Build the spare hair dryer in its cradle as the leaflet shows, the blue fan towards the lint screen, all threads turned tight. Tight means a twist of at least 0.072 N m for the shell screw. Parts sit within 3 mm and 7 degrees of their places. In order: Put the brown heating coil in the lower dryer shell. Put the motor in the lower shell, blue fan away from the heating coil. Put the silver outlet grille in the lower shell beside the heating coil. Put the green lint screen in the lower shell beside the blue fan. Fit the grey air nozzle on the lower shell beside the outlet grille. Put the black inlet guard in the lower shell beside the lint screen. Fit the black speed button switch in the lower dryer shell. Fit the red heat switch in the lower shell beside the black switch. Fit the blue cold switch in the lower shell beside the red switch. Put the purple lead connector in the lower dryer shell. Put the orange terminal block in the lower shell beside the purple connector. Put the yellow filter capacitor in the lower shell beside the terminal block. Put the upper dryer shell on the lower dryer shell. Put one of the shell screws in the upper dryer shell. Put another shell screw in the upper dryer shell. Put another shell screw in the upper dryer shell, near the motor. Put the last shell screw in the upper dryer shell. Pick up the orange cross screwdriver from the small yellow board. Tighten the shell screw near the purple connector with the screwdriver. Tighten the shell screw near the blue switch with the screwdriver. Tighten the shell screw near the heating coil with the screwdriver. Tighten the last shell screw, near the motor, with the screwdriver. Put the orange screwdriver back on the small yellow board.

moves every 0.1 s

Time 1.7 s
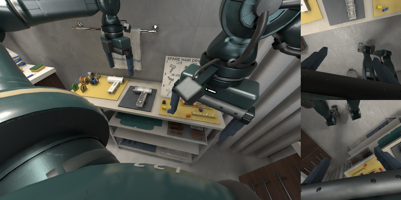C543 R524557285500600500421500562110e590514252 L465559352499600500579500439110e401510313 E538543

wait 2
L499500500
L498501500499499499500
L497503499499499498500
L495504499499499497500e492510497
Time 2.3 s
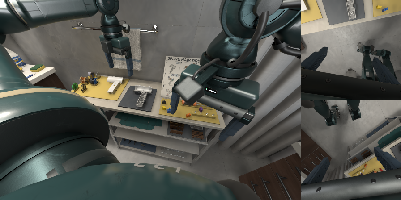C543 R524557285500600500421500562110e590514252 L464559352501600499580499440110e400512313 E538543

L495504499498499496500e491512497
L495505498497499495500e491514497
L496507498497499494500e490519498
L498509497497500493500e491522499
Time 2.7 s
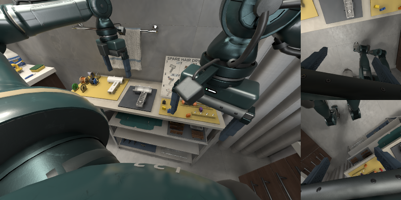C543 R524557285499600500421500562110e590514252 L462561351508600496580491441110e396518312 E538543

L501510496497501493500
L505511495496502493500
L508511494496504492500e498527505
L513511493496505492500e499532507
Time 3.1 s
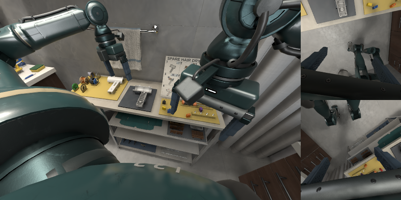C543 R524557285499600500421500562110e590514252 L464566349519598490577479440110e393529313 E538543

L518511492496507492500e504532511
L522510491496508492500e508530513
Re500501500 L527508490496510492500e512528515
L531505488497512493500e516525518
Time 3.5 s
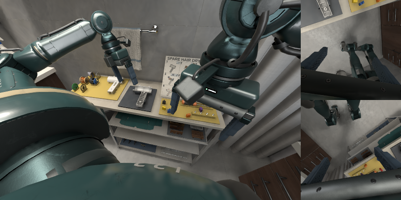C543 R524557285500600500421500562110e590514252 L472570345528594481567467433110e396542318 E538543

L536501486499514493500e522521521
L537500485500515495500e527518523
L536497484501515496500e528513522
L536495483502516498500e532507523
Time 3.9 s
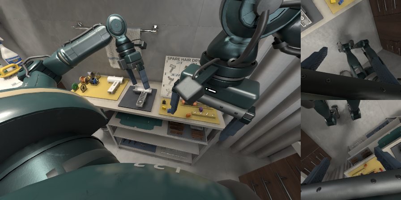C543 R524557285500600500421500562110e590514252 L488570339531592474548462421110e407549327 E538543

L534493482503516499500e531500521
L532492481504515501500e532495520
L529491481505514502500e532490518
L526490482506514503500e532485516
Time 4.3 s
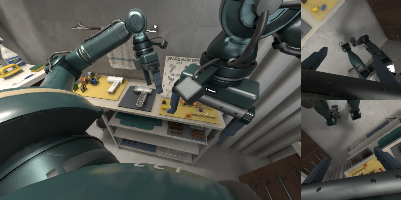C543 R524557285500600500421500562110e590514252 L500567332525593473532466411110e421548336 E538543

L523490483507513504500e532482514
L520491484508512505500e530481512
Re500501500 L516492486509511505500e528479508
L513492488509509505500e524476505
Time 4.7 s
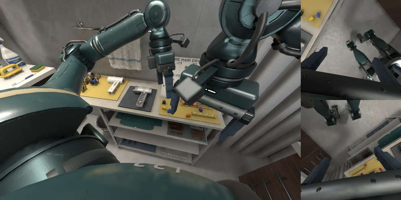C543 R524557285500600500421500562110e590514252 L510563324513597481514480403110e434540341 E538543

L511493490509508505500e521479504
L509493492508507505500e519478502
L507494494508505504500e516479500
L504495495507504504500e512485500
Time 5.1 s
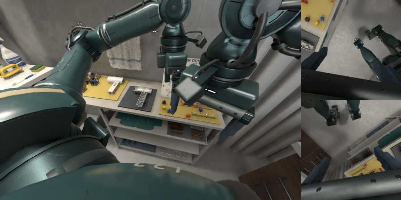C543 R524557285500600500421500562110e590514252 L514560321504600493505493400110e442530341 E538543

L503495496506503503500e511486499
L502497497504503502500e507490499
L502499499503502502500
L501499500
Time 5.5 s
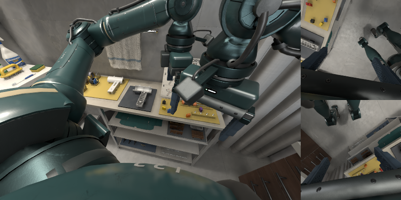C543 R524557285500600500421500562110e590514252 L515559320500600500501500400110e446526341 E538543

hold
hold
hold
hold
B500503500
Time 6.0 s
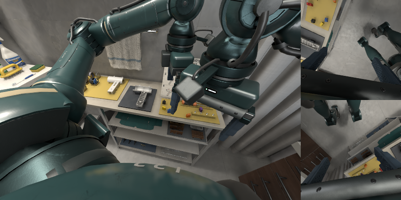C543 R524557285500600500421500562110e590514252 L515559320500600500501500400110e446526341 E538543

B501506500
B502510500
B503513500
B503516499
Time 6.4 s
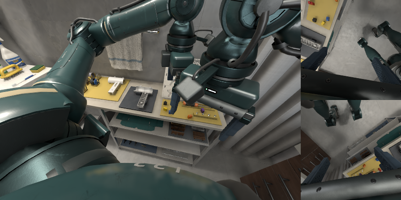C543 R524557285499600500421499562110e590514252 L515559320500600500501500400110e446526341 E538543

B503519499
B504522499
B505524499
B505527499
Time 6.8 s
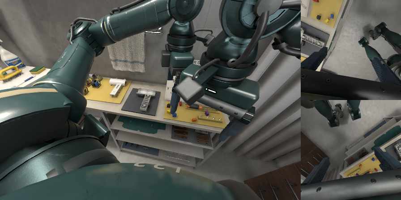C543 R524557285500600500421500562110e590514252 L515559320500600500501500400110e446526341 E538543

B505530499
B505532499
B506534499
B507535499
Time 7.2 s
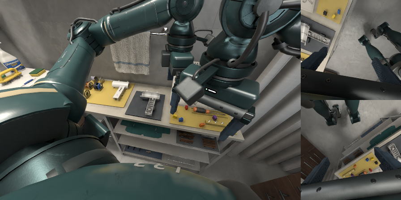C543 R524557285500600500421500562110e590514252 L515559320500600500501500400110e446526341 E538543

B507537499
B507538499
B507540499
B507540499
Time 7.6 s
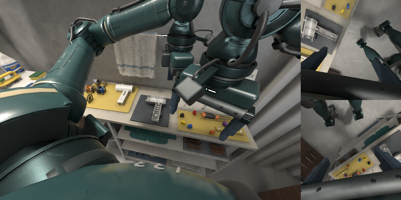C543 R524557285500600500421500562110e590514252 L515559320500600500501500400110e446526341 E538543

B507540499
B508540499
B508541499
B507541499
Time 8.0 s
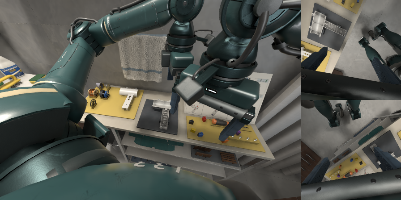C543 R524557285500600500421500562110e590514252 L515559320500600500501500400110e446526341 E538543

B507540499
B507538498
B507536498
B506535499
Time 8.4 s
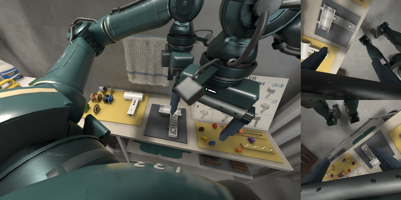C543 R524557285500600500421500562110e590514252 L515559320500600500501500400110e446526341 E538543

B506534500
B506532499
B506530499
B505527499
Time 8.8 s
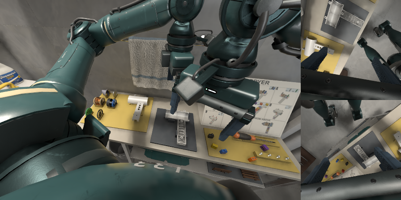C543 R524557285500600500421500562110e590514252 L515559320500600500501500400110e446526341 E538543

B504525499
B504522499
B503519500
B503515500
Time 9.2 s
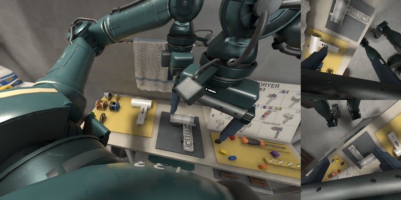C543 R524557285500600500421500562110e590514252 L515559320500600500501500400110e447526341 E538543

B502512500
B502509499
B501506499
hold
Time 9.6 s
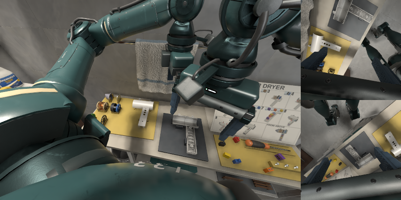C543 R524557285500600500421500562110e590514252 L515559320500600500501500400110e447526341 E538543

hold
hold
E502503
E507511
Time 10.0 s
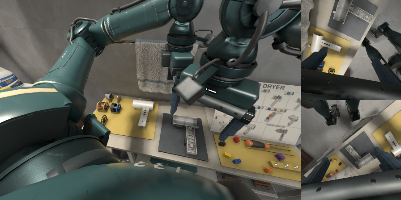C544 R524557285500600500421500562110e590514252 L515559320500600500501500400110e447526341 E538544

E511516
E510514
hold
hold
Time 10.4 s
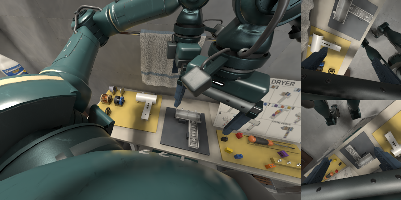C547 R526556284500600500424500565110e591513249 L518557320500600500497500400110e451525344 E540547

hold
hold
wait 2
L495503503500500500466
L489506506e483500499
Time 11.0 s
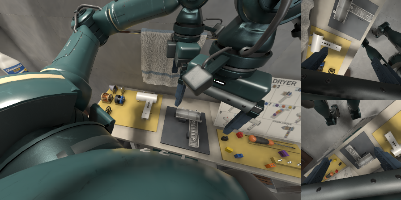C547 R527556284500600500424500565110e591512248 L517558320500600500497500400103e450525344 E540547

L480512513500501500500e471500497
L471516518500502500500e462506495
L464521522500502500500
L460523525500502500500
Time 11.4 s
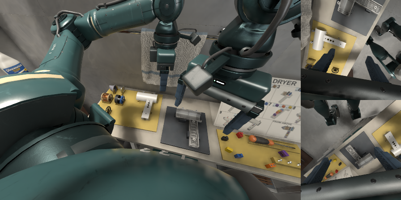C547 R527556284499600500424500565110e591513248 L505565328500600500495500400076e436528342 E540547

L458524526500502500500
L458524525500502500500
L459524525501502501500
L458524526501502501500
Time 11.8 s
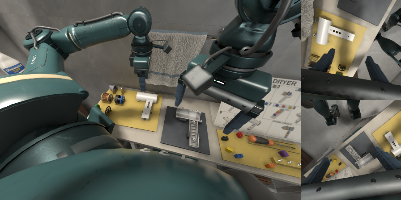C547 R527556284499600500424500565110e591512248 L487576339500600500491500400076e416535335 E540547

L458524526500502500500
L458524525500502500500
L458524525501502500500
L459524526501502501500
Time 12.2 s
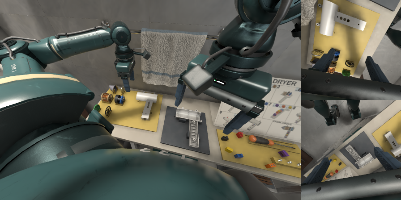C547 R527556284499600500424500565110e591512248 L470586349500600500488500401076e401539323 E540547

L459524526500502501500
L459524526500502500500
L458524525501502500500
L458523525501502500500
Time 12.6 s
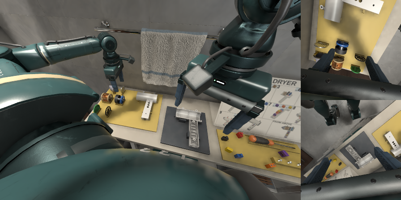C547 R527556284500600500424500565110e591512248 L452596360500600500485500401076e394539315 E540547

L459523525501502500500
L459524526500503500500
L459524526e496502496
L459523525501502501500e498502498
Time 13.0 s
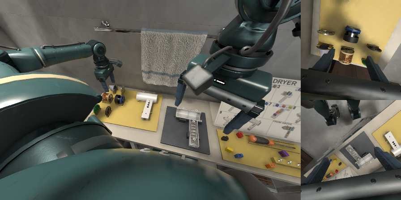C547 R527555284500600500424500565110e591512248 L435606371500600499482499402076e391539311 E540547

L463521522501502500500e499501500
L468520519501502500500e502500504
L478521514e504501506
L486521509e504501507
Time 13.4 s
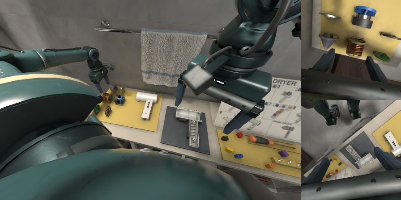C547 R527556284500600500424500565110e591512248 L423615378500600500480500402076e392539312 E540547

L494516504e503501505
L498510501e502501504
L500505500e501501502
Le500501501
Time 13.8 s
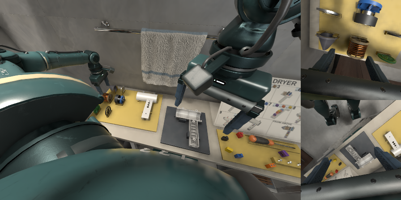C547 R527556284500600500424500565110e591512248 L422619379500600500480500402076e393540314 E540547

hold
hold
L501500496500500500496
L502501491
L501504488
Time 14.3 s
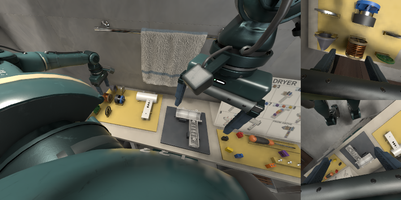C547 R527555284500600500424500565110e591512248 L422619377500600500480500402072e392539312 E540547

L501509488
L501517492499500500500
L501522497
L500523500
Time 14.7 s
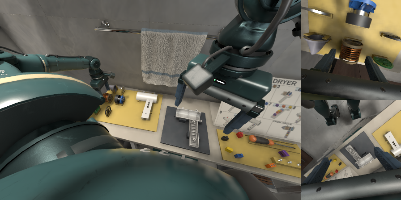C547 R527555284500600500424500565110e591512248 L422625374500600500480500402072e392539313 E540547

L500521500
L500515500
L500509500
hold
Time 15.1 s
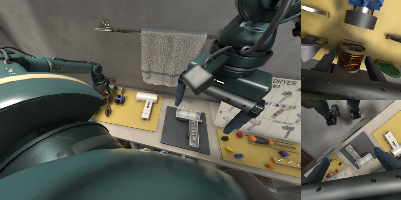C547 R527555284500600500424500565110e591512248 L422632374500600500480500402072e394540315 E540547

L500501500
L500500500500500500496
hold
L500500500500500500496
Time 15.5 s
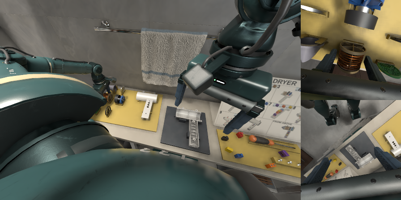C547 R527555284500600500424500565110e591512248 L422632374500600500480500402068e394540315 E540547

hold
L500500500500500500496
hold
L500500500500500500496
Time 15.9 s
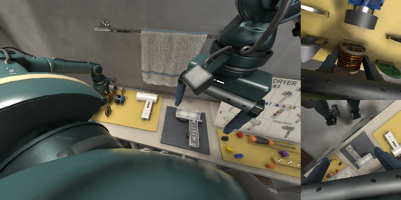C547 R527555284500600500424500565110e591512248 L422632374500600500480500402060e394540315 E540547

hold
L500500500500500500496
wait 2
L500493500
L500485500
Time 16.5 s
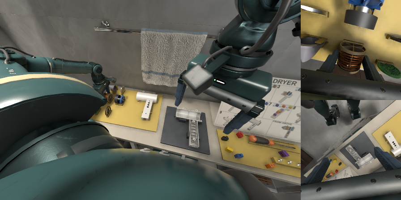C547 R527555284500600500424500565110e591512248 L422632374500600500480500402058e394540315 E540547

L500472500
L501463500
L502462499e492499489
L506467498e493501491
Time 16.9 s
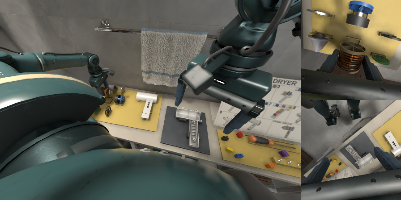C547 R527555284500600500424500565110e591512248 L423618374500600500480500402058e390539310 E540547

L515476495
L526486491
L538494486
L547497483500501500500
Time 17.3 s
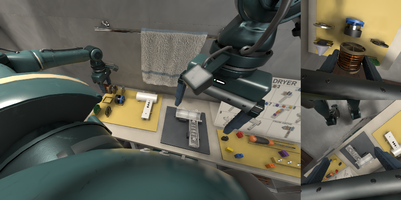C547 R527555284500600500424500565110e591512248 L433611370500600500480500402058e391539310 E540547

L552498482
L554498482
L554499482
L554498483
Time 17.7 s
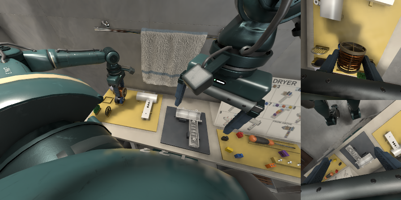C547 R527555284500600500424500565110e591512248 L455610362500600500479500402058e396540318 E540547

L554498484499501500500
L555498485
L555498485e533502529
L555498485500501499500e536500527
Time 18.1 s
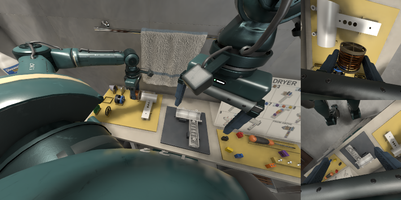C547 R527555284500600500424500565110e591512248 L478610356499600500478499402058e409542330 E540547

L555498486e541500526
L554499486
L554498486
L555498485
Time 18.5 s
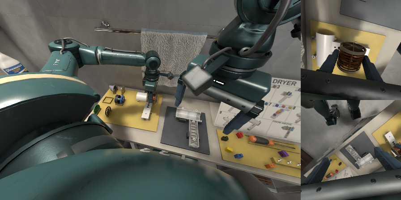C547 R527556284500600500424500565110e591512248 L501609350500600500477500403058e427543340 E540547

L555498485500501499500
L554498485
L554498486e553501507
L554498486500501500500e553498504
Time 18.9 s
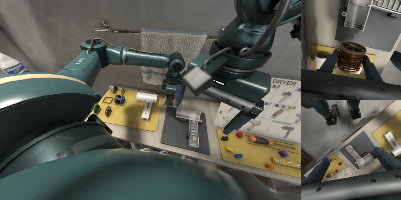C547 R527556284500600500424500565110e591513248 L524609344500600500477500403058e449546345 E540547

L550498487
L544500489
L534505491
L524514493
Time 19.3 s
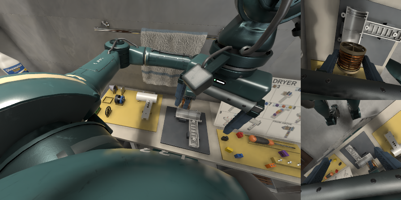C547 R527555284500600500424500565110e591512248 L542609339499600500476500403058e468545344 E540547

L514521497
L506524499
L501519500
L500512500
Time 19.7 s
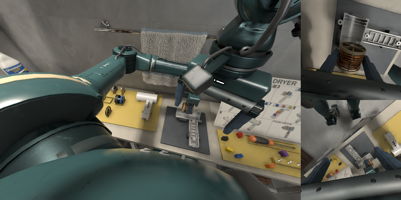C547 R527556284500600500424500565110e591512248 L546617338500600500476500403058e472550343 E540547

L500505500
hold
L500500500
L500500500
hold
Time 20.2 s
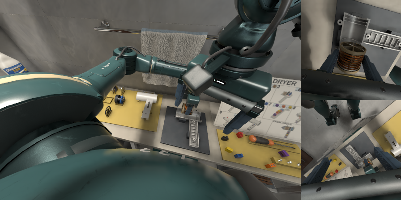C547 R527556284500600500424500565110e591512248 L546619338500600500476500403058e472551343 E540547

L500502500
L499504501
L499506501
L499506502
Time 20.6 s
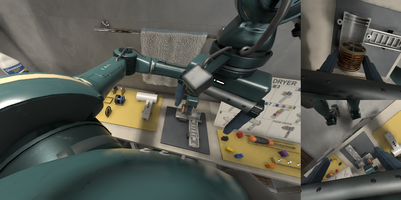C547 R527556284500600500424500565110e591512248 L546621338500600500476500403058e472551343 E540547

L499506501
L499505501
L499505502
L500506502
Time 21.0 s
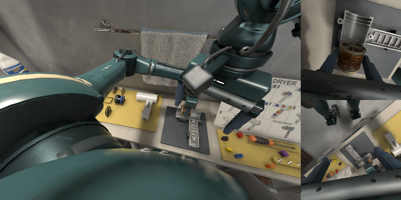C547 R527556284500600500424500565110e591512248 L546623339500600500476500403058e472553343 E540547

L499506501
L499506500
L500505500
L500506500
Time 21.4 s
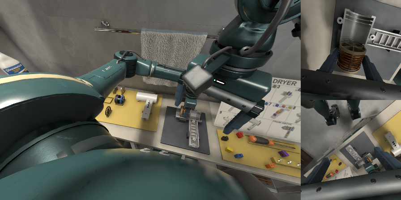C547 R527556284500600500424500565110e591512248 L546625339500600500476500403058e472554342 E540547

L500506500
L500506500
L500505500e501499500
L500506500
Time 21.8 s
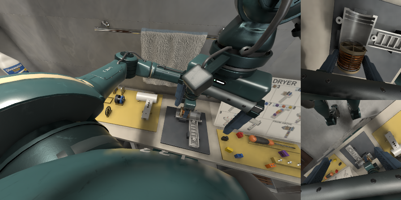C547 R527555284500600500424500565110e591512248 L545628339500600500476500403058e473555342 E540547

L500505500
L500506500
L500505501
hold
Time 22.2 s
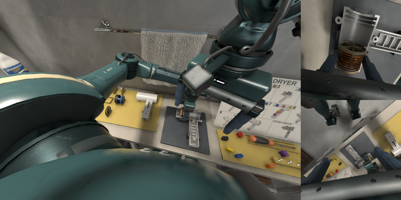C547 R527555284500600500424500565110e591512248 L545630339500600500476500403058e473555342 E540547

L500501500
L500500500
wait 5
L500500500500500500510
L500500500500500500508
hold
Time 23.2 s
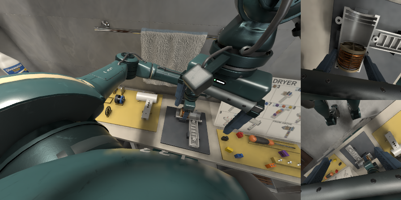C547 R527555284500600500424500565110e591512248 L545630339500600500476500403066e473555342 E540547

hold
L500497500
L500490500
L500480500
L500470500
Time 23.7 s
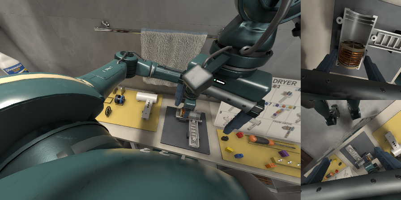C547 R527555284500600500424500565110e591512248 L545626339500600500476500403066e472554342 E540547

L496468501500500500510
L489473503
L479483505
L467492508
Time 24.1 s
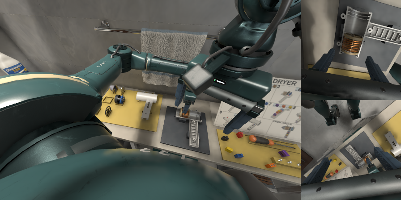C547 R527555284500600500424500565110e591512248 L541615340500600500476500403076e467549344 E540547

L456498512500499500500e456493504
L449501514
L446501514
L445501514
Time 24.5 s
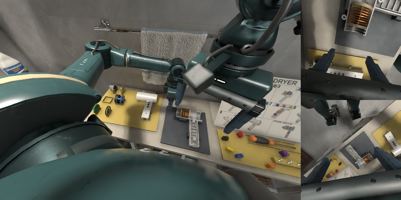C547 R527555284499600500424500565110e591512248 L521614346501600500477500403076e446546345 E540547

L445501514
L445502513500499501500
L445502514
L445501514
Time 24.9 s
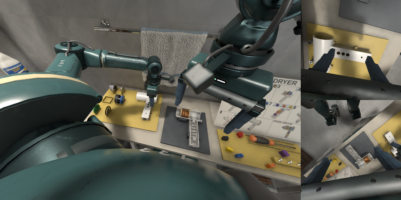C547 R527555284499600500424500565110e591512248 L497615351500600500477500403076e425545339 E540547

L445501514500499500500
L445501514
L446501514
L446501515
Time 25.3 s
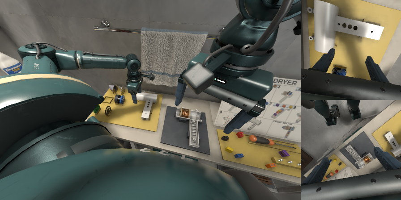C547 R527555284499600500424500565110e591512248 L474615357501600500478500402076e407543328 E540547

L446501516500499501500
L447501518
L453501519
L460501519
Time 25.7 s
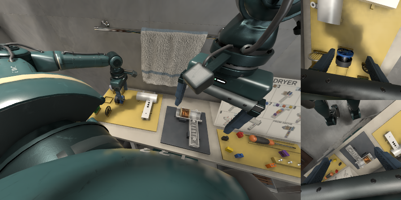C547 R527555284500600500424500565110e591512248 L453615365500600500479500402076e397540319 E540547

L469505516
L478510511
L487513506
L495512503
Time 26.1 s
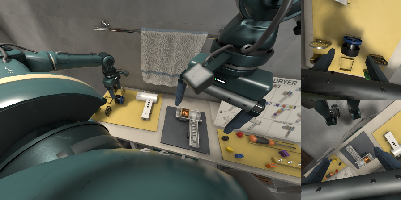C547 R527555284500600500424500565110e591512248 L443619370500600500479500402076e395540317 E540547

L499509501
hold
hold
hold
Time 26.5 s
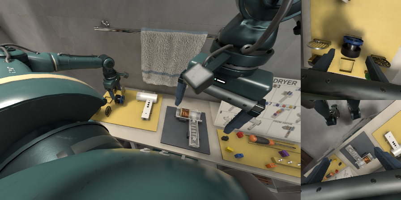C547 R527555284500600500424500565110e591512248 L442621370500600500479500402076e396540317 E540547

L501506500500499500496
L501513499
L501521499500499500500
L501525500
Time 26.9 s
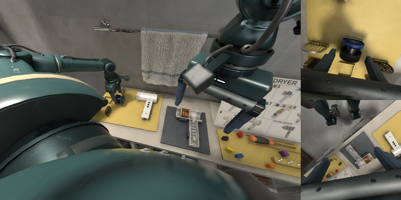C547 R527555284500600500424500565110e591512248 L443627370500600500480500402072e397541319 E540547

L500521500
L500513500
hold
hold
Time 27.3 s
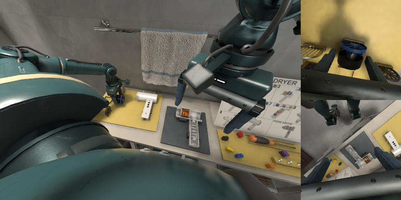C547 R527555284500600500424500565110e591512248 L443632370500600500480500402072e398542320 E540547

L500500500
L500500500500500500496
hold
L500500500500500500496
hold
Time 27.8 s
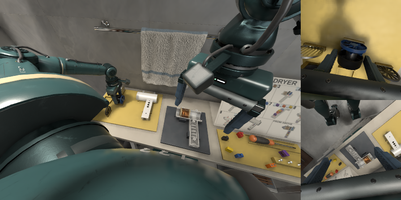C547 R527555284500600500424500565110e591512248 L443632370500600500480500402064e398542320 E540547

L500500500500500500496
hold
L500500500500500500496
hold
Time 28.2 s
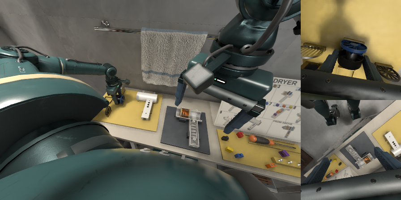C547 R527555284500600500424500565110e591512248 L443632370500600500480500402058e398542320 E540547

L500500500500500500496
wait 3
L500494500
L500486500
L500473500
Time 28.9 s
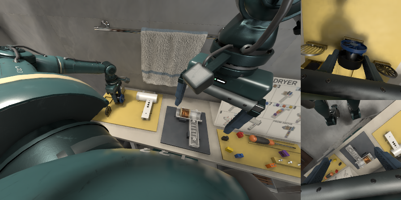C547 R527555284500600500424500565110e591512248 L443628369500600500480500402058e398541319 E540547

L500463500
L502461499
L505466497
L513476493
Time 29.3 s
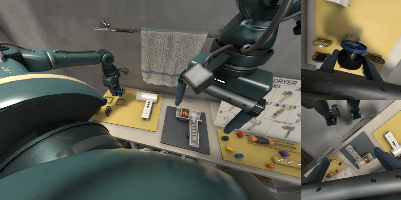C547 R527555284500600500424500565110e591512248 L444613369500600500480500402058e395539316 E540547

L523485489
L536493484
L545497481500501500500
L550498481
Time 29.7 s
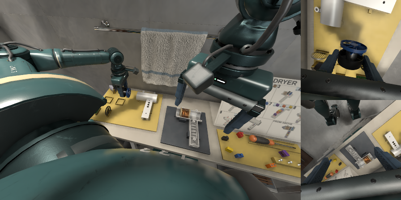C547 R527555284500600500424500565110e591512248 L460610362500600501480500402058e398540320 E540547

L552498482e524504524
Re501497500 L554499484500501499500e530502527
L554499485e534502528
L554498487
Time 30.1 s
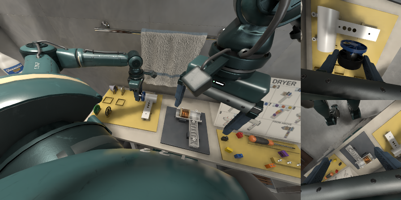C547 R527556284500600500424500565110e591512248 L482610355500600501479501402058e410542331 E540547

L554497486
L554498486
L554498486499501500500
L554498487e550501518
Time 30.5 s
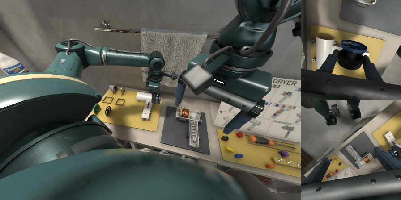C547 R527555284500600500424500565110e591512248 L505609350500600500478500402058e428544340 E540547

L554498486500501499500
L554498486
L554498486
L554498486500501500500
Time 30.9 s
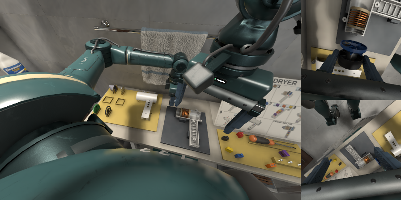C547 R527555284500600500424500565110e591512248 L528608344500600500478500403058e450545345 E540547

L553498486
L551498487e550500495
L548499488500501499500e545498493
L540502490
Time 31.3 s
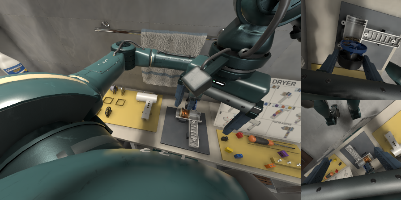C547 R527556284500600500424500565110e591512248 L549608339500600500476500403058e472545343 E540547

L531507492
L521515495
L512526497
L505530499
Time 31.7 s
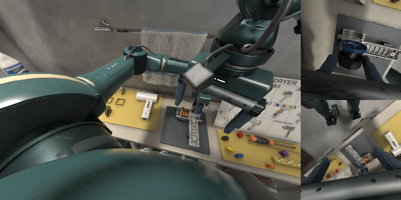C547 R527555284500600500424500565110e591512248 L557616337500600500476500403058e482549340 E540547

L501527500
L500519500
L499512500
L500505500
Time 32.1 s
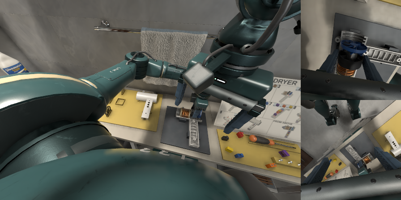C547 R527555284500600500424500565110e591512248 L557623336500600500476500403058e483553339 E540547

hold
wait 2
L499500500
L498501501
L498503501
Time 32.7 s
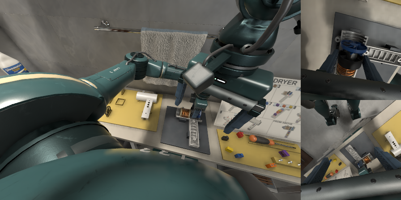C547 R527555284500600500424500565110e591512248 L556624337500600500476500403058e483554339 E540547

L499505500
L500506500
L500506500
L500505500
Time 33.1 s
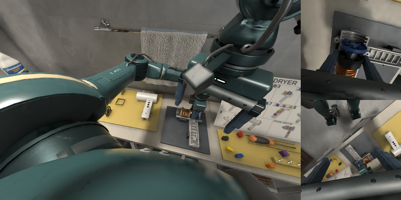C547 R527555284500600500424500565110e591512248 L556626337500600500476500403058e483555339 E540547

L500505500
L500506500
L500506500
L500506499
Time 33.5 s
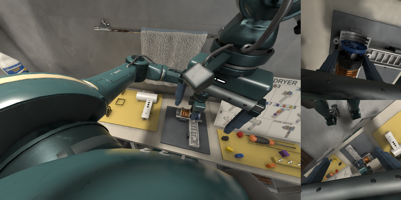C547 R527555284500600500424500565110e591512248 L556629337500600500476500403058e483556339 E540547

hold
L500501500
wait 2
L500501500500500500510
L500501500500500500508
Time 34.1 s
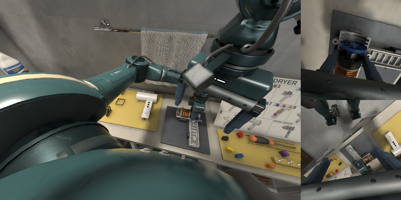C547 R527555284500600500424500565110e591512248 L556629337500600500476500403058e483557338 E540547

hold
hold
L500499500
L500493500
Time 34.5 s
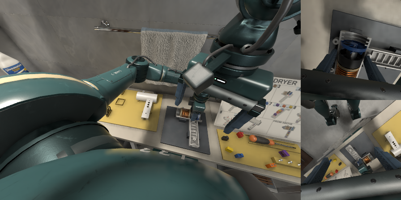C547 R527555284500600500424500565110e591512248 L556629337500600500476500403066e483557338 E540547

L500484500e498487503
L500472500e497483504
L498467501500500500510e494482505
L491471502
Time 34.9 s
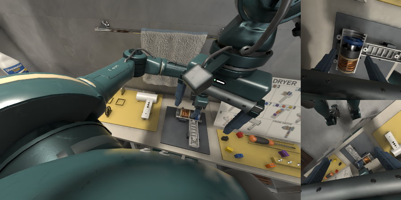C547 R527555284500600500424500565110e591512248 L555618337501600500476500403075e482551340 E540547

L482480505
L469489508
L458496511
L450500513500499500500
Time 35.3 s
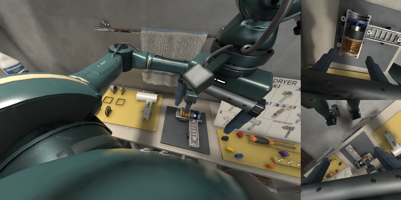C547 R527555284499600500424500565110e591512248 L541614340501600500476500403076e469548344 E540547

L447501514
L445501514e447496501
L445501514e446494497
L445501514e449493494
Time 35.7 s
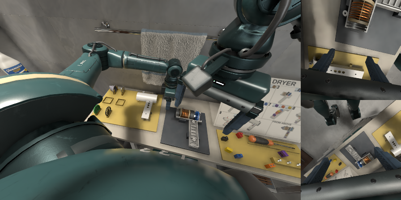C547 R527556284500600500424500565110e591513248 L518615346501600500477500403076e446548345 E540547

L445501514500499501500
L445500514
L445500514
L445501514
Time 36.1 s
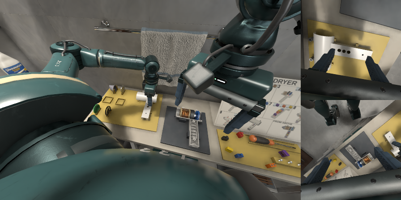C547 R527555284499600500424499565110e591512248 L495614352501600500478500403076e425545339 E540547

L445501514
L445501514
L445500516500499500500
L447500520
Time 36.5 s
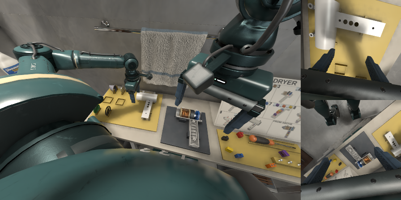C547 R527555284499600500424500565110e591512248 L472614359501600500478500402076e407543328 E540547

L450500526
L456500534500499501500
L462501540
L469501545
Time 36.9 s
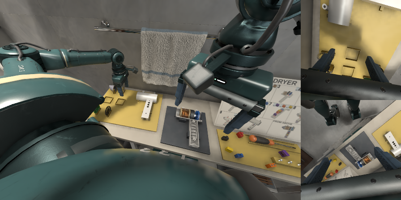C547 R527555284500600500424500565110e591512248 L456615371501600500479500402076e401541323 E540547

L475500547
L480500542
L484502535e514501513
L489508525e513500511
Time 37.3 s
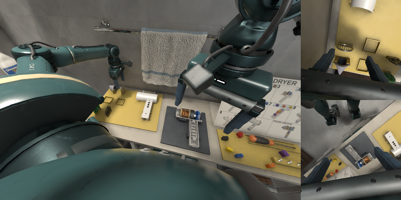C547 R527555284500600500424500565110e591512248 L446616390501600499479499402076e406543328 E540547

L493512516
L497513508
L499510503
hold
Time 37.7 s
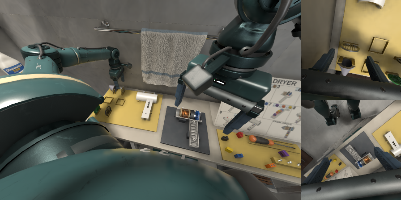C547 R527556284500600500424500565110e591512248 L444620393500600500479500402076e409544330 E540547

hold
hold
L500504501501499500496
L500509502
L499516502
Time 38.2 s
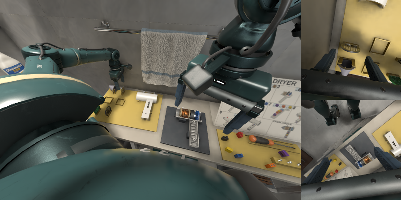C547 R527556284500600500424500565110e591512248 L444622393500600501480501402072e410544330 E540547

L500521501
L500522500
L500519500
L500513500
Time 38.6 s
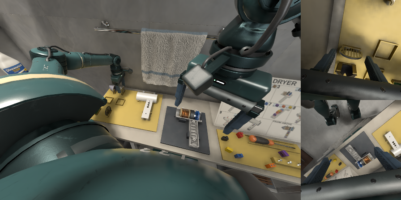C547 R527556284500600500424500565110e591512248 L444631394500600500480500402072e412547332 E540547

L500508500
hold
hold
L500500500500500500496
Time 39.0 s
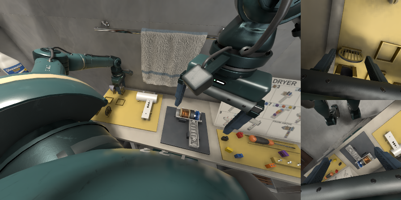C547 R527556284500600500424500565110e591512248 L444633394500600501480501402072e413547332 E540547

hold
hold
L500500500500500500496
hold
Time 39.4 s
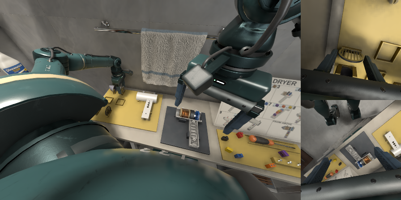C547 R527556284500600500424500565110e591512248 L444633394500600501480501402064e413547332 E540547

L500500500500500500496
hold
L500500500500500500496
hold
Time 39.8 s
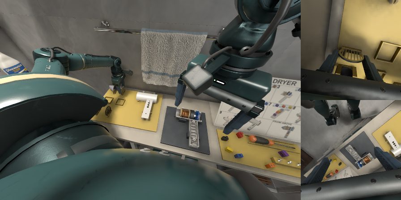C547 R527556284500600500424500565110e591512248 L444633394500600501480501402058e413547332 E540547

L500500500500500500496
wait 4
L500493500
L500485500
L500472500
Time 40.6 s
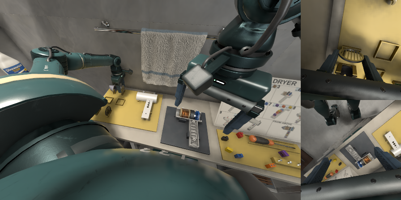C547 R527556284500600500424500565110e591512248 L444630393500600501480501402058e412546332 E540547

L500463500
L501461497
L503466493
L507477485
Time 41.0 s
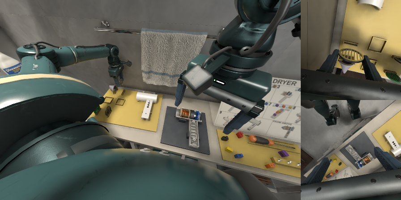C547 R527556284500600500424500565110e591512248 L445615392500600501480501402058e407543329 E540547

L512487475
L517494463
L523497454
L527499451
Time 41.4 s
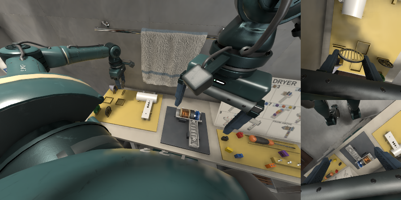C547 R527556284500600500424500565110e591512248 L452611378500600501480501402058e401541323 E540547

L531500453
L538499459499501500500
L546499466
L551499474499501500500e524503523
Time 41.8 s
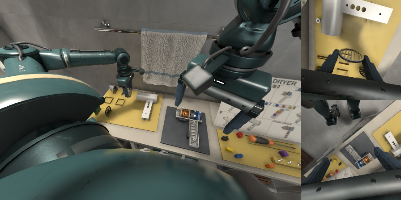C547 R527556284500600500424500565110e591512248 L467610361500600501479501402058e403542325 E540547

L554499481e532503527
L556497485e538501528
L556498485499501499500
L556497486
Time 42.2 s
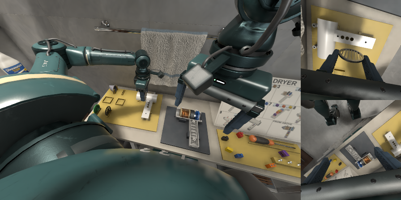C547 R527555284500600500424500565110e591512248 L490609353500600500478500402058e418543336 E540547

L555498486500501500500
L555498486500501500500
L555498485
L554498485500501499500
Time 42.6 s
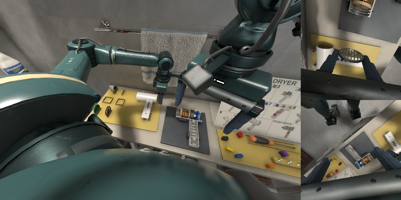C547 R527555284500600500424500565110e591512248 L513609347500600500477500403058e439545344 E540547

L551498487e549499507
L543501489
L534505492
L523515494
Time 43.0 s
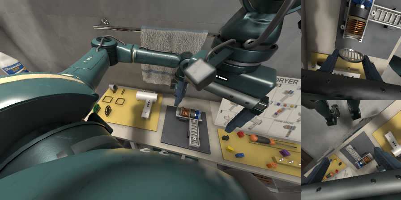C547 R527554284500600500424500565110e591511248 L532607343500600500476500403058e457543345 E540547

L514526497
L506530499
L501528499
L499521500
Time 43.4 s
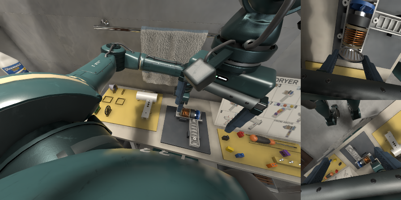C547 R527554284500600500424500565110e591511248 L536619342500600500476500403058e462549345 E540547

L500513500
L500506501
L500502500
hold
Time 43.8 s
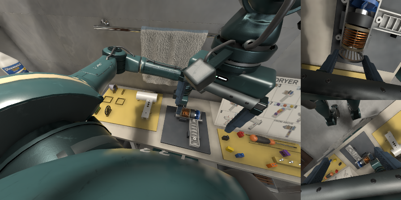C547 R527554284500600500424500565110e591511248 L536622342500600500476501403058e462551344 E540547

hold
hold
L502500500500501500500
L503501499
L503503499
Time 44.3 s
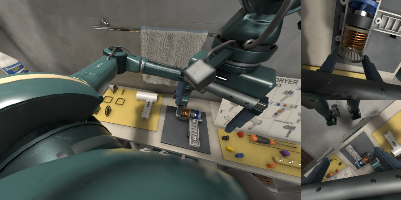C547 R527554284500600500424500565110e591511248 L536623341500600500475501403058e463551344 E540547

L501505499
L500506499
L500506500
L500506500
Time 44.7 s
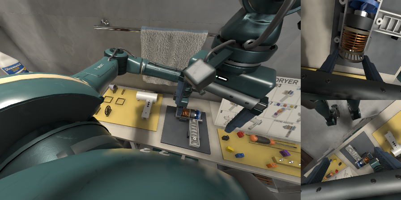C547 R527554284500600500424500565110e591511248 L537625341500600500475501403058e463552344 E540547

L500506500
L500506500
L500506500
L500506500
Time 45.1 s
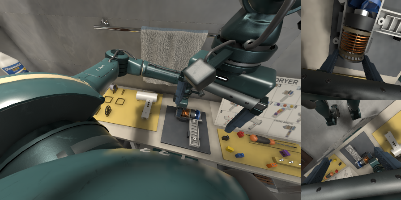C547 R527554284500600500424500565110e591511248 L537628341500600500475501403058e464553344 E540547

L500504501
hold
hold
hold
L500500500500500500510
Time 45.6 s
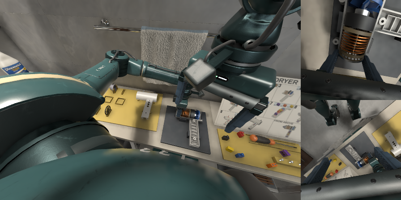C547 R527554284500600500424500565110e591511248 L537628341500600500475500403058e464554344 E540547

L500500500500500500508
hold
hold
L500498500
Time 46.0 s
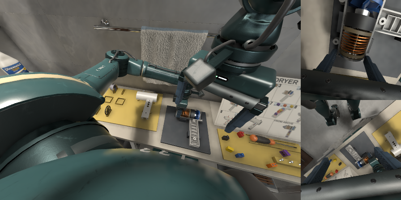C547 R527554284500600500424500565110e591511248 L537628341500600500475500403066e464554344 E540547

L500492500
L500482500
L499471500
L496467500500500500510
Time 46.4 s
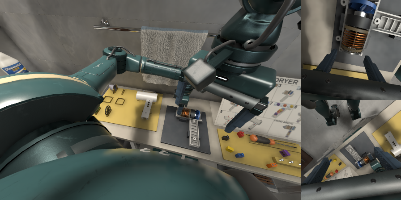C547 R527554284500600500424500565110e591511248 L536619341501600500475501403067e463551344 E540547

L490472500
L480481501
L466490502e467491501
L454498503e456494498
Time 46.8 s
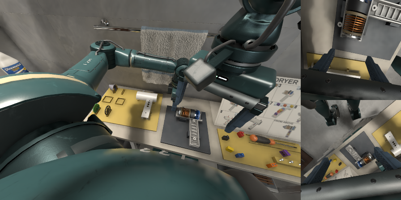C547 R527554284499600500424500565110e591512248 L525612342500600501475501403076e453546345 E540547

L447501503500499500500e450494495
L444501503
L442501503
L443500504
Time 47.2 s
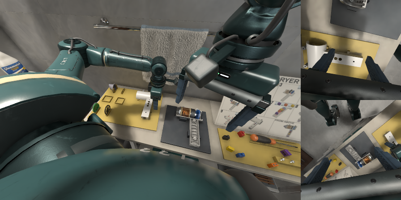C547 R527553284499600500424500565110e591511248 L502612343501600501476501403076e430544341 E540547

L442502504500499501500
L442501504
L442501504
L443501503
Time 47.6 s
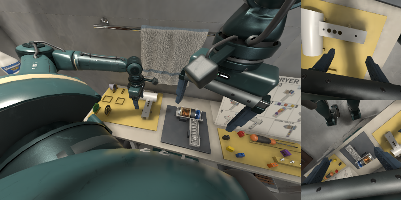C547 R527553284499600500424500565110e591511248 L478612345501600501477501403076e408542329 E540547

L443501503
L443501503
L443501504500499501500
L442501504
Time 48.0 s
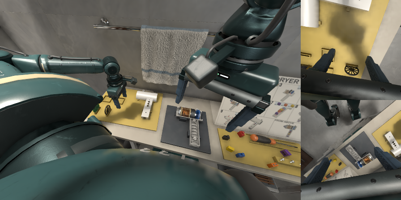C547 R527553284499600500424500565110e591511248 L454613346500600500478501403076e392539312 E540547

L442501504
L443501504
L444500503500499500500
L446501503e487496466
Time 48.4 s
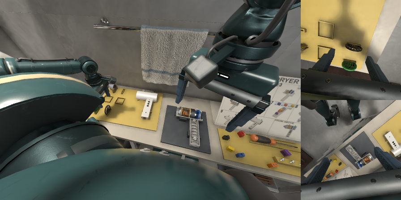C547 R527553284499600500424500565110e591511248 L430613347501600500479500402076e383535295 E540547

L453501503
L462504503
L473509502
L483513501
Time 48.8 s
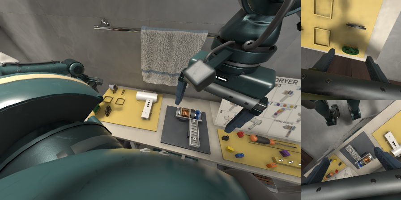C547 R527554284500600500424500565110e591512248 L415617348501600500479500402076e380536287 E540547

L492513500
L497509500
L500504500
hold
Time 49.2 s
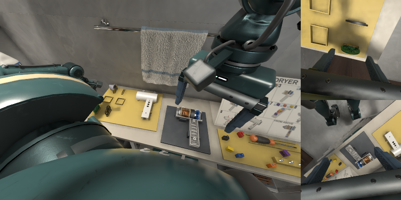C547 R527554284500600500424500565110e591512248 L414620348501600500479500402076e380536287 E540547

hold
hold
L502506501500499500496e502495507
L503513501
L502521500499499501500
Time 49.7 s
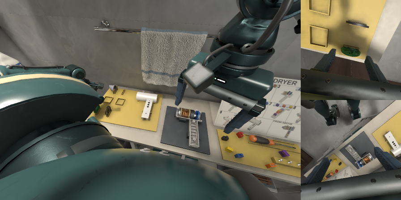C547 R527555284500600500424499565110e591512248 L415623349501600500480500402072e381536290 E540547

L501525500
L500521500
L500513500
L500505500
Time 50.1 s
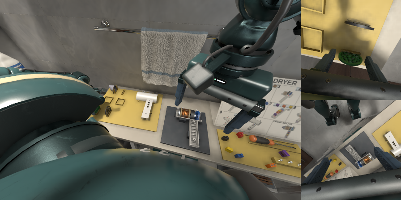C547 R527555284500600500424500565110e591512248 L415632349500600499480499402072e383536294 E540547

hold
L500500500
L500500500501500500496
hold
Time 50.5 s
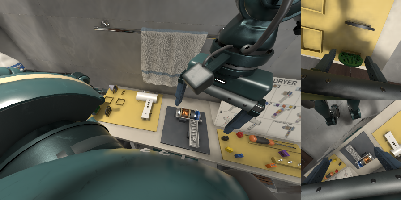C547 R527555284500600500424500565110e591512248 L415632349500600500480500402068e383536295 E540547

L500500500500500500496
hold
L500500500500500500496
hold
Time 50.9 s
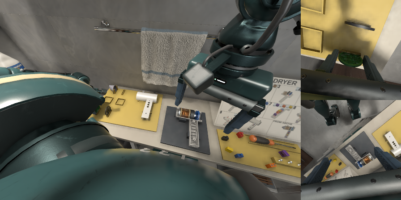C547 R527555284500600500424500565110e591512248 L415632349500600500480500402060e383536295 E540547

L500500500500500500496
hold
hold
L500500500500500500496
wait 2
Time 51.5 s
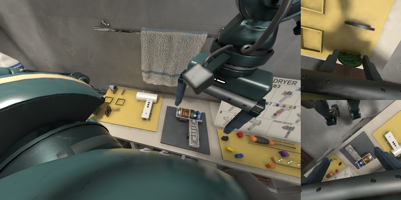C547 R527555284500600500424500565110e591512248 L415632349500600500480500402058e383536295 E540547

L500494500
L500486500
L500474500
L500465499e495498484
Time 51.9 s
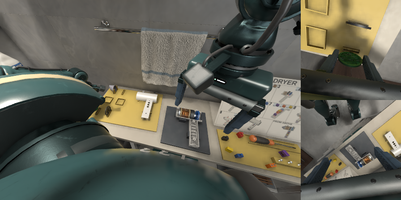C547 R527555284500600500424500565110e591512248 L415624349500600500480500402058e382535292 E540547

L502462499e495499483
L506466499e497499489
L514476498
L524485498
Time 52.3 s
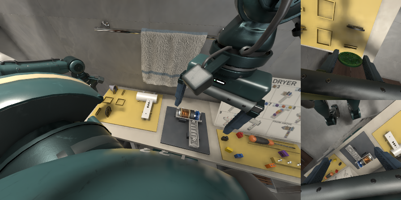C547 R527556284500600500424500565110e591512248 L419612348500600500480500402058e380535287 E540547

L537494497
L548497496
L554499495500501499500
L555499494
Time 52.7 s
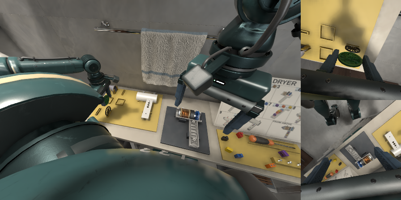C547 R527556284500600500424500565110e591512248 L439611346500600500480500402058e384536297 E540547

L555499494
L555499495
L555499495499501500500
L555499494
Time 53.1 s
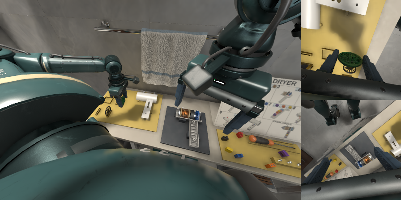C547 R527556284500600500424500565110e591512248 L462610344500600500479500402058e393539314 E540547

L556498494
L555499494
L555499495e543506537
L555499495e547502534
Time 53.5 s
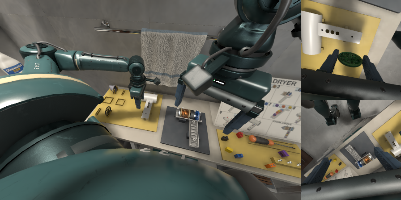C547 R527556284500600500424500565110e591512248 L485610342499600500479500402058e410543330 E540547

L555498495501501499500e551502530
L555499494e552506525
L555498494500501500500e553507521
L555498494e554503517
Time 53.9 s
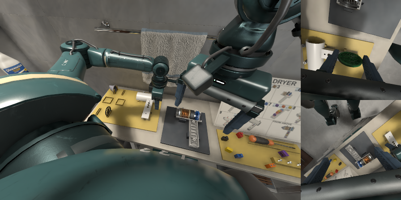C547 R527556284500600500424500565110e591512248 L509609339499600500478500403058e432545341 E540547

L555499494
L555499495
L555499495500501499500
L555498495
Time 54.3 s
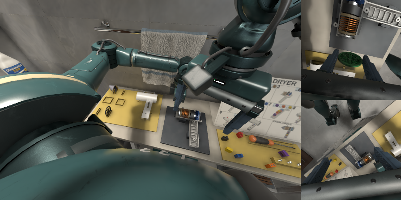C547 R527556284500600500424500565110e591512248 L532609337499600500477500403058e455546345 E540547

L555498495
L554499495
L552499495
L548499495e547499486
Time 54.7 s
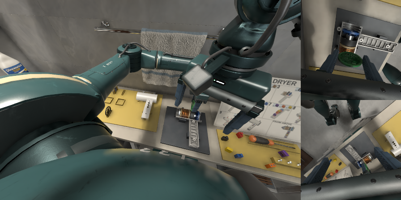C547 R527556284500600500424500565110e591512248 L554608335499600500477500403058e477547342 E540547

L541502496500501499500e538498486
L532508498
L520518500
L511527500
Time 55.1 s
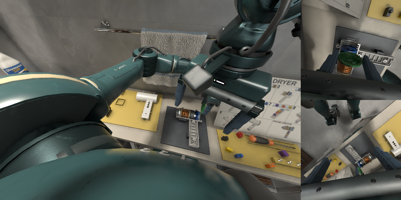C547 R527556284500600500424500565110e591512248 L566613334500600500476500403058e491549336 E540547

L505530500
L502527500
L500519500
L500512500
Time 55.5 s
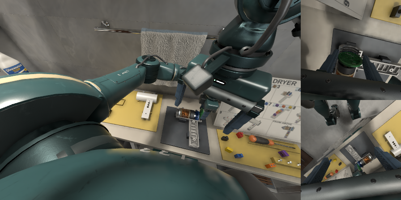C547 R527556284500600500424500565110e591512248 L567623334500600500476500403058e493554334 E540547

L500506500
hold
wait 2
L499500501
L498500501
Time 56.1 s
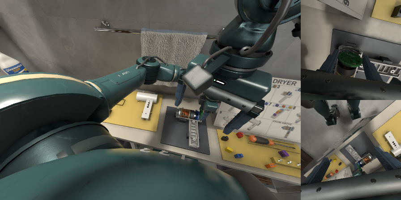C547 R527556284500600500424500565110e591512248 L567624334500600500476500403058e493555334 E540547

L498502501
L499504500
L499506500
L500506500
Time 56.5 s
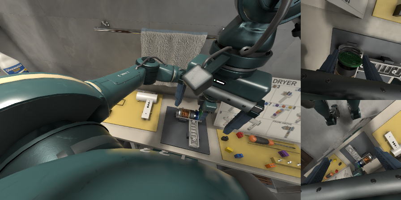C547 R527556284500600500424500565110e591512248 L566626334500600500476500403058e493556334 E540547

L500506500
L500506500
L500506500
L500506500
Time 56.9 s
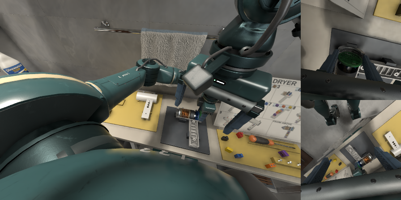C547 R527556284500600500424500565110e591512248 L566628334500600500476500403058e493557334 E540547

L500506500
L500504500
L500502500
hold
hold
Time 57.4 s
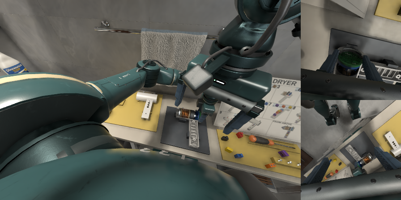C547 R527556284500600500424500565110e591512248 L566630334500600500476500403058e493558333 E540547

L500500500500500500510
L500500500500500500508
hold
hold
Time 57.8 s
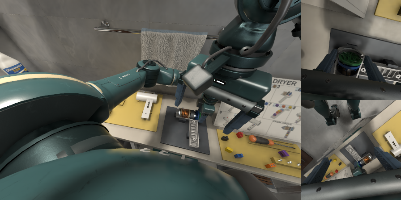C547 R527556284500600500424500565110e591512248 L566630334500600500476500403066e493558333 E540547

L500499500
L500493500
L500485500
L500473500e498484505
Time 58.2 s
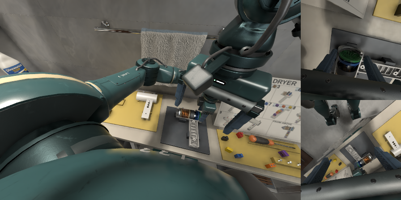C547 R527556284500600500424500565110e591512248 L566626334500600500476500403066e493557334 E540547

L498467501500500500510e497481506
L492470502e491484508
L482479504e483489511
L470489508e469492515
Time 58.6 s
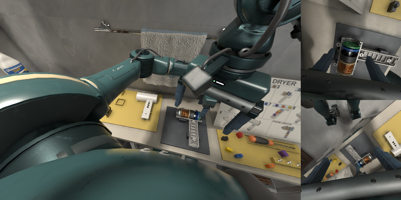C547 R527556284499600500424500565110e591512248 L561615335500600500476500403076e488550337 E540547

L458496511
L450500513
L446501514500499501500
L445502514
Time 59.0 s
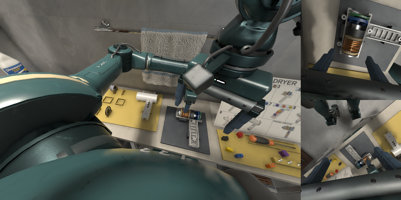C547 R527555284499600500424499565110e591512248 L540614341500600501477501403076e469549344 E540547

L445501514
L445501514e447493501
L444501514
L444501514
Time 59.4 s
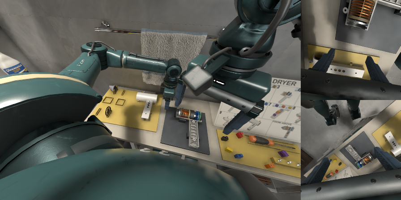C547 R527556284499600500424500565110e591512248 L517615347500600500477500403076e446547344 E540547

L444501514500499500500
L445501515
L445501515
L445501514
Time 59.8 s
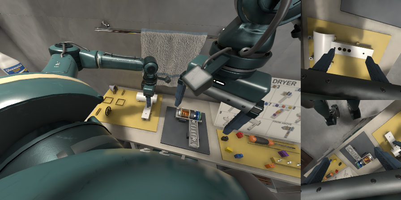C547 R527556284499600500424500565110e591512248 L493615353500600500478501403076e423546338 E540547

L445501514
L445501514
L445501515
L446501519500499500500
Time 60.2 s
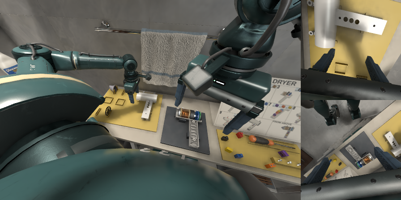C547 R527556284499600500424500565110e591512248 L470616359500600500478500403076e406543328 E540547

L448500524
L452500530
L455501534
L458501539
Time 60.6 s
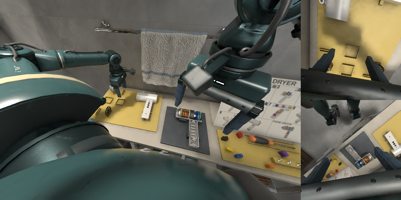C547 R527556284500600500424500565110e591512248 L450616372501600500478500402076e399541321 E540547

L460500541500499501500
L462500542
L464501540
L468501535501500500500
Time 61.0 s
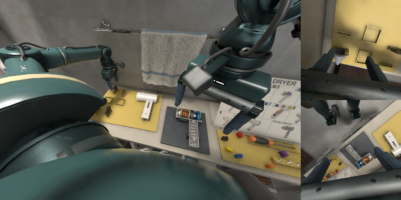C547 R527556284500600500424500565110e591512248 L434616389500600499479499402076e401542323 E540547

L474502530
L481507522
L488513514
L494513507
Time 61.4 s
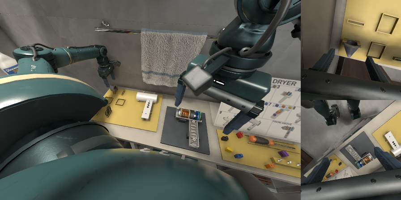C547 R527556284500600500424500565110e591512248 L427620397501600500479500402076e406544327 E540547

L498510503e504499505
L500505501
L501501500
hold
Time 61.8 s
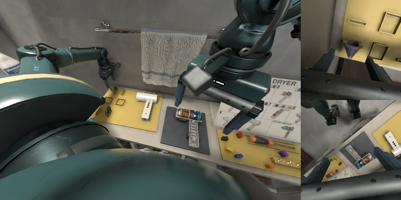C547 R527556284500600500424500565110e591512248 L427622397500600500479500402076e407544328 E540547

L500500500
L500501500500500500496
L499505500500499500500
L499510499
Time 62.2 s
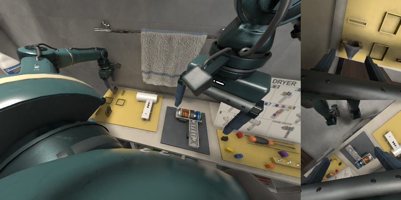C547 R527556284500600500424500565110e591512248 L427623397500600500480500402072e407544329 E540547

L498517499
L499522500
L500522500
L500518500
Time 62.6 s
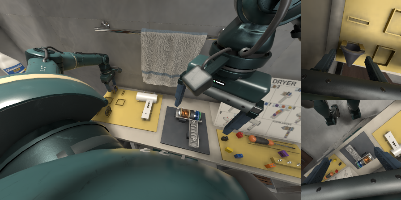C547 R527556284500600500424500565110e591512248 L426632397500600500480500402072e409546330 E540547

L500512500
L500507500
L500504500
hold
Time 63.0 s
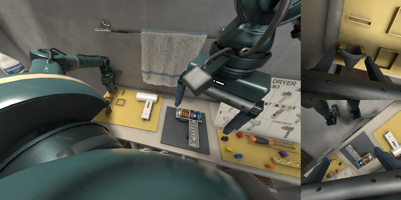C547 R527556284500600500424500565110e591512248 L426634397500600500480500402072e411548331 E540547

hold
L500499500500500500496
hold
hold
L500500500500500500496
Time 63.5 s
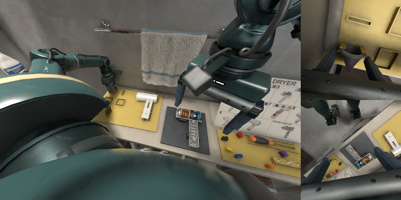C547 R527556284500600500424500565110e591512248 L426634397500600500480500402068e411548331 E540547

hold
L500500500500500500496
hold
L500500500500500500496
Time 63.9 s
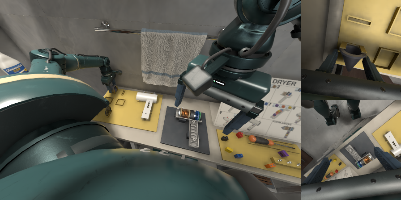C547 R527556284500600500424500565110e591512248 L426634397500600500480500402060e411548331 E540547

hold
L500500500500500500496
hold
L500500500500500500496
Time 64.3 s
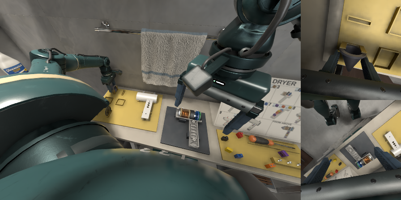C547 R527556284500600500424500565110e591512248 L426634397500600500480500402052e411548331 E540547

hold
L500500500500500500496
hold
L500500500500500500496
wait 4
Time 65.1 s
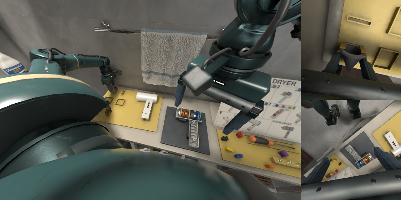C547 R527556284500600500424500565110e591512248 L426634397500600500480500402045e411548331 E540547

L500494500
L500485500
L500472500
L500463499
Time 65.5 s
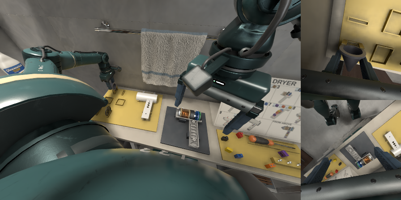C547 R527556284500600500424500565110e591512248 L426626397500600500480500402045e409546329 E540547

L501462498
L504467495
L511477488
L518486481
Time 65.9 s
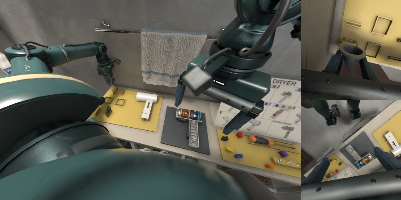C547 R527556284500600500424500565110e591512248 L429614394500600501480501402045e404542326 E540547

L527493471
L534497464
L538499460500501500500
L539499458
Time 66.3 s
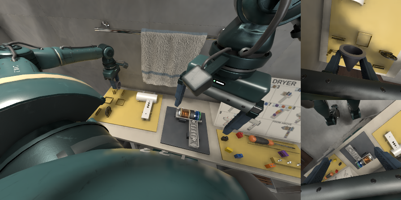C547 R527556284500600500424500565110e591512248 L444612379500600501479501402045e399541321 E540547

L540499459
L541499461499500500500
L545499465
L548499470499501500500
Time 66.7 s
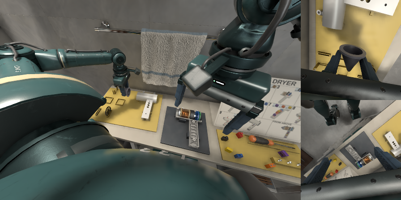C547 R527556284500600500424500565110e591512248 L461612363499600501479501402045e399541321 E540547

L551499476
L553498481500501500500e529504526
L554498484e534503527
L554497486e540502527
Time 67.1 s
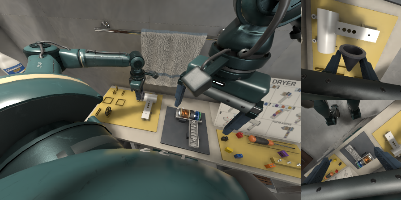C547 R527556284500600500424500565110e591512248 L484611355499600501478501402045e411543332 E540547

L554498486500501500500
L555498486
L555498485
L554498486
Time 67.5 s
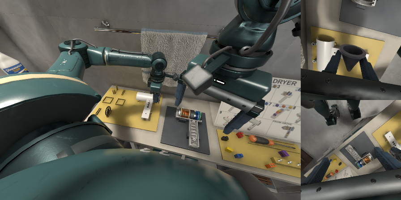C547 R527555284500600500424500565110e591512248 L507610349499600502477501403045e430545341 E540547

L553498487500501500500
L550499487e549500509
L542501489
L533506492
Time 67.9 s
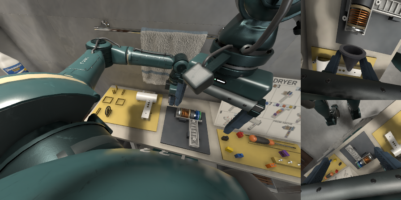C547 R527555284500600500424500565110e591512248 L526609344498600502476501403045e451545345 E540547

L522517494
L513526497
L505529499
L501527500
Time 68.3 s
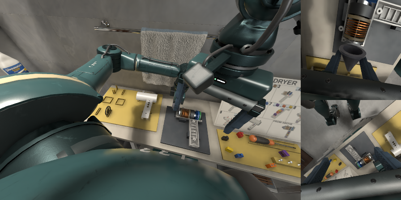C547 R527555284500600500424500565110e591512248 L531620343498600502476501403045e458550345 E540547

L500521500
L500513500
L500506500
hold
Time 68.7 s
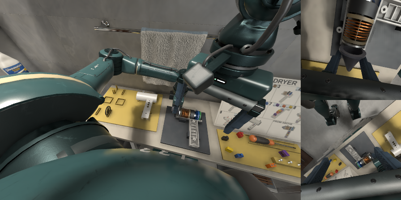C547 R527555284500600500424500565110e591512248 L531625343499600502476501403045e459553344 E540547

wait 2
L501500499
L502502499
L502504499501501500500
L500505500
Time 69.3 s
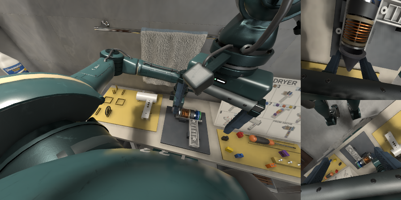C547 R527555284500600500424500565110e591512248 L532626343499600502475502403045e459553344 E540547

L500506500
L500506500
L500506500
L500506500
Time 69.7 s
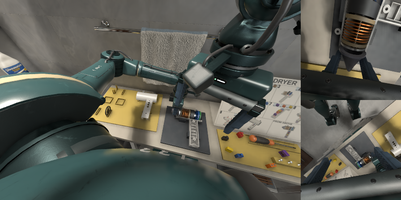C547 R527555284500600500424500565110e591512248 L531628343499600503475502403045e459554344 E540547

L500506500
L500506500
L500505500
L500506500
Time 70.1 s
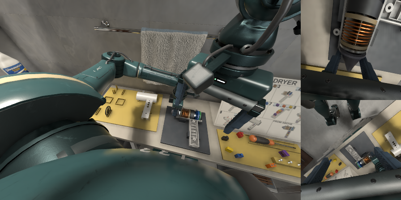C547 R527555284500600500424500565110e591512248 L531631343499600503475502403045e460555344 E540547

L500505500
L500503500
hold
hold
L500500500500500500511
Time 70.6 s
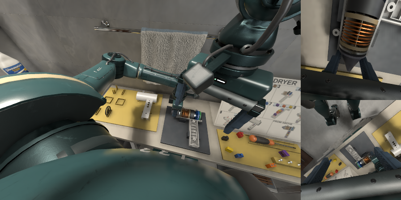C547 R527555284500600500424500565110e591512248 L531632343499600503475502403045e460556344 E540547

hold
hold
hold
L500499500
L500493500
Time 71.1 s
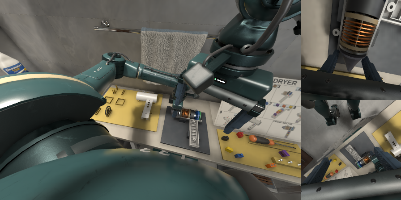C547 R527555284500600500424500565110e591512248 L531632343499600503475502403056e460556344 E540547

L500485500
L500473500e497486502
L498467500499500500520e494481503
L491470500
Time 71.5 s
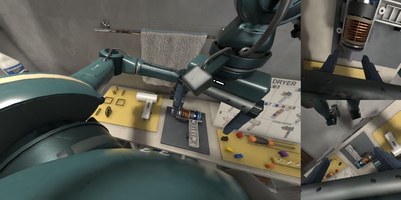C547 R527556284500600500424500565110e591512248 L531623343499600502475502403057e458552345 E540547

L481479500
L468488501500499500500
L457496501
L448500501
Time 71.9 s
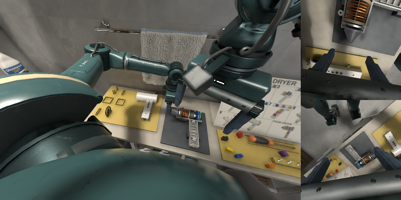C547 R527556284499600500424500565110e591512248 L519616343499600502476502403076e445548344 E540547

L444500501
L443500501499499500500
L443500501
L443500502
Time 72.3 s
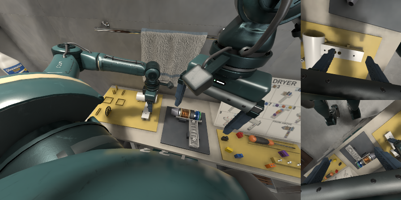C547 R527556284499600500424500565110e591512248 L495616343500600501477501403076e422546337 E540547

L442500502500499500500
L442500501
L443499501
L443500501
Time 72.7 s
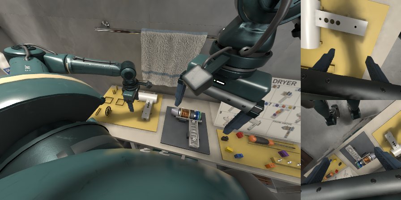C547 R527556284499600500424500565110e591512248 L471616344500600501478501402076e401542323 E540547

L443500501499499500500
L443500501e468491457
L445500502
L452500501500499500500
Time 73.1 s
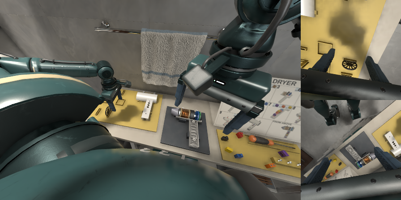C547 R527556284499600500424500565110e591512248 L447616344501600500479501402076e387538305 E540547

L460502500
L471507501
L481512501
L490513500
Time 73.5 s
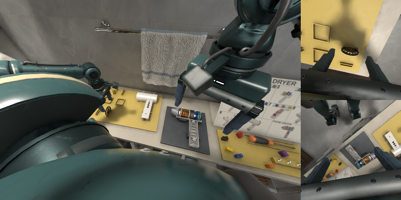C547 R527556284500600500424500565110e591512248 L435618344501600500480500402076e383535296 E540547

L496510500
L500505500
hold
hold
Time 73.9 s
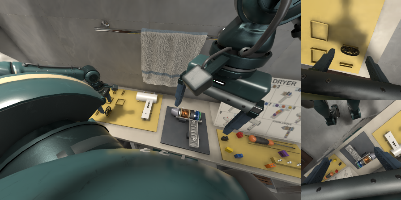C547 R527556284500600500424500565110e591512248 L433621344501600500480500402076e384535297 E540547

L500501500500500500496
L501507501
L501514501500500501500
L501521501
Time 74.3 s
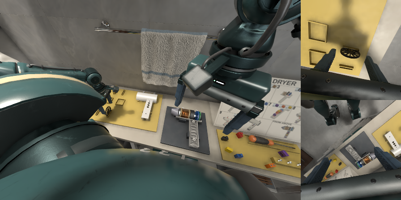C547 R527556284500600500424500565110e591512248 L433625345500600500480500402072e384535299 E540547

L500524500
L500520500
L500513500e502505505
L501506500
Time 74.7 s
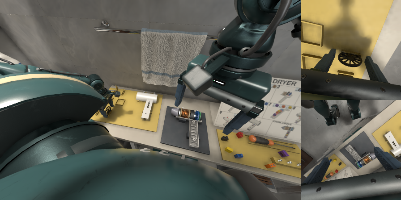C547 R527556284500600500424500565110e591512248 L433633345500600500480500402072e386537303 E540547

hold
hold
L500500500500500500496
hold
hold
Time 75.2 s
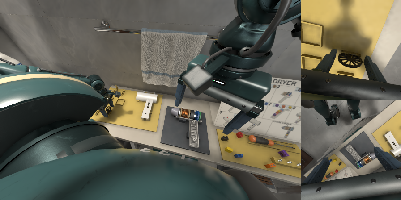C547 R527556284500600500424500565110e591512248 L434633345500600500480500402068e386537303 E540547

L500500500500500500496
hold
L500500500500500500496
hold
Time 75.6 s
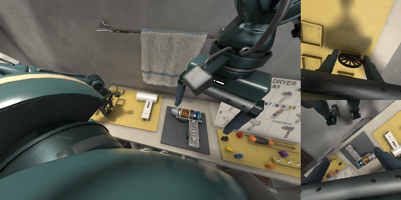C547 R527556284500600500424500565110e591512248 L434633345500600500480500402060e386537303 E540547

L500500500500500500496
hold
L500500500500500500496
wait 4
L500493500
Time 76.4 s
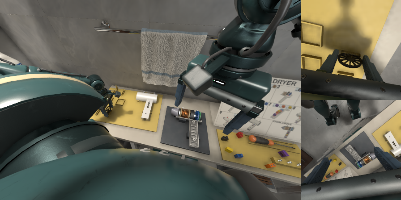C547 R527556284500600500424500565110e591512248 L434633345500600500480500402058e386537303 E540547

L500485500
L499472500
L500463499
L502462499
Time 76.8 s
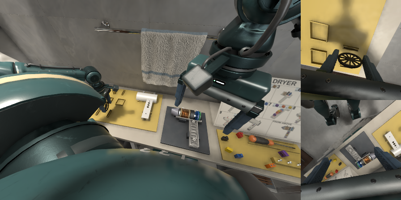C547 R527556284500600500424500565110e591512248 L434620345500600501480501402058e384535298 E540547

L507466499
L517477499499500500500
L528487498e506507515
L541494497
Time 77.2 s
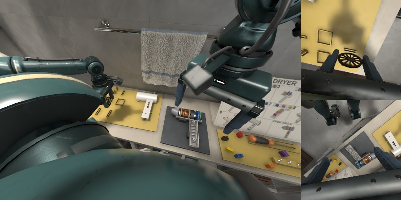C547 R527555284500600500424500565110e591512248 L442611344500600500480500402058e384535299 E540547

L551497496
L556498495500501500500
L557499495
L557499495
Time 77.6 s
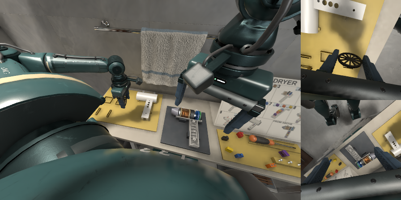C547 R527555284500600500424500565110e591512248 L465610342499600500479500402058e394539316 E540547

L557499495e540509543
L557499495e544507540
L557499495500501499500e548506536
L557499495e551505532
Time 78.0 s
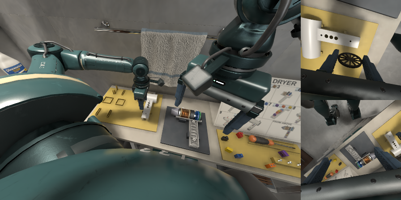C547 R527556284500600500424500565110e591512248 L490610340500600500478500402058e413543333 E540547

L557498495e553507527
L557498495e555505523
L557499495
L557498496500501500500
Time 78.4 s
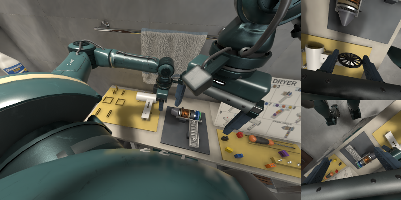C547 R527556284500600500424500565110e591512248 L514610338499600500478500402058e436546343 E540547

L556497495
L556498494
L557499495
L557499495500501499500
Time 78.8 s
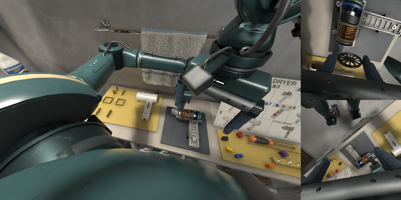C547 R527556284500600500424500565110e591512248 L537609336499600500477500403058e461547345 E540547

L556499495
L554499496e553498488
L552499496
L545501497501501499500
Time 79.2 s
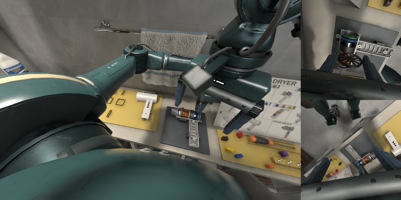C547 R527556284500600500424500565110e591512248 L560609334499600499476499403058e483548340 E540547

L535506498
L523517500
L513526500
L506530500
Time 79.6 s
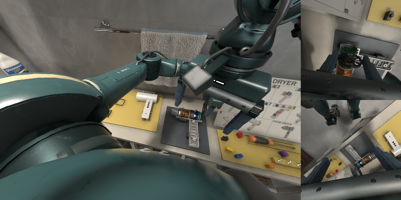C547 R527556284500600500424500565110e591512248 L569616333500600500476500403058e494551334 E540547

L502528501
L500521500
L499514500
hold
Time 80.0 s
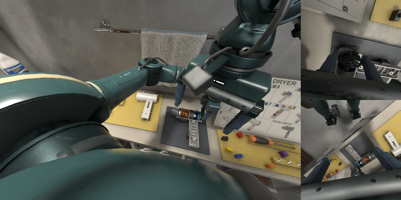C547 R527556284500600500424500565110e591512248 L569624333500600500476500403058e495556333 E540547

hold
L500500500
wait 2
L499501500
L498502501
L498504501
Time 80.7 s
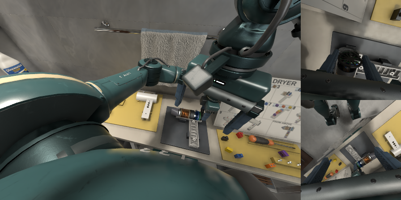C547 R527556284500600500424500565110e591512248 L569625333500600500476500403058e495556333 E540547

L500505500
L500506500
L500505500
L500505501
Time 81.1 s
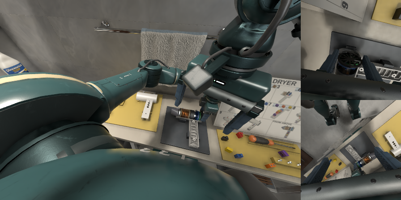C547 R527556284500600500424500565110e591512248 L568627333500600500476500403058e495558332 E540547

L500506501
L500506500
L500506500
L500505500
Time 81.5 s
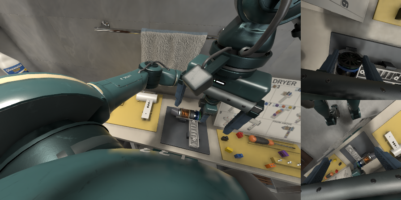C547 R527556284500600500424500565110e591512248 L569630334500600500476500403058e495559332 E540547

L500504500
hold
hold
L500501500500500500510
L500501500500500500508
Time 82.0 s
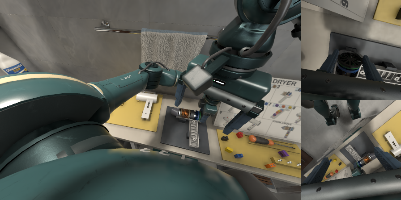C547 R527556284500600500424500565110e591512248 L569630334500600500476500403060e495559332 E540547

hold
hold
L500498500
L500493500e501493502
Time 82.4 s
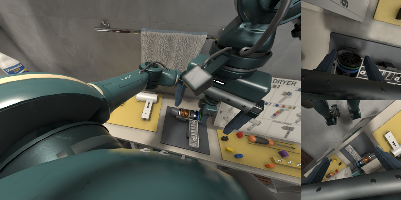C547 R527556284500600500424500565110e591512248 L568630333500600500476500403066e495559332 E540547

L500482500
L500471500
L497466500500499500500
L492469501500497500500
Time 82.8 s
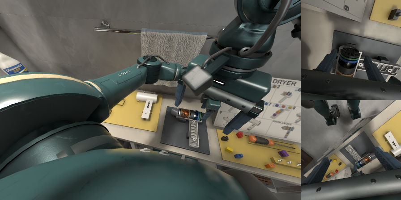C547 R527556284500600500424500565110e591512248 L568620333500600500476500403066e494554334 E540547

L483476501500491500500
L475481502500481500500
L466484503499473500500e466490516
L459485504499470500500
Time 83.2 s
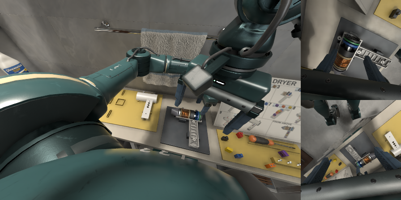C547 R527556284499600500424500565110e591512248 L558611334500600501501501400066e483549340 E540547

L456486504499469501500
L455486503499469501500
L457486503499470500500
L461487503500472500500
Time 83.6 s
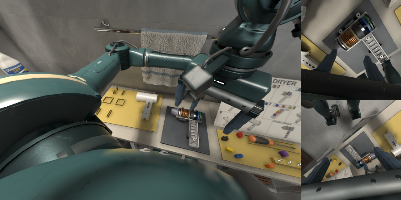C547 R527556284499600500424500565110e591512248 L540605336501600500544500410066e465547345 E540547

L467489503500476501500
L473491502499482501500
L481493502499487500500
L487496502500491500500
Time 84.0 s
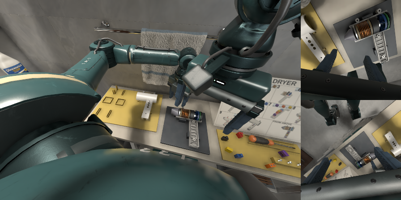C547 R527556284499600500424500565110e591512248 L528600337501600500567500426066e453545345 E540547

L493498501500495500500
hold
hold
hold
B500499503
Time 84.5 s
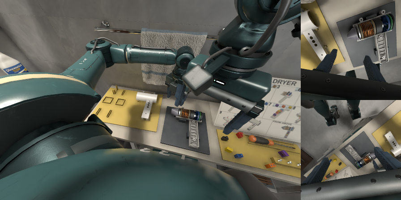C547 R527556284500600500424500565110e591512248 L526600337501600500571500429066e451545345 E540547

B500496513
B500491528
B500486542
B500481554
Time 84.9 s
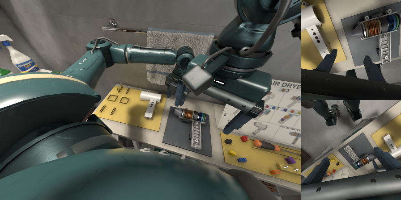C547 R527556284500600500424500565110e591512248 L526600337501600500570500429066e451545345 E540547

B500478564
B500476571
B501475575
B501474576
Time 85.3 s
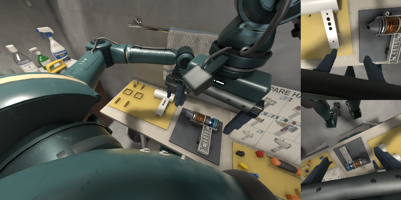C547 R527556284500600500424500565110e591512248 L526600337501600500570500429066e451545345 E540547

B501475574
B501477568
B500480560
B500484549
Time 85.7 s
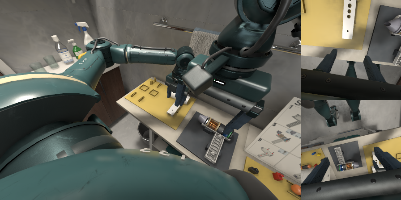C547 R527556284500600500424500565110e591512248 L526600337501600500570500429066e451545345 E540547

B500488536
B500493522
hold
hold
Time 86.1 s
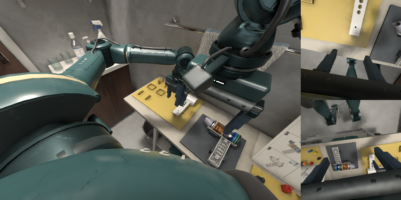C547 R527556284500600500424500565110e591512248 L526600337501600500570500429066e451545345 E540547

hold
hold
hold
E489500
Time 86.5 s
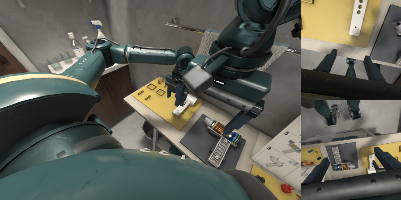C547 R526556284500600500424500565110e591512248 L526600337501600500571500429066e451545345 E540547

E466500
E432500
E399500
E373500
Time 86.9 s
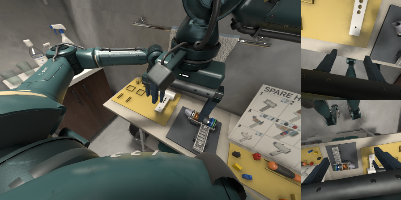C547 R509556291500600500409500541110e581512275 L494600341501600500588500452066e419545327 E523547

E359500
E358500
E371500
E397500
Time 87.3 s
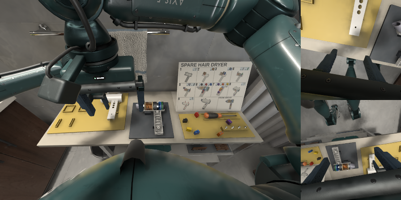C547 R472556287500600500401500484110e541512314 L431600321500600501600500508066e377545269 E490547

E432500
hold
hold
hold
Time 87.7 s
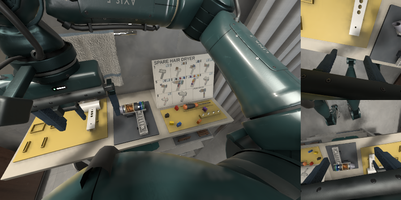C547 R462556282500600500406500467110e525512320 L416600308500600501597500525066e371545248 E480547

hold
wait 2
R503504503500500500460
R508509507500500500460
R515516514500501500460
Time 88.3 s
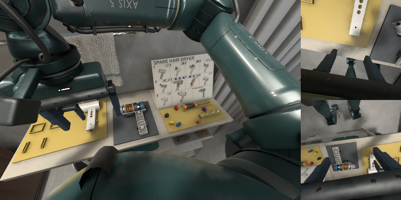C547 R463557283500600500406500467100e527514321 L416600308500600501597500526066e371545247 E480547

R520523520500501500460
R525529525500501500460
R528532528500501500464
R530533529500501500500
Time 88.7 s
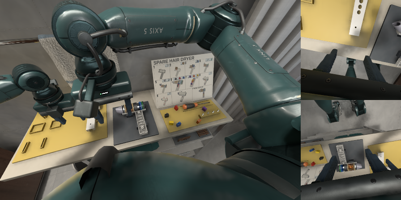C547 R473569293500600500405500468064e540522326 L416600308500600501597500526066e371545247 E480547

R530534528500501500500
R530534528
R530534529500502500500
R529533529
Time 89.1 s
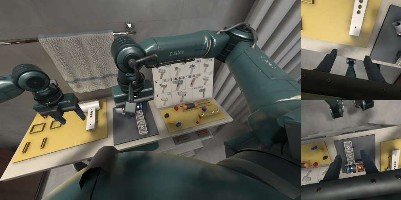C547 R485583305499600500405499470046e557532328 L416600308500600501597500526066e371545247 E480547

R529533529e536516494
R529533528500501499500
R529533529
R530533529501502500500
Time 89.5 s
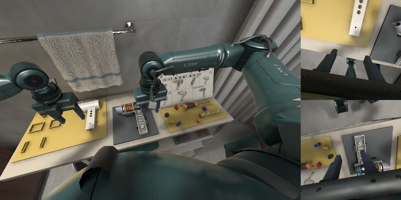C547 R498596318500600499404500471046e572538325 L416599308500600501597500526066e371545247 E480547

R530534529
R529534528500501500500
R528533528500501500500
R526530526
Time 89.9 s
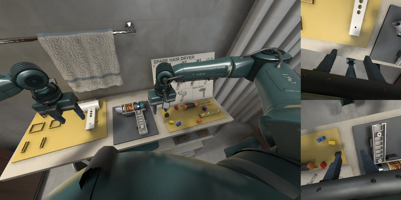C547 R510611330500600499404500473046e584544320 L416599308500600501597500526066e371545247 E480547

R524527523501501500500e515505491
R519522519
R515517514500501500500
R510512510500501500500
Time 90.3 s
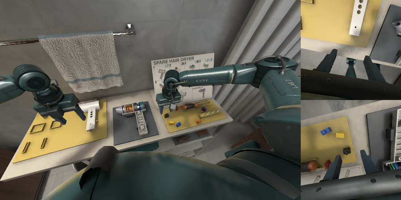C547 R519622338500600500403500474046e588548317 L416600308500600500597500526066e371545247 E480547

R507507507
hold
R501501501
hold
hold
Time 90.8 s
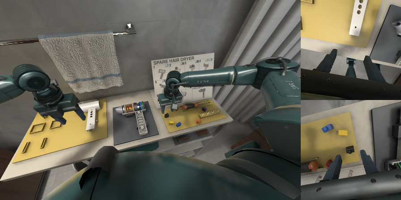C547 R521624340500600500403500475046e589549317 L416600308500600501597500526066e371545247 E480547

R500506501500501500496
R500513502
R501521502500501499496
R501524501
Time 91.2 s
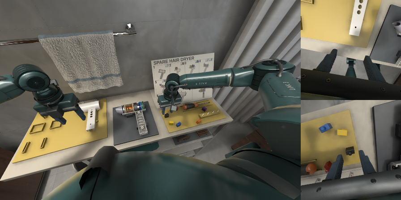C547 R521629340500600500403500476039e588551317 L416600308500600501597500526066e371545247 E480547

R501520501500500500497
R500513500
hold
hold
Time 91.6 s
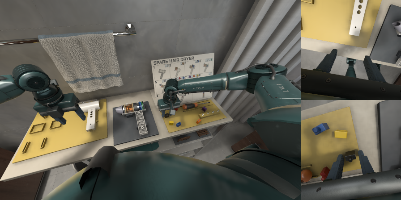C547 R521635340500600500403500476036e587553317 L416600308500600501597500526066e371545247 E480547

hold
R500500500500500500496
hold
R500500500500500500496
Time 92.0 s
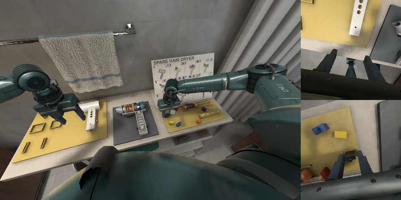C547 R521635340500600500403500476032e587553317 L416600308500600501597500526066e371545247 E480547

hold
R500500500500500500496
hold
R500500500500500500496
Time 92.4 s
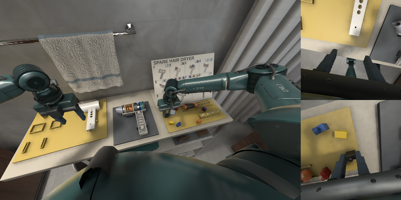C547 R521635340500600500403500476024e587553317 L416600308500600501597500526066e371545247 E480547

hold
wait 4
R500494500
R500485500
R500471501
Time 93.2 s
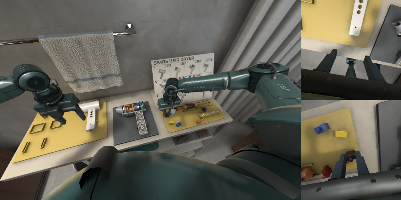C547 R521632340500600500403500476023e587552317 L416600308500600501597500526066e371545247 E480547

R500462501
R498461500
R495465498
R485476496e490489507
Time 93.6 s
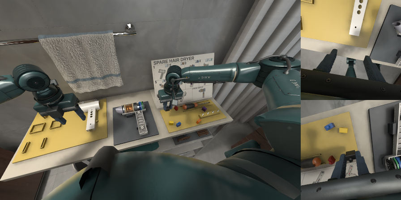C547 R520617340500600500403500476023e590547317 L416600308500600501597500526066e371545247 E480547

R474486493
R462494490
R452498487
R448500485501499501500
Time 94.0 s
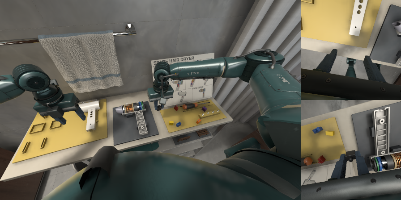C547 R505613336500600500403500476023e577545323 L416600308500600501597500526066e371545247 E480547

R450501486
R457502488
R465504490500499500500
R477511493
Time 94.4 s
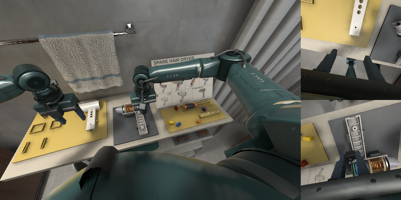C547 R487614331500600500403500475023e561548328 L416600308500600501597500526066e371545247 E480547

R487517496
R495516499
R498512500
hold
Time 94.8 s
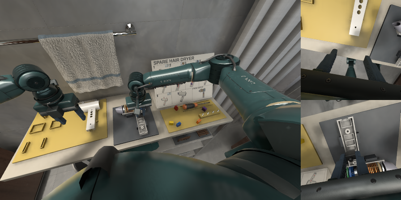C547 R483620330500600501403500475023e557551328 L416600308500600501597500526066e371545247 E480547

R500502500
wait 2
R500501500
R500504499
R500506499500501500500
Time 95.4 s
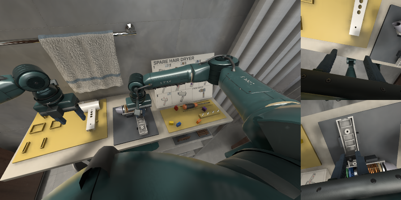C547 R483621330500600501403500474023e556552328 L416600308500600501597500526066e371545247 E480547

R499506500
R499505500
R499505500
R500506500501501500500
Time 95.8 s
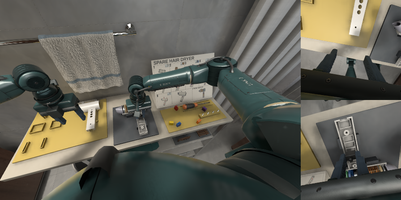C547 R483623330500600501403500475023e556553327 L416600308500600501597500526066e371545247 E480547

R500506500
R500506500
R500506500e500500500
R500506500e499501500
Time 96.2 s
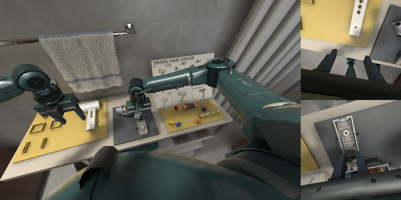C547 R483626330500600501403500476023e556554327 L416600308500600501597500526066e371545247 E480547

R500506500e499501500
R499506499
R500500500
hold
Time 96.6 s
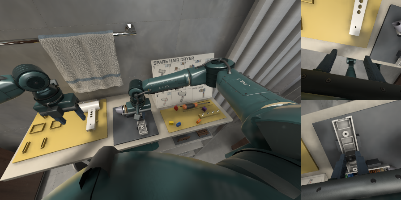C547 R483627330500600501403501476023e555554327 L416600308500600501597500526066e371545247 E480547

hold
hold
hold
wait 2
R500501500
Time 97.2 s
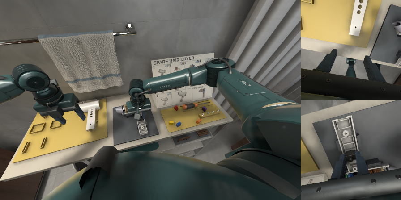C547 R483627330500600501403500476023e555554327 L416600308500600501597500526066e371545247 E480547

hold
R500502500
R500502500
R500502500
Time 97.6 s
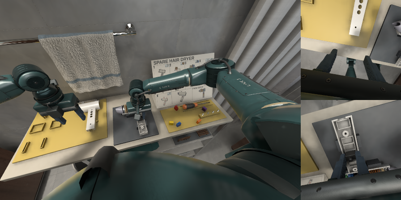C547 R483628330500600501403500476023e555554327 L416600308500600501597500526066e371545247 E480547

R500502500
R500502500
R500502500
R500502500
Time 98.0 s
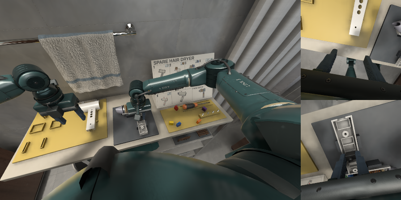C547 R483628330500600501403500476023e555554327 L416600308500600501597500526066e371545247 E480547

R500502500
R500502500
R500502500
R500502500
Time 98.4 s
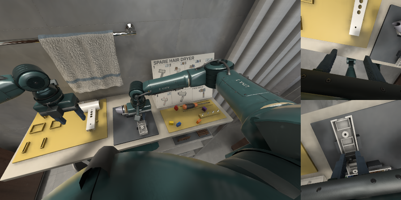C547 R483629330500600501403500476023e555555327 L416600308500600501597500526066e371545247 E480547

R500502500
hold
R500502500
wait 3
R499502501
R500501501
R502502500
hold
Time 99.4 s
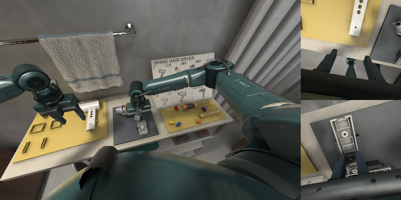C547 R483629330500600501403500476023e555555327 L416600308500600501597500526066e371545247 E480547

R502501499
R502502498
R501502498
R499502498499500500500
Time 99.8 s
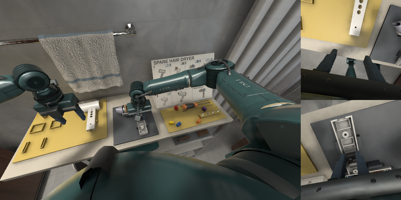C547 R483629330499600502403500476023e555555327 L416600308500600501597500526066e371545247 E480547

hold
R499502499
R498502499
R498501500
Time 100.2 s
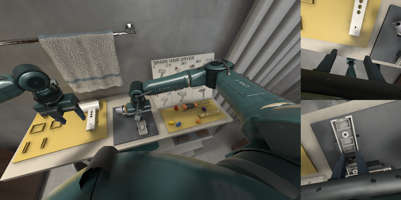C547 R482629330500600501403500476023e555555327 L416600308500600501597500526066e371545247 E480547

R499502501
R500501502
R501501503
hold
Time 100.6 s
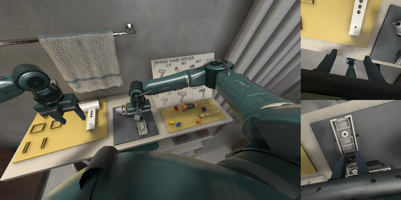C547 R482629330499600501403500476023e555555327 L416600308500600501597500526066e371545247 E480547

R502502502
R503502502
R503501501
R503501500
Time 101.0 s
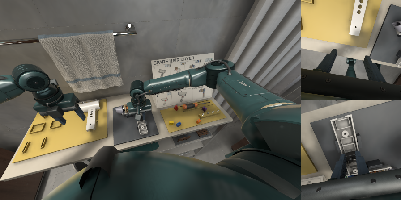C547 R483629331499600501403499476023e556555327 L416600308500600501597500526066e371545247 E480547

R502502499
R503502498
R503502497
R502502497
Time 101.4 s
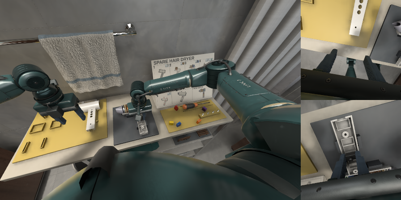C547 R483629330499600501403499476023e556555327 L416600308500600501597500526066e371545247 E480547

R502502497
R502502496
R501502496
R500502497
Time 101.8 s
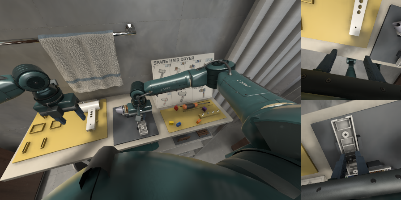C547 R483629330499600502403499476023e556555327 L416600308500600501597500526066e371545247 E480547

R499503497
R498502496
R497502496
R497502497
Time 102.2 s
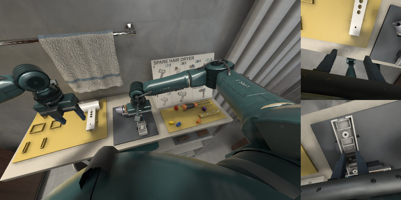C547 R483629329500600502403500477023e555555327 L416600308500600501597500526066e371545247 E480547

R497502498
R498502499
R498501500
R497501501
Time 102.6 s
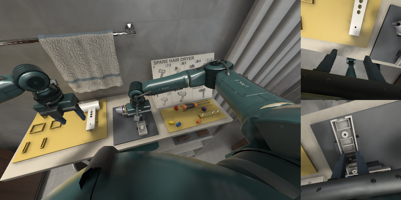C547 R482629329500600501403500476023e554555327 L416600308500600501597500526066e371545247 E480547

R497501502
R497501503
R498501503
hold
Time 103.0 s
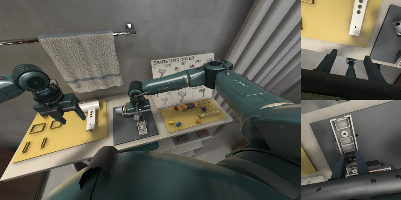C547 R482629330500600500403500476023e554555327 L416600308500600501597500526066e371545247 E480547

R500501501
hold
R501501500
hold
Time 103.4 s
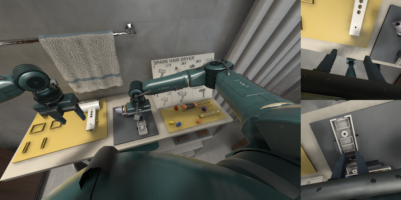C547 R482629330499600501403500476023e555555327 L416600308500600501597500526066e371545247 E480547

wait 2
R501502501
R501502502
R502502502
R503502502
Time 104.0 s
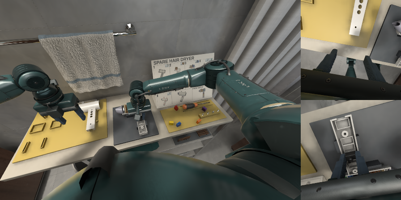C547 R483629330499600500403499476023e555555327 L416600308500600501597500526066e371545247 E480547

R503501501
hold
R502502500
R503502500
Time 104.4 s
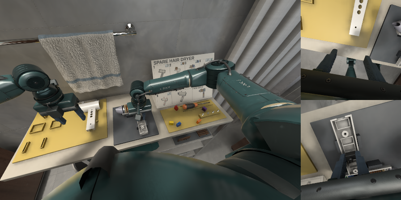C547 R483629330499600501403499476023e556555327 L416600308500600501597500526066e371545247 E480547

R503502499
R503502498
R503502497
R504502497
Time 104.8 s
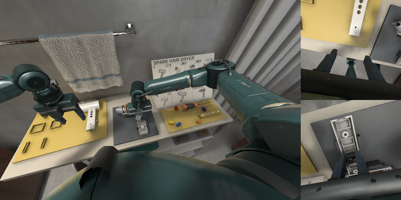C547 R483629330499600501403499476023e556555327 L416600308500600501597500526066e371545247 E480547

R503502497
R502502497
R501503497
hold
R500502498
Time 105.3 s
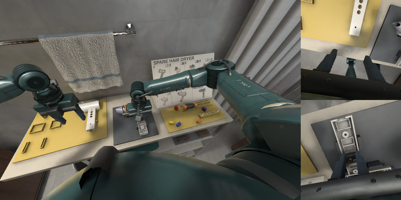C547 R483629330499600502403499476023e556555327 L416600308500600501597500526066e371545247 E480547

R500500499500499500500
R499499499
R499500500
R499501500499500500500
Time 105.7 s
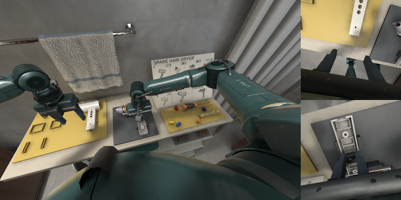C547 R483629330499600502403499475023e556555327 L416600308500600501597500526066e371545247 E480547

hold
R500502500
R499502499
hold
R498502499
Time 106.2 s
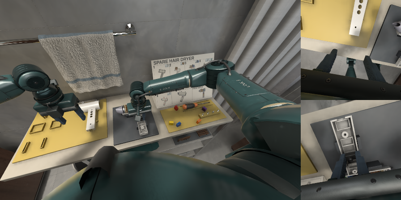C547 R483629330499600501403499476023e556555327 L416600308500600501597500526066e371545247 E480547

R498501499
hold
R497502499
R497501500
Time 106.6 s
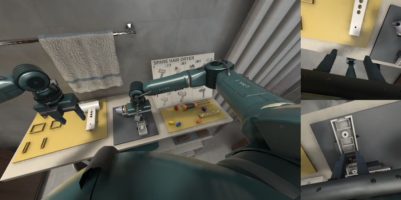C547 R482629329499600501403500476023e555555327 L416600308500600501597500526066e371545247 E480547

R498501501
hold
R497501503
R498501503
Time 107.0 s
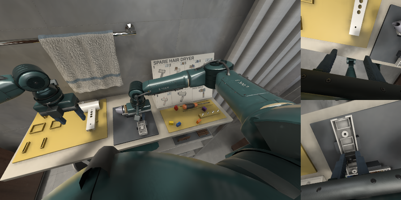C547 R482629330500600501403500476023e555555327 L416600308500600501597500526066e371545247 E480547

R499501503
hold
R500501502
R501501502
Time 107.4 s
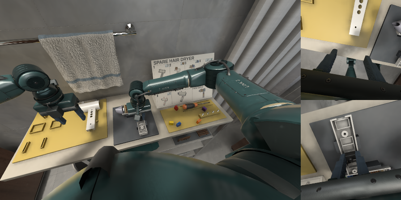C547 R482629330499600500403499476023e555555327 L416600308500600501597500526066e371545247 E480547

hold
R501501501
hold
R501502500
R501502500500501500500
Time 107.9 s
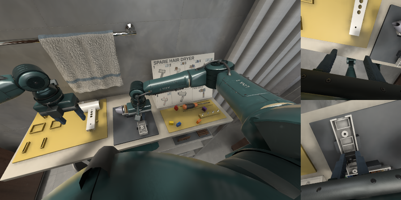C547 R482629330499600501403499476023e555555327 L416600308500600501597500526066e371545247 E480547

R500502500500503500500
R501502500500502499500
R501502500500499499500
R500502499500496500500
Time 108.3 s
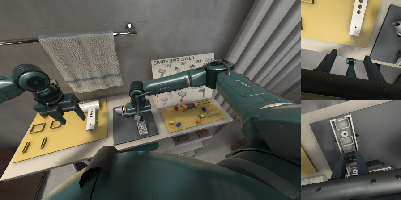C547 R483629330499600501403499476023e555555327 L416600308500600501597500526066e371545247 E480547

hold
R501501500500501500500
R500501499500503500500
R500502499500503500500
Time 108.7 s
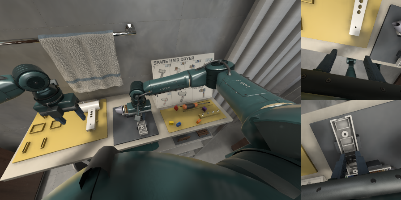C547 R483629330499600501403499477023e556555327 L416600308500600501597500526066e371545247 E480547

R499502499500500500500
R499502499500497500500
R499501500500496500500
R499501500500499500500
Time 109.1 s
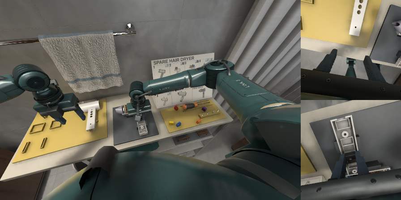C547 R482629330499600501403499474023e555555327 L416600308500600501597500526066e371545247 E480547

R499502500500503500500
R499502500500504500500
R499501501500501500500
R500501501500497500500
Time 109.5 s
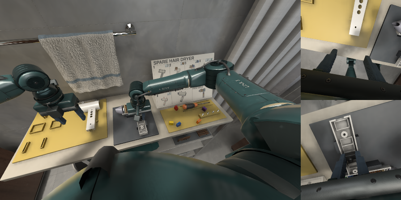C547 R482629330499600501403500477023e555555327 L416600308500600501597500526066e371545247 E480547

R500501501500496500500
R500501501500499500500
R500502501500503500500
R501502501500504500500
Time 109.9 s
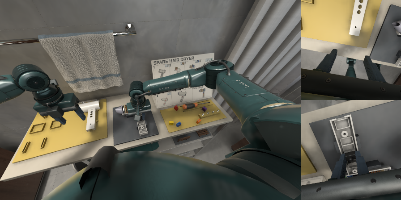C547 R482629330499600501403499477023e555555327 L416600308500600501597500526066e371545247 E480547

R502501500
R501501499500498500500
R501502499500496500500
hold
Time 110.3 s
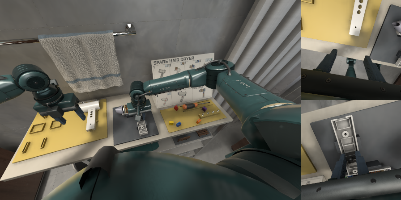C547 R483629330499600501403499475023e556555327 L416600308500600501597500526066e371545247 E480547

R499502499500501500500
R499501499500504500500
R499502498
R498502499500499500500
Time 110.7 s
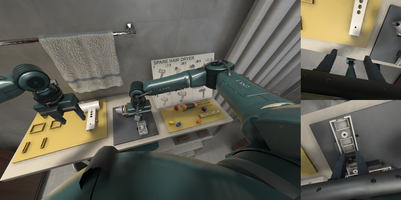C547 R482629330499600502403499478023e555555327 L416600308500600501597500526066e371545247 E480547

R498501500500496500500
hold
R498502500500500500500
R498501501500503500500
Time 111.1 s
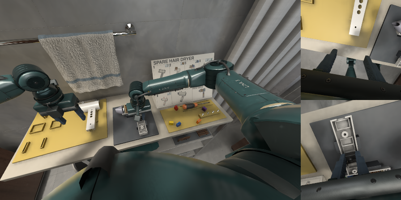C547 R482629330500600501403500476023e555555327 L416600308500600501597500526066e371545247 E480547

R499501502
hold
R499501502500498501500
R500501502500497500500
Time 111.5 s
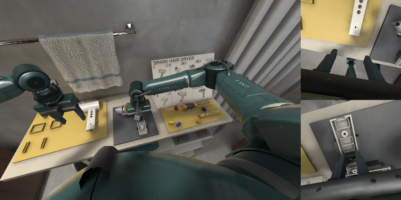C547 R482629330499600501403499475023e555555327 L416600308500600501597500526066e371545247 E480547

R501501502500499500500
R502501502501502500500
R502502501501504500500
R502502500500501500500
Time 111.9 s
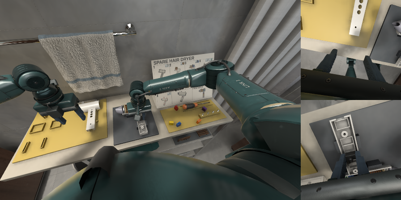C547 R483629330499600501403499478023e555555327 L416600308500600501597500526066e371545247 E480547

R501501499500498500500
R501502498500496500500
R501502498500498500500
R500502497500502500500
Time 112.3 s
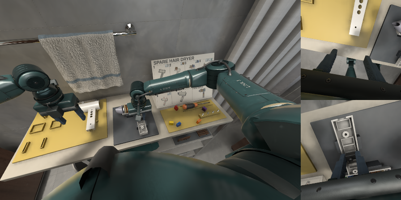C547 R483629330498600501403499475023e556555327 L416600308500600501597500526066e371545247 E480547

R499502497500504499500
hold
R499501498499498500500
R498502497499496500500
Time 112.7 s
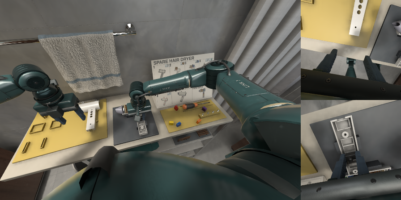C547 R483629330499600502403499476023e555555327 L416600308500600501597500526066e371545247 E480547

R498502498
R498501498500501500500
R498501499499503500500
hold
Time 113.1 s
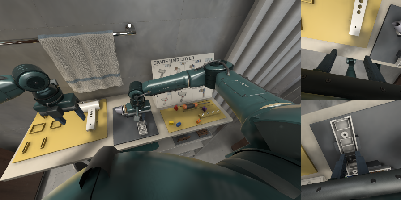C547 R482629330500600501403500477023e555555327 L416600308500600501597500526066e371545247 E480547

R497502499500500501500
R497502501500497501500
R497501501
R498501501
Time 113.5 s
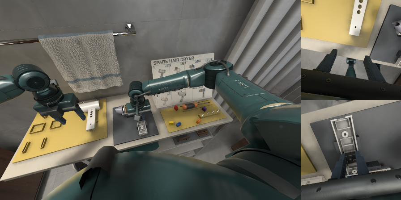C547 R482629330500600501403500475023e554555327 L416600308500600501597500526066e371545247 E480547

hold
R499501501
R500501501
hold
R501501500
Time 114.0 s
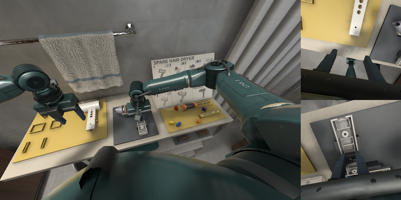C547 R482629330499600501403499475023e555555327 L416600308500600501597500526066e371545247 E480547

hold
hold
R501501500500501500500
R500502501500503500500
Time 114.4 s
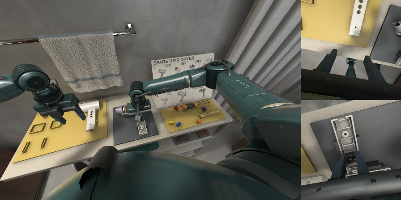C547 R483629330499600501403499475023e556555327 L416600308500600501597500526066e371545247 E480547

R500502501500503500500
R501502501500500500500
R501501501500497500500
R501501501500497500500
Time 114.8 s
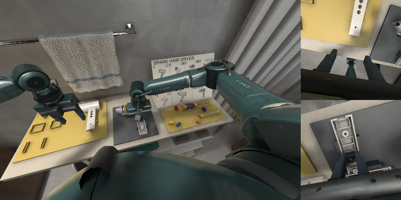C547 R483629330499600501403499476023e556556327 L416600308500600501597500526066e371545247 E480547

hold
R501502501
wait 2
R500500500500500500510
R500500500500500500508
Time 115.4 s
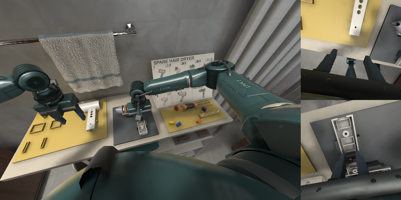C547 R483629330498600501403499474023e556556327 L416600308500600501597500526066e371545247 E480547

hold
hold
R500497501500501500500
R501491501501502499500
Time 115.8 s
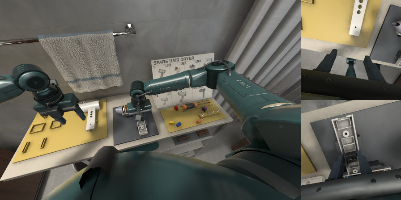C547 R483629330499600501403499475031e556555327 L416600308500600501597500526066e371545247 E480547

R502484502
R505479503500500500500
R510481505499504500515
R516489507500511500500
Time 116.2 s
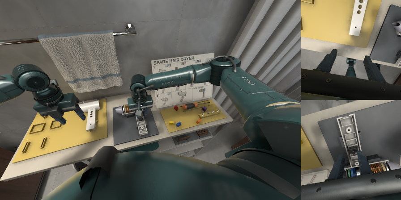C547 R485621331499600501402499478035e559552327 L416600308500600501597500526066e371545247 E480547

R525497511500520500500
R539503518499528500500
R548506522499532500500
R552508523499533501500
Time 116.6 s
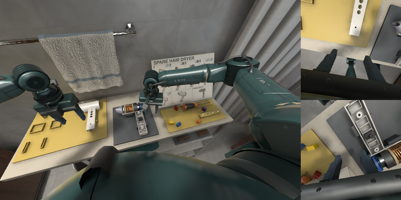C547 R500622338499600501401499515046e572551324 L416600308500600501597500526066e371545247 E480547

R551507523499534501500
R551507524499534500500
R549506523499533499500
R547506521499530500500
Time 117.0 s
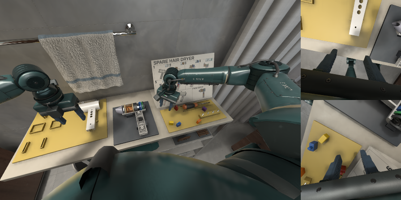C547 R522624348499600500420499560046e588551317 L416600308500600501597500526066e371545247 E480547

R541506519500526500500
R533504515500522500500
R523503511500516500500
R515502507500510499500e505496497
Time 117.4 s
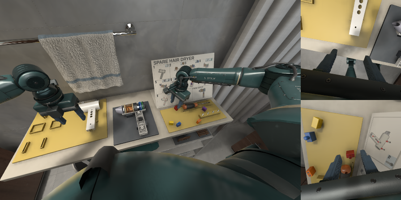C547 R536626354498600500443499582046e595551312 L416600308500600501597500526066e371545247 E480547

R508501504500505499500
R503500502
L500500500
R500500500500500500500
hold
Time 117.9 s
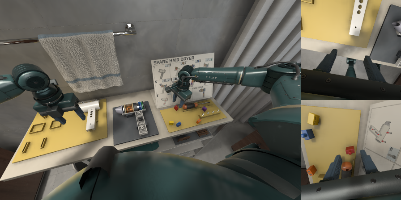C547 R538626355499600500447500585046e596550312 L416600308500600501597500526066e371545247 E480547

R500503500500500500496
R501507500500501500500
R501512499500501499496
R500517499
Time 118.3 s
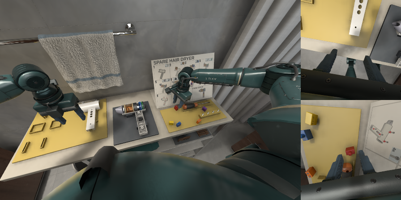C547 R539629355500600500448500586038e595551312 L416600308500600501597500526066e371545247 E480547

R500517499
R501512500
R500506500
hold
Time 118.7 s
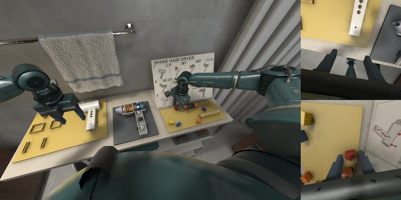C547 R539634355500600500448500586038e594553313 L416600308500600501597500526066e371545247 E480547

R500501500501500500497
R500500500501500500496
R500500500500500500496
R500500500
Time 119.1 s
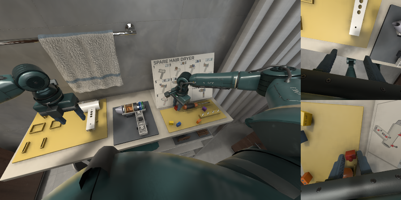C547 R539635355500600500448500586031e594553313 L416600308500600501597500526066e371545247 E480547

R500500500500500500496
hold
R500500500500500500496
hold
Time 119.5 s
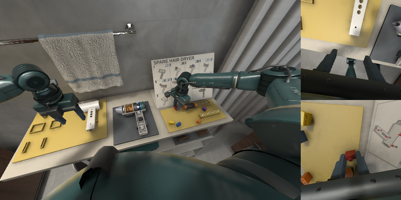C547 R539635355500600500448500586024e594553313 L416600308500600501597500526066e371545247 E480547

R500500500500500500496
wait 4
R500494500
R500485500
R500472500
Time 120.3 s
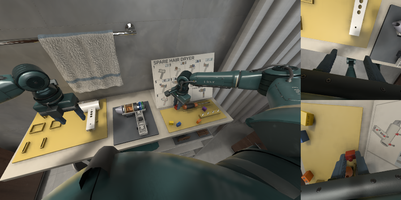C547 R538632355500600500448500586023e595552312 L416600308500600501597500526066e371545247 E480547

R500464500
R497464500
R492471497499499500500
R484482494500491500500
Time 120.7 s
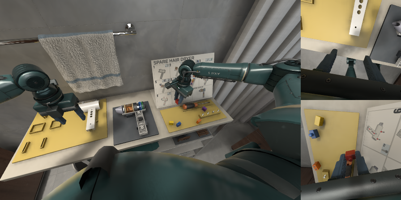C547 R537618354500600500448500585023e596547312 L416600308500600501597500526066e371545247 E480547

R475491491500481500500
R463496487500473500500
R452498483500469500500e472498519
R448499481500467500500
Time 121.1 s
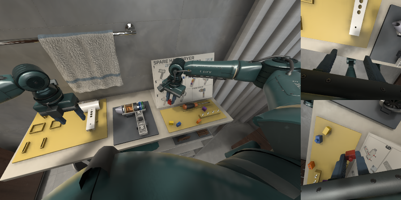C547 R522615349500600500422500562023e589547317 L416600308500600501597500526066e371545247 E480547

R448499481500466501500
R448500481500466501500
R448500481500467501500
R449500482500468500500
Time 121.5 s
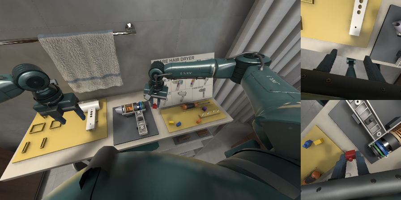C547 R500615341499600500401499517023e573548325 L416600308500600501597500526066e371545247 E480547

R453500483500469500500
R464501487501474501500
R476503491501481501500
R486511495500490501500
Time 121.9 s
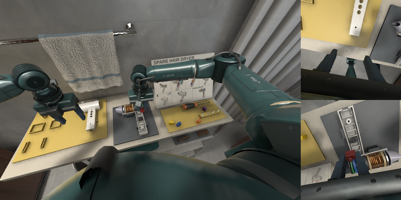C547 R484615336499600500402499479023e559549328 L416600308500600501597500526066e371545247 E480547

R490517497
R495517498
R498512499500500500500
hold
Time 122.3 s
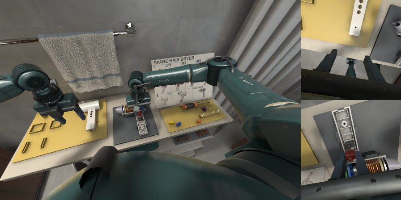C547 R482622335498600500403498476023e556553328 L416600308500600501597500526066e371545247 E480547

hold
R500500500
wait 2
R500502499
R499504498
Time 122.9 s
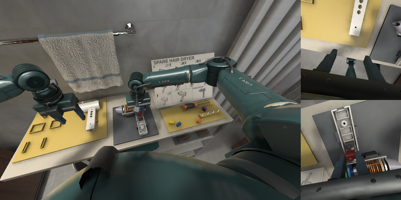C547 R482623335498600500403498476023e556553328 L416600308500600501597500526066e371545247 E480547

R499506497
R499506498
R500506499
R500506500
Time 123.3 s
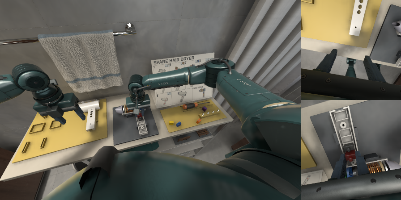C547 R481625334498600500403498476023e555554327 L416600308500600501597500526066e371545247 E480547

R500506500
R500506500
R500506500
R500506500
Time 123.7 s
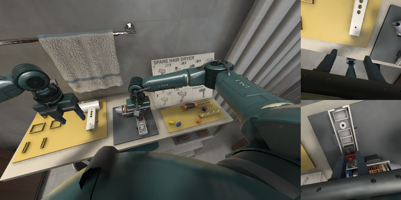C547 R481628334499600500403499476023e555555327 L416600308500600501597500526066e371545247 E480547

R500506500
R500505500
hold
R500500500
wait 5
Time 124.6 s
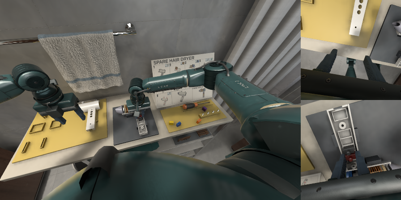C547 R481629334498600500403499476023e554556327 L416600308500600501597500526066e371545247 E480547

R500500500500500500510
R500500500500500500508
hold
hold
R500499500
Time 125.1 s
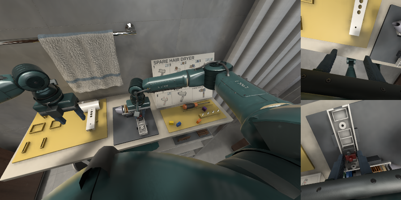C547 R481629334498600500403499476031e554556327 L416600308500600501597500526066e371545247 E480547

R500494500
R500488500
R502482500
R506479500500499500515
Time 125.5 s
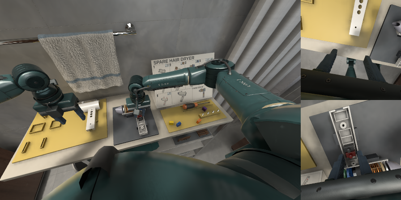C547 R482624334498600500403498476031e555554327 L416600308500600501597500526066e371545247 E480547

R514483498500498500500
R524492496500497499500
R536500494500495499500
R545504493500494500500
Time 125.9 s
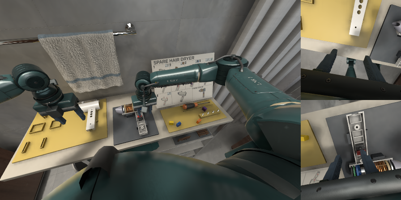C547 R491620333499600500404499472046e565551326 L416600308500600501597500526066e371545247 E480547

R551506492500494500500
R552506492500494499500
R552506491499494499500
R551506492499494499500
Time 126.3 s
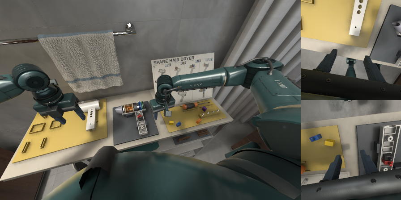C547 R513622329499600500407499463046e585550319 L416600308500600501597500526066e371545247 E480547

R548506492500494499500
R543505493500494499500
R535504495500496500500
R527503496500497500500
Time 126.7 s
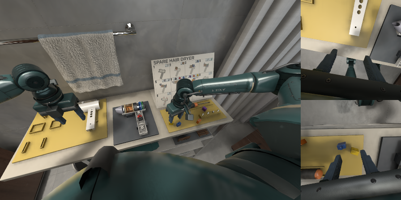C547 R531625326500600500410500456046e601548308 L416600308500600501597500526066e371545247 E480547

R518503497
R511502498500499499500
hold
R501500500
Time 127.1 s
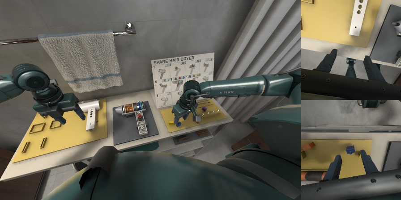C547 R537625325500600501411500454046e605548304 L416600308500600501597500526066e371545247 E480547

hold
hold
R500505501499500500496
R500511502
R500517502499501500496
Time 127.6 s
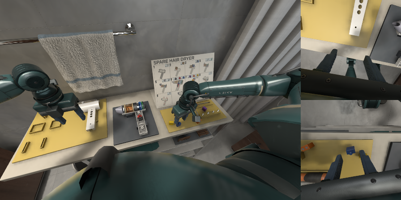C547 R537628326500600500411500454042e604548305 L416600308500600501597500526066e371545247 E480547

R500520501
R500517500
R500510500
R500504500
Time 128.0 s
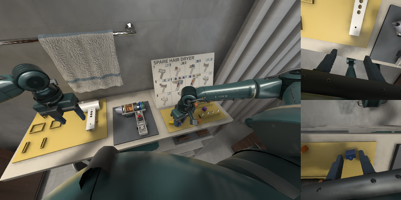C547 R537634326500600499411500455038e602551306 L416600308500600501597500526066e371545247 E480547

hold
R500500500501500501497
R500500500500500501496
R500500500500500500500
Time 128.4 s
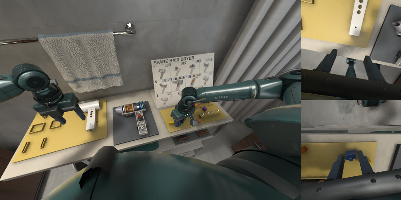C547 R537635326499600499411499455034e603551305 L416600308500600501597500526066e371545247 E480547

R500500501500500499496
R500500500
R500500500500500500496
hold
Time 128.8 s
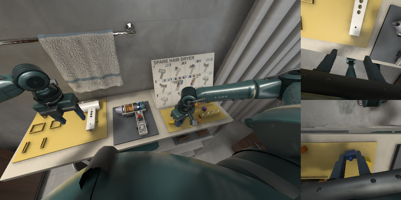C547 R536635326500600499411500455026e602551306 L416600308500600501597500526066e371545247 E480547

R500500500500500500496
hold
R500500500500500500496
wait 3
R500494500
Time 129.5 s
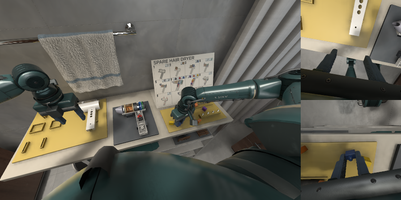C547 R536635326500600499411500455023e602551306 L416600308500600501597500526066e371545247 E480547

R500487500
R500475500e505489497
R500466500e506487496
R498464501e505487497
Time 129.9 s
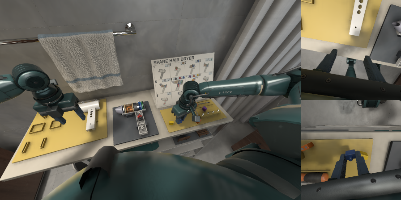C547 R536625326500600500411500455023e604547304 L416600308500600501597500526066e371545247 E480547

R495469501
R486478503500501500500
R476486505500503500500
R465494508500505500500
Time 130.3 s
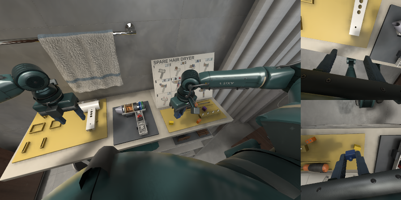C547 R531615327500600500410500457023e601545307 L416600308500600501597500526066e371545247 E480547

R455498510500505500500
R450500512500505500500
R447500512500506500500
R447501511500506500500e452503524
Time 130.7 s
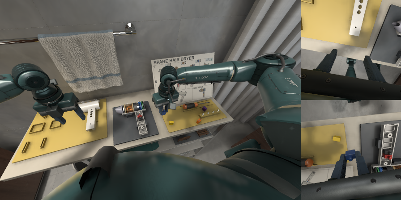C547 R511614332500600499407500464023e583547320 L416600308500600501597500526066e371545247 E480547

R448501511500506501500e450501520
R451500511501506501500
R455500510501505500500
R462502509501504500500
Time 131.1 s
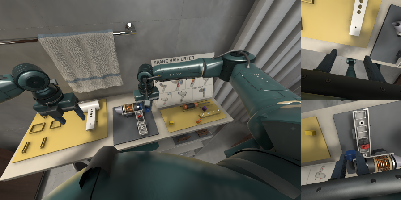C547 R490614336500600499404500472023e563548327 L416600308500600501597500526066e371545247 E480547

R470505507500504501500
R480512505
R489517503
R496516501
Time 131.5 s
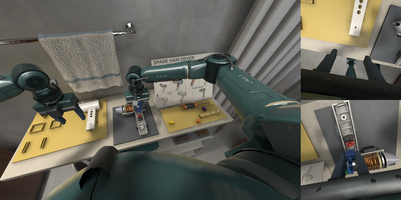C547 R481619338500600499403499476023e553551328 L416600308500600501597500526066e371545247 E480547

R499510500
hold
R501502500
hold
hold
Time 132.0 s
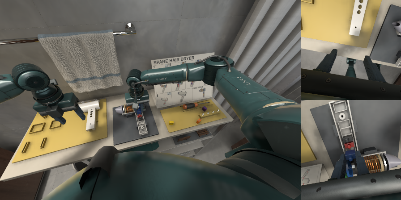C547 R480622339499600499403499475023e553552328 L416600308500600501597500526066e371545247 E480547

R500500500
R500502500
R500505500500501500500
R500506500
R500506500
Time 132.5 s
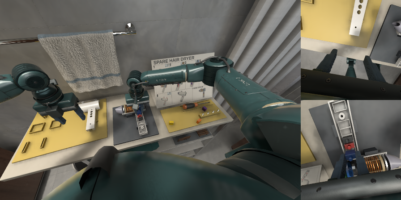C547 R480623339499600499403499476023e553553328 L416600308500600501597500526066e371545247 E480547

R499506499
R500506499
R500506500
R500506500
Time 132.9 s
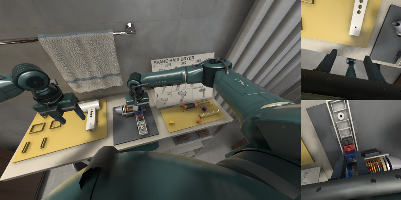C547 R480626338499600499403499476023e553554328 L416600308500600501597500526066e371545247 E480547

R500506500
R500506500
R500505500
R500504500
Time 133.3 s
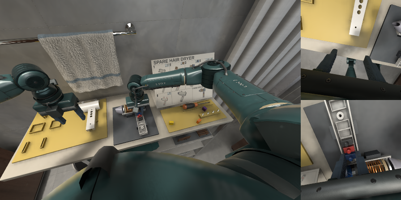C547 R480628338499600499403499476023e552555327 L416600308500600501597500526066e371545247 E480547

hold
R500501500
R500500500
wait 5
R500500500500501500510
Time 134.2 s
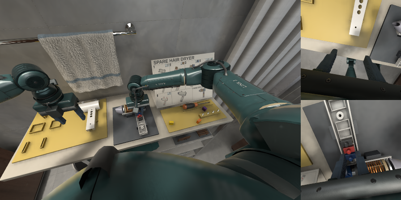C547 R480629338499600499403499476023e552556327 L416600308500600501597500526066e371545247 E480547

R500500500500501500508
hold
hold
R500497500
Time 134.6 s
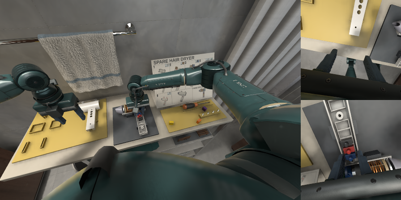C547 R480629338499600499403499477031e552556327 L416600308500600501597500526066e371545247 E480547

R500491500
R501484501
R504478501
R510480501500502500515
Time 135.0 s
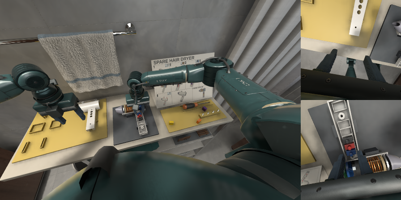C547 R481623339499600499403499477031e554553328 L416600308500600501597500526066e371545247 E480547

R518487502500506500500
R529495504500511499500
R541501506500515499500
R549503507500518500500
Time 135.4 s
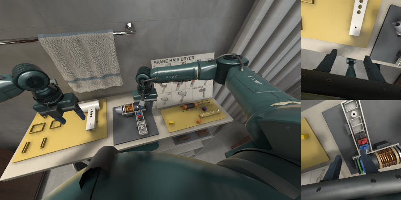C547 R493619340500600500400500491046e565550326 L416600308500600501597500526066e371545247 E480547

R553504507500519500500
R554504508500519500500
R554504508500519500500
R553503508500519500500
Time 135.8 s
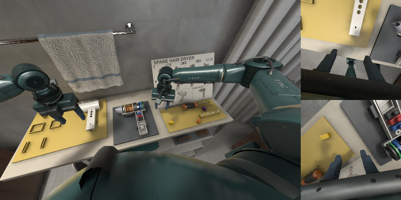C547 R515621343499600500402499519046e585550319 L416600308500600501597500526066e371545247 E480547

R554504507499518499500
R554504508499518499500
R554504508500519500500
R553504508501519500500
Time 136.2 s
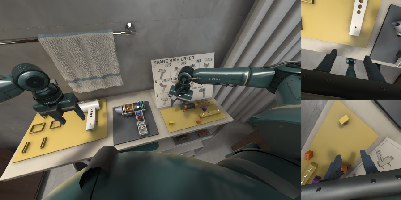C547 R538623346499600500411500545046e600548309 L416600308500600501597500526066e371545247 E480547

R554504507500519499500
R554503508500519499500
R554503508500519500500
R551504507500518500500
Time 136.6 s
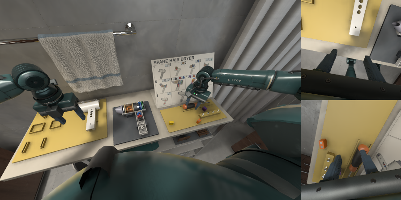C547 R561624349500600500427500568046e610546298 L416600308500600501597500526066e371545247 E480547

R547504507500516500500
R541503506500514499500
R533502505500511499500
R523501504500508500500
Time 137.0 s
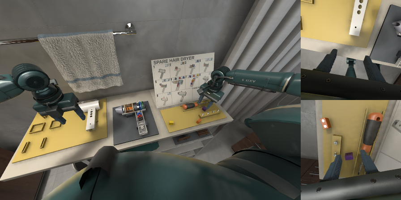C547 R578625352500600500442500582046e614545291 L416600308500600501597500526066e371545247 E480547

R515501502500506500500
R509501501
hold
hold
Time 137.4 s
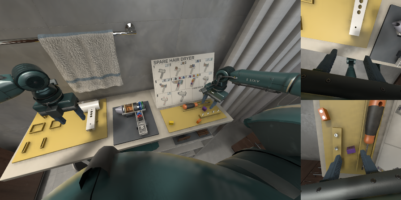C547 R583626352500600500447500585046e615545290 L416600308500600501597500526066e371545247 E480547

hold
hold
R500504500500500500496
R500509501
R500515501
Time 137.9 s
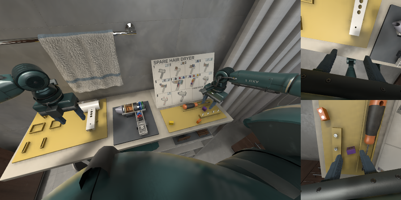C547 R583627353500600500447500585042e615545291 L416600308500600501597500526066e371545247 E480547

R500517500501500500496
R500514499
R500508500500500500500
R500503501
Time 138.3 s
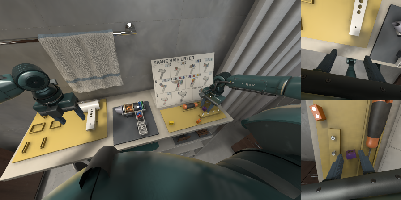C547 R583633353500600501447500585038e614546292 L416600308500600501597500526066e371545247 E480547

R500501500
hold
R500500500500500500496
hold
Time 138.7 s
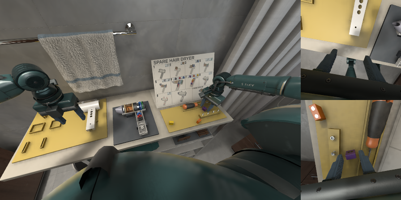C547 R583633353500600500447500585034e614547292 L416600308500600501597500526066e371545247 E480547

hold
R500500500500500500496
hold
R500500500500500500496
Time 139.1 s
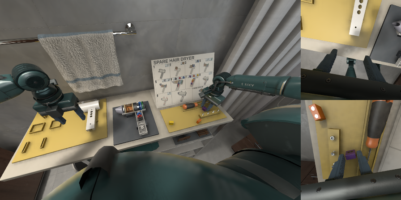C547 R583633353500600500447500585026e614547292 L416600308500600501597500526066e371545247 E480547

hold
R500500500500500500496
hold
R500500500500500500496
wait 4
R500494500
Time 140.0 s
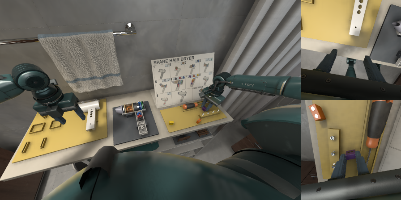C547 R583633353500600500447500585023e614547292 L416600308500600501597500526066e371545247 E480547

R500486500
R500474500
R500465500
R498464499
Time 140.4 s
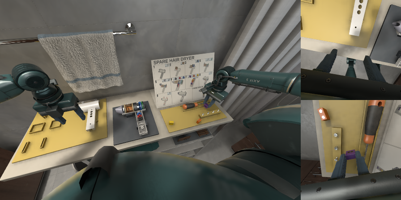C547 R583623353500600501447499585023e615544290 L416600308500600501597500526066e371545247 E480547

R494469498
R486478495500496500500
R478487491500491500500
R467495485500486500500
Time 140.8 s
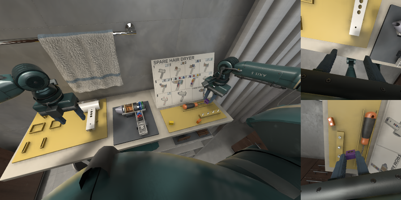C547 R579614351500600501443499582023e616543288 L416600308500600501597500526066e371545247 E480547

R457498481499483500500e494499511
R451500479499482500500e492500516
R450500479500482500500e489501518
R450500479500481500500
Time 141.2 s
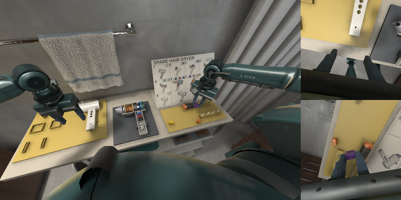C547 R558613342501600501423500564023e613543294 L416600308500600500597500526066e371545247 E480547

R449500478500481500500
R449501478499481500500
R450500478499481500500
R450500478500481500500
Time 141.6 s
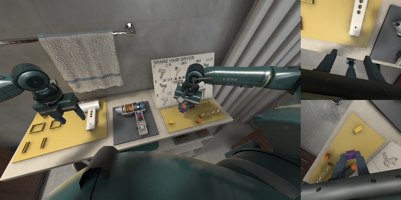C547 R537613333501600500408501540023e604545305 L416600308500600501597500526066e371545247 E480547

R450500478500482500500e466504530
R450500478500482501500
R450500479500481501500
R450500478499481500500
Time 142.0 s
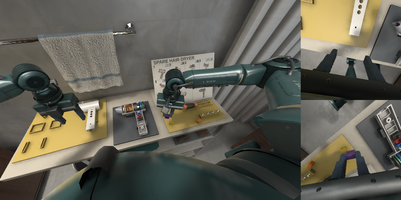C547 R515613324501600501401501514023e589548317 L416600308500600501597500526066e371545247 E480547

R451500479499481500500
R453500480500482500500
R456500481500484500500
R464502485500486500500e462500511
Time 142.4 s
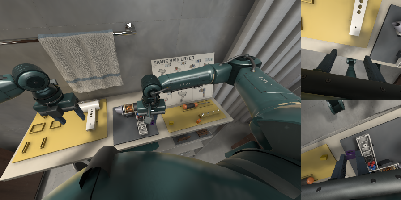C547 R495613316502600500401502488023e568551326 L416600308500600501597500526066e371545247 E480547

R473505489500488501500
R483512493500493501500
R491517495
R496516498
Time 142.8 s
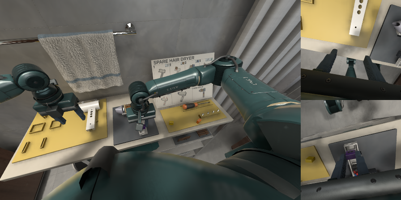C547 R487618312501600500403501476023e559552327 L416600308500600501597500526066e371545247 E480547

R499511500
R500506500
hold
hold
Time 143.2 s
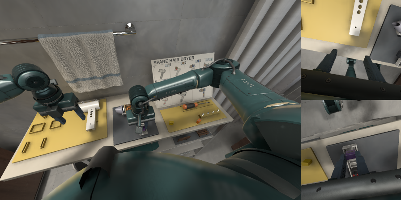C547 R487621312501600500403501477023e558554327 L416600308500600501597500526066e371545247 E480547

hold
R500501500
R501503501500499500500
R501505501
R501505501500499500500
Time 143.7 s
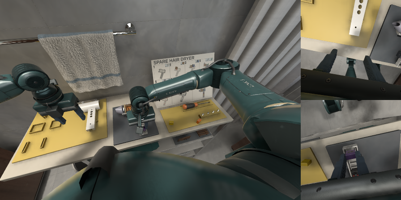C547 R487622312501600500403501476023e559555327 L416600308500600501597500526066e371545247 E480547

R501506501
R501506501
R500506500
R500506500
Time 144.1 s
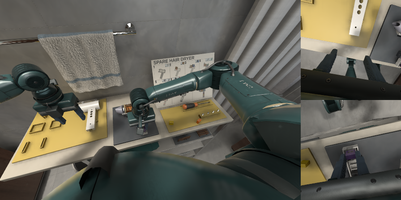C547 R487625313501600500403501475023e559556327 L416600308500600501597500526066e371545247 E480547

R500506499
R500506500
R500506500
R500505500
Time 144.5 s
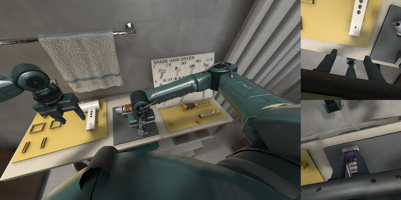C547 R487627313501600500403501475023e558557326 L416600308500600501597500526066e371545247 E480547

R500503500
hold
hold
R500500500500500500510
R500500500500500500508
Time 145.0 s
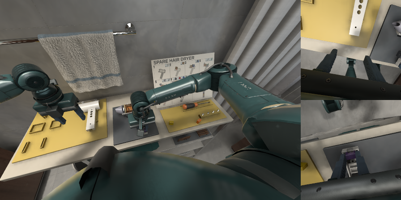C547 R487628313501600500403501475025e558557326 L416600308500600501597500526066e371545247 E480547

hold
hold
hold
R500495500
R500488500
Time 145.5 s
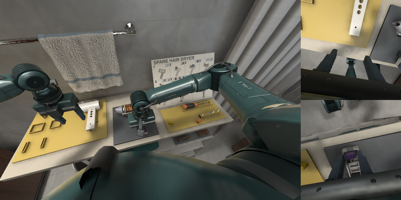C547 R487627313501600500403501475031e559557326 L416600308500600501597500526066e371545247 E480547

R502481500
R506478501500500500515
R515483504500498500500
R524491506500496500500
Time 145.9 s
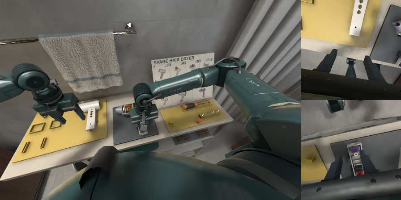C547 R491619314501600501404501473046e562553327 L416600308500600501597500526066e371545247 E480547

R537499508500495500500
R546503510500494500500
R551505511500493500500
R553505511500493500500
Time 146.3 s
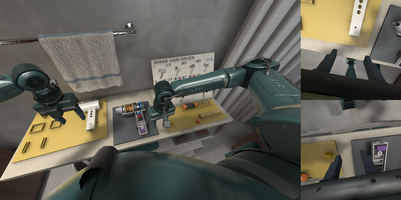C547 R511620318500600501406500465046e581551321 L416600308500600501597500526066e371545247 E480547

R553505511500493500500
R553505512500493499500
R552505512500493499500
R553505512499493500500
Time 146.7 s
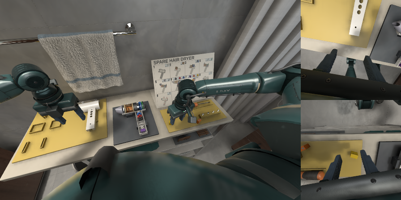C547 R533622322500600501411501455046e601548307 L416600308500600501597500526066e371545247 E480547

R553505512500492500500
R552505512500492500500
R549504511500493500500
R545504510500494500500
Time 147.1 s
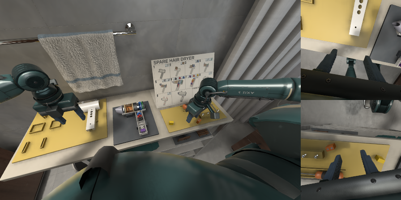C547 R555624327500600500416500446046e614544292 L416600308500600501597500526066e371545247 E480547

R537503508500495499500
R528503506500496499500
R519502505
R512501503500499500500
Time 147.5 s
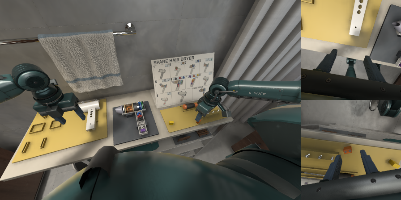C547 R566625329500600500419500442046e618543284 L416600308500600501597500526066e371545247 E480547

R506500502
hold
hold
R501505501500500500496
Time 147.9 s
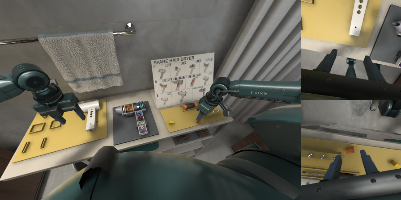C547 R567625330500600500419500442046e619542284 L416600308500600501597500526066e371545247 E480547

R501510502
R501516501500500500496
R500518501
R500515500
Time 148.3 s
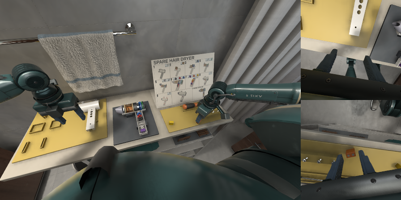C547 R567632330500600500419500442038e618544286 L416600308500600501597500526066e371545247 E480547

R500510500
hold
hold
R500500500500500500497
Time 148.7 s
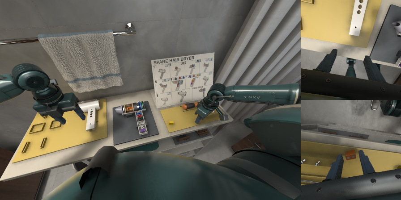C547 R567633330500600500419500442038e617544287 L416600308500600501597500526066e371545247 E480547

hold
R500500500500500500496
hold
R500500500500500500496
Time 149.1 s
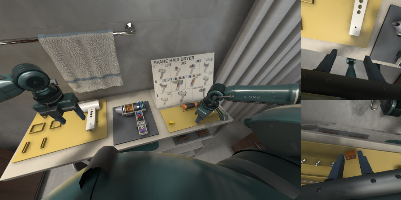C547 R567633330500600500419500442029e617544287 L416600308500600501597500526066e371545247 E480547

hold
R500500500500500500496
hold
R500500500500500500496
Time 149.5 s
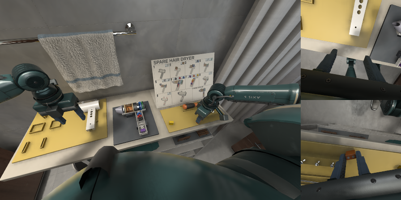C547 R567633330500600500419500442024e617544287 L416600308500600501597500526066e371545247 E480547

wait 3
R500500500500500500496
hold
hold
R500494500
R500486500
R500474500
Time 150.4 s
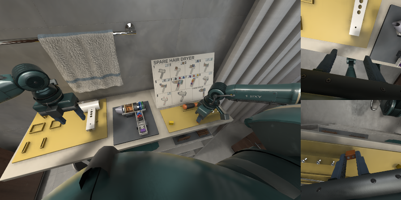C547 R567631330500600500419500442023e618544285 L416600308500600501597500526066e371545247 E480547

R500465500
R498464500
R493469500
R484479498500502500500
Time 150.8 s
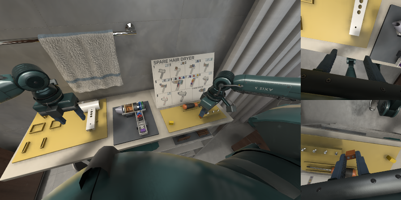C547 R566617330500600500419500442023e619541282 L416600308500600501597500526066e371545247 E480547

R474487497500504500500
R462494496500505500500
R453498495500506500500e481503536
R448501494500507500500e474502541
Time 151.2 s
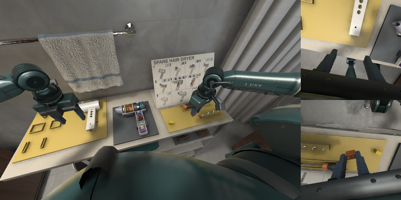C547 R551613328500600500415500448023e614543292 L416600308500600501597500526066e371545247 E480547

R446500494500507500500
R446501493500507501500
R446500493500508501500
R446500494500508501500
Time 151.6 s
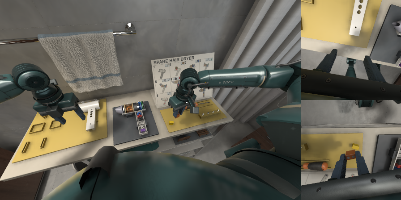C547 R528613326500600501410500457023e600545309 L416600308500600501597500526066e371545247 E480547

R446500494500507501500
R446500494500507501500e451503530
R446500494500507501500
R448500494500507500500
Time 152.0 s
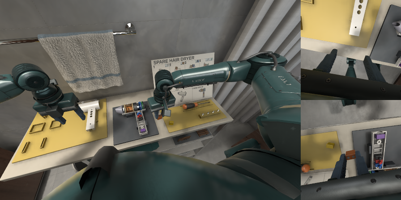C547 R505613324499600501406500467023e579547322 L416600308500600501597500526066e371545247 E480547

R452500494500507500500
R460502496500506501500
R468505497500505501500
R480512498
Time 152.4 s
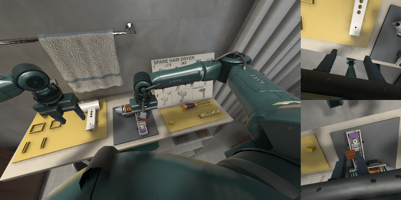C547 R488614322499600500403499476023e562549327 L416600308500600501597500526066e371545247 E480547

R489517498
R495516499
R499511500
R500505501
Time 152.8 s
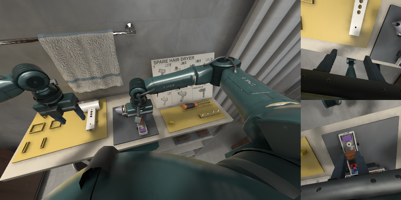C547 R485620321499600500403499476023e558553327 L416600308500600501597500526066e371545247 E480547

R500502500
hold
hold
hold
R501502500
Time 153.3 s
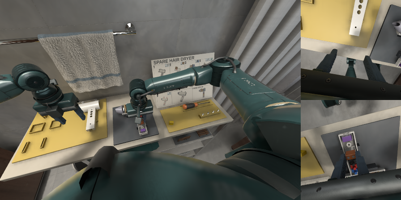C547 R485621321499600500403499476023e558553327 L416600308500600501597500526066e371545247 E480547

R501504500
R501506499500499500500
R500506499
R500506500
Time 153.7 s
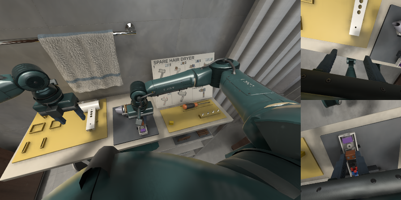C547 R485623321499600500403499475023e558554327 L416600308500600501597500526066e371545247 E480547

R500506500
R500506500
R500506500
R500506500
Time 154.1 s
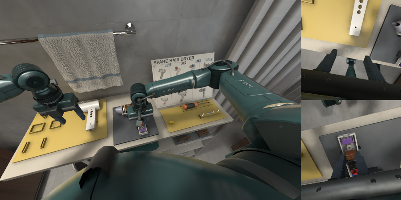C547 R485626321499600500403499475023e558555327 L416600308500600501597500526066e371545247 E480547

R500506500
R500506500
R500504500
R500502500
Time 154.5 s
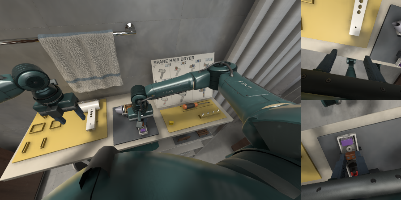C547 R485628321499600500403499475023e558556327 L416600308500600501597500526066e371545247 E480547

R500500500
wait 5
R500500500500500500510
R500500500500500500508
hold
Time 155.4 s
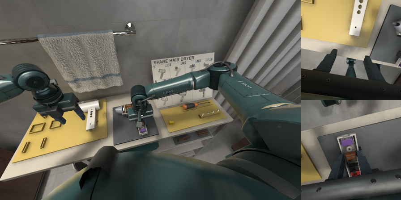C547 R485628321499600500403499475031e558556327 L416600308500600501597500526066e371545247 E480547

hold
R500499500
R500495500
R500489500
R502482500
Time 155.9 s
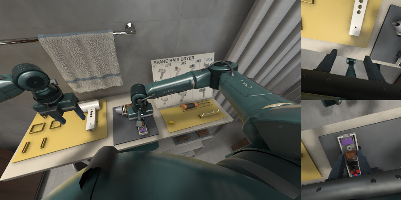C547 R485626321499600500403499475031e558555327 L416600308500600501597500526066e371545247 E480547

R506479501500501500515
R513484502500503500500
R522493504500505500500
R533501506500508500500
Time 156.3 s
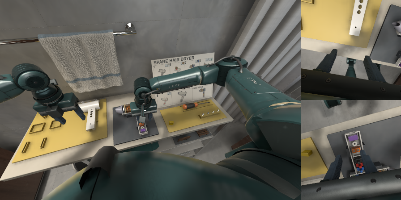C547 R490619322499600501402499479046e564552326 L416600308500600501597500526066e371545247 E480547

R542506507500510500500
R548510507499511500500
R550510507499510499500
R546509507500510499500
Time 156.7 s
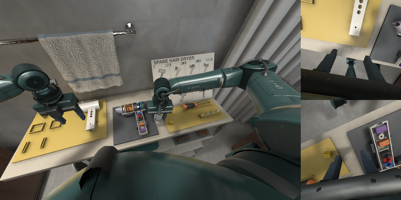C547 R509623325499600500400499494046e583552320 L416600308500600501597500526066e371545247 E480547

R540508507500509500500
R533506505500507500500
R526505504500506500500
R518503503500504499500
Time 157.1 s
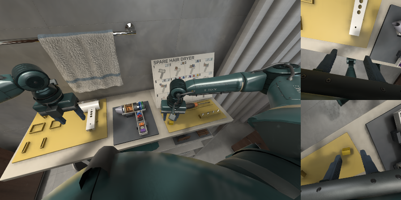C547 R524625327499600501400499505046e595551312 L416600308500600501597500526066e371545247 E480547

R511502502500502499500
R505501501
hold
hold
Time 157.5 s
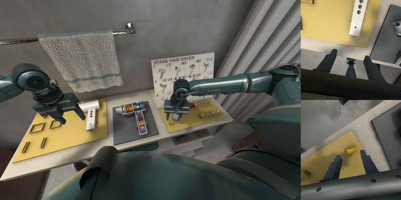C547 R527626328500600501400500507046e597550311 L416600308500600501597500526066e371545247 E480547

hold
R499505500500500500496
R499511500499500500500
R499517500499500500496
R499519501
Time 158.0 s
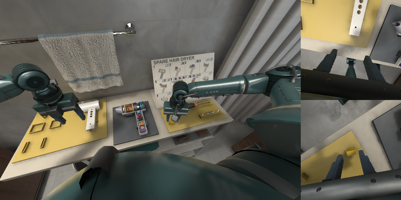C547 R527630328500600500400500507039e596552311 L416600308500600501597500526066e371545247 E480547

R499515500500500500497
R499509500
R500504500
hold
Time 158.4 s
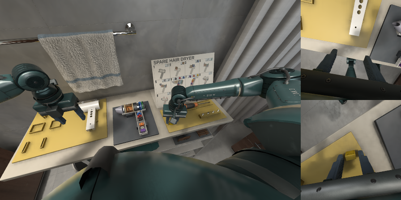C547 R526634328500600500400500507036e595554312 L416600308500600501597500526066e371545247 E480547

hold
R500500500500500500496
hold
R500500500500500500496
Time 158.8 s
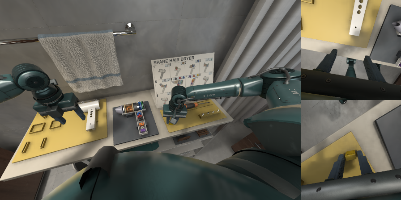C547 R526635328500600500400500507032e595554312 L416600308500600501597500526066e371545247 E480547

hold
R500500500500500500496
hold
R500500500500500500496
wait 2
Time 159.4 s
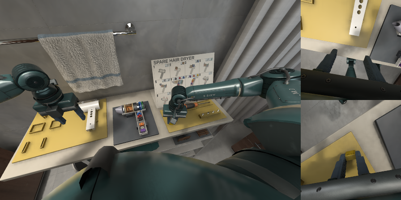C547 R526635328500600500400500507023e595554312 L416600308500600501597500526066e371545247 E480547

hold
R500493500
R500485500e503491500
R500472500e505486499
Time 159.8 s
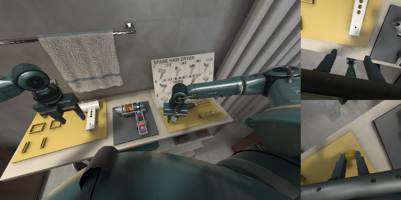C547 R526630328500600500400500507023e595552312 L416600308500600501597500526066e371545247 E480547

R500463500
R496463500
R491469500500499500500
R479480499500496500500
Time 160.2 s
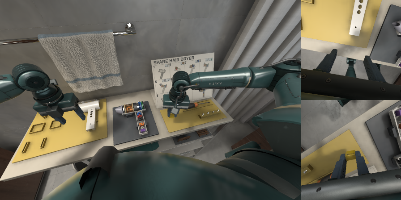C547 R524616328500600500400500506023e596547312 L416600308500600501597500526066e371545247 E480547

R468490498500492500500
R455497498500489500500
R447499497500488500500e450501527
R444500497500488500500e447503524
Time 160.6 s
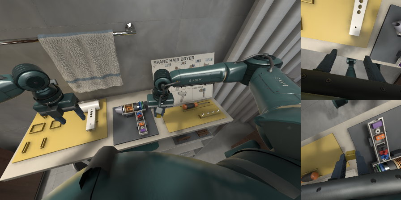C547 R504614327500600499400500490023e581548321 L416600308500600501597500526066e371545247 E480547

R446500497500489500500e447502519
R454502497500490500500e454503513
R463504498501491501500e464505507
R476511499500494501500e477508503
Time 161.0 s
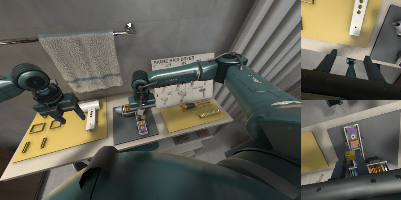C547 R486616326500600499403500476023e561550327 L416600308500600501597500526066e371545247 E480547

R486517499
R494517499
R498511500
R500506500
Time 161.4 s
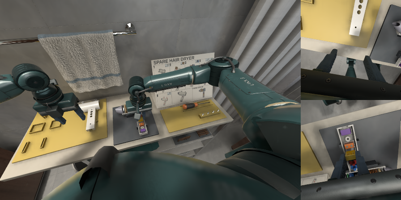C547 R484622326500600499403500475023e557553327 L416600308500600501597500526066e371545247 E480547

hold
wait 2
R500501500
R500503501
R500505501
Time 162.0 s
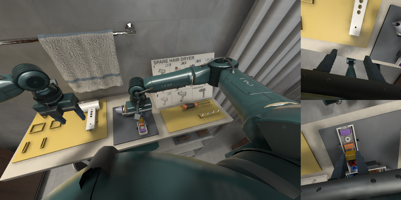C547 R484622326500600499403500476023e557553327 L416600308500600501597500526066e371545247 E480547

R500506500
R500506500500499500500
R500506500
R500506500
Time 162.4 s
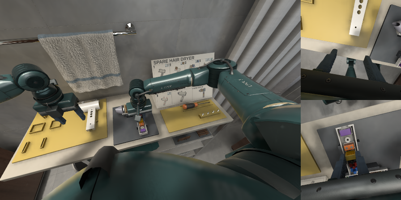C547 R484625326500600499403500475023e557555327 L416600308500600501597500526066e371545247 E480547

R500506500
R500505500
R500506500
R500506500
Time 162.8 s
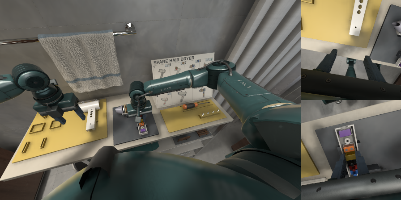C547 R484627326500600499403500475023e556556327 L416600308500600501597500526066e371545247 E480547

R500506500
hold
hold
hold
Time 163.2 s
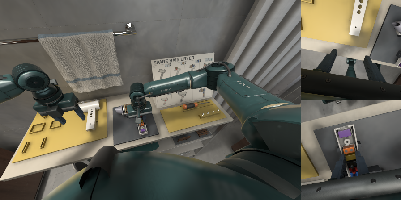C547 R484629326500600499403500475023e556557327 L416600308500600501597500526066e371545247 E480547

R500500500500500500510
R500500500500500500508
hold
hold
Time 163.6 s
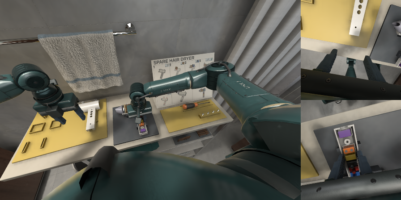C547 R484629326500600499403500475031e556556327 L416600308500600501597500526066e371545247 E480547

R500497500 L499501502
R501491500 L498504507
R502484500 L497509515
R504479501 L495514524500499500500
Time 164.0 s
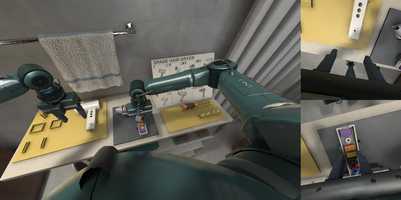C547 R484624326500600499403500475031e557555327 L415602313500600500597500526066e372546249 E480547

R510480502500500500496 L493519532
R520487504 L492523538500498500500
R533496505 L491525542
R543501507 L491525543
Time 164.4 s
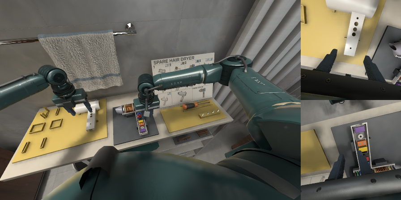C547 R495620327500600500403500475027e566551326 L411612329501600500596500528066e379550259 E480547

R550504508 L491524540501499500500
R553504508500501500496 L492521536501498500500
R554504508 L493518531
R553504509 L495514525501499501500
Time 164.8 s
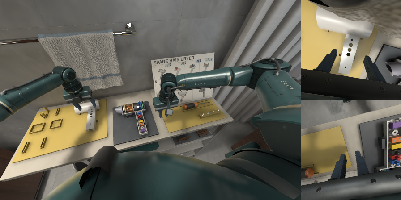C547 R517621331499600500403499475023e586550318 L408620343501600500596499529066e390555269 E480547

R553504509 L496511518
R553504509 L497507512
R553504508 L498503506
R553504509 L500501503
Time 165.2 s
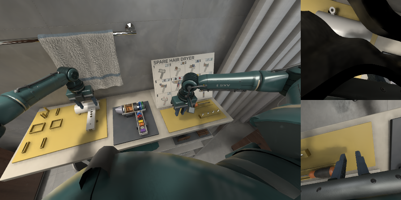C547 R539623334500600500403499475023e603547306 L407623347500600500595500530066e396556274 E480547

R553504509 L500500501
R553504509
R551504509
R547503508501501500500
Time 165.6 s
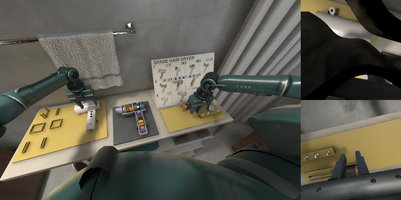C547 R561625338499600500403499475023e613545293 L407623347500600501595500530066e396556274 E480547

R540503507
R532502505
R523502504
R516501503
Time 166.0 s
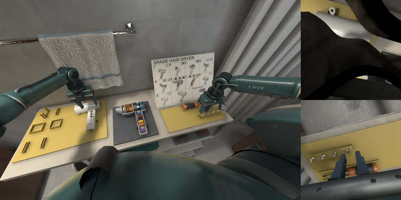C547 R574626340499600500403499476023e617543286 L407623347500600501595500530066e396556274 E480547

R509501502
hold
hold
hold
L499504499500500500492e500498502
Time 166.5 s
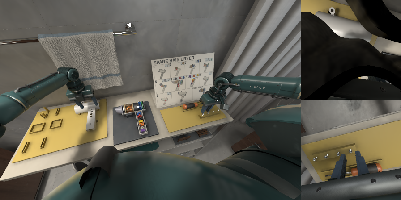C547 R575626340499600500403500476023e618543285 L407623347500600501595500530066e396556274 E480547

L499509499
L498517498499500500500
L499523497
L499523498
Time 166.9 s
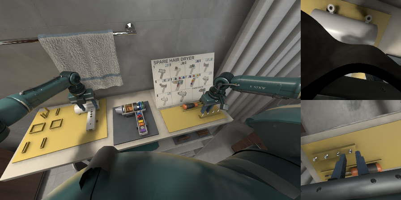C547 R575626340499600500403500476023e618543285 L406629347500600500595500530058e397558274 E480547

L500519500
L500513501
L500508500
L499504500
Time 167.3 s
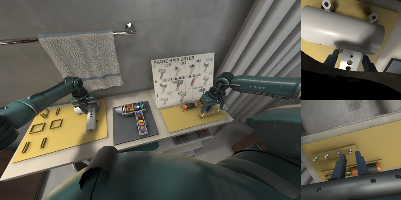C547 R575626340499600500403500476023e618543285 L406636346500600500595500530058e399562274 E480547

L500501500
hold
L500500500500500500492
hold
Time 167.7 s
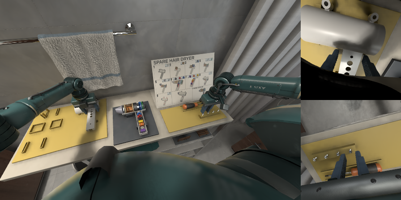C547 R575626340499600500403500476023e618543285 L406636346500600500595500530057e399562274 E480547

hold
L500500500500500500492
hold
L500500500500500500492
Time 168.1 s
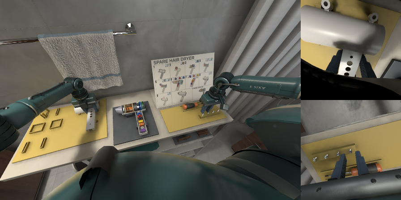C547 R575626340499600500403500476023e618543285 L406636346500600500596500530042e399562274 E480547

hold
hold
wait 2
L500493500
L500485500
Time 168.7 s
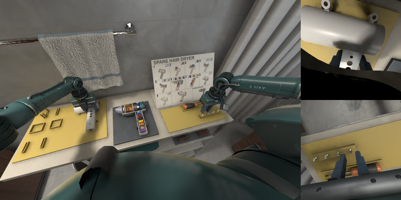C547 R575626340499600500403500476023e618543285 L406634346500600500596500530041e399561274 E480547

L500471500
L500461499
L502456499e489476499
L505458499
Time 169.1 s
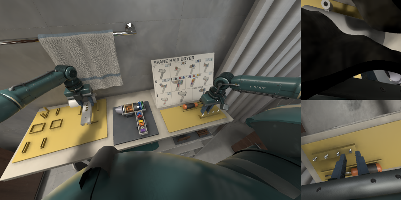C547 R575626340499600500403500476023e618543285 L407618346500600500595500530041e394554273 E480547

L514467498499501500500
L524478496
L537489494500501500500
L547495493500501500500
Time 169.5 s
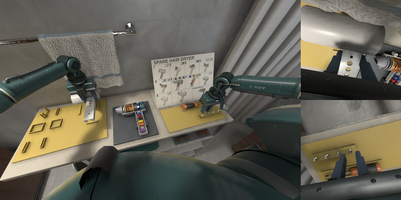C547 R575626340499600500403500476023e618543285 L419610344500600500596500529041e394550274 E480547

L554499492500502500500
L556500492
L556500492500501499500e518500512
L555500492500502499500
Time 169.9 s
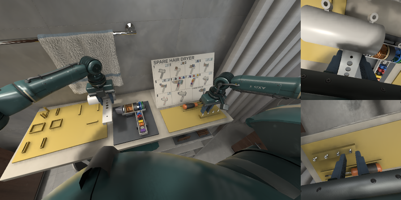C547 R575626340500600500403500476023e618543285 L442610341500600500596500527041e400550278 E480547

L551500492
L547500492
L539500494501501499500
L530500495
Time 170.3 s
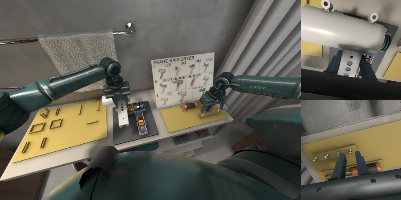C547 R575626340499600500403500476023e618543285 L460610338501600501597499525041e408551282 E480547

L520500497
L513500498
L506500499
hold
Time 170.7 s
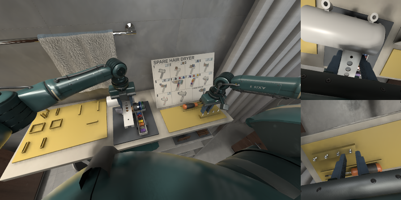C547 R575626340499600500403500476023e618543285 L465610337501600501597499525041e412552283 E480547

hold
hold
hold
L506501501
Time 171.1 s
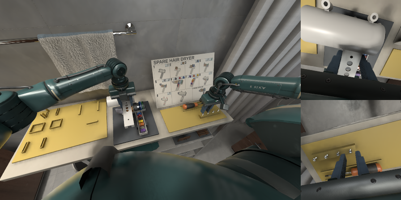C547 R575626340499600500403500476023e618543285 L465610337501600501597499525041e412552283 E480547

L513502503500500501500
L523504505e522498508
L529506506499500501500
L527511505
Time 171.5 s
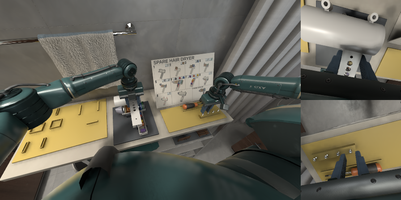C547 R575626340500600500403500476023e618543285 L475612339500600500597500525041e420552286 E480547

L520517503500499500500
L509522502
L503525501
L500520500
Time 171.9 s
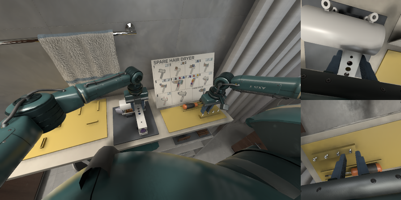C547 R575626340500600500403500476023e618543285 L479621340500600500597500526041e427557287 E480547

L500512500
L499505501
L500502500
hold
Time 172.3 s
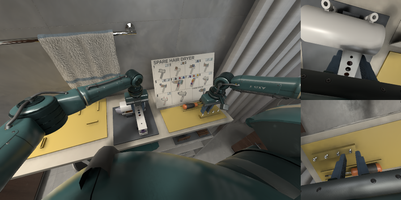C547 R575626340499600500403500476023e618543285 L479624340500600500597500525041e427558286 E480547

hold
hold
L500502500
L500504500
L500505500
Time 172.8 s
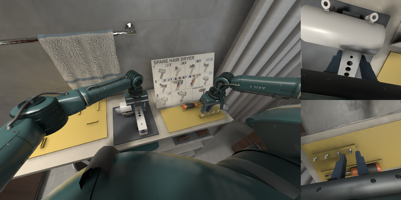C547 R575626340499600500403500476023e618543285 L479625340500600500597500526041e427559286 E480547

L500505500
L500505499
L500506499
L500506500
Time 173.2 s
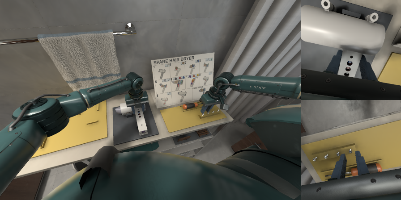C547 R575626340499600500403500476023e618543285 L479627340500600500597500526041e428560286 E480547

L500506501
L500505500
L500505500
L500504500
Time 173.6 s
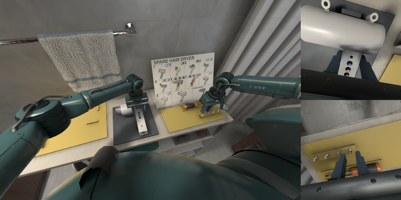C547 R575626340499600500403500476023e618543285 L479629340500600500597500525041e428561286 E480547

hold
hold
L500500500
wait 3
L500500500500500500511
hold
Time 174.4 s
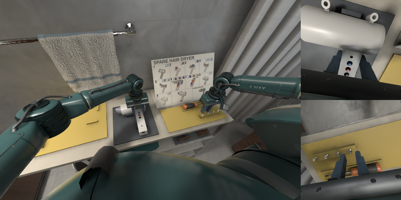C547 R575626340499600500403500476023e618543285 L479629340500600500597500525043e428561286 E480547

hold
hold
L500499500
L500494500
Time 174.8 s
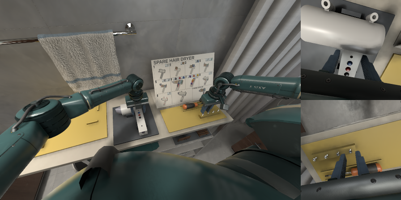C547 R575626340499600500403500476023e618543285 L479629340500600500597500525052e428561286 E480547

L499486500
L497476499
L493471496500500501508
L485473492
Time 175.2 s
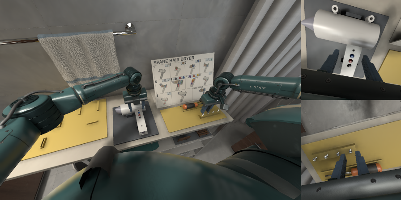C547 R575626340499600500403500476023e618543285 L477619339499600500597501525060e425557286 E480547

L475480487
L463485482e458492488
L456487479e451490482
L452487476
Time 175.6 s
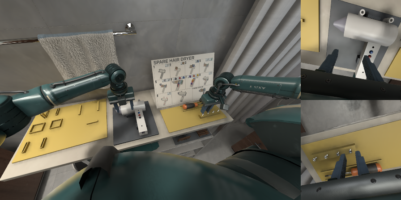C547 R575626340499600500403500476023e618543285 L461612331499600501597501526060e408553282 E480547

L451487475
L451486476500500499500
L451487476
L451487476
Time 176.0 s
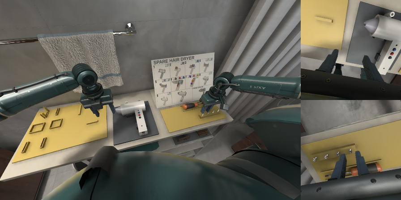C547 R575626340499600500403500476023e618543285 L440606321500600501597499526060e389551269 E480547

L452487476e466491465
L455488478e470490465
L461490480e476490469
L468492484e482494474
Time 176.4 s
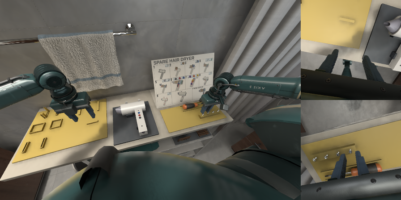C547 R575626340499600500403500476023e618543285 L423602312500600501597499526060e376547255 E480547

L476493488
L484495492
L490498495
hold
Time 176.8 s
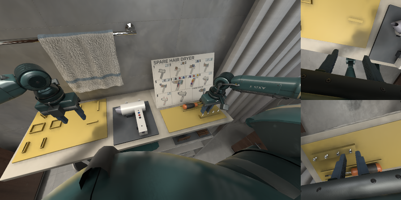C547 R575626340499600500403500476023e618543285 L416600309500600501597499526060e372546248 E480547

hold
L500500500
hold
R500501499500500500494
R500505499
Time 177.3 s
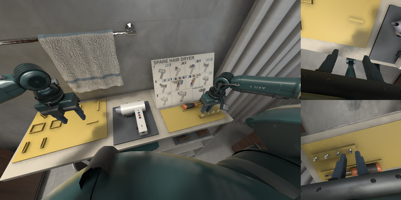C547 R575626340499600500403500476017e618543285 L416600309500600500597500526060e372546248 E480547

R501509500
R501514500
R500515500500500499500
R500512500
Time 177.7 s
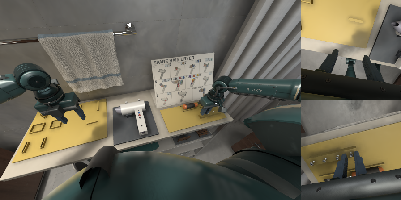C547 R575631340500600500403500476017e617544287 L416600309500600500597500526060e372546248 E480547

R500507500
R500503500
hold
hold
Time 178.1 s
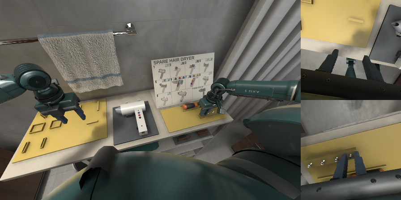C547 R575633340500600500403500476017e617544288 L416600309500600500597500526060e372546248 E480547

R500500500500500500493
hold
R500500500500500500495
R500500500500500500497
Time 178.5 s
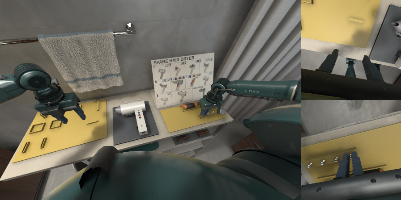C547 R575633340500600500403500476008e617544288 L416600309500600500597500526060e372546248 E480547

R500500500500500500497
hold
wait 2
R500493500
R500486500
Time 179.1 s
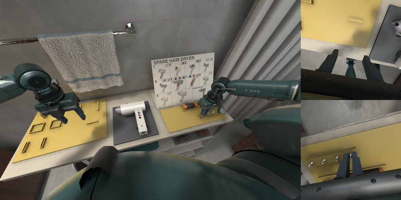C547 R575631340500600500403500476008e617544287 L416600309500600500597500526060e372546248 E480547

R500477500
R500471500
R499464500
R496462501
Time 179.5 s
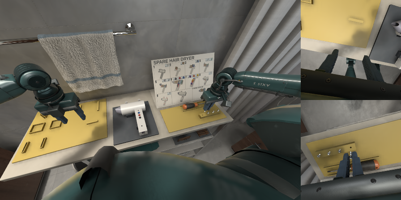C547 R575618340500600501403500476008e619542284 L416600309500600500597500526060e372546248 E480547

R488468501
R478477500
R464488500
R453495501
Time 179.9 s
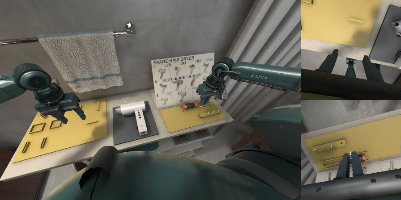C547 R564610340500600500403500476008e617542287 L416600309500600500597500526060e372546248 E480547

R446499501
R444500501e474505538
R443500501e470505538
R443499501e465505538
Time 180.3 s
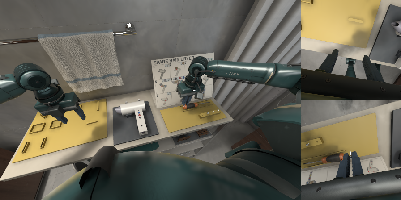C547 R540609341501600500403501476008e606545303 L416600309500600500597500526060e372546248 E480547

R443500501e464505535
R444500501
R443500501
R443500501
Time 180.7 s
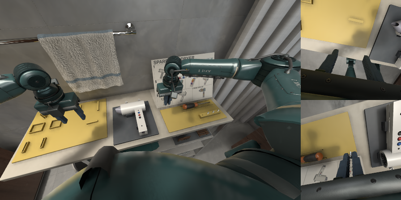C547 R516609341501600500403501476008e589547317 L416600309500600500597500526060e372546248 E480547

R443499501
R444499501
R447500501
R450500501
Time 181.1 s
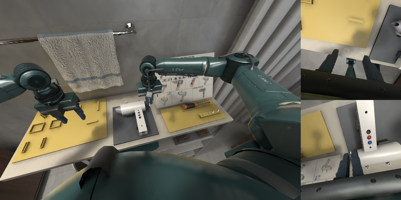C547 R493609342501600500403501476008e568549326 L416600309500600500597500526060e372546248 E480547

R457502501
R466505501
R479513500
R489518500
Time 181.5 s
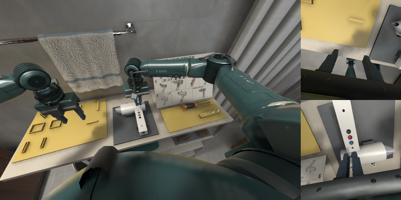C547 R480613342501600500403500476008e554551328 L416600309500600500597500526060e372546248 E480547

R496517500
R498512500
hold
R500502500
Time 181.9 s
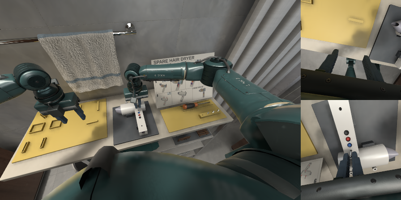C547 R479617342500600500403500476008e552553328 L416600309500600500597500526060e372546248 E480547

hold
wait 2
R500502499
R500503499
R500505499
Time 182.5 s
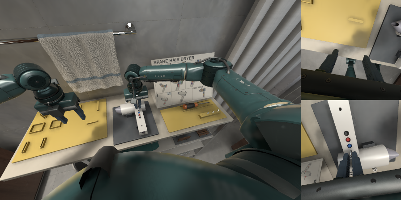C547 R479618342500600500403500476008e552554328 L416600309500600500597500526060e372546248 E480547

R500506500
R500506500
R500506500
R500506500
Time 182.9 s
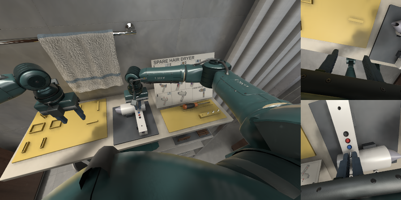C547 R479620342500600500403500476008e552555327 L416600309500600500597500526060e372546248 E480547

R500506500
R500506500
R500506500
R500506500
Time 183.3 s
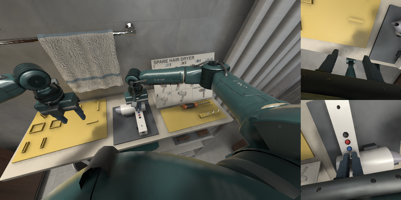C547 R479623342500600500403500476008e552556327 L416600309500600500597500526060e372546248 E480547

R500506500
R500504500
hold
R500500500
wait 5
R499500500500500500509
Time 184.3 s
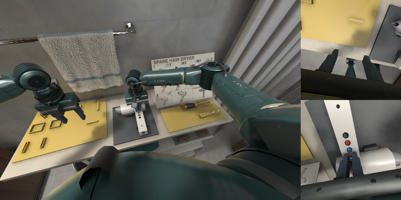C547 R479624342500600500403500476008e552557327 L416600309500600500597500526060e372546248 E480547

hold
hold
hold
R500498500
R500493500
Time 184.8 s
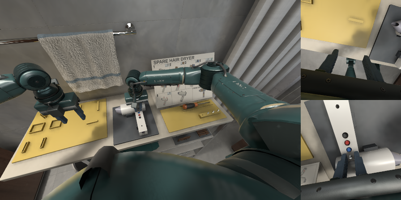C547 R479624342500600500403500476017e551557327 L416600309500600500597500526060e372546248 E480547

R501487500
R504483500
R509483500500500500505
R518490500
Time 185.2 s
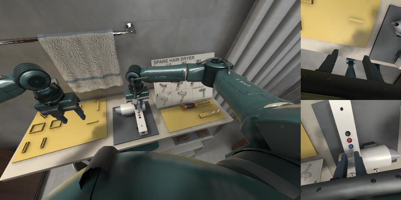C547 R481618342500600500403500476018e554554328 L416600309500600500597500526060e372546248 E480547

R529498500
R541504501
R549505501
R553506501
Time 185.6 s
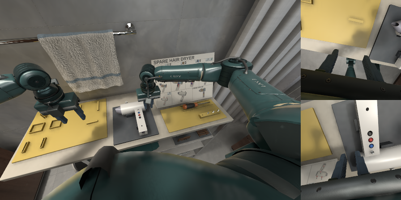C547 R497618342500600500403500476022e569553325 L416600309500600500597500526060e372546248 E480547

R555506500
R555506500
R554506500
R554506501500500500500
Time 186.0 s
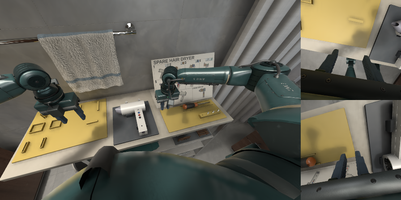C547 R520620342500600500403500476022e589552316 L416600309500600500597500526060e372546248 E480547

R554506501
R554506501
R554505501
R554505501
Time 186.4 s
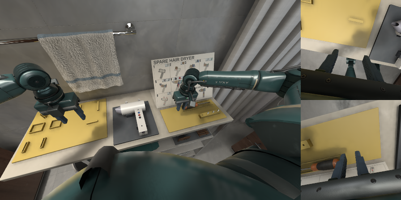C547 R543623342500600501403500476022e604549304 L416600309500600500597500526060e372546248 E480547

R555506501
R554506501
R553506501
R549505501
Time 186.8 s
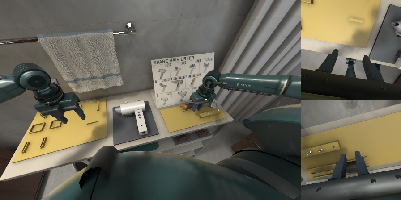C547 R566625343500600501403500476022e614545291 L416600309500600500597500526060e372546248 E480547

R543504501
R535503500
R526503500
R518502500
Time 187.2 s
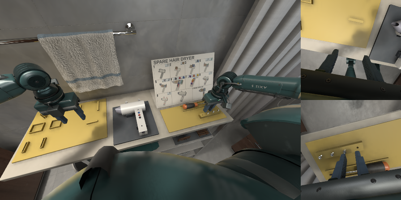C547 R581627343500600501403500476022e618543284 L416600309500600500597500526060e372546248 E480547

R511501500
R505500501
hold
R500500500
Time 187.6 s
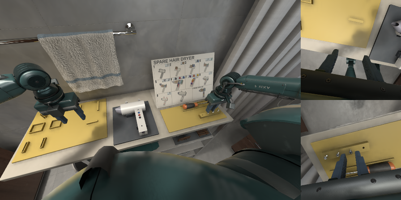C547 R584627343500600501403500476022e619542283 L416600309500600500597500526060e372546248 E480547

hold
R500501500500500500495
R500504499
R500508499
R500511499
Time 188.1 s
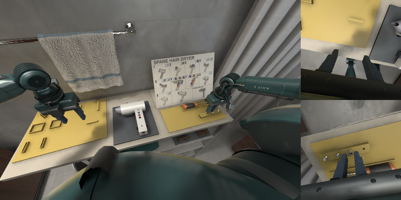C547 R584628343500600500403500476017e619543284 L416600309500600500597500526060e372546248 E480547

R500512500
R500510500499500500500
R500506500
hold
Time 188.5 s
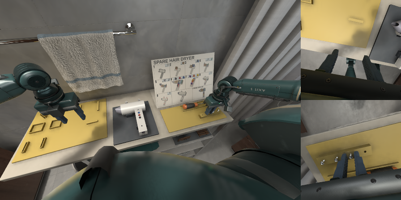C547 R584633342500600500403500476017e618544285 L416600309500600500597500526060e372546248 E480547

hold
R500500500500500500493
hold
R500500500500500500496
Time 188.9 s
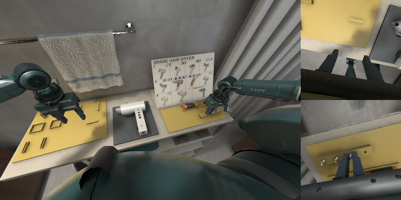C547 R584633342500600500403500476010e618544285 L416600309500600500597500526060e372546248 E480547

hold
hold
hold
R500493500500500500497
R500486500
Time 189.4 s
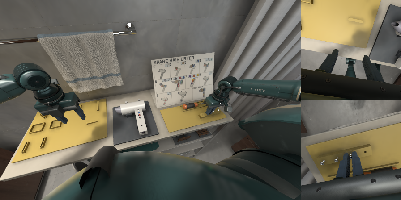C547 R584632342500600500403500476008e618544285 L416600309500600500597500526060e372546248 E480547

R500478501
R500473500
R499466500
R497463500
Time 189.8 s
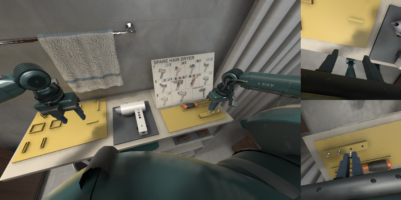C547 R584620342500600500403500476008e620541281 L416600309500600500597500526060e372546248 E480547

R490467502
R481476503
R467487504500500500500
R457495505
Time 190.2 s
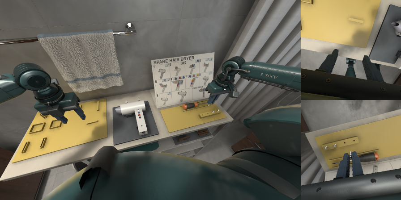C547 R576610343500600500403500476008e619541283 L416600309500600500597500526060e372546248 E480547

R450498506e483507533
R447499507e479504536
R446499507e474506537
R445500507e472507536
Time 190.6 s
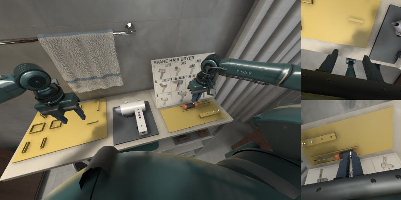C547 R554609346500600500403500476008e610544298 L416600309500600500597500526060e372546248 E480547

R445501506
R446500507
R446499507
R446499507
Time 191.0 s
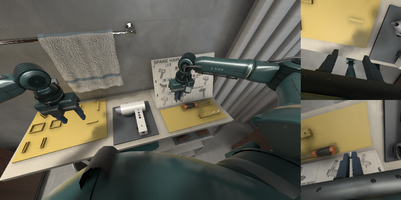C547 R531609349500600500403500476008e596547312 L416600309500600500597500526060e372546248 E480547

R445500507
R445500507
R446499507
R446499507
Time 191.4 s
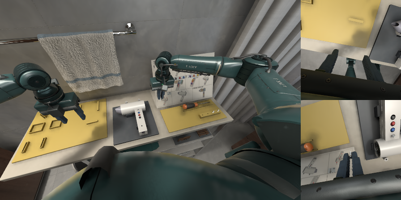C547 R508609352500600499403500476008e577549323 L416600309500600500597500526060e372546248 E480547

R445499507
R445500507
R446500507
R446500507
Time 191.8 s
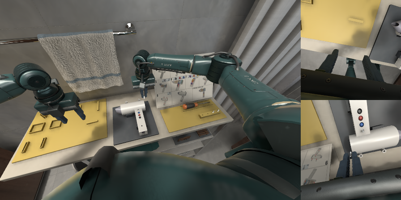C547 R485609355500600499403500476008e554550328 L416600309500600500597500526060e372546248 E480547

R449499506
R453500506
R461502506
R470506504
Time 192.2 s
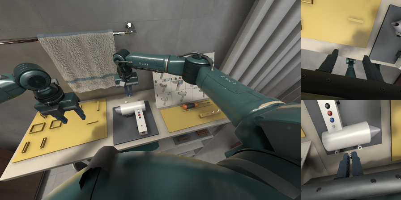C547 R465609358500600499403500476008e533550327 L416600309500600500597500526060e372546248 E480547

R481513503
R489518502
R496516502
R499511501
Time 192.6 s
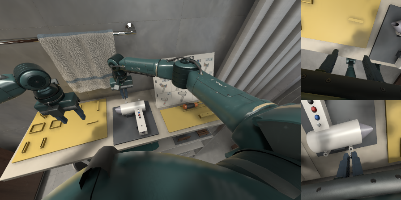C547 R459615358500600499403499476008e526553324 L416600309500600500597500526060e372546248 E480547

R501506500
hold
hold
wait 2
R499501499
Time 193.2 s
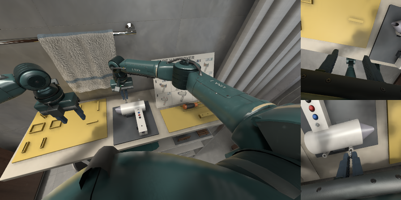C547 R460617358499600499403499476008e526554324 L416600309500600500597500526060e372546248 E480547

R499503498
R500505498
R500506500
R500506500
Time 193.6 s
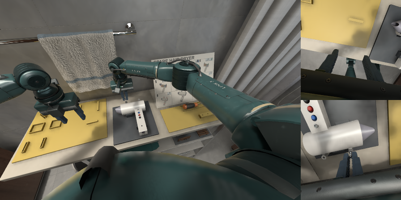C547 R460619358500600499403499476008e526555324 L416600309500600500597500526060e372546248 E480547

R500506500
R500506500
R500506500
R500505500
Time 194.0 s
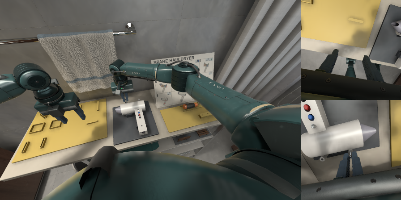C547 R459621358500600499403499476008e525556324 L416600309500600500597500526060e372546248 E480547

R500505500
R500506500
R500507500
R500506500
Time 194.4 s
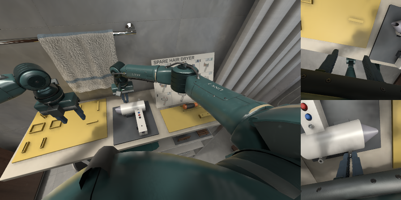C547 R460624358500600499403499476008e525557323 L416600309500600500597500526060e372546248 E480547

hold
hold
hold
R499500500500500500509
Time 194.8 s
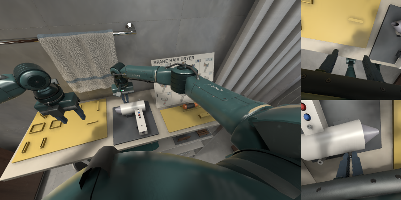C547 R460624358500600499403499476008e525557323 L416600309500600500597500526060e372546248 E480547

hold
hold
hold
R500497500
R500491500
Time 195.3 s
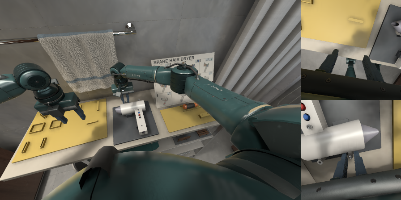C547 R459624358500600499403499476017e525557323 L416600309500600500597500526060e372546248 E480547

R502484500
R505481499
R514486498500501500505
R525494498
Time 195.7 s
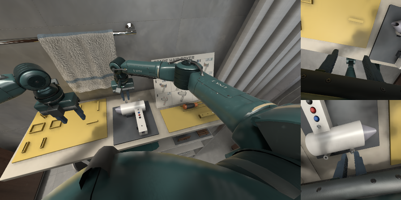C547 R462617358499600499403499477019e529554325 L416600309500600500597500526060e372546248 E480547

R537501497500502500500
R547504495500503500500
R554504495499504500500
R556504495499504500500
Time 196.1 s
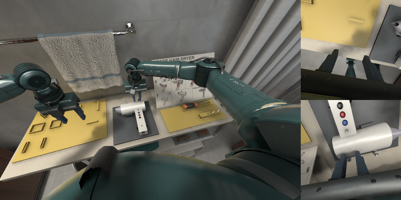C547 R480618356499600500402499481022e549554328 L416600309500600500597500526060e372546248 E480547

R556505495499504500500
R556505494500504500500
R556505494500503499500
R556505495499503499500
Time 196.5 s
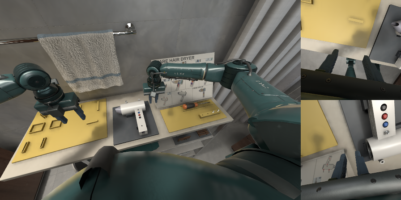C547 R504620354499600501401499486022e572554324 L416600309500600500597500526060e372546248 E480547

R556505495499504500500
R556505495499504500500
R556504495500504500500
R556504495500503500500
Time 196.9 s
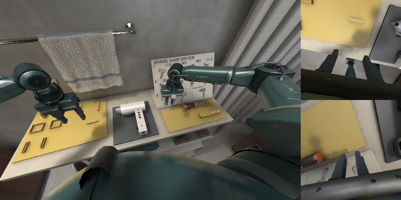C547 R528622351499600500400499491022e592552314 L416600309500600500597500526060e372546248 E480547

R557505495500503500500
R556505495499504500500
R556504495500504499500
R556504495500504499500
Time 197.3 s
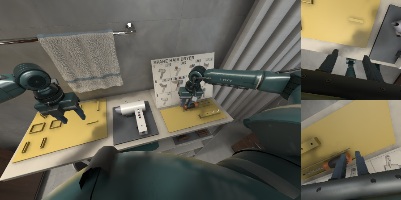C547 R551624349499600500400499497022e606549302 L416600309500600500597500526060e372546248 E480547

R556505495500504500500
R556505495500504500500
R554504495500503500500
R550504496500503500500
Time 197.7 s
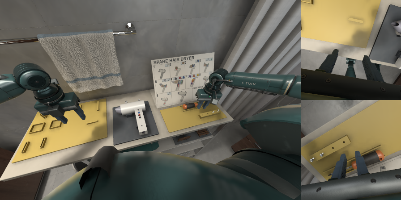C547 R575626347499600501400499502022e616545289 L416600309500600500597500526060e372546248 E480547

R543503496500503499500
R534503497500502499500
R524502498500502500500
R517502498
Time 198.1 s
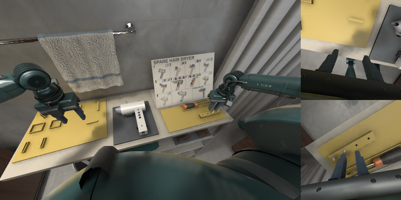C547 R590627345499600501400499505022e619542283 L416600309500600500597500526060e372546248 E480547

R511501499
hold
hold
R500500500
hold
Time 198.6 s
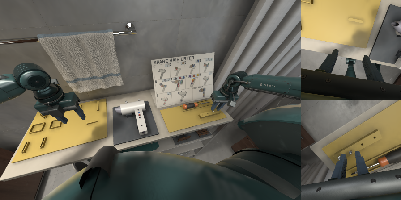C547 R593627345499600501400499506022e619542282 L416600309500600500597500526060e372546248 E480547

R500502500500500500495
R500505499500500499500
R500508499
R500511499
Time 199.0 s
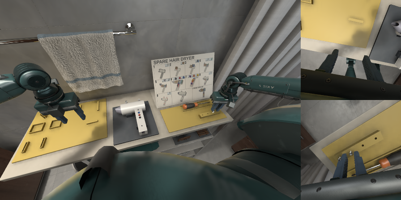C547 R593629345500600501400500506017e619542282 L416600309500600500597500526060e372546248 E480547

R500511500499500500500
R500508500
R500504500
hold
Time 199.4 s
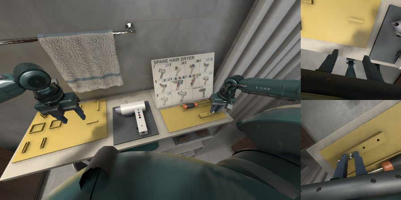C547 R593632345500600500400500506017e619543284 L416600309500600500597500526060e372546248 E480547

hold
R500500500500500500493
hold
R500500500500500500495
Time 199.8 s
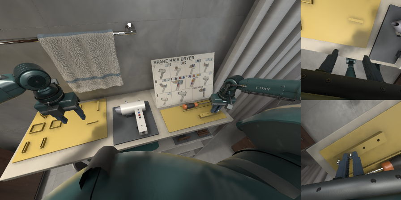C547 R593632345500600500400500506009e618543284 L416600309500600500597500526060e372546248 E480547

R500500500500500500497
hold
hold
R500500500500500500497
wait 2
R500494500
R500487500
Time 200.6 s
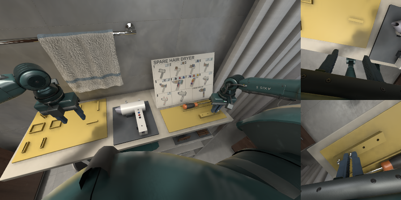C547 R593631345500600500400500506008e619543283 L416600309500600500597500526060e372546248 E480547

R500478500
R500472500
R499466501
R496463501
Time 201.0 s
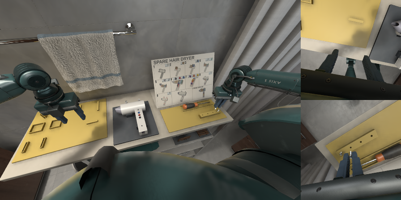C547 R592618345500600500400500506008e620541280 L416600309500600500597500526060e372546248 E480547

R489468502
R480477503500499500500
R467488505500497500500
R457495507500496500500
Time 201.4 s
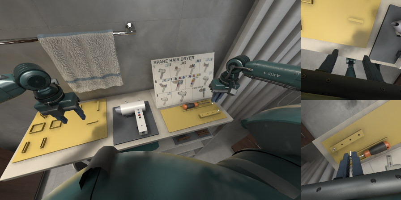C547 R582610346500600500400500503008e619541282 L416600309500600500597500526060e372546248 E480547

R449498508500496500500
R446499508500496500500e482508533
R445500508500496500500e478507535
R446500509500496500500e475507535
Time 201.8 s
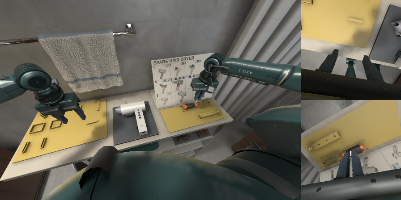C547 R559610350500600500400500497008e612544295 L416600309500600500597500526060e372546248 E480547

R446500508500496500500e473506534
R445499508500496501500e470505533
R445499508500495501500
R445500508500495501500
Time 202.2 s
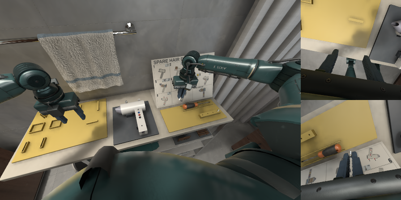C547 R536609354500600500400500491008e599547309 L416599309500600500597500526060e372546248 E480547

R446500508500496500500
R446500509500496500500
R445500509501496500500
R445500508501496501500
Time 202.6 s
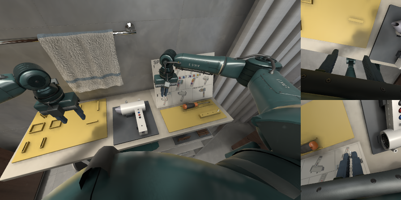C547 R513609357500600500401500485008e581549321 L416599309500600500597500526060e372546248 E480547

R446499508500496501500
R446499508500496500500
R448499508501496500500
R452500508501496501500
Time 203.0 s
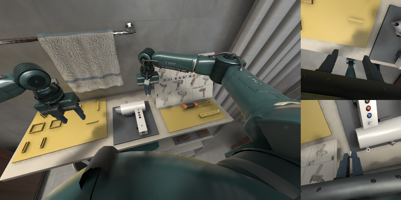C547 R491609361500600499402500479008e560551327 L416600309500600500597500526060e372546248 E480547

R461502507501497501500
R469505505501497500500
R480513503
R490518502
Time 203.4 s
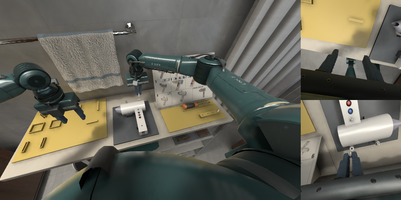C547 R479613363500600500403500476008e546552328 L416600309500600500597500526060e372546248 E480547

R497517501500500501500
R499511500
R500506500
hold
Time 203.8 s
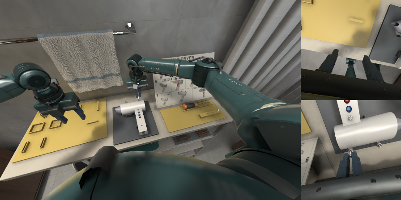C547 R479617363499600500403499476008e545554328 L416599309500600500597500526060e372546248 E480547

R500500500
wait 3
R500501501
R500503501
R500505500
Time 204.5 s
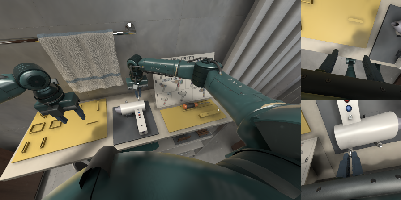C547 R479618363499600500403499476008e545555328 L416599309500600500597500526060e372546248 E480547

R500506500
R500506500
R500506500
R500506500
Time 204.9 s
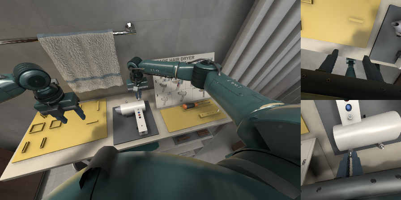C547 R479620363499600500403499476008e544556327 L416599309500600500597500526060e372546248 E480547

R500506500
R500506500
R500506500
R500506500
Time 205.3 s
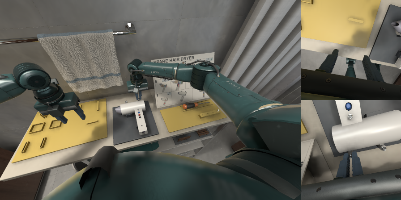C547 R479623363499600500403499476008e544557327 L416599309500600500597500526060e372546248 E480547

R500505500
R500503500
hold
hold
R500500500500500500509
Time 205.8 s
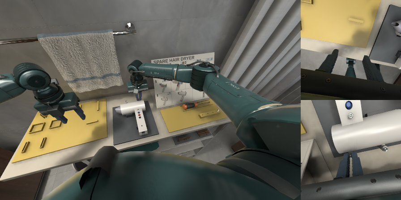C547 R479624363499600500403499476008e544558327 L416599309500600500597500526060e372546248 E480547

hold
hold
hold
R500499500
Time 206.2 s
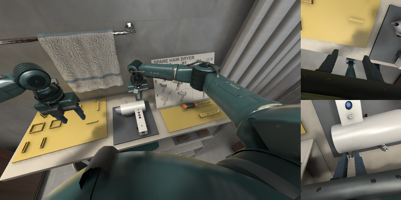C547 R479624363499600500403499476017e544558327 L416599309500600500597500526060e372546248 E480547

R500493500
R501486500
R503482500
R509483499500500500505
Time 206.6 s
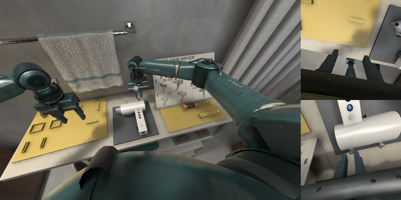C547 R480618363499600500403499476017e545555327 L416599309500600500597500526060e372546248 E480547

R520490497500501500500
R532498496500503500500
R545504495499504500500
R552505494499504500500
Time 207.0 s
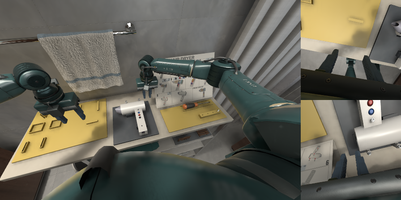C547 R495617361499600500402499480022e559554327 L416600309500600500597500526060e372546248 E480547

R556505493499504500500
R556505492500504499500
R556505493500504499500
R556506493499504500500
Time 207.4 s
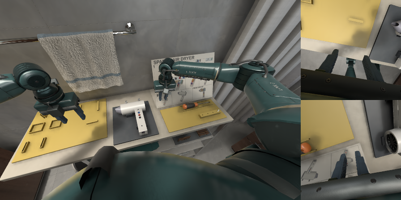C547 R519619358499600501401500486022e580554321 L416599309500600500597500526060e372546248 E480547

R557506493499504500500
R557505493500504500500
R556505493500504500500
R556505493500504500500
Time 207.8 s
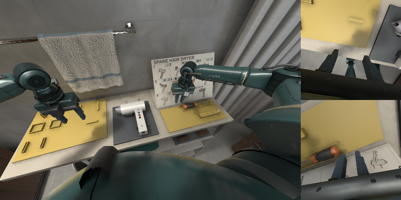C547 R542622355499600501400499491022e598552310 L416599309500600500597500526060e372546248 E480547

R556505493499504499500
R556505493499504499500
R556505493500504500500
R557506493500504500500
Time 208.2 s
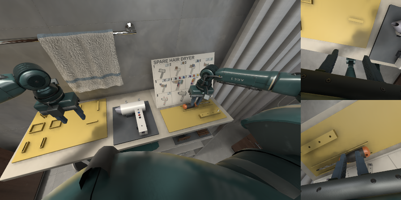C547 R566624352499600500400499497022e610548297 L416599309500600500597500526060e372546248 E480547

R557505493500504500500
R555505494500503500500
R552505494500503500500
R547504494500503499500
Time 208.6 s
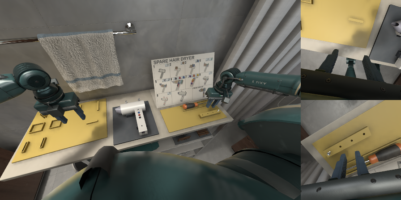C547 R589626349499600500400499502022e617544286 L416599309500600500597500526060e372546248 E480547

R539503495500503499500
R530503497500503500500
R520502498
R513501498
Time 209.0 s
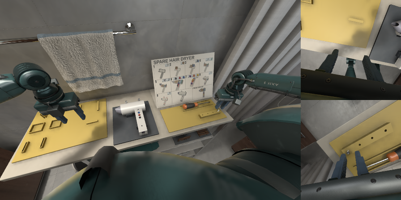C547 R600627348499600500400499505022e619542282 L416599309500600500597500526060e372546248 E480547

R506500499
hold
hold
R500504500500500499495
R500507500
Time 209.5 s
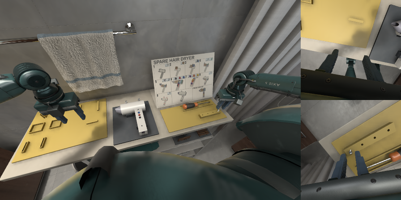C547 R601627347500600500400500505021e620542281 L416599309500600500597500526060e372546248 E480547

R500511499
R500512499
R500510500
R500506500
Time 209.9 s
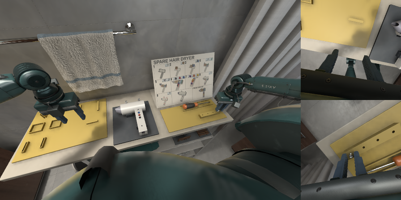C547 R601632347500600500400500505017e619543283 L416599309500600500597500526060e372546248 E480547

hold
R500501500
R500500500500500499493
hold
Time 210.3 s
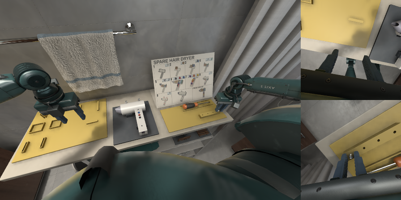C547 R601632347501600500400501505014e619543283 L416599309500600500597500526060e372546248 E480547

hold
R500500501500500500497
hold
hold
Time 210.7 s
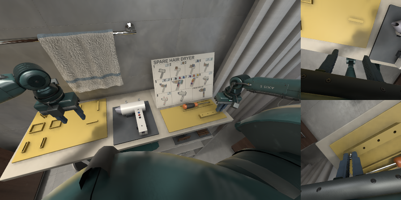C547 R601632347501600500400501505008e619543283 L416599309500600500597500526060e372546248 E480547

R500500500
R500500500500500500497
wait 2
R500494500
R500486500
R500477500
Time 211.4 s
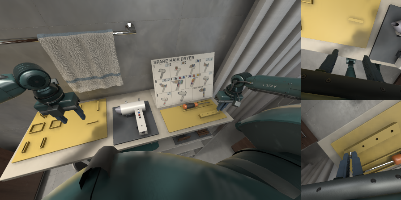C547 R601628347501600500400501505008e619542282 L416599309500600500597500526060e372546248 E480547

R500471500
R499465500
R496461499
R488467497
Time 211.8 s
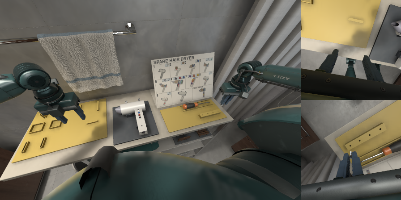C547 R600613347501600501400501505008e621539278 L416599309500600500597500526060e372546248 E480547

R478477494500499501500
R465488491500497501500
R455495488500496500500
R448499486499496500500
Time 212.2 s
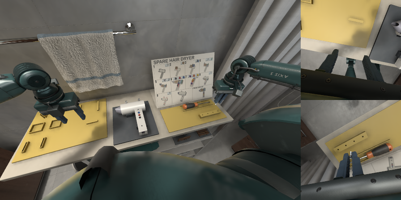C547 R585609343501600501400501501008e621539278 L416599309500600500597500526060e372546248 E480547

R445500485499496501500
R445500485500496501500
R445500485500496500500
R445500485499496500500e485508528 Le499500500
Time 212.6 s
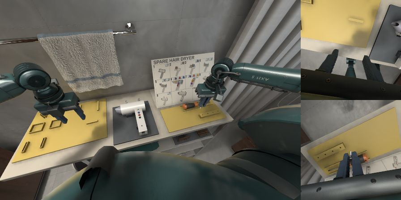C547 R561609337501600500400501495008e617543286 L416599309500600500597500526060e372546248 E480547

R445500485499496501500
R445499486500496501500
R445501484500496500500
R445500485500496500500
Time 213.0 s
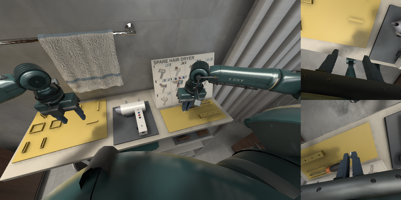C547 R538609330501600500401501489008e608547300 L416600309500600500597500526060e372546248 E480547

R446500485499496501500e465510535
R446499485500495501500e461508534
R445499486500495501500
R445500485500496501500
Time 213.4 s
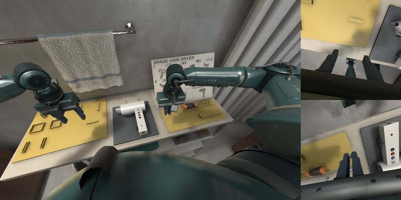C547 R515609325500600500401500483008e592551314 L416600309500600501597500526060e372546248 E480547

R446500485500496500500
R448500486500496500500
R451500488500496500500
R459502489500497501500
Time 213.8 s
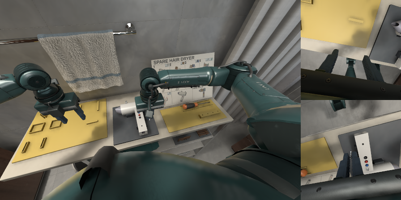C547 R493609319500600500403500477008e570555324 L416600309500600500597500526060e372546248 E480547

R468505491500497501500
R480513494
R489518497
R495517499
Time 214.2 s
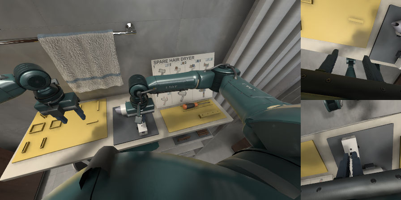C547 R486615317500600499403499476008e560559326 L416600309500600500597500526060e372546248 E480547

R498512499
hold
hold
hold
R501501501
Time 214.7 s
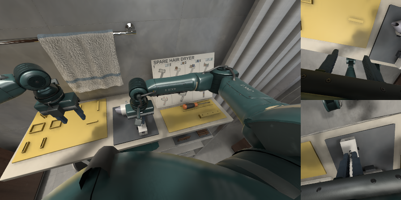C547 R485617317499600500403499476008e560560325 L416600309500600500597500526060e372546248 E480547

R502502501
R502504501
R501505500
R501506500
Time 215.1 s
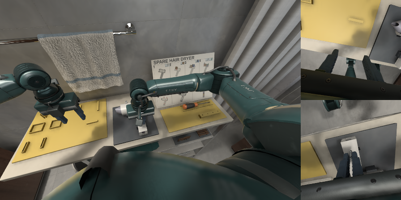C547 R486618317499600499403499476008e561561325 L416600309500600500597500526060e372546248 E480547

R500506500
R500506500
R500506500
R500506500
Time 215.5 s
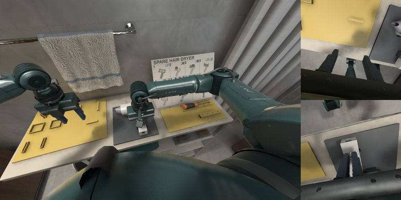C547 R486621317499600500403499476008e561562325 L416600309500600500597500526060e372546248 E480547

R500505500
R500505500
R500506500
R500506500
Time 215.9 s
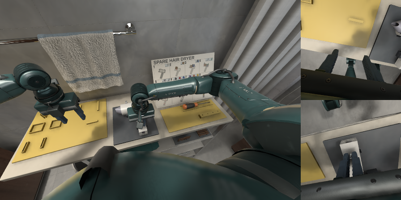C547 R486623317499600499403499476008e561563324 L416600309500600500597500526060e372546248 E480547

R500504500
R500502500
hold
hold
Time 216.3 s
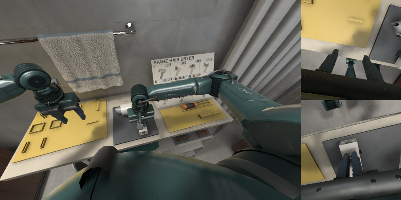C547 R486624317499600500403499476008e561563324 L416600309500600500597500526060e372546248 E480547

R500501500500500500509
hold
hold
hold
R500498500
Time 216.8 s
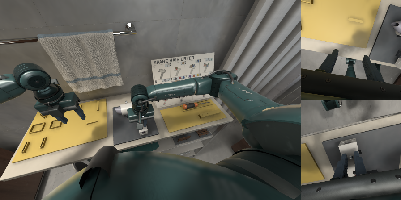C547 R486624317499600500403499476017e561564324 L416600309500600500597500526060e372546248 E480547

R500493500
R501486501
R503481503
R507481505500502500533
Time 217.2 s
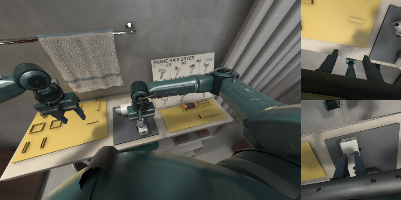C547 R487619318499600500403499476017e561561325 L416600309500600500597500526060e372546248 E480547

R513486510500511500500
R520492516500521500500
R529495523499528500500
R536494528499532500500
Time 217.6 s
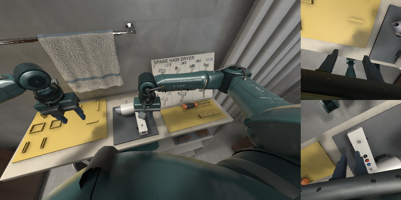C547 R495615324499600500400499502025e570559323 L416600309500600500597500526060e372546248 E480547

R539494531500533500500
R539494531500534499500
R539494531500534499500
R538493531500533500500e527488488
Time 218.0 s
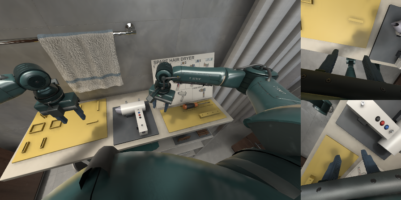C547 R511612337499600500413500549050e584556318 L416600309500600500597500526060e372546248 E480547

R536494529500531500500
R533494526500528499500
R527496521500523499500
R520497517501517500500
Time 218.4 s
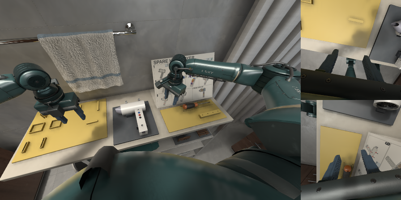C547 R525610347500600500440500580050e592552314 L416600309500600500597500526060e372546248 E480547

R514498511501512500500
R509498507500507500500
R504499503500503500500
hold
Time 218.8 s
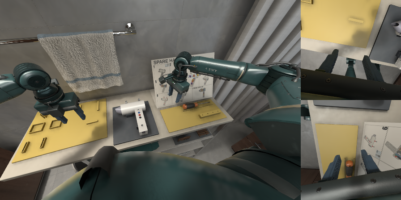C547 R530609351499600500450499587050e594552313 L416600309500600500597500526060e372546248 E480547

hold
B500500498
B501498489
B502495472
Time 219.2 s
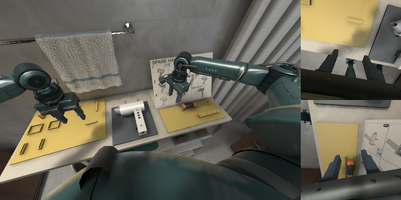C547 R530609351499600501450499587050e594552313 L416600309500600501597499526060e372546247 E480547

B502491454
B503489441
B503488437
B503489439
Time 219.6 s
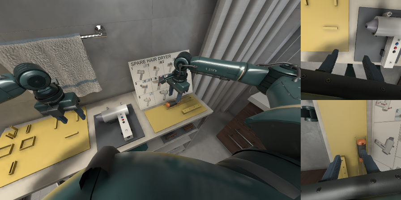C547 R530609351499600501450499587050e592551314 L416600309500600500597500526060e371546245 E480547

B503491448
B502494463
B501497482
hold
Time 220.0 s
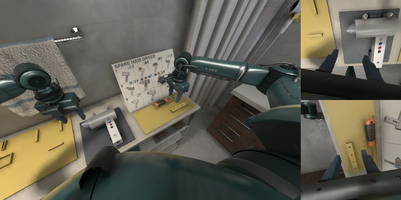C547 R529609351499600501450499586050e594552312 L416600309500600500597500526060e371546248 E480547

hold
hold
R500500500
hold
hold
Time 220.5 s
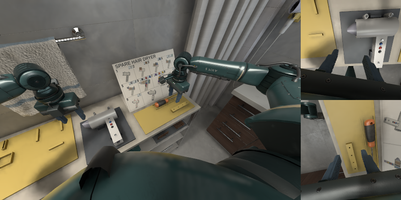C547 R530609351499600501450499587050e594552313 L416600309500600500597500526060e372546248 E480547

R498503505
R495506511
R491512521
R488517529500499500500
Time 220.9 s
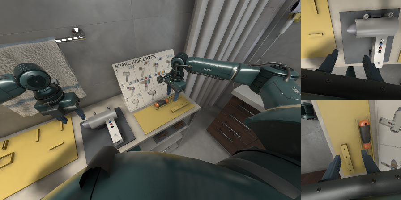C547 R527612357499600500450499586050e591553315 L416600309500600500597500526060e372546248 E480547

R486520533
R486521532
R489521524
R494521515501499500500
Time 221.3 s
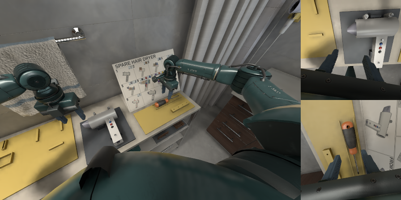C547 R522621368499600499449500586050e580557320 L416600309500600500597500526060e372546248 E480547

R498516507
R499511503
hold
hold
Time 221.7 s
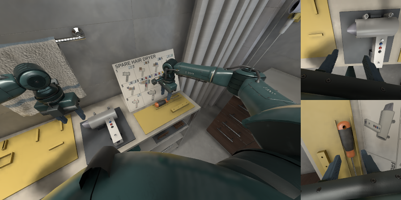C547 R521625370499600500448499586050e577559321 L416600309500600500597500526060e372546248 E480547

R500500500
hold
R500501500500500500492
R500506499498501501500
R500514497497501502500
R499521497497501503500
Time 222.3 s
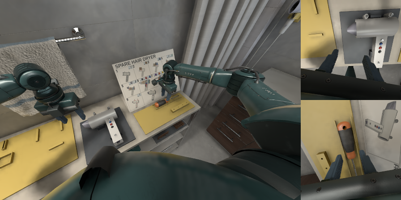C547 R521628369498600498449500586042e577560320 L416600309500600500597500526060e372546248 E480547

R500525498498501502500
R500520499
R500513500
R500506500500500500500
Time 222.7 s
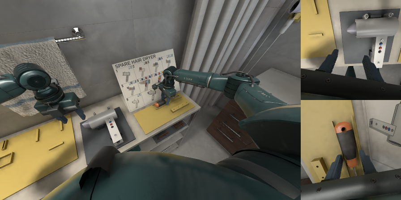C547 R521636369496600496450501587042e576564320 L416600309500600500597500526060e372546248 E480547

hold
R500502500499500500492
hold
R501502499500500500492
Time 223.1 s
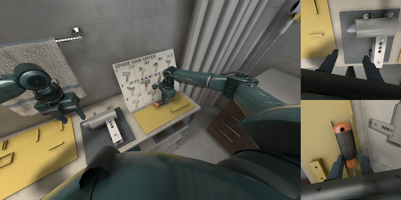C547 R521636369495600496450501587034e575564320 L416600309500600500597500526060e372546248 E480547

R501502498500500500492
R501502498499500500492
hold
R501502498499500499492
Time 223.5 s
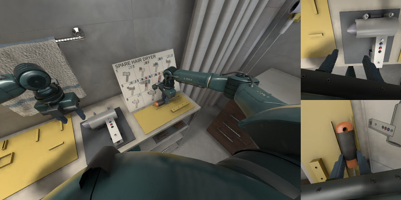C547 R521636369495600497450501587029e576564320 L416600309500600500597500526060e372546248 E480547

hold
hold
R501496499 L503496499500503500500
R501488498 L507491498500508500500
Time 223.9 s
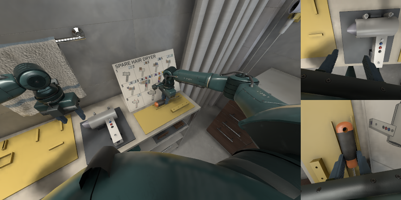C547 R521636369496600496450502587029e576564320 L417599308500600500597500524060e372546248 E480547

R500473499 L514483497500515500500
R498463498500500501500 L520476495500521500500
R493462493498500504500 L525470493500526500500
R487467486496500507500 L528467492500530500500
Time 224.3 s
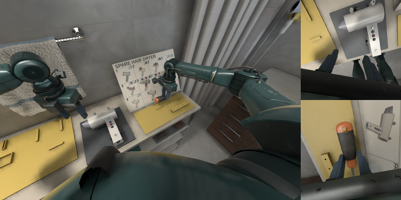C547 R520623367493600495450501586029e579559320 L424590306500600500600500496060e373543251 E480547

R479470477493500511500 L529465493500531500500
R473470470491500514500 L529465493500531500500
R470470467490500516500 L529465492500531500500e513480517
R469469466490500517500 L529466492500531500500e513474515
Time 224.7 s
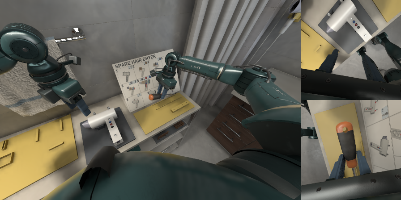C547 R510610356475596484450501586029e582558319 L436575303501600500588500452060e378536258 E480547

R469469466490500517500 L527470494500531500500e514471513
R469471467490500517500 L526474496500531500500e516476514
R470476467490500517500 L526479499500527500500e517477513
R471478468490500516500 L528482503500521500500e520479515
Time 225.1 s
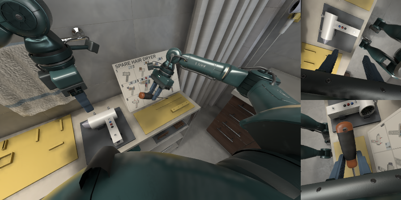C547 R497598342453584472449500586029e585559317 L448564302500600500559500419060e385525264 E480547

R474483471490500516500 L532487508500512500500e524485519
R477486476490500517500 L535492511
R479490478490501517500 L531498513
R480490478490500517500 L524502512
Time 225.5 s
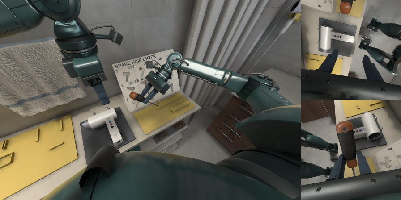C547 R486592331435565462450500586029e586564314 L461560306500600500550500413060e395520272 E480547

R479491477491500517500 L516503509
R479492477491500516500e501515493 L510502505
R480493478490500516500e499516493 L504501502
R481494478490500517500 L501500501
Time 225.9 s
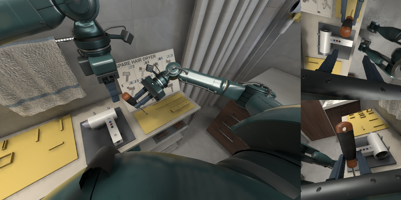C547 R478589322422542454449500586029e586570312 L466561308500600500550500414060e400520276 E480547

R481494478491500517500
R481493479491501516500
R482493481491501515500
R485494483492500513500
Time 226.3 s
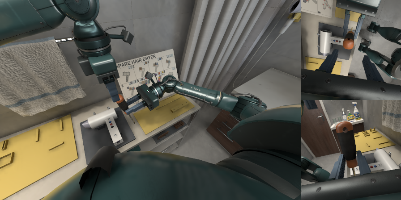C547 R470586313414517451450500587029e584580307 L466561308500600500550500414060e400520276 E480547

R488495486494500511500
R490496488495500509500
R493497492496500506500
R496498496498500504500
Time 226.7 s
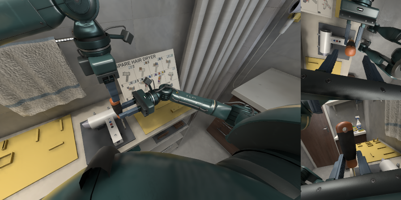C547 R465584308413501450450500587029e581587304 L466561308500600500550500414060e400520276 E480547

R499500498499500502500
hold
hold
hold
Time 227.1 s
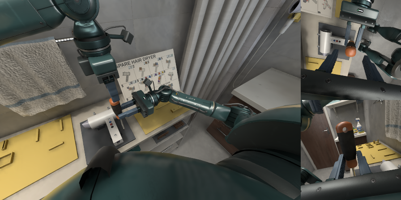C547 R465584308413499450450500587029e580588303 L466561308500600500550500414060e400520276 E480547

L499506499499499500486
L498514499498499500500
L498526498498499500500
L499535498498499500500
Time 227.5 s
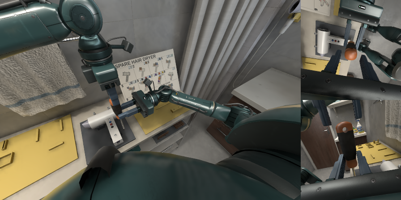C547 R465584308413499450450500587029e580588303 L465568308500600498552498414046e399523276 E480547

L500535499
L500529500e498512501
L500520499e498507500
L500513499e499504500
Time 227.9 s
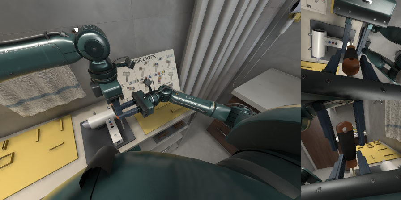C547 R465584308413500450450499587029e580588303 L465579307500600497552497415046e398529276 E480547

hold
L500502500
hold
L500500500500500500460
L500500500500500500460
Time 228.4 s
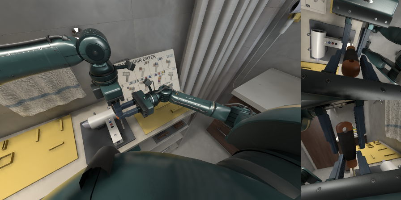C547 R465584308413499450450500587029e580588303 L465580307500600497552497415043e398530276 E480547

L500500500500500500460
L500500500500500500466
hold
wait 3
R500500500500500500516
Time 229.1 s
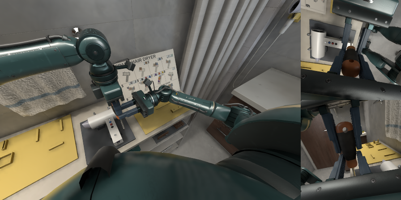C547 R465584308413499450450500587029e580588303 L465580307500600497552497415033e398530276 E480547

hold
hold
hold
R502500502
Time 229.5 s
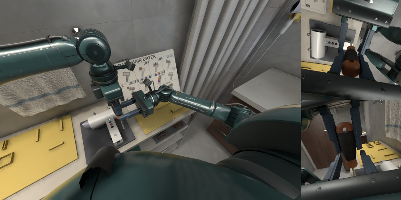C547 R465584308413499450450500587045e580588303 L465580307500600497552497415033e398530276 E480547

R507500504
R516500509
R524500514
R527501516
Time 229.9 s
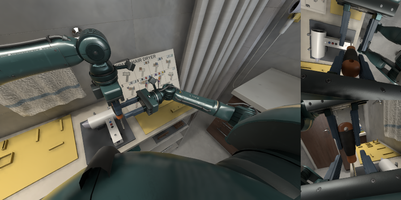C547 R471584311413500450450500587045e584587302 L465580307500600497552497415033e398530276 E480547

R524502515
R516503511500500499492 L498499500500489500500
R507506507501500498500 L495499499500469501500
R497510503503500495492 L492500498500455501500
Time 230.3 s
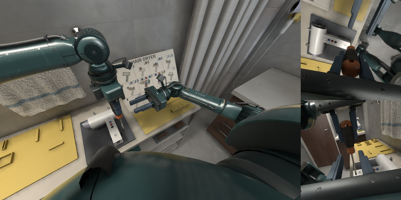C547 R478586316413501451451500587037e588585301 L464580307500600497568498427033e397530276 E480547

R488515499506499491500 L490500497500450501500
R479520496508500487492 L487500497500449501500e488493490
R473525494509500485500 L484500496500449501500e488492489
R470528493509500484492 L485500496500449501500e488493489
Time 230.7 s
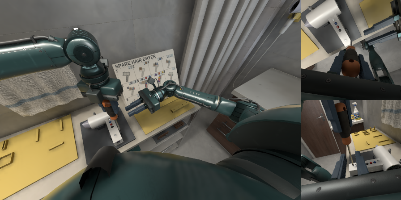C547 R471594315415520451450500587023e583583306 L459580306500600498600499491033e392527272 E480547

R469528494510500484500 L488501497500449501500e489495490
R470527494509500484494 L491502498501449500500e492496492
R473525495508501485500 L493502498501450500500e494495493
R478521496508501488497 L495503498500450500500
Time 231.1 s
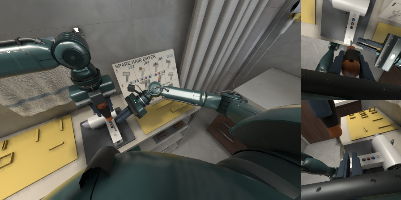C547 R458605312423545455450500587007e572580314 L455581305500600500580500561033e389525268 E480547

R483517497506500490500 L498504498500449500500
R488512498504500493500 L499503499500460500500
R492508498503500495500 L499501500500480500500
R496504499
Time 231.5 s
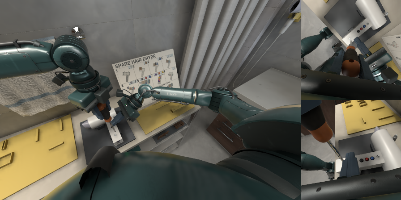C547 R452611311428556459450500587000e564578317 L454582304500600500537500593033e389524268 E480547

R498501500501500499500
hold
hold
hold
R499504499
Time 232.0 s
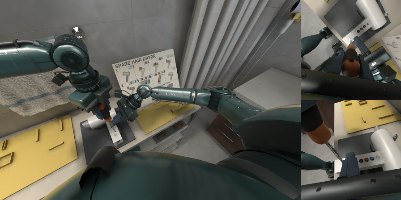C547 R452611311429557459450500587000e564578317 L454582304500600500537500593033e388524268 E480547

R498510498
R497516497499499500500
R496518497
R496516498
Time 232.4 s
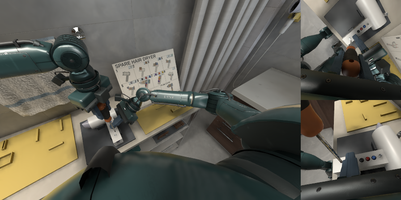C547 R450617310429557458449501586000e562580316 L454582304500600500537500593033e388524268 E480547

R497512498500500499500
R499509499
R500508500
R500507500e499500500
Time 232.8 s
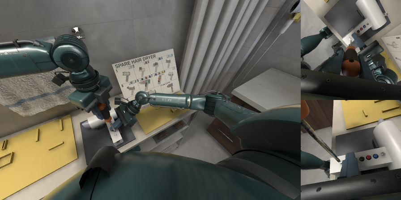C547 R450621310430557458449501586000e561582315 L454582304500600500537500593033e388524268 E480547

R500506500
hold
hold
L499506497
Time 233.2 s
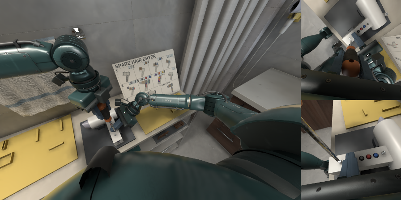C547 R450622310429557458449501586000e560582315 L454582304500600500537500593033e388524268 E480547

L497511494
L497511495
L499507499
L500506500
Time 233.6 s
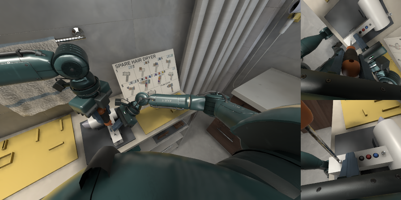C547 R450622310429557458449501586000e560582315 L453586303500600500537500593033e387526267 E480547

L500505500500503500500
L500504500500522500500e501501501
R500502500 L500504500500542500500e499503500
L500504500500553500500e500506501
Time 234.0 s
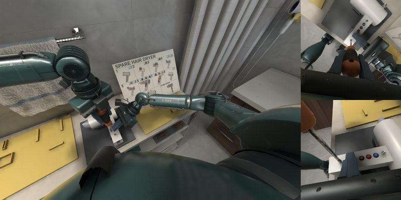C547 R449623310429557458449501586000e560582315 L453587303500600501563500578033e387527268 E480547

L500504500500555500500e500506501
L500503501500555500500
L500503500500555500500
L500503500500555500500
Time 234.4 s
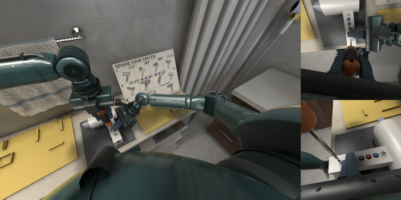C547 R449623310429557458449501586000e560582315 L453587303500600501599500511033e387529268 E480547

L500503500500555500500
L500503500500555501500e502504502
L500503500500555501500
L500503500500555501500
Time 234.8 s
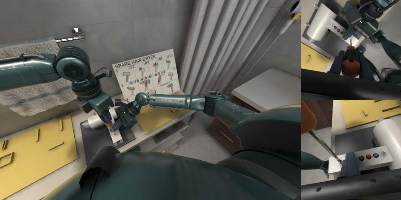C547 R449623310429557458449501586000e560582315 L454587303500600501577501437033e387531268 E480547

L500503500500556501500e500505501
L500503501500556501500
L500503501500555501500
L500503500500555501500e499503500
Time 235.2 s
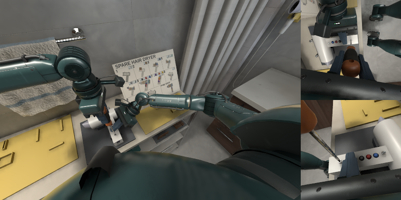C547 R449623310429557458449501586000e560582315 L454587303500600501509500400033e387533268 E480547

L500503500500555501500
L500503500500555501500
L499503500500555500500e500503500
L499503500501555500500
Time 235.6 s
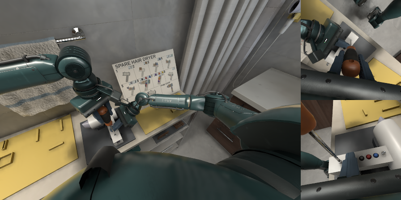C547 R449622310429557458449501586000e560582315 L454587303500600500435500424033e387534269 E480547

L500503500501555500500
L500503501501556501500
L500503501501556501500e501502501
L500503501501555500500
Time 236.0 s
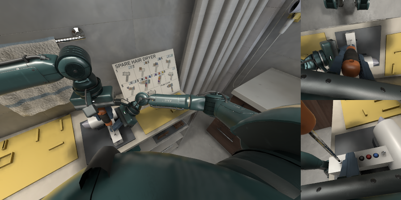C547 R449622310429557458449501586000e560582315 L454587303500600500400500493033e387535269 E480547

L500503500501551500500
L500503501501533500500
L500503501
hold
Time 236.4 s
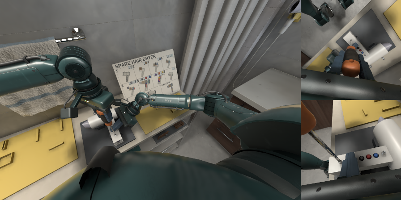C547 R449622310429557458449501586000e560582316 L454587303500600500409500541033e387535269 E480547

L500503501501501499500
hold
hold
L500498501
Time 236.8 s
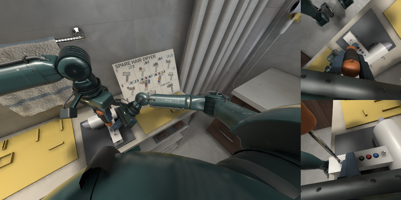C547 R449622310429557458449501586000e560582316 L454587303500600500409500541033e387536269 E480547

L500494501500496500500
L501493501500476499500e501493500
L501496501500454500500e499492499
L500499501500442500500e499494499
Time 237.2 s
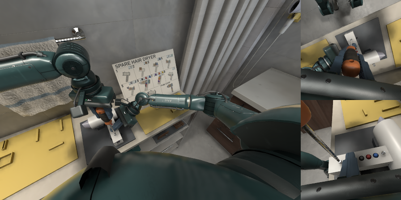C547 R449622310429557458449501586000e560582315 L454585303500600500400500498033e387533269 E480547

L500500501500441500500
L500500501499441499500
L500500500499440499500e500494499
L499500501499440500500
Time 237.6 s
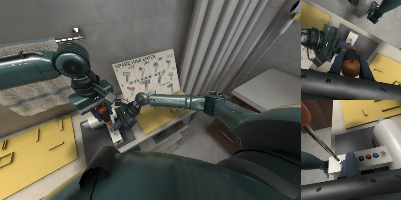C547 R449622310429557458449501586000e560582315 L454585303500600500437500423033e387532268 E480547

L499500501500441500500
L500500501500441499500
L499500500499441499500
L499500500499440500500e500493499
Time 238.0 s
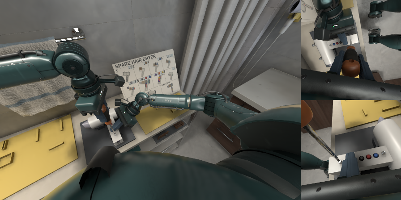C547 R449622310429557458449501586000e560582315 L454585304500600500517500402033e387531268 E480547

L499500500499440500500
L500499500499441499500
L499500500499441499500
L499500500500440500500e501491499
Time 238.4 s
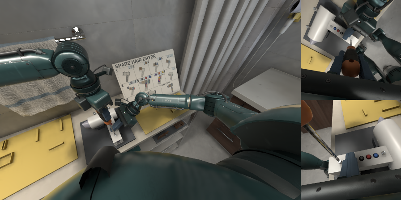C547 R449622310429557458449501586000e560582315 L453585304500600500586500449033e387529268 E480547

L500500499500440500500
L500499499500440499500
L500500499499441499500
L500500500499441499500e501493499
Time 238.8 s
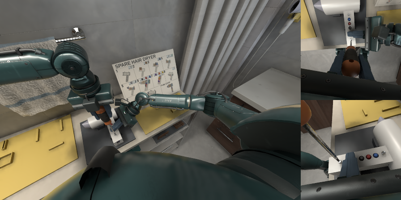C547 R449622310429557458449501586000e560582315 L454585303500600500594500533033e387526267 E480547

L500500500499440500500
L500499500500440500500
L500501499500445499500
L500505499500465499500e500497499
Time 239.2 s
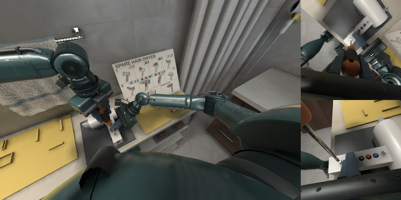C547 R449622310429557458449501586000e560582315 L453586303500600501541499591033e388523267 E480547

L500509499500490500500
L500507500500521500500
L500503500500546500500
L500503500500558500500e498507500
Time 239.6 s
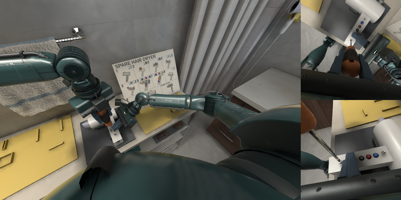C547 R449623310429557458449501586000e560582315 L453587303500600501572500569033e388525267 E480547

L500503500500560500500
L500503500500561500500
L500503500500561500500e499508501
L500503500500561500500
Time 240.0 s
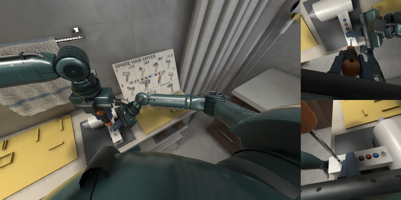C547 R450623310429557458449501586000e560582315 L453587303500600501600500490033e387527267 E480547

L500503500500561501500
L500503501500560501500e500505501
L500503501500561501500
L500503500500561501500
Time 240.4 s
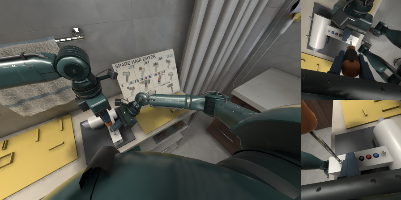C547 R449622310429557458449501586000e560582316 L454587303500600501557500418033e387529268 E480547

L500503500500561501500e500504501
L500503500500560501500
L500503500500560501500
L500503500500561501500
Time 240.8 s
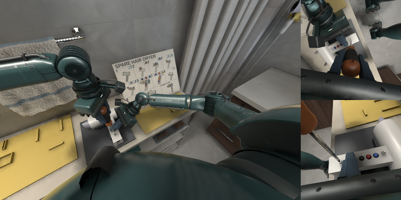C547 R449622310429557458449501586000e560582315 L454587303500600500474500403033e387531268 E480547

L499503500500561500500e501504501
L499503500501560500500
L500503500501561500500
L500503500501561501500e499504500
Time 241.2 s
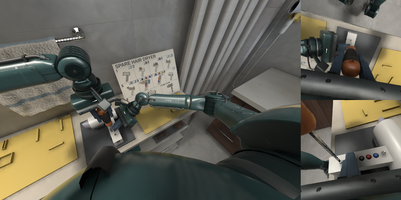C547 R449622310429557458449501586000e560582316 L454587303500600500410500457033e387533269 E480547

L500503501501561501500
L500503500501561500500
L500503500501556500500e498504499
L500503500501536500500
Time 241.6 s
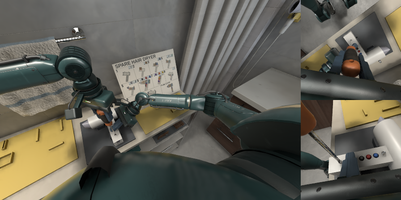C547 R450622310429557458449501586000e560582316 L454587303500600500406500535033e387534269 E480547

L500503501500515499500
hold
hold
L500498500
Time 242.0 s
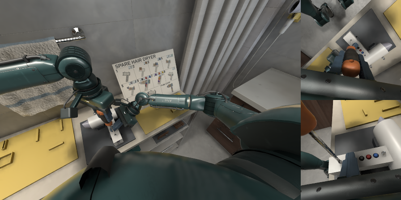C547 R449622310429557458449501586000e560582315 L454587303500600500409500541033e387534269 E480547

L500493500501496499500
L501493501500476499500
L501497501499455500500
L500500501499444500500e502495501
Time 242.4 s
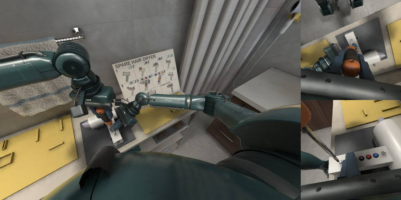C547 R449622310429557458449501586000e560582315 L454585303500600500400500499033e387533269 E480547

L499500501500441500500
L500499501500440500500e500492499
L500500501499440500500
L500500501499440500500
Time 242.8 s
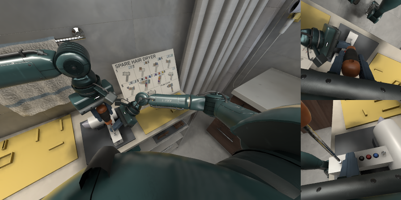C547 R449622310429557458449501586000e560582315 L454585304500600500437500423033e388530268 E480547

L499500500499440499500
L499500500500441499500e501493499
L499500500500441500500
L500499501499441500500
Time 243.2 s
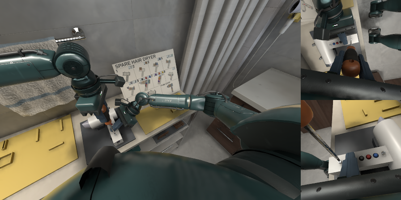C547 R449622310429557458449501586000e560582315 L454585303500600501517501402033e387528268 E480547

L500500500499440499500
L499500500500440499500e500493498
L499500500500440500500
L499499500499441500500
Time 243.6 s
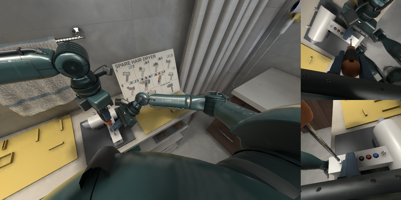C547 R449622310429557458449501586000e560582315 L454585304500600501586500450033e388526268 E480547

L500500499499441499500e501493499
L499500499500440499500
L500500500500440499500
L500500500499440499500e501493499
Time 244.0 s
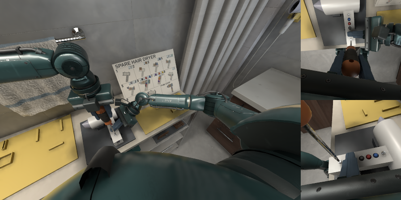C547 R449623310429557458449501586000e560582315 L454586303500600501594499533033e388524267 E480547

L500500500499441500500
L500500499499441500500
L500501499500444499500e501493498
L500505499500464499500
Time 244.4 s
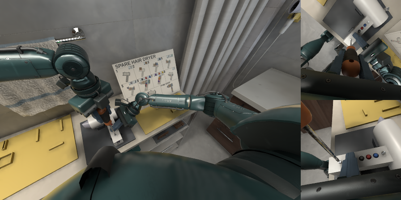C547 R449623310429557458449501586000e560582315 L454586303500600501541499591033e388520267 E480547

L500508499500490500500
L500507500500522501500
L500504500500546500500
L500503500500558500500e497508500
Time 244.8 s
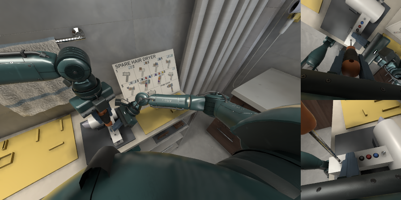C547 R449623310429557458449501586000e560582315 L453587303500600501572500569033e388522267 E480547

L500503500500560500500
L500503501500560500500
L500503501500560500500e499507501
L500503500500561500500
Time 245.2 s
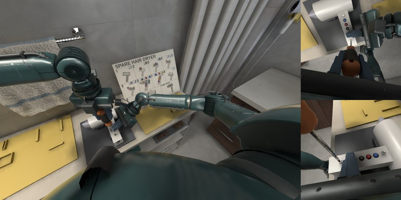C547 R450623310429557458449501586000e560582315 L453588303500600501600500490033e388525267 E480547

L500503500500561500500
L500503500500561501500
L500503500500561501500e500505501
L500503500500561501500
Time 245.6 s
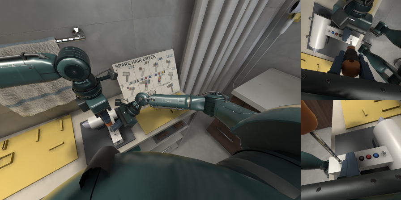C547 R449622310429557458449501586000e560582315 L454587303500600501557501418032e387527268 E480547

L500503500500560501500
L500503500500560501500e501505502
L500503500500561501500
L500503500500561501500
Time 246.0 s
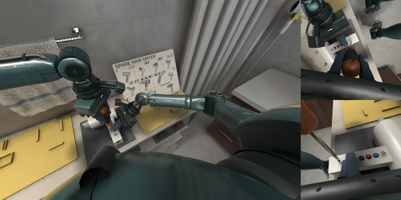C547 R449623310429557458449501586000e560582315 L454588303500600500474501403032e387529268 E480547

L500503500500560501500e500505501
L500503500500560500500
L500503500501561500500
L500503500501561500500e499505500
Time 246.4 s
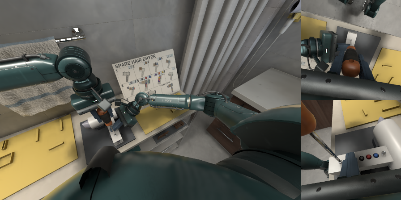C547 R449622310429557458449501586000e560582315 L454587303500600500410500457032e387531268 E480547

L500503500501560500500
L500503500501560500500
L500503500501557500500e500504500
L500503501500537500500
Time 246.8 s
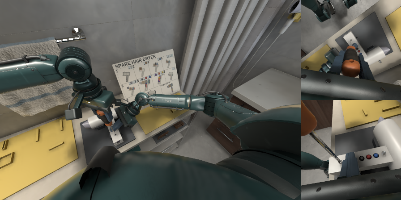C547 R449622310429557458449501586000e560582315 L454587303500600500407500536033e387532269 E480547

L500503501500515500500
hold
hold
L500498500
L500493500501496499500
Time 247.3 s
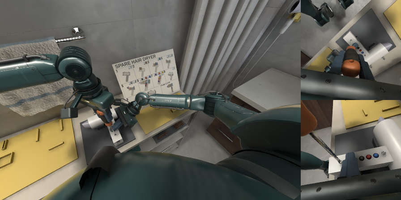C547 R449622310429557458449501586000e560582315 L454587303500600500409500541033e387532269 E480547

L500493501500476499500
L500497501500455500500
L501500501499444500500e502493501
L501500501499441500500
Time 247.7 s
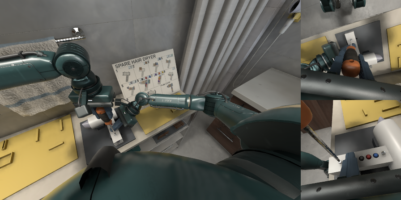C547 R449623310429557458449501586000e560582315 L454586303500600500401500488033e387531268 E480547

L500499501499440500500
L499500500500440499500
L499500501500440499500e500493498
L499500501499441500500
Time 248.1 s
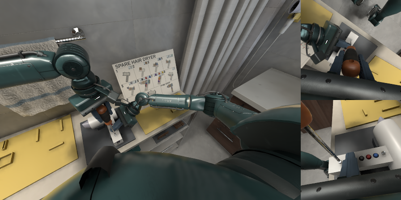C547 R449623310429557458449501586000e560582315 L454586303501600501445501416033e387529268 E480547

L500499501499441500500
L500500500500440500500
L499500500500440499500e500492498
L499500500499441499500
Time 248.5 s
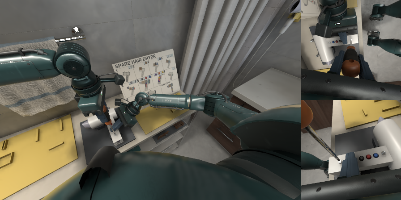C547 R449622310429557458449501586000e560582315 L454586304500600501528501404033e388526268 E480547

L499500500499441499500
L500500500499440500500
L500499500500440500500e502490499
L500500499500440500500
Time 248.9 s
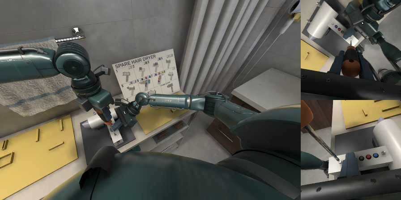C547 R449622310429557458449501586000e560582315 L454586304500600500591500459033e388523267 E480547

L499500499499441499500
L499500499499441499500e500493498
L499500500500440499500
L501500500500440500500
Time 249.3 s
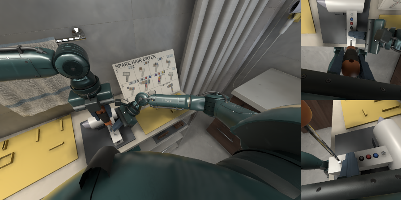C547 R450623310429557458449501586000e560582315 L453586303500600500590500543033e388520267 E480547

L501500500499440499500e503491499
L500501499499445499500
L500504499500465500500
L499508499500490500500
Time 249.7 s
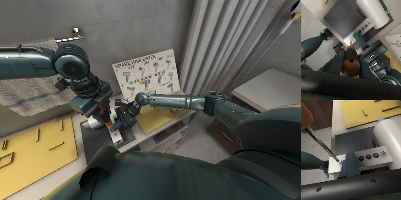C547 R449623310429557458449501586000e560582315 L454587303500600500539500592033e389518266 E480547

L500507500500521500500
L500504500500546500500
L500503500500558500500e498508501
L500503500500561500500
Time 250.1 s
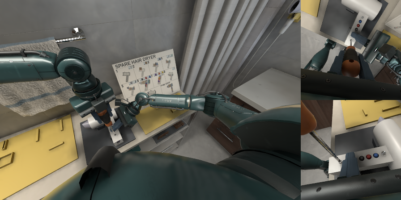C547 R449623310429557458449501586000e560582315 L453588303500600501579500561032e389520267 E480547

L500503500500561500500
L500503500500561500500e497508500
L500503500500560500500
L500503500500560501500
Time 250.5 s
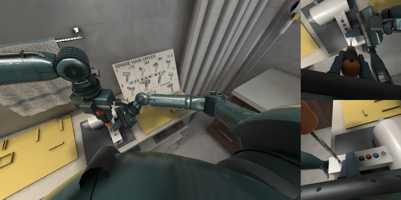C547 R449623310429557458449501586000e560582315 L453588303500600501598500479032e388523267 E480547

L500503500500561501500e500507502
L500503501500561501500
L500503500500561501500
L500503500500560501500e499507501
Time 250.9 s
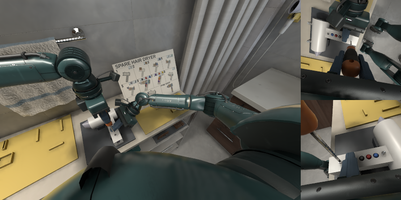C547 R449623310429557458449501586000e560582315 L454588303500600501547501412032e388526268 E480547

L500503500500560501500
L500503500500561501500
L500503500500561501500e501505502
L500503500500560500500
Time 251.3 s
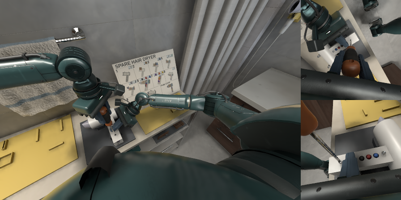C547 R449623310429557458449501586000e560582315 L454588303500600500464500407032e388528268 E480547

L500503500501560500500
L500503500501561500500e499505500
L500503500501561500500
L500503500501561501500
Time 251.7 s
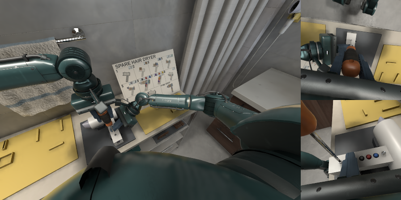C547 R449623310429557458449501586000e560582315 L454588303500600500406500467032e387530268 E480547

L500503500501561500500e501505501
L500503501501557500500
L500503501500536500500
L500503501500514500500
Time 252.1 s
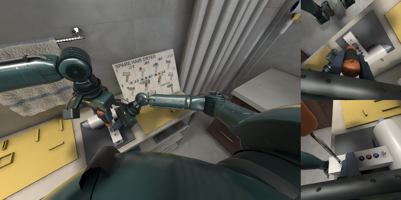C547 R449623310429557458449501586000e560582315 L454588303500600500408500538032e387531269 E480547

hold
L500503500
L500502500
L500498500
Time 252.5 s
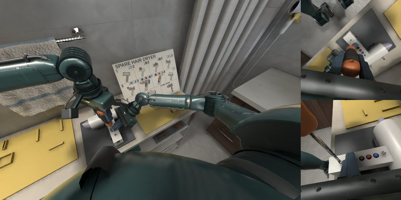C547 R449623310429557458449501586000e560582315 L454588303500600500409500540033e387531269 E480547

L500493500500497499500
L500493501500477499500
L500497501500454500500e500493499
L500500501500443500500
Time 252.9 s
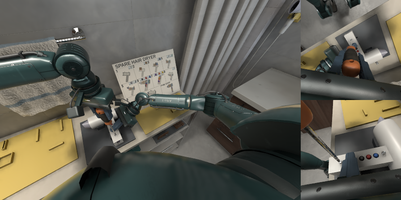C547 R449623310429557458449501586000e560582315 L454586303500600500400500509033e387530268 E480547

L501500501499441500500
L500499501499441499500e500494499
L500500501500440500500
L499500500500440500500
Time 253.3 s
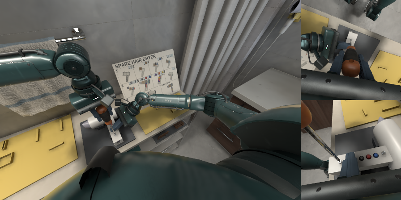C547 R449623310429557458449501586000e560582315 L454586303500600501429500430033e388527268 E480547

L500500500499441499500e501493499
L499499501499441499500
L499500500499440500500
L499500500500440500500e501493499
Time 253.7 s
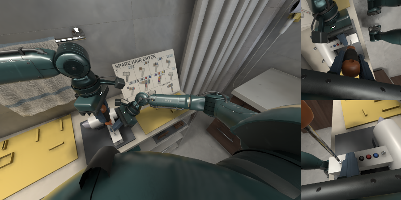C547 R449622310429557458449501586000e560582315 L454586303500600500507500400033e388525268 E480547

L500500500500441500500
L500500500499441499500
L499500500499440499500e501492498
L499499500500440499500
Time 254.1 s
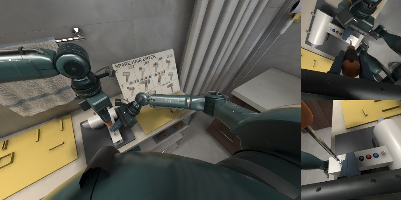C547 R449622310429557458449501586000e560582315 L454586303500600500580500441033e388522267 E480547

L500499499500440500500
L500500499499440500500e502492499
L500500500499441499500
L500500500500441499500
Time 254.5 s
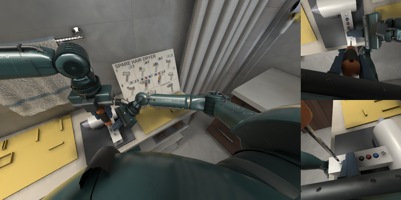C547 R449622310429557458449501586000e560582315 L454585303500600500597500523033e389518266 E480547

L500500500500440499500e502490498
L500500499499440499500
L500500499499445500500
L500505499500465500500
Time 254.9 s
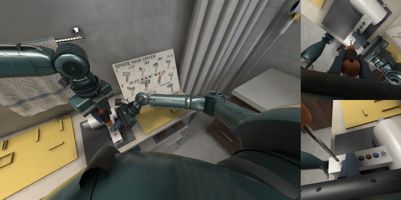C547 R449623310429557458449501586000e560582315 L454586303500600500548500588033e390515266 E480547

L500509500500490500500
L500508500500521500500e499504501
L500504500500546500500e500506502
L500503500500558500500e497509501
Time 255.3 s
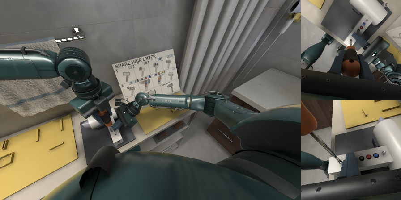C547 R449622310429557458449501586000e560582315 L453588303500600501564500577032e390516267 E480547

L500503500500560500500
L500503500500561500500
L500503500500561500500e498508501
L500503500500560500500
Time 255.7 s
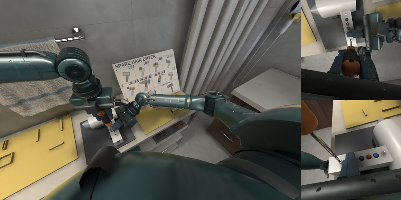C547 R449623310429557458449501586000e560582315 L453588303500600501600500501032e389520267 E480547

L500503500500560500500
L500503500500561500500
L500503501500561500500e499507501
L500503501500560501500
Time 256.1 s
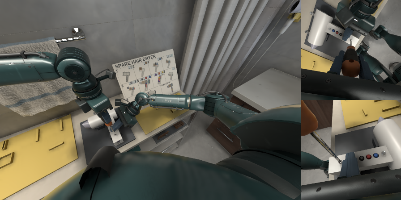C547 R449623310429557458449501586000e560582315 L454588303500600501565500424032e388523267 E480547

L500503500500560501500
L500503500500561501500
L499503500500561500500e500505501
L500503500500560500500
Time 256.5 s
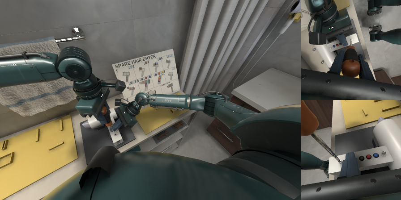C547 R449623310429557458449501586000e560582315 L454588303500600500484500401032e388526268 E480547

L500503500501560501500
L500503500501561501500
L500503500500561500500e498507500
L499503501500560500500
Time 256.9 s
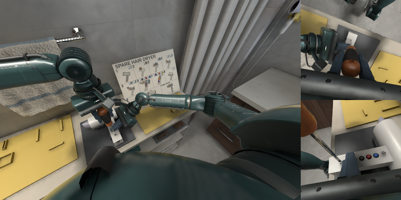C547 R449623310429557458449501586000e560582315 L454588303500600500415500448032e388528268 E480547

L500503500501560500500e499505500
L500503500501561500500
L500503500501557500500
L500503500501537500500
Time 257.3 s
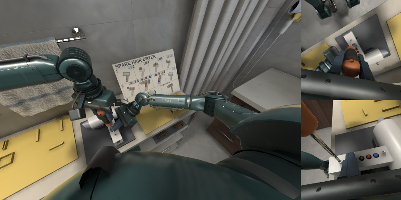C547 R449623310429557458449501586000e560582315 L454588303500600500404500529032e387530269 E480547

hold
L500503501500503499500
L500503501
hold
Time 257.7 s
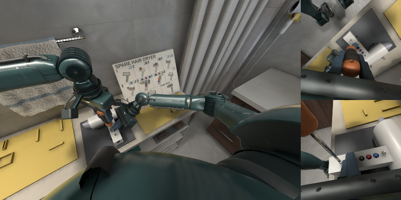C547 R449623310429557458449501586000e560582315 L454588303500600500409500541032e387531268 E480547

L500502500
L500498500
L500494500500497500500e500494499
L501493501500477500500e500492499
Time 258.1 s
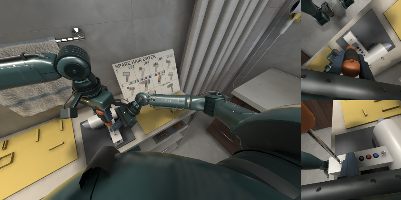C547 R449623310429557458449501586000e560582315 L454586303500600500407500536033e387530268 E480547

L501496501500454500500e500492499
L500499501500443499500e501493499
L499500501499441499500
L499500501499440499500
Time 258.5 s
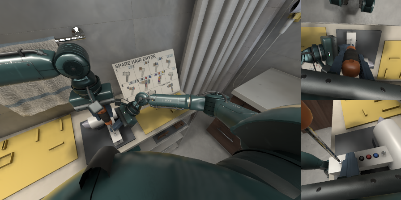C547 R449622310429557458449501586000e560582315 L454586303501600500410501457033e388527268 E480547

L500500501499440500500e501494500
L500500500499441500500
L500500500499441500500e501492499
L499500500500440500500
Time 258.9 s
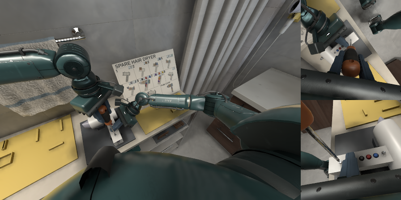C547 R449622310429557458449501586000e560582315 L454586303500600500475500403033e388525268 E480547

L499500501500440500500
L499500500499441499500e502492499
L499500500499441499500
L500499500500440500500
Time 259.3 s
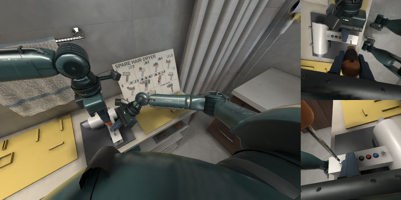C547 R449622310429557458449501586000e560582315 L453586303500600500557500418033e388522267 E480547

L500500500500440500500e502492499
L500500500500440499500
L500500499499440499500
L500499499499440499500e502490498
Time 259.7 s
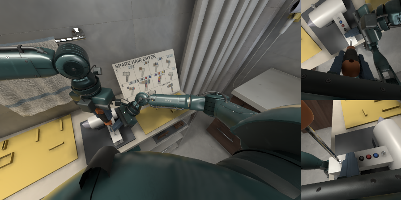C547 R449622310429557458449501586000e560582315 L454586303500600500600500491033e389519267 E480547

L500500500499441499500
L500500500500441500500
L500500500500441500500e503489498
L500500499499441499500
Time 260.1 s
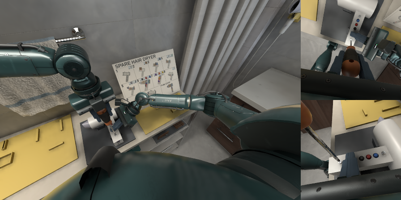C547 R449622310429557458449501586000e560582315 L454586303500600501572500569033e390514266 E480547

L500500499499444499500
L500505500500464500500
L500509500500490500500e503499502
L500507500500522500500e500504502
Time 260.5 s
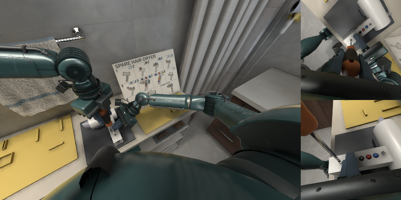C547 R449622310429557458449501586000e560582315 L453588303500600500541500591033e391513266 E480547

L500503500500546500500e497508501
L499503500500558500500
L499503500500560500500
L500503500500560500500e496510501
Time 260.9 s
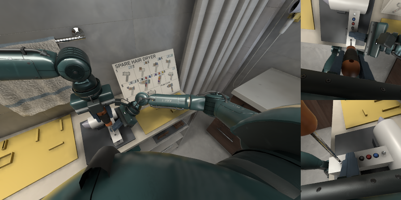C547 R449622310429557458449501586000e560582315 L453588303500600501594500533032e390516266 E480547

L500503500500561500500
L500503500500561500500
L500503500500560500500e497509501
L500503500500561500500
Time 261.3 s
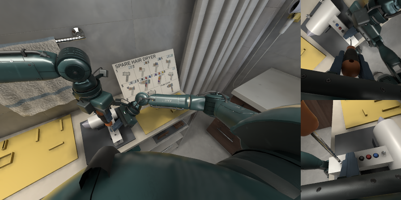C547 R450623310429557458449501586000e560582315 L454588303500600501586500449032e389520267 E480547

L500503500500561500500
L500503500500560500500e498508501
L500503500500560500500
L500503500500561501500
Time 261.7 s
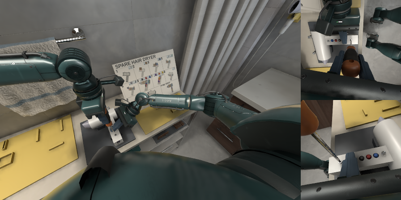C547 R449623310429557458449501586000e560582315 L454588303500600501517501402032e388523267 E480547

L500503500500561501500e499507501
L500503500500561500500
L500503500500560500500
L500503500500560500500e499507501
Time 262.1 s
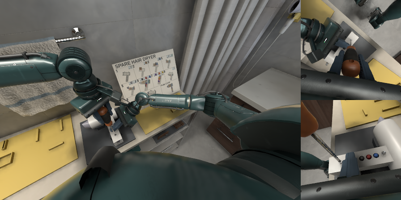C547 R449622310429557458449501586000e560582315 L454588303500600500436500423032e388526268 E480547

L500503500500561500500
L500503500501561500500
L500503500501561500500e499506500
L500503500501561500500
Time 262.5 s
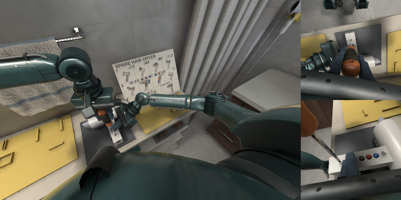C547 R449622310429557458449501586000e560582316 L454588303500600500400500499032e388527268 E480547

L500503500500557500500
L500503500500536500500
L500503500500514500500
hold
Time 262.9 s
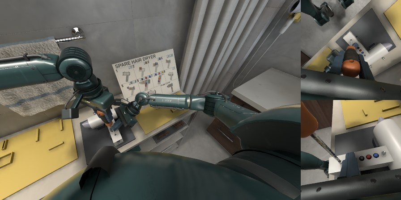C547 R449622310429557458449501586000e560582316 L454588303500600500408500540032e388529268 E480547

L500503500500501499500
hold
L500502500
L500498500
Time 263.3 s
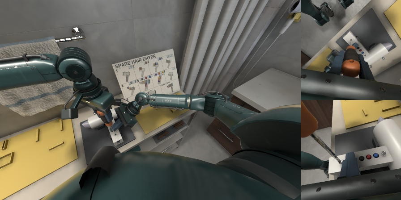C547 R449622310429557458449501586000e560582315 L454588303500600500409500541032e388529268 E480547

L500494500500497500500
L500493501500477500500e501490499
L500496501500454500500e502491500
L500499501500443499500e501493499
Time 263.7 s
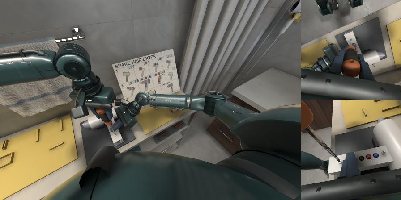C547 R449623310429557458449501586000e560582315 L454586303500600501400500498033e388527268 E480547

L500500501499441499500
L499500501499440499500
L499500501499440500500e500494499
L499500500500441500500
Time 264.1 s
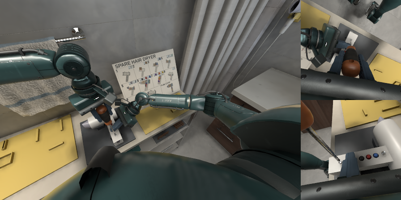C547 R450623310429557458449501586000e560582315 L454586303500600500437500423033e388525267 E480547

L500500500500441500500e502491499
L499500500499440500500
L499499500499440499500
L499500500499440499500e501491498
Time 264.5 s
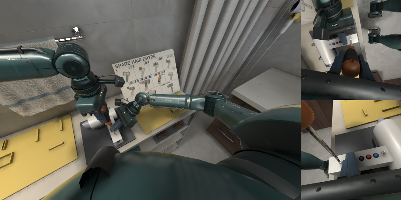C547 R449622310429557458449501586000e560582315 L454586303501600500518500402033e388522267 E480547

L499500500500440500500
L500500500500441500500
L500500499499441499500e501492498
L500500499499441499500
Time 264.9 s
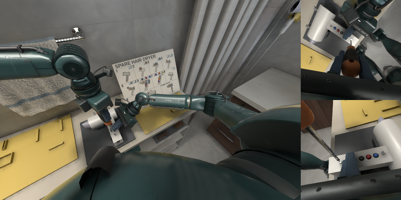C547 R450623310429557458449501586000e560582315 L453586303500600500586500450033e389518266 E480547

L500500500499440500500
L500500500500440500500e503489498
L500500500500440499500
L501499499500441499500
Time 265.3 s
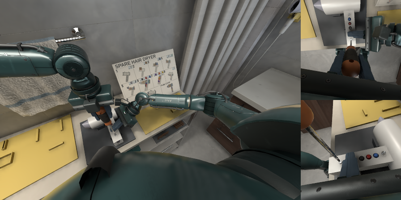C547 R449622310429557458449501586000e560582315 L453586303500600501594500534033e390514266 E480547

L501500499499441499500e505489499
L501500500499441500500
L500500500500444500500
L500500500500464500500
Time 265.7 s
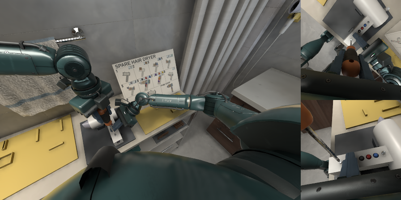C547 R449623310429557458449501586000e560582315 L454586303500600501541500591032e392510265 E480547

hold
hold
hold
L500502500
L500504500
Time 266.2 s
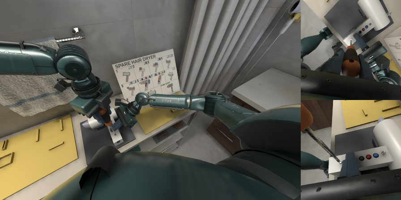C547 R449623310429557458449501586000e560582315 L454587303500600500537500593032e392510265 E480547

L500506500
L500506500500503500500
L500504500500521500500e499503501
L500502500500541500500e496507500
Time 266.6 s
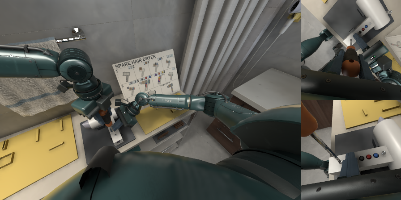C547 R449623310429557458449501586000e560582315 L454588303499600501547500588032e392511266 E480547

L499502501500552499500
L499502501500554499500e495512501
L499502500500554500500
L500503500500554500500
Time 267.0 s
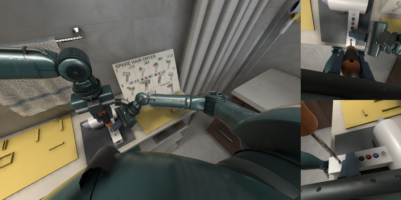C547 R450623310429557458449501586000e560582315 L453588303500600501595500532032e391514266 E480547

L500502501500555500500e497509501
L500502501500555500500
L500502500500554500500
L500502500500554500500e499508502
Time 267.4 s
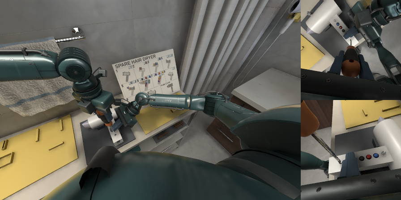C547 R449622310429557458449501586000e560582315 L454588303500600501590500456032e389518267 E480547

L500502500500554500500
L500502500500554500500
L500502501500554500500e498507501
L500502501500553500500
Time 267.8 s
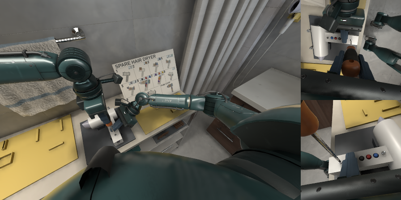C547 R450623310429557458449501586000e560582315 L454588303500600500533500406032e389521267 E480547

L500502500500545500500
L500502500501537500500
L500502500500533500500
L500502501500532500500e501502501
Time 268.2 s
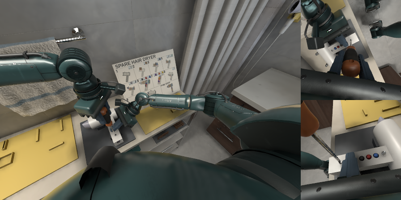C547 R449623310429557458449501586000e560582315 L454588303500600500476500403032e388524268 E480547

L500502501500531500500
L500502500501531500500
L499502500501532500500
L499502500500532500500
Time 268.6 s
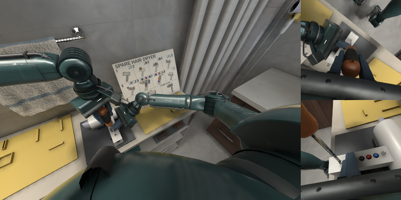C547 R449622310429557458449501586000e560582315 L454588303500600501436500423032e388524268 E480547

L500502501500531500500e499503500
L500502501500531500500
L500502500500532500500
L500502500501531500500
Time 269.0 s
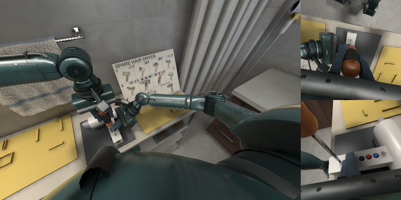C547 R449622310429557458449501586000e560582315 L454588303500600500409500459032e388526268 E480547

L500502500501524500500
L499502501500515500500e498501499
L499502501500512500500
R500500500500500500500 L500500500500496500500
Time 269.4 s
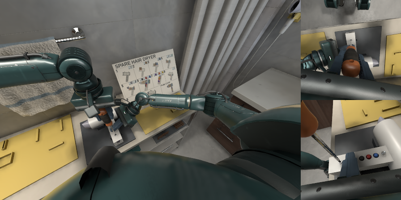C547 R449622310429557458449501586000e560582315 L454588303500600500401500484032e388526268 E480547

hold
L500500500500496500500
hold
hold
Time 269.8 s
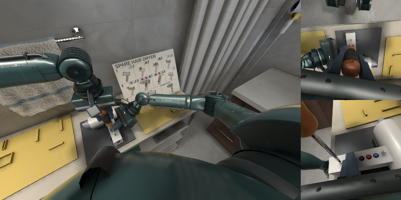C547 R450622310429557458449501586000e560582315 L454588303500600500403500477032e388526268 E480547

L500494500
L499487500
L493484499
L487486497500497500500
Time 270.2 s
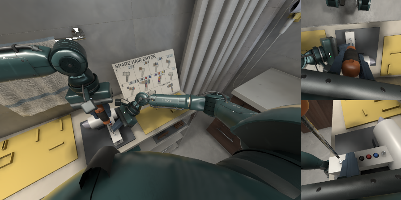C547 R450622310429557458449501586000e560582315 L452583303500600500403500476032e387525267 E480547

L486491498500479500500
L487495500500460500500
L488497502500451500500e495493492
L488498503500449500500e496491492
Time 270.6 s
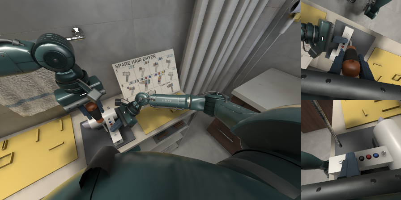C547 R450622310429557458449501586000e560582315 L447581303500600501431500428032e384523263 E480547

L489499506500448500500e497493494
L489499511499448499500e499495497
L490499514499449499500e501496500
L491500516500449500500e502496501
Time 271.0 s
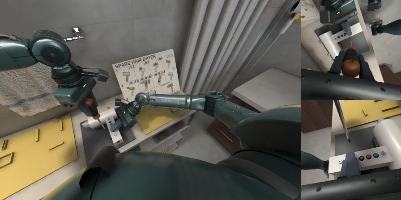C547 R450622310429557458449501586000e560582315 L442581307500600500498500400032e383520261 E480547

L493501516500449500500e505495503
L495501518500448500500e506496505
L497501518500448500500e508496507
L499502519500449500500e509496508
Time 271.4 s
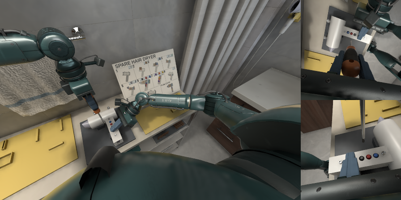C547 R450622310429557458449501586000e560582315 L440581315500600500567500426032e386518263 E480547

L499502518500449500500e510495508
L499502517500449499500e509495507
L499502514500448499500
L500502512500448500500
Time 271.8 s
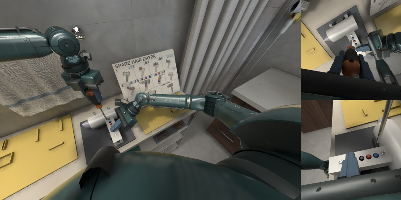C547 R450622310429557458449501586000e560582315 L440582322500600500600500492032e390517266 E480547

L500502510500448500500e508494505
L501502509500449500500e508493504
L500502505500449500500e506493502
L500503503500449500500e504495501
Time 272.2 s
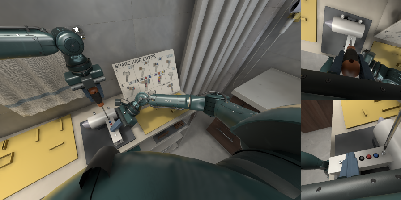C547 R450622310429557458449501586000e560582315 L440583325499600500579501562032e393514268 E480547

L500503501500448499500
L501503501500451499500e504493500
L500502501500469500500
hold
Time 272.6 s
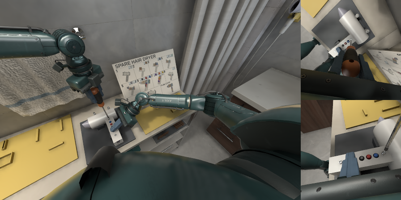C547 R450622310429557458449501586000e560582315 L440584325500600500534500594032e394512268 E480547

L500500500500498500500
hold
hold
L501503499
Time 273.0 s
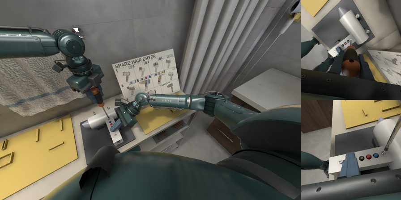C547 R450622310429557458449501586000e560582315 L440584325500600500533500594032e394512268 E480547

L501507499
L500508499
L500507500500504500500
L500504500500522500500
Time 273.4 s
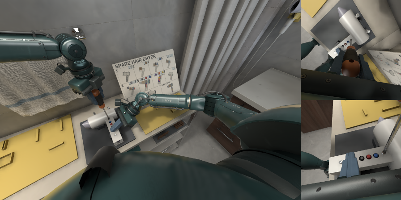C547 R450622310429557458449501586000e560582315 L440587325500600500538500592032e394513269 E480547

L500503500500542500500e497508501
L500503500500553500500
L500504500500555500500
L500504500500555500500e497509501
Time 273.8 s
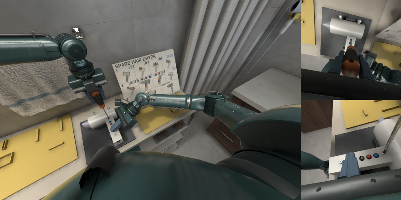C547 R450622310429557458449501586000e560582315 L440587325499600501591500542032e393517269 E480547

L499503500499555500500e497507500
L499503500500555500500
L499503500500555500500
L500503500500555500500e498508501
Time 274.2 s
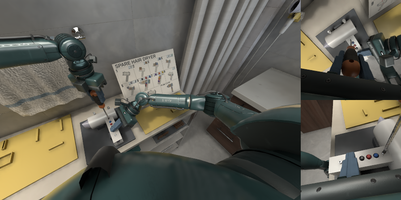C547 R450622310429557458449501586000e560582315 L440587325500600501594500465032e391520269 E480547

L500503500500556500500
L500503500500555501500
L500503500500555501500e500505502
L500503500500555500500
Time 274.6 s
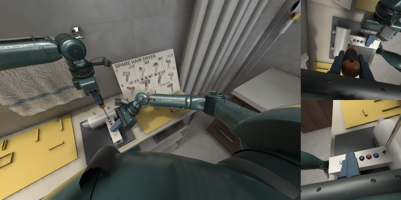C547 R450622310429557458449501586000e560582315 L440587325500600501540500408032e391522270 E480547

L500503500500555500500
L500503500500555501500e500507502
L500503500500555501500
L500503500500555500500
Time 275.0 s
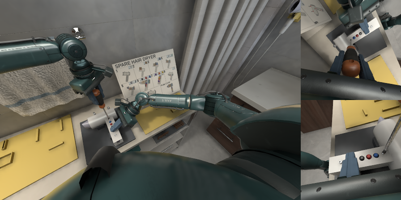C547 R449622310429557458449501586000e560582315 L441587325500600500463500407032e390525270 E480547

L500503500500555500500e499504500
L500503500500556500500
L500503500500556500500
L500503500500555500500
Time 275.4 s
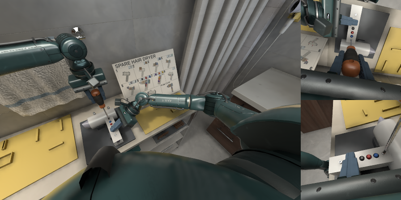C547 R449622310429557458449501586000e560582315 L441587325500600500408500462032e390527270 E480547

L500503500500555500500e499504500
L500503500500555500500
L500503500500551500500
L500503500500533500500
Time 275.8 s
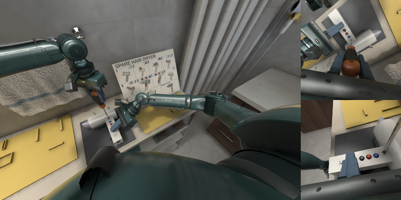C547 R450622310429557458449501586000e560582315 L441587325499600500406500533032e390529271 E480547

hold
hold
hold
L500497500
L500493500500497499500
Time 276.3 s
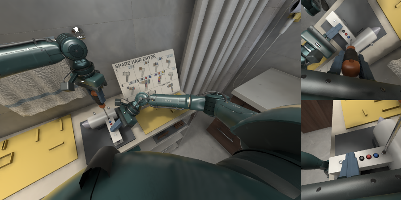C547 R450622310429557458449501586000e560582315 L441586325500600500407500538032e390529270 E480547

L500493500500477499500e500491498
L499497500500454500500
L500499501500442500500
L500500501500441500500e501495500
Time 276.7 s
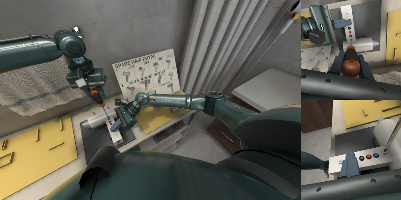C547 R450622310429557458449501586000e560582315 L441585325500600500404500474032e390527270 E480547

L499500501499441500500
L499500500499440500500e501493499
L500500500500440500500
L500499500500441500500
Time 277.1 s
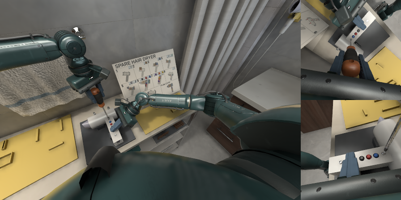C547 R450622310429557458449501586000e560582315 L441585326500600500457500410032e391524270 E480547

L500499500500441499500e501493499
L499500500500440499500
L499500499499440500500
L500500499499441500500e502492499
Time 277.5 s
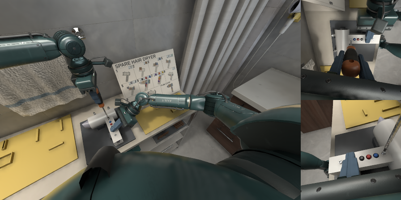C547 R450622310429557458449501586000e560582315 L440585325500600500541500409032e391522269 E480547

L500500500500441500500
L500499500500440500500e503490499
L500500499499440499500
L500499500500440499500
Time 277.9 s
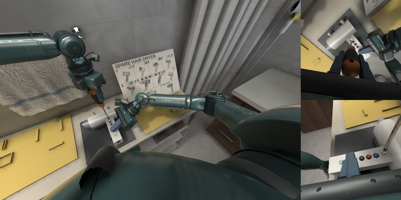C547 R450622310429557458449501586000e560582315 L440585325500600500596500472032e392518269 E480547

L500500499500441499500e503491499
L500500499500441500500
L501499499499441500500
L501500500499440499500e504490499
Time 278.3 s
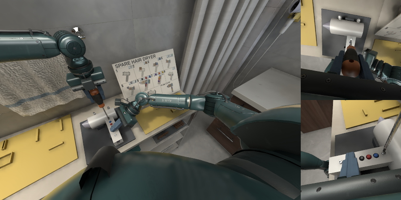C547 R450622310429557458449501586000e560582315 L441585325500600500583500555032e393515269 E480547

L500500500500440499500
L500500500500445500500
L501505500500465500500
L500509500500490500500
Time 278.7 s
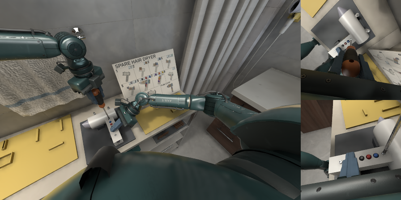C547 R450622310429557458449501586000e560582315 L441586325500600500535500594032e395512269 E480547

L499508499500521500500e499504501
L500504500500546500500e497507501
L500503500500558500500e496510501
L500503500500560500500
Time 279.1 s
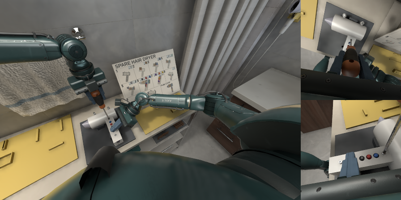C547 R449622310429557458449501586000e560582315 L440587325500600500584500555032e394514269 E480547

L499503500500561500500
L499503500500561500500e496510501
L499503500500560500500
L500503500500560500500
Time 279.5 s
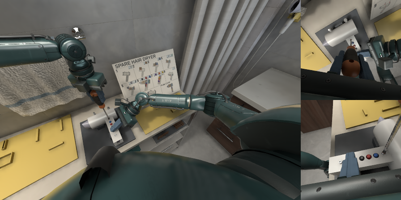C547 R450622310429557458449501586000e560582315 L440587325500600501596500472032e392518269 E480547

L500503500500561500500e498510502
L500503501500561500500
L500503500500561500500e499508502
L500503500500561500500
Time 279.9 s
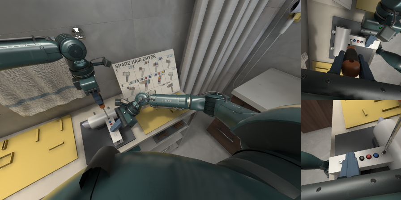C547 R450622310429557458449501586000e560582315 L440587325500600500541500409032e391522270 E480547

L500503500500561500500e499507501
L500503500500560500500
L500503500500560501500
L500503500500561500500e499506501
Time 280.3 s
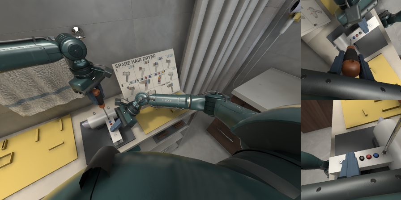C547 R450622310429557458449501586000e560582315 L441587326500600500457500410032e391525270 E480547

L500503500500561500500
L500503500501561500500
L500503499501561500500e498507500
L500503500500560500500
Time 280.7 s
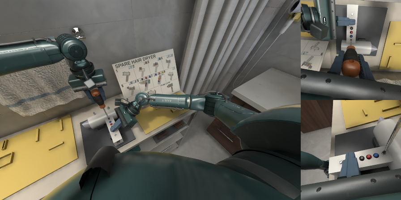C547 R450622310429557458449501586000e560582315 L441587325500600500403500475032e390527270 E480547

L500503500500560500500e499504500
L500503500500557500500
L500503499501537500500
hold
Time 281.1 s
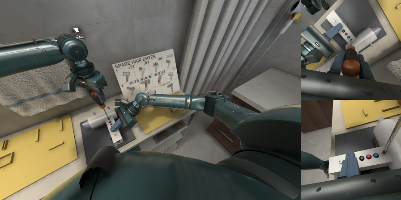C547 R450622310429557458449501586000e560582315 L441587325499600500407499537032e390528270 E480547

L500503500500503499500
hold
hold
L500498500
L500494500500497499500
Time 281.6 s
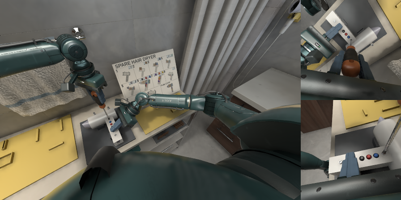C547 R450622310429557458449501586000e560582315 L441587325500600500407500538032e390528270 E480547

L500493500500477499500
L500496501500454500500e502492500
L500499501499443500500e502492500
L500499501499441500500
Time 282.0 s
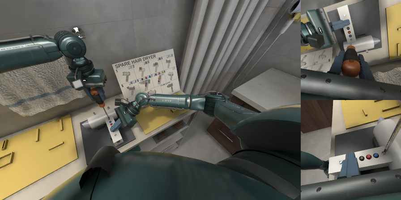C547 R450622310429557458449501586000e560582315 L441585325500600500401500485032e390526270 E480547

L499500500499441500500e501494499
L499500500500440500500
L499500500500440500500
L499500500500440500500e501493499
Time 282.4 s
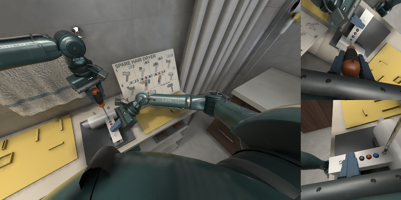C547 R450622310429557458449501586000e560582315 L441585325500600500448500415032e391524270 E480547

L499500500499441500500
L500499499499441499500e502491499
L500500499500440499500
L500499500500440500500
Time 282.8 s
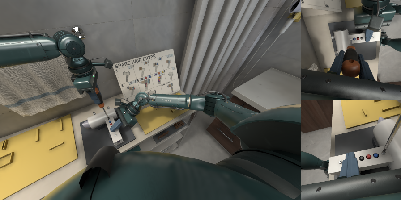C547 R450622310429557458449501586000e560582315 L440585325500600500531500405032e391521269 E480547

L500500500499441500500e503492500
L500500500499441500500
L500499499500440500500
L500499499500440500500e502491498
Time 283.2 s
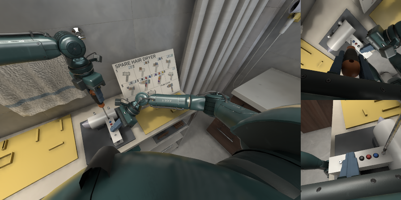C547 R450622310429557458449501586000e560582315 L440585325500600500592500462032e392518269 E480547

L500500499500440499500
L501500500500441499500e504490499
L501500499499441499500
L501499500499440500500e506488499
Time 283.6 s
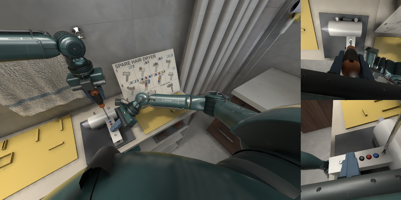C547 R450622310429557458449501586000e560582315 L441585325500600500589500546032e393514269 E480547

L500500500500440500500
L500501500500445500500
L500505500500465500500
L500508500500490500500
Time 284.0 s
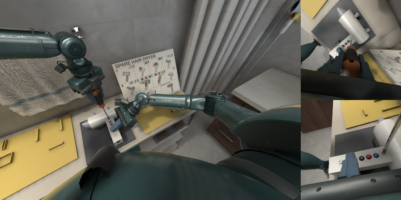C547 R450622310429557458449501586000e560582315 L441586325500600500536500593032e395511269 E480547

L500507500500521500500e499504501
L500504500500546500500e497507501
L500503500500558500500e495511501
L499503500500560500500
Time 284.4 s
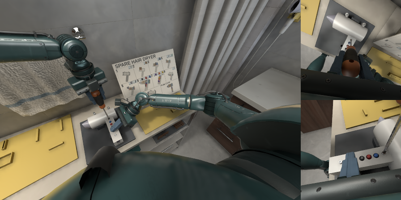C547 R450622310429557458449501586000e560582315 L440587325499600500577500563032e394513269 E480547

L499503500500561500500e494513501
L499503500500561500500
L500503500500561500500e497509501
L500503500500560500500
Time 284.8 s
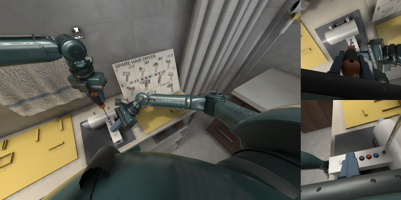C547 R450622310429557458449501586000e560582315 L440587325500600501598500482032e392518269 E480547

L500503500500560500500
L500503501500561500500e498509502
L500503501500561500500
L500503500500561500500
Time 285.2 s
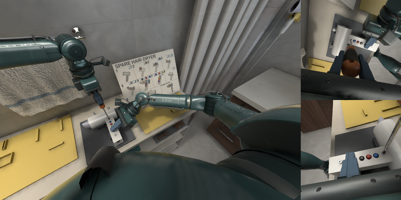C547 R450622310429557458449501586000e560582315 L440587326500600500550500414032e391521270 E480547

L500503500500561500500e498509501
L500503500500560500500
L500503500500560501500e499506501
L500503500500561500500
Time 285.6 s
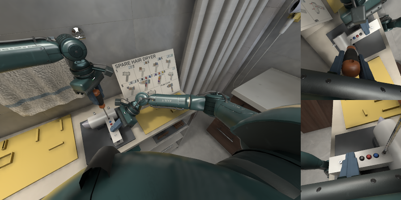C547 R450622310429557458449501586000e560582315 L441587326500600500467500406032e391524270 E480547

L500503500500561500500e499507501
L500503500500561500500
L500503500501560500500e499504500
L500503499501560500500
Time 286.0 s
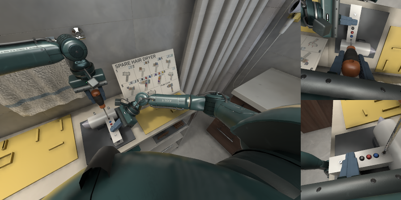C547 R449622310429557458449501586000e560582315 L441587326500600500407500464032e390526270 E480547

L500503499501560500500
L500503500500557500500e499505500
L500503500500537500500
L500503500500515500500
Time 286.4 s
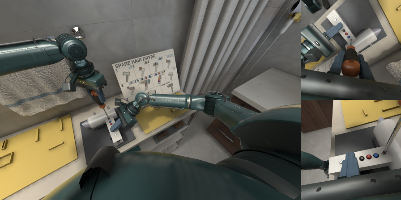C547 R450622310429557458449501586000e560582316 L441587325500600500407500536032e390527270 E480547

hold
hold
L500498500
L500494500500497500500
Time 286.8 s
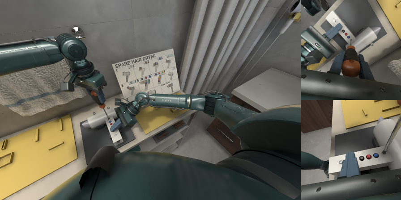C547 R450622310429557458449501586000e560582315 L441587325500600500407500538032e390527270 E480547

L500493500500476499500
L500496500500454499500
L499499501499443500500e501495500
L499500501499441500500
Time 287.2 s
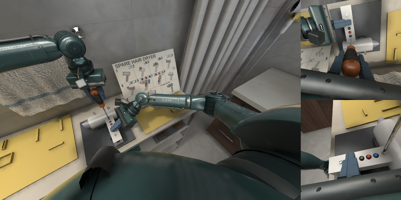C547 R450622310429557458449501586000e560582315 L441586325500600500403500474032e390526270 E480547

L500500501500441500500e501493499
L500500500500440500500
L500499500500440500500e502491499
L499500500499441500500
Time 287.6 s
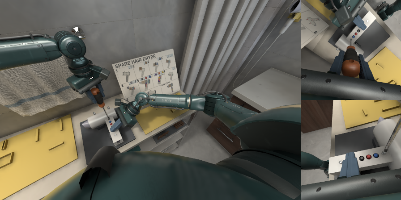C547 R450622310429557458449501586000e560582315 L440585325500600500457500409032e391523270 E480547

L499500499499441499500
L499500499500440499500e501493499
L500500500500440500500
L500499500499441500500e504490500
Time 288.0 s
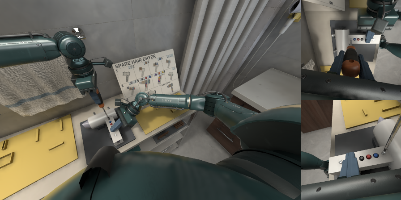C547 R450622310429557458449501586000e560582315 L440586325500600500541500409032e391521269 E480547

L500500499499441499500
L500500499500441500500
L500500499500440500500e503491499
L501500500500440500500
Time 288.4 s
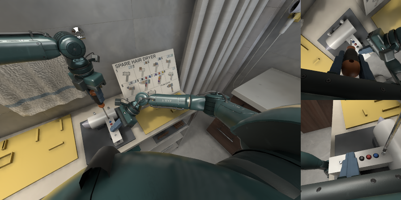C547 R450622310429557458449501586000e560582315 L440586325500600500596500472032e392517269 E480547

L500499500500440499500e504489499
L500500499499441499500
L500499499499441499500
L501500500500440500500e506489499
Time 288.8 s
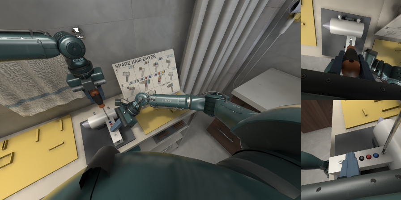C547 R450622310429557458449501586000e560582315 L440586325500600500583500555032e394514268 E480547

L501500500500440500500
L501500500500445500500
L500505500500465500500e504495501
L500509500500490500500e502500502
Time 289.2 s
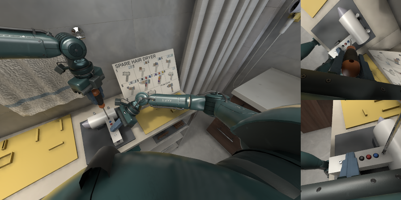C547 R450622310429557458449501586000e560582315 L441587325500600500535500594032e396510268 E480547

L500507500500522500500e498506502
L500503500500546500500e495510501
L499503500500557500500
L499504500500560500500e494513501
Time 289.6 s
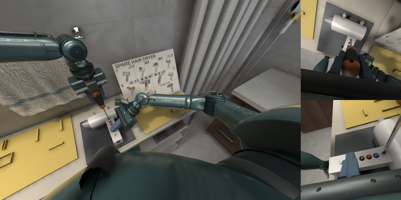C547 R450622310429557458449501586000e560582315 L440587325499600501583500555032e395513269 E480547

L499503500500561500500e495511501
L500503500500561500500
L500503500500560500500e495512501
L499503500500560500500
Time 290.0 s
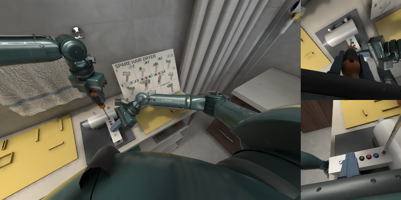C547 R450622310429557458449501586000e560582315 L440587325500600501596501472032e393517269 E480547

L499504500500561500500e497509501
L500504501500561500500e498508501
L500504501500561501500e499508502
L500503501500561501500e498510502
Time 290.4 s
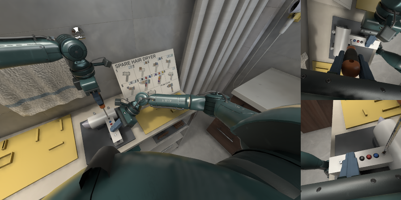C547 R449622310429557458449501586000e560582315 L440587325500600500540500409032e392520270 E480547

L500504500500561500500
L500504500500560500500e497509500
L500504500500560500500e498507500
L500504500500561500500e499506501
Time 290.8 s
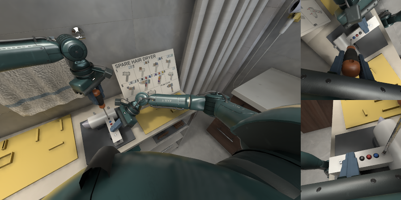C547 R449622310429557458449501586000e560582316 L441587326500600500457500410032e391523270 E480547

L500504500500561500500
L500504500500561500500
L500504500500560500500e498508500
L500503500500560500500e498507500
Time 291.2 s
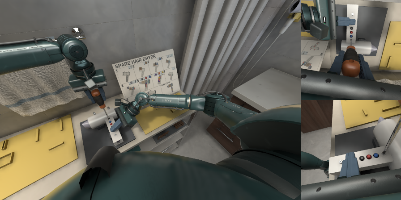C547 R449622310429557458449501586000e560582315 L441587326500600500403500474032e391525270 E480547

L500504499500561500500
L500504499500557500500e497507499
L500504500500537499500e499504500
Le499501499
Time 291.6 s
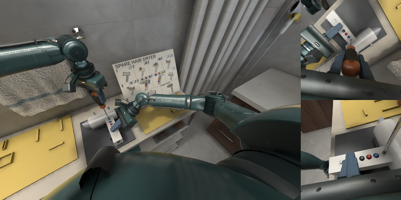C547 R450622310429557458449501586000e560582315 L441588326500600500407500537032e390528271 E480547

L500503500500503499500
hold
hold
L500498500
L500494500500497499500
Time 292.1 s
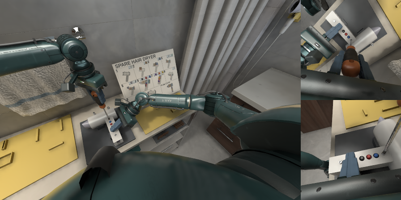C547 R450622310429557458449501586000e560582315 L441587325500600500407500538032e390527270 E480547

L500493500500477499500
L499497500500454500500
L499499501499443500500e502493500
L499500501499441500500
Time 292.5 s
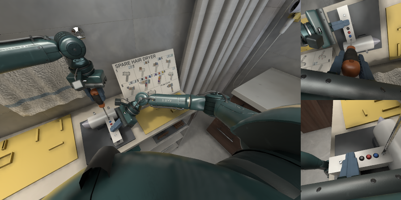C547 R450622310429557458449501586000e560582315 L441586325500600500401500485032e390525270 E480547

L500499500500440500500
L500500500500440500500e501493499
L499500500500441500500
L499500500499441500500e502492499
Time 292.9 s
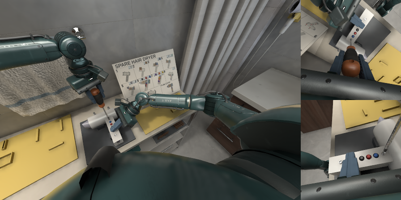C547 R450622310429557458449501586000e560582315 L440586325500600500448500415032e391523270 E480547

L500500500499440499500
L500500500500440499500e502492499
L499500499500441500500
L500499499499441500500
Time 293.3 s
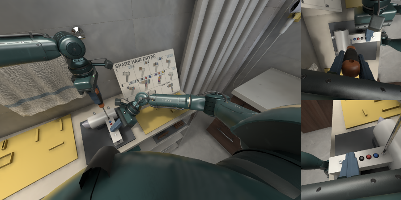C547 R450622310429557458449501586000e560582315 L440586325500600500531500405032e392520269 E480547

L500500499499440500500e502493499
L500500500500440500500
L500499500500441499500e503489498
L500499499500441499500
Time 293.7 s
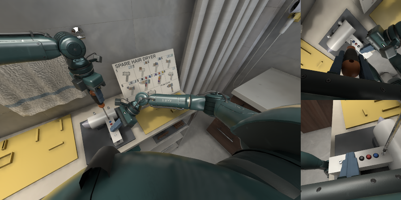C547 R450622310429557458449501586000e560582315 L440586325500600500592500462032e393516269 E480547

L501499499500440500500
L501500499499440500500e505490500
L501500500499441499500
L501500500500441499500e506488499
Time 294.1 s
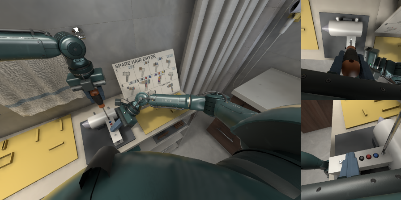C547 R450622310429557458449501586000e560582315 L440586325500600500589500546032e394512269 E480547

L500500500500440500500
L500500500500444500500
L501505500500465500500
L501509500500491500500e503500502
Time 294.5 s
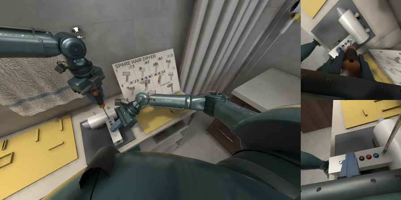C547 R450622310429557458449501586000e560582315 L441586325500600500535500593032e396509268 E480547

L500507500500522500500e499505502
L500504500500546500500e495509501
L499504500500558500500e492514501
L499504500500560500500e493514501
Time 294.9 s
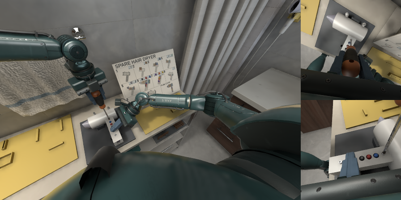C547 R450622310429557458449501586000e560582315 L441588325499600500577500563032e395512269 E480547

L499504500500560500500e494512501
L499504500500560500500e494512501
L499504500500561500500e495512501
L499504501500561500500e496511501
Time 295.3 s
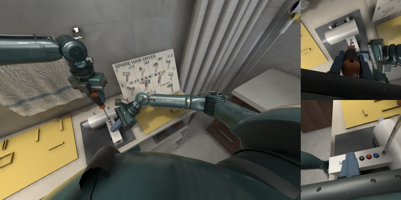C547 R450622310429557458449501586000e560582315 L440588325500600501598501482032e393516269 E480547

L499504501500561500500e496511501
L500504501500561500500e496511501
L500504500500560500500e497512502
L500504500500560500500e497510501
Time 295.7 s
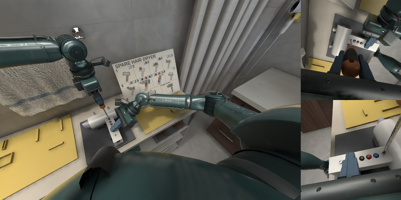C547 R450622310429557458449501586000e560582315 L440588325500600500551500414032e392519270 E480547

L500504500500561500500e497508500
L500504500500561500500e498509501
L500504500500561500500e498511502
L500504500500561500500e497511501
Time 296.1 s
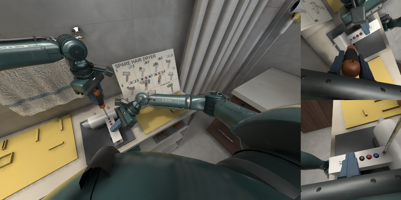C547 R449622310429557458449501586000e560582315 L441587326500600500467500406032e391522270 E480547

L500504500500560500500e498509501
L500504500500560500500e498507500
L500504500500561500500e498507500
L500504500500561500500e498507500
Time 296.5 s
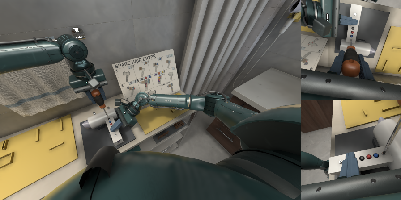C547 R450622310429557458449501586000e560582315 L441588326500600500407500464032e391525270 E480547

L500504499500561500500e498507500
L500504499500557500500e498507500
L500504500500536500500
L499504500500514499500
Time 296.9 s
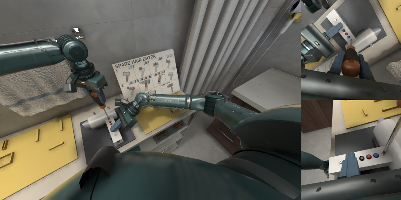C547 R450622310429557458449501586000e560582315 L441588325499600500407499536032e390527270 E480547

hold
hold
L500498500500501500500
L500494500500497500500
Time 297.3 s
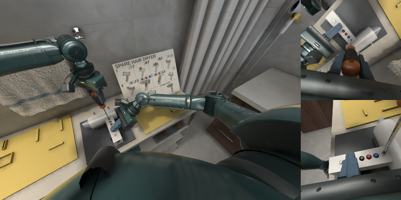C547 R450622310429557458449501586000e560582315 L441588325500600500407500538032e390527270 E480547

L500493500499477500500
L499497500499454499500e501493499
L499499501500443500500
L499500501500441500500
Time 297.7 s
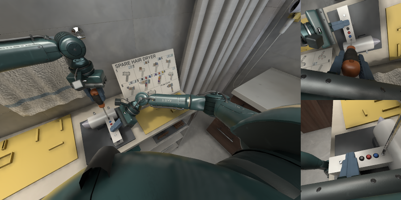C547 R450622310429557458449501586000e560582315 L441586325500600500401500485032e391524270 E480547

L500500500500441500500e501496500
L499500500499440500500
L499499500499440500500e502492499
L499499500500440499500
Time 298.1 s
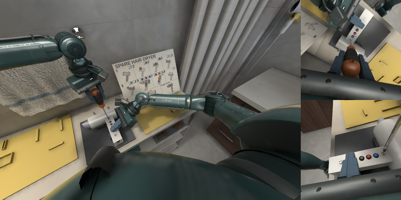C547 R450622310429557458449501586000e560582315 L440586325500600500448500415032e391522270 E480547

L500500500500441500500e501491498
L500500499500440500500
L500500499500440500500e502491499
L500500499499441499500
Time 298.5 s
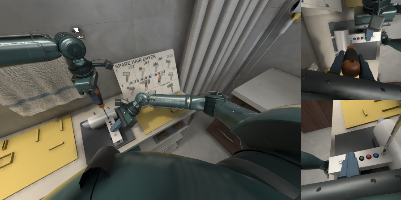C547 R450622310429557458449501586000e560582315 L440586325500600500531501405032e392519269 E480547

L500500499499441499500e503491499
L500500499500440500500
L500499499500440500500e504490499
L501499499500441499500
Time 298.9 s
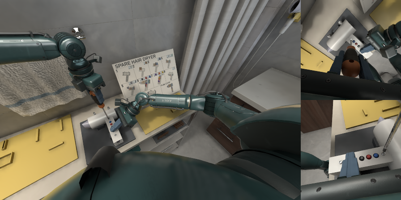C547 R450622310429557458449501586000e560582315 L440586325500600500593500462032e393515269 E480547

L501500500499441499500e505490499
L501500500499441500500
L501499500500440500500
L501499500500440500500e506488499
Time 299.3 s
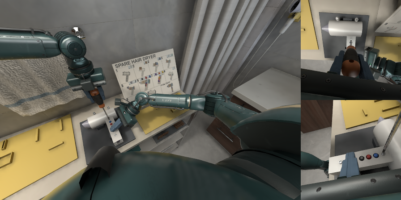C547 R450622310429557458449501586000e560582315 L441585325500600500589500546032e395511268 E480547

L500500500500440499500
L500501500500445499500e507488499
L501505500500465500500
L501508501500490500500
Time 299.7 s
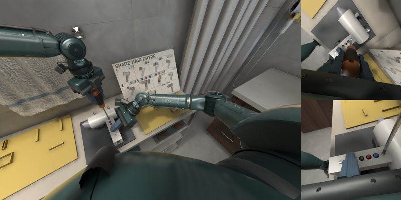C547 R450622310429557458449501586000e560582315 L441586325500600500539500592032e398507268 E480547

L500507501500521500500
L500504500500546500500
L499503499500558500500e492513501
L499503500500561499500
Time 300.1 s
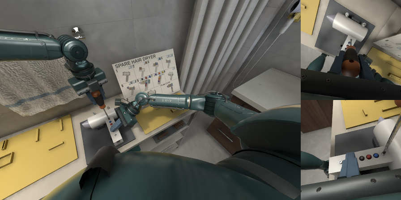C547 R450622310429557458449501586000e560582315 L441588325499600500577500564032e396511269 E480547

L499503500500561500500e494512501
L499503500500561500500
L499503500500560500500e495511501
L499503500500560500500
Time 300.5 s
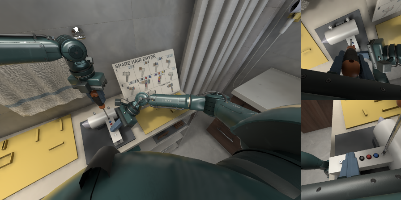C547 R450622310429557458449501586000e560582315 L440588325500600500598500482032e393515269 E480547

L500503500500561500500e497511502
L500503501500561500500
L500503501500561500500e498510502
L500503501500561500500
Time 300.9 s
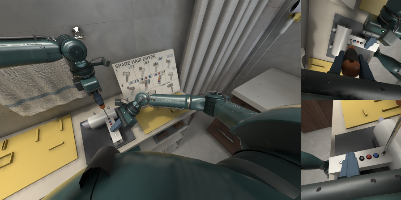C547 R450622310429557458449501586000e560582315 L440588325500600500550500414032e392519270 E480547

L500503500500561500500e498507501
L500503500500560500500
L500503500500560500500
L500503500500561500500e498509501
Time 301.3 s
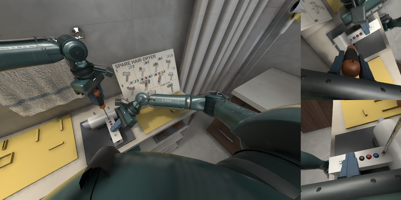C547 R450622310429557458449501586000e560582315 L441588326499600500467500406032e391522270 E480547

L500503500500561500500
L500503500500560500500e498506500
L500503500500560500500
L500503499500561500500e498507500
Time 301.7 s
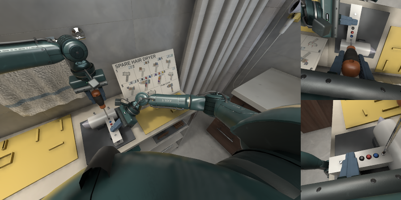C547 R450622310429557458449501586000e560582315 L441588326500600500407500464032e391525270 E480547

L500503499500561500500
L500503499500557500500e498507500
L500503500500537500500
hold
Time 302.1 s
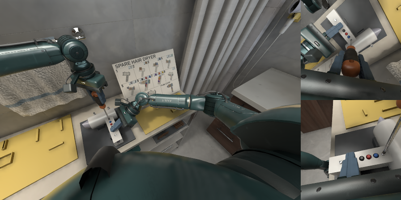C547 R450622310429557458449501586000e560582315 L441588325499600500407499536032e390527270 E480547

hold
hold
L499498500
L499494500500497499500
L499493500500477499500e501492499
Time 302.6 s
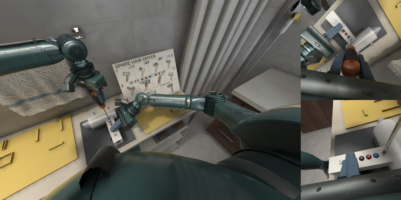C547 R450622310429557458449501586000e560582315 L441587325500600500407500536032e390527270 E480547

L499497500499454500500e502493500
L500499500499443500500
L499500501500441500500e501494499
L499500501500440500500
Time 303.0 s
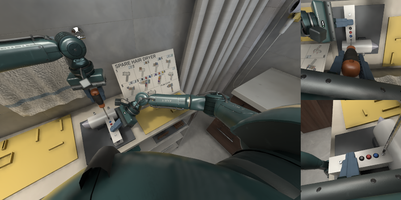C547 R450622310429557458449501586000e560582315 L441586325500600500407500464032e391524270 E480547

L499500500500440500500e502491499
L500499500500441500500
L500499499499441499500
L499500499499440499500e501494499
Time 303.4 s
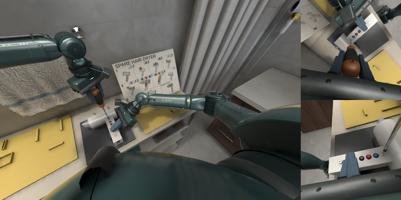C547 R450622310429557458449501586000e560582315 L440586325500600500467500406032e391521269 E480547

L499500499500440500500
L500500499500441500500e503490499
L500500499499441500500
L500499500499440499500
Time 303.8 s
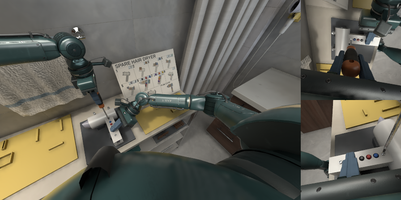C547 R450622310429557458449501586000e560582315 L440586325500600500550500414032e392518269 E480547

L500500499500440500500e503491499
L500500499500441500500
L501499499500441499500e505488499
L501499500500440499500
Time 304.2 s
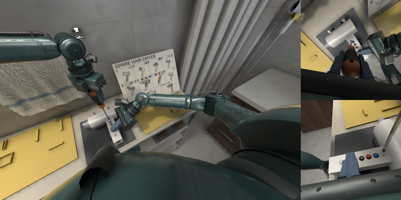C547 R450622310429557458449501586000e560582315 L440586325500600500598500483032e393514268 E480547

L501499500500440500500
L501500499499440500500e507489500
L501500500499441499500
L501500500500441499500e508487499
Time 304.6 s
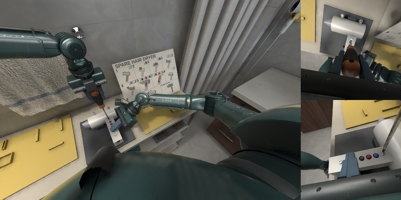C547 R450622310429557458449501586000e560582315 L440586325500600500577500564032e396509268 E480547

L501500500500444500500
L501499500500464500500
hold
L499500500500498500500
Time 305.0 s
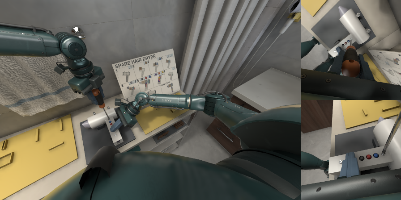C547 R450622310429557458449501586000e560582315 L441586325500600500534500594032e398506268 E480547

hold
hold
L500500501
hold
L500503501
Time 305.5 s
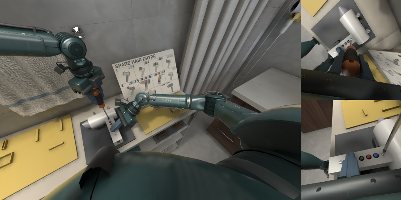C547 R450622310429557458449501586000e560582315 L441586325500600500534500594032e398506268 E480547

L500506501
L499507500
L500505500500504500500
L500504500500522500500
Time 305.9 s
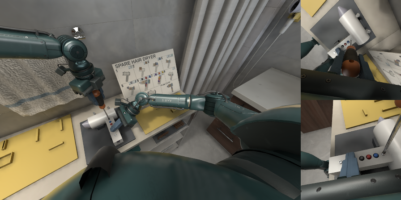C547 R450622310429557458449501586000e560582315 L440588325500600500536500593032e398507269 E480547

L499504500500541500500e495508501
L499504499500551500500e494509500
L499504499500554500500e493511500
L499504500500554500500e493513501
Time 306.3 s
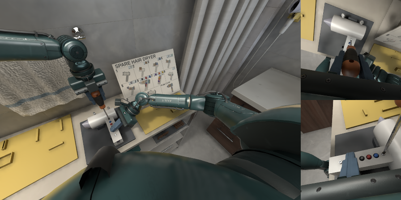C547 R449622310429557458449501586000e560582316 L440588325500600500586500552032e396511269 E480547

L498504500500554500500e494511501
L498504500500554500500e495511501
L499504500500554500500e495511501
L499504500500554501500e496510501
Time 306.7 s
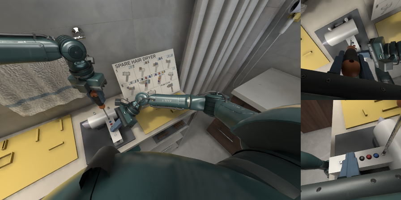C547 R449622310429557458449501586000e560582315 L440588325500600500597500477032e393515269 E480547

L499504500500555501500e497511502
L499504500500555500500e497510501
L498504501500554500500e497509501
L499504501500554501500e498507501
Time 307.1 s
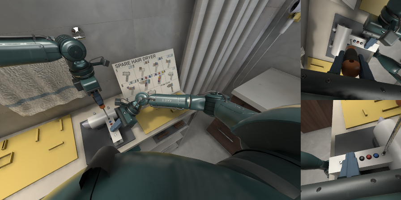C547 R450622310429557458449501586000e560582316 L440588325500600500553500415032e392518269 E480547

L499504501500553501500e498508501
L499504500501545501500e498508501
L499504500501537500500e497507500
L499504500500532500500e499505501
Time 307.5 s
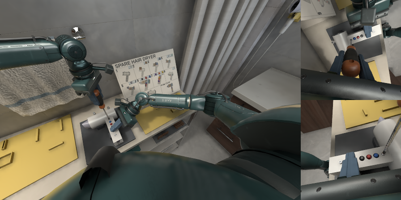C547 R450622310429557458449501586000e560582316 L440588326501600500490500401032e391521269 E480547

L499504501500531501500e499506501
L500504501500531501500e500504501
L499504500500532501500
L499504500501532501500
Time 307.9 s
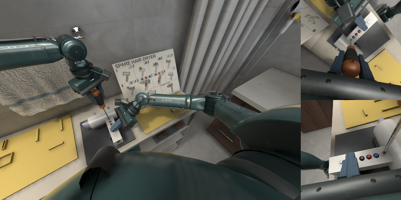C547 R449622310429557458449501586000e560582316 L440588326500600500448500415032e391522270 E480547

L499504500501532500500
L499504500500531501500
L500504501500531501500e500503501
L500504500500531501500e501500501
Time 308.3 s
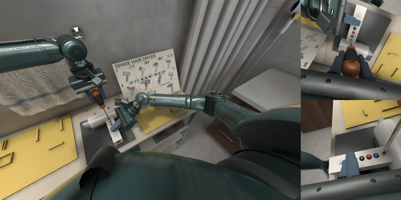C547 R450622310429557458449501586000e560582315 L440588326500600500416500446032e391524270 E480547

L500504500501532500500
L499504500501532500500
L500504500500530500500
L500504500500523500500
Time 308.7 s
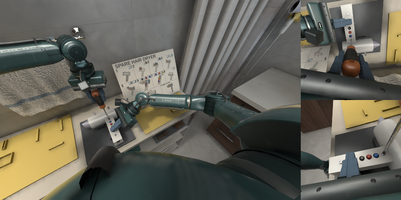C547 R450622310429557458449501586000e560582315 L440588326500600500401500487032e391525270 E480547

L500500500500494500500
hold
hold
hold
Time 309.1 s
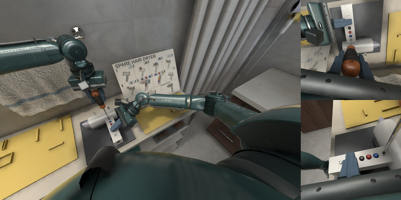C547 R450622310429557458449501586000e560582315 L441588326500600500402500482032e390526270 E480547

hold
L500494500
L500487500
L498480501e501489498
L497480502500497500500e501487497
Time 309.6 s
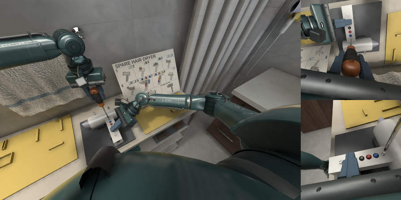C547 R450622310429557458449501586000e560582315 L440583326500600500402500482032e391523270 E480547

L493486502500478500500e500490497
L490494503500457500500e498493496
L488498504500446500500e498494496
L488499504500444500500e498494496
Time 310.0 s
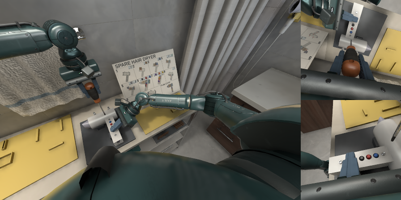C547 R450622310429557458449501586000e560582315 L437580327500600500423500436032e390520268 E480547

L487499505500445500500e498495496
L485499505501445500500e498494496
L483500506501444500500e497495495
L482500506501444500500e498495496
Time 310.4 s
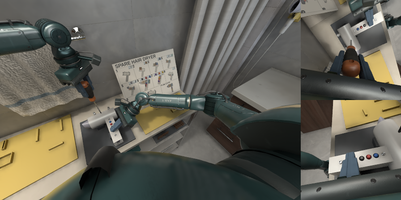C547 R450622310429557458449501586000e560582315 L430579329499600501493501400032e389518266 E480547

L482500506501444499500e498495496
L483500506501444499500e498495496
L485500505501444499500e499495497
L488499504501444499500e500495498
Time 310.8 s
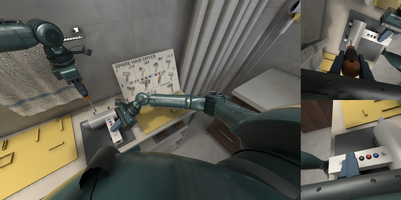C547 R450622310429557458449501586000e560582315 L424580331499600502560503420032e389516265 E480547

L489500503501445498500e500495497
L489500503501445498500e501494498
L492502503501444498500e502494499
L495503502501444499500e503494500
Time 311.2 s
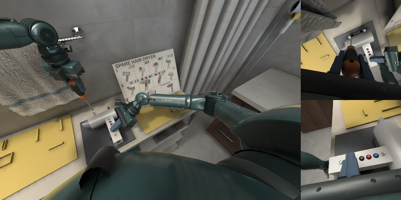C547 R450622310429557458449501586000e560582315 L419580333499600503600501499032e389513264 E480547

L497505501501444499500e503495500
L497505501502444498500e502495499
L498505501502444498500e502494499
L499505500502445498500e503493499
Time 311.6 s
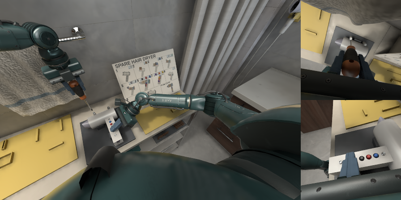C547 R450622310429557458449501586000e560582315 L418582333498600504569499572032e390511264 E480547

L501505500502445497500e504493500
L501504500502444497500e505493500
L501503500502444497500e501499500
L501504500502448498500
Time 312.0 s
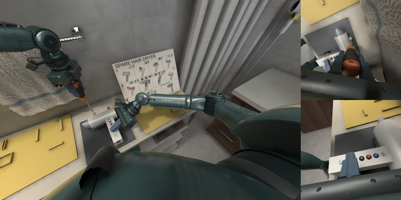C547 R449622310429557458449501586000e560582315 L418584333497600505495495600032e391509264 E480547

L500503500501467499500
L500501500500487499500
L500499500
hold
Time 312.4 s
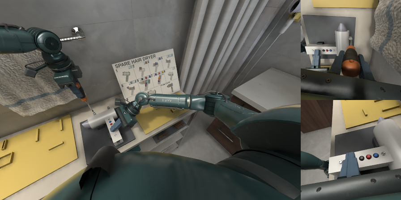C547 R450622310429557458449501586000e560582315 L418584333497600505466494594032e392509264 E480547

L500500500
L501504500
L501508499
L500509499
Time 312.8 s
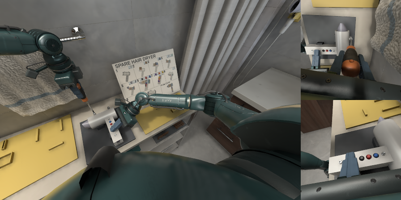C547 R450622310429557458449501586000e560582315 L418586333497600505466494594032e391509264 E480547

L500507500500503501500
L500504500500522501500
L500504499499542502500
L499504499498553503500e494509499
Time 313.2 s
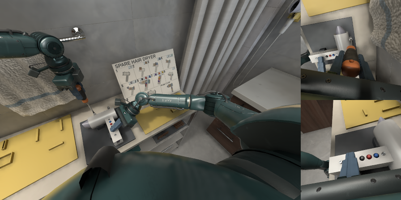C547 R449622310429557458449501586000e560582316 L418587333497600506495494600032e390512264 E480547

L499504500498555503500e496508500
L499504500498555503500e495508499
L499504500498555503500e495509500
L498504500498556503500e495510500
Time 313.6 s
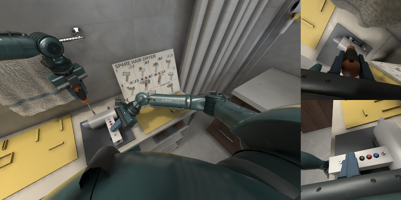C547 R450622310429557458449501586000e560582315 L418587333496600506568498573032e388515264 E480547

L498504500498556503500e496509500
L499504500498555503500e496508499
L499504500498555503500e497507500
L499504500498555503500e497507500
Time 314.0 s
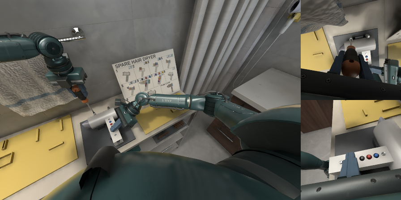C547 R450622310429557458449501586000e560582315 L418587333497600506600503503032e387517264 E480547

L499504501498555503500e497508500
L499504501498556503500e498508501
L499504501498556503500e498507500
L500504500499555503500e498506500
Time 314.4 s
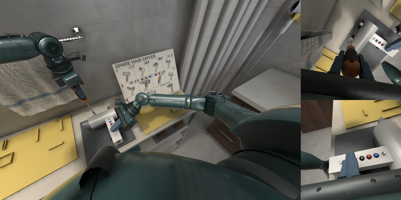C547 R449622310429557458449501586000e560582315 L417587333497600505571506430032e386520264 E480547

L500504500499552503500e498506500
L500504500499534502500
hold
hold
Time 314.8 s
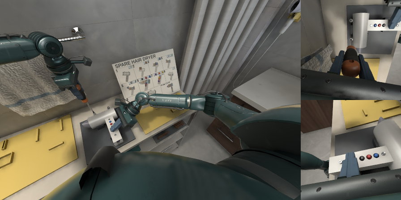C547 R449622310429557458449501586000e560582316 L418587333497600506530506405032e386521264 E480547

hold
L500499500
L500494500500497500500
L500494500500478499500
L500496499501458498500e501494499
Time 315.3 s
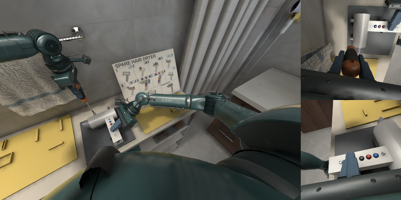C547 R450622310429557458449501586000e560582315 L418585333497600505541506409032e386520264 E480547

L500499499502448497500e502493500
L500500499502446496500
L501500499501446496500e502495500
L500500500501445497500
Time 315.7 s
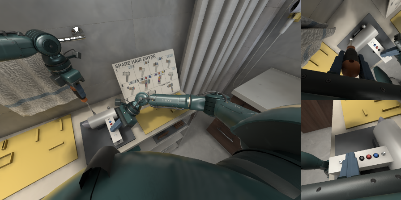C547 R450622310429557458449501586000e560582315 L418586333497600505593505464032e386518264 E480547

L501499500501445497500e504491500
L501500499502445497500
L501499500502446497500
L501500500502446496500e503494500
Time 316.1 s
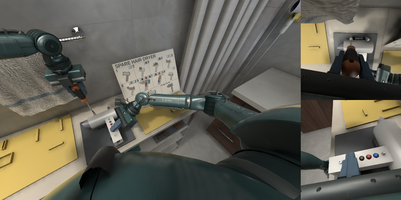C547 R450622310429557458449501586000e560582315 L418585333496600505591501541032e388515264 E480547

L501500500501445496500
L501500500501445497500
L501500501501445497500e505492501
L500500501502446497500
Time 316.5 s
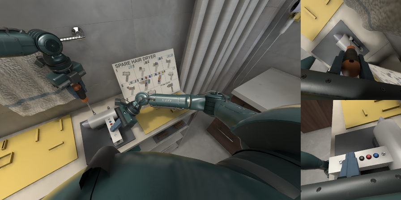C547 R450622310429557458449501586000e560582315 L418586333497600505534496594032e390512264 E480547

L500499501502445497500e505490500
L500501500502449497500
L500505500501467498500
L499508500500491499500
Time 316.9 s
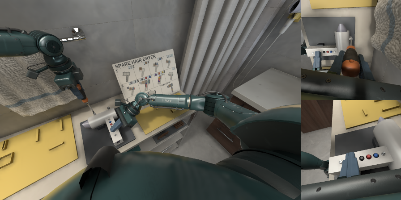C547 R450623310429557458449501586000e560582315 L418587333497600506468494594032e391510264 E480547

L499507500499520501500
L500504500499543503500e497506500
L499504499499553503500e496506499
L499504499498555503500e495508499
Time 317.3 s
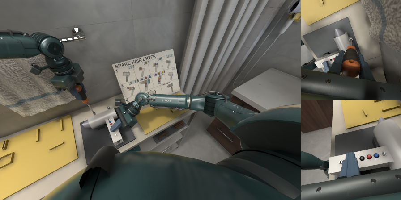C547 R449622310429557458449501586000e560582315 L418587333496600506515495599032e390512264 E480547

L498504500498556503500e494510499
L498504500498556503500e495510500
L498504500498556503500e495510500
L499504500498556503500e496509500
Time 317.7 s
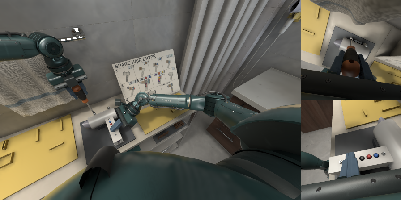C547 R449622310429557458449501586000e560582316 L418587333497600505581499559032e388515264 E480547

L499504500498556503500e497508500
L499504501499556503500e497508500
L499504501499556503500e497508501
L499504501499556503500e497508501
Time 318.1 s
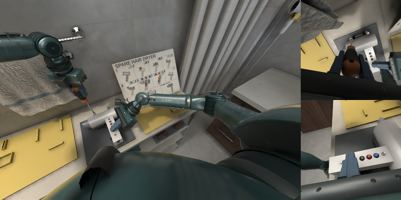C547 R450622310429557458449501586000e560582316 L418587333497600505598504483032e387518264 E480547

L499504501499556503500e497508501
L500504501499556503500e498507501
L500504501499556503500
L500504501499552503500
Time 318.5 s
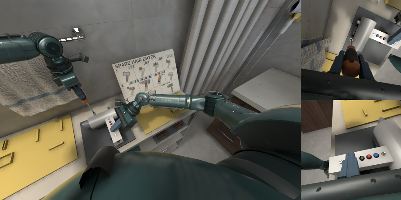C547 R450622310429557458449501586000e560582316 L417587333497600505556506417032e386520264 E480547

L500504500499534502500
hold
L500504500500503500500
hold
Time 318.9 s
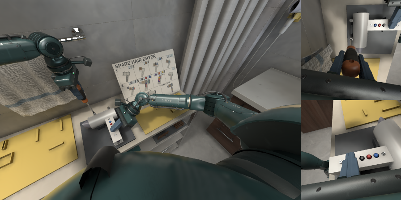C547 R450622310429557458449501586000e560582316 L418587334497600505530506405032e386522264 E480547

L500503500
L500499500
L500494500500497500500
L500494500501478499500e502493500
L500496499501458497500e502492499
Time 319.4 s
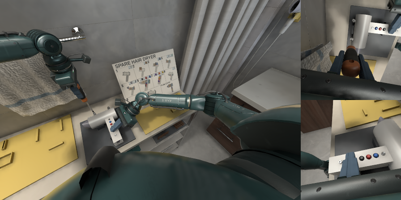C547 R450622310429557458449501586000e560582315 L418586333497600506549506413032e386520264 E480547

L501499499501448497500e502493499
L501500499501446497500
L501500499502446497500e502494500
L500500499502445497500
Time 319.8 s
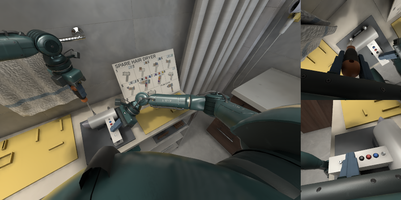C547 R450622310429557458449501586000e560582315 L418586333496600506596505473032e387518264 E480547

L500499500502445496500e502493499
L501500500501445496500
L501499500501445497500e504492500
L501500500501446497500
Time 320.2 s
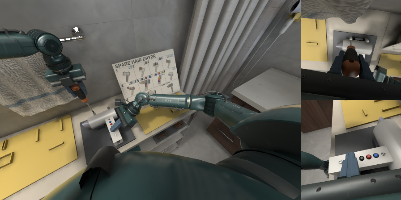C547 R450622310429557458449501586000e560582315 L418585333497600505586500551032e388515264 E480547

L501500500502446497500e504492500
L501500500502445497500
L501499500502445497500
L501500501502445496500e505492501
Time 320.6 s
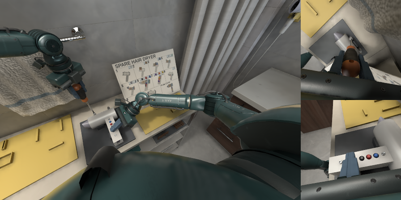C547 R450622310429557458449501586000e560582315 L419586333497600505524496597032e389512264 E480547

L501500501502445496500
L501500501501449497500
L500505500501468498500
L498509500501491500500e501500501
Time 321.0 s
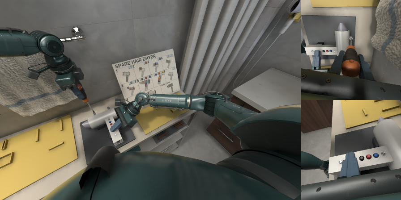C547 R449622310429557458449501586000e560582315 L419587333497600506467494594032e391510264 E480547

L498507499499520501500e499503501
L498506499498542503500e496508501
L498506499498553504500e495510500
L497506499498556504500e495510500
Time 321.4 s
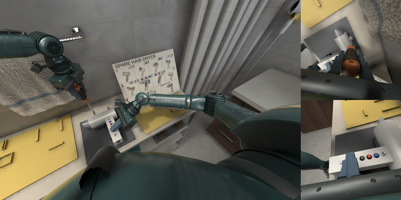C547 R449622310429557458449501586000e560582316 L418586333497600506524495597032e390511264 E480547

L497506500498556504500e495510500
L497506500498556504500e495510500
L497506500499556504500e496509501
L497506501499556504500e496509500
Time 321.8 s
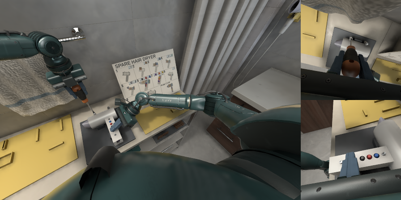C547 R449622310429557458449501586000e560582316 L418587333497600505587500550032e388515264 E480547

L498506501499556504500e496510501
L498506502499556504500e497509501
L498506502499556503500e497507500
L499506502499556503500e497508500
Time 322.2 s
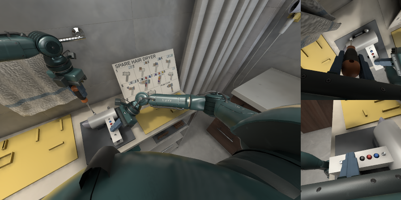C547 R449622310429557458449501586000e560582316 L417587333497600505596504473032e387517264 E480547

L499506502499556503500e497508500
L500505501499556503500e497508500
L500505501499556503500e497508500
L500504500499552503500e497507500
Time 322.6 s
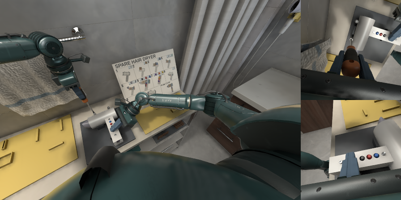C547 R449622310429557458449501586000e560582316 L418587334497600505549506413032e386520265 E480547

L500504500499534502500e498505500
L500505500500514501500
L500505500500504500500
hold
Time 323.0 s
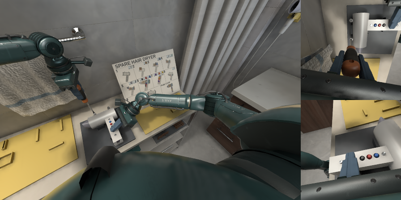C547 R449622310429557458449501586000e560582316 L418587334496600506529507405032e386521264 E480547

hold
L500499500
L500495500500497500500
L500494500500478499500
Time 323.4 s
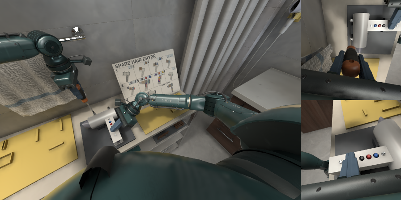C547 R450622310429557458449501586000e560582315 L418586333497600506534506406032e386520264 E480547

L500496499501458497500e502494500
L500499499502448497500e502492499
L500500499502446497500
L501500500501445496500
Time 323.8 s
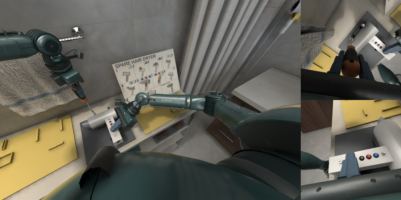C547 R450622310429557458449501586000e560582315 L418585333496600506589506455032e386518264 E480547

L501500500501445496500e503494500
L501500499501446497500
L501500499502446497500e503492500
L501500500502445497500
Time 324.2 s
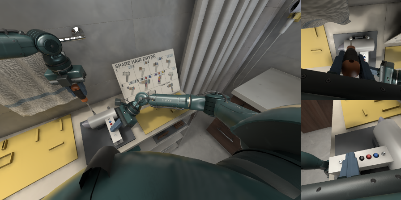C547 R450622310429557458449501586000e560582315 L418586333497600506595501532032e388516264 E480547

L501500500502445496500e504491500
L501500500501445496500
L501499501501445497500
L501500501501445497500e505493501
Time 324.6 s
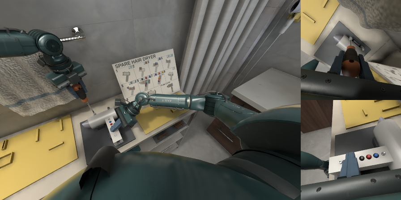C547 R450622310429557458449501586000e560582315 L419586333497600505543497590032e389513264 E480547

L501500501502446497500
L501499500502446497500e506491501
L500501500502449497500
L499505501501467498500
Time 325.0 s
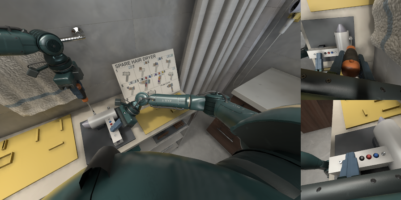C547 R450622310429557458449501586000e560582315 L419586333497600506471494595032e391509264 E480547

L499509500500491499500
L499507499499520501500e498504501
L499504499499542502500e495506499
L499504499498553503500e494509499
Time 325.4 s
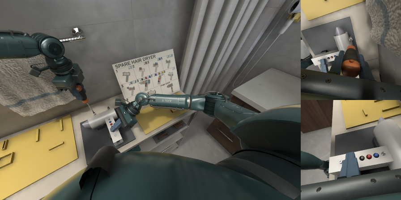C547 R450622310429557458449501586000e560582315 L418588333497600506505495600032e391511265 E480547

L499504499498556503500e494510499
L499504499498556503500e494510499
L498504499498556503500e494510499
L498503500498556503500e495510500
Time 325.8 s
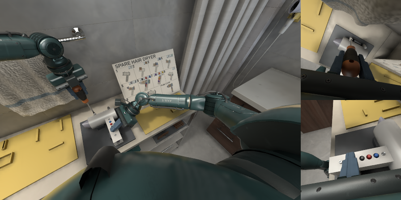C547 R449622310429557458449501586000e560582315 L418587333497600506575499566032e389514264 E480547

L498503500498556503500
L499503500498556504500e497508501
L499504500498555504500
L499503501498555503500e498506500
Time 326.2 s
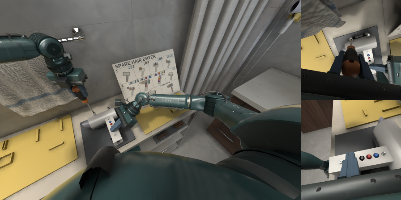C547 R450622310429557458449501586000e560582315 L418588333496600506600504493032e387517264 E480547

L498503501498556503500
L499504501498556503500
L500504501499556504500e498507501
L500503500499556503500e499504501
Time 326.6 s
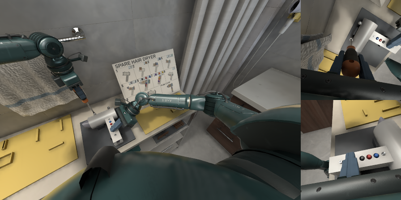C547 R449622310429557458449501586000e560582316 L418587333496600505564506423032e386520264 E480547

L500503500499552503500
L500503500499534502500
hold
hold
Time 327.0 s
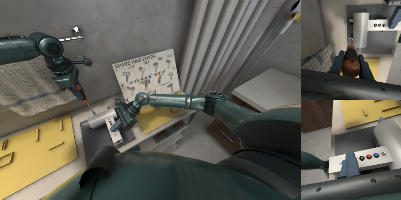C547 R450622310429557458449501586000e560582316 L418587333497600506530506405032e386521264 E480547

hold
L500498500
L500494500500497499500
L500494500500479498500
L499496500501458498500e502493499
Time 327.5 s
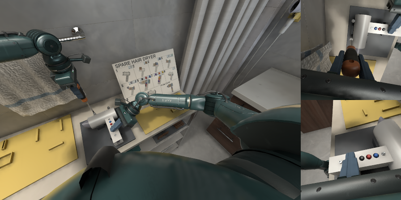C547 R450622310429557458449501586000e560582315 L418586333497600505549506413032e386520264 E480547

L500499499501448497500e503491500
L501500499502446497500
L501500499502445497500
L501500499501445497500e503493500
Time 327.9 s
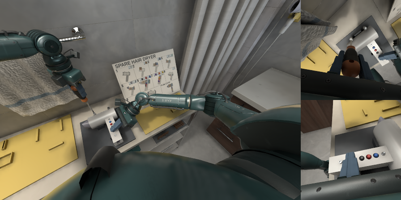C547 R450622310429557458449501586000e560582315 L418586333497600506596505474032e387518264 E480547

L501500499501445496500
L501499500502445496500
L501499500502445497500e504492500
L501500500501446497500
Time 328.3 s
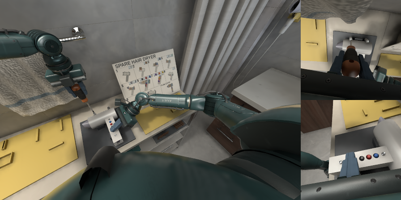C547 R450622310429557458449501586000e560582315 L418586333497600505586500551032e388515264 E480547

L501500501501446497500e505492501
L501500501502445496500
L501500500502445497500e505491500
L501500500501446497500
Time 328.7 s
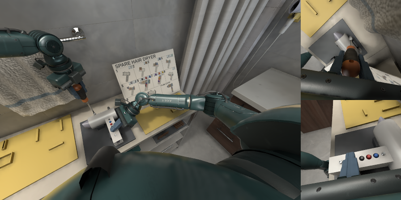C547 R450622310429557458449501586000e560582315 L419586333497600505524496597032e390512264 E480547

L501499501501446497500e507491501
L500501501502449497500
L499504501502467498500
L499509499500491499500
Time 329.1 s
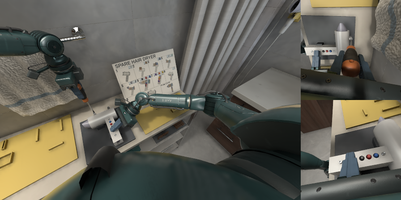C547 R450622310429557458449501586000e560582315 L419587333497600506467494594032e392509264 E480547

L498508499499520501500
L499504499499542502500e496506500
L499504499498553503500e495507499
L499504499498556503500e495509500
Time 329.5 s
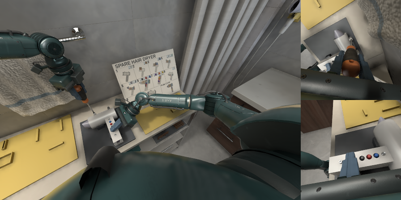C547 R449622310429557458449501586000e560582316 L418587333497600506525495597032e390511264 E480547

L499504499498556503500e494510500
L499504500498556503500e495510500
L498504500498556503500e495510500
L498504500498556503500e496509500
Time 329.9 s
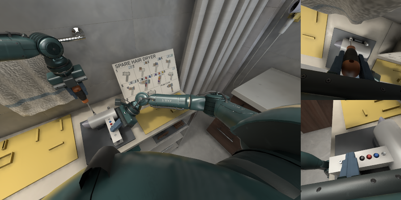C547 R449622310429557458449501586000e560582315 L418587333497600506587500550032e388515264 E480547

L498504500498556503500e496508500
L499504500498555504500e497508501
L499504501498555504500e497508500
L499504501498556503500e498508501
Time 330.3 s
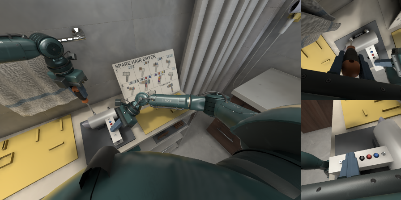C547 R449622310429557458449501586000e560582316 L418587333497600505596505473032e387517264 E480547

L499504501498556503500e497508500
L500504501499556503500e497508500
L500504500499556503500e497507500
L500504501499552503500e498506500
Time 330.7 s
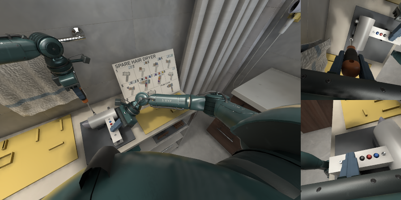C547 R450622310429557458449501586000e560582315 L418588333497600506548506413032e386520264 E480547

L500504500499534502500
hold
hold
hold
L500498500
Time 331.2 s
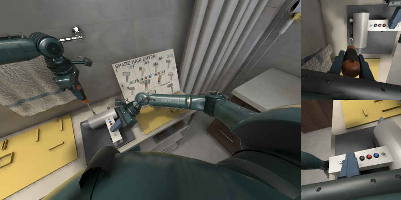C547 R450622310429557458449501586000e560582316 L418587333496600506530506405032e386520264 E480547

L500494500500498499500
L500494500500479498500
L500496499501458498500
L500499499501448497500e502493500
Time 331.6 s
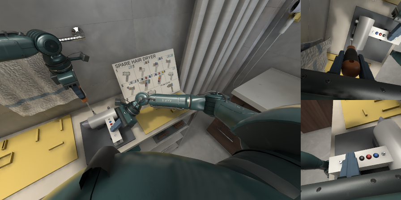C547 R450622310429557458449501586000e560582315 L418586333497600505565506424032e386519264 E480547

L501500499502446497500
L501500499502445497500
L501500499501445497500e503494500
L500500500501445496500
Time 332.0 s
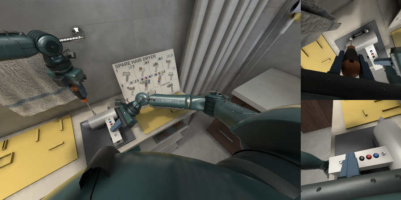C547 R450622310429557458449501586000e560582315 L418586333497600505600504493032e387517264 E480547

L501499500502445496500e504491500
L501499500502446497500
L502499500501446497500
L501500501501445497500e505493501
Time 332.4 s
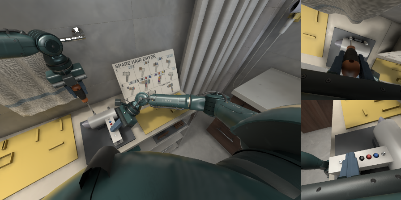C547 R450622310429557458449501586000e560582315 L419586333497600505575499566032e389514264 E480547

L501500501502445497500
L501500500502445497500e505491500
L501500500502446496500
L500500501502445496500e506491501
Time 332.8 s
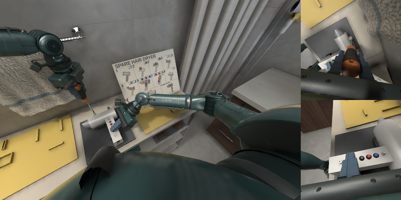C547 R450622310429557458449501586000e560582315 L419586333497600505505495600032e391511264 E480547

L500501501501449497500e502499501
L499504501501467498500
L498509499500491499500
L498507499500520501500
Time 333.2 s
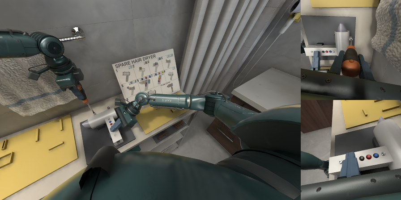C547 R450622310429557458449501586000e560582315 L418587333497600505471494595032e391511265 E480547

L500504499499542503500
L500503499498553503500
L499503499498556503500e495509500
L498504499498556503500
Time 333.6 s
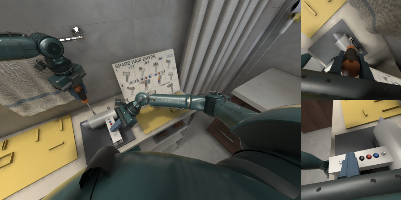C547 R450622310429557458449501586000e560582315 L418588333497600506544496590032e388514264 E480547

L499503500498555503500
L498503500498556503500e497507500
L498503500498556503500
L499504500499556504500
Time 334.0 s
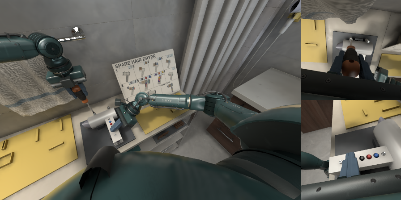C547 R449622310429557458449501586000e560582315 L418587333497600506595501532032e387517264 E480547

L499504501498556504500e498507501
L499503501498556504500e499505501
L499503501498555503500
L499503501499556503500e498506500
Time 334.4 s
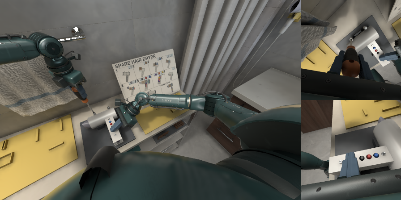C547 R449622310429557458449501586000e560582315 L417587333497600505589505455032e386520264 E480547

L499504501499556503500
L500503501499556504500
L500503501499552504500e499505501
L500503501499534502500
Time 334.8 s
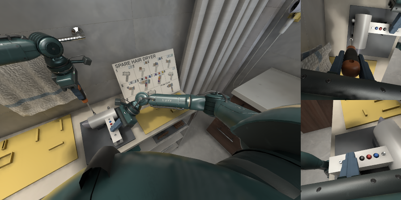C547 R450622310429557458449501586000e560582316 L418587334497600505535506406032e386522264 E480547

hold
hold
L500503500500501500500
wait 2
L500498500
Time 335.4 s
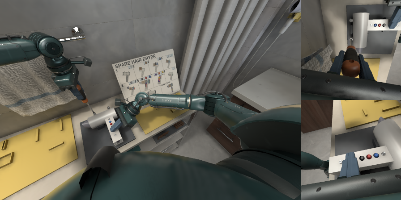C547 R450622310429557458449501586000e560582315 L417587334497600505530506405032e386522264 E480547

L500494500500497500500
L500494500501479499500
L501497499501458498500e501493498
L501499499501447497500
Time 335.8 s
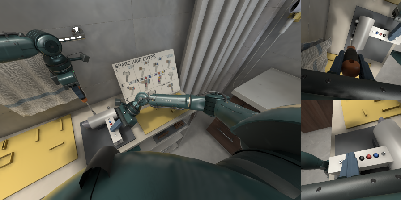C547 R450622310429557458449501586000e560582315 L418586333497600505565506424032e386521264 E480547

L501499499501446496500
L501500499502446497500e502494500
L501500499502445497500
L501500499501445497500e503492500
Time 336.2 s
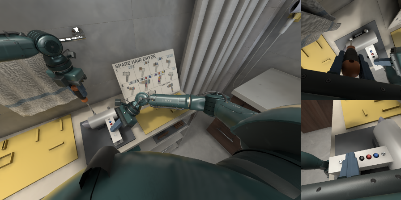C547 R450622310429557458449501586000e560582315 L418586333497600505600504493032e386518264 E480547

L501500500501445496500
L501499500502446497500
L501500500502445497500e503494500
L501500500502445497500
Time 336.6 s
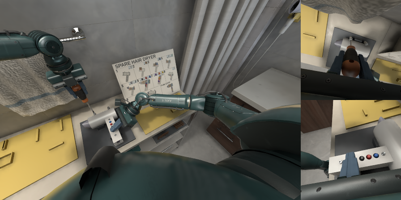C547 R449622310429557458449501586000e560582315 L418586333496600505575499567032e388516264 E480547

L501500501502445496500e505491500
L501500501501446496500
L500499501501446497500
L500499501501445497500e505492501
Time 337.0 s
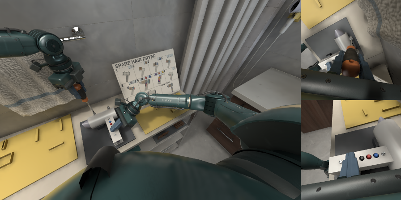C547 R450622310429557458449501586000e560582315 L419586333497600505505495600032e390513264 E480547

L500500501502449497500
L500505501502467498500
L499510499500491500500
L499507499499520501500
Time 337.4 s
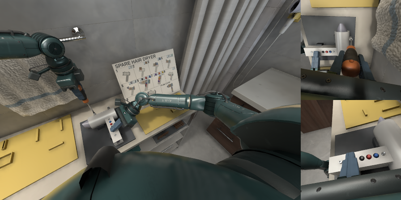C547 R450622310429557458449501586000e560582315 L418588333496600505471494595032e391512265 E480547

L499504499499542502500e496506499
L499504499499553503500e496506499
L499504499498556503500e495508499
L498504499498556503500e495509500
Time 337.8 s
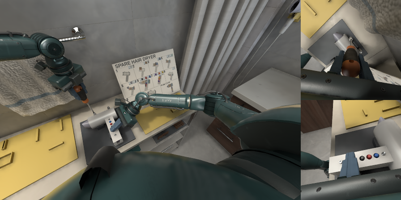C547 R449622310429557458449501586000e560582316 L418588333497600506544496590032e389514264 E480547

L498504500498556503500e495509500
L498504500498556503500e496509500
L499504500498556504500e497509501
L499504500498556504500e497508500
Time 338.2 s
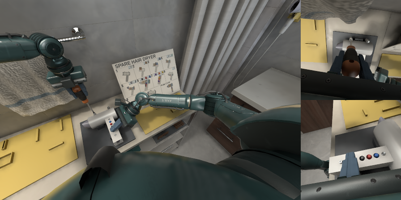C547 R449622310429557458449501586000e560582315 L418588333496600506595502532032e387517264 E480547

L498504500498556503500e497507500
L498504501498555503500
L499504501498555503500
L499504501498556503500e498508501
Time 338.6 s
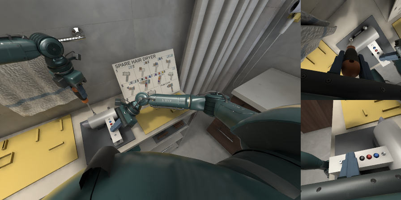C547 R450622310429557458449501586000e560582316 L418588333497600505589505455032e386520264 E480547

L499504501499556503500e498505500
L500504500499556503500e498505500
L500504501499552503500e499505501
L500504501499534502500e499505501
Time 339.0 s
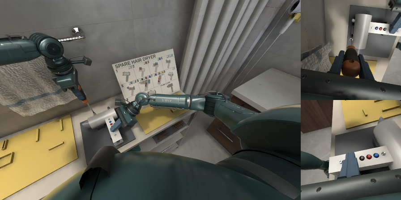C547 R450622310429557458449501586000e560582316 L417588334497600505534506406032e386521264 E480547

hold
L500504500500503500500
hold
L500503500
L500498500
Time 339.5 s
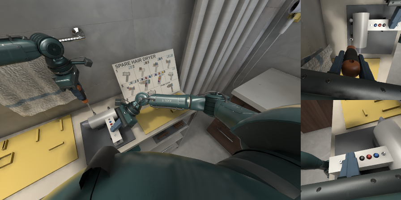C547 R450622310429557458449501586000e560582315 L418588334497600505530506405032e386522265 E480547

L500494500500497499500
L500494499501479498500
L500497499501458498500
L500499499501448497500e503492500
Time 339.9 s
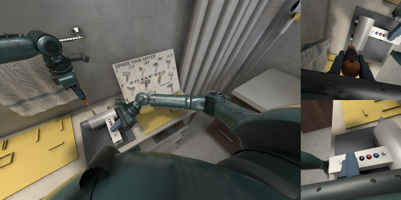C547 R450622310429557458449501586000e560582315 L418586333497600505565506424032e386521264 E480547

L501499500501446497500
L501499499502445497500
L501500499502445497500e502495500
L500500499502445497500
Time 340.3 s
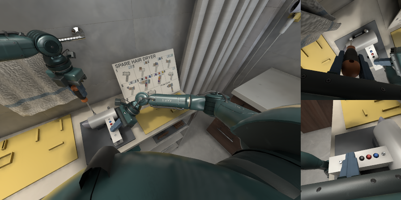C547 R450622310429557458449501586000e560582315 L418586333497600506600504493032e387518264 E480547

L501500500501445496500e504492501
L501500500501446496500
L501499501502446497500
L502500500502445497500e504494501
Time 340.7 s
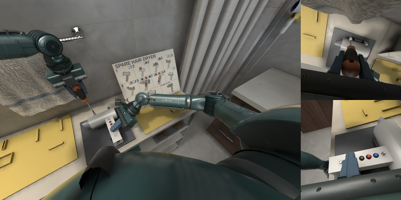C547 R450622310429557458449501586000e560582315 L418586333497600506575499566032e388515264 E480547

L501500500501445496500
L501500501501445496500e505492501
L500500501502445497500
L501499501502446497500
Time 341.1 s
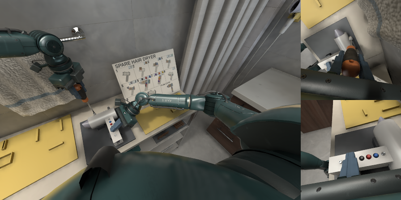C547 R450622310429557458449501586000e560582315 L419586333497600505505495600032e390512264 E480547

L501500501502449497500e505493501
L499505501501467498500
L498509500500491500500
L498507499499520501500
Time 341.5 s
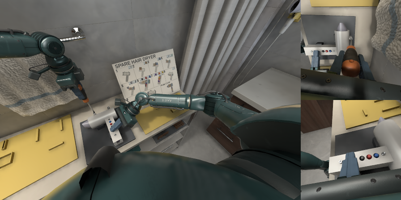C547 R449622310429557458449501586000e560582316 L419587334497600506471493595032e391511265 E480547

L498506498498542503500e495509500
L498506498498554504500e495509500
L497506498498556504500e496508500
L497506499498556504500e496508500
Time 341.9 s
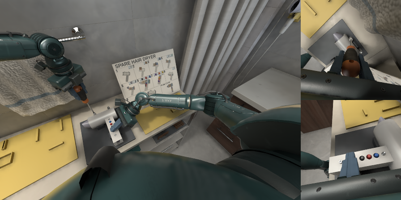C547 R450622310429557458449501586000e560582315 L418588333497600506544496590032e389513264 E480547

L498503500498556503500e496509501
L498503500498556503500
L498503500498556503500
L499504500499556504500e497507500
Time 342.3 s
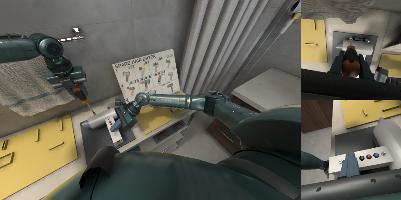C547 R450622310429557458449501586000e560582315 L418588333497600505595501532032e387517264 E480547

L499503500499556504500e498505500
L499503501498556504500
L499503501498555503500e498507501
L499504501498555503500
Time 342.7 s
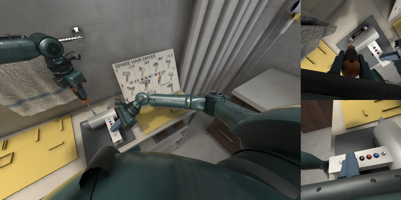C547 R450622310429557458449501586000e560582315 L418588333497600505589505455032e386519264 E480547

L499504501499556503500
L500503501499556503500e498506500
L500503501499552503500
L500503501499534502500
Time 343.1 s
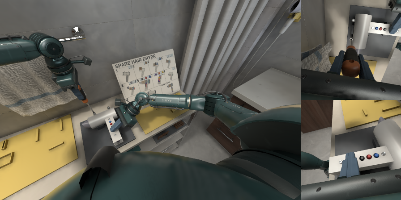C547 R449622310429557458449501586000e560582315 L418588334497600505535506406032e386521264 E480547

L500504500500514501500
hold
L500503500500501500500
hold
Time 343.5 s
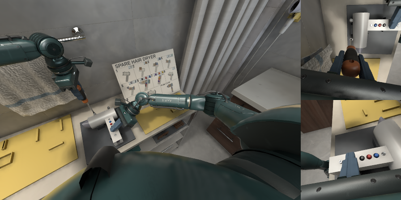C547 R450622310429557458449501586000e560582315 L418588334497600505530506405032e386522264 E480547

hold
L500498500
L500494500500497500500
L500494500501479498500e501493499
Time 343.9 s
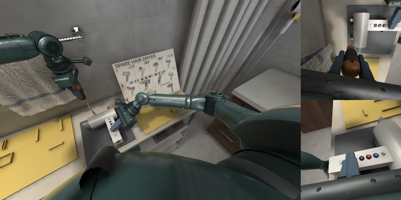C547 R450622310429557458449501586000e560582315 L418586333497600505534506406032e386521264 E480547

L501497499501458497500e502492499
L501499498501448497500
L501499499501446497500
L501500499502445497500e502494500
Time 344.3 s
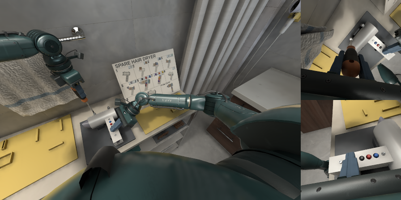C547 R450622310429557458449501586000e560582315 L418586333497600505584506446032e386519264 E480547

L501500499502445497500
L501500499502445496500e503493501
L500500500501445496500
L501500500501445496500
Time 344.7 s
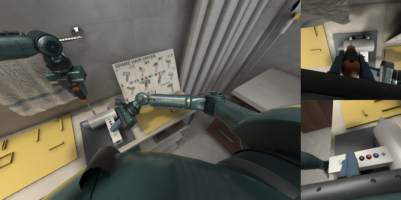C547 R450622310429557458449501586000e560582315 L418586333497600505595501532032e387516264 E480547

L501499500501446497500e504493501
L501499500502446497500
L501499501502445497500e505491501
L501500501502445497500
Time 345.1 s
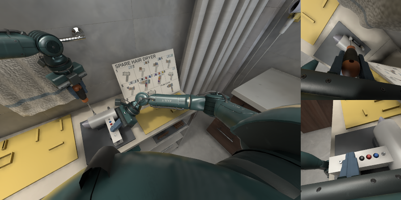C547 R450622310429557458449501586000e560582315 L419586333497600505543497590032e389514264 E480547

L501500501501445497500e506491501
L501500501502445496500
L501500501502449497500
L499505500501468498500
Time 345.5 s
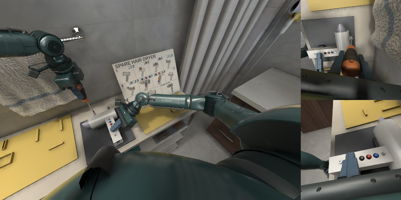C547 R450622310429557458449501586000e560582315 L419586333497600505471494595032e391511264 E480547

L498509500500491499500
L498508499499520501500e499504501
L500504499499542503500e497505500
L499504499499553503500e495508499
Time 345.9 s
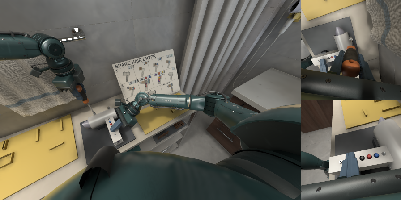C547 R449622310429557458449501586000e560582315 L418588333496600506505494600032e390512265 E480547

L498504499498556503500e494509499
L498504499498556503500e495509499
L498504500498556503500e495510500
L498504500498556503500e496509500
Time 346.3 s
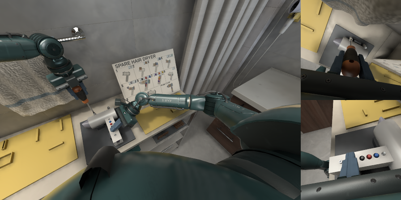C547 R449622310429557458449501586000e560582316 L418588333497600505575499566032e388515264 E480547

L498504500498555504500e497508501
L499504500499556504500e497508501
L499504500499556504500e497508501
L499503501498556503500e497508500
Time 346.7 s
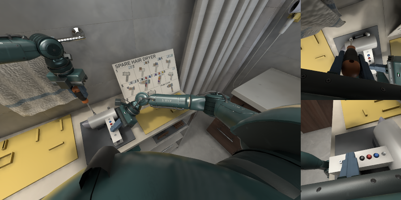C547 R450622310429557458449501586000e560582316 L418588333497600506600504492032e387518264 E480547

L499503501498555503500
L499504501498556503500e498508501
L499504501499556503500e498506500
L500504501499556503500e498506500
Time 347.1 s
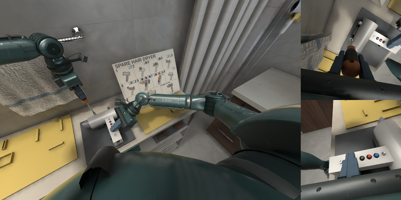C547 R449622310429557458449501586000e560582316 L417588333497600505564506424032e386520264 E480547

L501504501499552503500e499505501
L501504501499534502500e499505501
hold
L500503500
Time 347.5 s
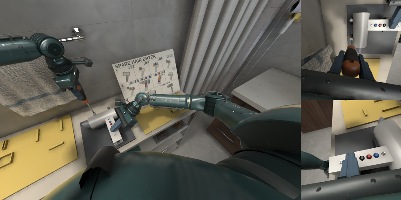C547 R450622310429557458449501586000e560582315 L418588334496600505530506405032e386522265 E480547

hold
hold
L500499500
L500494500500497499500
L500494499501479498500
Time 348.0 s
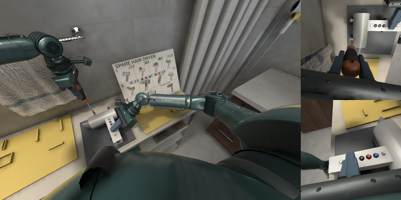C547 R450622310429557458449501586000e560582315 L418587333497600505535506406032e386521264 E480547

L501496499501459498500e502493499
L501499499501448497500e503492500
L501499499501445497500
L501500499501445497500
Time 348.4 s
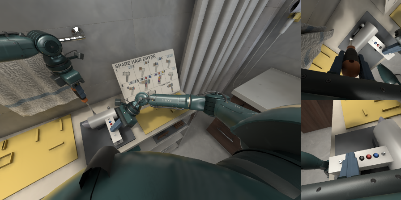C547 R450622310429557458449501586000e560582315 L418586333497600505589505455032e386519264 E480547

L501500499502446497500e503492500
L501500500502446497500
L501500499502445496500
L501500500501445496500e503494500
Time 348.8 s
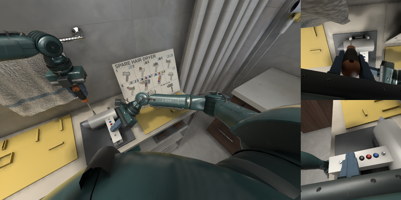C547 R450622310429557458449501586000e560582315 L418586333497600506595501532032e387516264 E480547

L501500500501445497500
L502499501501445497500
L502500501502445497500e504492500
L501499501502446497500
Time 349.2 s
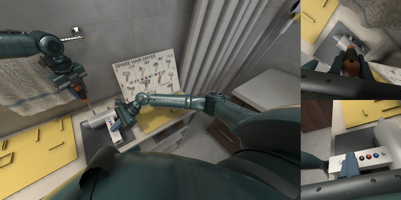C547 R450622310430557458449501586000e560582315 L419586333497600505543497590032e389514264 E480547

L501499500502446497500
L500500501502445497500e506492501
L500500501501448497500
L500500501501467498500
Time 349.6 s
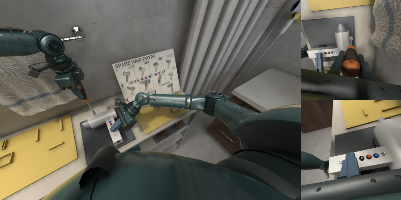C547 R449622310429557458449501586000e560582315 L419586333497600505470494595032e391510265 E480547

hold
L500500500
L500499500500500500500
hold
L499499500
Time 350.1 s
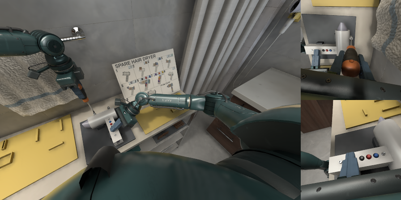C547 R450622310429557458449501586000e560582315 L419586333497600505466494594032e391510265 E480547

hold
L499502500
L499505500
L499507500
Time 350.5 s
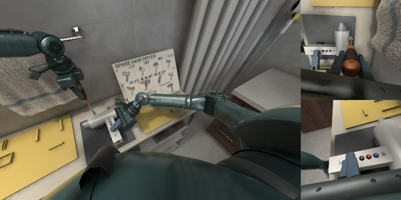C547 R450622310429557458449501586000e560582315 L419587333497600505466494594032e391510265 E480547

L500506500500503500500
L500504499500521501500e499502501
L500503499499541502500e497504500
L500503499498552503500
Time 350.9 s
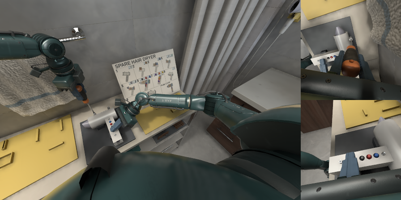C547 R450622310429557458449501586000e560582315 L419588333496600506504495600032e391511265 E480547

L500503499498554503500
L499503499498554503500e494510499
L499503499498555503500
L499503499498555503500e496507499
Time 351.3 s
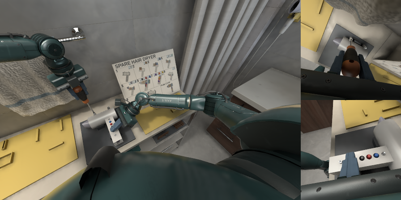C547 R449622310429557458449501586000e560582315 L418588333496600506573499568032e388515264 E480547

L498503499498554503500
L498503499498554503500e497506500
L498503500498554503500
L499503500498554503500
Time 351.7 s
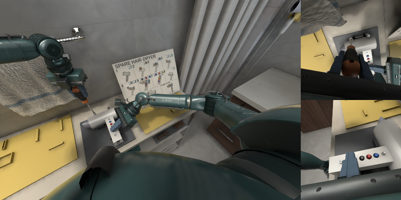C547 R450622310429557458449501586000e560582315 L418588333497600506600503497032e387518264 E480547

L499503500498554503500e498507501
L499503500498555504500
L499503501498553504500
L499503501498545503500e499506501
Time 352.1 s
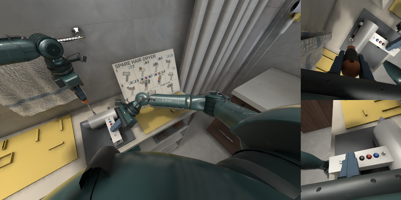C547 R449622310429557458449501586000e560582315 L417588333497600506570506429032e386520264 E480547

L499503501499537502500
L499503500499534502500
L499503500499531502500e500502501
L499503500499519501500
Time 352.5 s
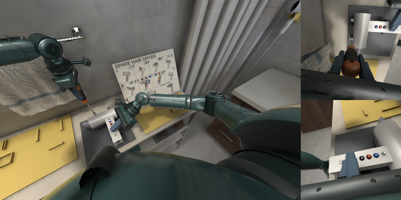C547 R450622310429557458449501586000e560582315 L417588333497600506532506406032e385522264 E480547

L500503500
L500503500500502501500
hold
hold
L499498500
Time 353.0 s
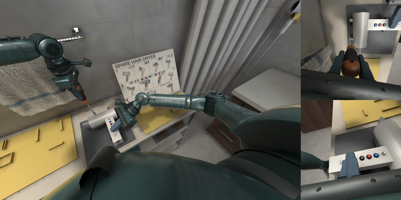C547 R449622310429557458449501586000e560582315 L417588333497600506529506405032e385521264 E480547

L499494500500496500500
L500493499500478499500
L501496499501458498500e502494500
L501499499501448497500e502494500
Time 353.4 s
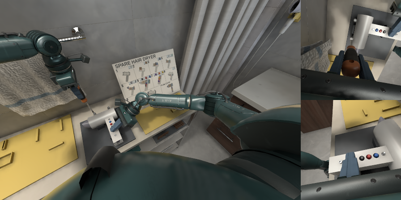C547 R450622310429557458449501586000e560582315 L417586333497600505557506418032e386520264 E480547

L501500499501446496500
L501500499502445496500e502493499
L501500499502445497500
L502499500501446497500
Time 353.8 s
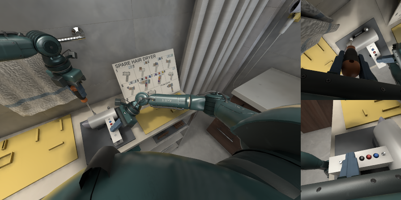C547 R450622310429557458449501586000e560582315 L418586333497600506599504484032e387517263 E480547

L502500500501446496500e504493501
L501500500502445497500
L501500500502445497500
L501500500501446496500e504493501
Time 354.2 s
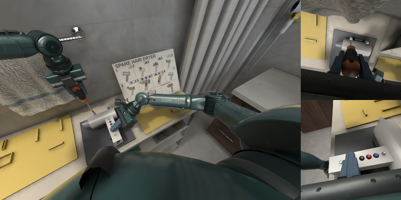C547 R450622310429557458449501586000e560582315 L418586333497600505581500559032e388515264 E480547

L501500501501446496500
L501499501502445497500
L501500501502445497500e506491501
L501500501502445497500
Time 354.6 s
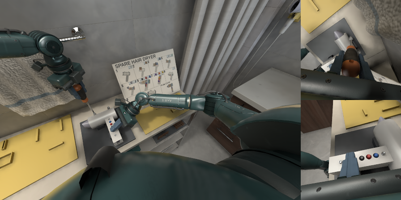C547 R450622310429557458449501586000e560582315 L419586333497600505515495599032e390511264 E480547

L500499501501449497500
L500499501501468498500
L500499501500487499500
L500500500500498500500
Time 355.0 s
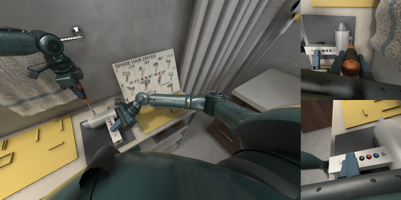C547 R450622310429557458449501586000e560582315 L419586333497600505466494594032e391510264 E480547

hold
L500501499
L500503500
L500506500
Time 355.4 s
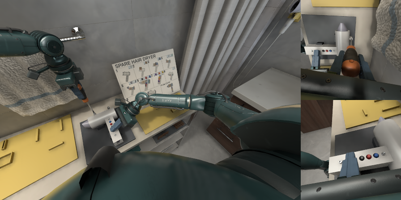C547 R450622310429557458449501586000e560582315 L419587333497600505466494594032e391510265 E480547

L500507500
L500506500500502500500
L500505500500512501500e500501501
L500504499499524501500e498503500
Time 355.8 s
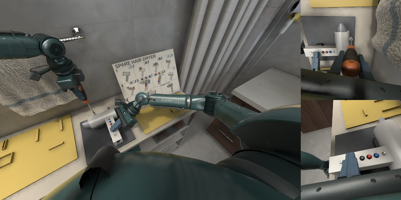C547 R449622310429557458449501586000e560582316 L419588333496600506473493596032e391511265 E480547

L499504499499530501500e497505500
L499504499499531501500
L500505499499532502500
L500505499499532502500
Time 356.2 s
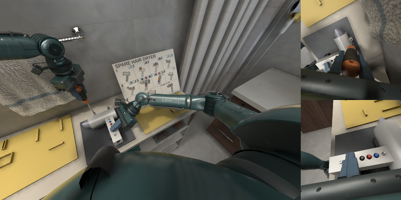C547 R449622310429557458449501586000e560582316 L419588333496600506516495599032e390512265 E480547

L499504500498532502500
L499504500498532501500e498504500
L499504499499532501500
L499505499499532502500
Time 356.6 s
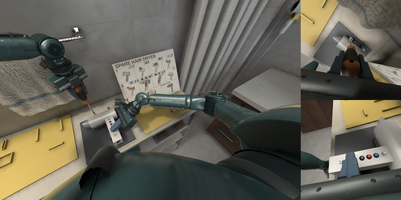C547 R450622310429557458449501586000e560582316 L418588333497600506558497581032e389514264 E480547

L499504499499532502500
L499504499498532502500
L499504500498532502500e498505500
L499505500498531502500e499504501
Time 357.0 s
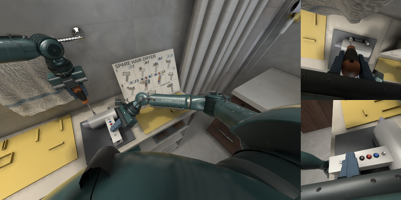C547 R450622310429557458449501586000e560582315 L418588333496600506588500547032e388516264 E480547

L499505499499532502500e498504500
L499505499499532502500e498505500
L499504500498532502500e498506500
L498505500498531502500e499505501
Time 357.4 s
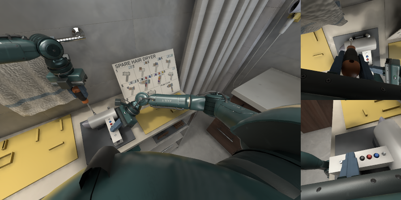C547 R449622310429557458449501586000e560582316 L418588333496600506600503505032e387517264 E480547

L500500500501491499500e500499500
hold
hold
hold
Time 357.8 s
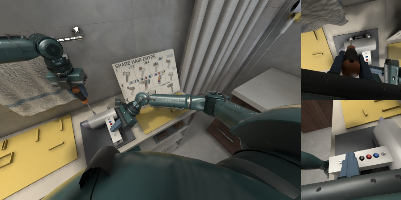C547 R450622310429557458449501586000e560582315 L418588333497600506599503513032e387517264 E480547

hold
L500495501
L501490501500500500500
L503486502
L507488504500497500500
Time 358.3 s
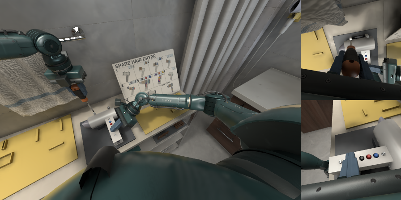C547 R450622310429557458449501586000e560582315 L418585333497600506599502513032e387516264 E480547

L514492508500481499500
L520497512500462498500e519494515
L523500514501453497500e523493517
L523500515501451497500e523495516
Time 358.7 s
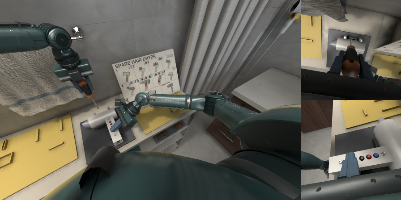C547 R450622310429557458449501586000e560582315 L425583337496600505588501547032e394514269 E480547

L521500514501451496500e522496515
L519501512501451497500
L515501510501451497500
L511502508500451497500
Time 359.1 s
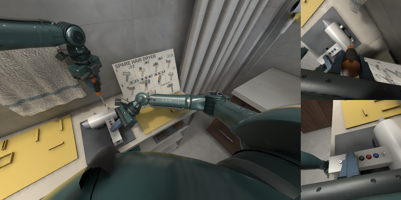C547 R450622310429557458449501586000e560582315 L434583343497600504527497596032e403512274 E480547

L505504506500451497500e512498506
L502505504500454498500e510496504
L501502502501471499500e505497502
hold
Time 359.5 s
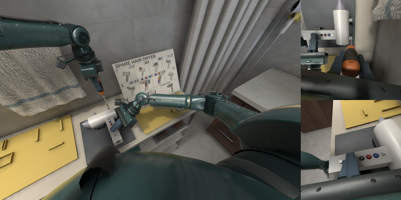C547 R450622310429557458449501586000e560582315 L435585345498600503468496595032e407512276 E480547

L500500500500498500500
L499500500
hold
hold
hold
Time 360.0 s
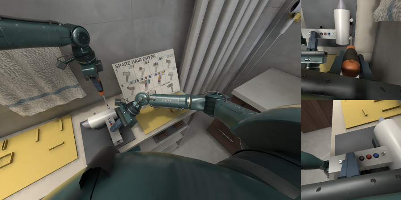C547 R450622310429557458449501586000e560582315 L435585345498600503466496594032e407512276 E480547

L501504500
L501507500
L501508499
L500506500500504500500
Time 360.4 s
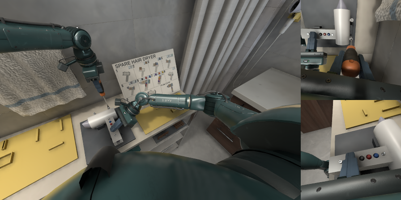C547 R450622310429557458449501586000e560582315 L435587345497600503467496594032e407513277 E480547

L500505499499522500500
L500505499499542501500e495507500
L499505499499553501500e494507500
L499505499498556501500e494509500
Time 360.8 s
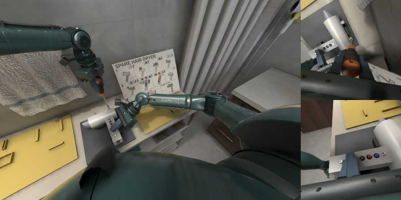C547 R449622310429557458449501586000e560582316 L435587344498600504525497597032e405514277 E480547

L499505499498556501500e494510500
L499505499499555502500e494510500
L499505500499555502500e494510500
L498504500498556502500e496509501
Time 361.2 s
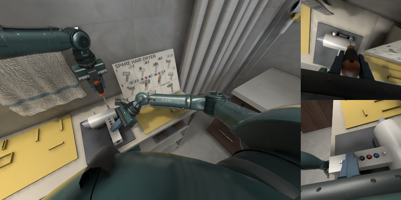C547 R450622310429557458449501586000e560582316 L435587344497600503587501550032e403517277 E480547

L498504501498556502500e496509500
L499504500499556501500e496507500
L499504501499555502500
L499504501499555502500
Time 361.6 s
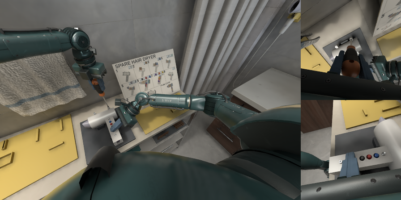C547 R450622310429557458449501586000e560582316 L435587344498600503596503473032e402520277 E480547

L500504501499556502500
L500504501499556501500e498507501
L500504501499555501500e499505501
L501504501499552501500e499506501
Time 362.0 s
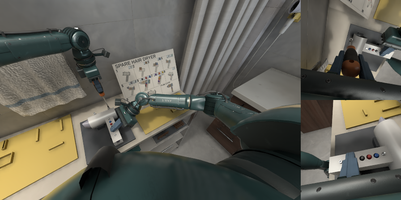C547 R450622310429557458449501586000e560582316 L434587345498600503548504412032e401523277 E480547

L501504501499534501500e500505501
hold
hold
hold
L500499500
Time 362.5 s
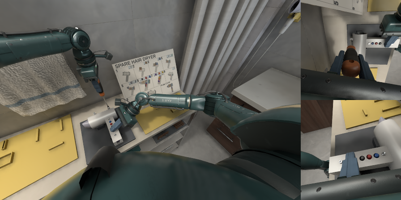C547 R450622310429557458449501586000e560582316 L434587345497600503529504404032e401523277 E480547

L501494500500497499500
L501494499501478499500
L501496499501458498500e501493499
L500499499501448498500e501493499
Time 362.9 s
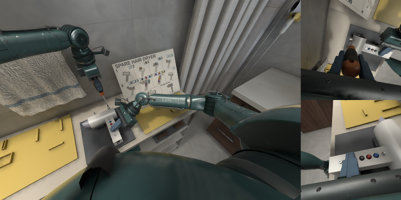C547 R450622310429557458449501586000e560582315 L435585344498600503565504424032e401522277 E480547

L501499499500446498500
L501500498500445498500e502494499
L501500499501445498500
L501500500501446498500
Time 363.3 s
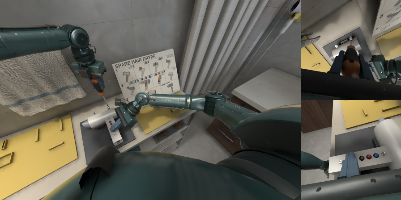C547 R450622310429557458449501586000e560582315 L435585344498600503600502493032e402519276 E480547

L502500500501446498500e504493500
L501500500501445498500
L501499500501445498500e504492500
L501500500501445498500
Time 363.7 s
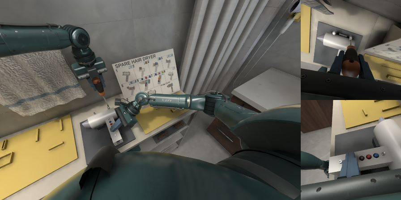C547 R450622310430557458449501586000e560582315 L436585344498600503575499566032e403517276 E480547

L502499501501445498500e506492501
L502500501501445498500
L501500501501445498500e506492500
L500500501501446498500
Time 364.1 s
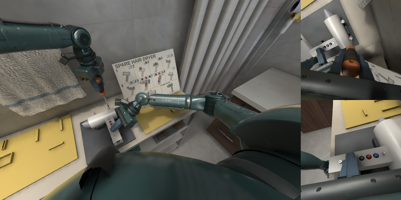C547 R450622310429557458449501586000e560582315 L436585344498600503505497600032e406514277 E480547

L500500502501449498500
L499505501500467499500e504497500
L498508500500491499500
L498507499500520501500
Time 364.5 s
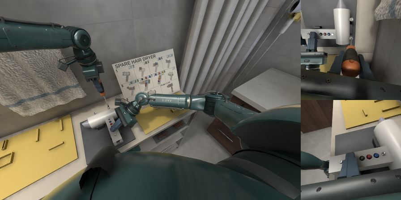C547 R449622310429557458449501586000e560582316 L436586345498600503471496596032e407512277 E480547

L498507498499543502500
L498506498499554502500e493509500
L498506499499556502500e495508501
L498506499499556502500e495509501
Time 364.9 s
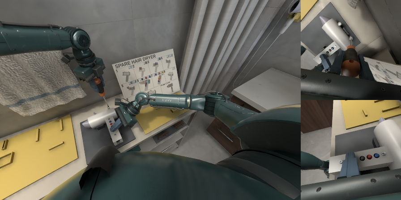C547 R449622310429557458449501586000e560582316 L435586344498600503544498590032e404515277 E480547

L498506500499556502500e495510501
L497506500499556502500e494510500
L498506501500556502500e495509501
L498506501500556502500e496508501
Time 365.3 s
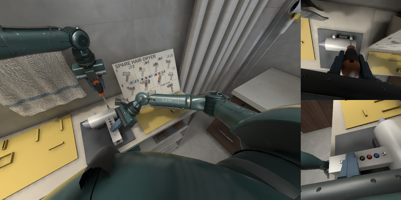C547 R450622310429557458449501586000e560582316 L435587344498600503595501532032e403518277 E480547

L499506502500556502500e496510501
L499504501499556502500e497509501
L499504501499556502500e497509501
L499504501499556502500e497507500
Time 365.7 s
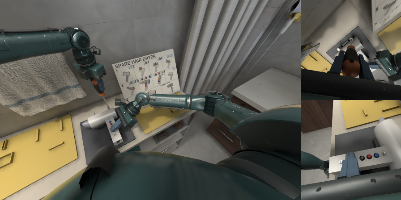C547 R450622310429557458449501586000e560582316 L434587344497600503589504454032e401521277 E480547

L500504501499556502500e498507501
L500504501499556501500e498507501
L500504501499553501500e498508501
L500504501499534501500e499505500
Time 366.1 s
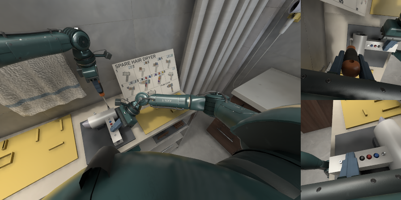C547 R450622310429557458449501586000e560582315 L434587345498600503534504406032e401523277 E480547

L501504500500514500500
hold
hold
L500498500
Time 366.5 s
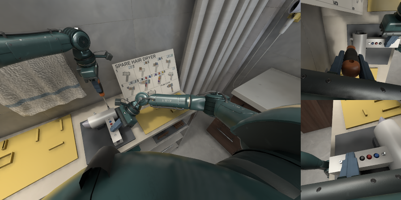C547 R450622310429557458449501586000e560582316 L434587345497600503529504404032e401523277 E480547

L500494500500497499500
L501494500500478499500
L501496499500458498500
L501499499501448498500e501494499
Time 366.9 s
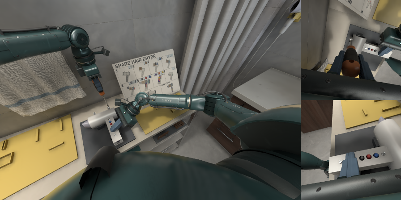C547 R450622310429557458449501586000e560582315 L435585344498600503564503423032e401522277 E480547

L500500499501446498500
L501500499501445498500e503492500
L501500499500445498500
L502499499500445498500e504493500
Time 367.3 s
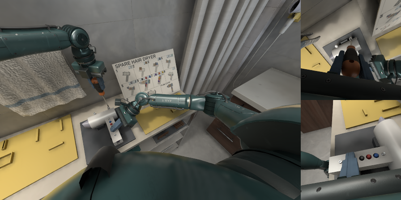C547 R450622310429557458449501586000e560582315 L435585344498600503600502493032e402519276 E480547

L501500499501445498500
L501500500501445498500e504492500
L501500500501445498500
L502500501501446498500
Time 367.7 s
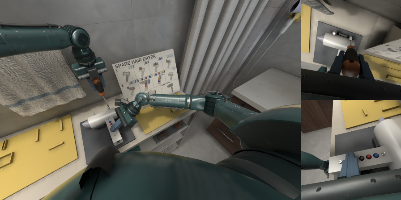C547 R450622310429557458449501586000e560582315 L436585344498600503575500566032e403517276 E480547

L502500501501446498500e506492500
L501499501501445498500
L501499501501445498500
L500500501501445498500e506493501
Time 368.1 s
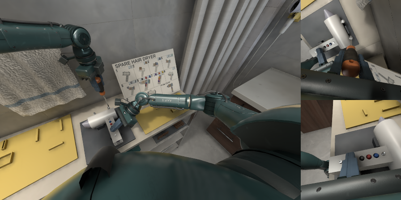C547 R450622310429557458449501586000e560582315 L436585344498600503505497600032e405514276 E480547

L500501501501449498500
L499504501500467499500
L498508500500491500500
L498508499500520501500e497504500
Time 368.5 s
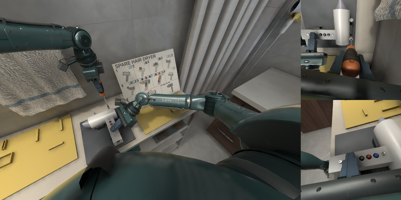C547 R450622310429557458449501586000e560582315 L436587345497600503471496596032e407513277 E480547

L499504498500543501500e495504500
L499503499499553501500
L499503499498555502500
L499504499499556502500e494509500
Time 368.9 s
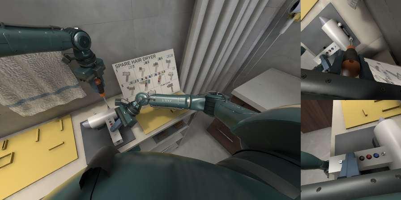C547 R450622310429557458449501586000e560582315 L435587344497600503544498590032e405515277 E480547

L498504499499556502500e494509500
L498504500499556502500e495509500
L498503500499556502500e496508501
L499503501499556502500
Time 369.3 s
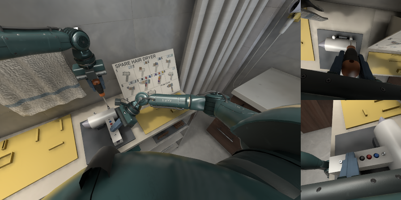C547 R450622310429557458449501586000e560582315 L435587344498600503595501532032e402518277 E480547

L499504501499556502500
L499503501499556502500e497507500
L499503501499556502500
L499503501499556502500
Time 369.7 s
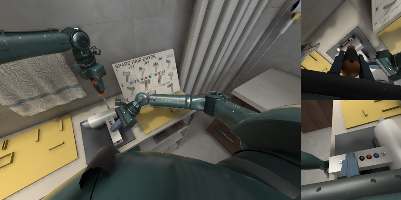C547 R450622310429557458449501586000e560582315 L434587344497600503589504454032e402521277 E480547

L500504501499556502500e498508501
L500504501499556501500e499505501
L500504501499553501500e498506500
L501503501500534501500e499503500
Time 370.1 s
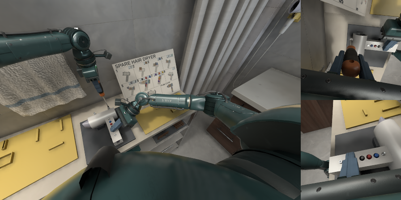C547 R450622310429557458449501586000e560582315 L434587345498600503534504406032e401523277 E480547

L501503500500514500500
hold
hold
L500498500
L500494500500497499500
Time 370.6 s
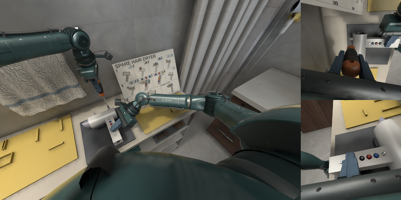C547 R450622310429557458449501586000e560582315 L434587345498600503529504404032e401523277 E480547

L501494500500478499500
L501497499501458498500
L501499498501448498500e501493499
L500499499501446498500
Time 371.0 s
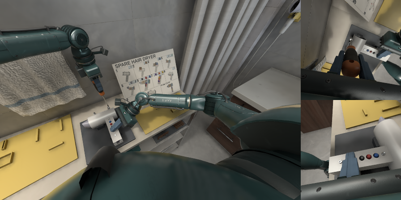C547 R450622310429557458449501586000e560582315 L435585344498600503571504430032e401521276 E480547

L501500499500445498500
L502500499500445498500e503493499
L501500499501445498500
L501499500501445498500
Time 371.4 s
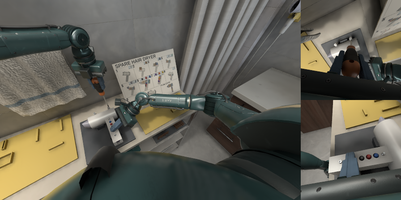C547 R450622310429557458449501586000e560582315 L435585344498600503600502502032e402519276 E480547

L501500500501445498500e504493500
L502500501501445498500
L502500500501445498500e505492500
L501500500501446498500
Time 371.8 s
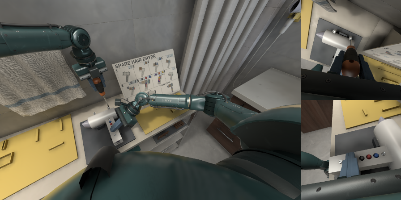C547 R450622310429557458449501586000e560582315 L436586344498600503568499573032e404516276 E480547

L501499501501446498500e506492500
L501500501501445498500
L500499502501445498500e507492501
L500501502501449498500
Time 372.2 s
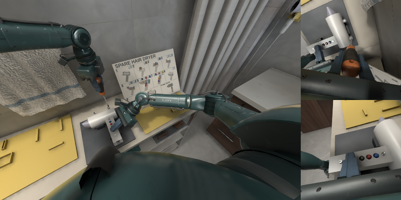C547 R450622310429557458449501586000e560582315 L436585344498600503495497600032e406513277 E480547

L499505501500467498500
L498509499500491499500
L498507499500520501500e497504500
L499507498499542502500e496506500
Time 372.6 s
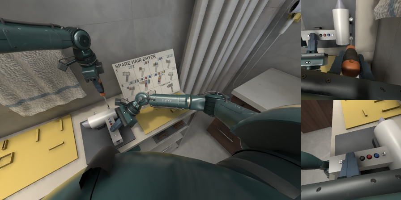C547 R449622310429557458449501586000e560582316 L436587345498600504478496597032e406513277 E480547

L498506499499553503500e495507500
L498506499499556502500e493510500
L497506499499556502500e494510501
L497506500499556502500e494510500
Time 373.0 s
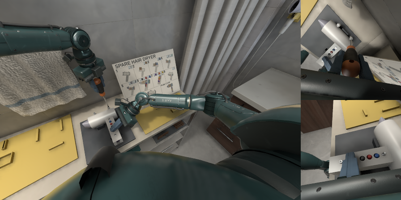C547 R449622310429557458449501586000e560582316 L435587344498600503552498585032e404515277 E480547

L498506500499556503500e495510501
L498506501500557503500e495510501
L498506501500557502500e496508501
L498506502500556502500e496508500
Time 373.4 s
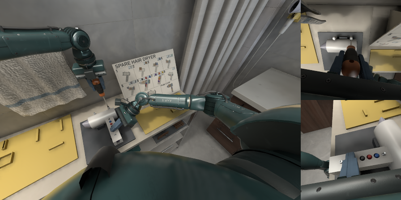C547 R449622310429557458449501586000e560582316 L435587344498600503598502522032e402518277 E480547

L499506502500556502500e496509501
L499506502500556501500e495511501
L499506502500556501500e496509501
L500506502500556501500e497508501
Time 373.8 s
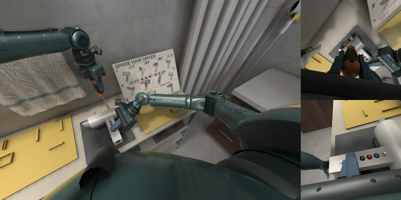C547 R449622310429557458449501586000e560582316 L434587344497600503584504446032e401521277 E480547

L501506502499556501500e498508501
L501506502499553501500e498508501
L502506501500535500500
hold
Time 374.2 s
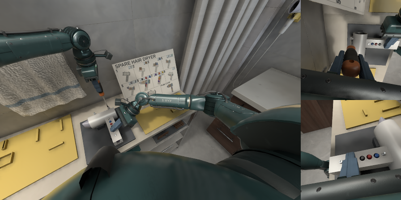C547 R449622310429557458449501586000e560582316 L434587345496600503532504405032e401523277 E480547

hold
hold
L501501501
L501497500500498498500
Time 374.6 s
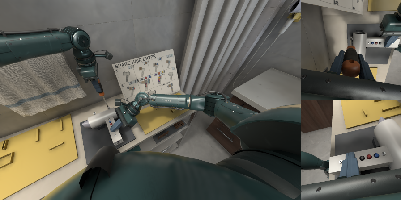C547 R450622310429557458449501586000e560582315 L435587345497600503530504405032e401523277 E480547

L501496500500479498500
L500496499501458498500e501493499
L501499499501448498500e502492499
L501500499501446498500
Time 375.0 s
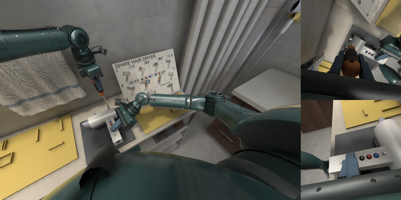C547 R450622310429557458449501586000e560582315 L435586344498600503578504438032e401521277 E480547

L501500499500446498500
L501500499500445498500e503493499
L501500499501445498500
L502499500501445498500
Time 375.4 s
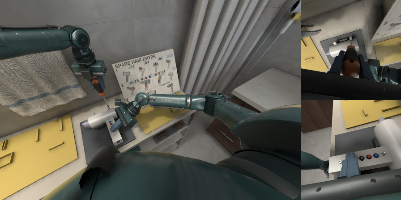C547 R450622310429557458449501586000e560582315 L435586344498600503599502512032e402518276 E480547

L501500500501445498500e504493500
L501500500501446498500
L502500501501446498500
L502500501501445498500e506492500
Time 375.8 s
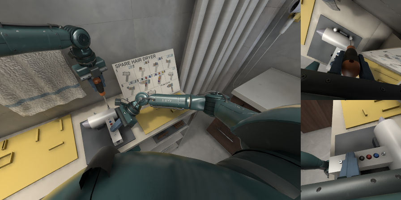C547 R450622310429557458449501586000e560582315 L436586344498600503561499579032e404516277 E480547

L501500501501445498500
L501499501501445498500
L500499501501445498500e506492500
L500500502501449498500
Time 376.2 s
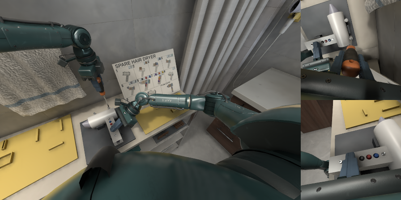C547 R450622310429557458449501586000e560582315 L436586345498600503486497599032e406513277 E480547

L500500501501467499500
hold
L500500500500498500500
L500500500
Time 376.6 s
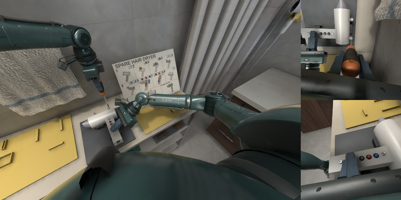C547 R450622310429557458449501586000e560582315 L436586345498600503466496594032e407512277 E480547

hold
L500499499
L499499499
L499502500
L499505500
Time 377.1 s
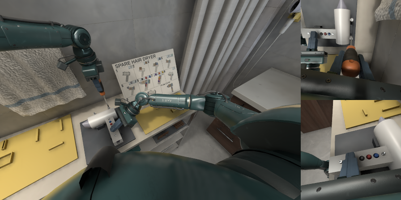C547 R450622310429557458449501586000e560582315 L436586345498600503466496594032e407512277 E480547

L500506500
L500505500500503500500
L500504499499522500500e498503500
L500503499499542501500e496505500
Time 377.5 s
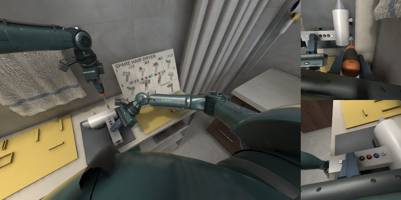C547 R450622310429557458449501586000e560582316 L435587345497600503478496597032e407513277 E480547

L500503499499553501500
L499503499499555501500
L499503499499556501500e494508500
L499503499499556501500
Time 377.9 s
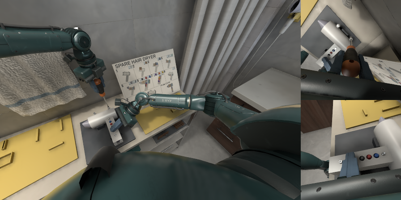C547 R450622310429557458449501586000e560582316 L435587344498600503552498585032e404516277 E480547

L499503500499556502500
L499503500499556502500e496508501
L499503500499556502500
L499503500499555502500
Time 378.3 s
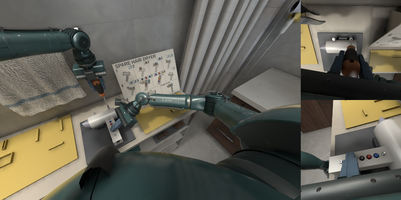C547 R450622310429557458449501586000e560582315 L435587344498600503598502522032e402519277 E480547

L499503501499555502500e498507501
L499503501499555501500
L500503501499556502500
L500503501499556502500e498506500
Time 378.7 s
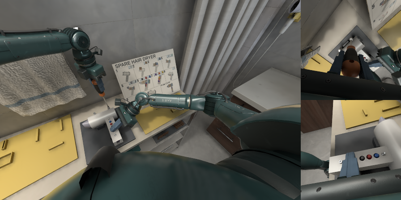C547 R450622310429557458449501586000e560582315 L435587344498600503584504445032e401522277 E480547

L500503501499556501500
L501503501499552501500
L501503500499533501500
L501503500500513500500
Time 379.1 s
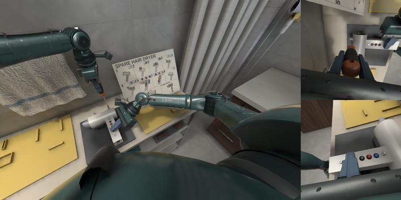C547 R450622310429557458449501586000e560582315 L435587345497600503531504405032e401524277 E480547

L501503500500503499500
hold
L501503500
L501502500
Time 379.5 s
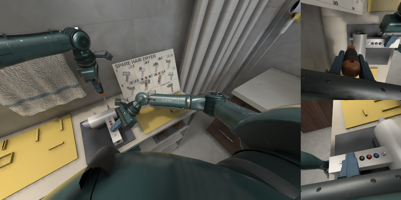C547 R450622310429557458449501586000e560582315 L434587345497600503529504404032e401524277 E480547

L501498500e501494499
L501494499500497499500e501492499
L501493499500478499500
L500496499501458498500
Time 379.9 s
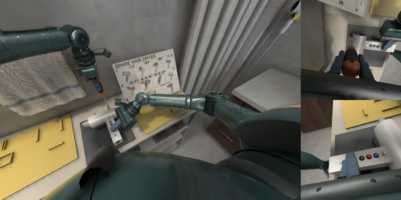C547 R450622310429557458449501586000e560582315 L435585344498600503549503413032e401522277 E480547

L500500499501447498500
L501500499500446498500e502494499
L501500499500445498500
L501499499501445498500e504490500
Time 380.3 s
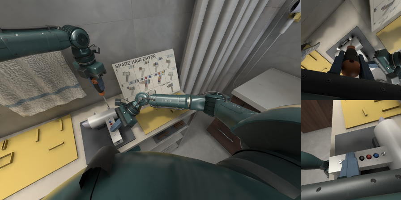C547 R450622310429557458449501586000e560582315 L435586344498600503596502473032e402520277 E480547

L501500499501446498500
L502499500501446498500
L502500500500445498500e505494501
L501500500500445498500
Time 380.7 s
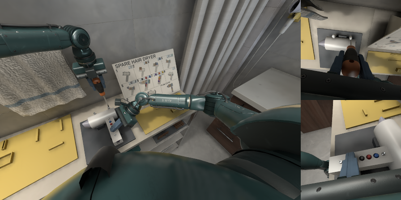C547 R450622310429557458449501586000e560582315 L436586344498600503587500550032e403517276 E480547

L501500501501445498500
L501500501501445498500e505492500
L501499501501445498500
L501499501501446498500
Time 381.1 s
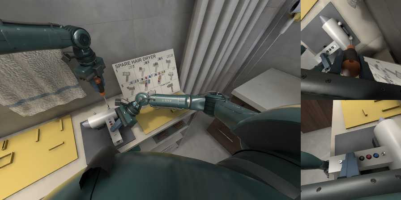C547 R450622310429557458449501586000e560582315 L436586344498600503525498597032e405514277 E480547

L500500501501445498500e507491500
L500501501501449498500
L499504501500467499500
L498509500500491500500
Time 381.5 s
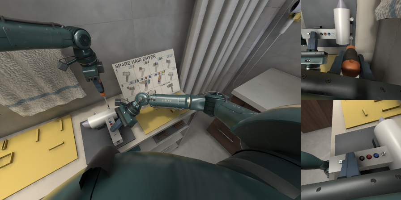C547 R449622310429557458449501586000e560582315 L436587345498600503467497594032e407512277 E480547

L498508499500520501500
L499506498499543502500
L498506499499554502500e494508500
L498506499499556502500e495507500
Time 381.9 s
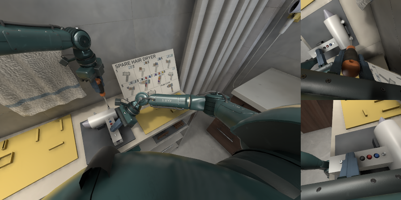C547 R449622310429557458449501586000e560582316 L436587344498600503525497597032e405514277 E480547

L498506499499556502500e495509501
L498506500499556503500e495510501
L498506501499556502500e494511500
L498506501500556502500e494510500
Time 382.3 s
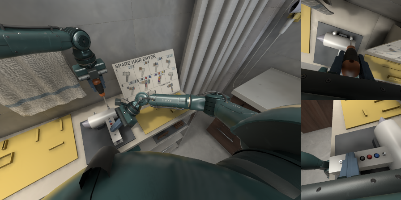C547 R449622310429557458449501586000e560582316 L435587344498600503587501550032e403517277 E480547

L498506501500556502500e495508500
L499506502500556502500e495509500
L499506502499556501500e496510501
L499506502499556501500e496509500
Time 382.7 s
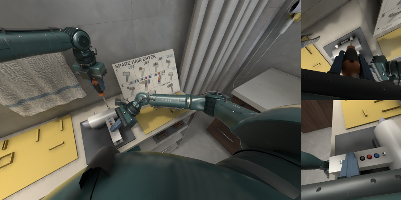C547 R450622310429557458449501586000e560582316 L434587344497600502596503473032e402520277 E480547

L500506502500556501500e496508500
L501506501500557501500e496508500
L501506501499557500500e496509500
L501506501499552500500e496509500
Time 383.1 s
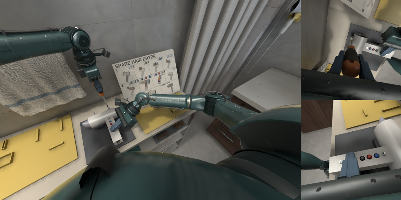C547 R450622310429557458449501586000e560582316 L434587345497600503548504412032e402522277 E480547

L502506501499534499500e497508500
L502506500e498505500
hold
hold
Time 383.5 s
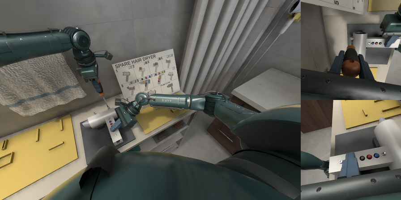C547 R450622310429557458449501586000e560582316 L434587345497600503530504405032e401523277 E480547

L502506500500499498500
L502505500500497498500
L502501500
L502497500500496498500
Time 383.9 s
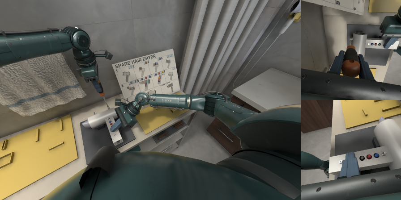C547 R450622310429557458449501586000e560582315 L435587345498600503533504406032e401523277 E480547

L501496499500478498500
L500496499501458498500e502492500
L500499499501448498500
L501500499500447498500
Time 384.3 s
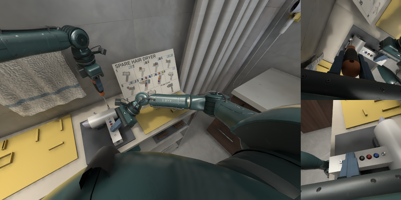C547 R450622310429557458449501586000e560582315 L435586344498600503581503441032e401521276 E480547

L501500499500446498500e503494500
L501499500501446498500
L501499500501446498500
L501500499500446498500e504493500
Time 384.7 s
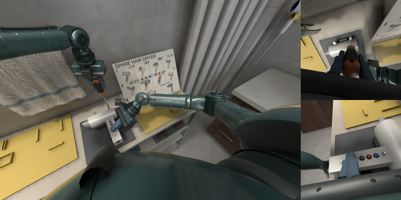C547 R450622310429557458449501586000e560582315 L435586344498600503599501515032e402519276 E480547

L501500500500446498500
L502499501501446498500
L501500501501446498500e505492500
L501500500501446498500
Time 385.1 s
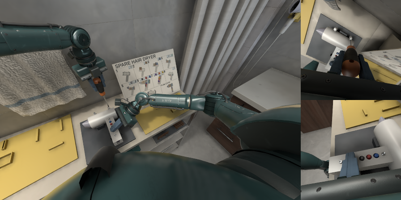C547 R450622310429557458449501586000e560582315 L436586344498600503559499581032e404516276 E480547

L501500501501446498500
L501500501500446498500e507493501
L500500501501446498500
L500499501501449499500
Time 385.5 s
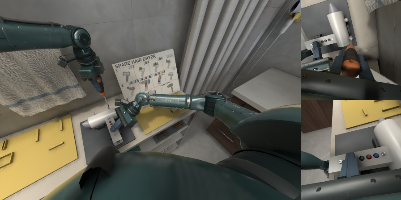C547 R450622310429557458449501586000e560582315 L436586344498600503485497599032e406513277 E480547

L500500500500468499500
L500499501500488499500
L500500500500498500500
hold
hold
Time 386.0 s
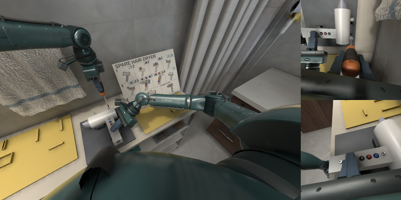C547 R450622310429557458449501586000e560582315 L436586345498600503466497594032e407512277 E480547

L499499500
hold
L499502500
L499505500
L499506500
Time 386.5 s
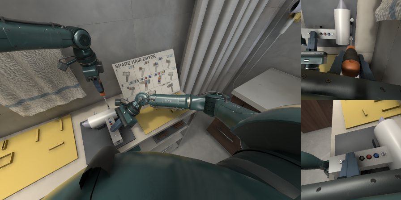C547 R450622310429557458449501586000e560582315 L436587345498600503466497594032e407513277 E480547

L500505500500503500500
L500504500500522501500e499502500
L500503499499542501500e497504500
L499503499499553501500
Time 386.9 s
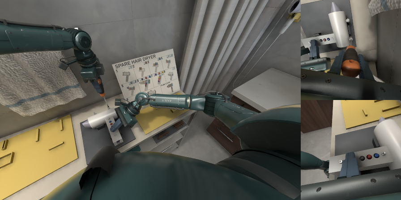C547 R449622310429557458449501586000e560582316 L435588345498600503495497600032e406513277 E480547

L499503499499555502500
L499503499499555502500e494508499
L499503500499555502500
L499503500499556502500
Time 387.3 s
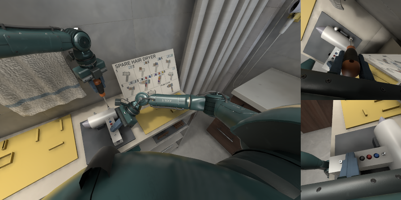C547 R449622310429557458449501586000e560582315 L435588344498600503568499573032e404517277 E480547

L499503500499556502500e496507500
L498503500499556502500
L499502501499555502500
L499502501499555502500e497507500
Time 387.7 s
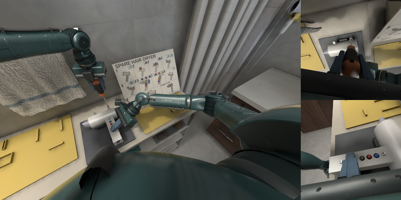C547 R450622310429557458449501586000e560582315 L435588344498600503600502502032e402520277 E480547

L499503501499555502500
L499503501499556502500e498506500
L499503501499556502500
L500503501499555502500
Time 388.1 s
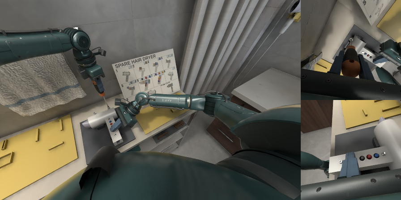C547 R450622310429557458449501586000e560582316 L435587345498600503571504430032e402522277 E480547

L500503501499552501500e498505500
L500503500500534501500
hold
L500502500500503500500
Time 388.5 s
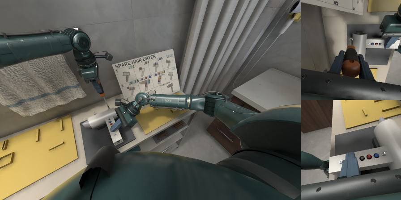C547 R450622310429557458449501586000e560582315 L435588345497600503530504405032e401523277 E480547

hold
hold
L501498500
L501493500500496500500
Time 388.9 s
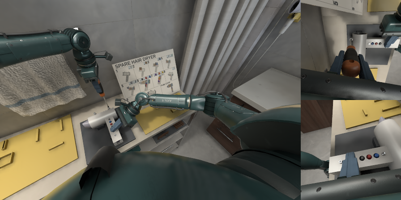C547 R450622310429557458449501586000e560582315 L434588345498600503529503404032e401523277 E480547

L501493500500478499500
L500496499501458498500e501493499
L500499499501448498500e502492499
L501500499501445498500
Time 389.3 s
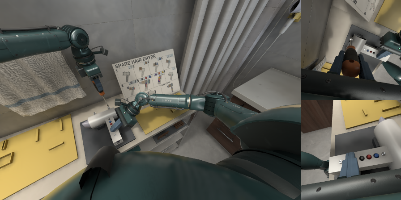C547 R450622310429557458449501586000e560582315 L435586344498600503572504430032e401521277 E480547

L502500499500445498500
L501500499500445498500e503494500
L501500500501446498500
L501500500501446498500e504492500
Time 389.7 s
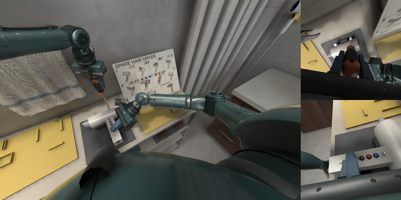C547 R450622310429557458449501586000e560582315 L435586344498600503600502503032e402519277 E480547

L501500500501445498500
L501499500501445498500
L501500500501445498500e505492500
L501499501501445498500
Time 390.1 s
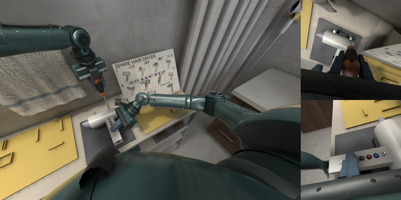C547 R450622310429557458449501586000e560582315 L436586344498600503568499574032e404516276 E480547

L501499502501445498500
L500500501501445498500e506493501
L500500501501446498500
L501500501501449498500
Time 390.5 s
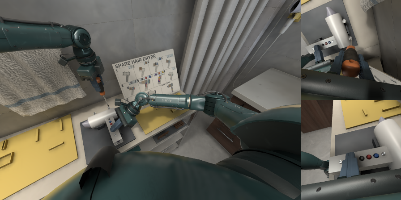C547 R450622310429557458449501586000e560582315 L436586345498600503495497600032e407513277 E480547

L500505500500467499500e504498501
L498509500500491500500e502500501
L498507499500520501500e497504500
L499504499500543501500e494507500
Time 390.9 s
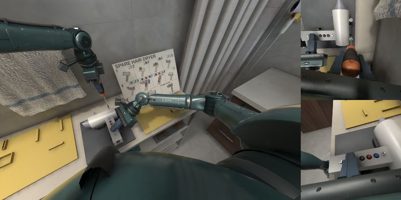C547 R449622310429557458449501586000e560582316 L435588345497600503478496597032e407513277 E480547

L499503499499553501500e493509500
L499503499499555502500
L499503499499556502500
L499503500499556502500e495508500
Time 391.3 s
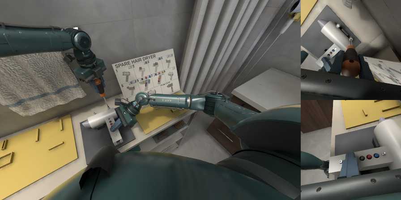C547 R449622310429557458449501586000e560582316 L435587344498600503552498585032e404516277 E480547

L498503500499556502500
L498503500499556502500
L498503501499556502500e496508501
L499503501499556502500
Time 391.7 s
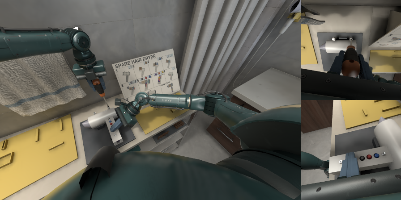C547 R450622310429557458449501586000e560582316 L435588344498600503598501522032e403519277 E480547

L499503501499556502500
L499503501499556502500e497508500
L499503501499556502500
L499503501500556502500e497506500
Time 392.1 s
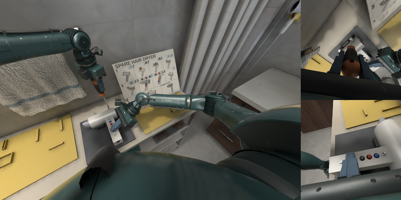C547 R449622310429557458449501586000e560582315 L435588345498600503584504445032e402522277 E480547

L500503501499556501500
L500503501499552501500e498506500
L501503501500533501500
L501503500500513500500
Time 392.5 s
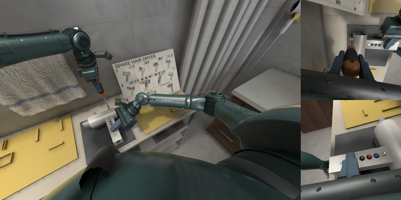C547 R450622310429557458449501586000e560582315 L435588345498600503532504405032e401523277 E480547

hold
L500503500
L500502500
L500498500
L501494500500498500500
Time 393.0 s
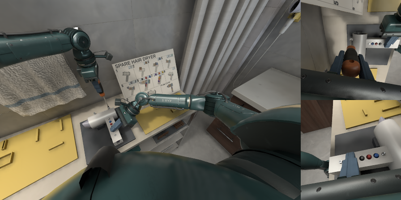C547 R450622310429557458449501586000e560582315 L435587345498600503530503405032e401523277 E480547

L501493500501479499500
L501496499501458498500e501493499
L500499499501447498500e502492499
L501500499500446498500
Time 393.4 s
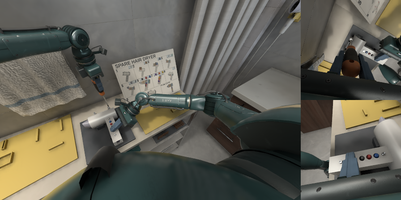C547 R450622310429557458449501586000e560582315 L435586344498600503578504438032e401521277 E480547

L501500499500446498500e503494500
L501500499501445498500
L501499499501445498500e503491499
L501500499501445498500
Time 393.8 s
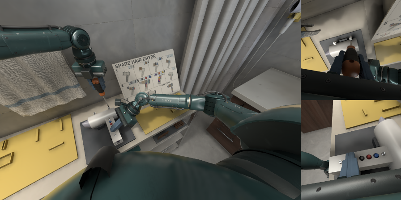C547 R450622310429557458449501586000e560582315 L435586344498600503599502513032e403518277 E480547

L501499501501445498500
L502500500501445498500e504494500
L501500501501445498500
L501500501501445498500e506492500
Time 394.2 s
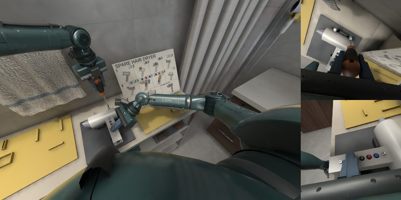C547 R450622310429557458449501586000e560582315 L436586344498600503560499580032e404516277 E480547

L501500501501446498500
L501499501501446498500e507491500
L501499501501445498500
L500500501501449498500
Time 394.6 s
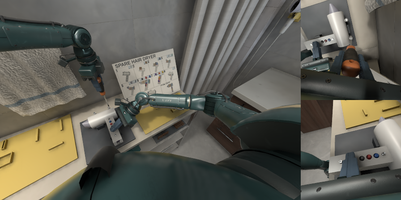C547 R450622310429557458449501586000e560582315 L436586345498600503485497599032e407512277 E480547

L499505501500467499500
L498509500500491499500
L498508499500520501500e497503500
L499504499500543501500e495504500
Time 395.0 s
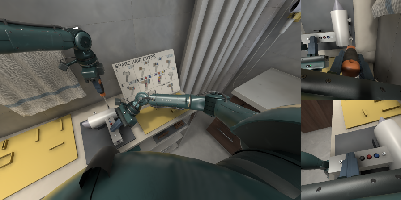C547 R450622310429557458449501586000e560582316 L436588345498600503486496599032e407513277 E480547

L499503499499553502500e494507500
L499503499499555502500
L498503499499556502500
L498503500499556502500e495508500
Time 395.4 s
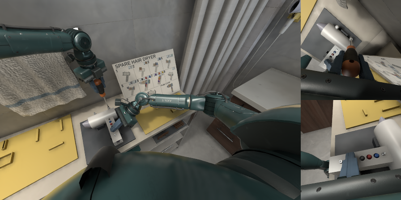C547 R450622310429557458449501586000e560582315 L435588344498600503560499580032e404516277 E480547

L498503500499556502500
L498503500499556502500
L498503501499556502500e496508500
L498503501499556502500
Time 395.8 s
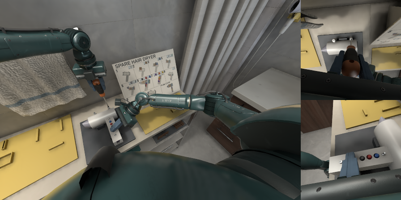C547 R450622310429557458449501586000e560582316 L435588344498600503599502513032e403519277 E480547

L499503501500556502500e497505500
L499503501500556502500
L500503501499556502500
L500503502499556502500e498507500
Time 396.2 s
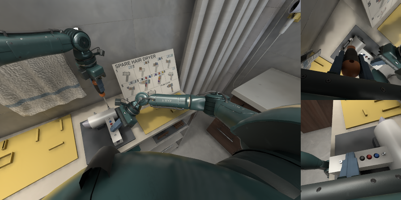C547 R450622310429557458449501586000e560582315 L435588345497600503578504438032e402522277 E480547

L500503501499556501500
L500503501500552501500
L500503500500534501500
L501503500500514500500
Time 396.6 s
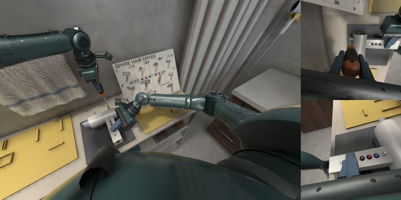C547 R450622310429557458449501586000e560582315 L434588345497600503530504405032e401524277 E480547

hold
hold
L500498500e501496500
L500494500500497499500
L501493500500479499500
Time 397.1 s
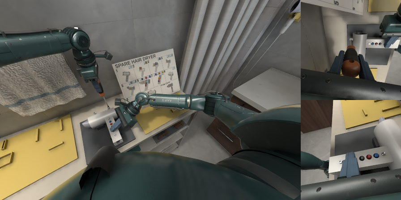C547 R450622310429557458449501586000e560582315 L435587345498600503531504405032e401522277 E480547

L501496499501458498500
L501499499501448498500e501493499
L500500498501446498500
L501500499500445498500e504492500
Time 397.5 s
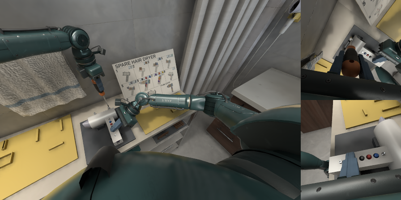C547 R450622310429557458449501586000e560582315 L435586344498600503584504446032e401521277 E480547

L502500499500445498500
L502499500501446498500
L501500499501445498500e503492499
L501500500501445498500
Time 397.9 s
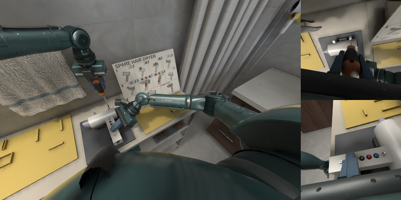C547 R450622310429557458449501586000e560582315 L435586344498600503597501523032e403518276 E480547

L502499501501445498500
L502500501501445498500e505493500
L501500501501446498500
L501500501501446498500e506492500
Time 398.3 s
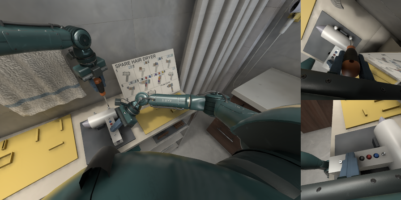C547 R450622310429557458449501586000e560582315 L436586344498600503552498585032e405515277 E480547

L501499501501445498500
L501499502501445498500e507493501
L500501501501449498500
L498505501500467499500
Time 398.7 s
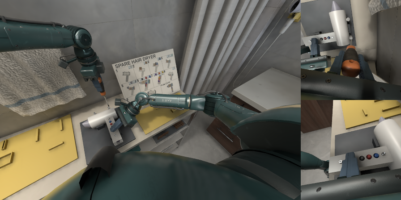C547 R450622310429557458449501586000e560582315 L436586345498600503477496597032e407512277 E480547

L498509499500491499500
L498507499500520501500e498503500
L499504499499543501500e496505500
L499503499499553502500e494507500
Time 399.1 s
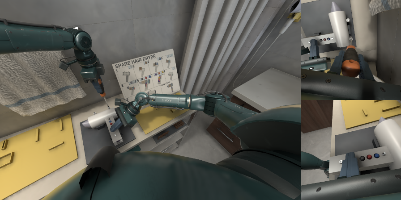C547 R449622310429557458449501586000e560582316 L436588345498600503495497600032e407513277 E480547

L499503499499555502500
L498503499499556502500
L498503499499556502500e494508500
L498503500499556502500
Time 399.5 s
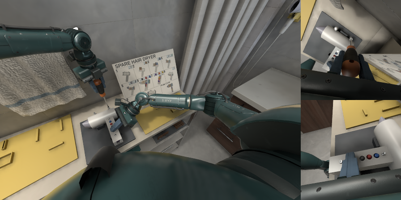C547 R450622310429557458449501586000e560582315 L435588344498600503568499573032e404516277 E480547

L498503500499556502500
L498503501499556502500e496508500
L498503501499556502500
L498503501499556502500e497506500
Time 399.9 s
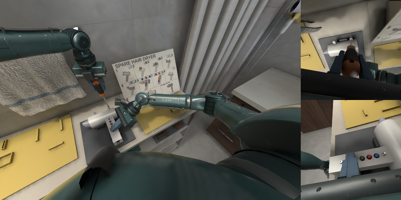C547 R450622310429557458449501586000e560582316 L435588344498600503600502502032e402519277 E480547

L499503501499556502500
L499503501499556502500
L499503501499556502500e498507501
L499503501499556501500
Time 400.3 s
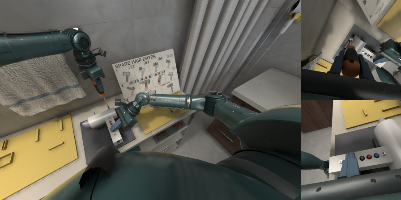C547 R450622310429557458449501586000e560582315 L434588345497600503571504430032e401522277 E480547

L500503501499552501500
L501503501500534501500e499503500
L501503500500514500500
hold
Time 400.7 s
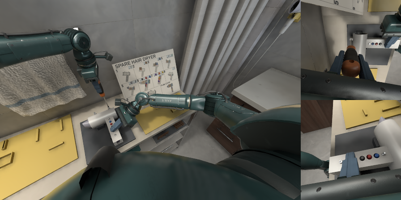C547 R450622310429557458449501586000e560582316 L434588345497600503530504405032e401523277 E480547

hold
L500498500
L500494500500497499500
L501493500500478499500
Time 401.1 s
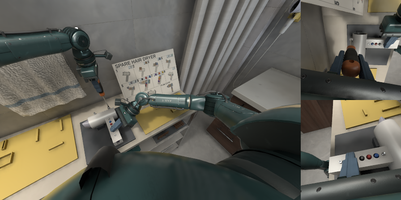C547 R450622310429557458449501586000e560582315 L434587345498600503534503406032e401523277 E480547

L501496499501458498500e501494499
L501500498501448498500e502493500
L500500498501446498500
L501499499500445498500e503493500
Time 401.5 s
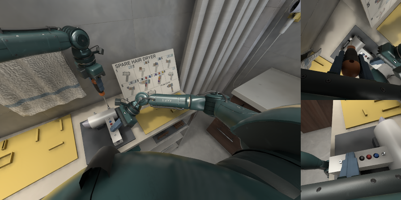C547 R450622310429557458449501586000e560582315 L435586344498600503589503455032e401520276 E480547

L501500499500445498500
L502500500501445498500
L502500500501446498500e504492499
L502499500501446498500
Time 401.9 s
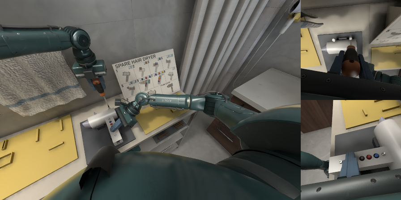C547 R450622310429557458449501586000e560582315 L436586344498600503595501532032e403518277 E480547

L502499500501445498500
L502500500501445498500e505493500
L501500501501445498500
L501500501501445498500e507492501
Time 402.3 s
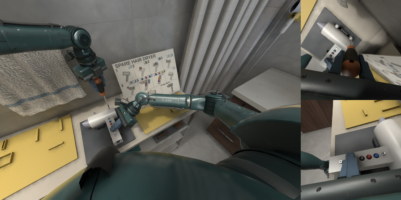C547 R450622310429557458449501586000e560582315 L436586344498600503543498590032e405515277 E480547

L501500502501445498500
L501499502501446498500
L500500501501449498500e507493502
L500500501501467499500
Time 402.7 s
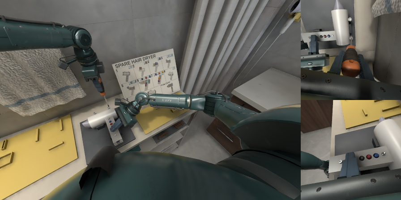C547 R450622310429557458449501586000e560582315 L436586345498600503470496595032e408512277 E480547

hold
L500500500500498500500
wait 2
L499499499
L498499499
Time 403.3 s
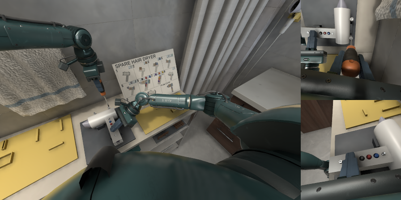C547 R450622310429557458449501586000e560582315 L436586345498600503466496594032e408511277 E480547

L498502499
L500505499
L500507500
L500506500500503500500
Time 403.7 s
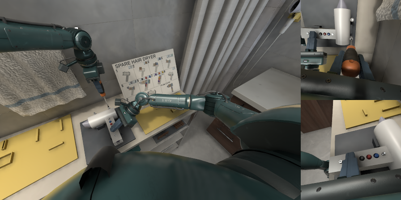C547 R450622310429557458449501586000e560582315 L436588345498600503466496594032e408512277 E480547

L500504500499519500500
L500503499499537501500e496505500
L500503498499547501500
L499503498499549501500
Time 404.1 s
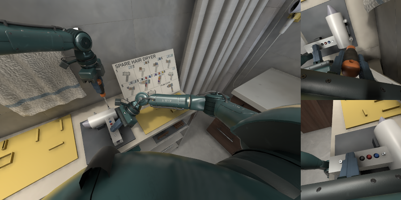C547 R450622310429557458449501586000e560582315 L436588344497600504509497600032e406514277 E480547

L499503499499548501500e494508500
L499503499499549501500
L499503499499549502500
L499503499499549502500e495507500
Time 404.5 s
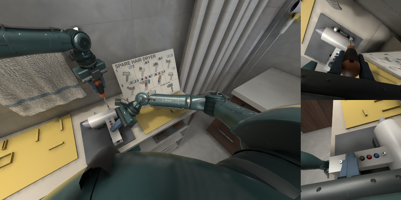C547 R449622310429557458449501586000e560582315 L435588344498600504571499570032e403517277 E480547

L498503499499549502500
L498503499498547501500
L499503499499536501500e498504500
L500500500500489500500
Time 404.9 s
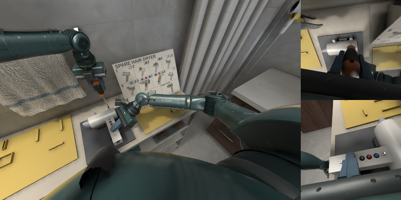C547 R450622310429557458449501586000e560582315 L435588344498600504599501516032e402519276 E480547

hold
hold
hold
hold
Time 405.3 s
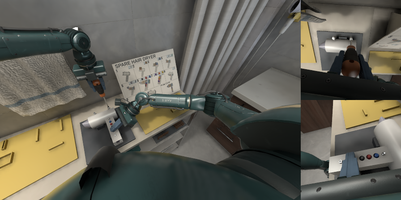C547 R450622310429557458449501586000e560582315 L435588344498600504593501536032e402518276 E480547

L500495500
L500491500500497500500
L501491500501478499500
L502496500501457498500
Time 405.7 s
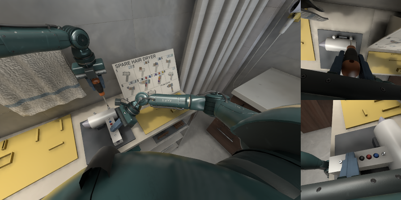C547 R450622310429557458449501586000e560582315 L435585344498600504588500547032e403517276 E480547

L502499501501446498500e506492501
L501500502501445498500
L501500502501445497500e507491501
R500500500 L501500501501445497500
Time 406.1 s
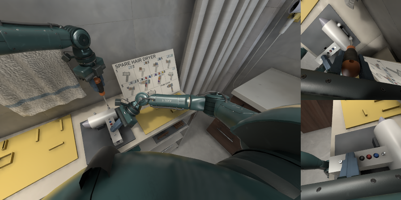C547 R450623310429557458449501586000e560582315 L436586344498600503529497596032e405514276 E480547

L501499502501444498500
L501500501501448498500
L500500501501467499500
Le503496500
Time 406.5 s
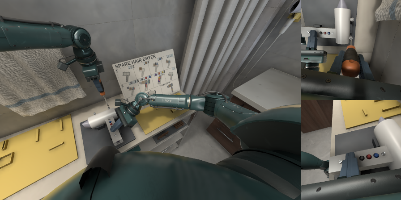C547 R450623310429557458449501586000e560582315 L436586345498600504462496592032e407512277 E480547

L500499500500498500500
hold
L500501500
L500504500
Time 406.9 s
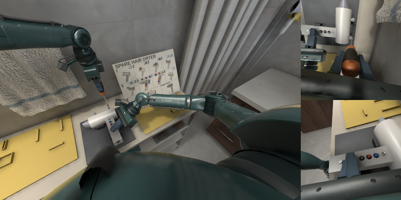C547 R450623310429557458449501586000e560582315 L436586345498600504460496592032e408511277 E480547

L500507499
L500508499
L500507500500502500500
L500504500500516500500
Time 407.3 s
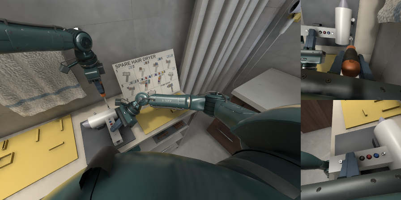C547 R450622310429557458449501586000e560582315 L436588345497600504461495592032e407512277 E480547

L500504499499532501500
L500504499499540501500e495506499
L500503499499541501500e496504499
L500503499499539501500
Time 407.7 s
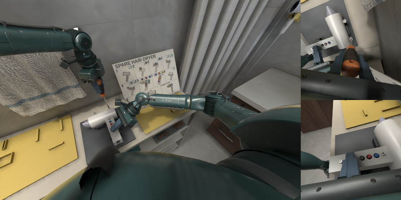C547 R450622310429557458449501586000e560582316 L436588344497600504510496599032e406514277 E480547

L500500501500494500500
hold
hold
hold
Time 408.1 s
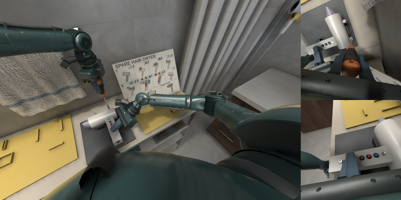C547 R450622310429557458449501586000e560582315 L436588344497600503505497600032e406515277 E480547

hold
L500494500
L500487500
L501479499e502488496
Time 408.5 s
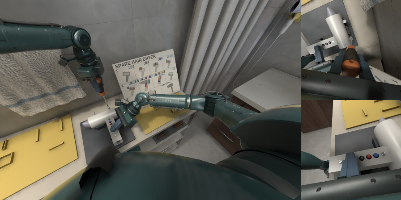C547 R450622310429557458449501586000e560582315 L436585344497600504505497600032e406514276 E480547

R501500500 L502477497500502500500e501487494
R504496502 L507483491499517501500e498490494
R508492505 L512492484499534501500e494494494
R515484510 L517497478499542501500e492496493
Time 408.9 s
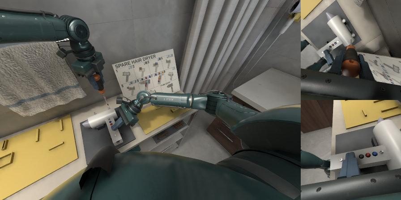C547 R452620311430557458449501586000e562581316 L439579339497600504536498593032e405509274 E480547

R522477513500500500540 L520500475498543501500e492498494
R527471514499500502540 L521501474498543501500e493499495
R529469512497500504540 L521501474498543501500e494499496
R524472506494500509538 L520501474498543501500e495500497
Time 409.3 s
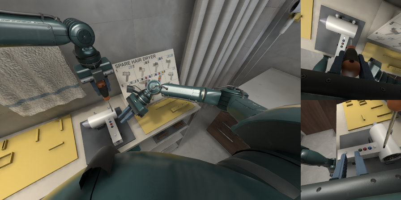C547 R463608316427553457450501586024e572576316 L448579329498600502584500554032e402508272 E480547

R518475502492500513500 L521500474498543501500e496501498
R516477500491500515500 L520501474499543501500e497502499
R516475500491500516500 L520501474499543501500e498503500
R517474499491500516500 L520501475498543501500e500502501
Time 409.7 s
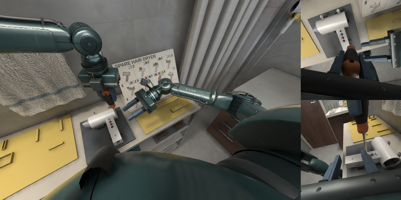C547 R470597316418530452450500586048e581579310 L457579318498600502600502493032e400509271 E480547

R517475499491500516500 L520502475498543500500e501503502
R516477499492500515500 L519501477498543500500e502503503
R515479499493500513500 L517501481499543500500e502505504
R512483499494499510500 L512500487499544500500e502506504
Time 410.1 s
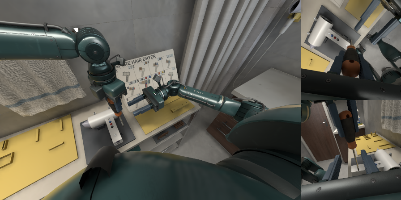C547 R477588316414508450450499586048e587582304 L464580309498600501576502435032e401510272 E480547

R509487500495499508500 L507500492498541500500
R506491500496500506500 L503500496499525500500
R504495500 L501500499500509500500
R502497499499500501500
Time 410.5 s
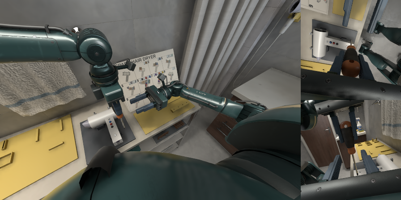C547 R480584316414500449449499586048e589583302 L465580307498600500553501415032e401512273 E480547

hold
hold
hold
R495500498501499500494
R489500495501499499500
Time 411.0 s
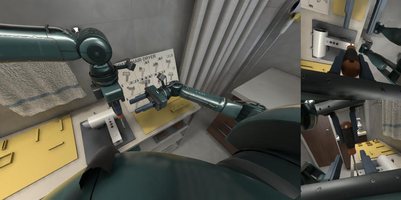C547 R478584315414500449449499586042e588583302 L465580307498600500553501415032e401512273 E480547

R480500489501499498500
R474499485501499498500 L500500500
R474499485
R479500487
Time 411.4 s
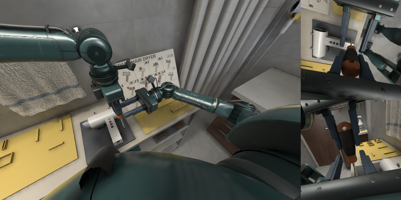C547 R468584310415502448448500585042e582585304 L465580307498600500553501415032e401512273 E480547

R486501491
R491500495
R496500498
R498500499
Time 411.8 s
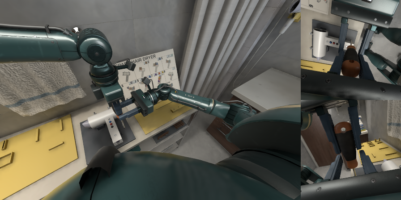C547 R465584308415502448448500585042e580586305 L465580307498600500553501415032e401512273 E480547

hold
R500500500500500500492
hold
hold
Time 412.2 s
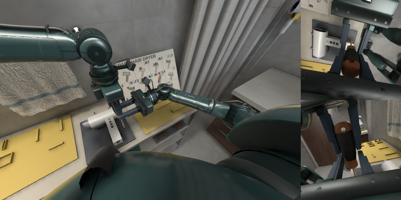C547 R465584308415502448448500585034e580586305 L465580307498600500553501415032e401512273 E480547

R500500500500500500492
hold
R500500500500500500492
hold
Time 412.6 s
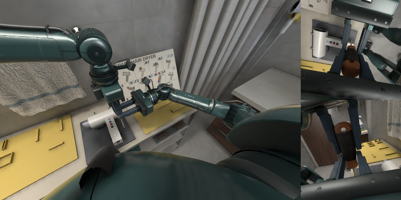C547 R465584308415502448448500585028e580586305 L465580307498600500553501415032e401512273 E480547

R500500500500500500492
hold
hold
L500500500500500500520
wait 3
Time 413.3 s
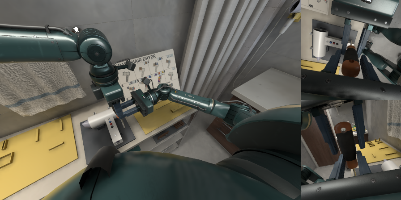C547 R465584308415502448448500585028e580586305 L465580307498600500553501415052e401512273 E480547

hold
hold
L500497500
L500492500
L500482500
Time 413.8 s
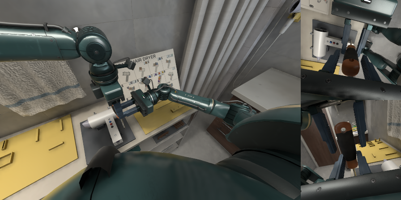C547 R465584308415502448448500585028e580586305 L465579307499600500553501415052e401512273 E480547

L500472500
L499469499
L497472499e500486492
R501501501501500499500 L491480499500500500518
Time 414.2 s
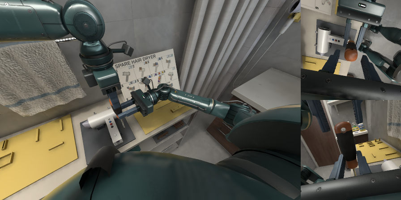C547 R465584308415502448448500585028e580586305 L465567307499600500553501415052e400507270 E480547

R503501503502500497500 L484490498
R507502508503500494500 L474502496500501500500
R512504514506500490500 L464511496
R516506518508500487500 L457517495
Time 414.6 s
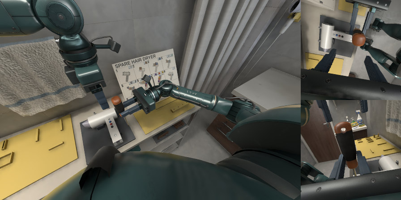C547 R468585311415512448448500585028e582582307 L454566306499600500552501415070e393508265 E480547

R518507520509500485500 L453519494e468514475
R519507521509500484500 L452519494e469514472
R520507523510500484500 L452519494500501499500e471515470
R520507523510500483500 L454519494
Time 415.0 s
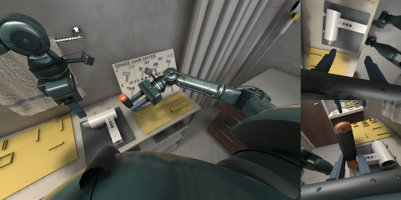C547 R476588320421537452448500585028e585572311 L435574304500600500552500415070e379515253 E480547

R520506523510500483500 L458517495
R521507523510500484500 L465514495
R522508523510500484500 L472510496
R522509523510501484500 L480508497
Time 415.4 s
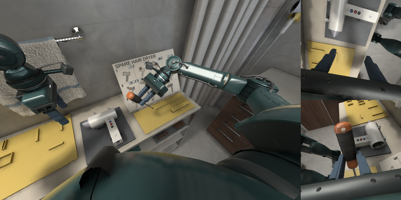C547 R485591329433562459448501585028e586564315 L420580301500600500552500414070e372521243 E480547

R521510523510501484500 L486505499
R523513525510500484500e498484506 L492503500
R526516528510500483500
R529520532510500483500
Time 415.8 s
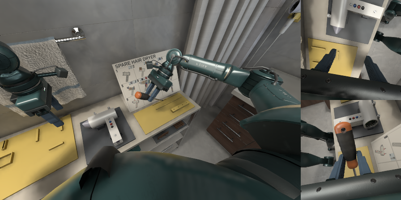C547 R495597340450581470449500586028e586558317 L416582301500600500552500414070e371522241 E480547

R530524533510500484500
R531527534510500484500
R532529535510500483500
R532530534510500483500
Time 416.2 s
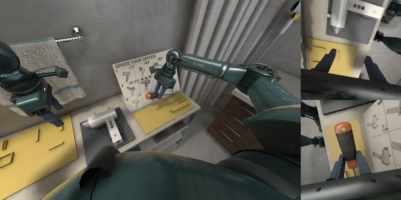C547 R508608354471594482449501586028e583556319 L416582301500600500552500414070e370522241 E480547

R531530534510500484500
R527528530509500485500
R520525523508500488500
R514524515506500492500
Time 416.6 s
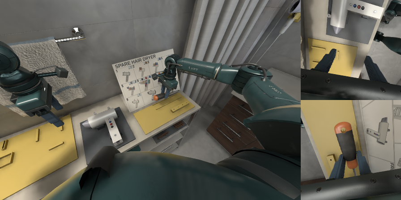C547 R519620366491599494450501586028e579557320 L416582301500600500552500414070e371522241 E480547

R508525508
R503522504
R501516502
R500508501
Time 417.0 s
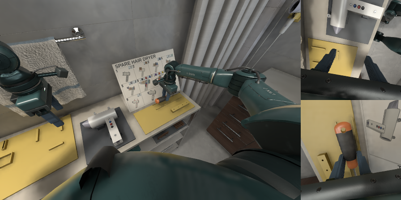C547 R522629369494600496450501586028e578560320 L416582301500600500552500414070e371522241 E480547

R500503499
hold
hold
hold
R499501500
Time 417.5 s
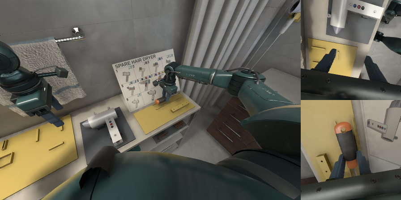C547 R522630369494600496450501586028e578560320 L416582301500600500552500414070e371522241 E480547

R499503500
R499505500
R500506500
R500506500
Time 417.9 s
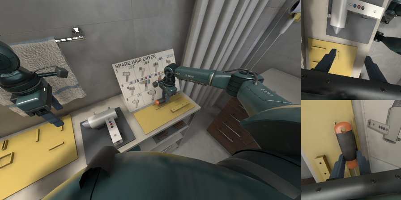C547 R521632369494600496450501586028e577561320 L416582301500600500552500414070e371522241 E480547

R500505500
R499505500
R500506500
R500506500
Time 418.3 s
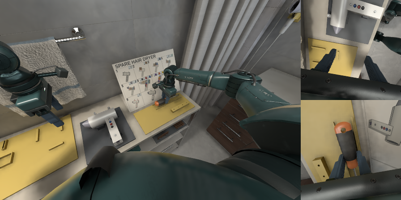C547 R521634369494600496450501586028e576562320 L416582301500600500552500414070e371522241 E480547

R500505500
R499505500
R500506500
R500505500
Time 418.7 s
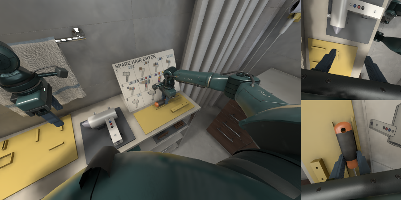C547 R521636369494600496450500586028e576563320 L416582301500600500552500414070e371522241 E480547

R500500500
hold
hold
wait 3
R500500500500500500516
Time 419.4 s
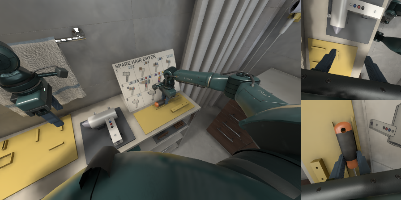C547 R521636369494600496450500586028e576563320 L416582301500600500552500414070e371522241 E480547

hold
hold
hold
hold
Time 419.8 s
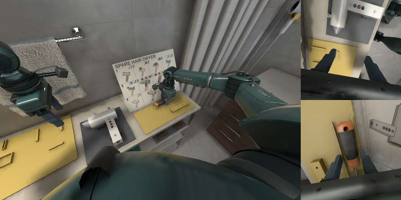C547 R521636369494600496450500586044e576563320 L416582301500600500552500414070e371522241 E480547

R500496500
R500490500
R500478500
R500468499500500500536
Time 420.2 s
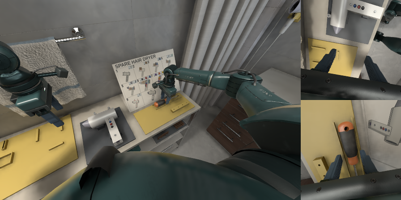C547 R521632368494600496450500586044e577561320 L416582301500600500552500414070e371522241 E480547

R501461495
R501460487
R503462477
R504466468
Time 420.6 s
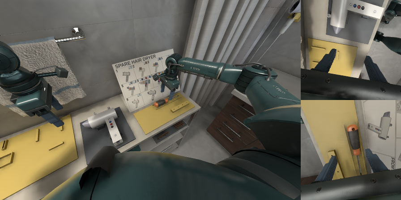C547 R521615363494600497450500586075e583555319 L416582301500600500552500414070e371522241 E480547

R505469462
R505469460
R504471463
R503475467
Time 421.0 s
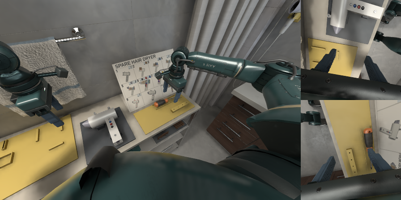C547 R523602348494600497450500586080e592550314 L416582301500600500552500414070e371522241 E480547

R503480473
R503484478
R502489485
R500493491499500500500
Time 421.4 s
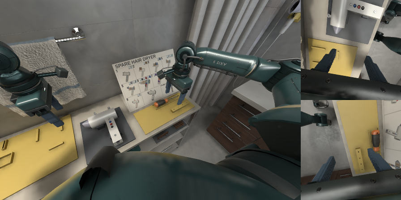C547 R524595338494600497450500586080e596548312 L416582301500600500552500414070e371522241 E480547

R500497496
R500499498
hold
R500500500
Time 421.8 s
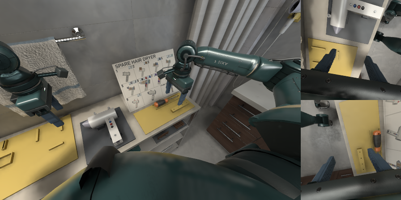C547 R524594337495600496450500586080e597548311 L416582301500600500552500414070e371522241 E480547

L500500500500500500474
L499505503
L497511506501500501500
L493523513502500501500
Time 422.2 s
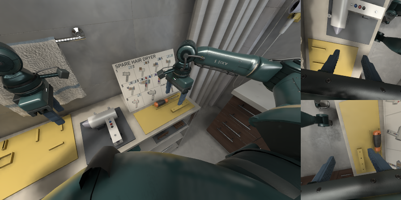C547 R524594337495600496450501586080e596548312 L415584302499600500552501414050e371523242 E480547

L490533520503500502500
L488542525503500502500
L487547527504500503500e506517518
L488547525504500503500e506516516
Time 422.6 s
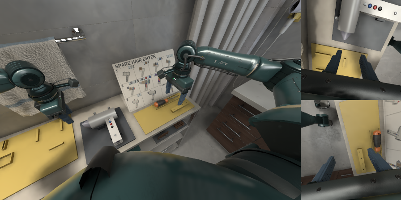C547 R524594337495600496450501586080e596548311 L410601312497600504552506415044e372530248 E480547

L490545521504500502500
L494540514
L496533507
L498523503
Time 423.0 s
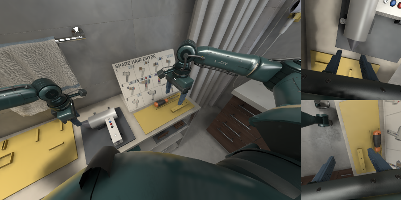C547 R524594337495600496450501586080e597548311 L407617318495600507552509415044e374537253 E480547

L500514501
L500507500
hold
hold
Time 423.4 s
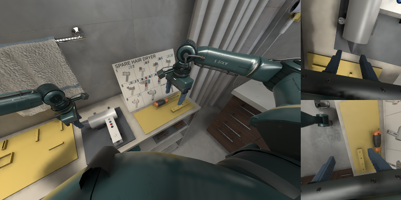C547 R524594337495600496450501586080e596548312 L407621318495600508551509415044e375539254 E480547

hold
L501507501501501501497
L501514502501502501500
L501522501500501500497
L500525501500500500500e505509507
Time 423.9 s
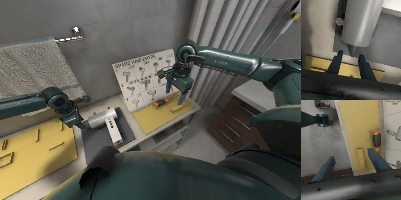C547 R524594337495600496450501586080e596548311 L408626319494599509550510414038e375542255 E480547

L500521500
L500513500
L500506499
hold
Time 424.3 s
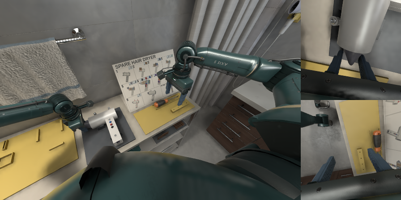C547 R524595337495600496450501586080e597548311 L408634319494599509550510414038e377545256 E480547

hold
L500500500500500500497
L500500500500500500496
hold
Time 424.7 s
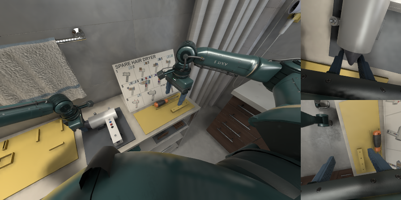C547 R524595337495600496450501586080e597548311 L408634319494599509550510414034e377545256 E480547

L500500500500500500497
hold
L500500500500500500497
hold
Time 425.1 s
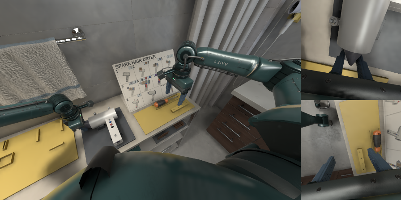C547 R524595337495600496450501586080e597548311 L408634319494599509550510414028e377545256 E480547

L500500500500500500497
hold
L500500500500500500497
hold
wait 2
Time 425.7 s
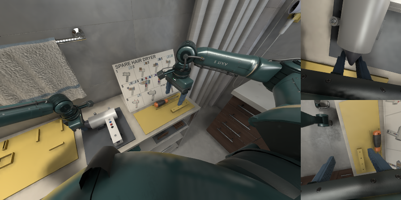C547 R524595337495600496450501586080e597548311 L408634319494599509550511414024e377545256 E480547

L500500500499500499500
L500500500498500499500
L500500500497500498500
L500500500497500498500
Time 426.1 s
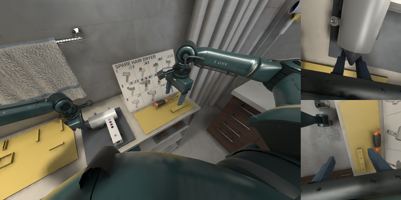C547 R524595337495600496450501586080e596548311 L408634319496600506550507414024e377545257 E480547

L500500500497500498500
L501500500497500498500
L501500500497500498500
L501500499497500499500
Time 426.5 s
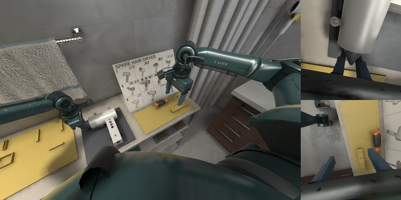C547 R524595337495600496450501586080e597548311 L408634319499600501550502414024e378546258 E480547

L500500499497500499500
L500501500497500498500
L500501500498500498500
L500500500498500499514
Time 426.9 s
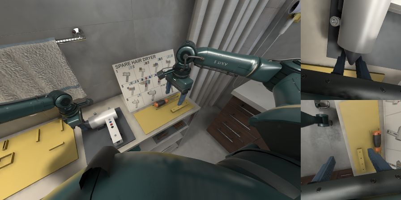C547 R524595337495600496450501586080e597548311 L408634318501600498550497414024e378546258 E480547

hold
hold
L500500500
L500499500
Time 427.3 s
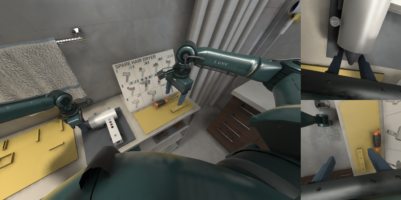C547 R524595337495600496450501586080e597548311 L408634318501600497551497414038e379547259 E480547

L500494500
L500487500
L500474500
L501463498500500500532
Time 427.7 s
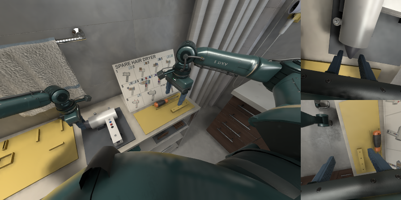C547 R524595337495600496450501586080e597548311 L408626318501600497551497414038e378544258 E480547

Re501500500 L504455492e491476488
L507453484501500500500e491474485
L509453479e490475481
L511454476501500500500
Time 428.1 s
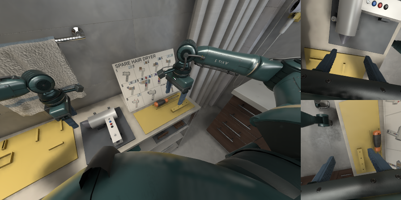C547 R524594337494600496450500586080e597547312 L411605312501600499551498414070e373533251 E480547

L511459476
L510464478500499501500
L508470483
L506477487500500500500
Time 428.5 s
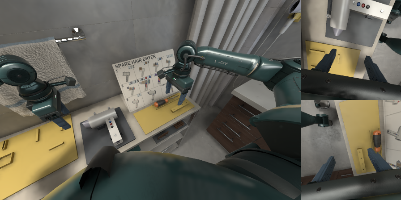C547 R524594337495600496450501586080e596547312 L415591303500600500551500414070e371527244 E480547

L504485491
L503490494500500500500
hold
hold
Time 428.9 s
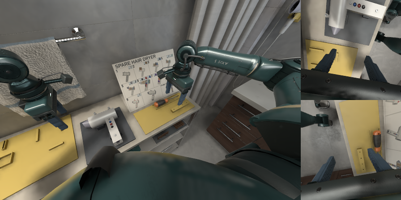C547 R524594337495600496450501586080e596547312 L416588301500600500551500414070e370525242 E480547

hold
hold
hold
hold
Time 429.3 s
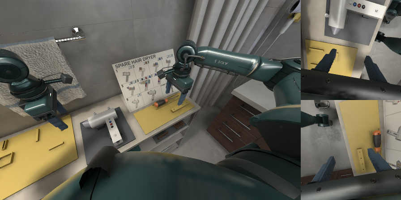C547 R524594337495600496450501586080e597547312 L416588301500600500551500414070e370525242 E480547

hold
hold
hold
hold
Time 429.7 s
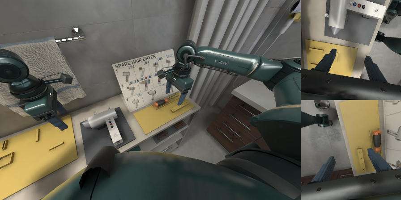C547 R524594337495600496450501586080e597547312 L416588301500600500551500414070e370525242 E480547

done
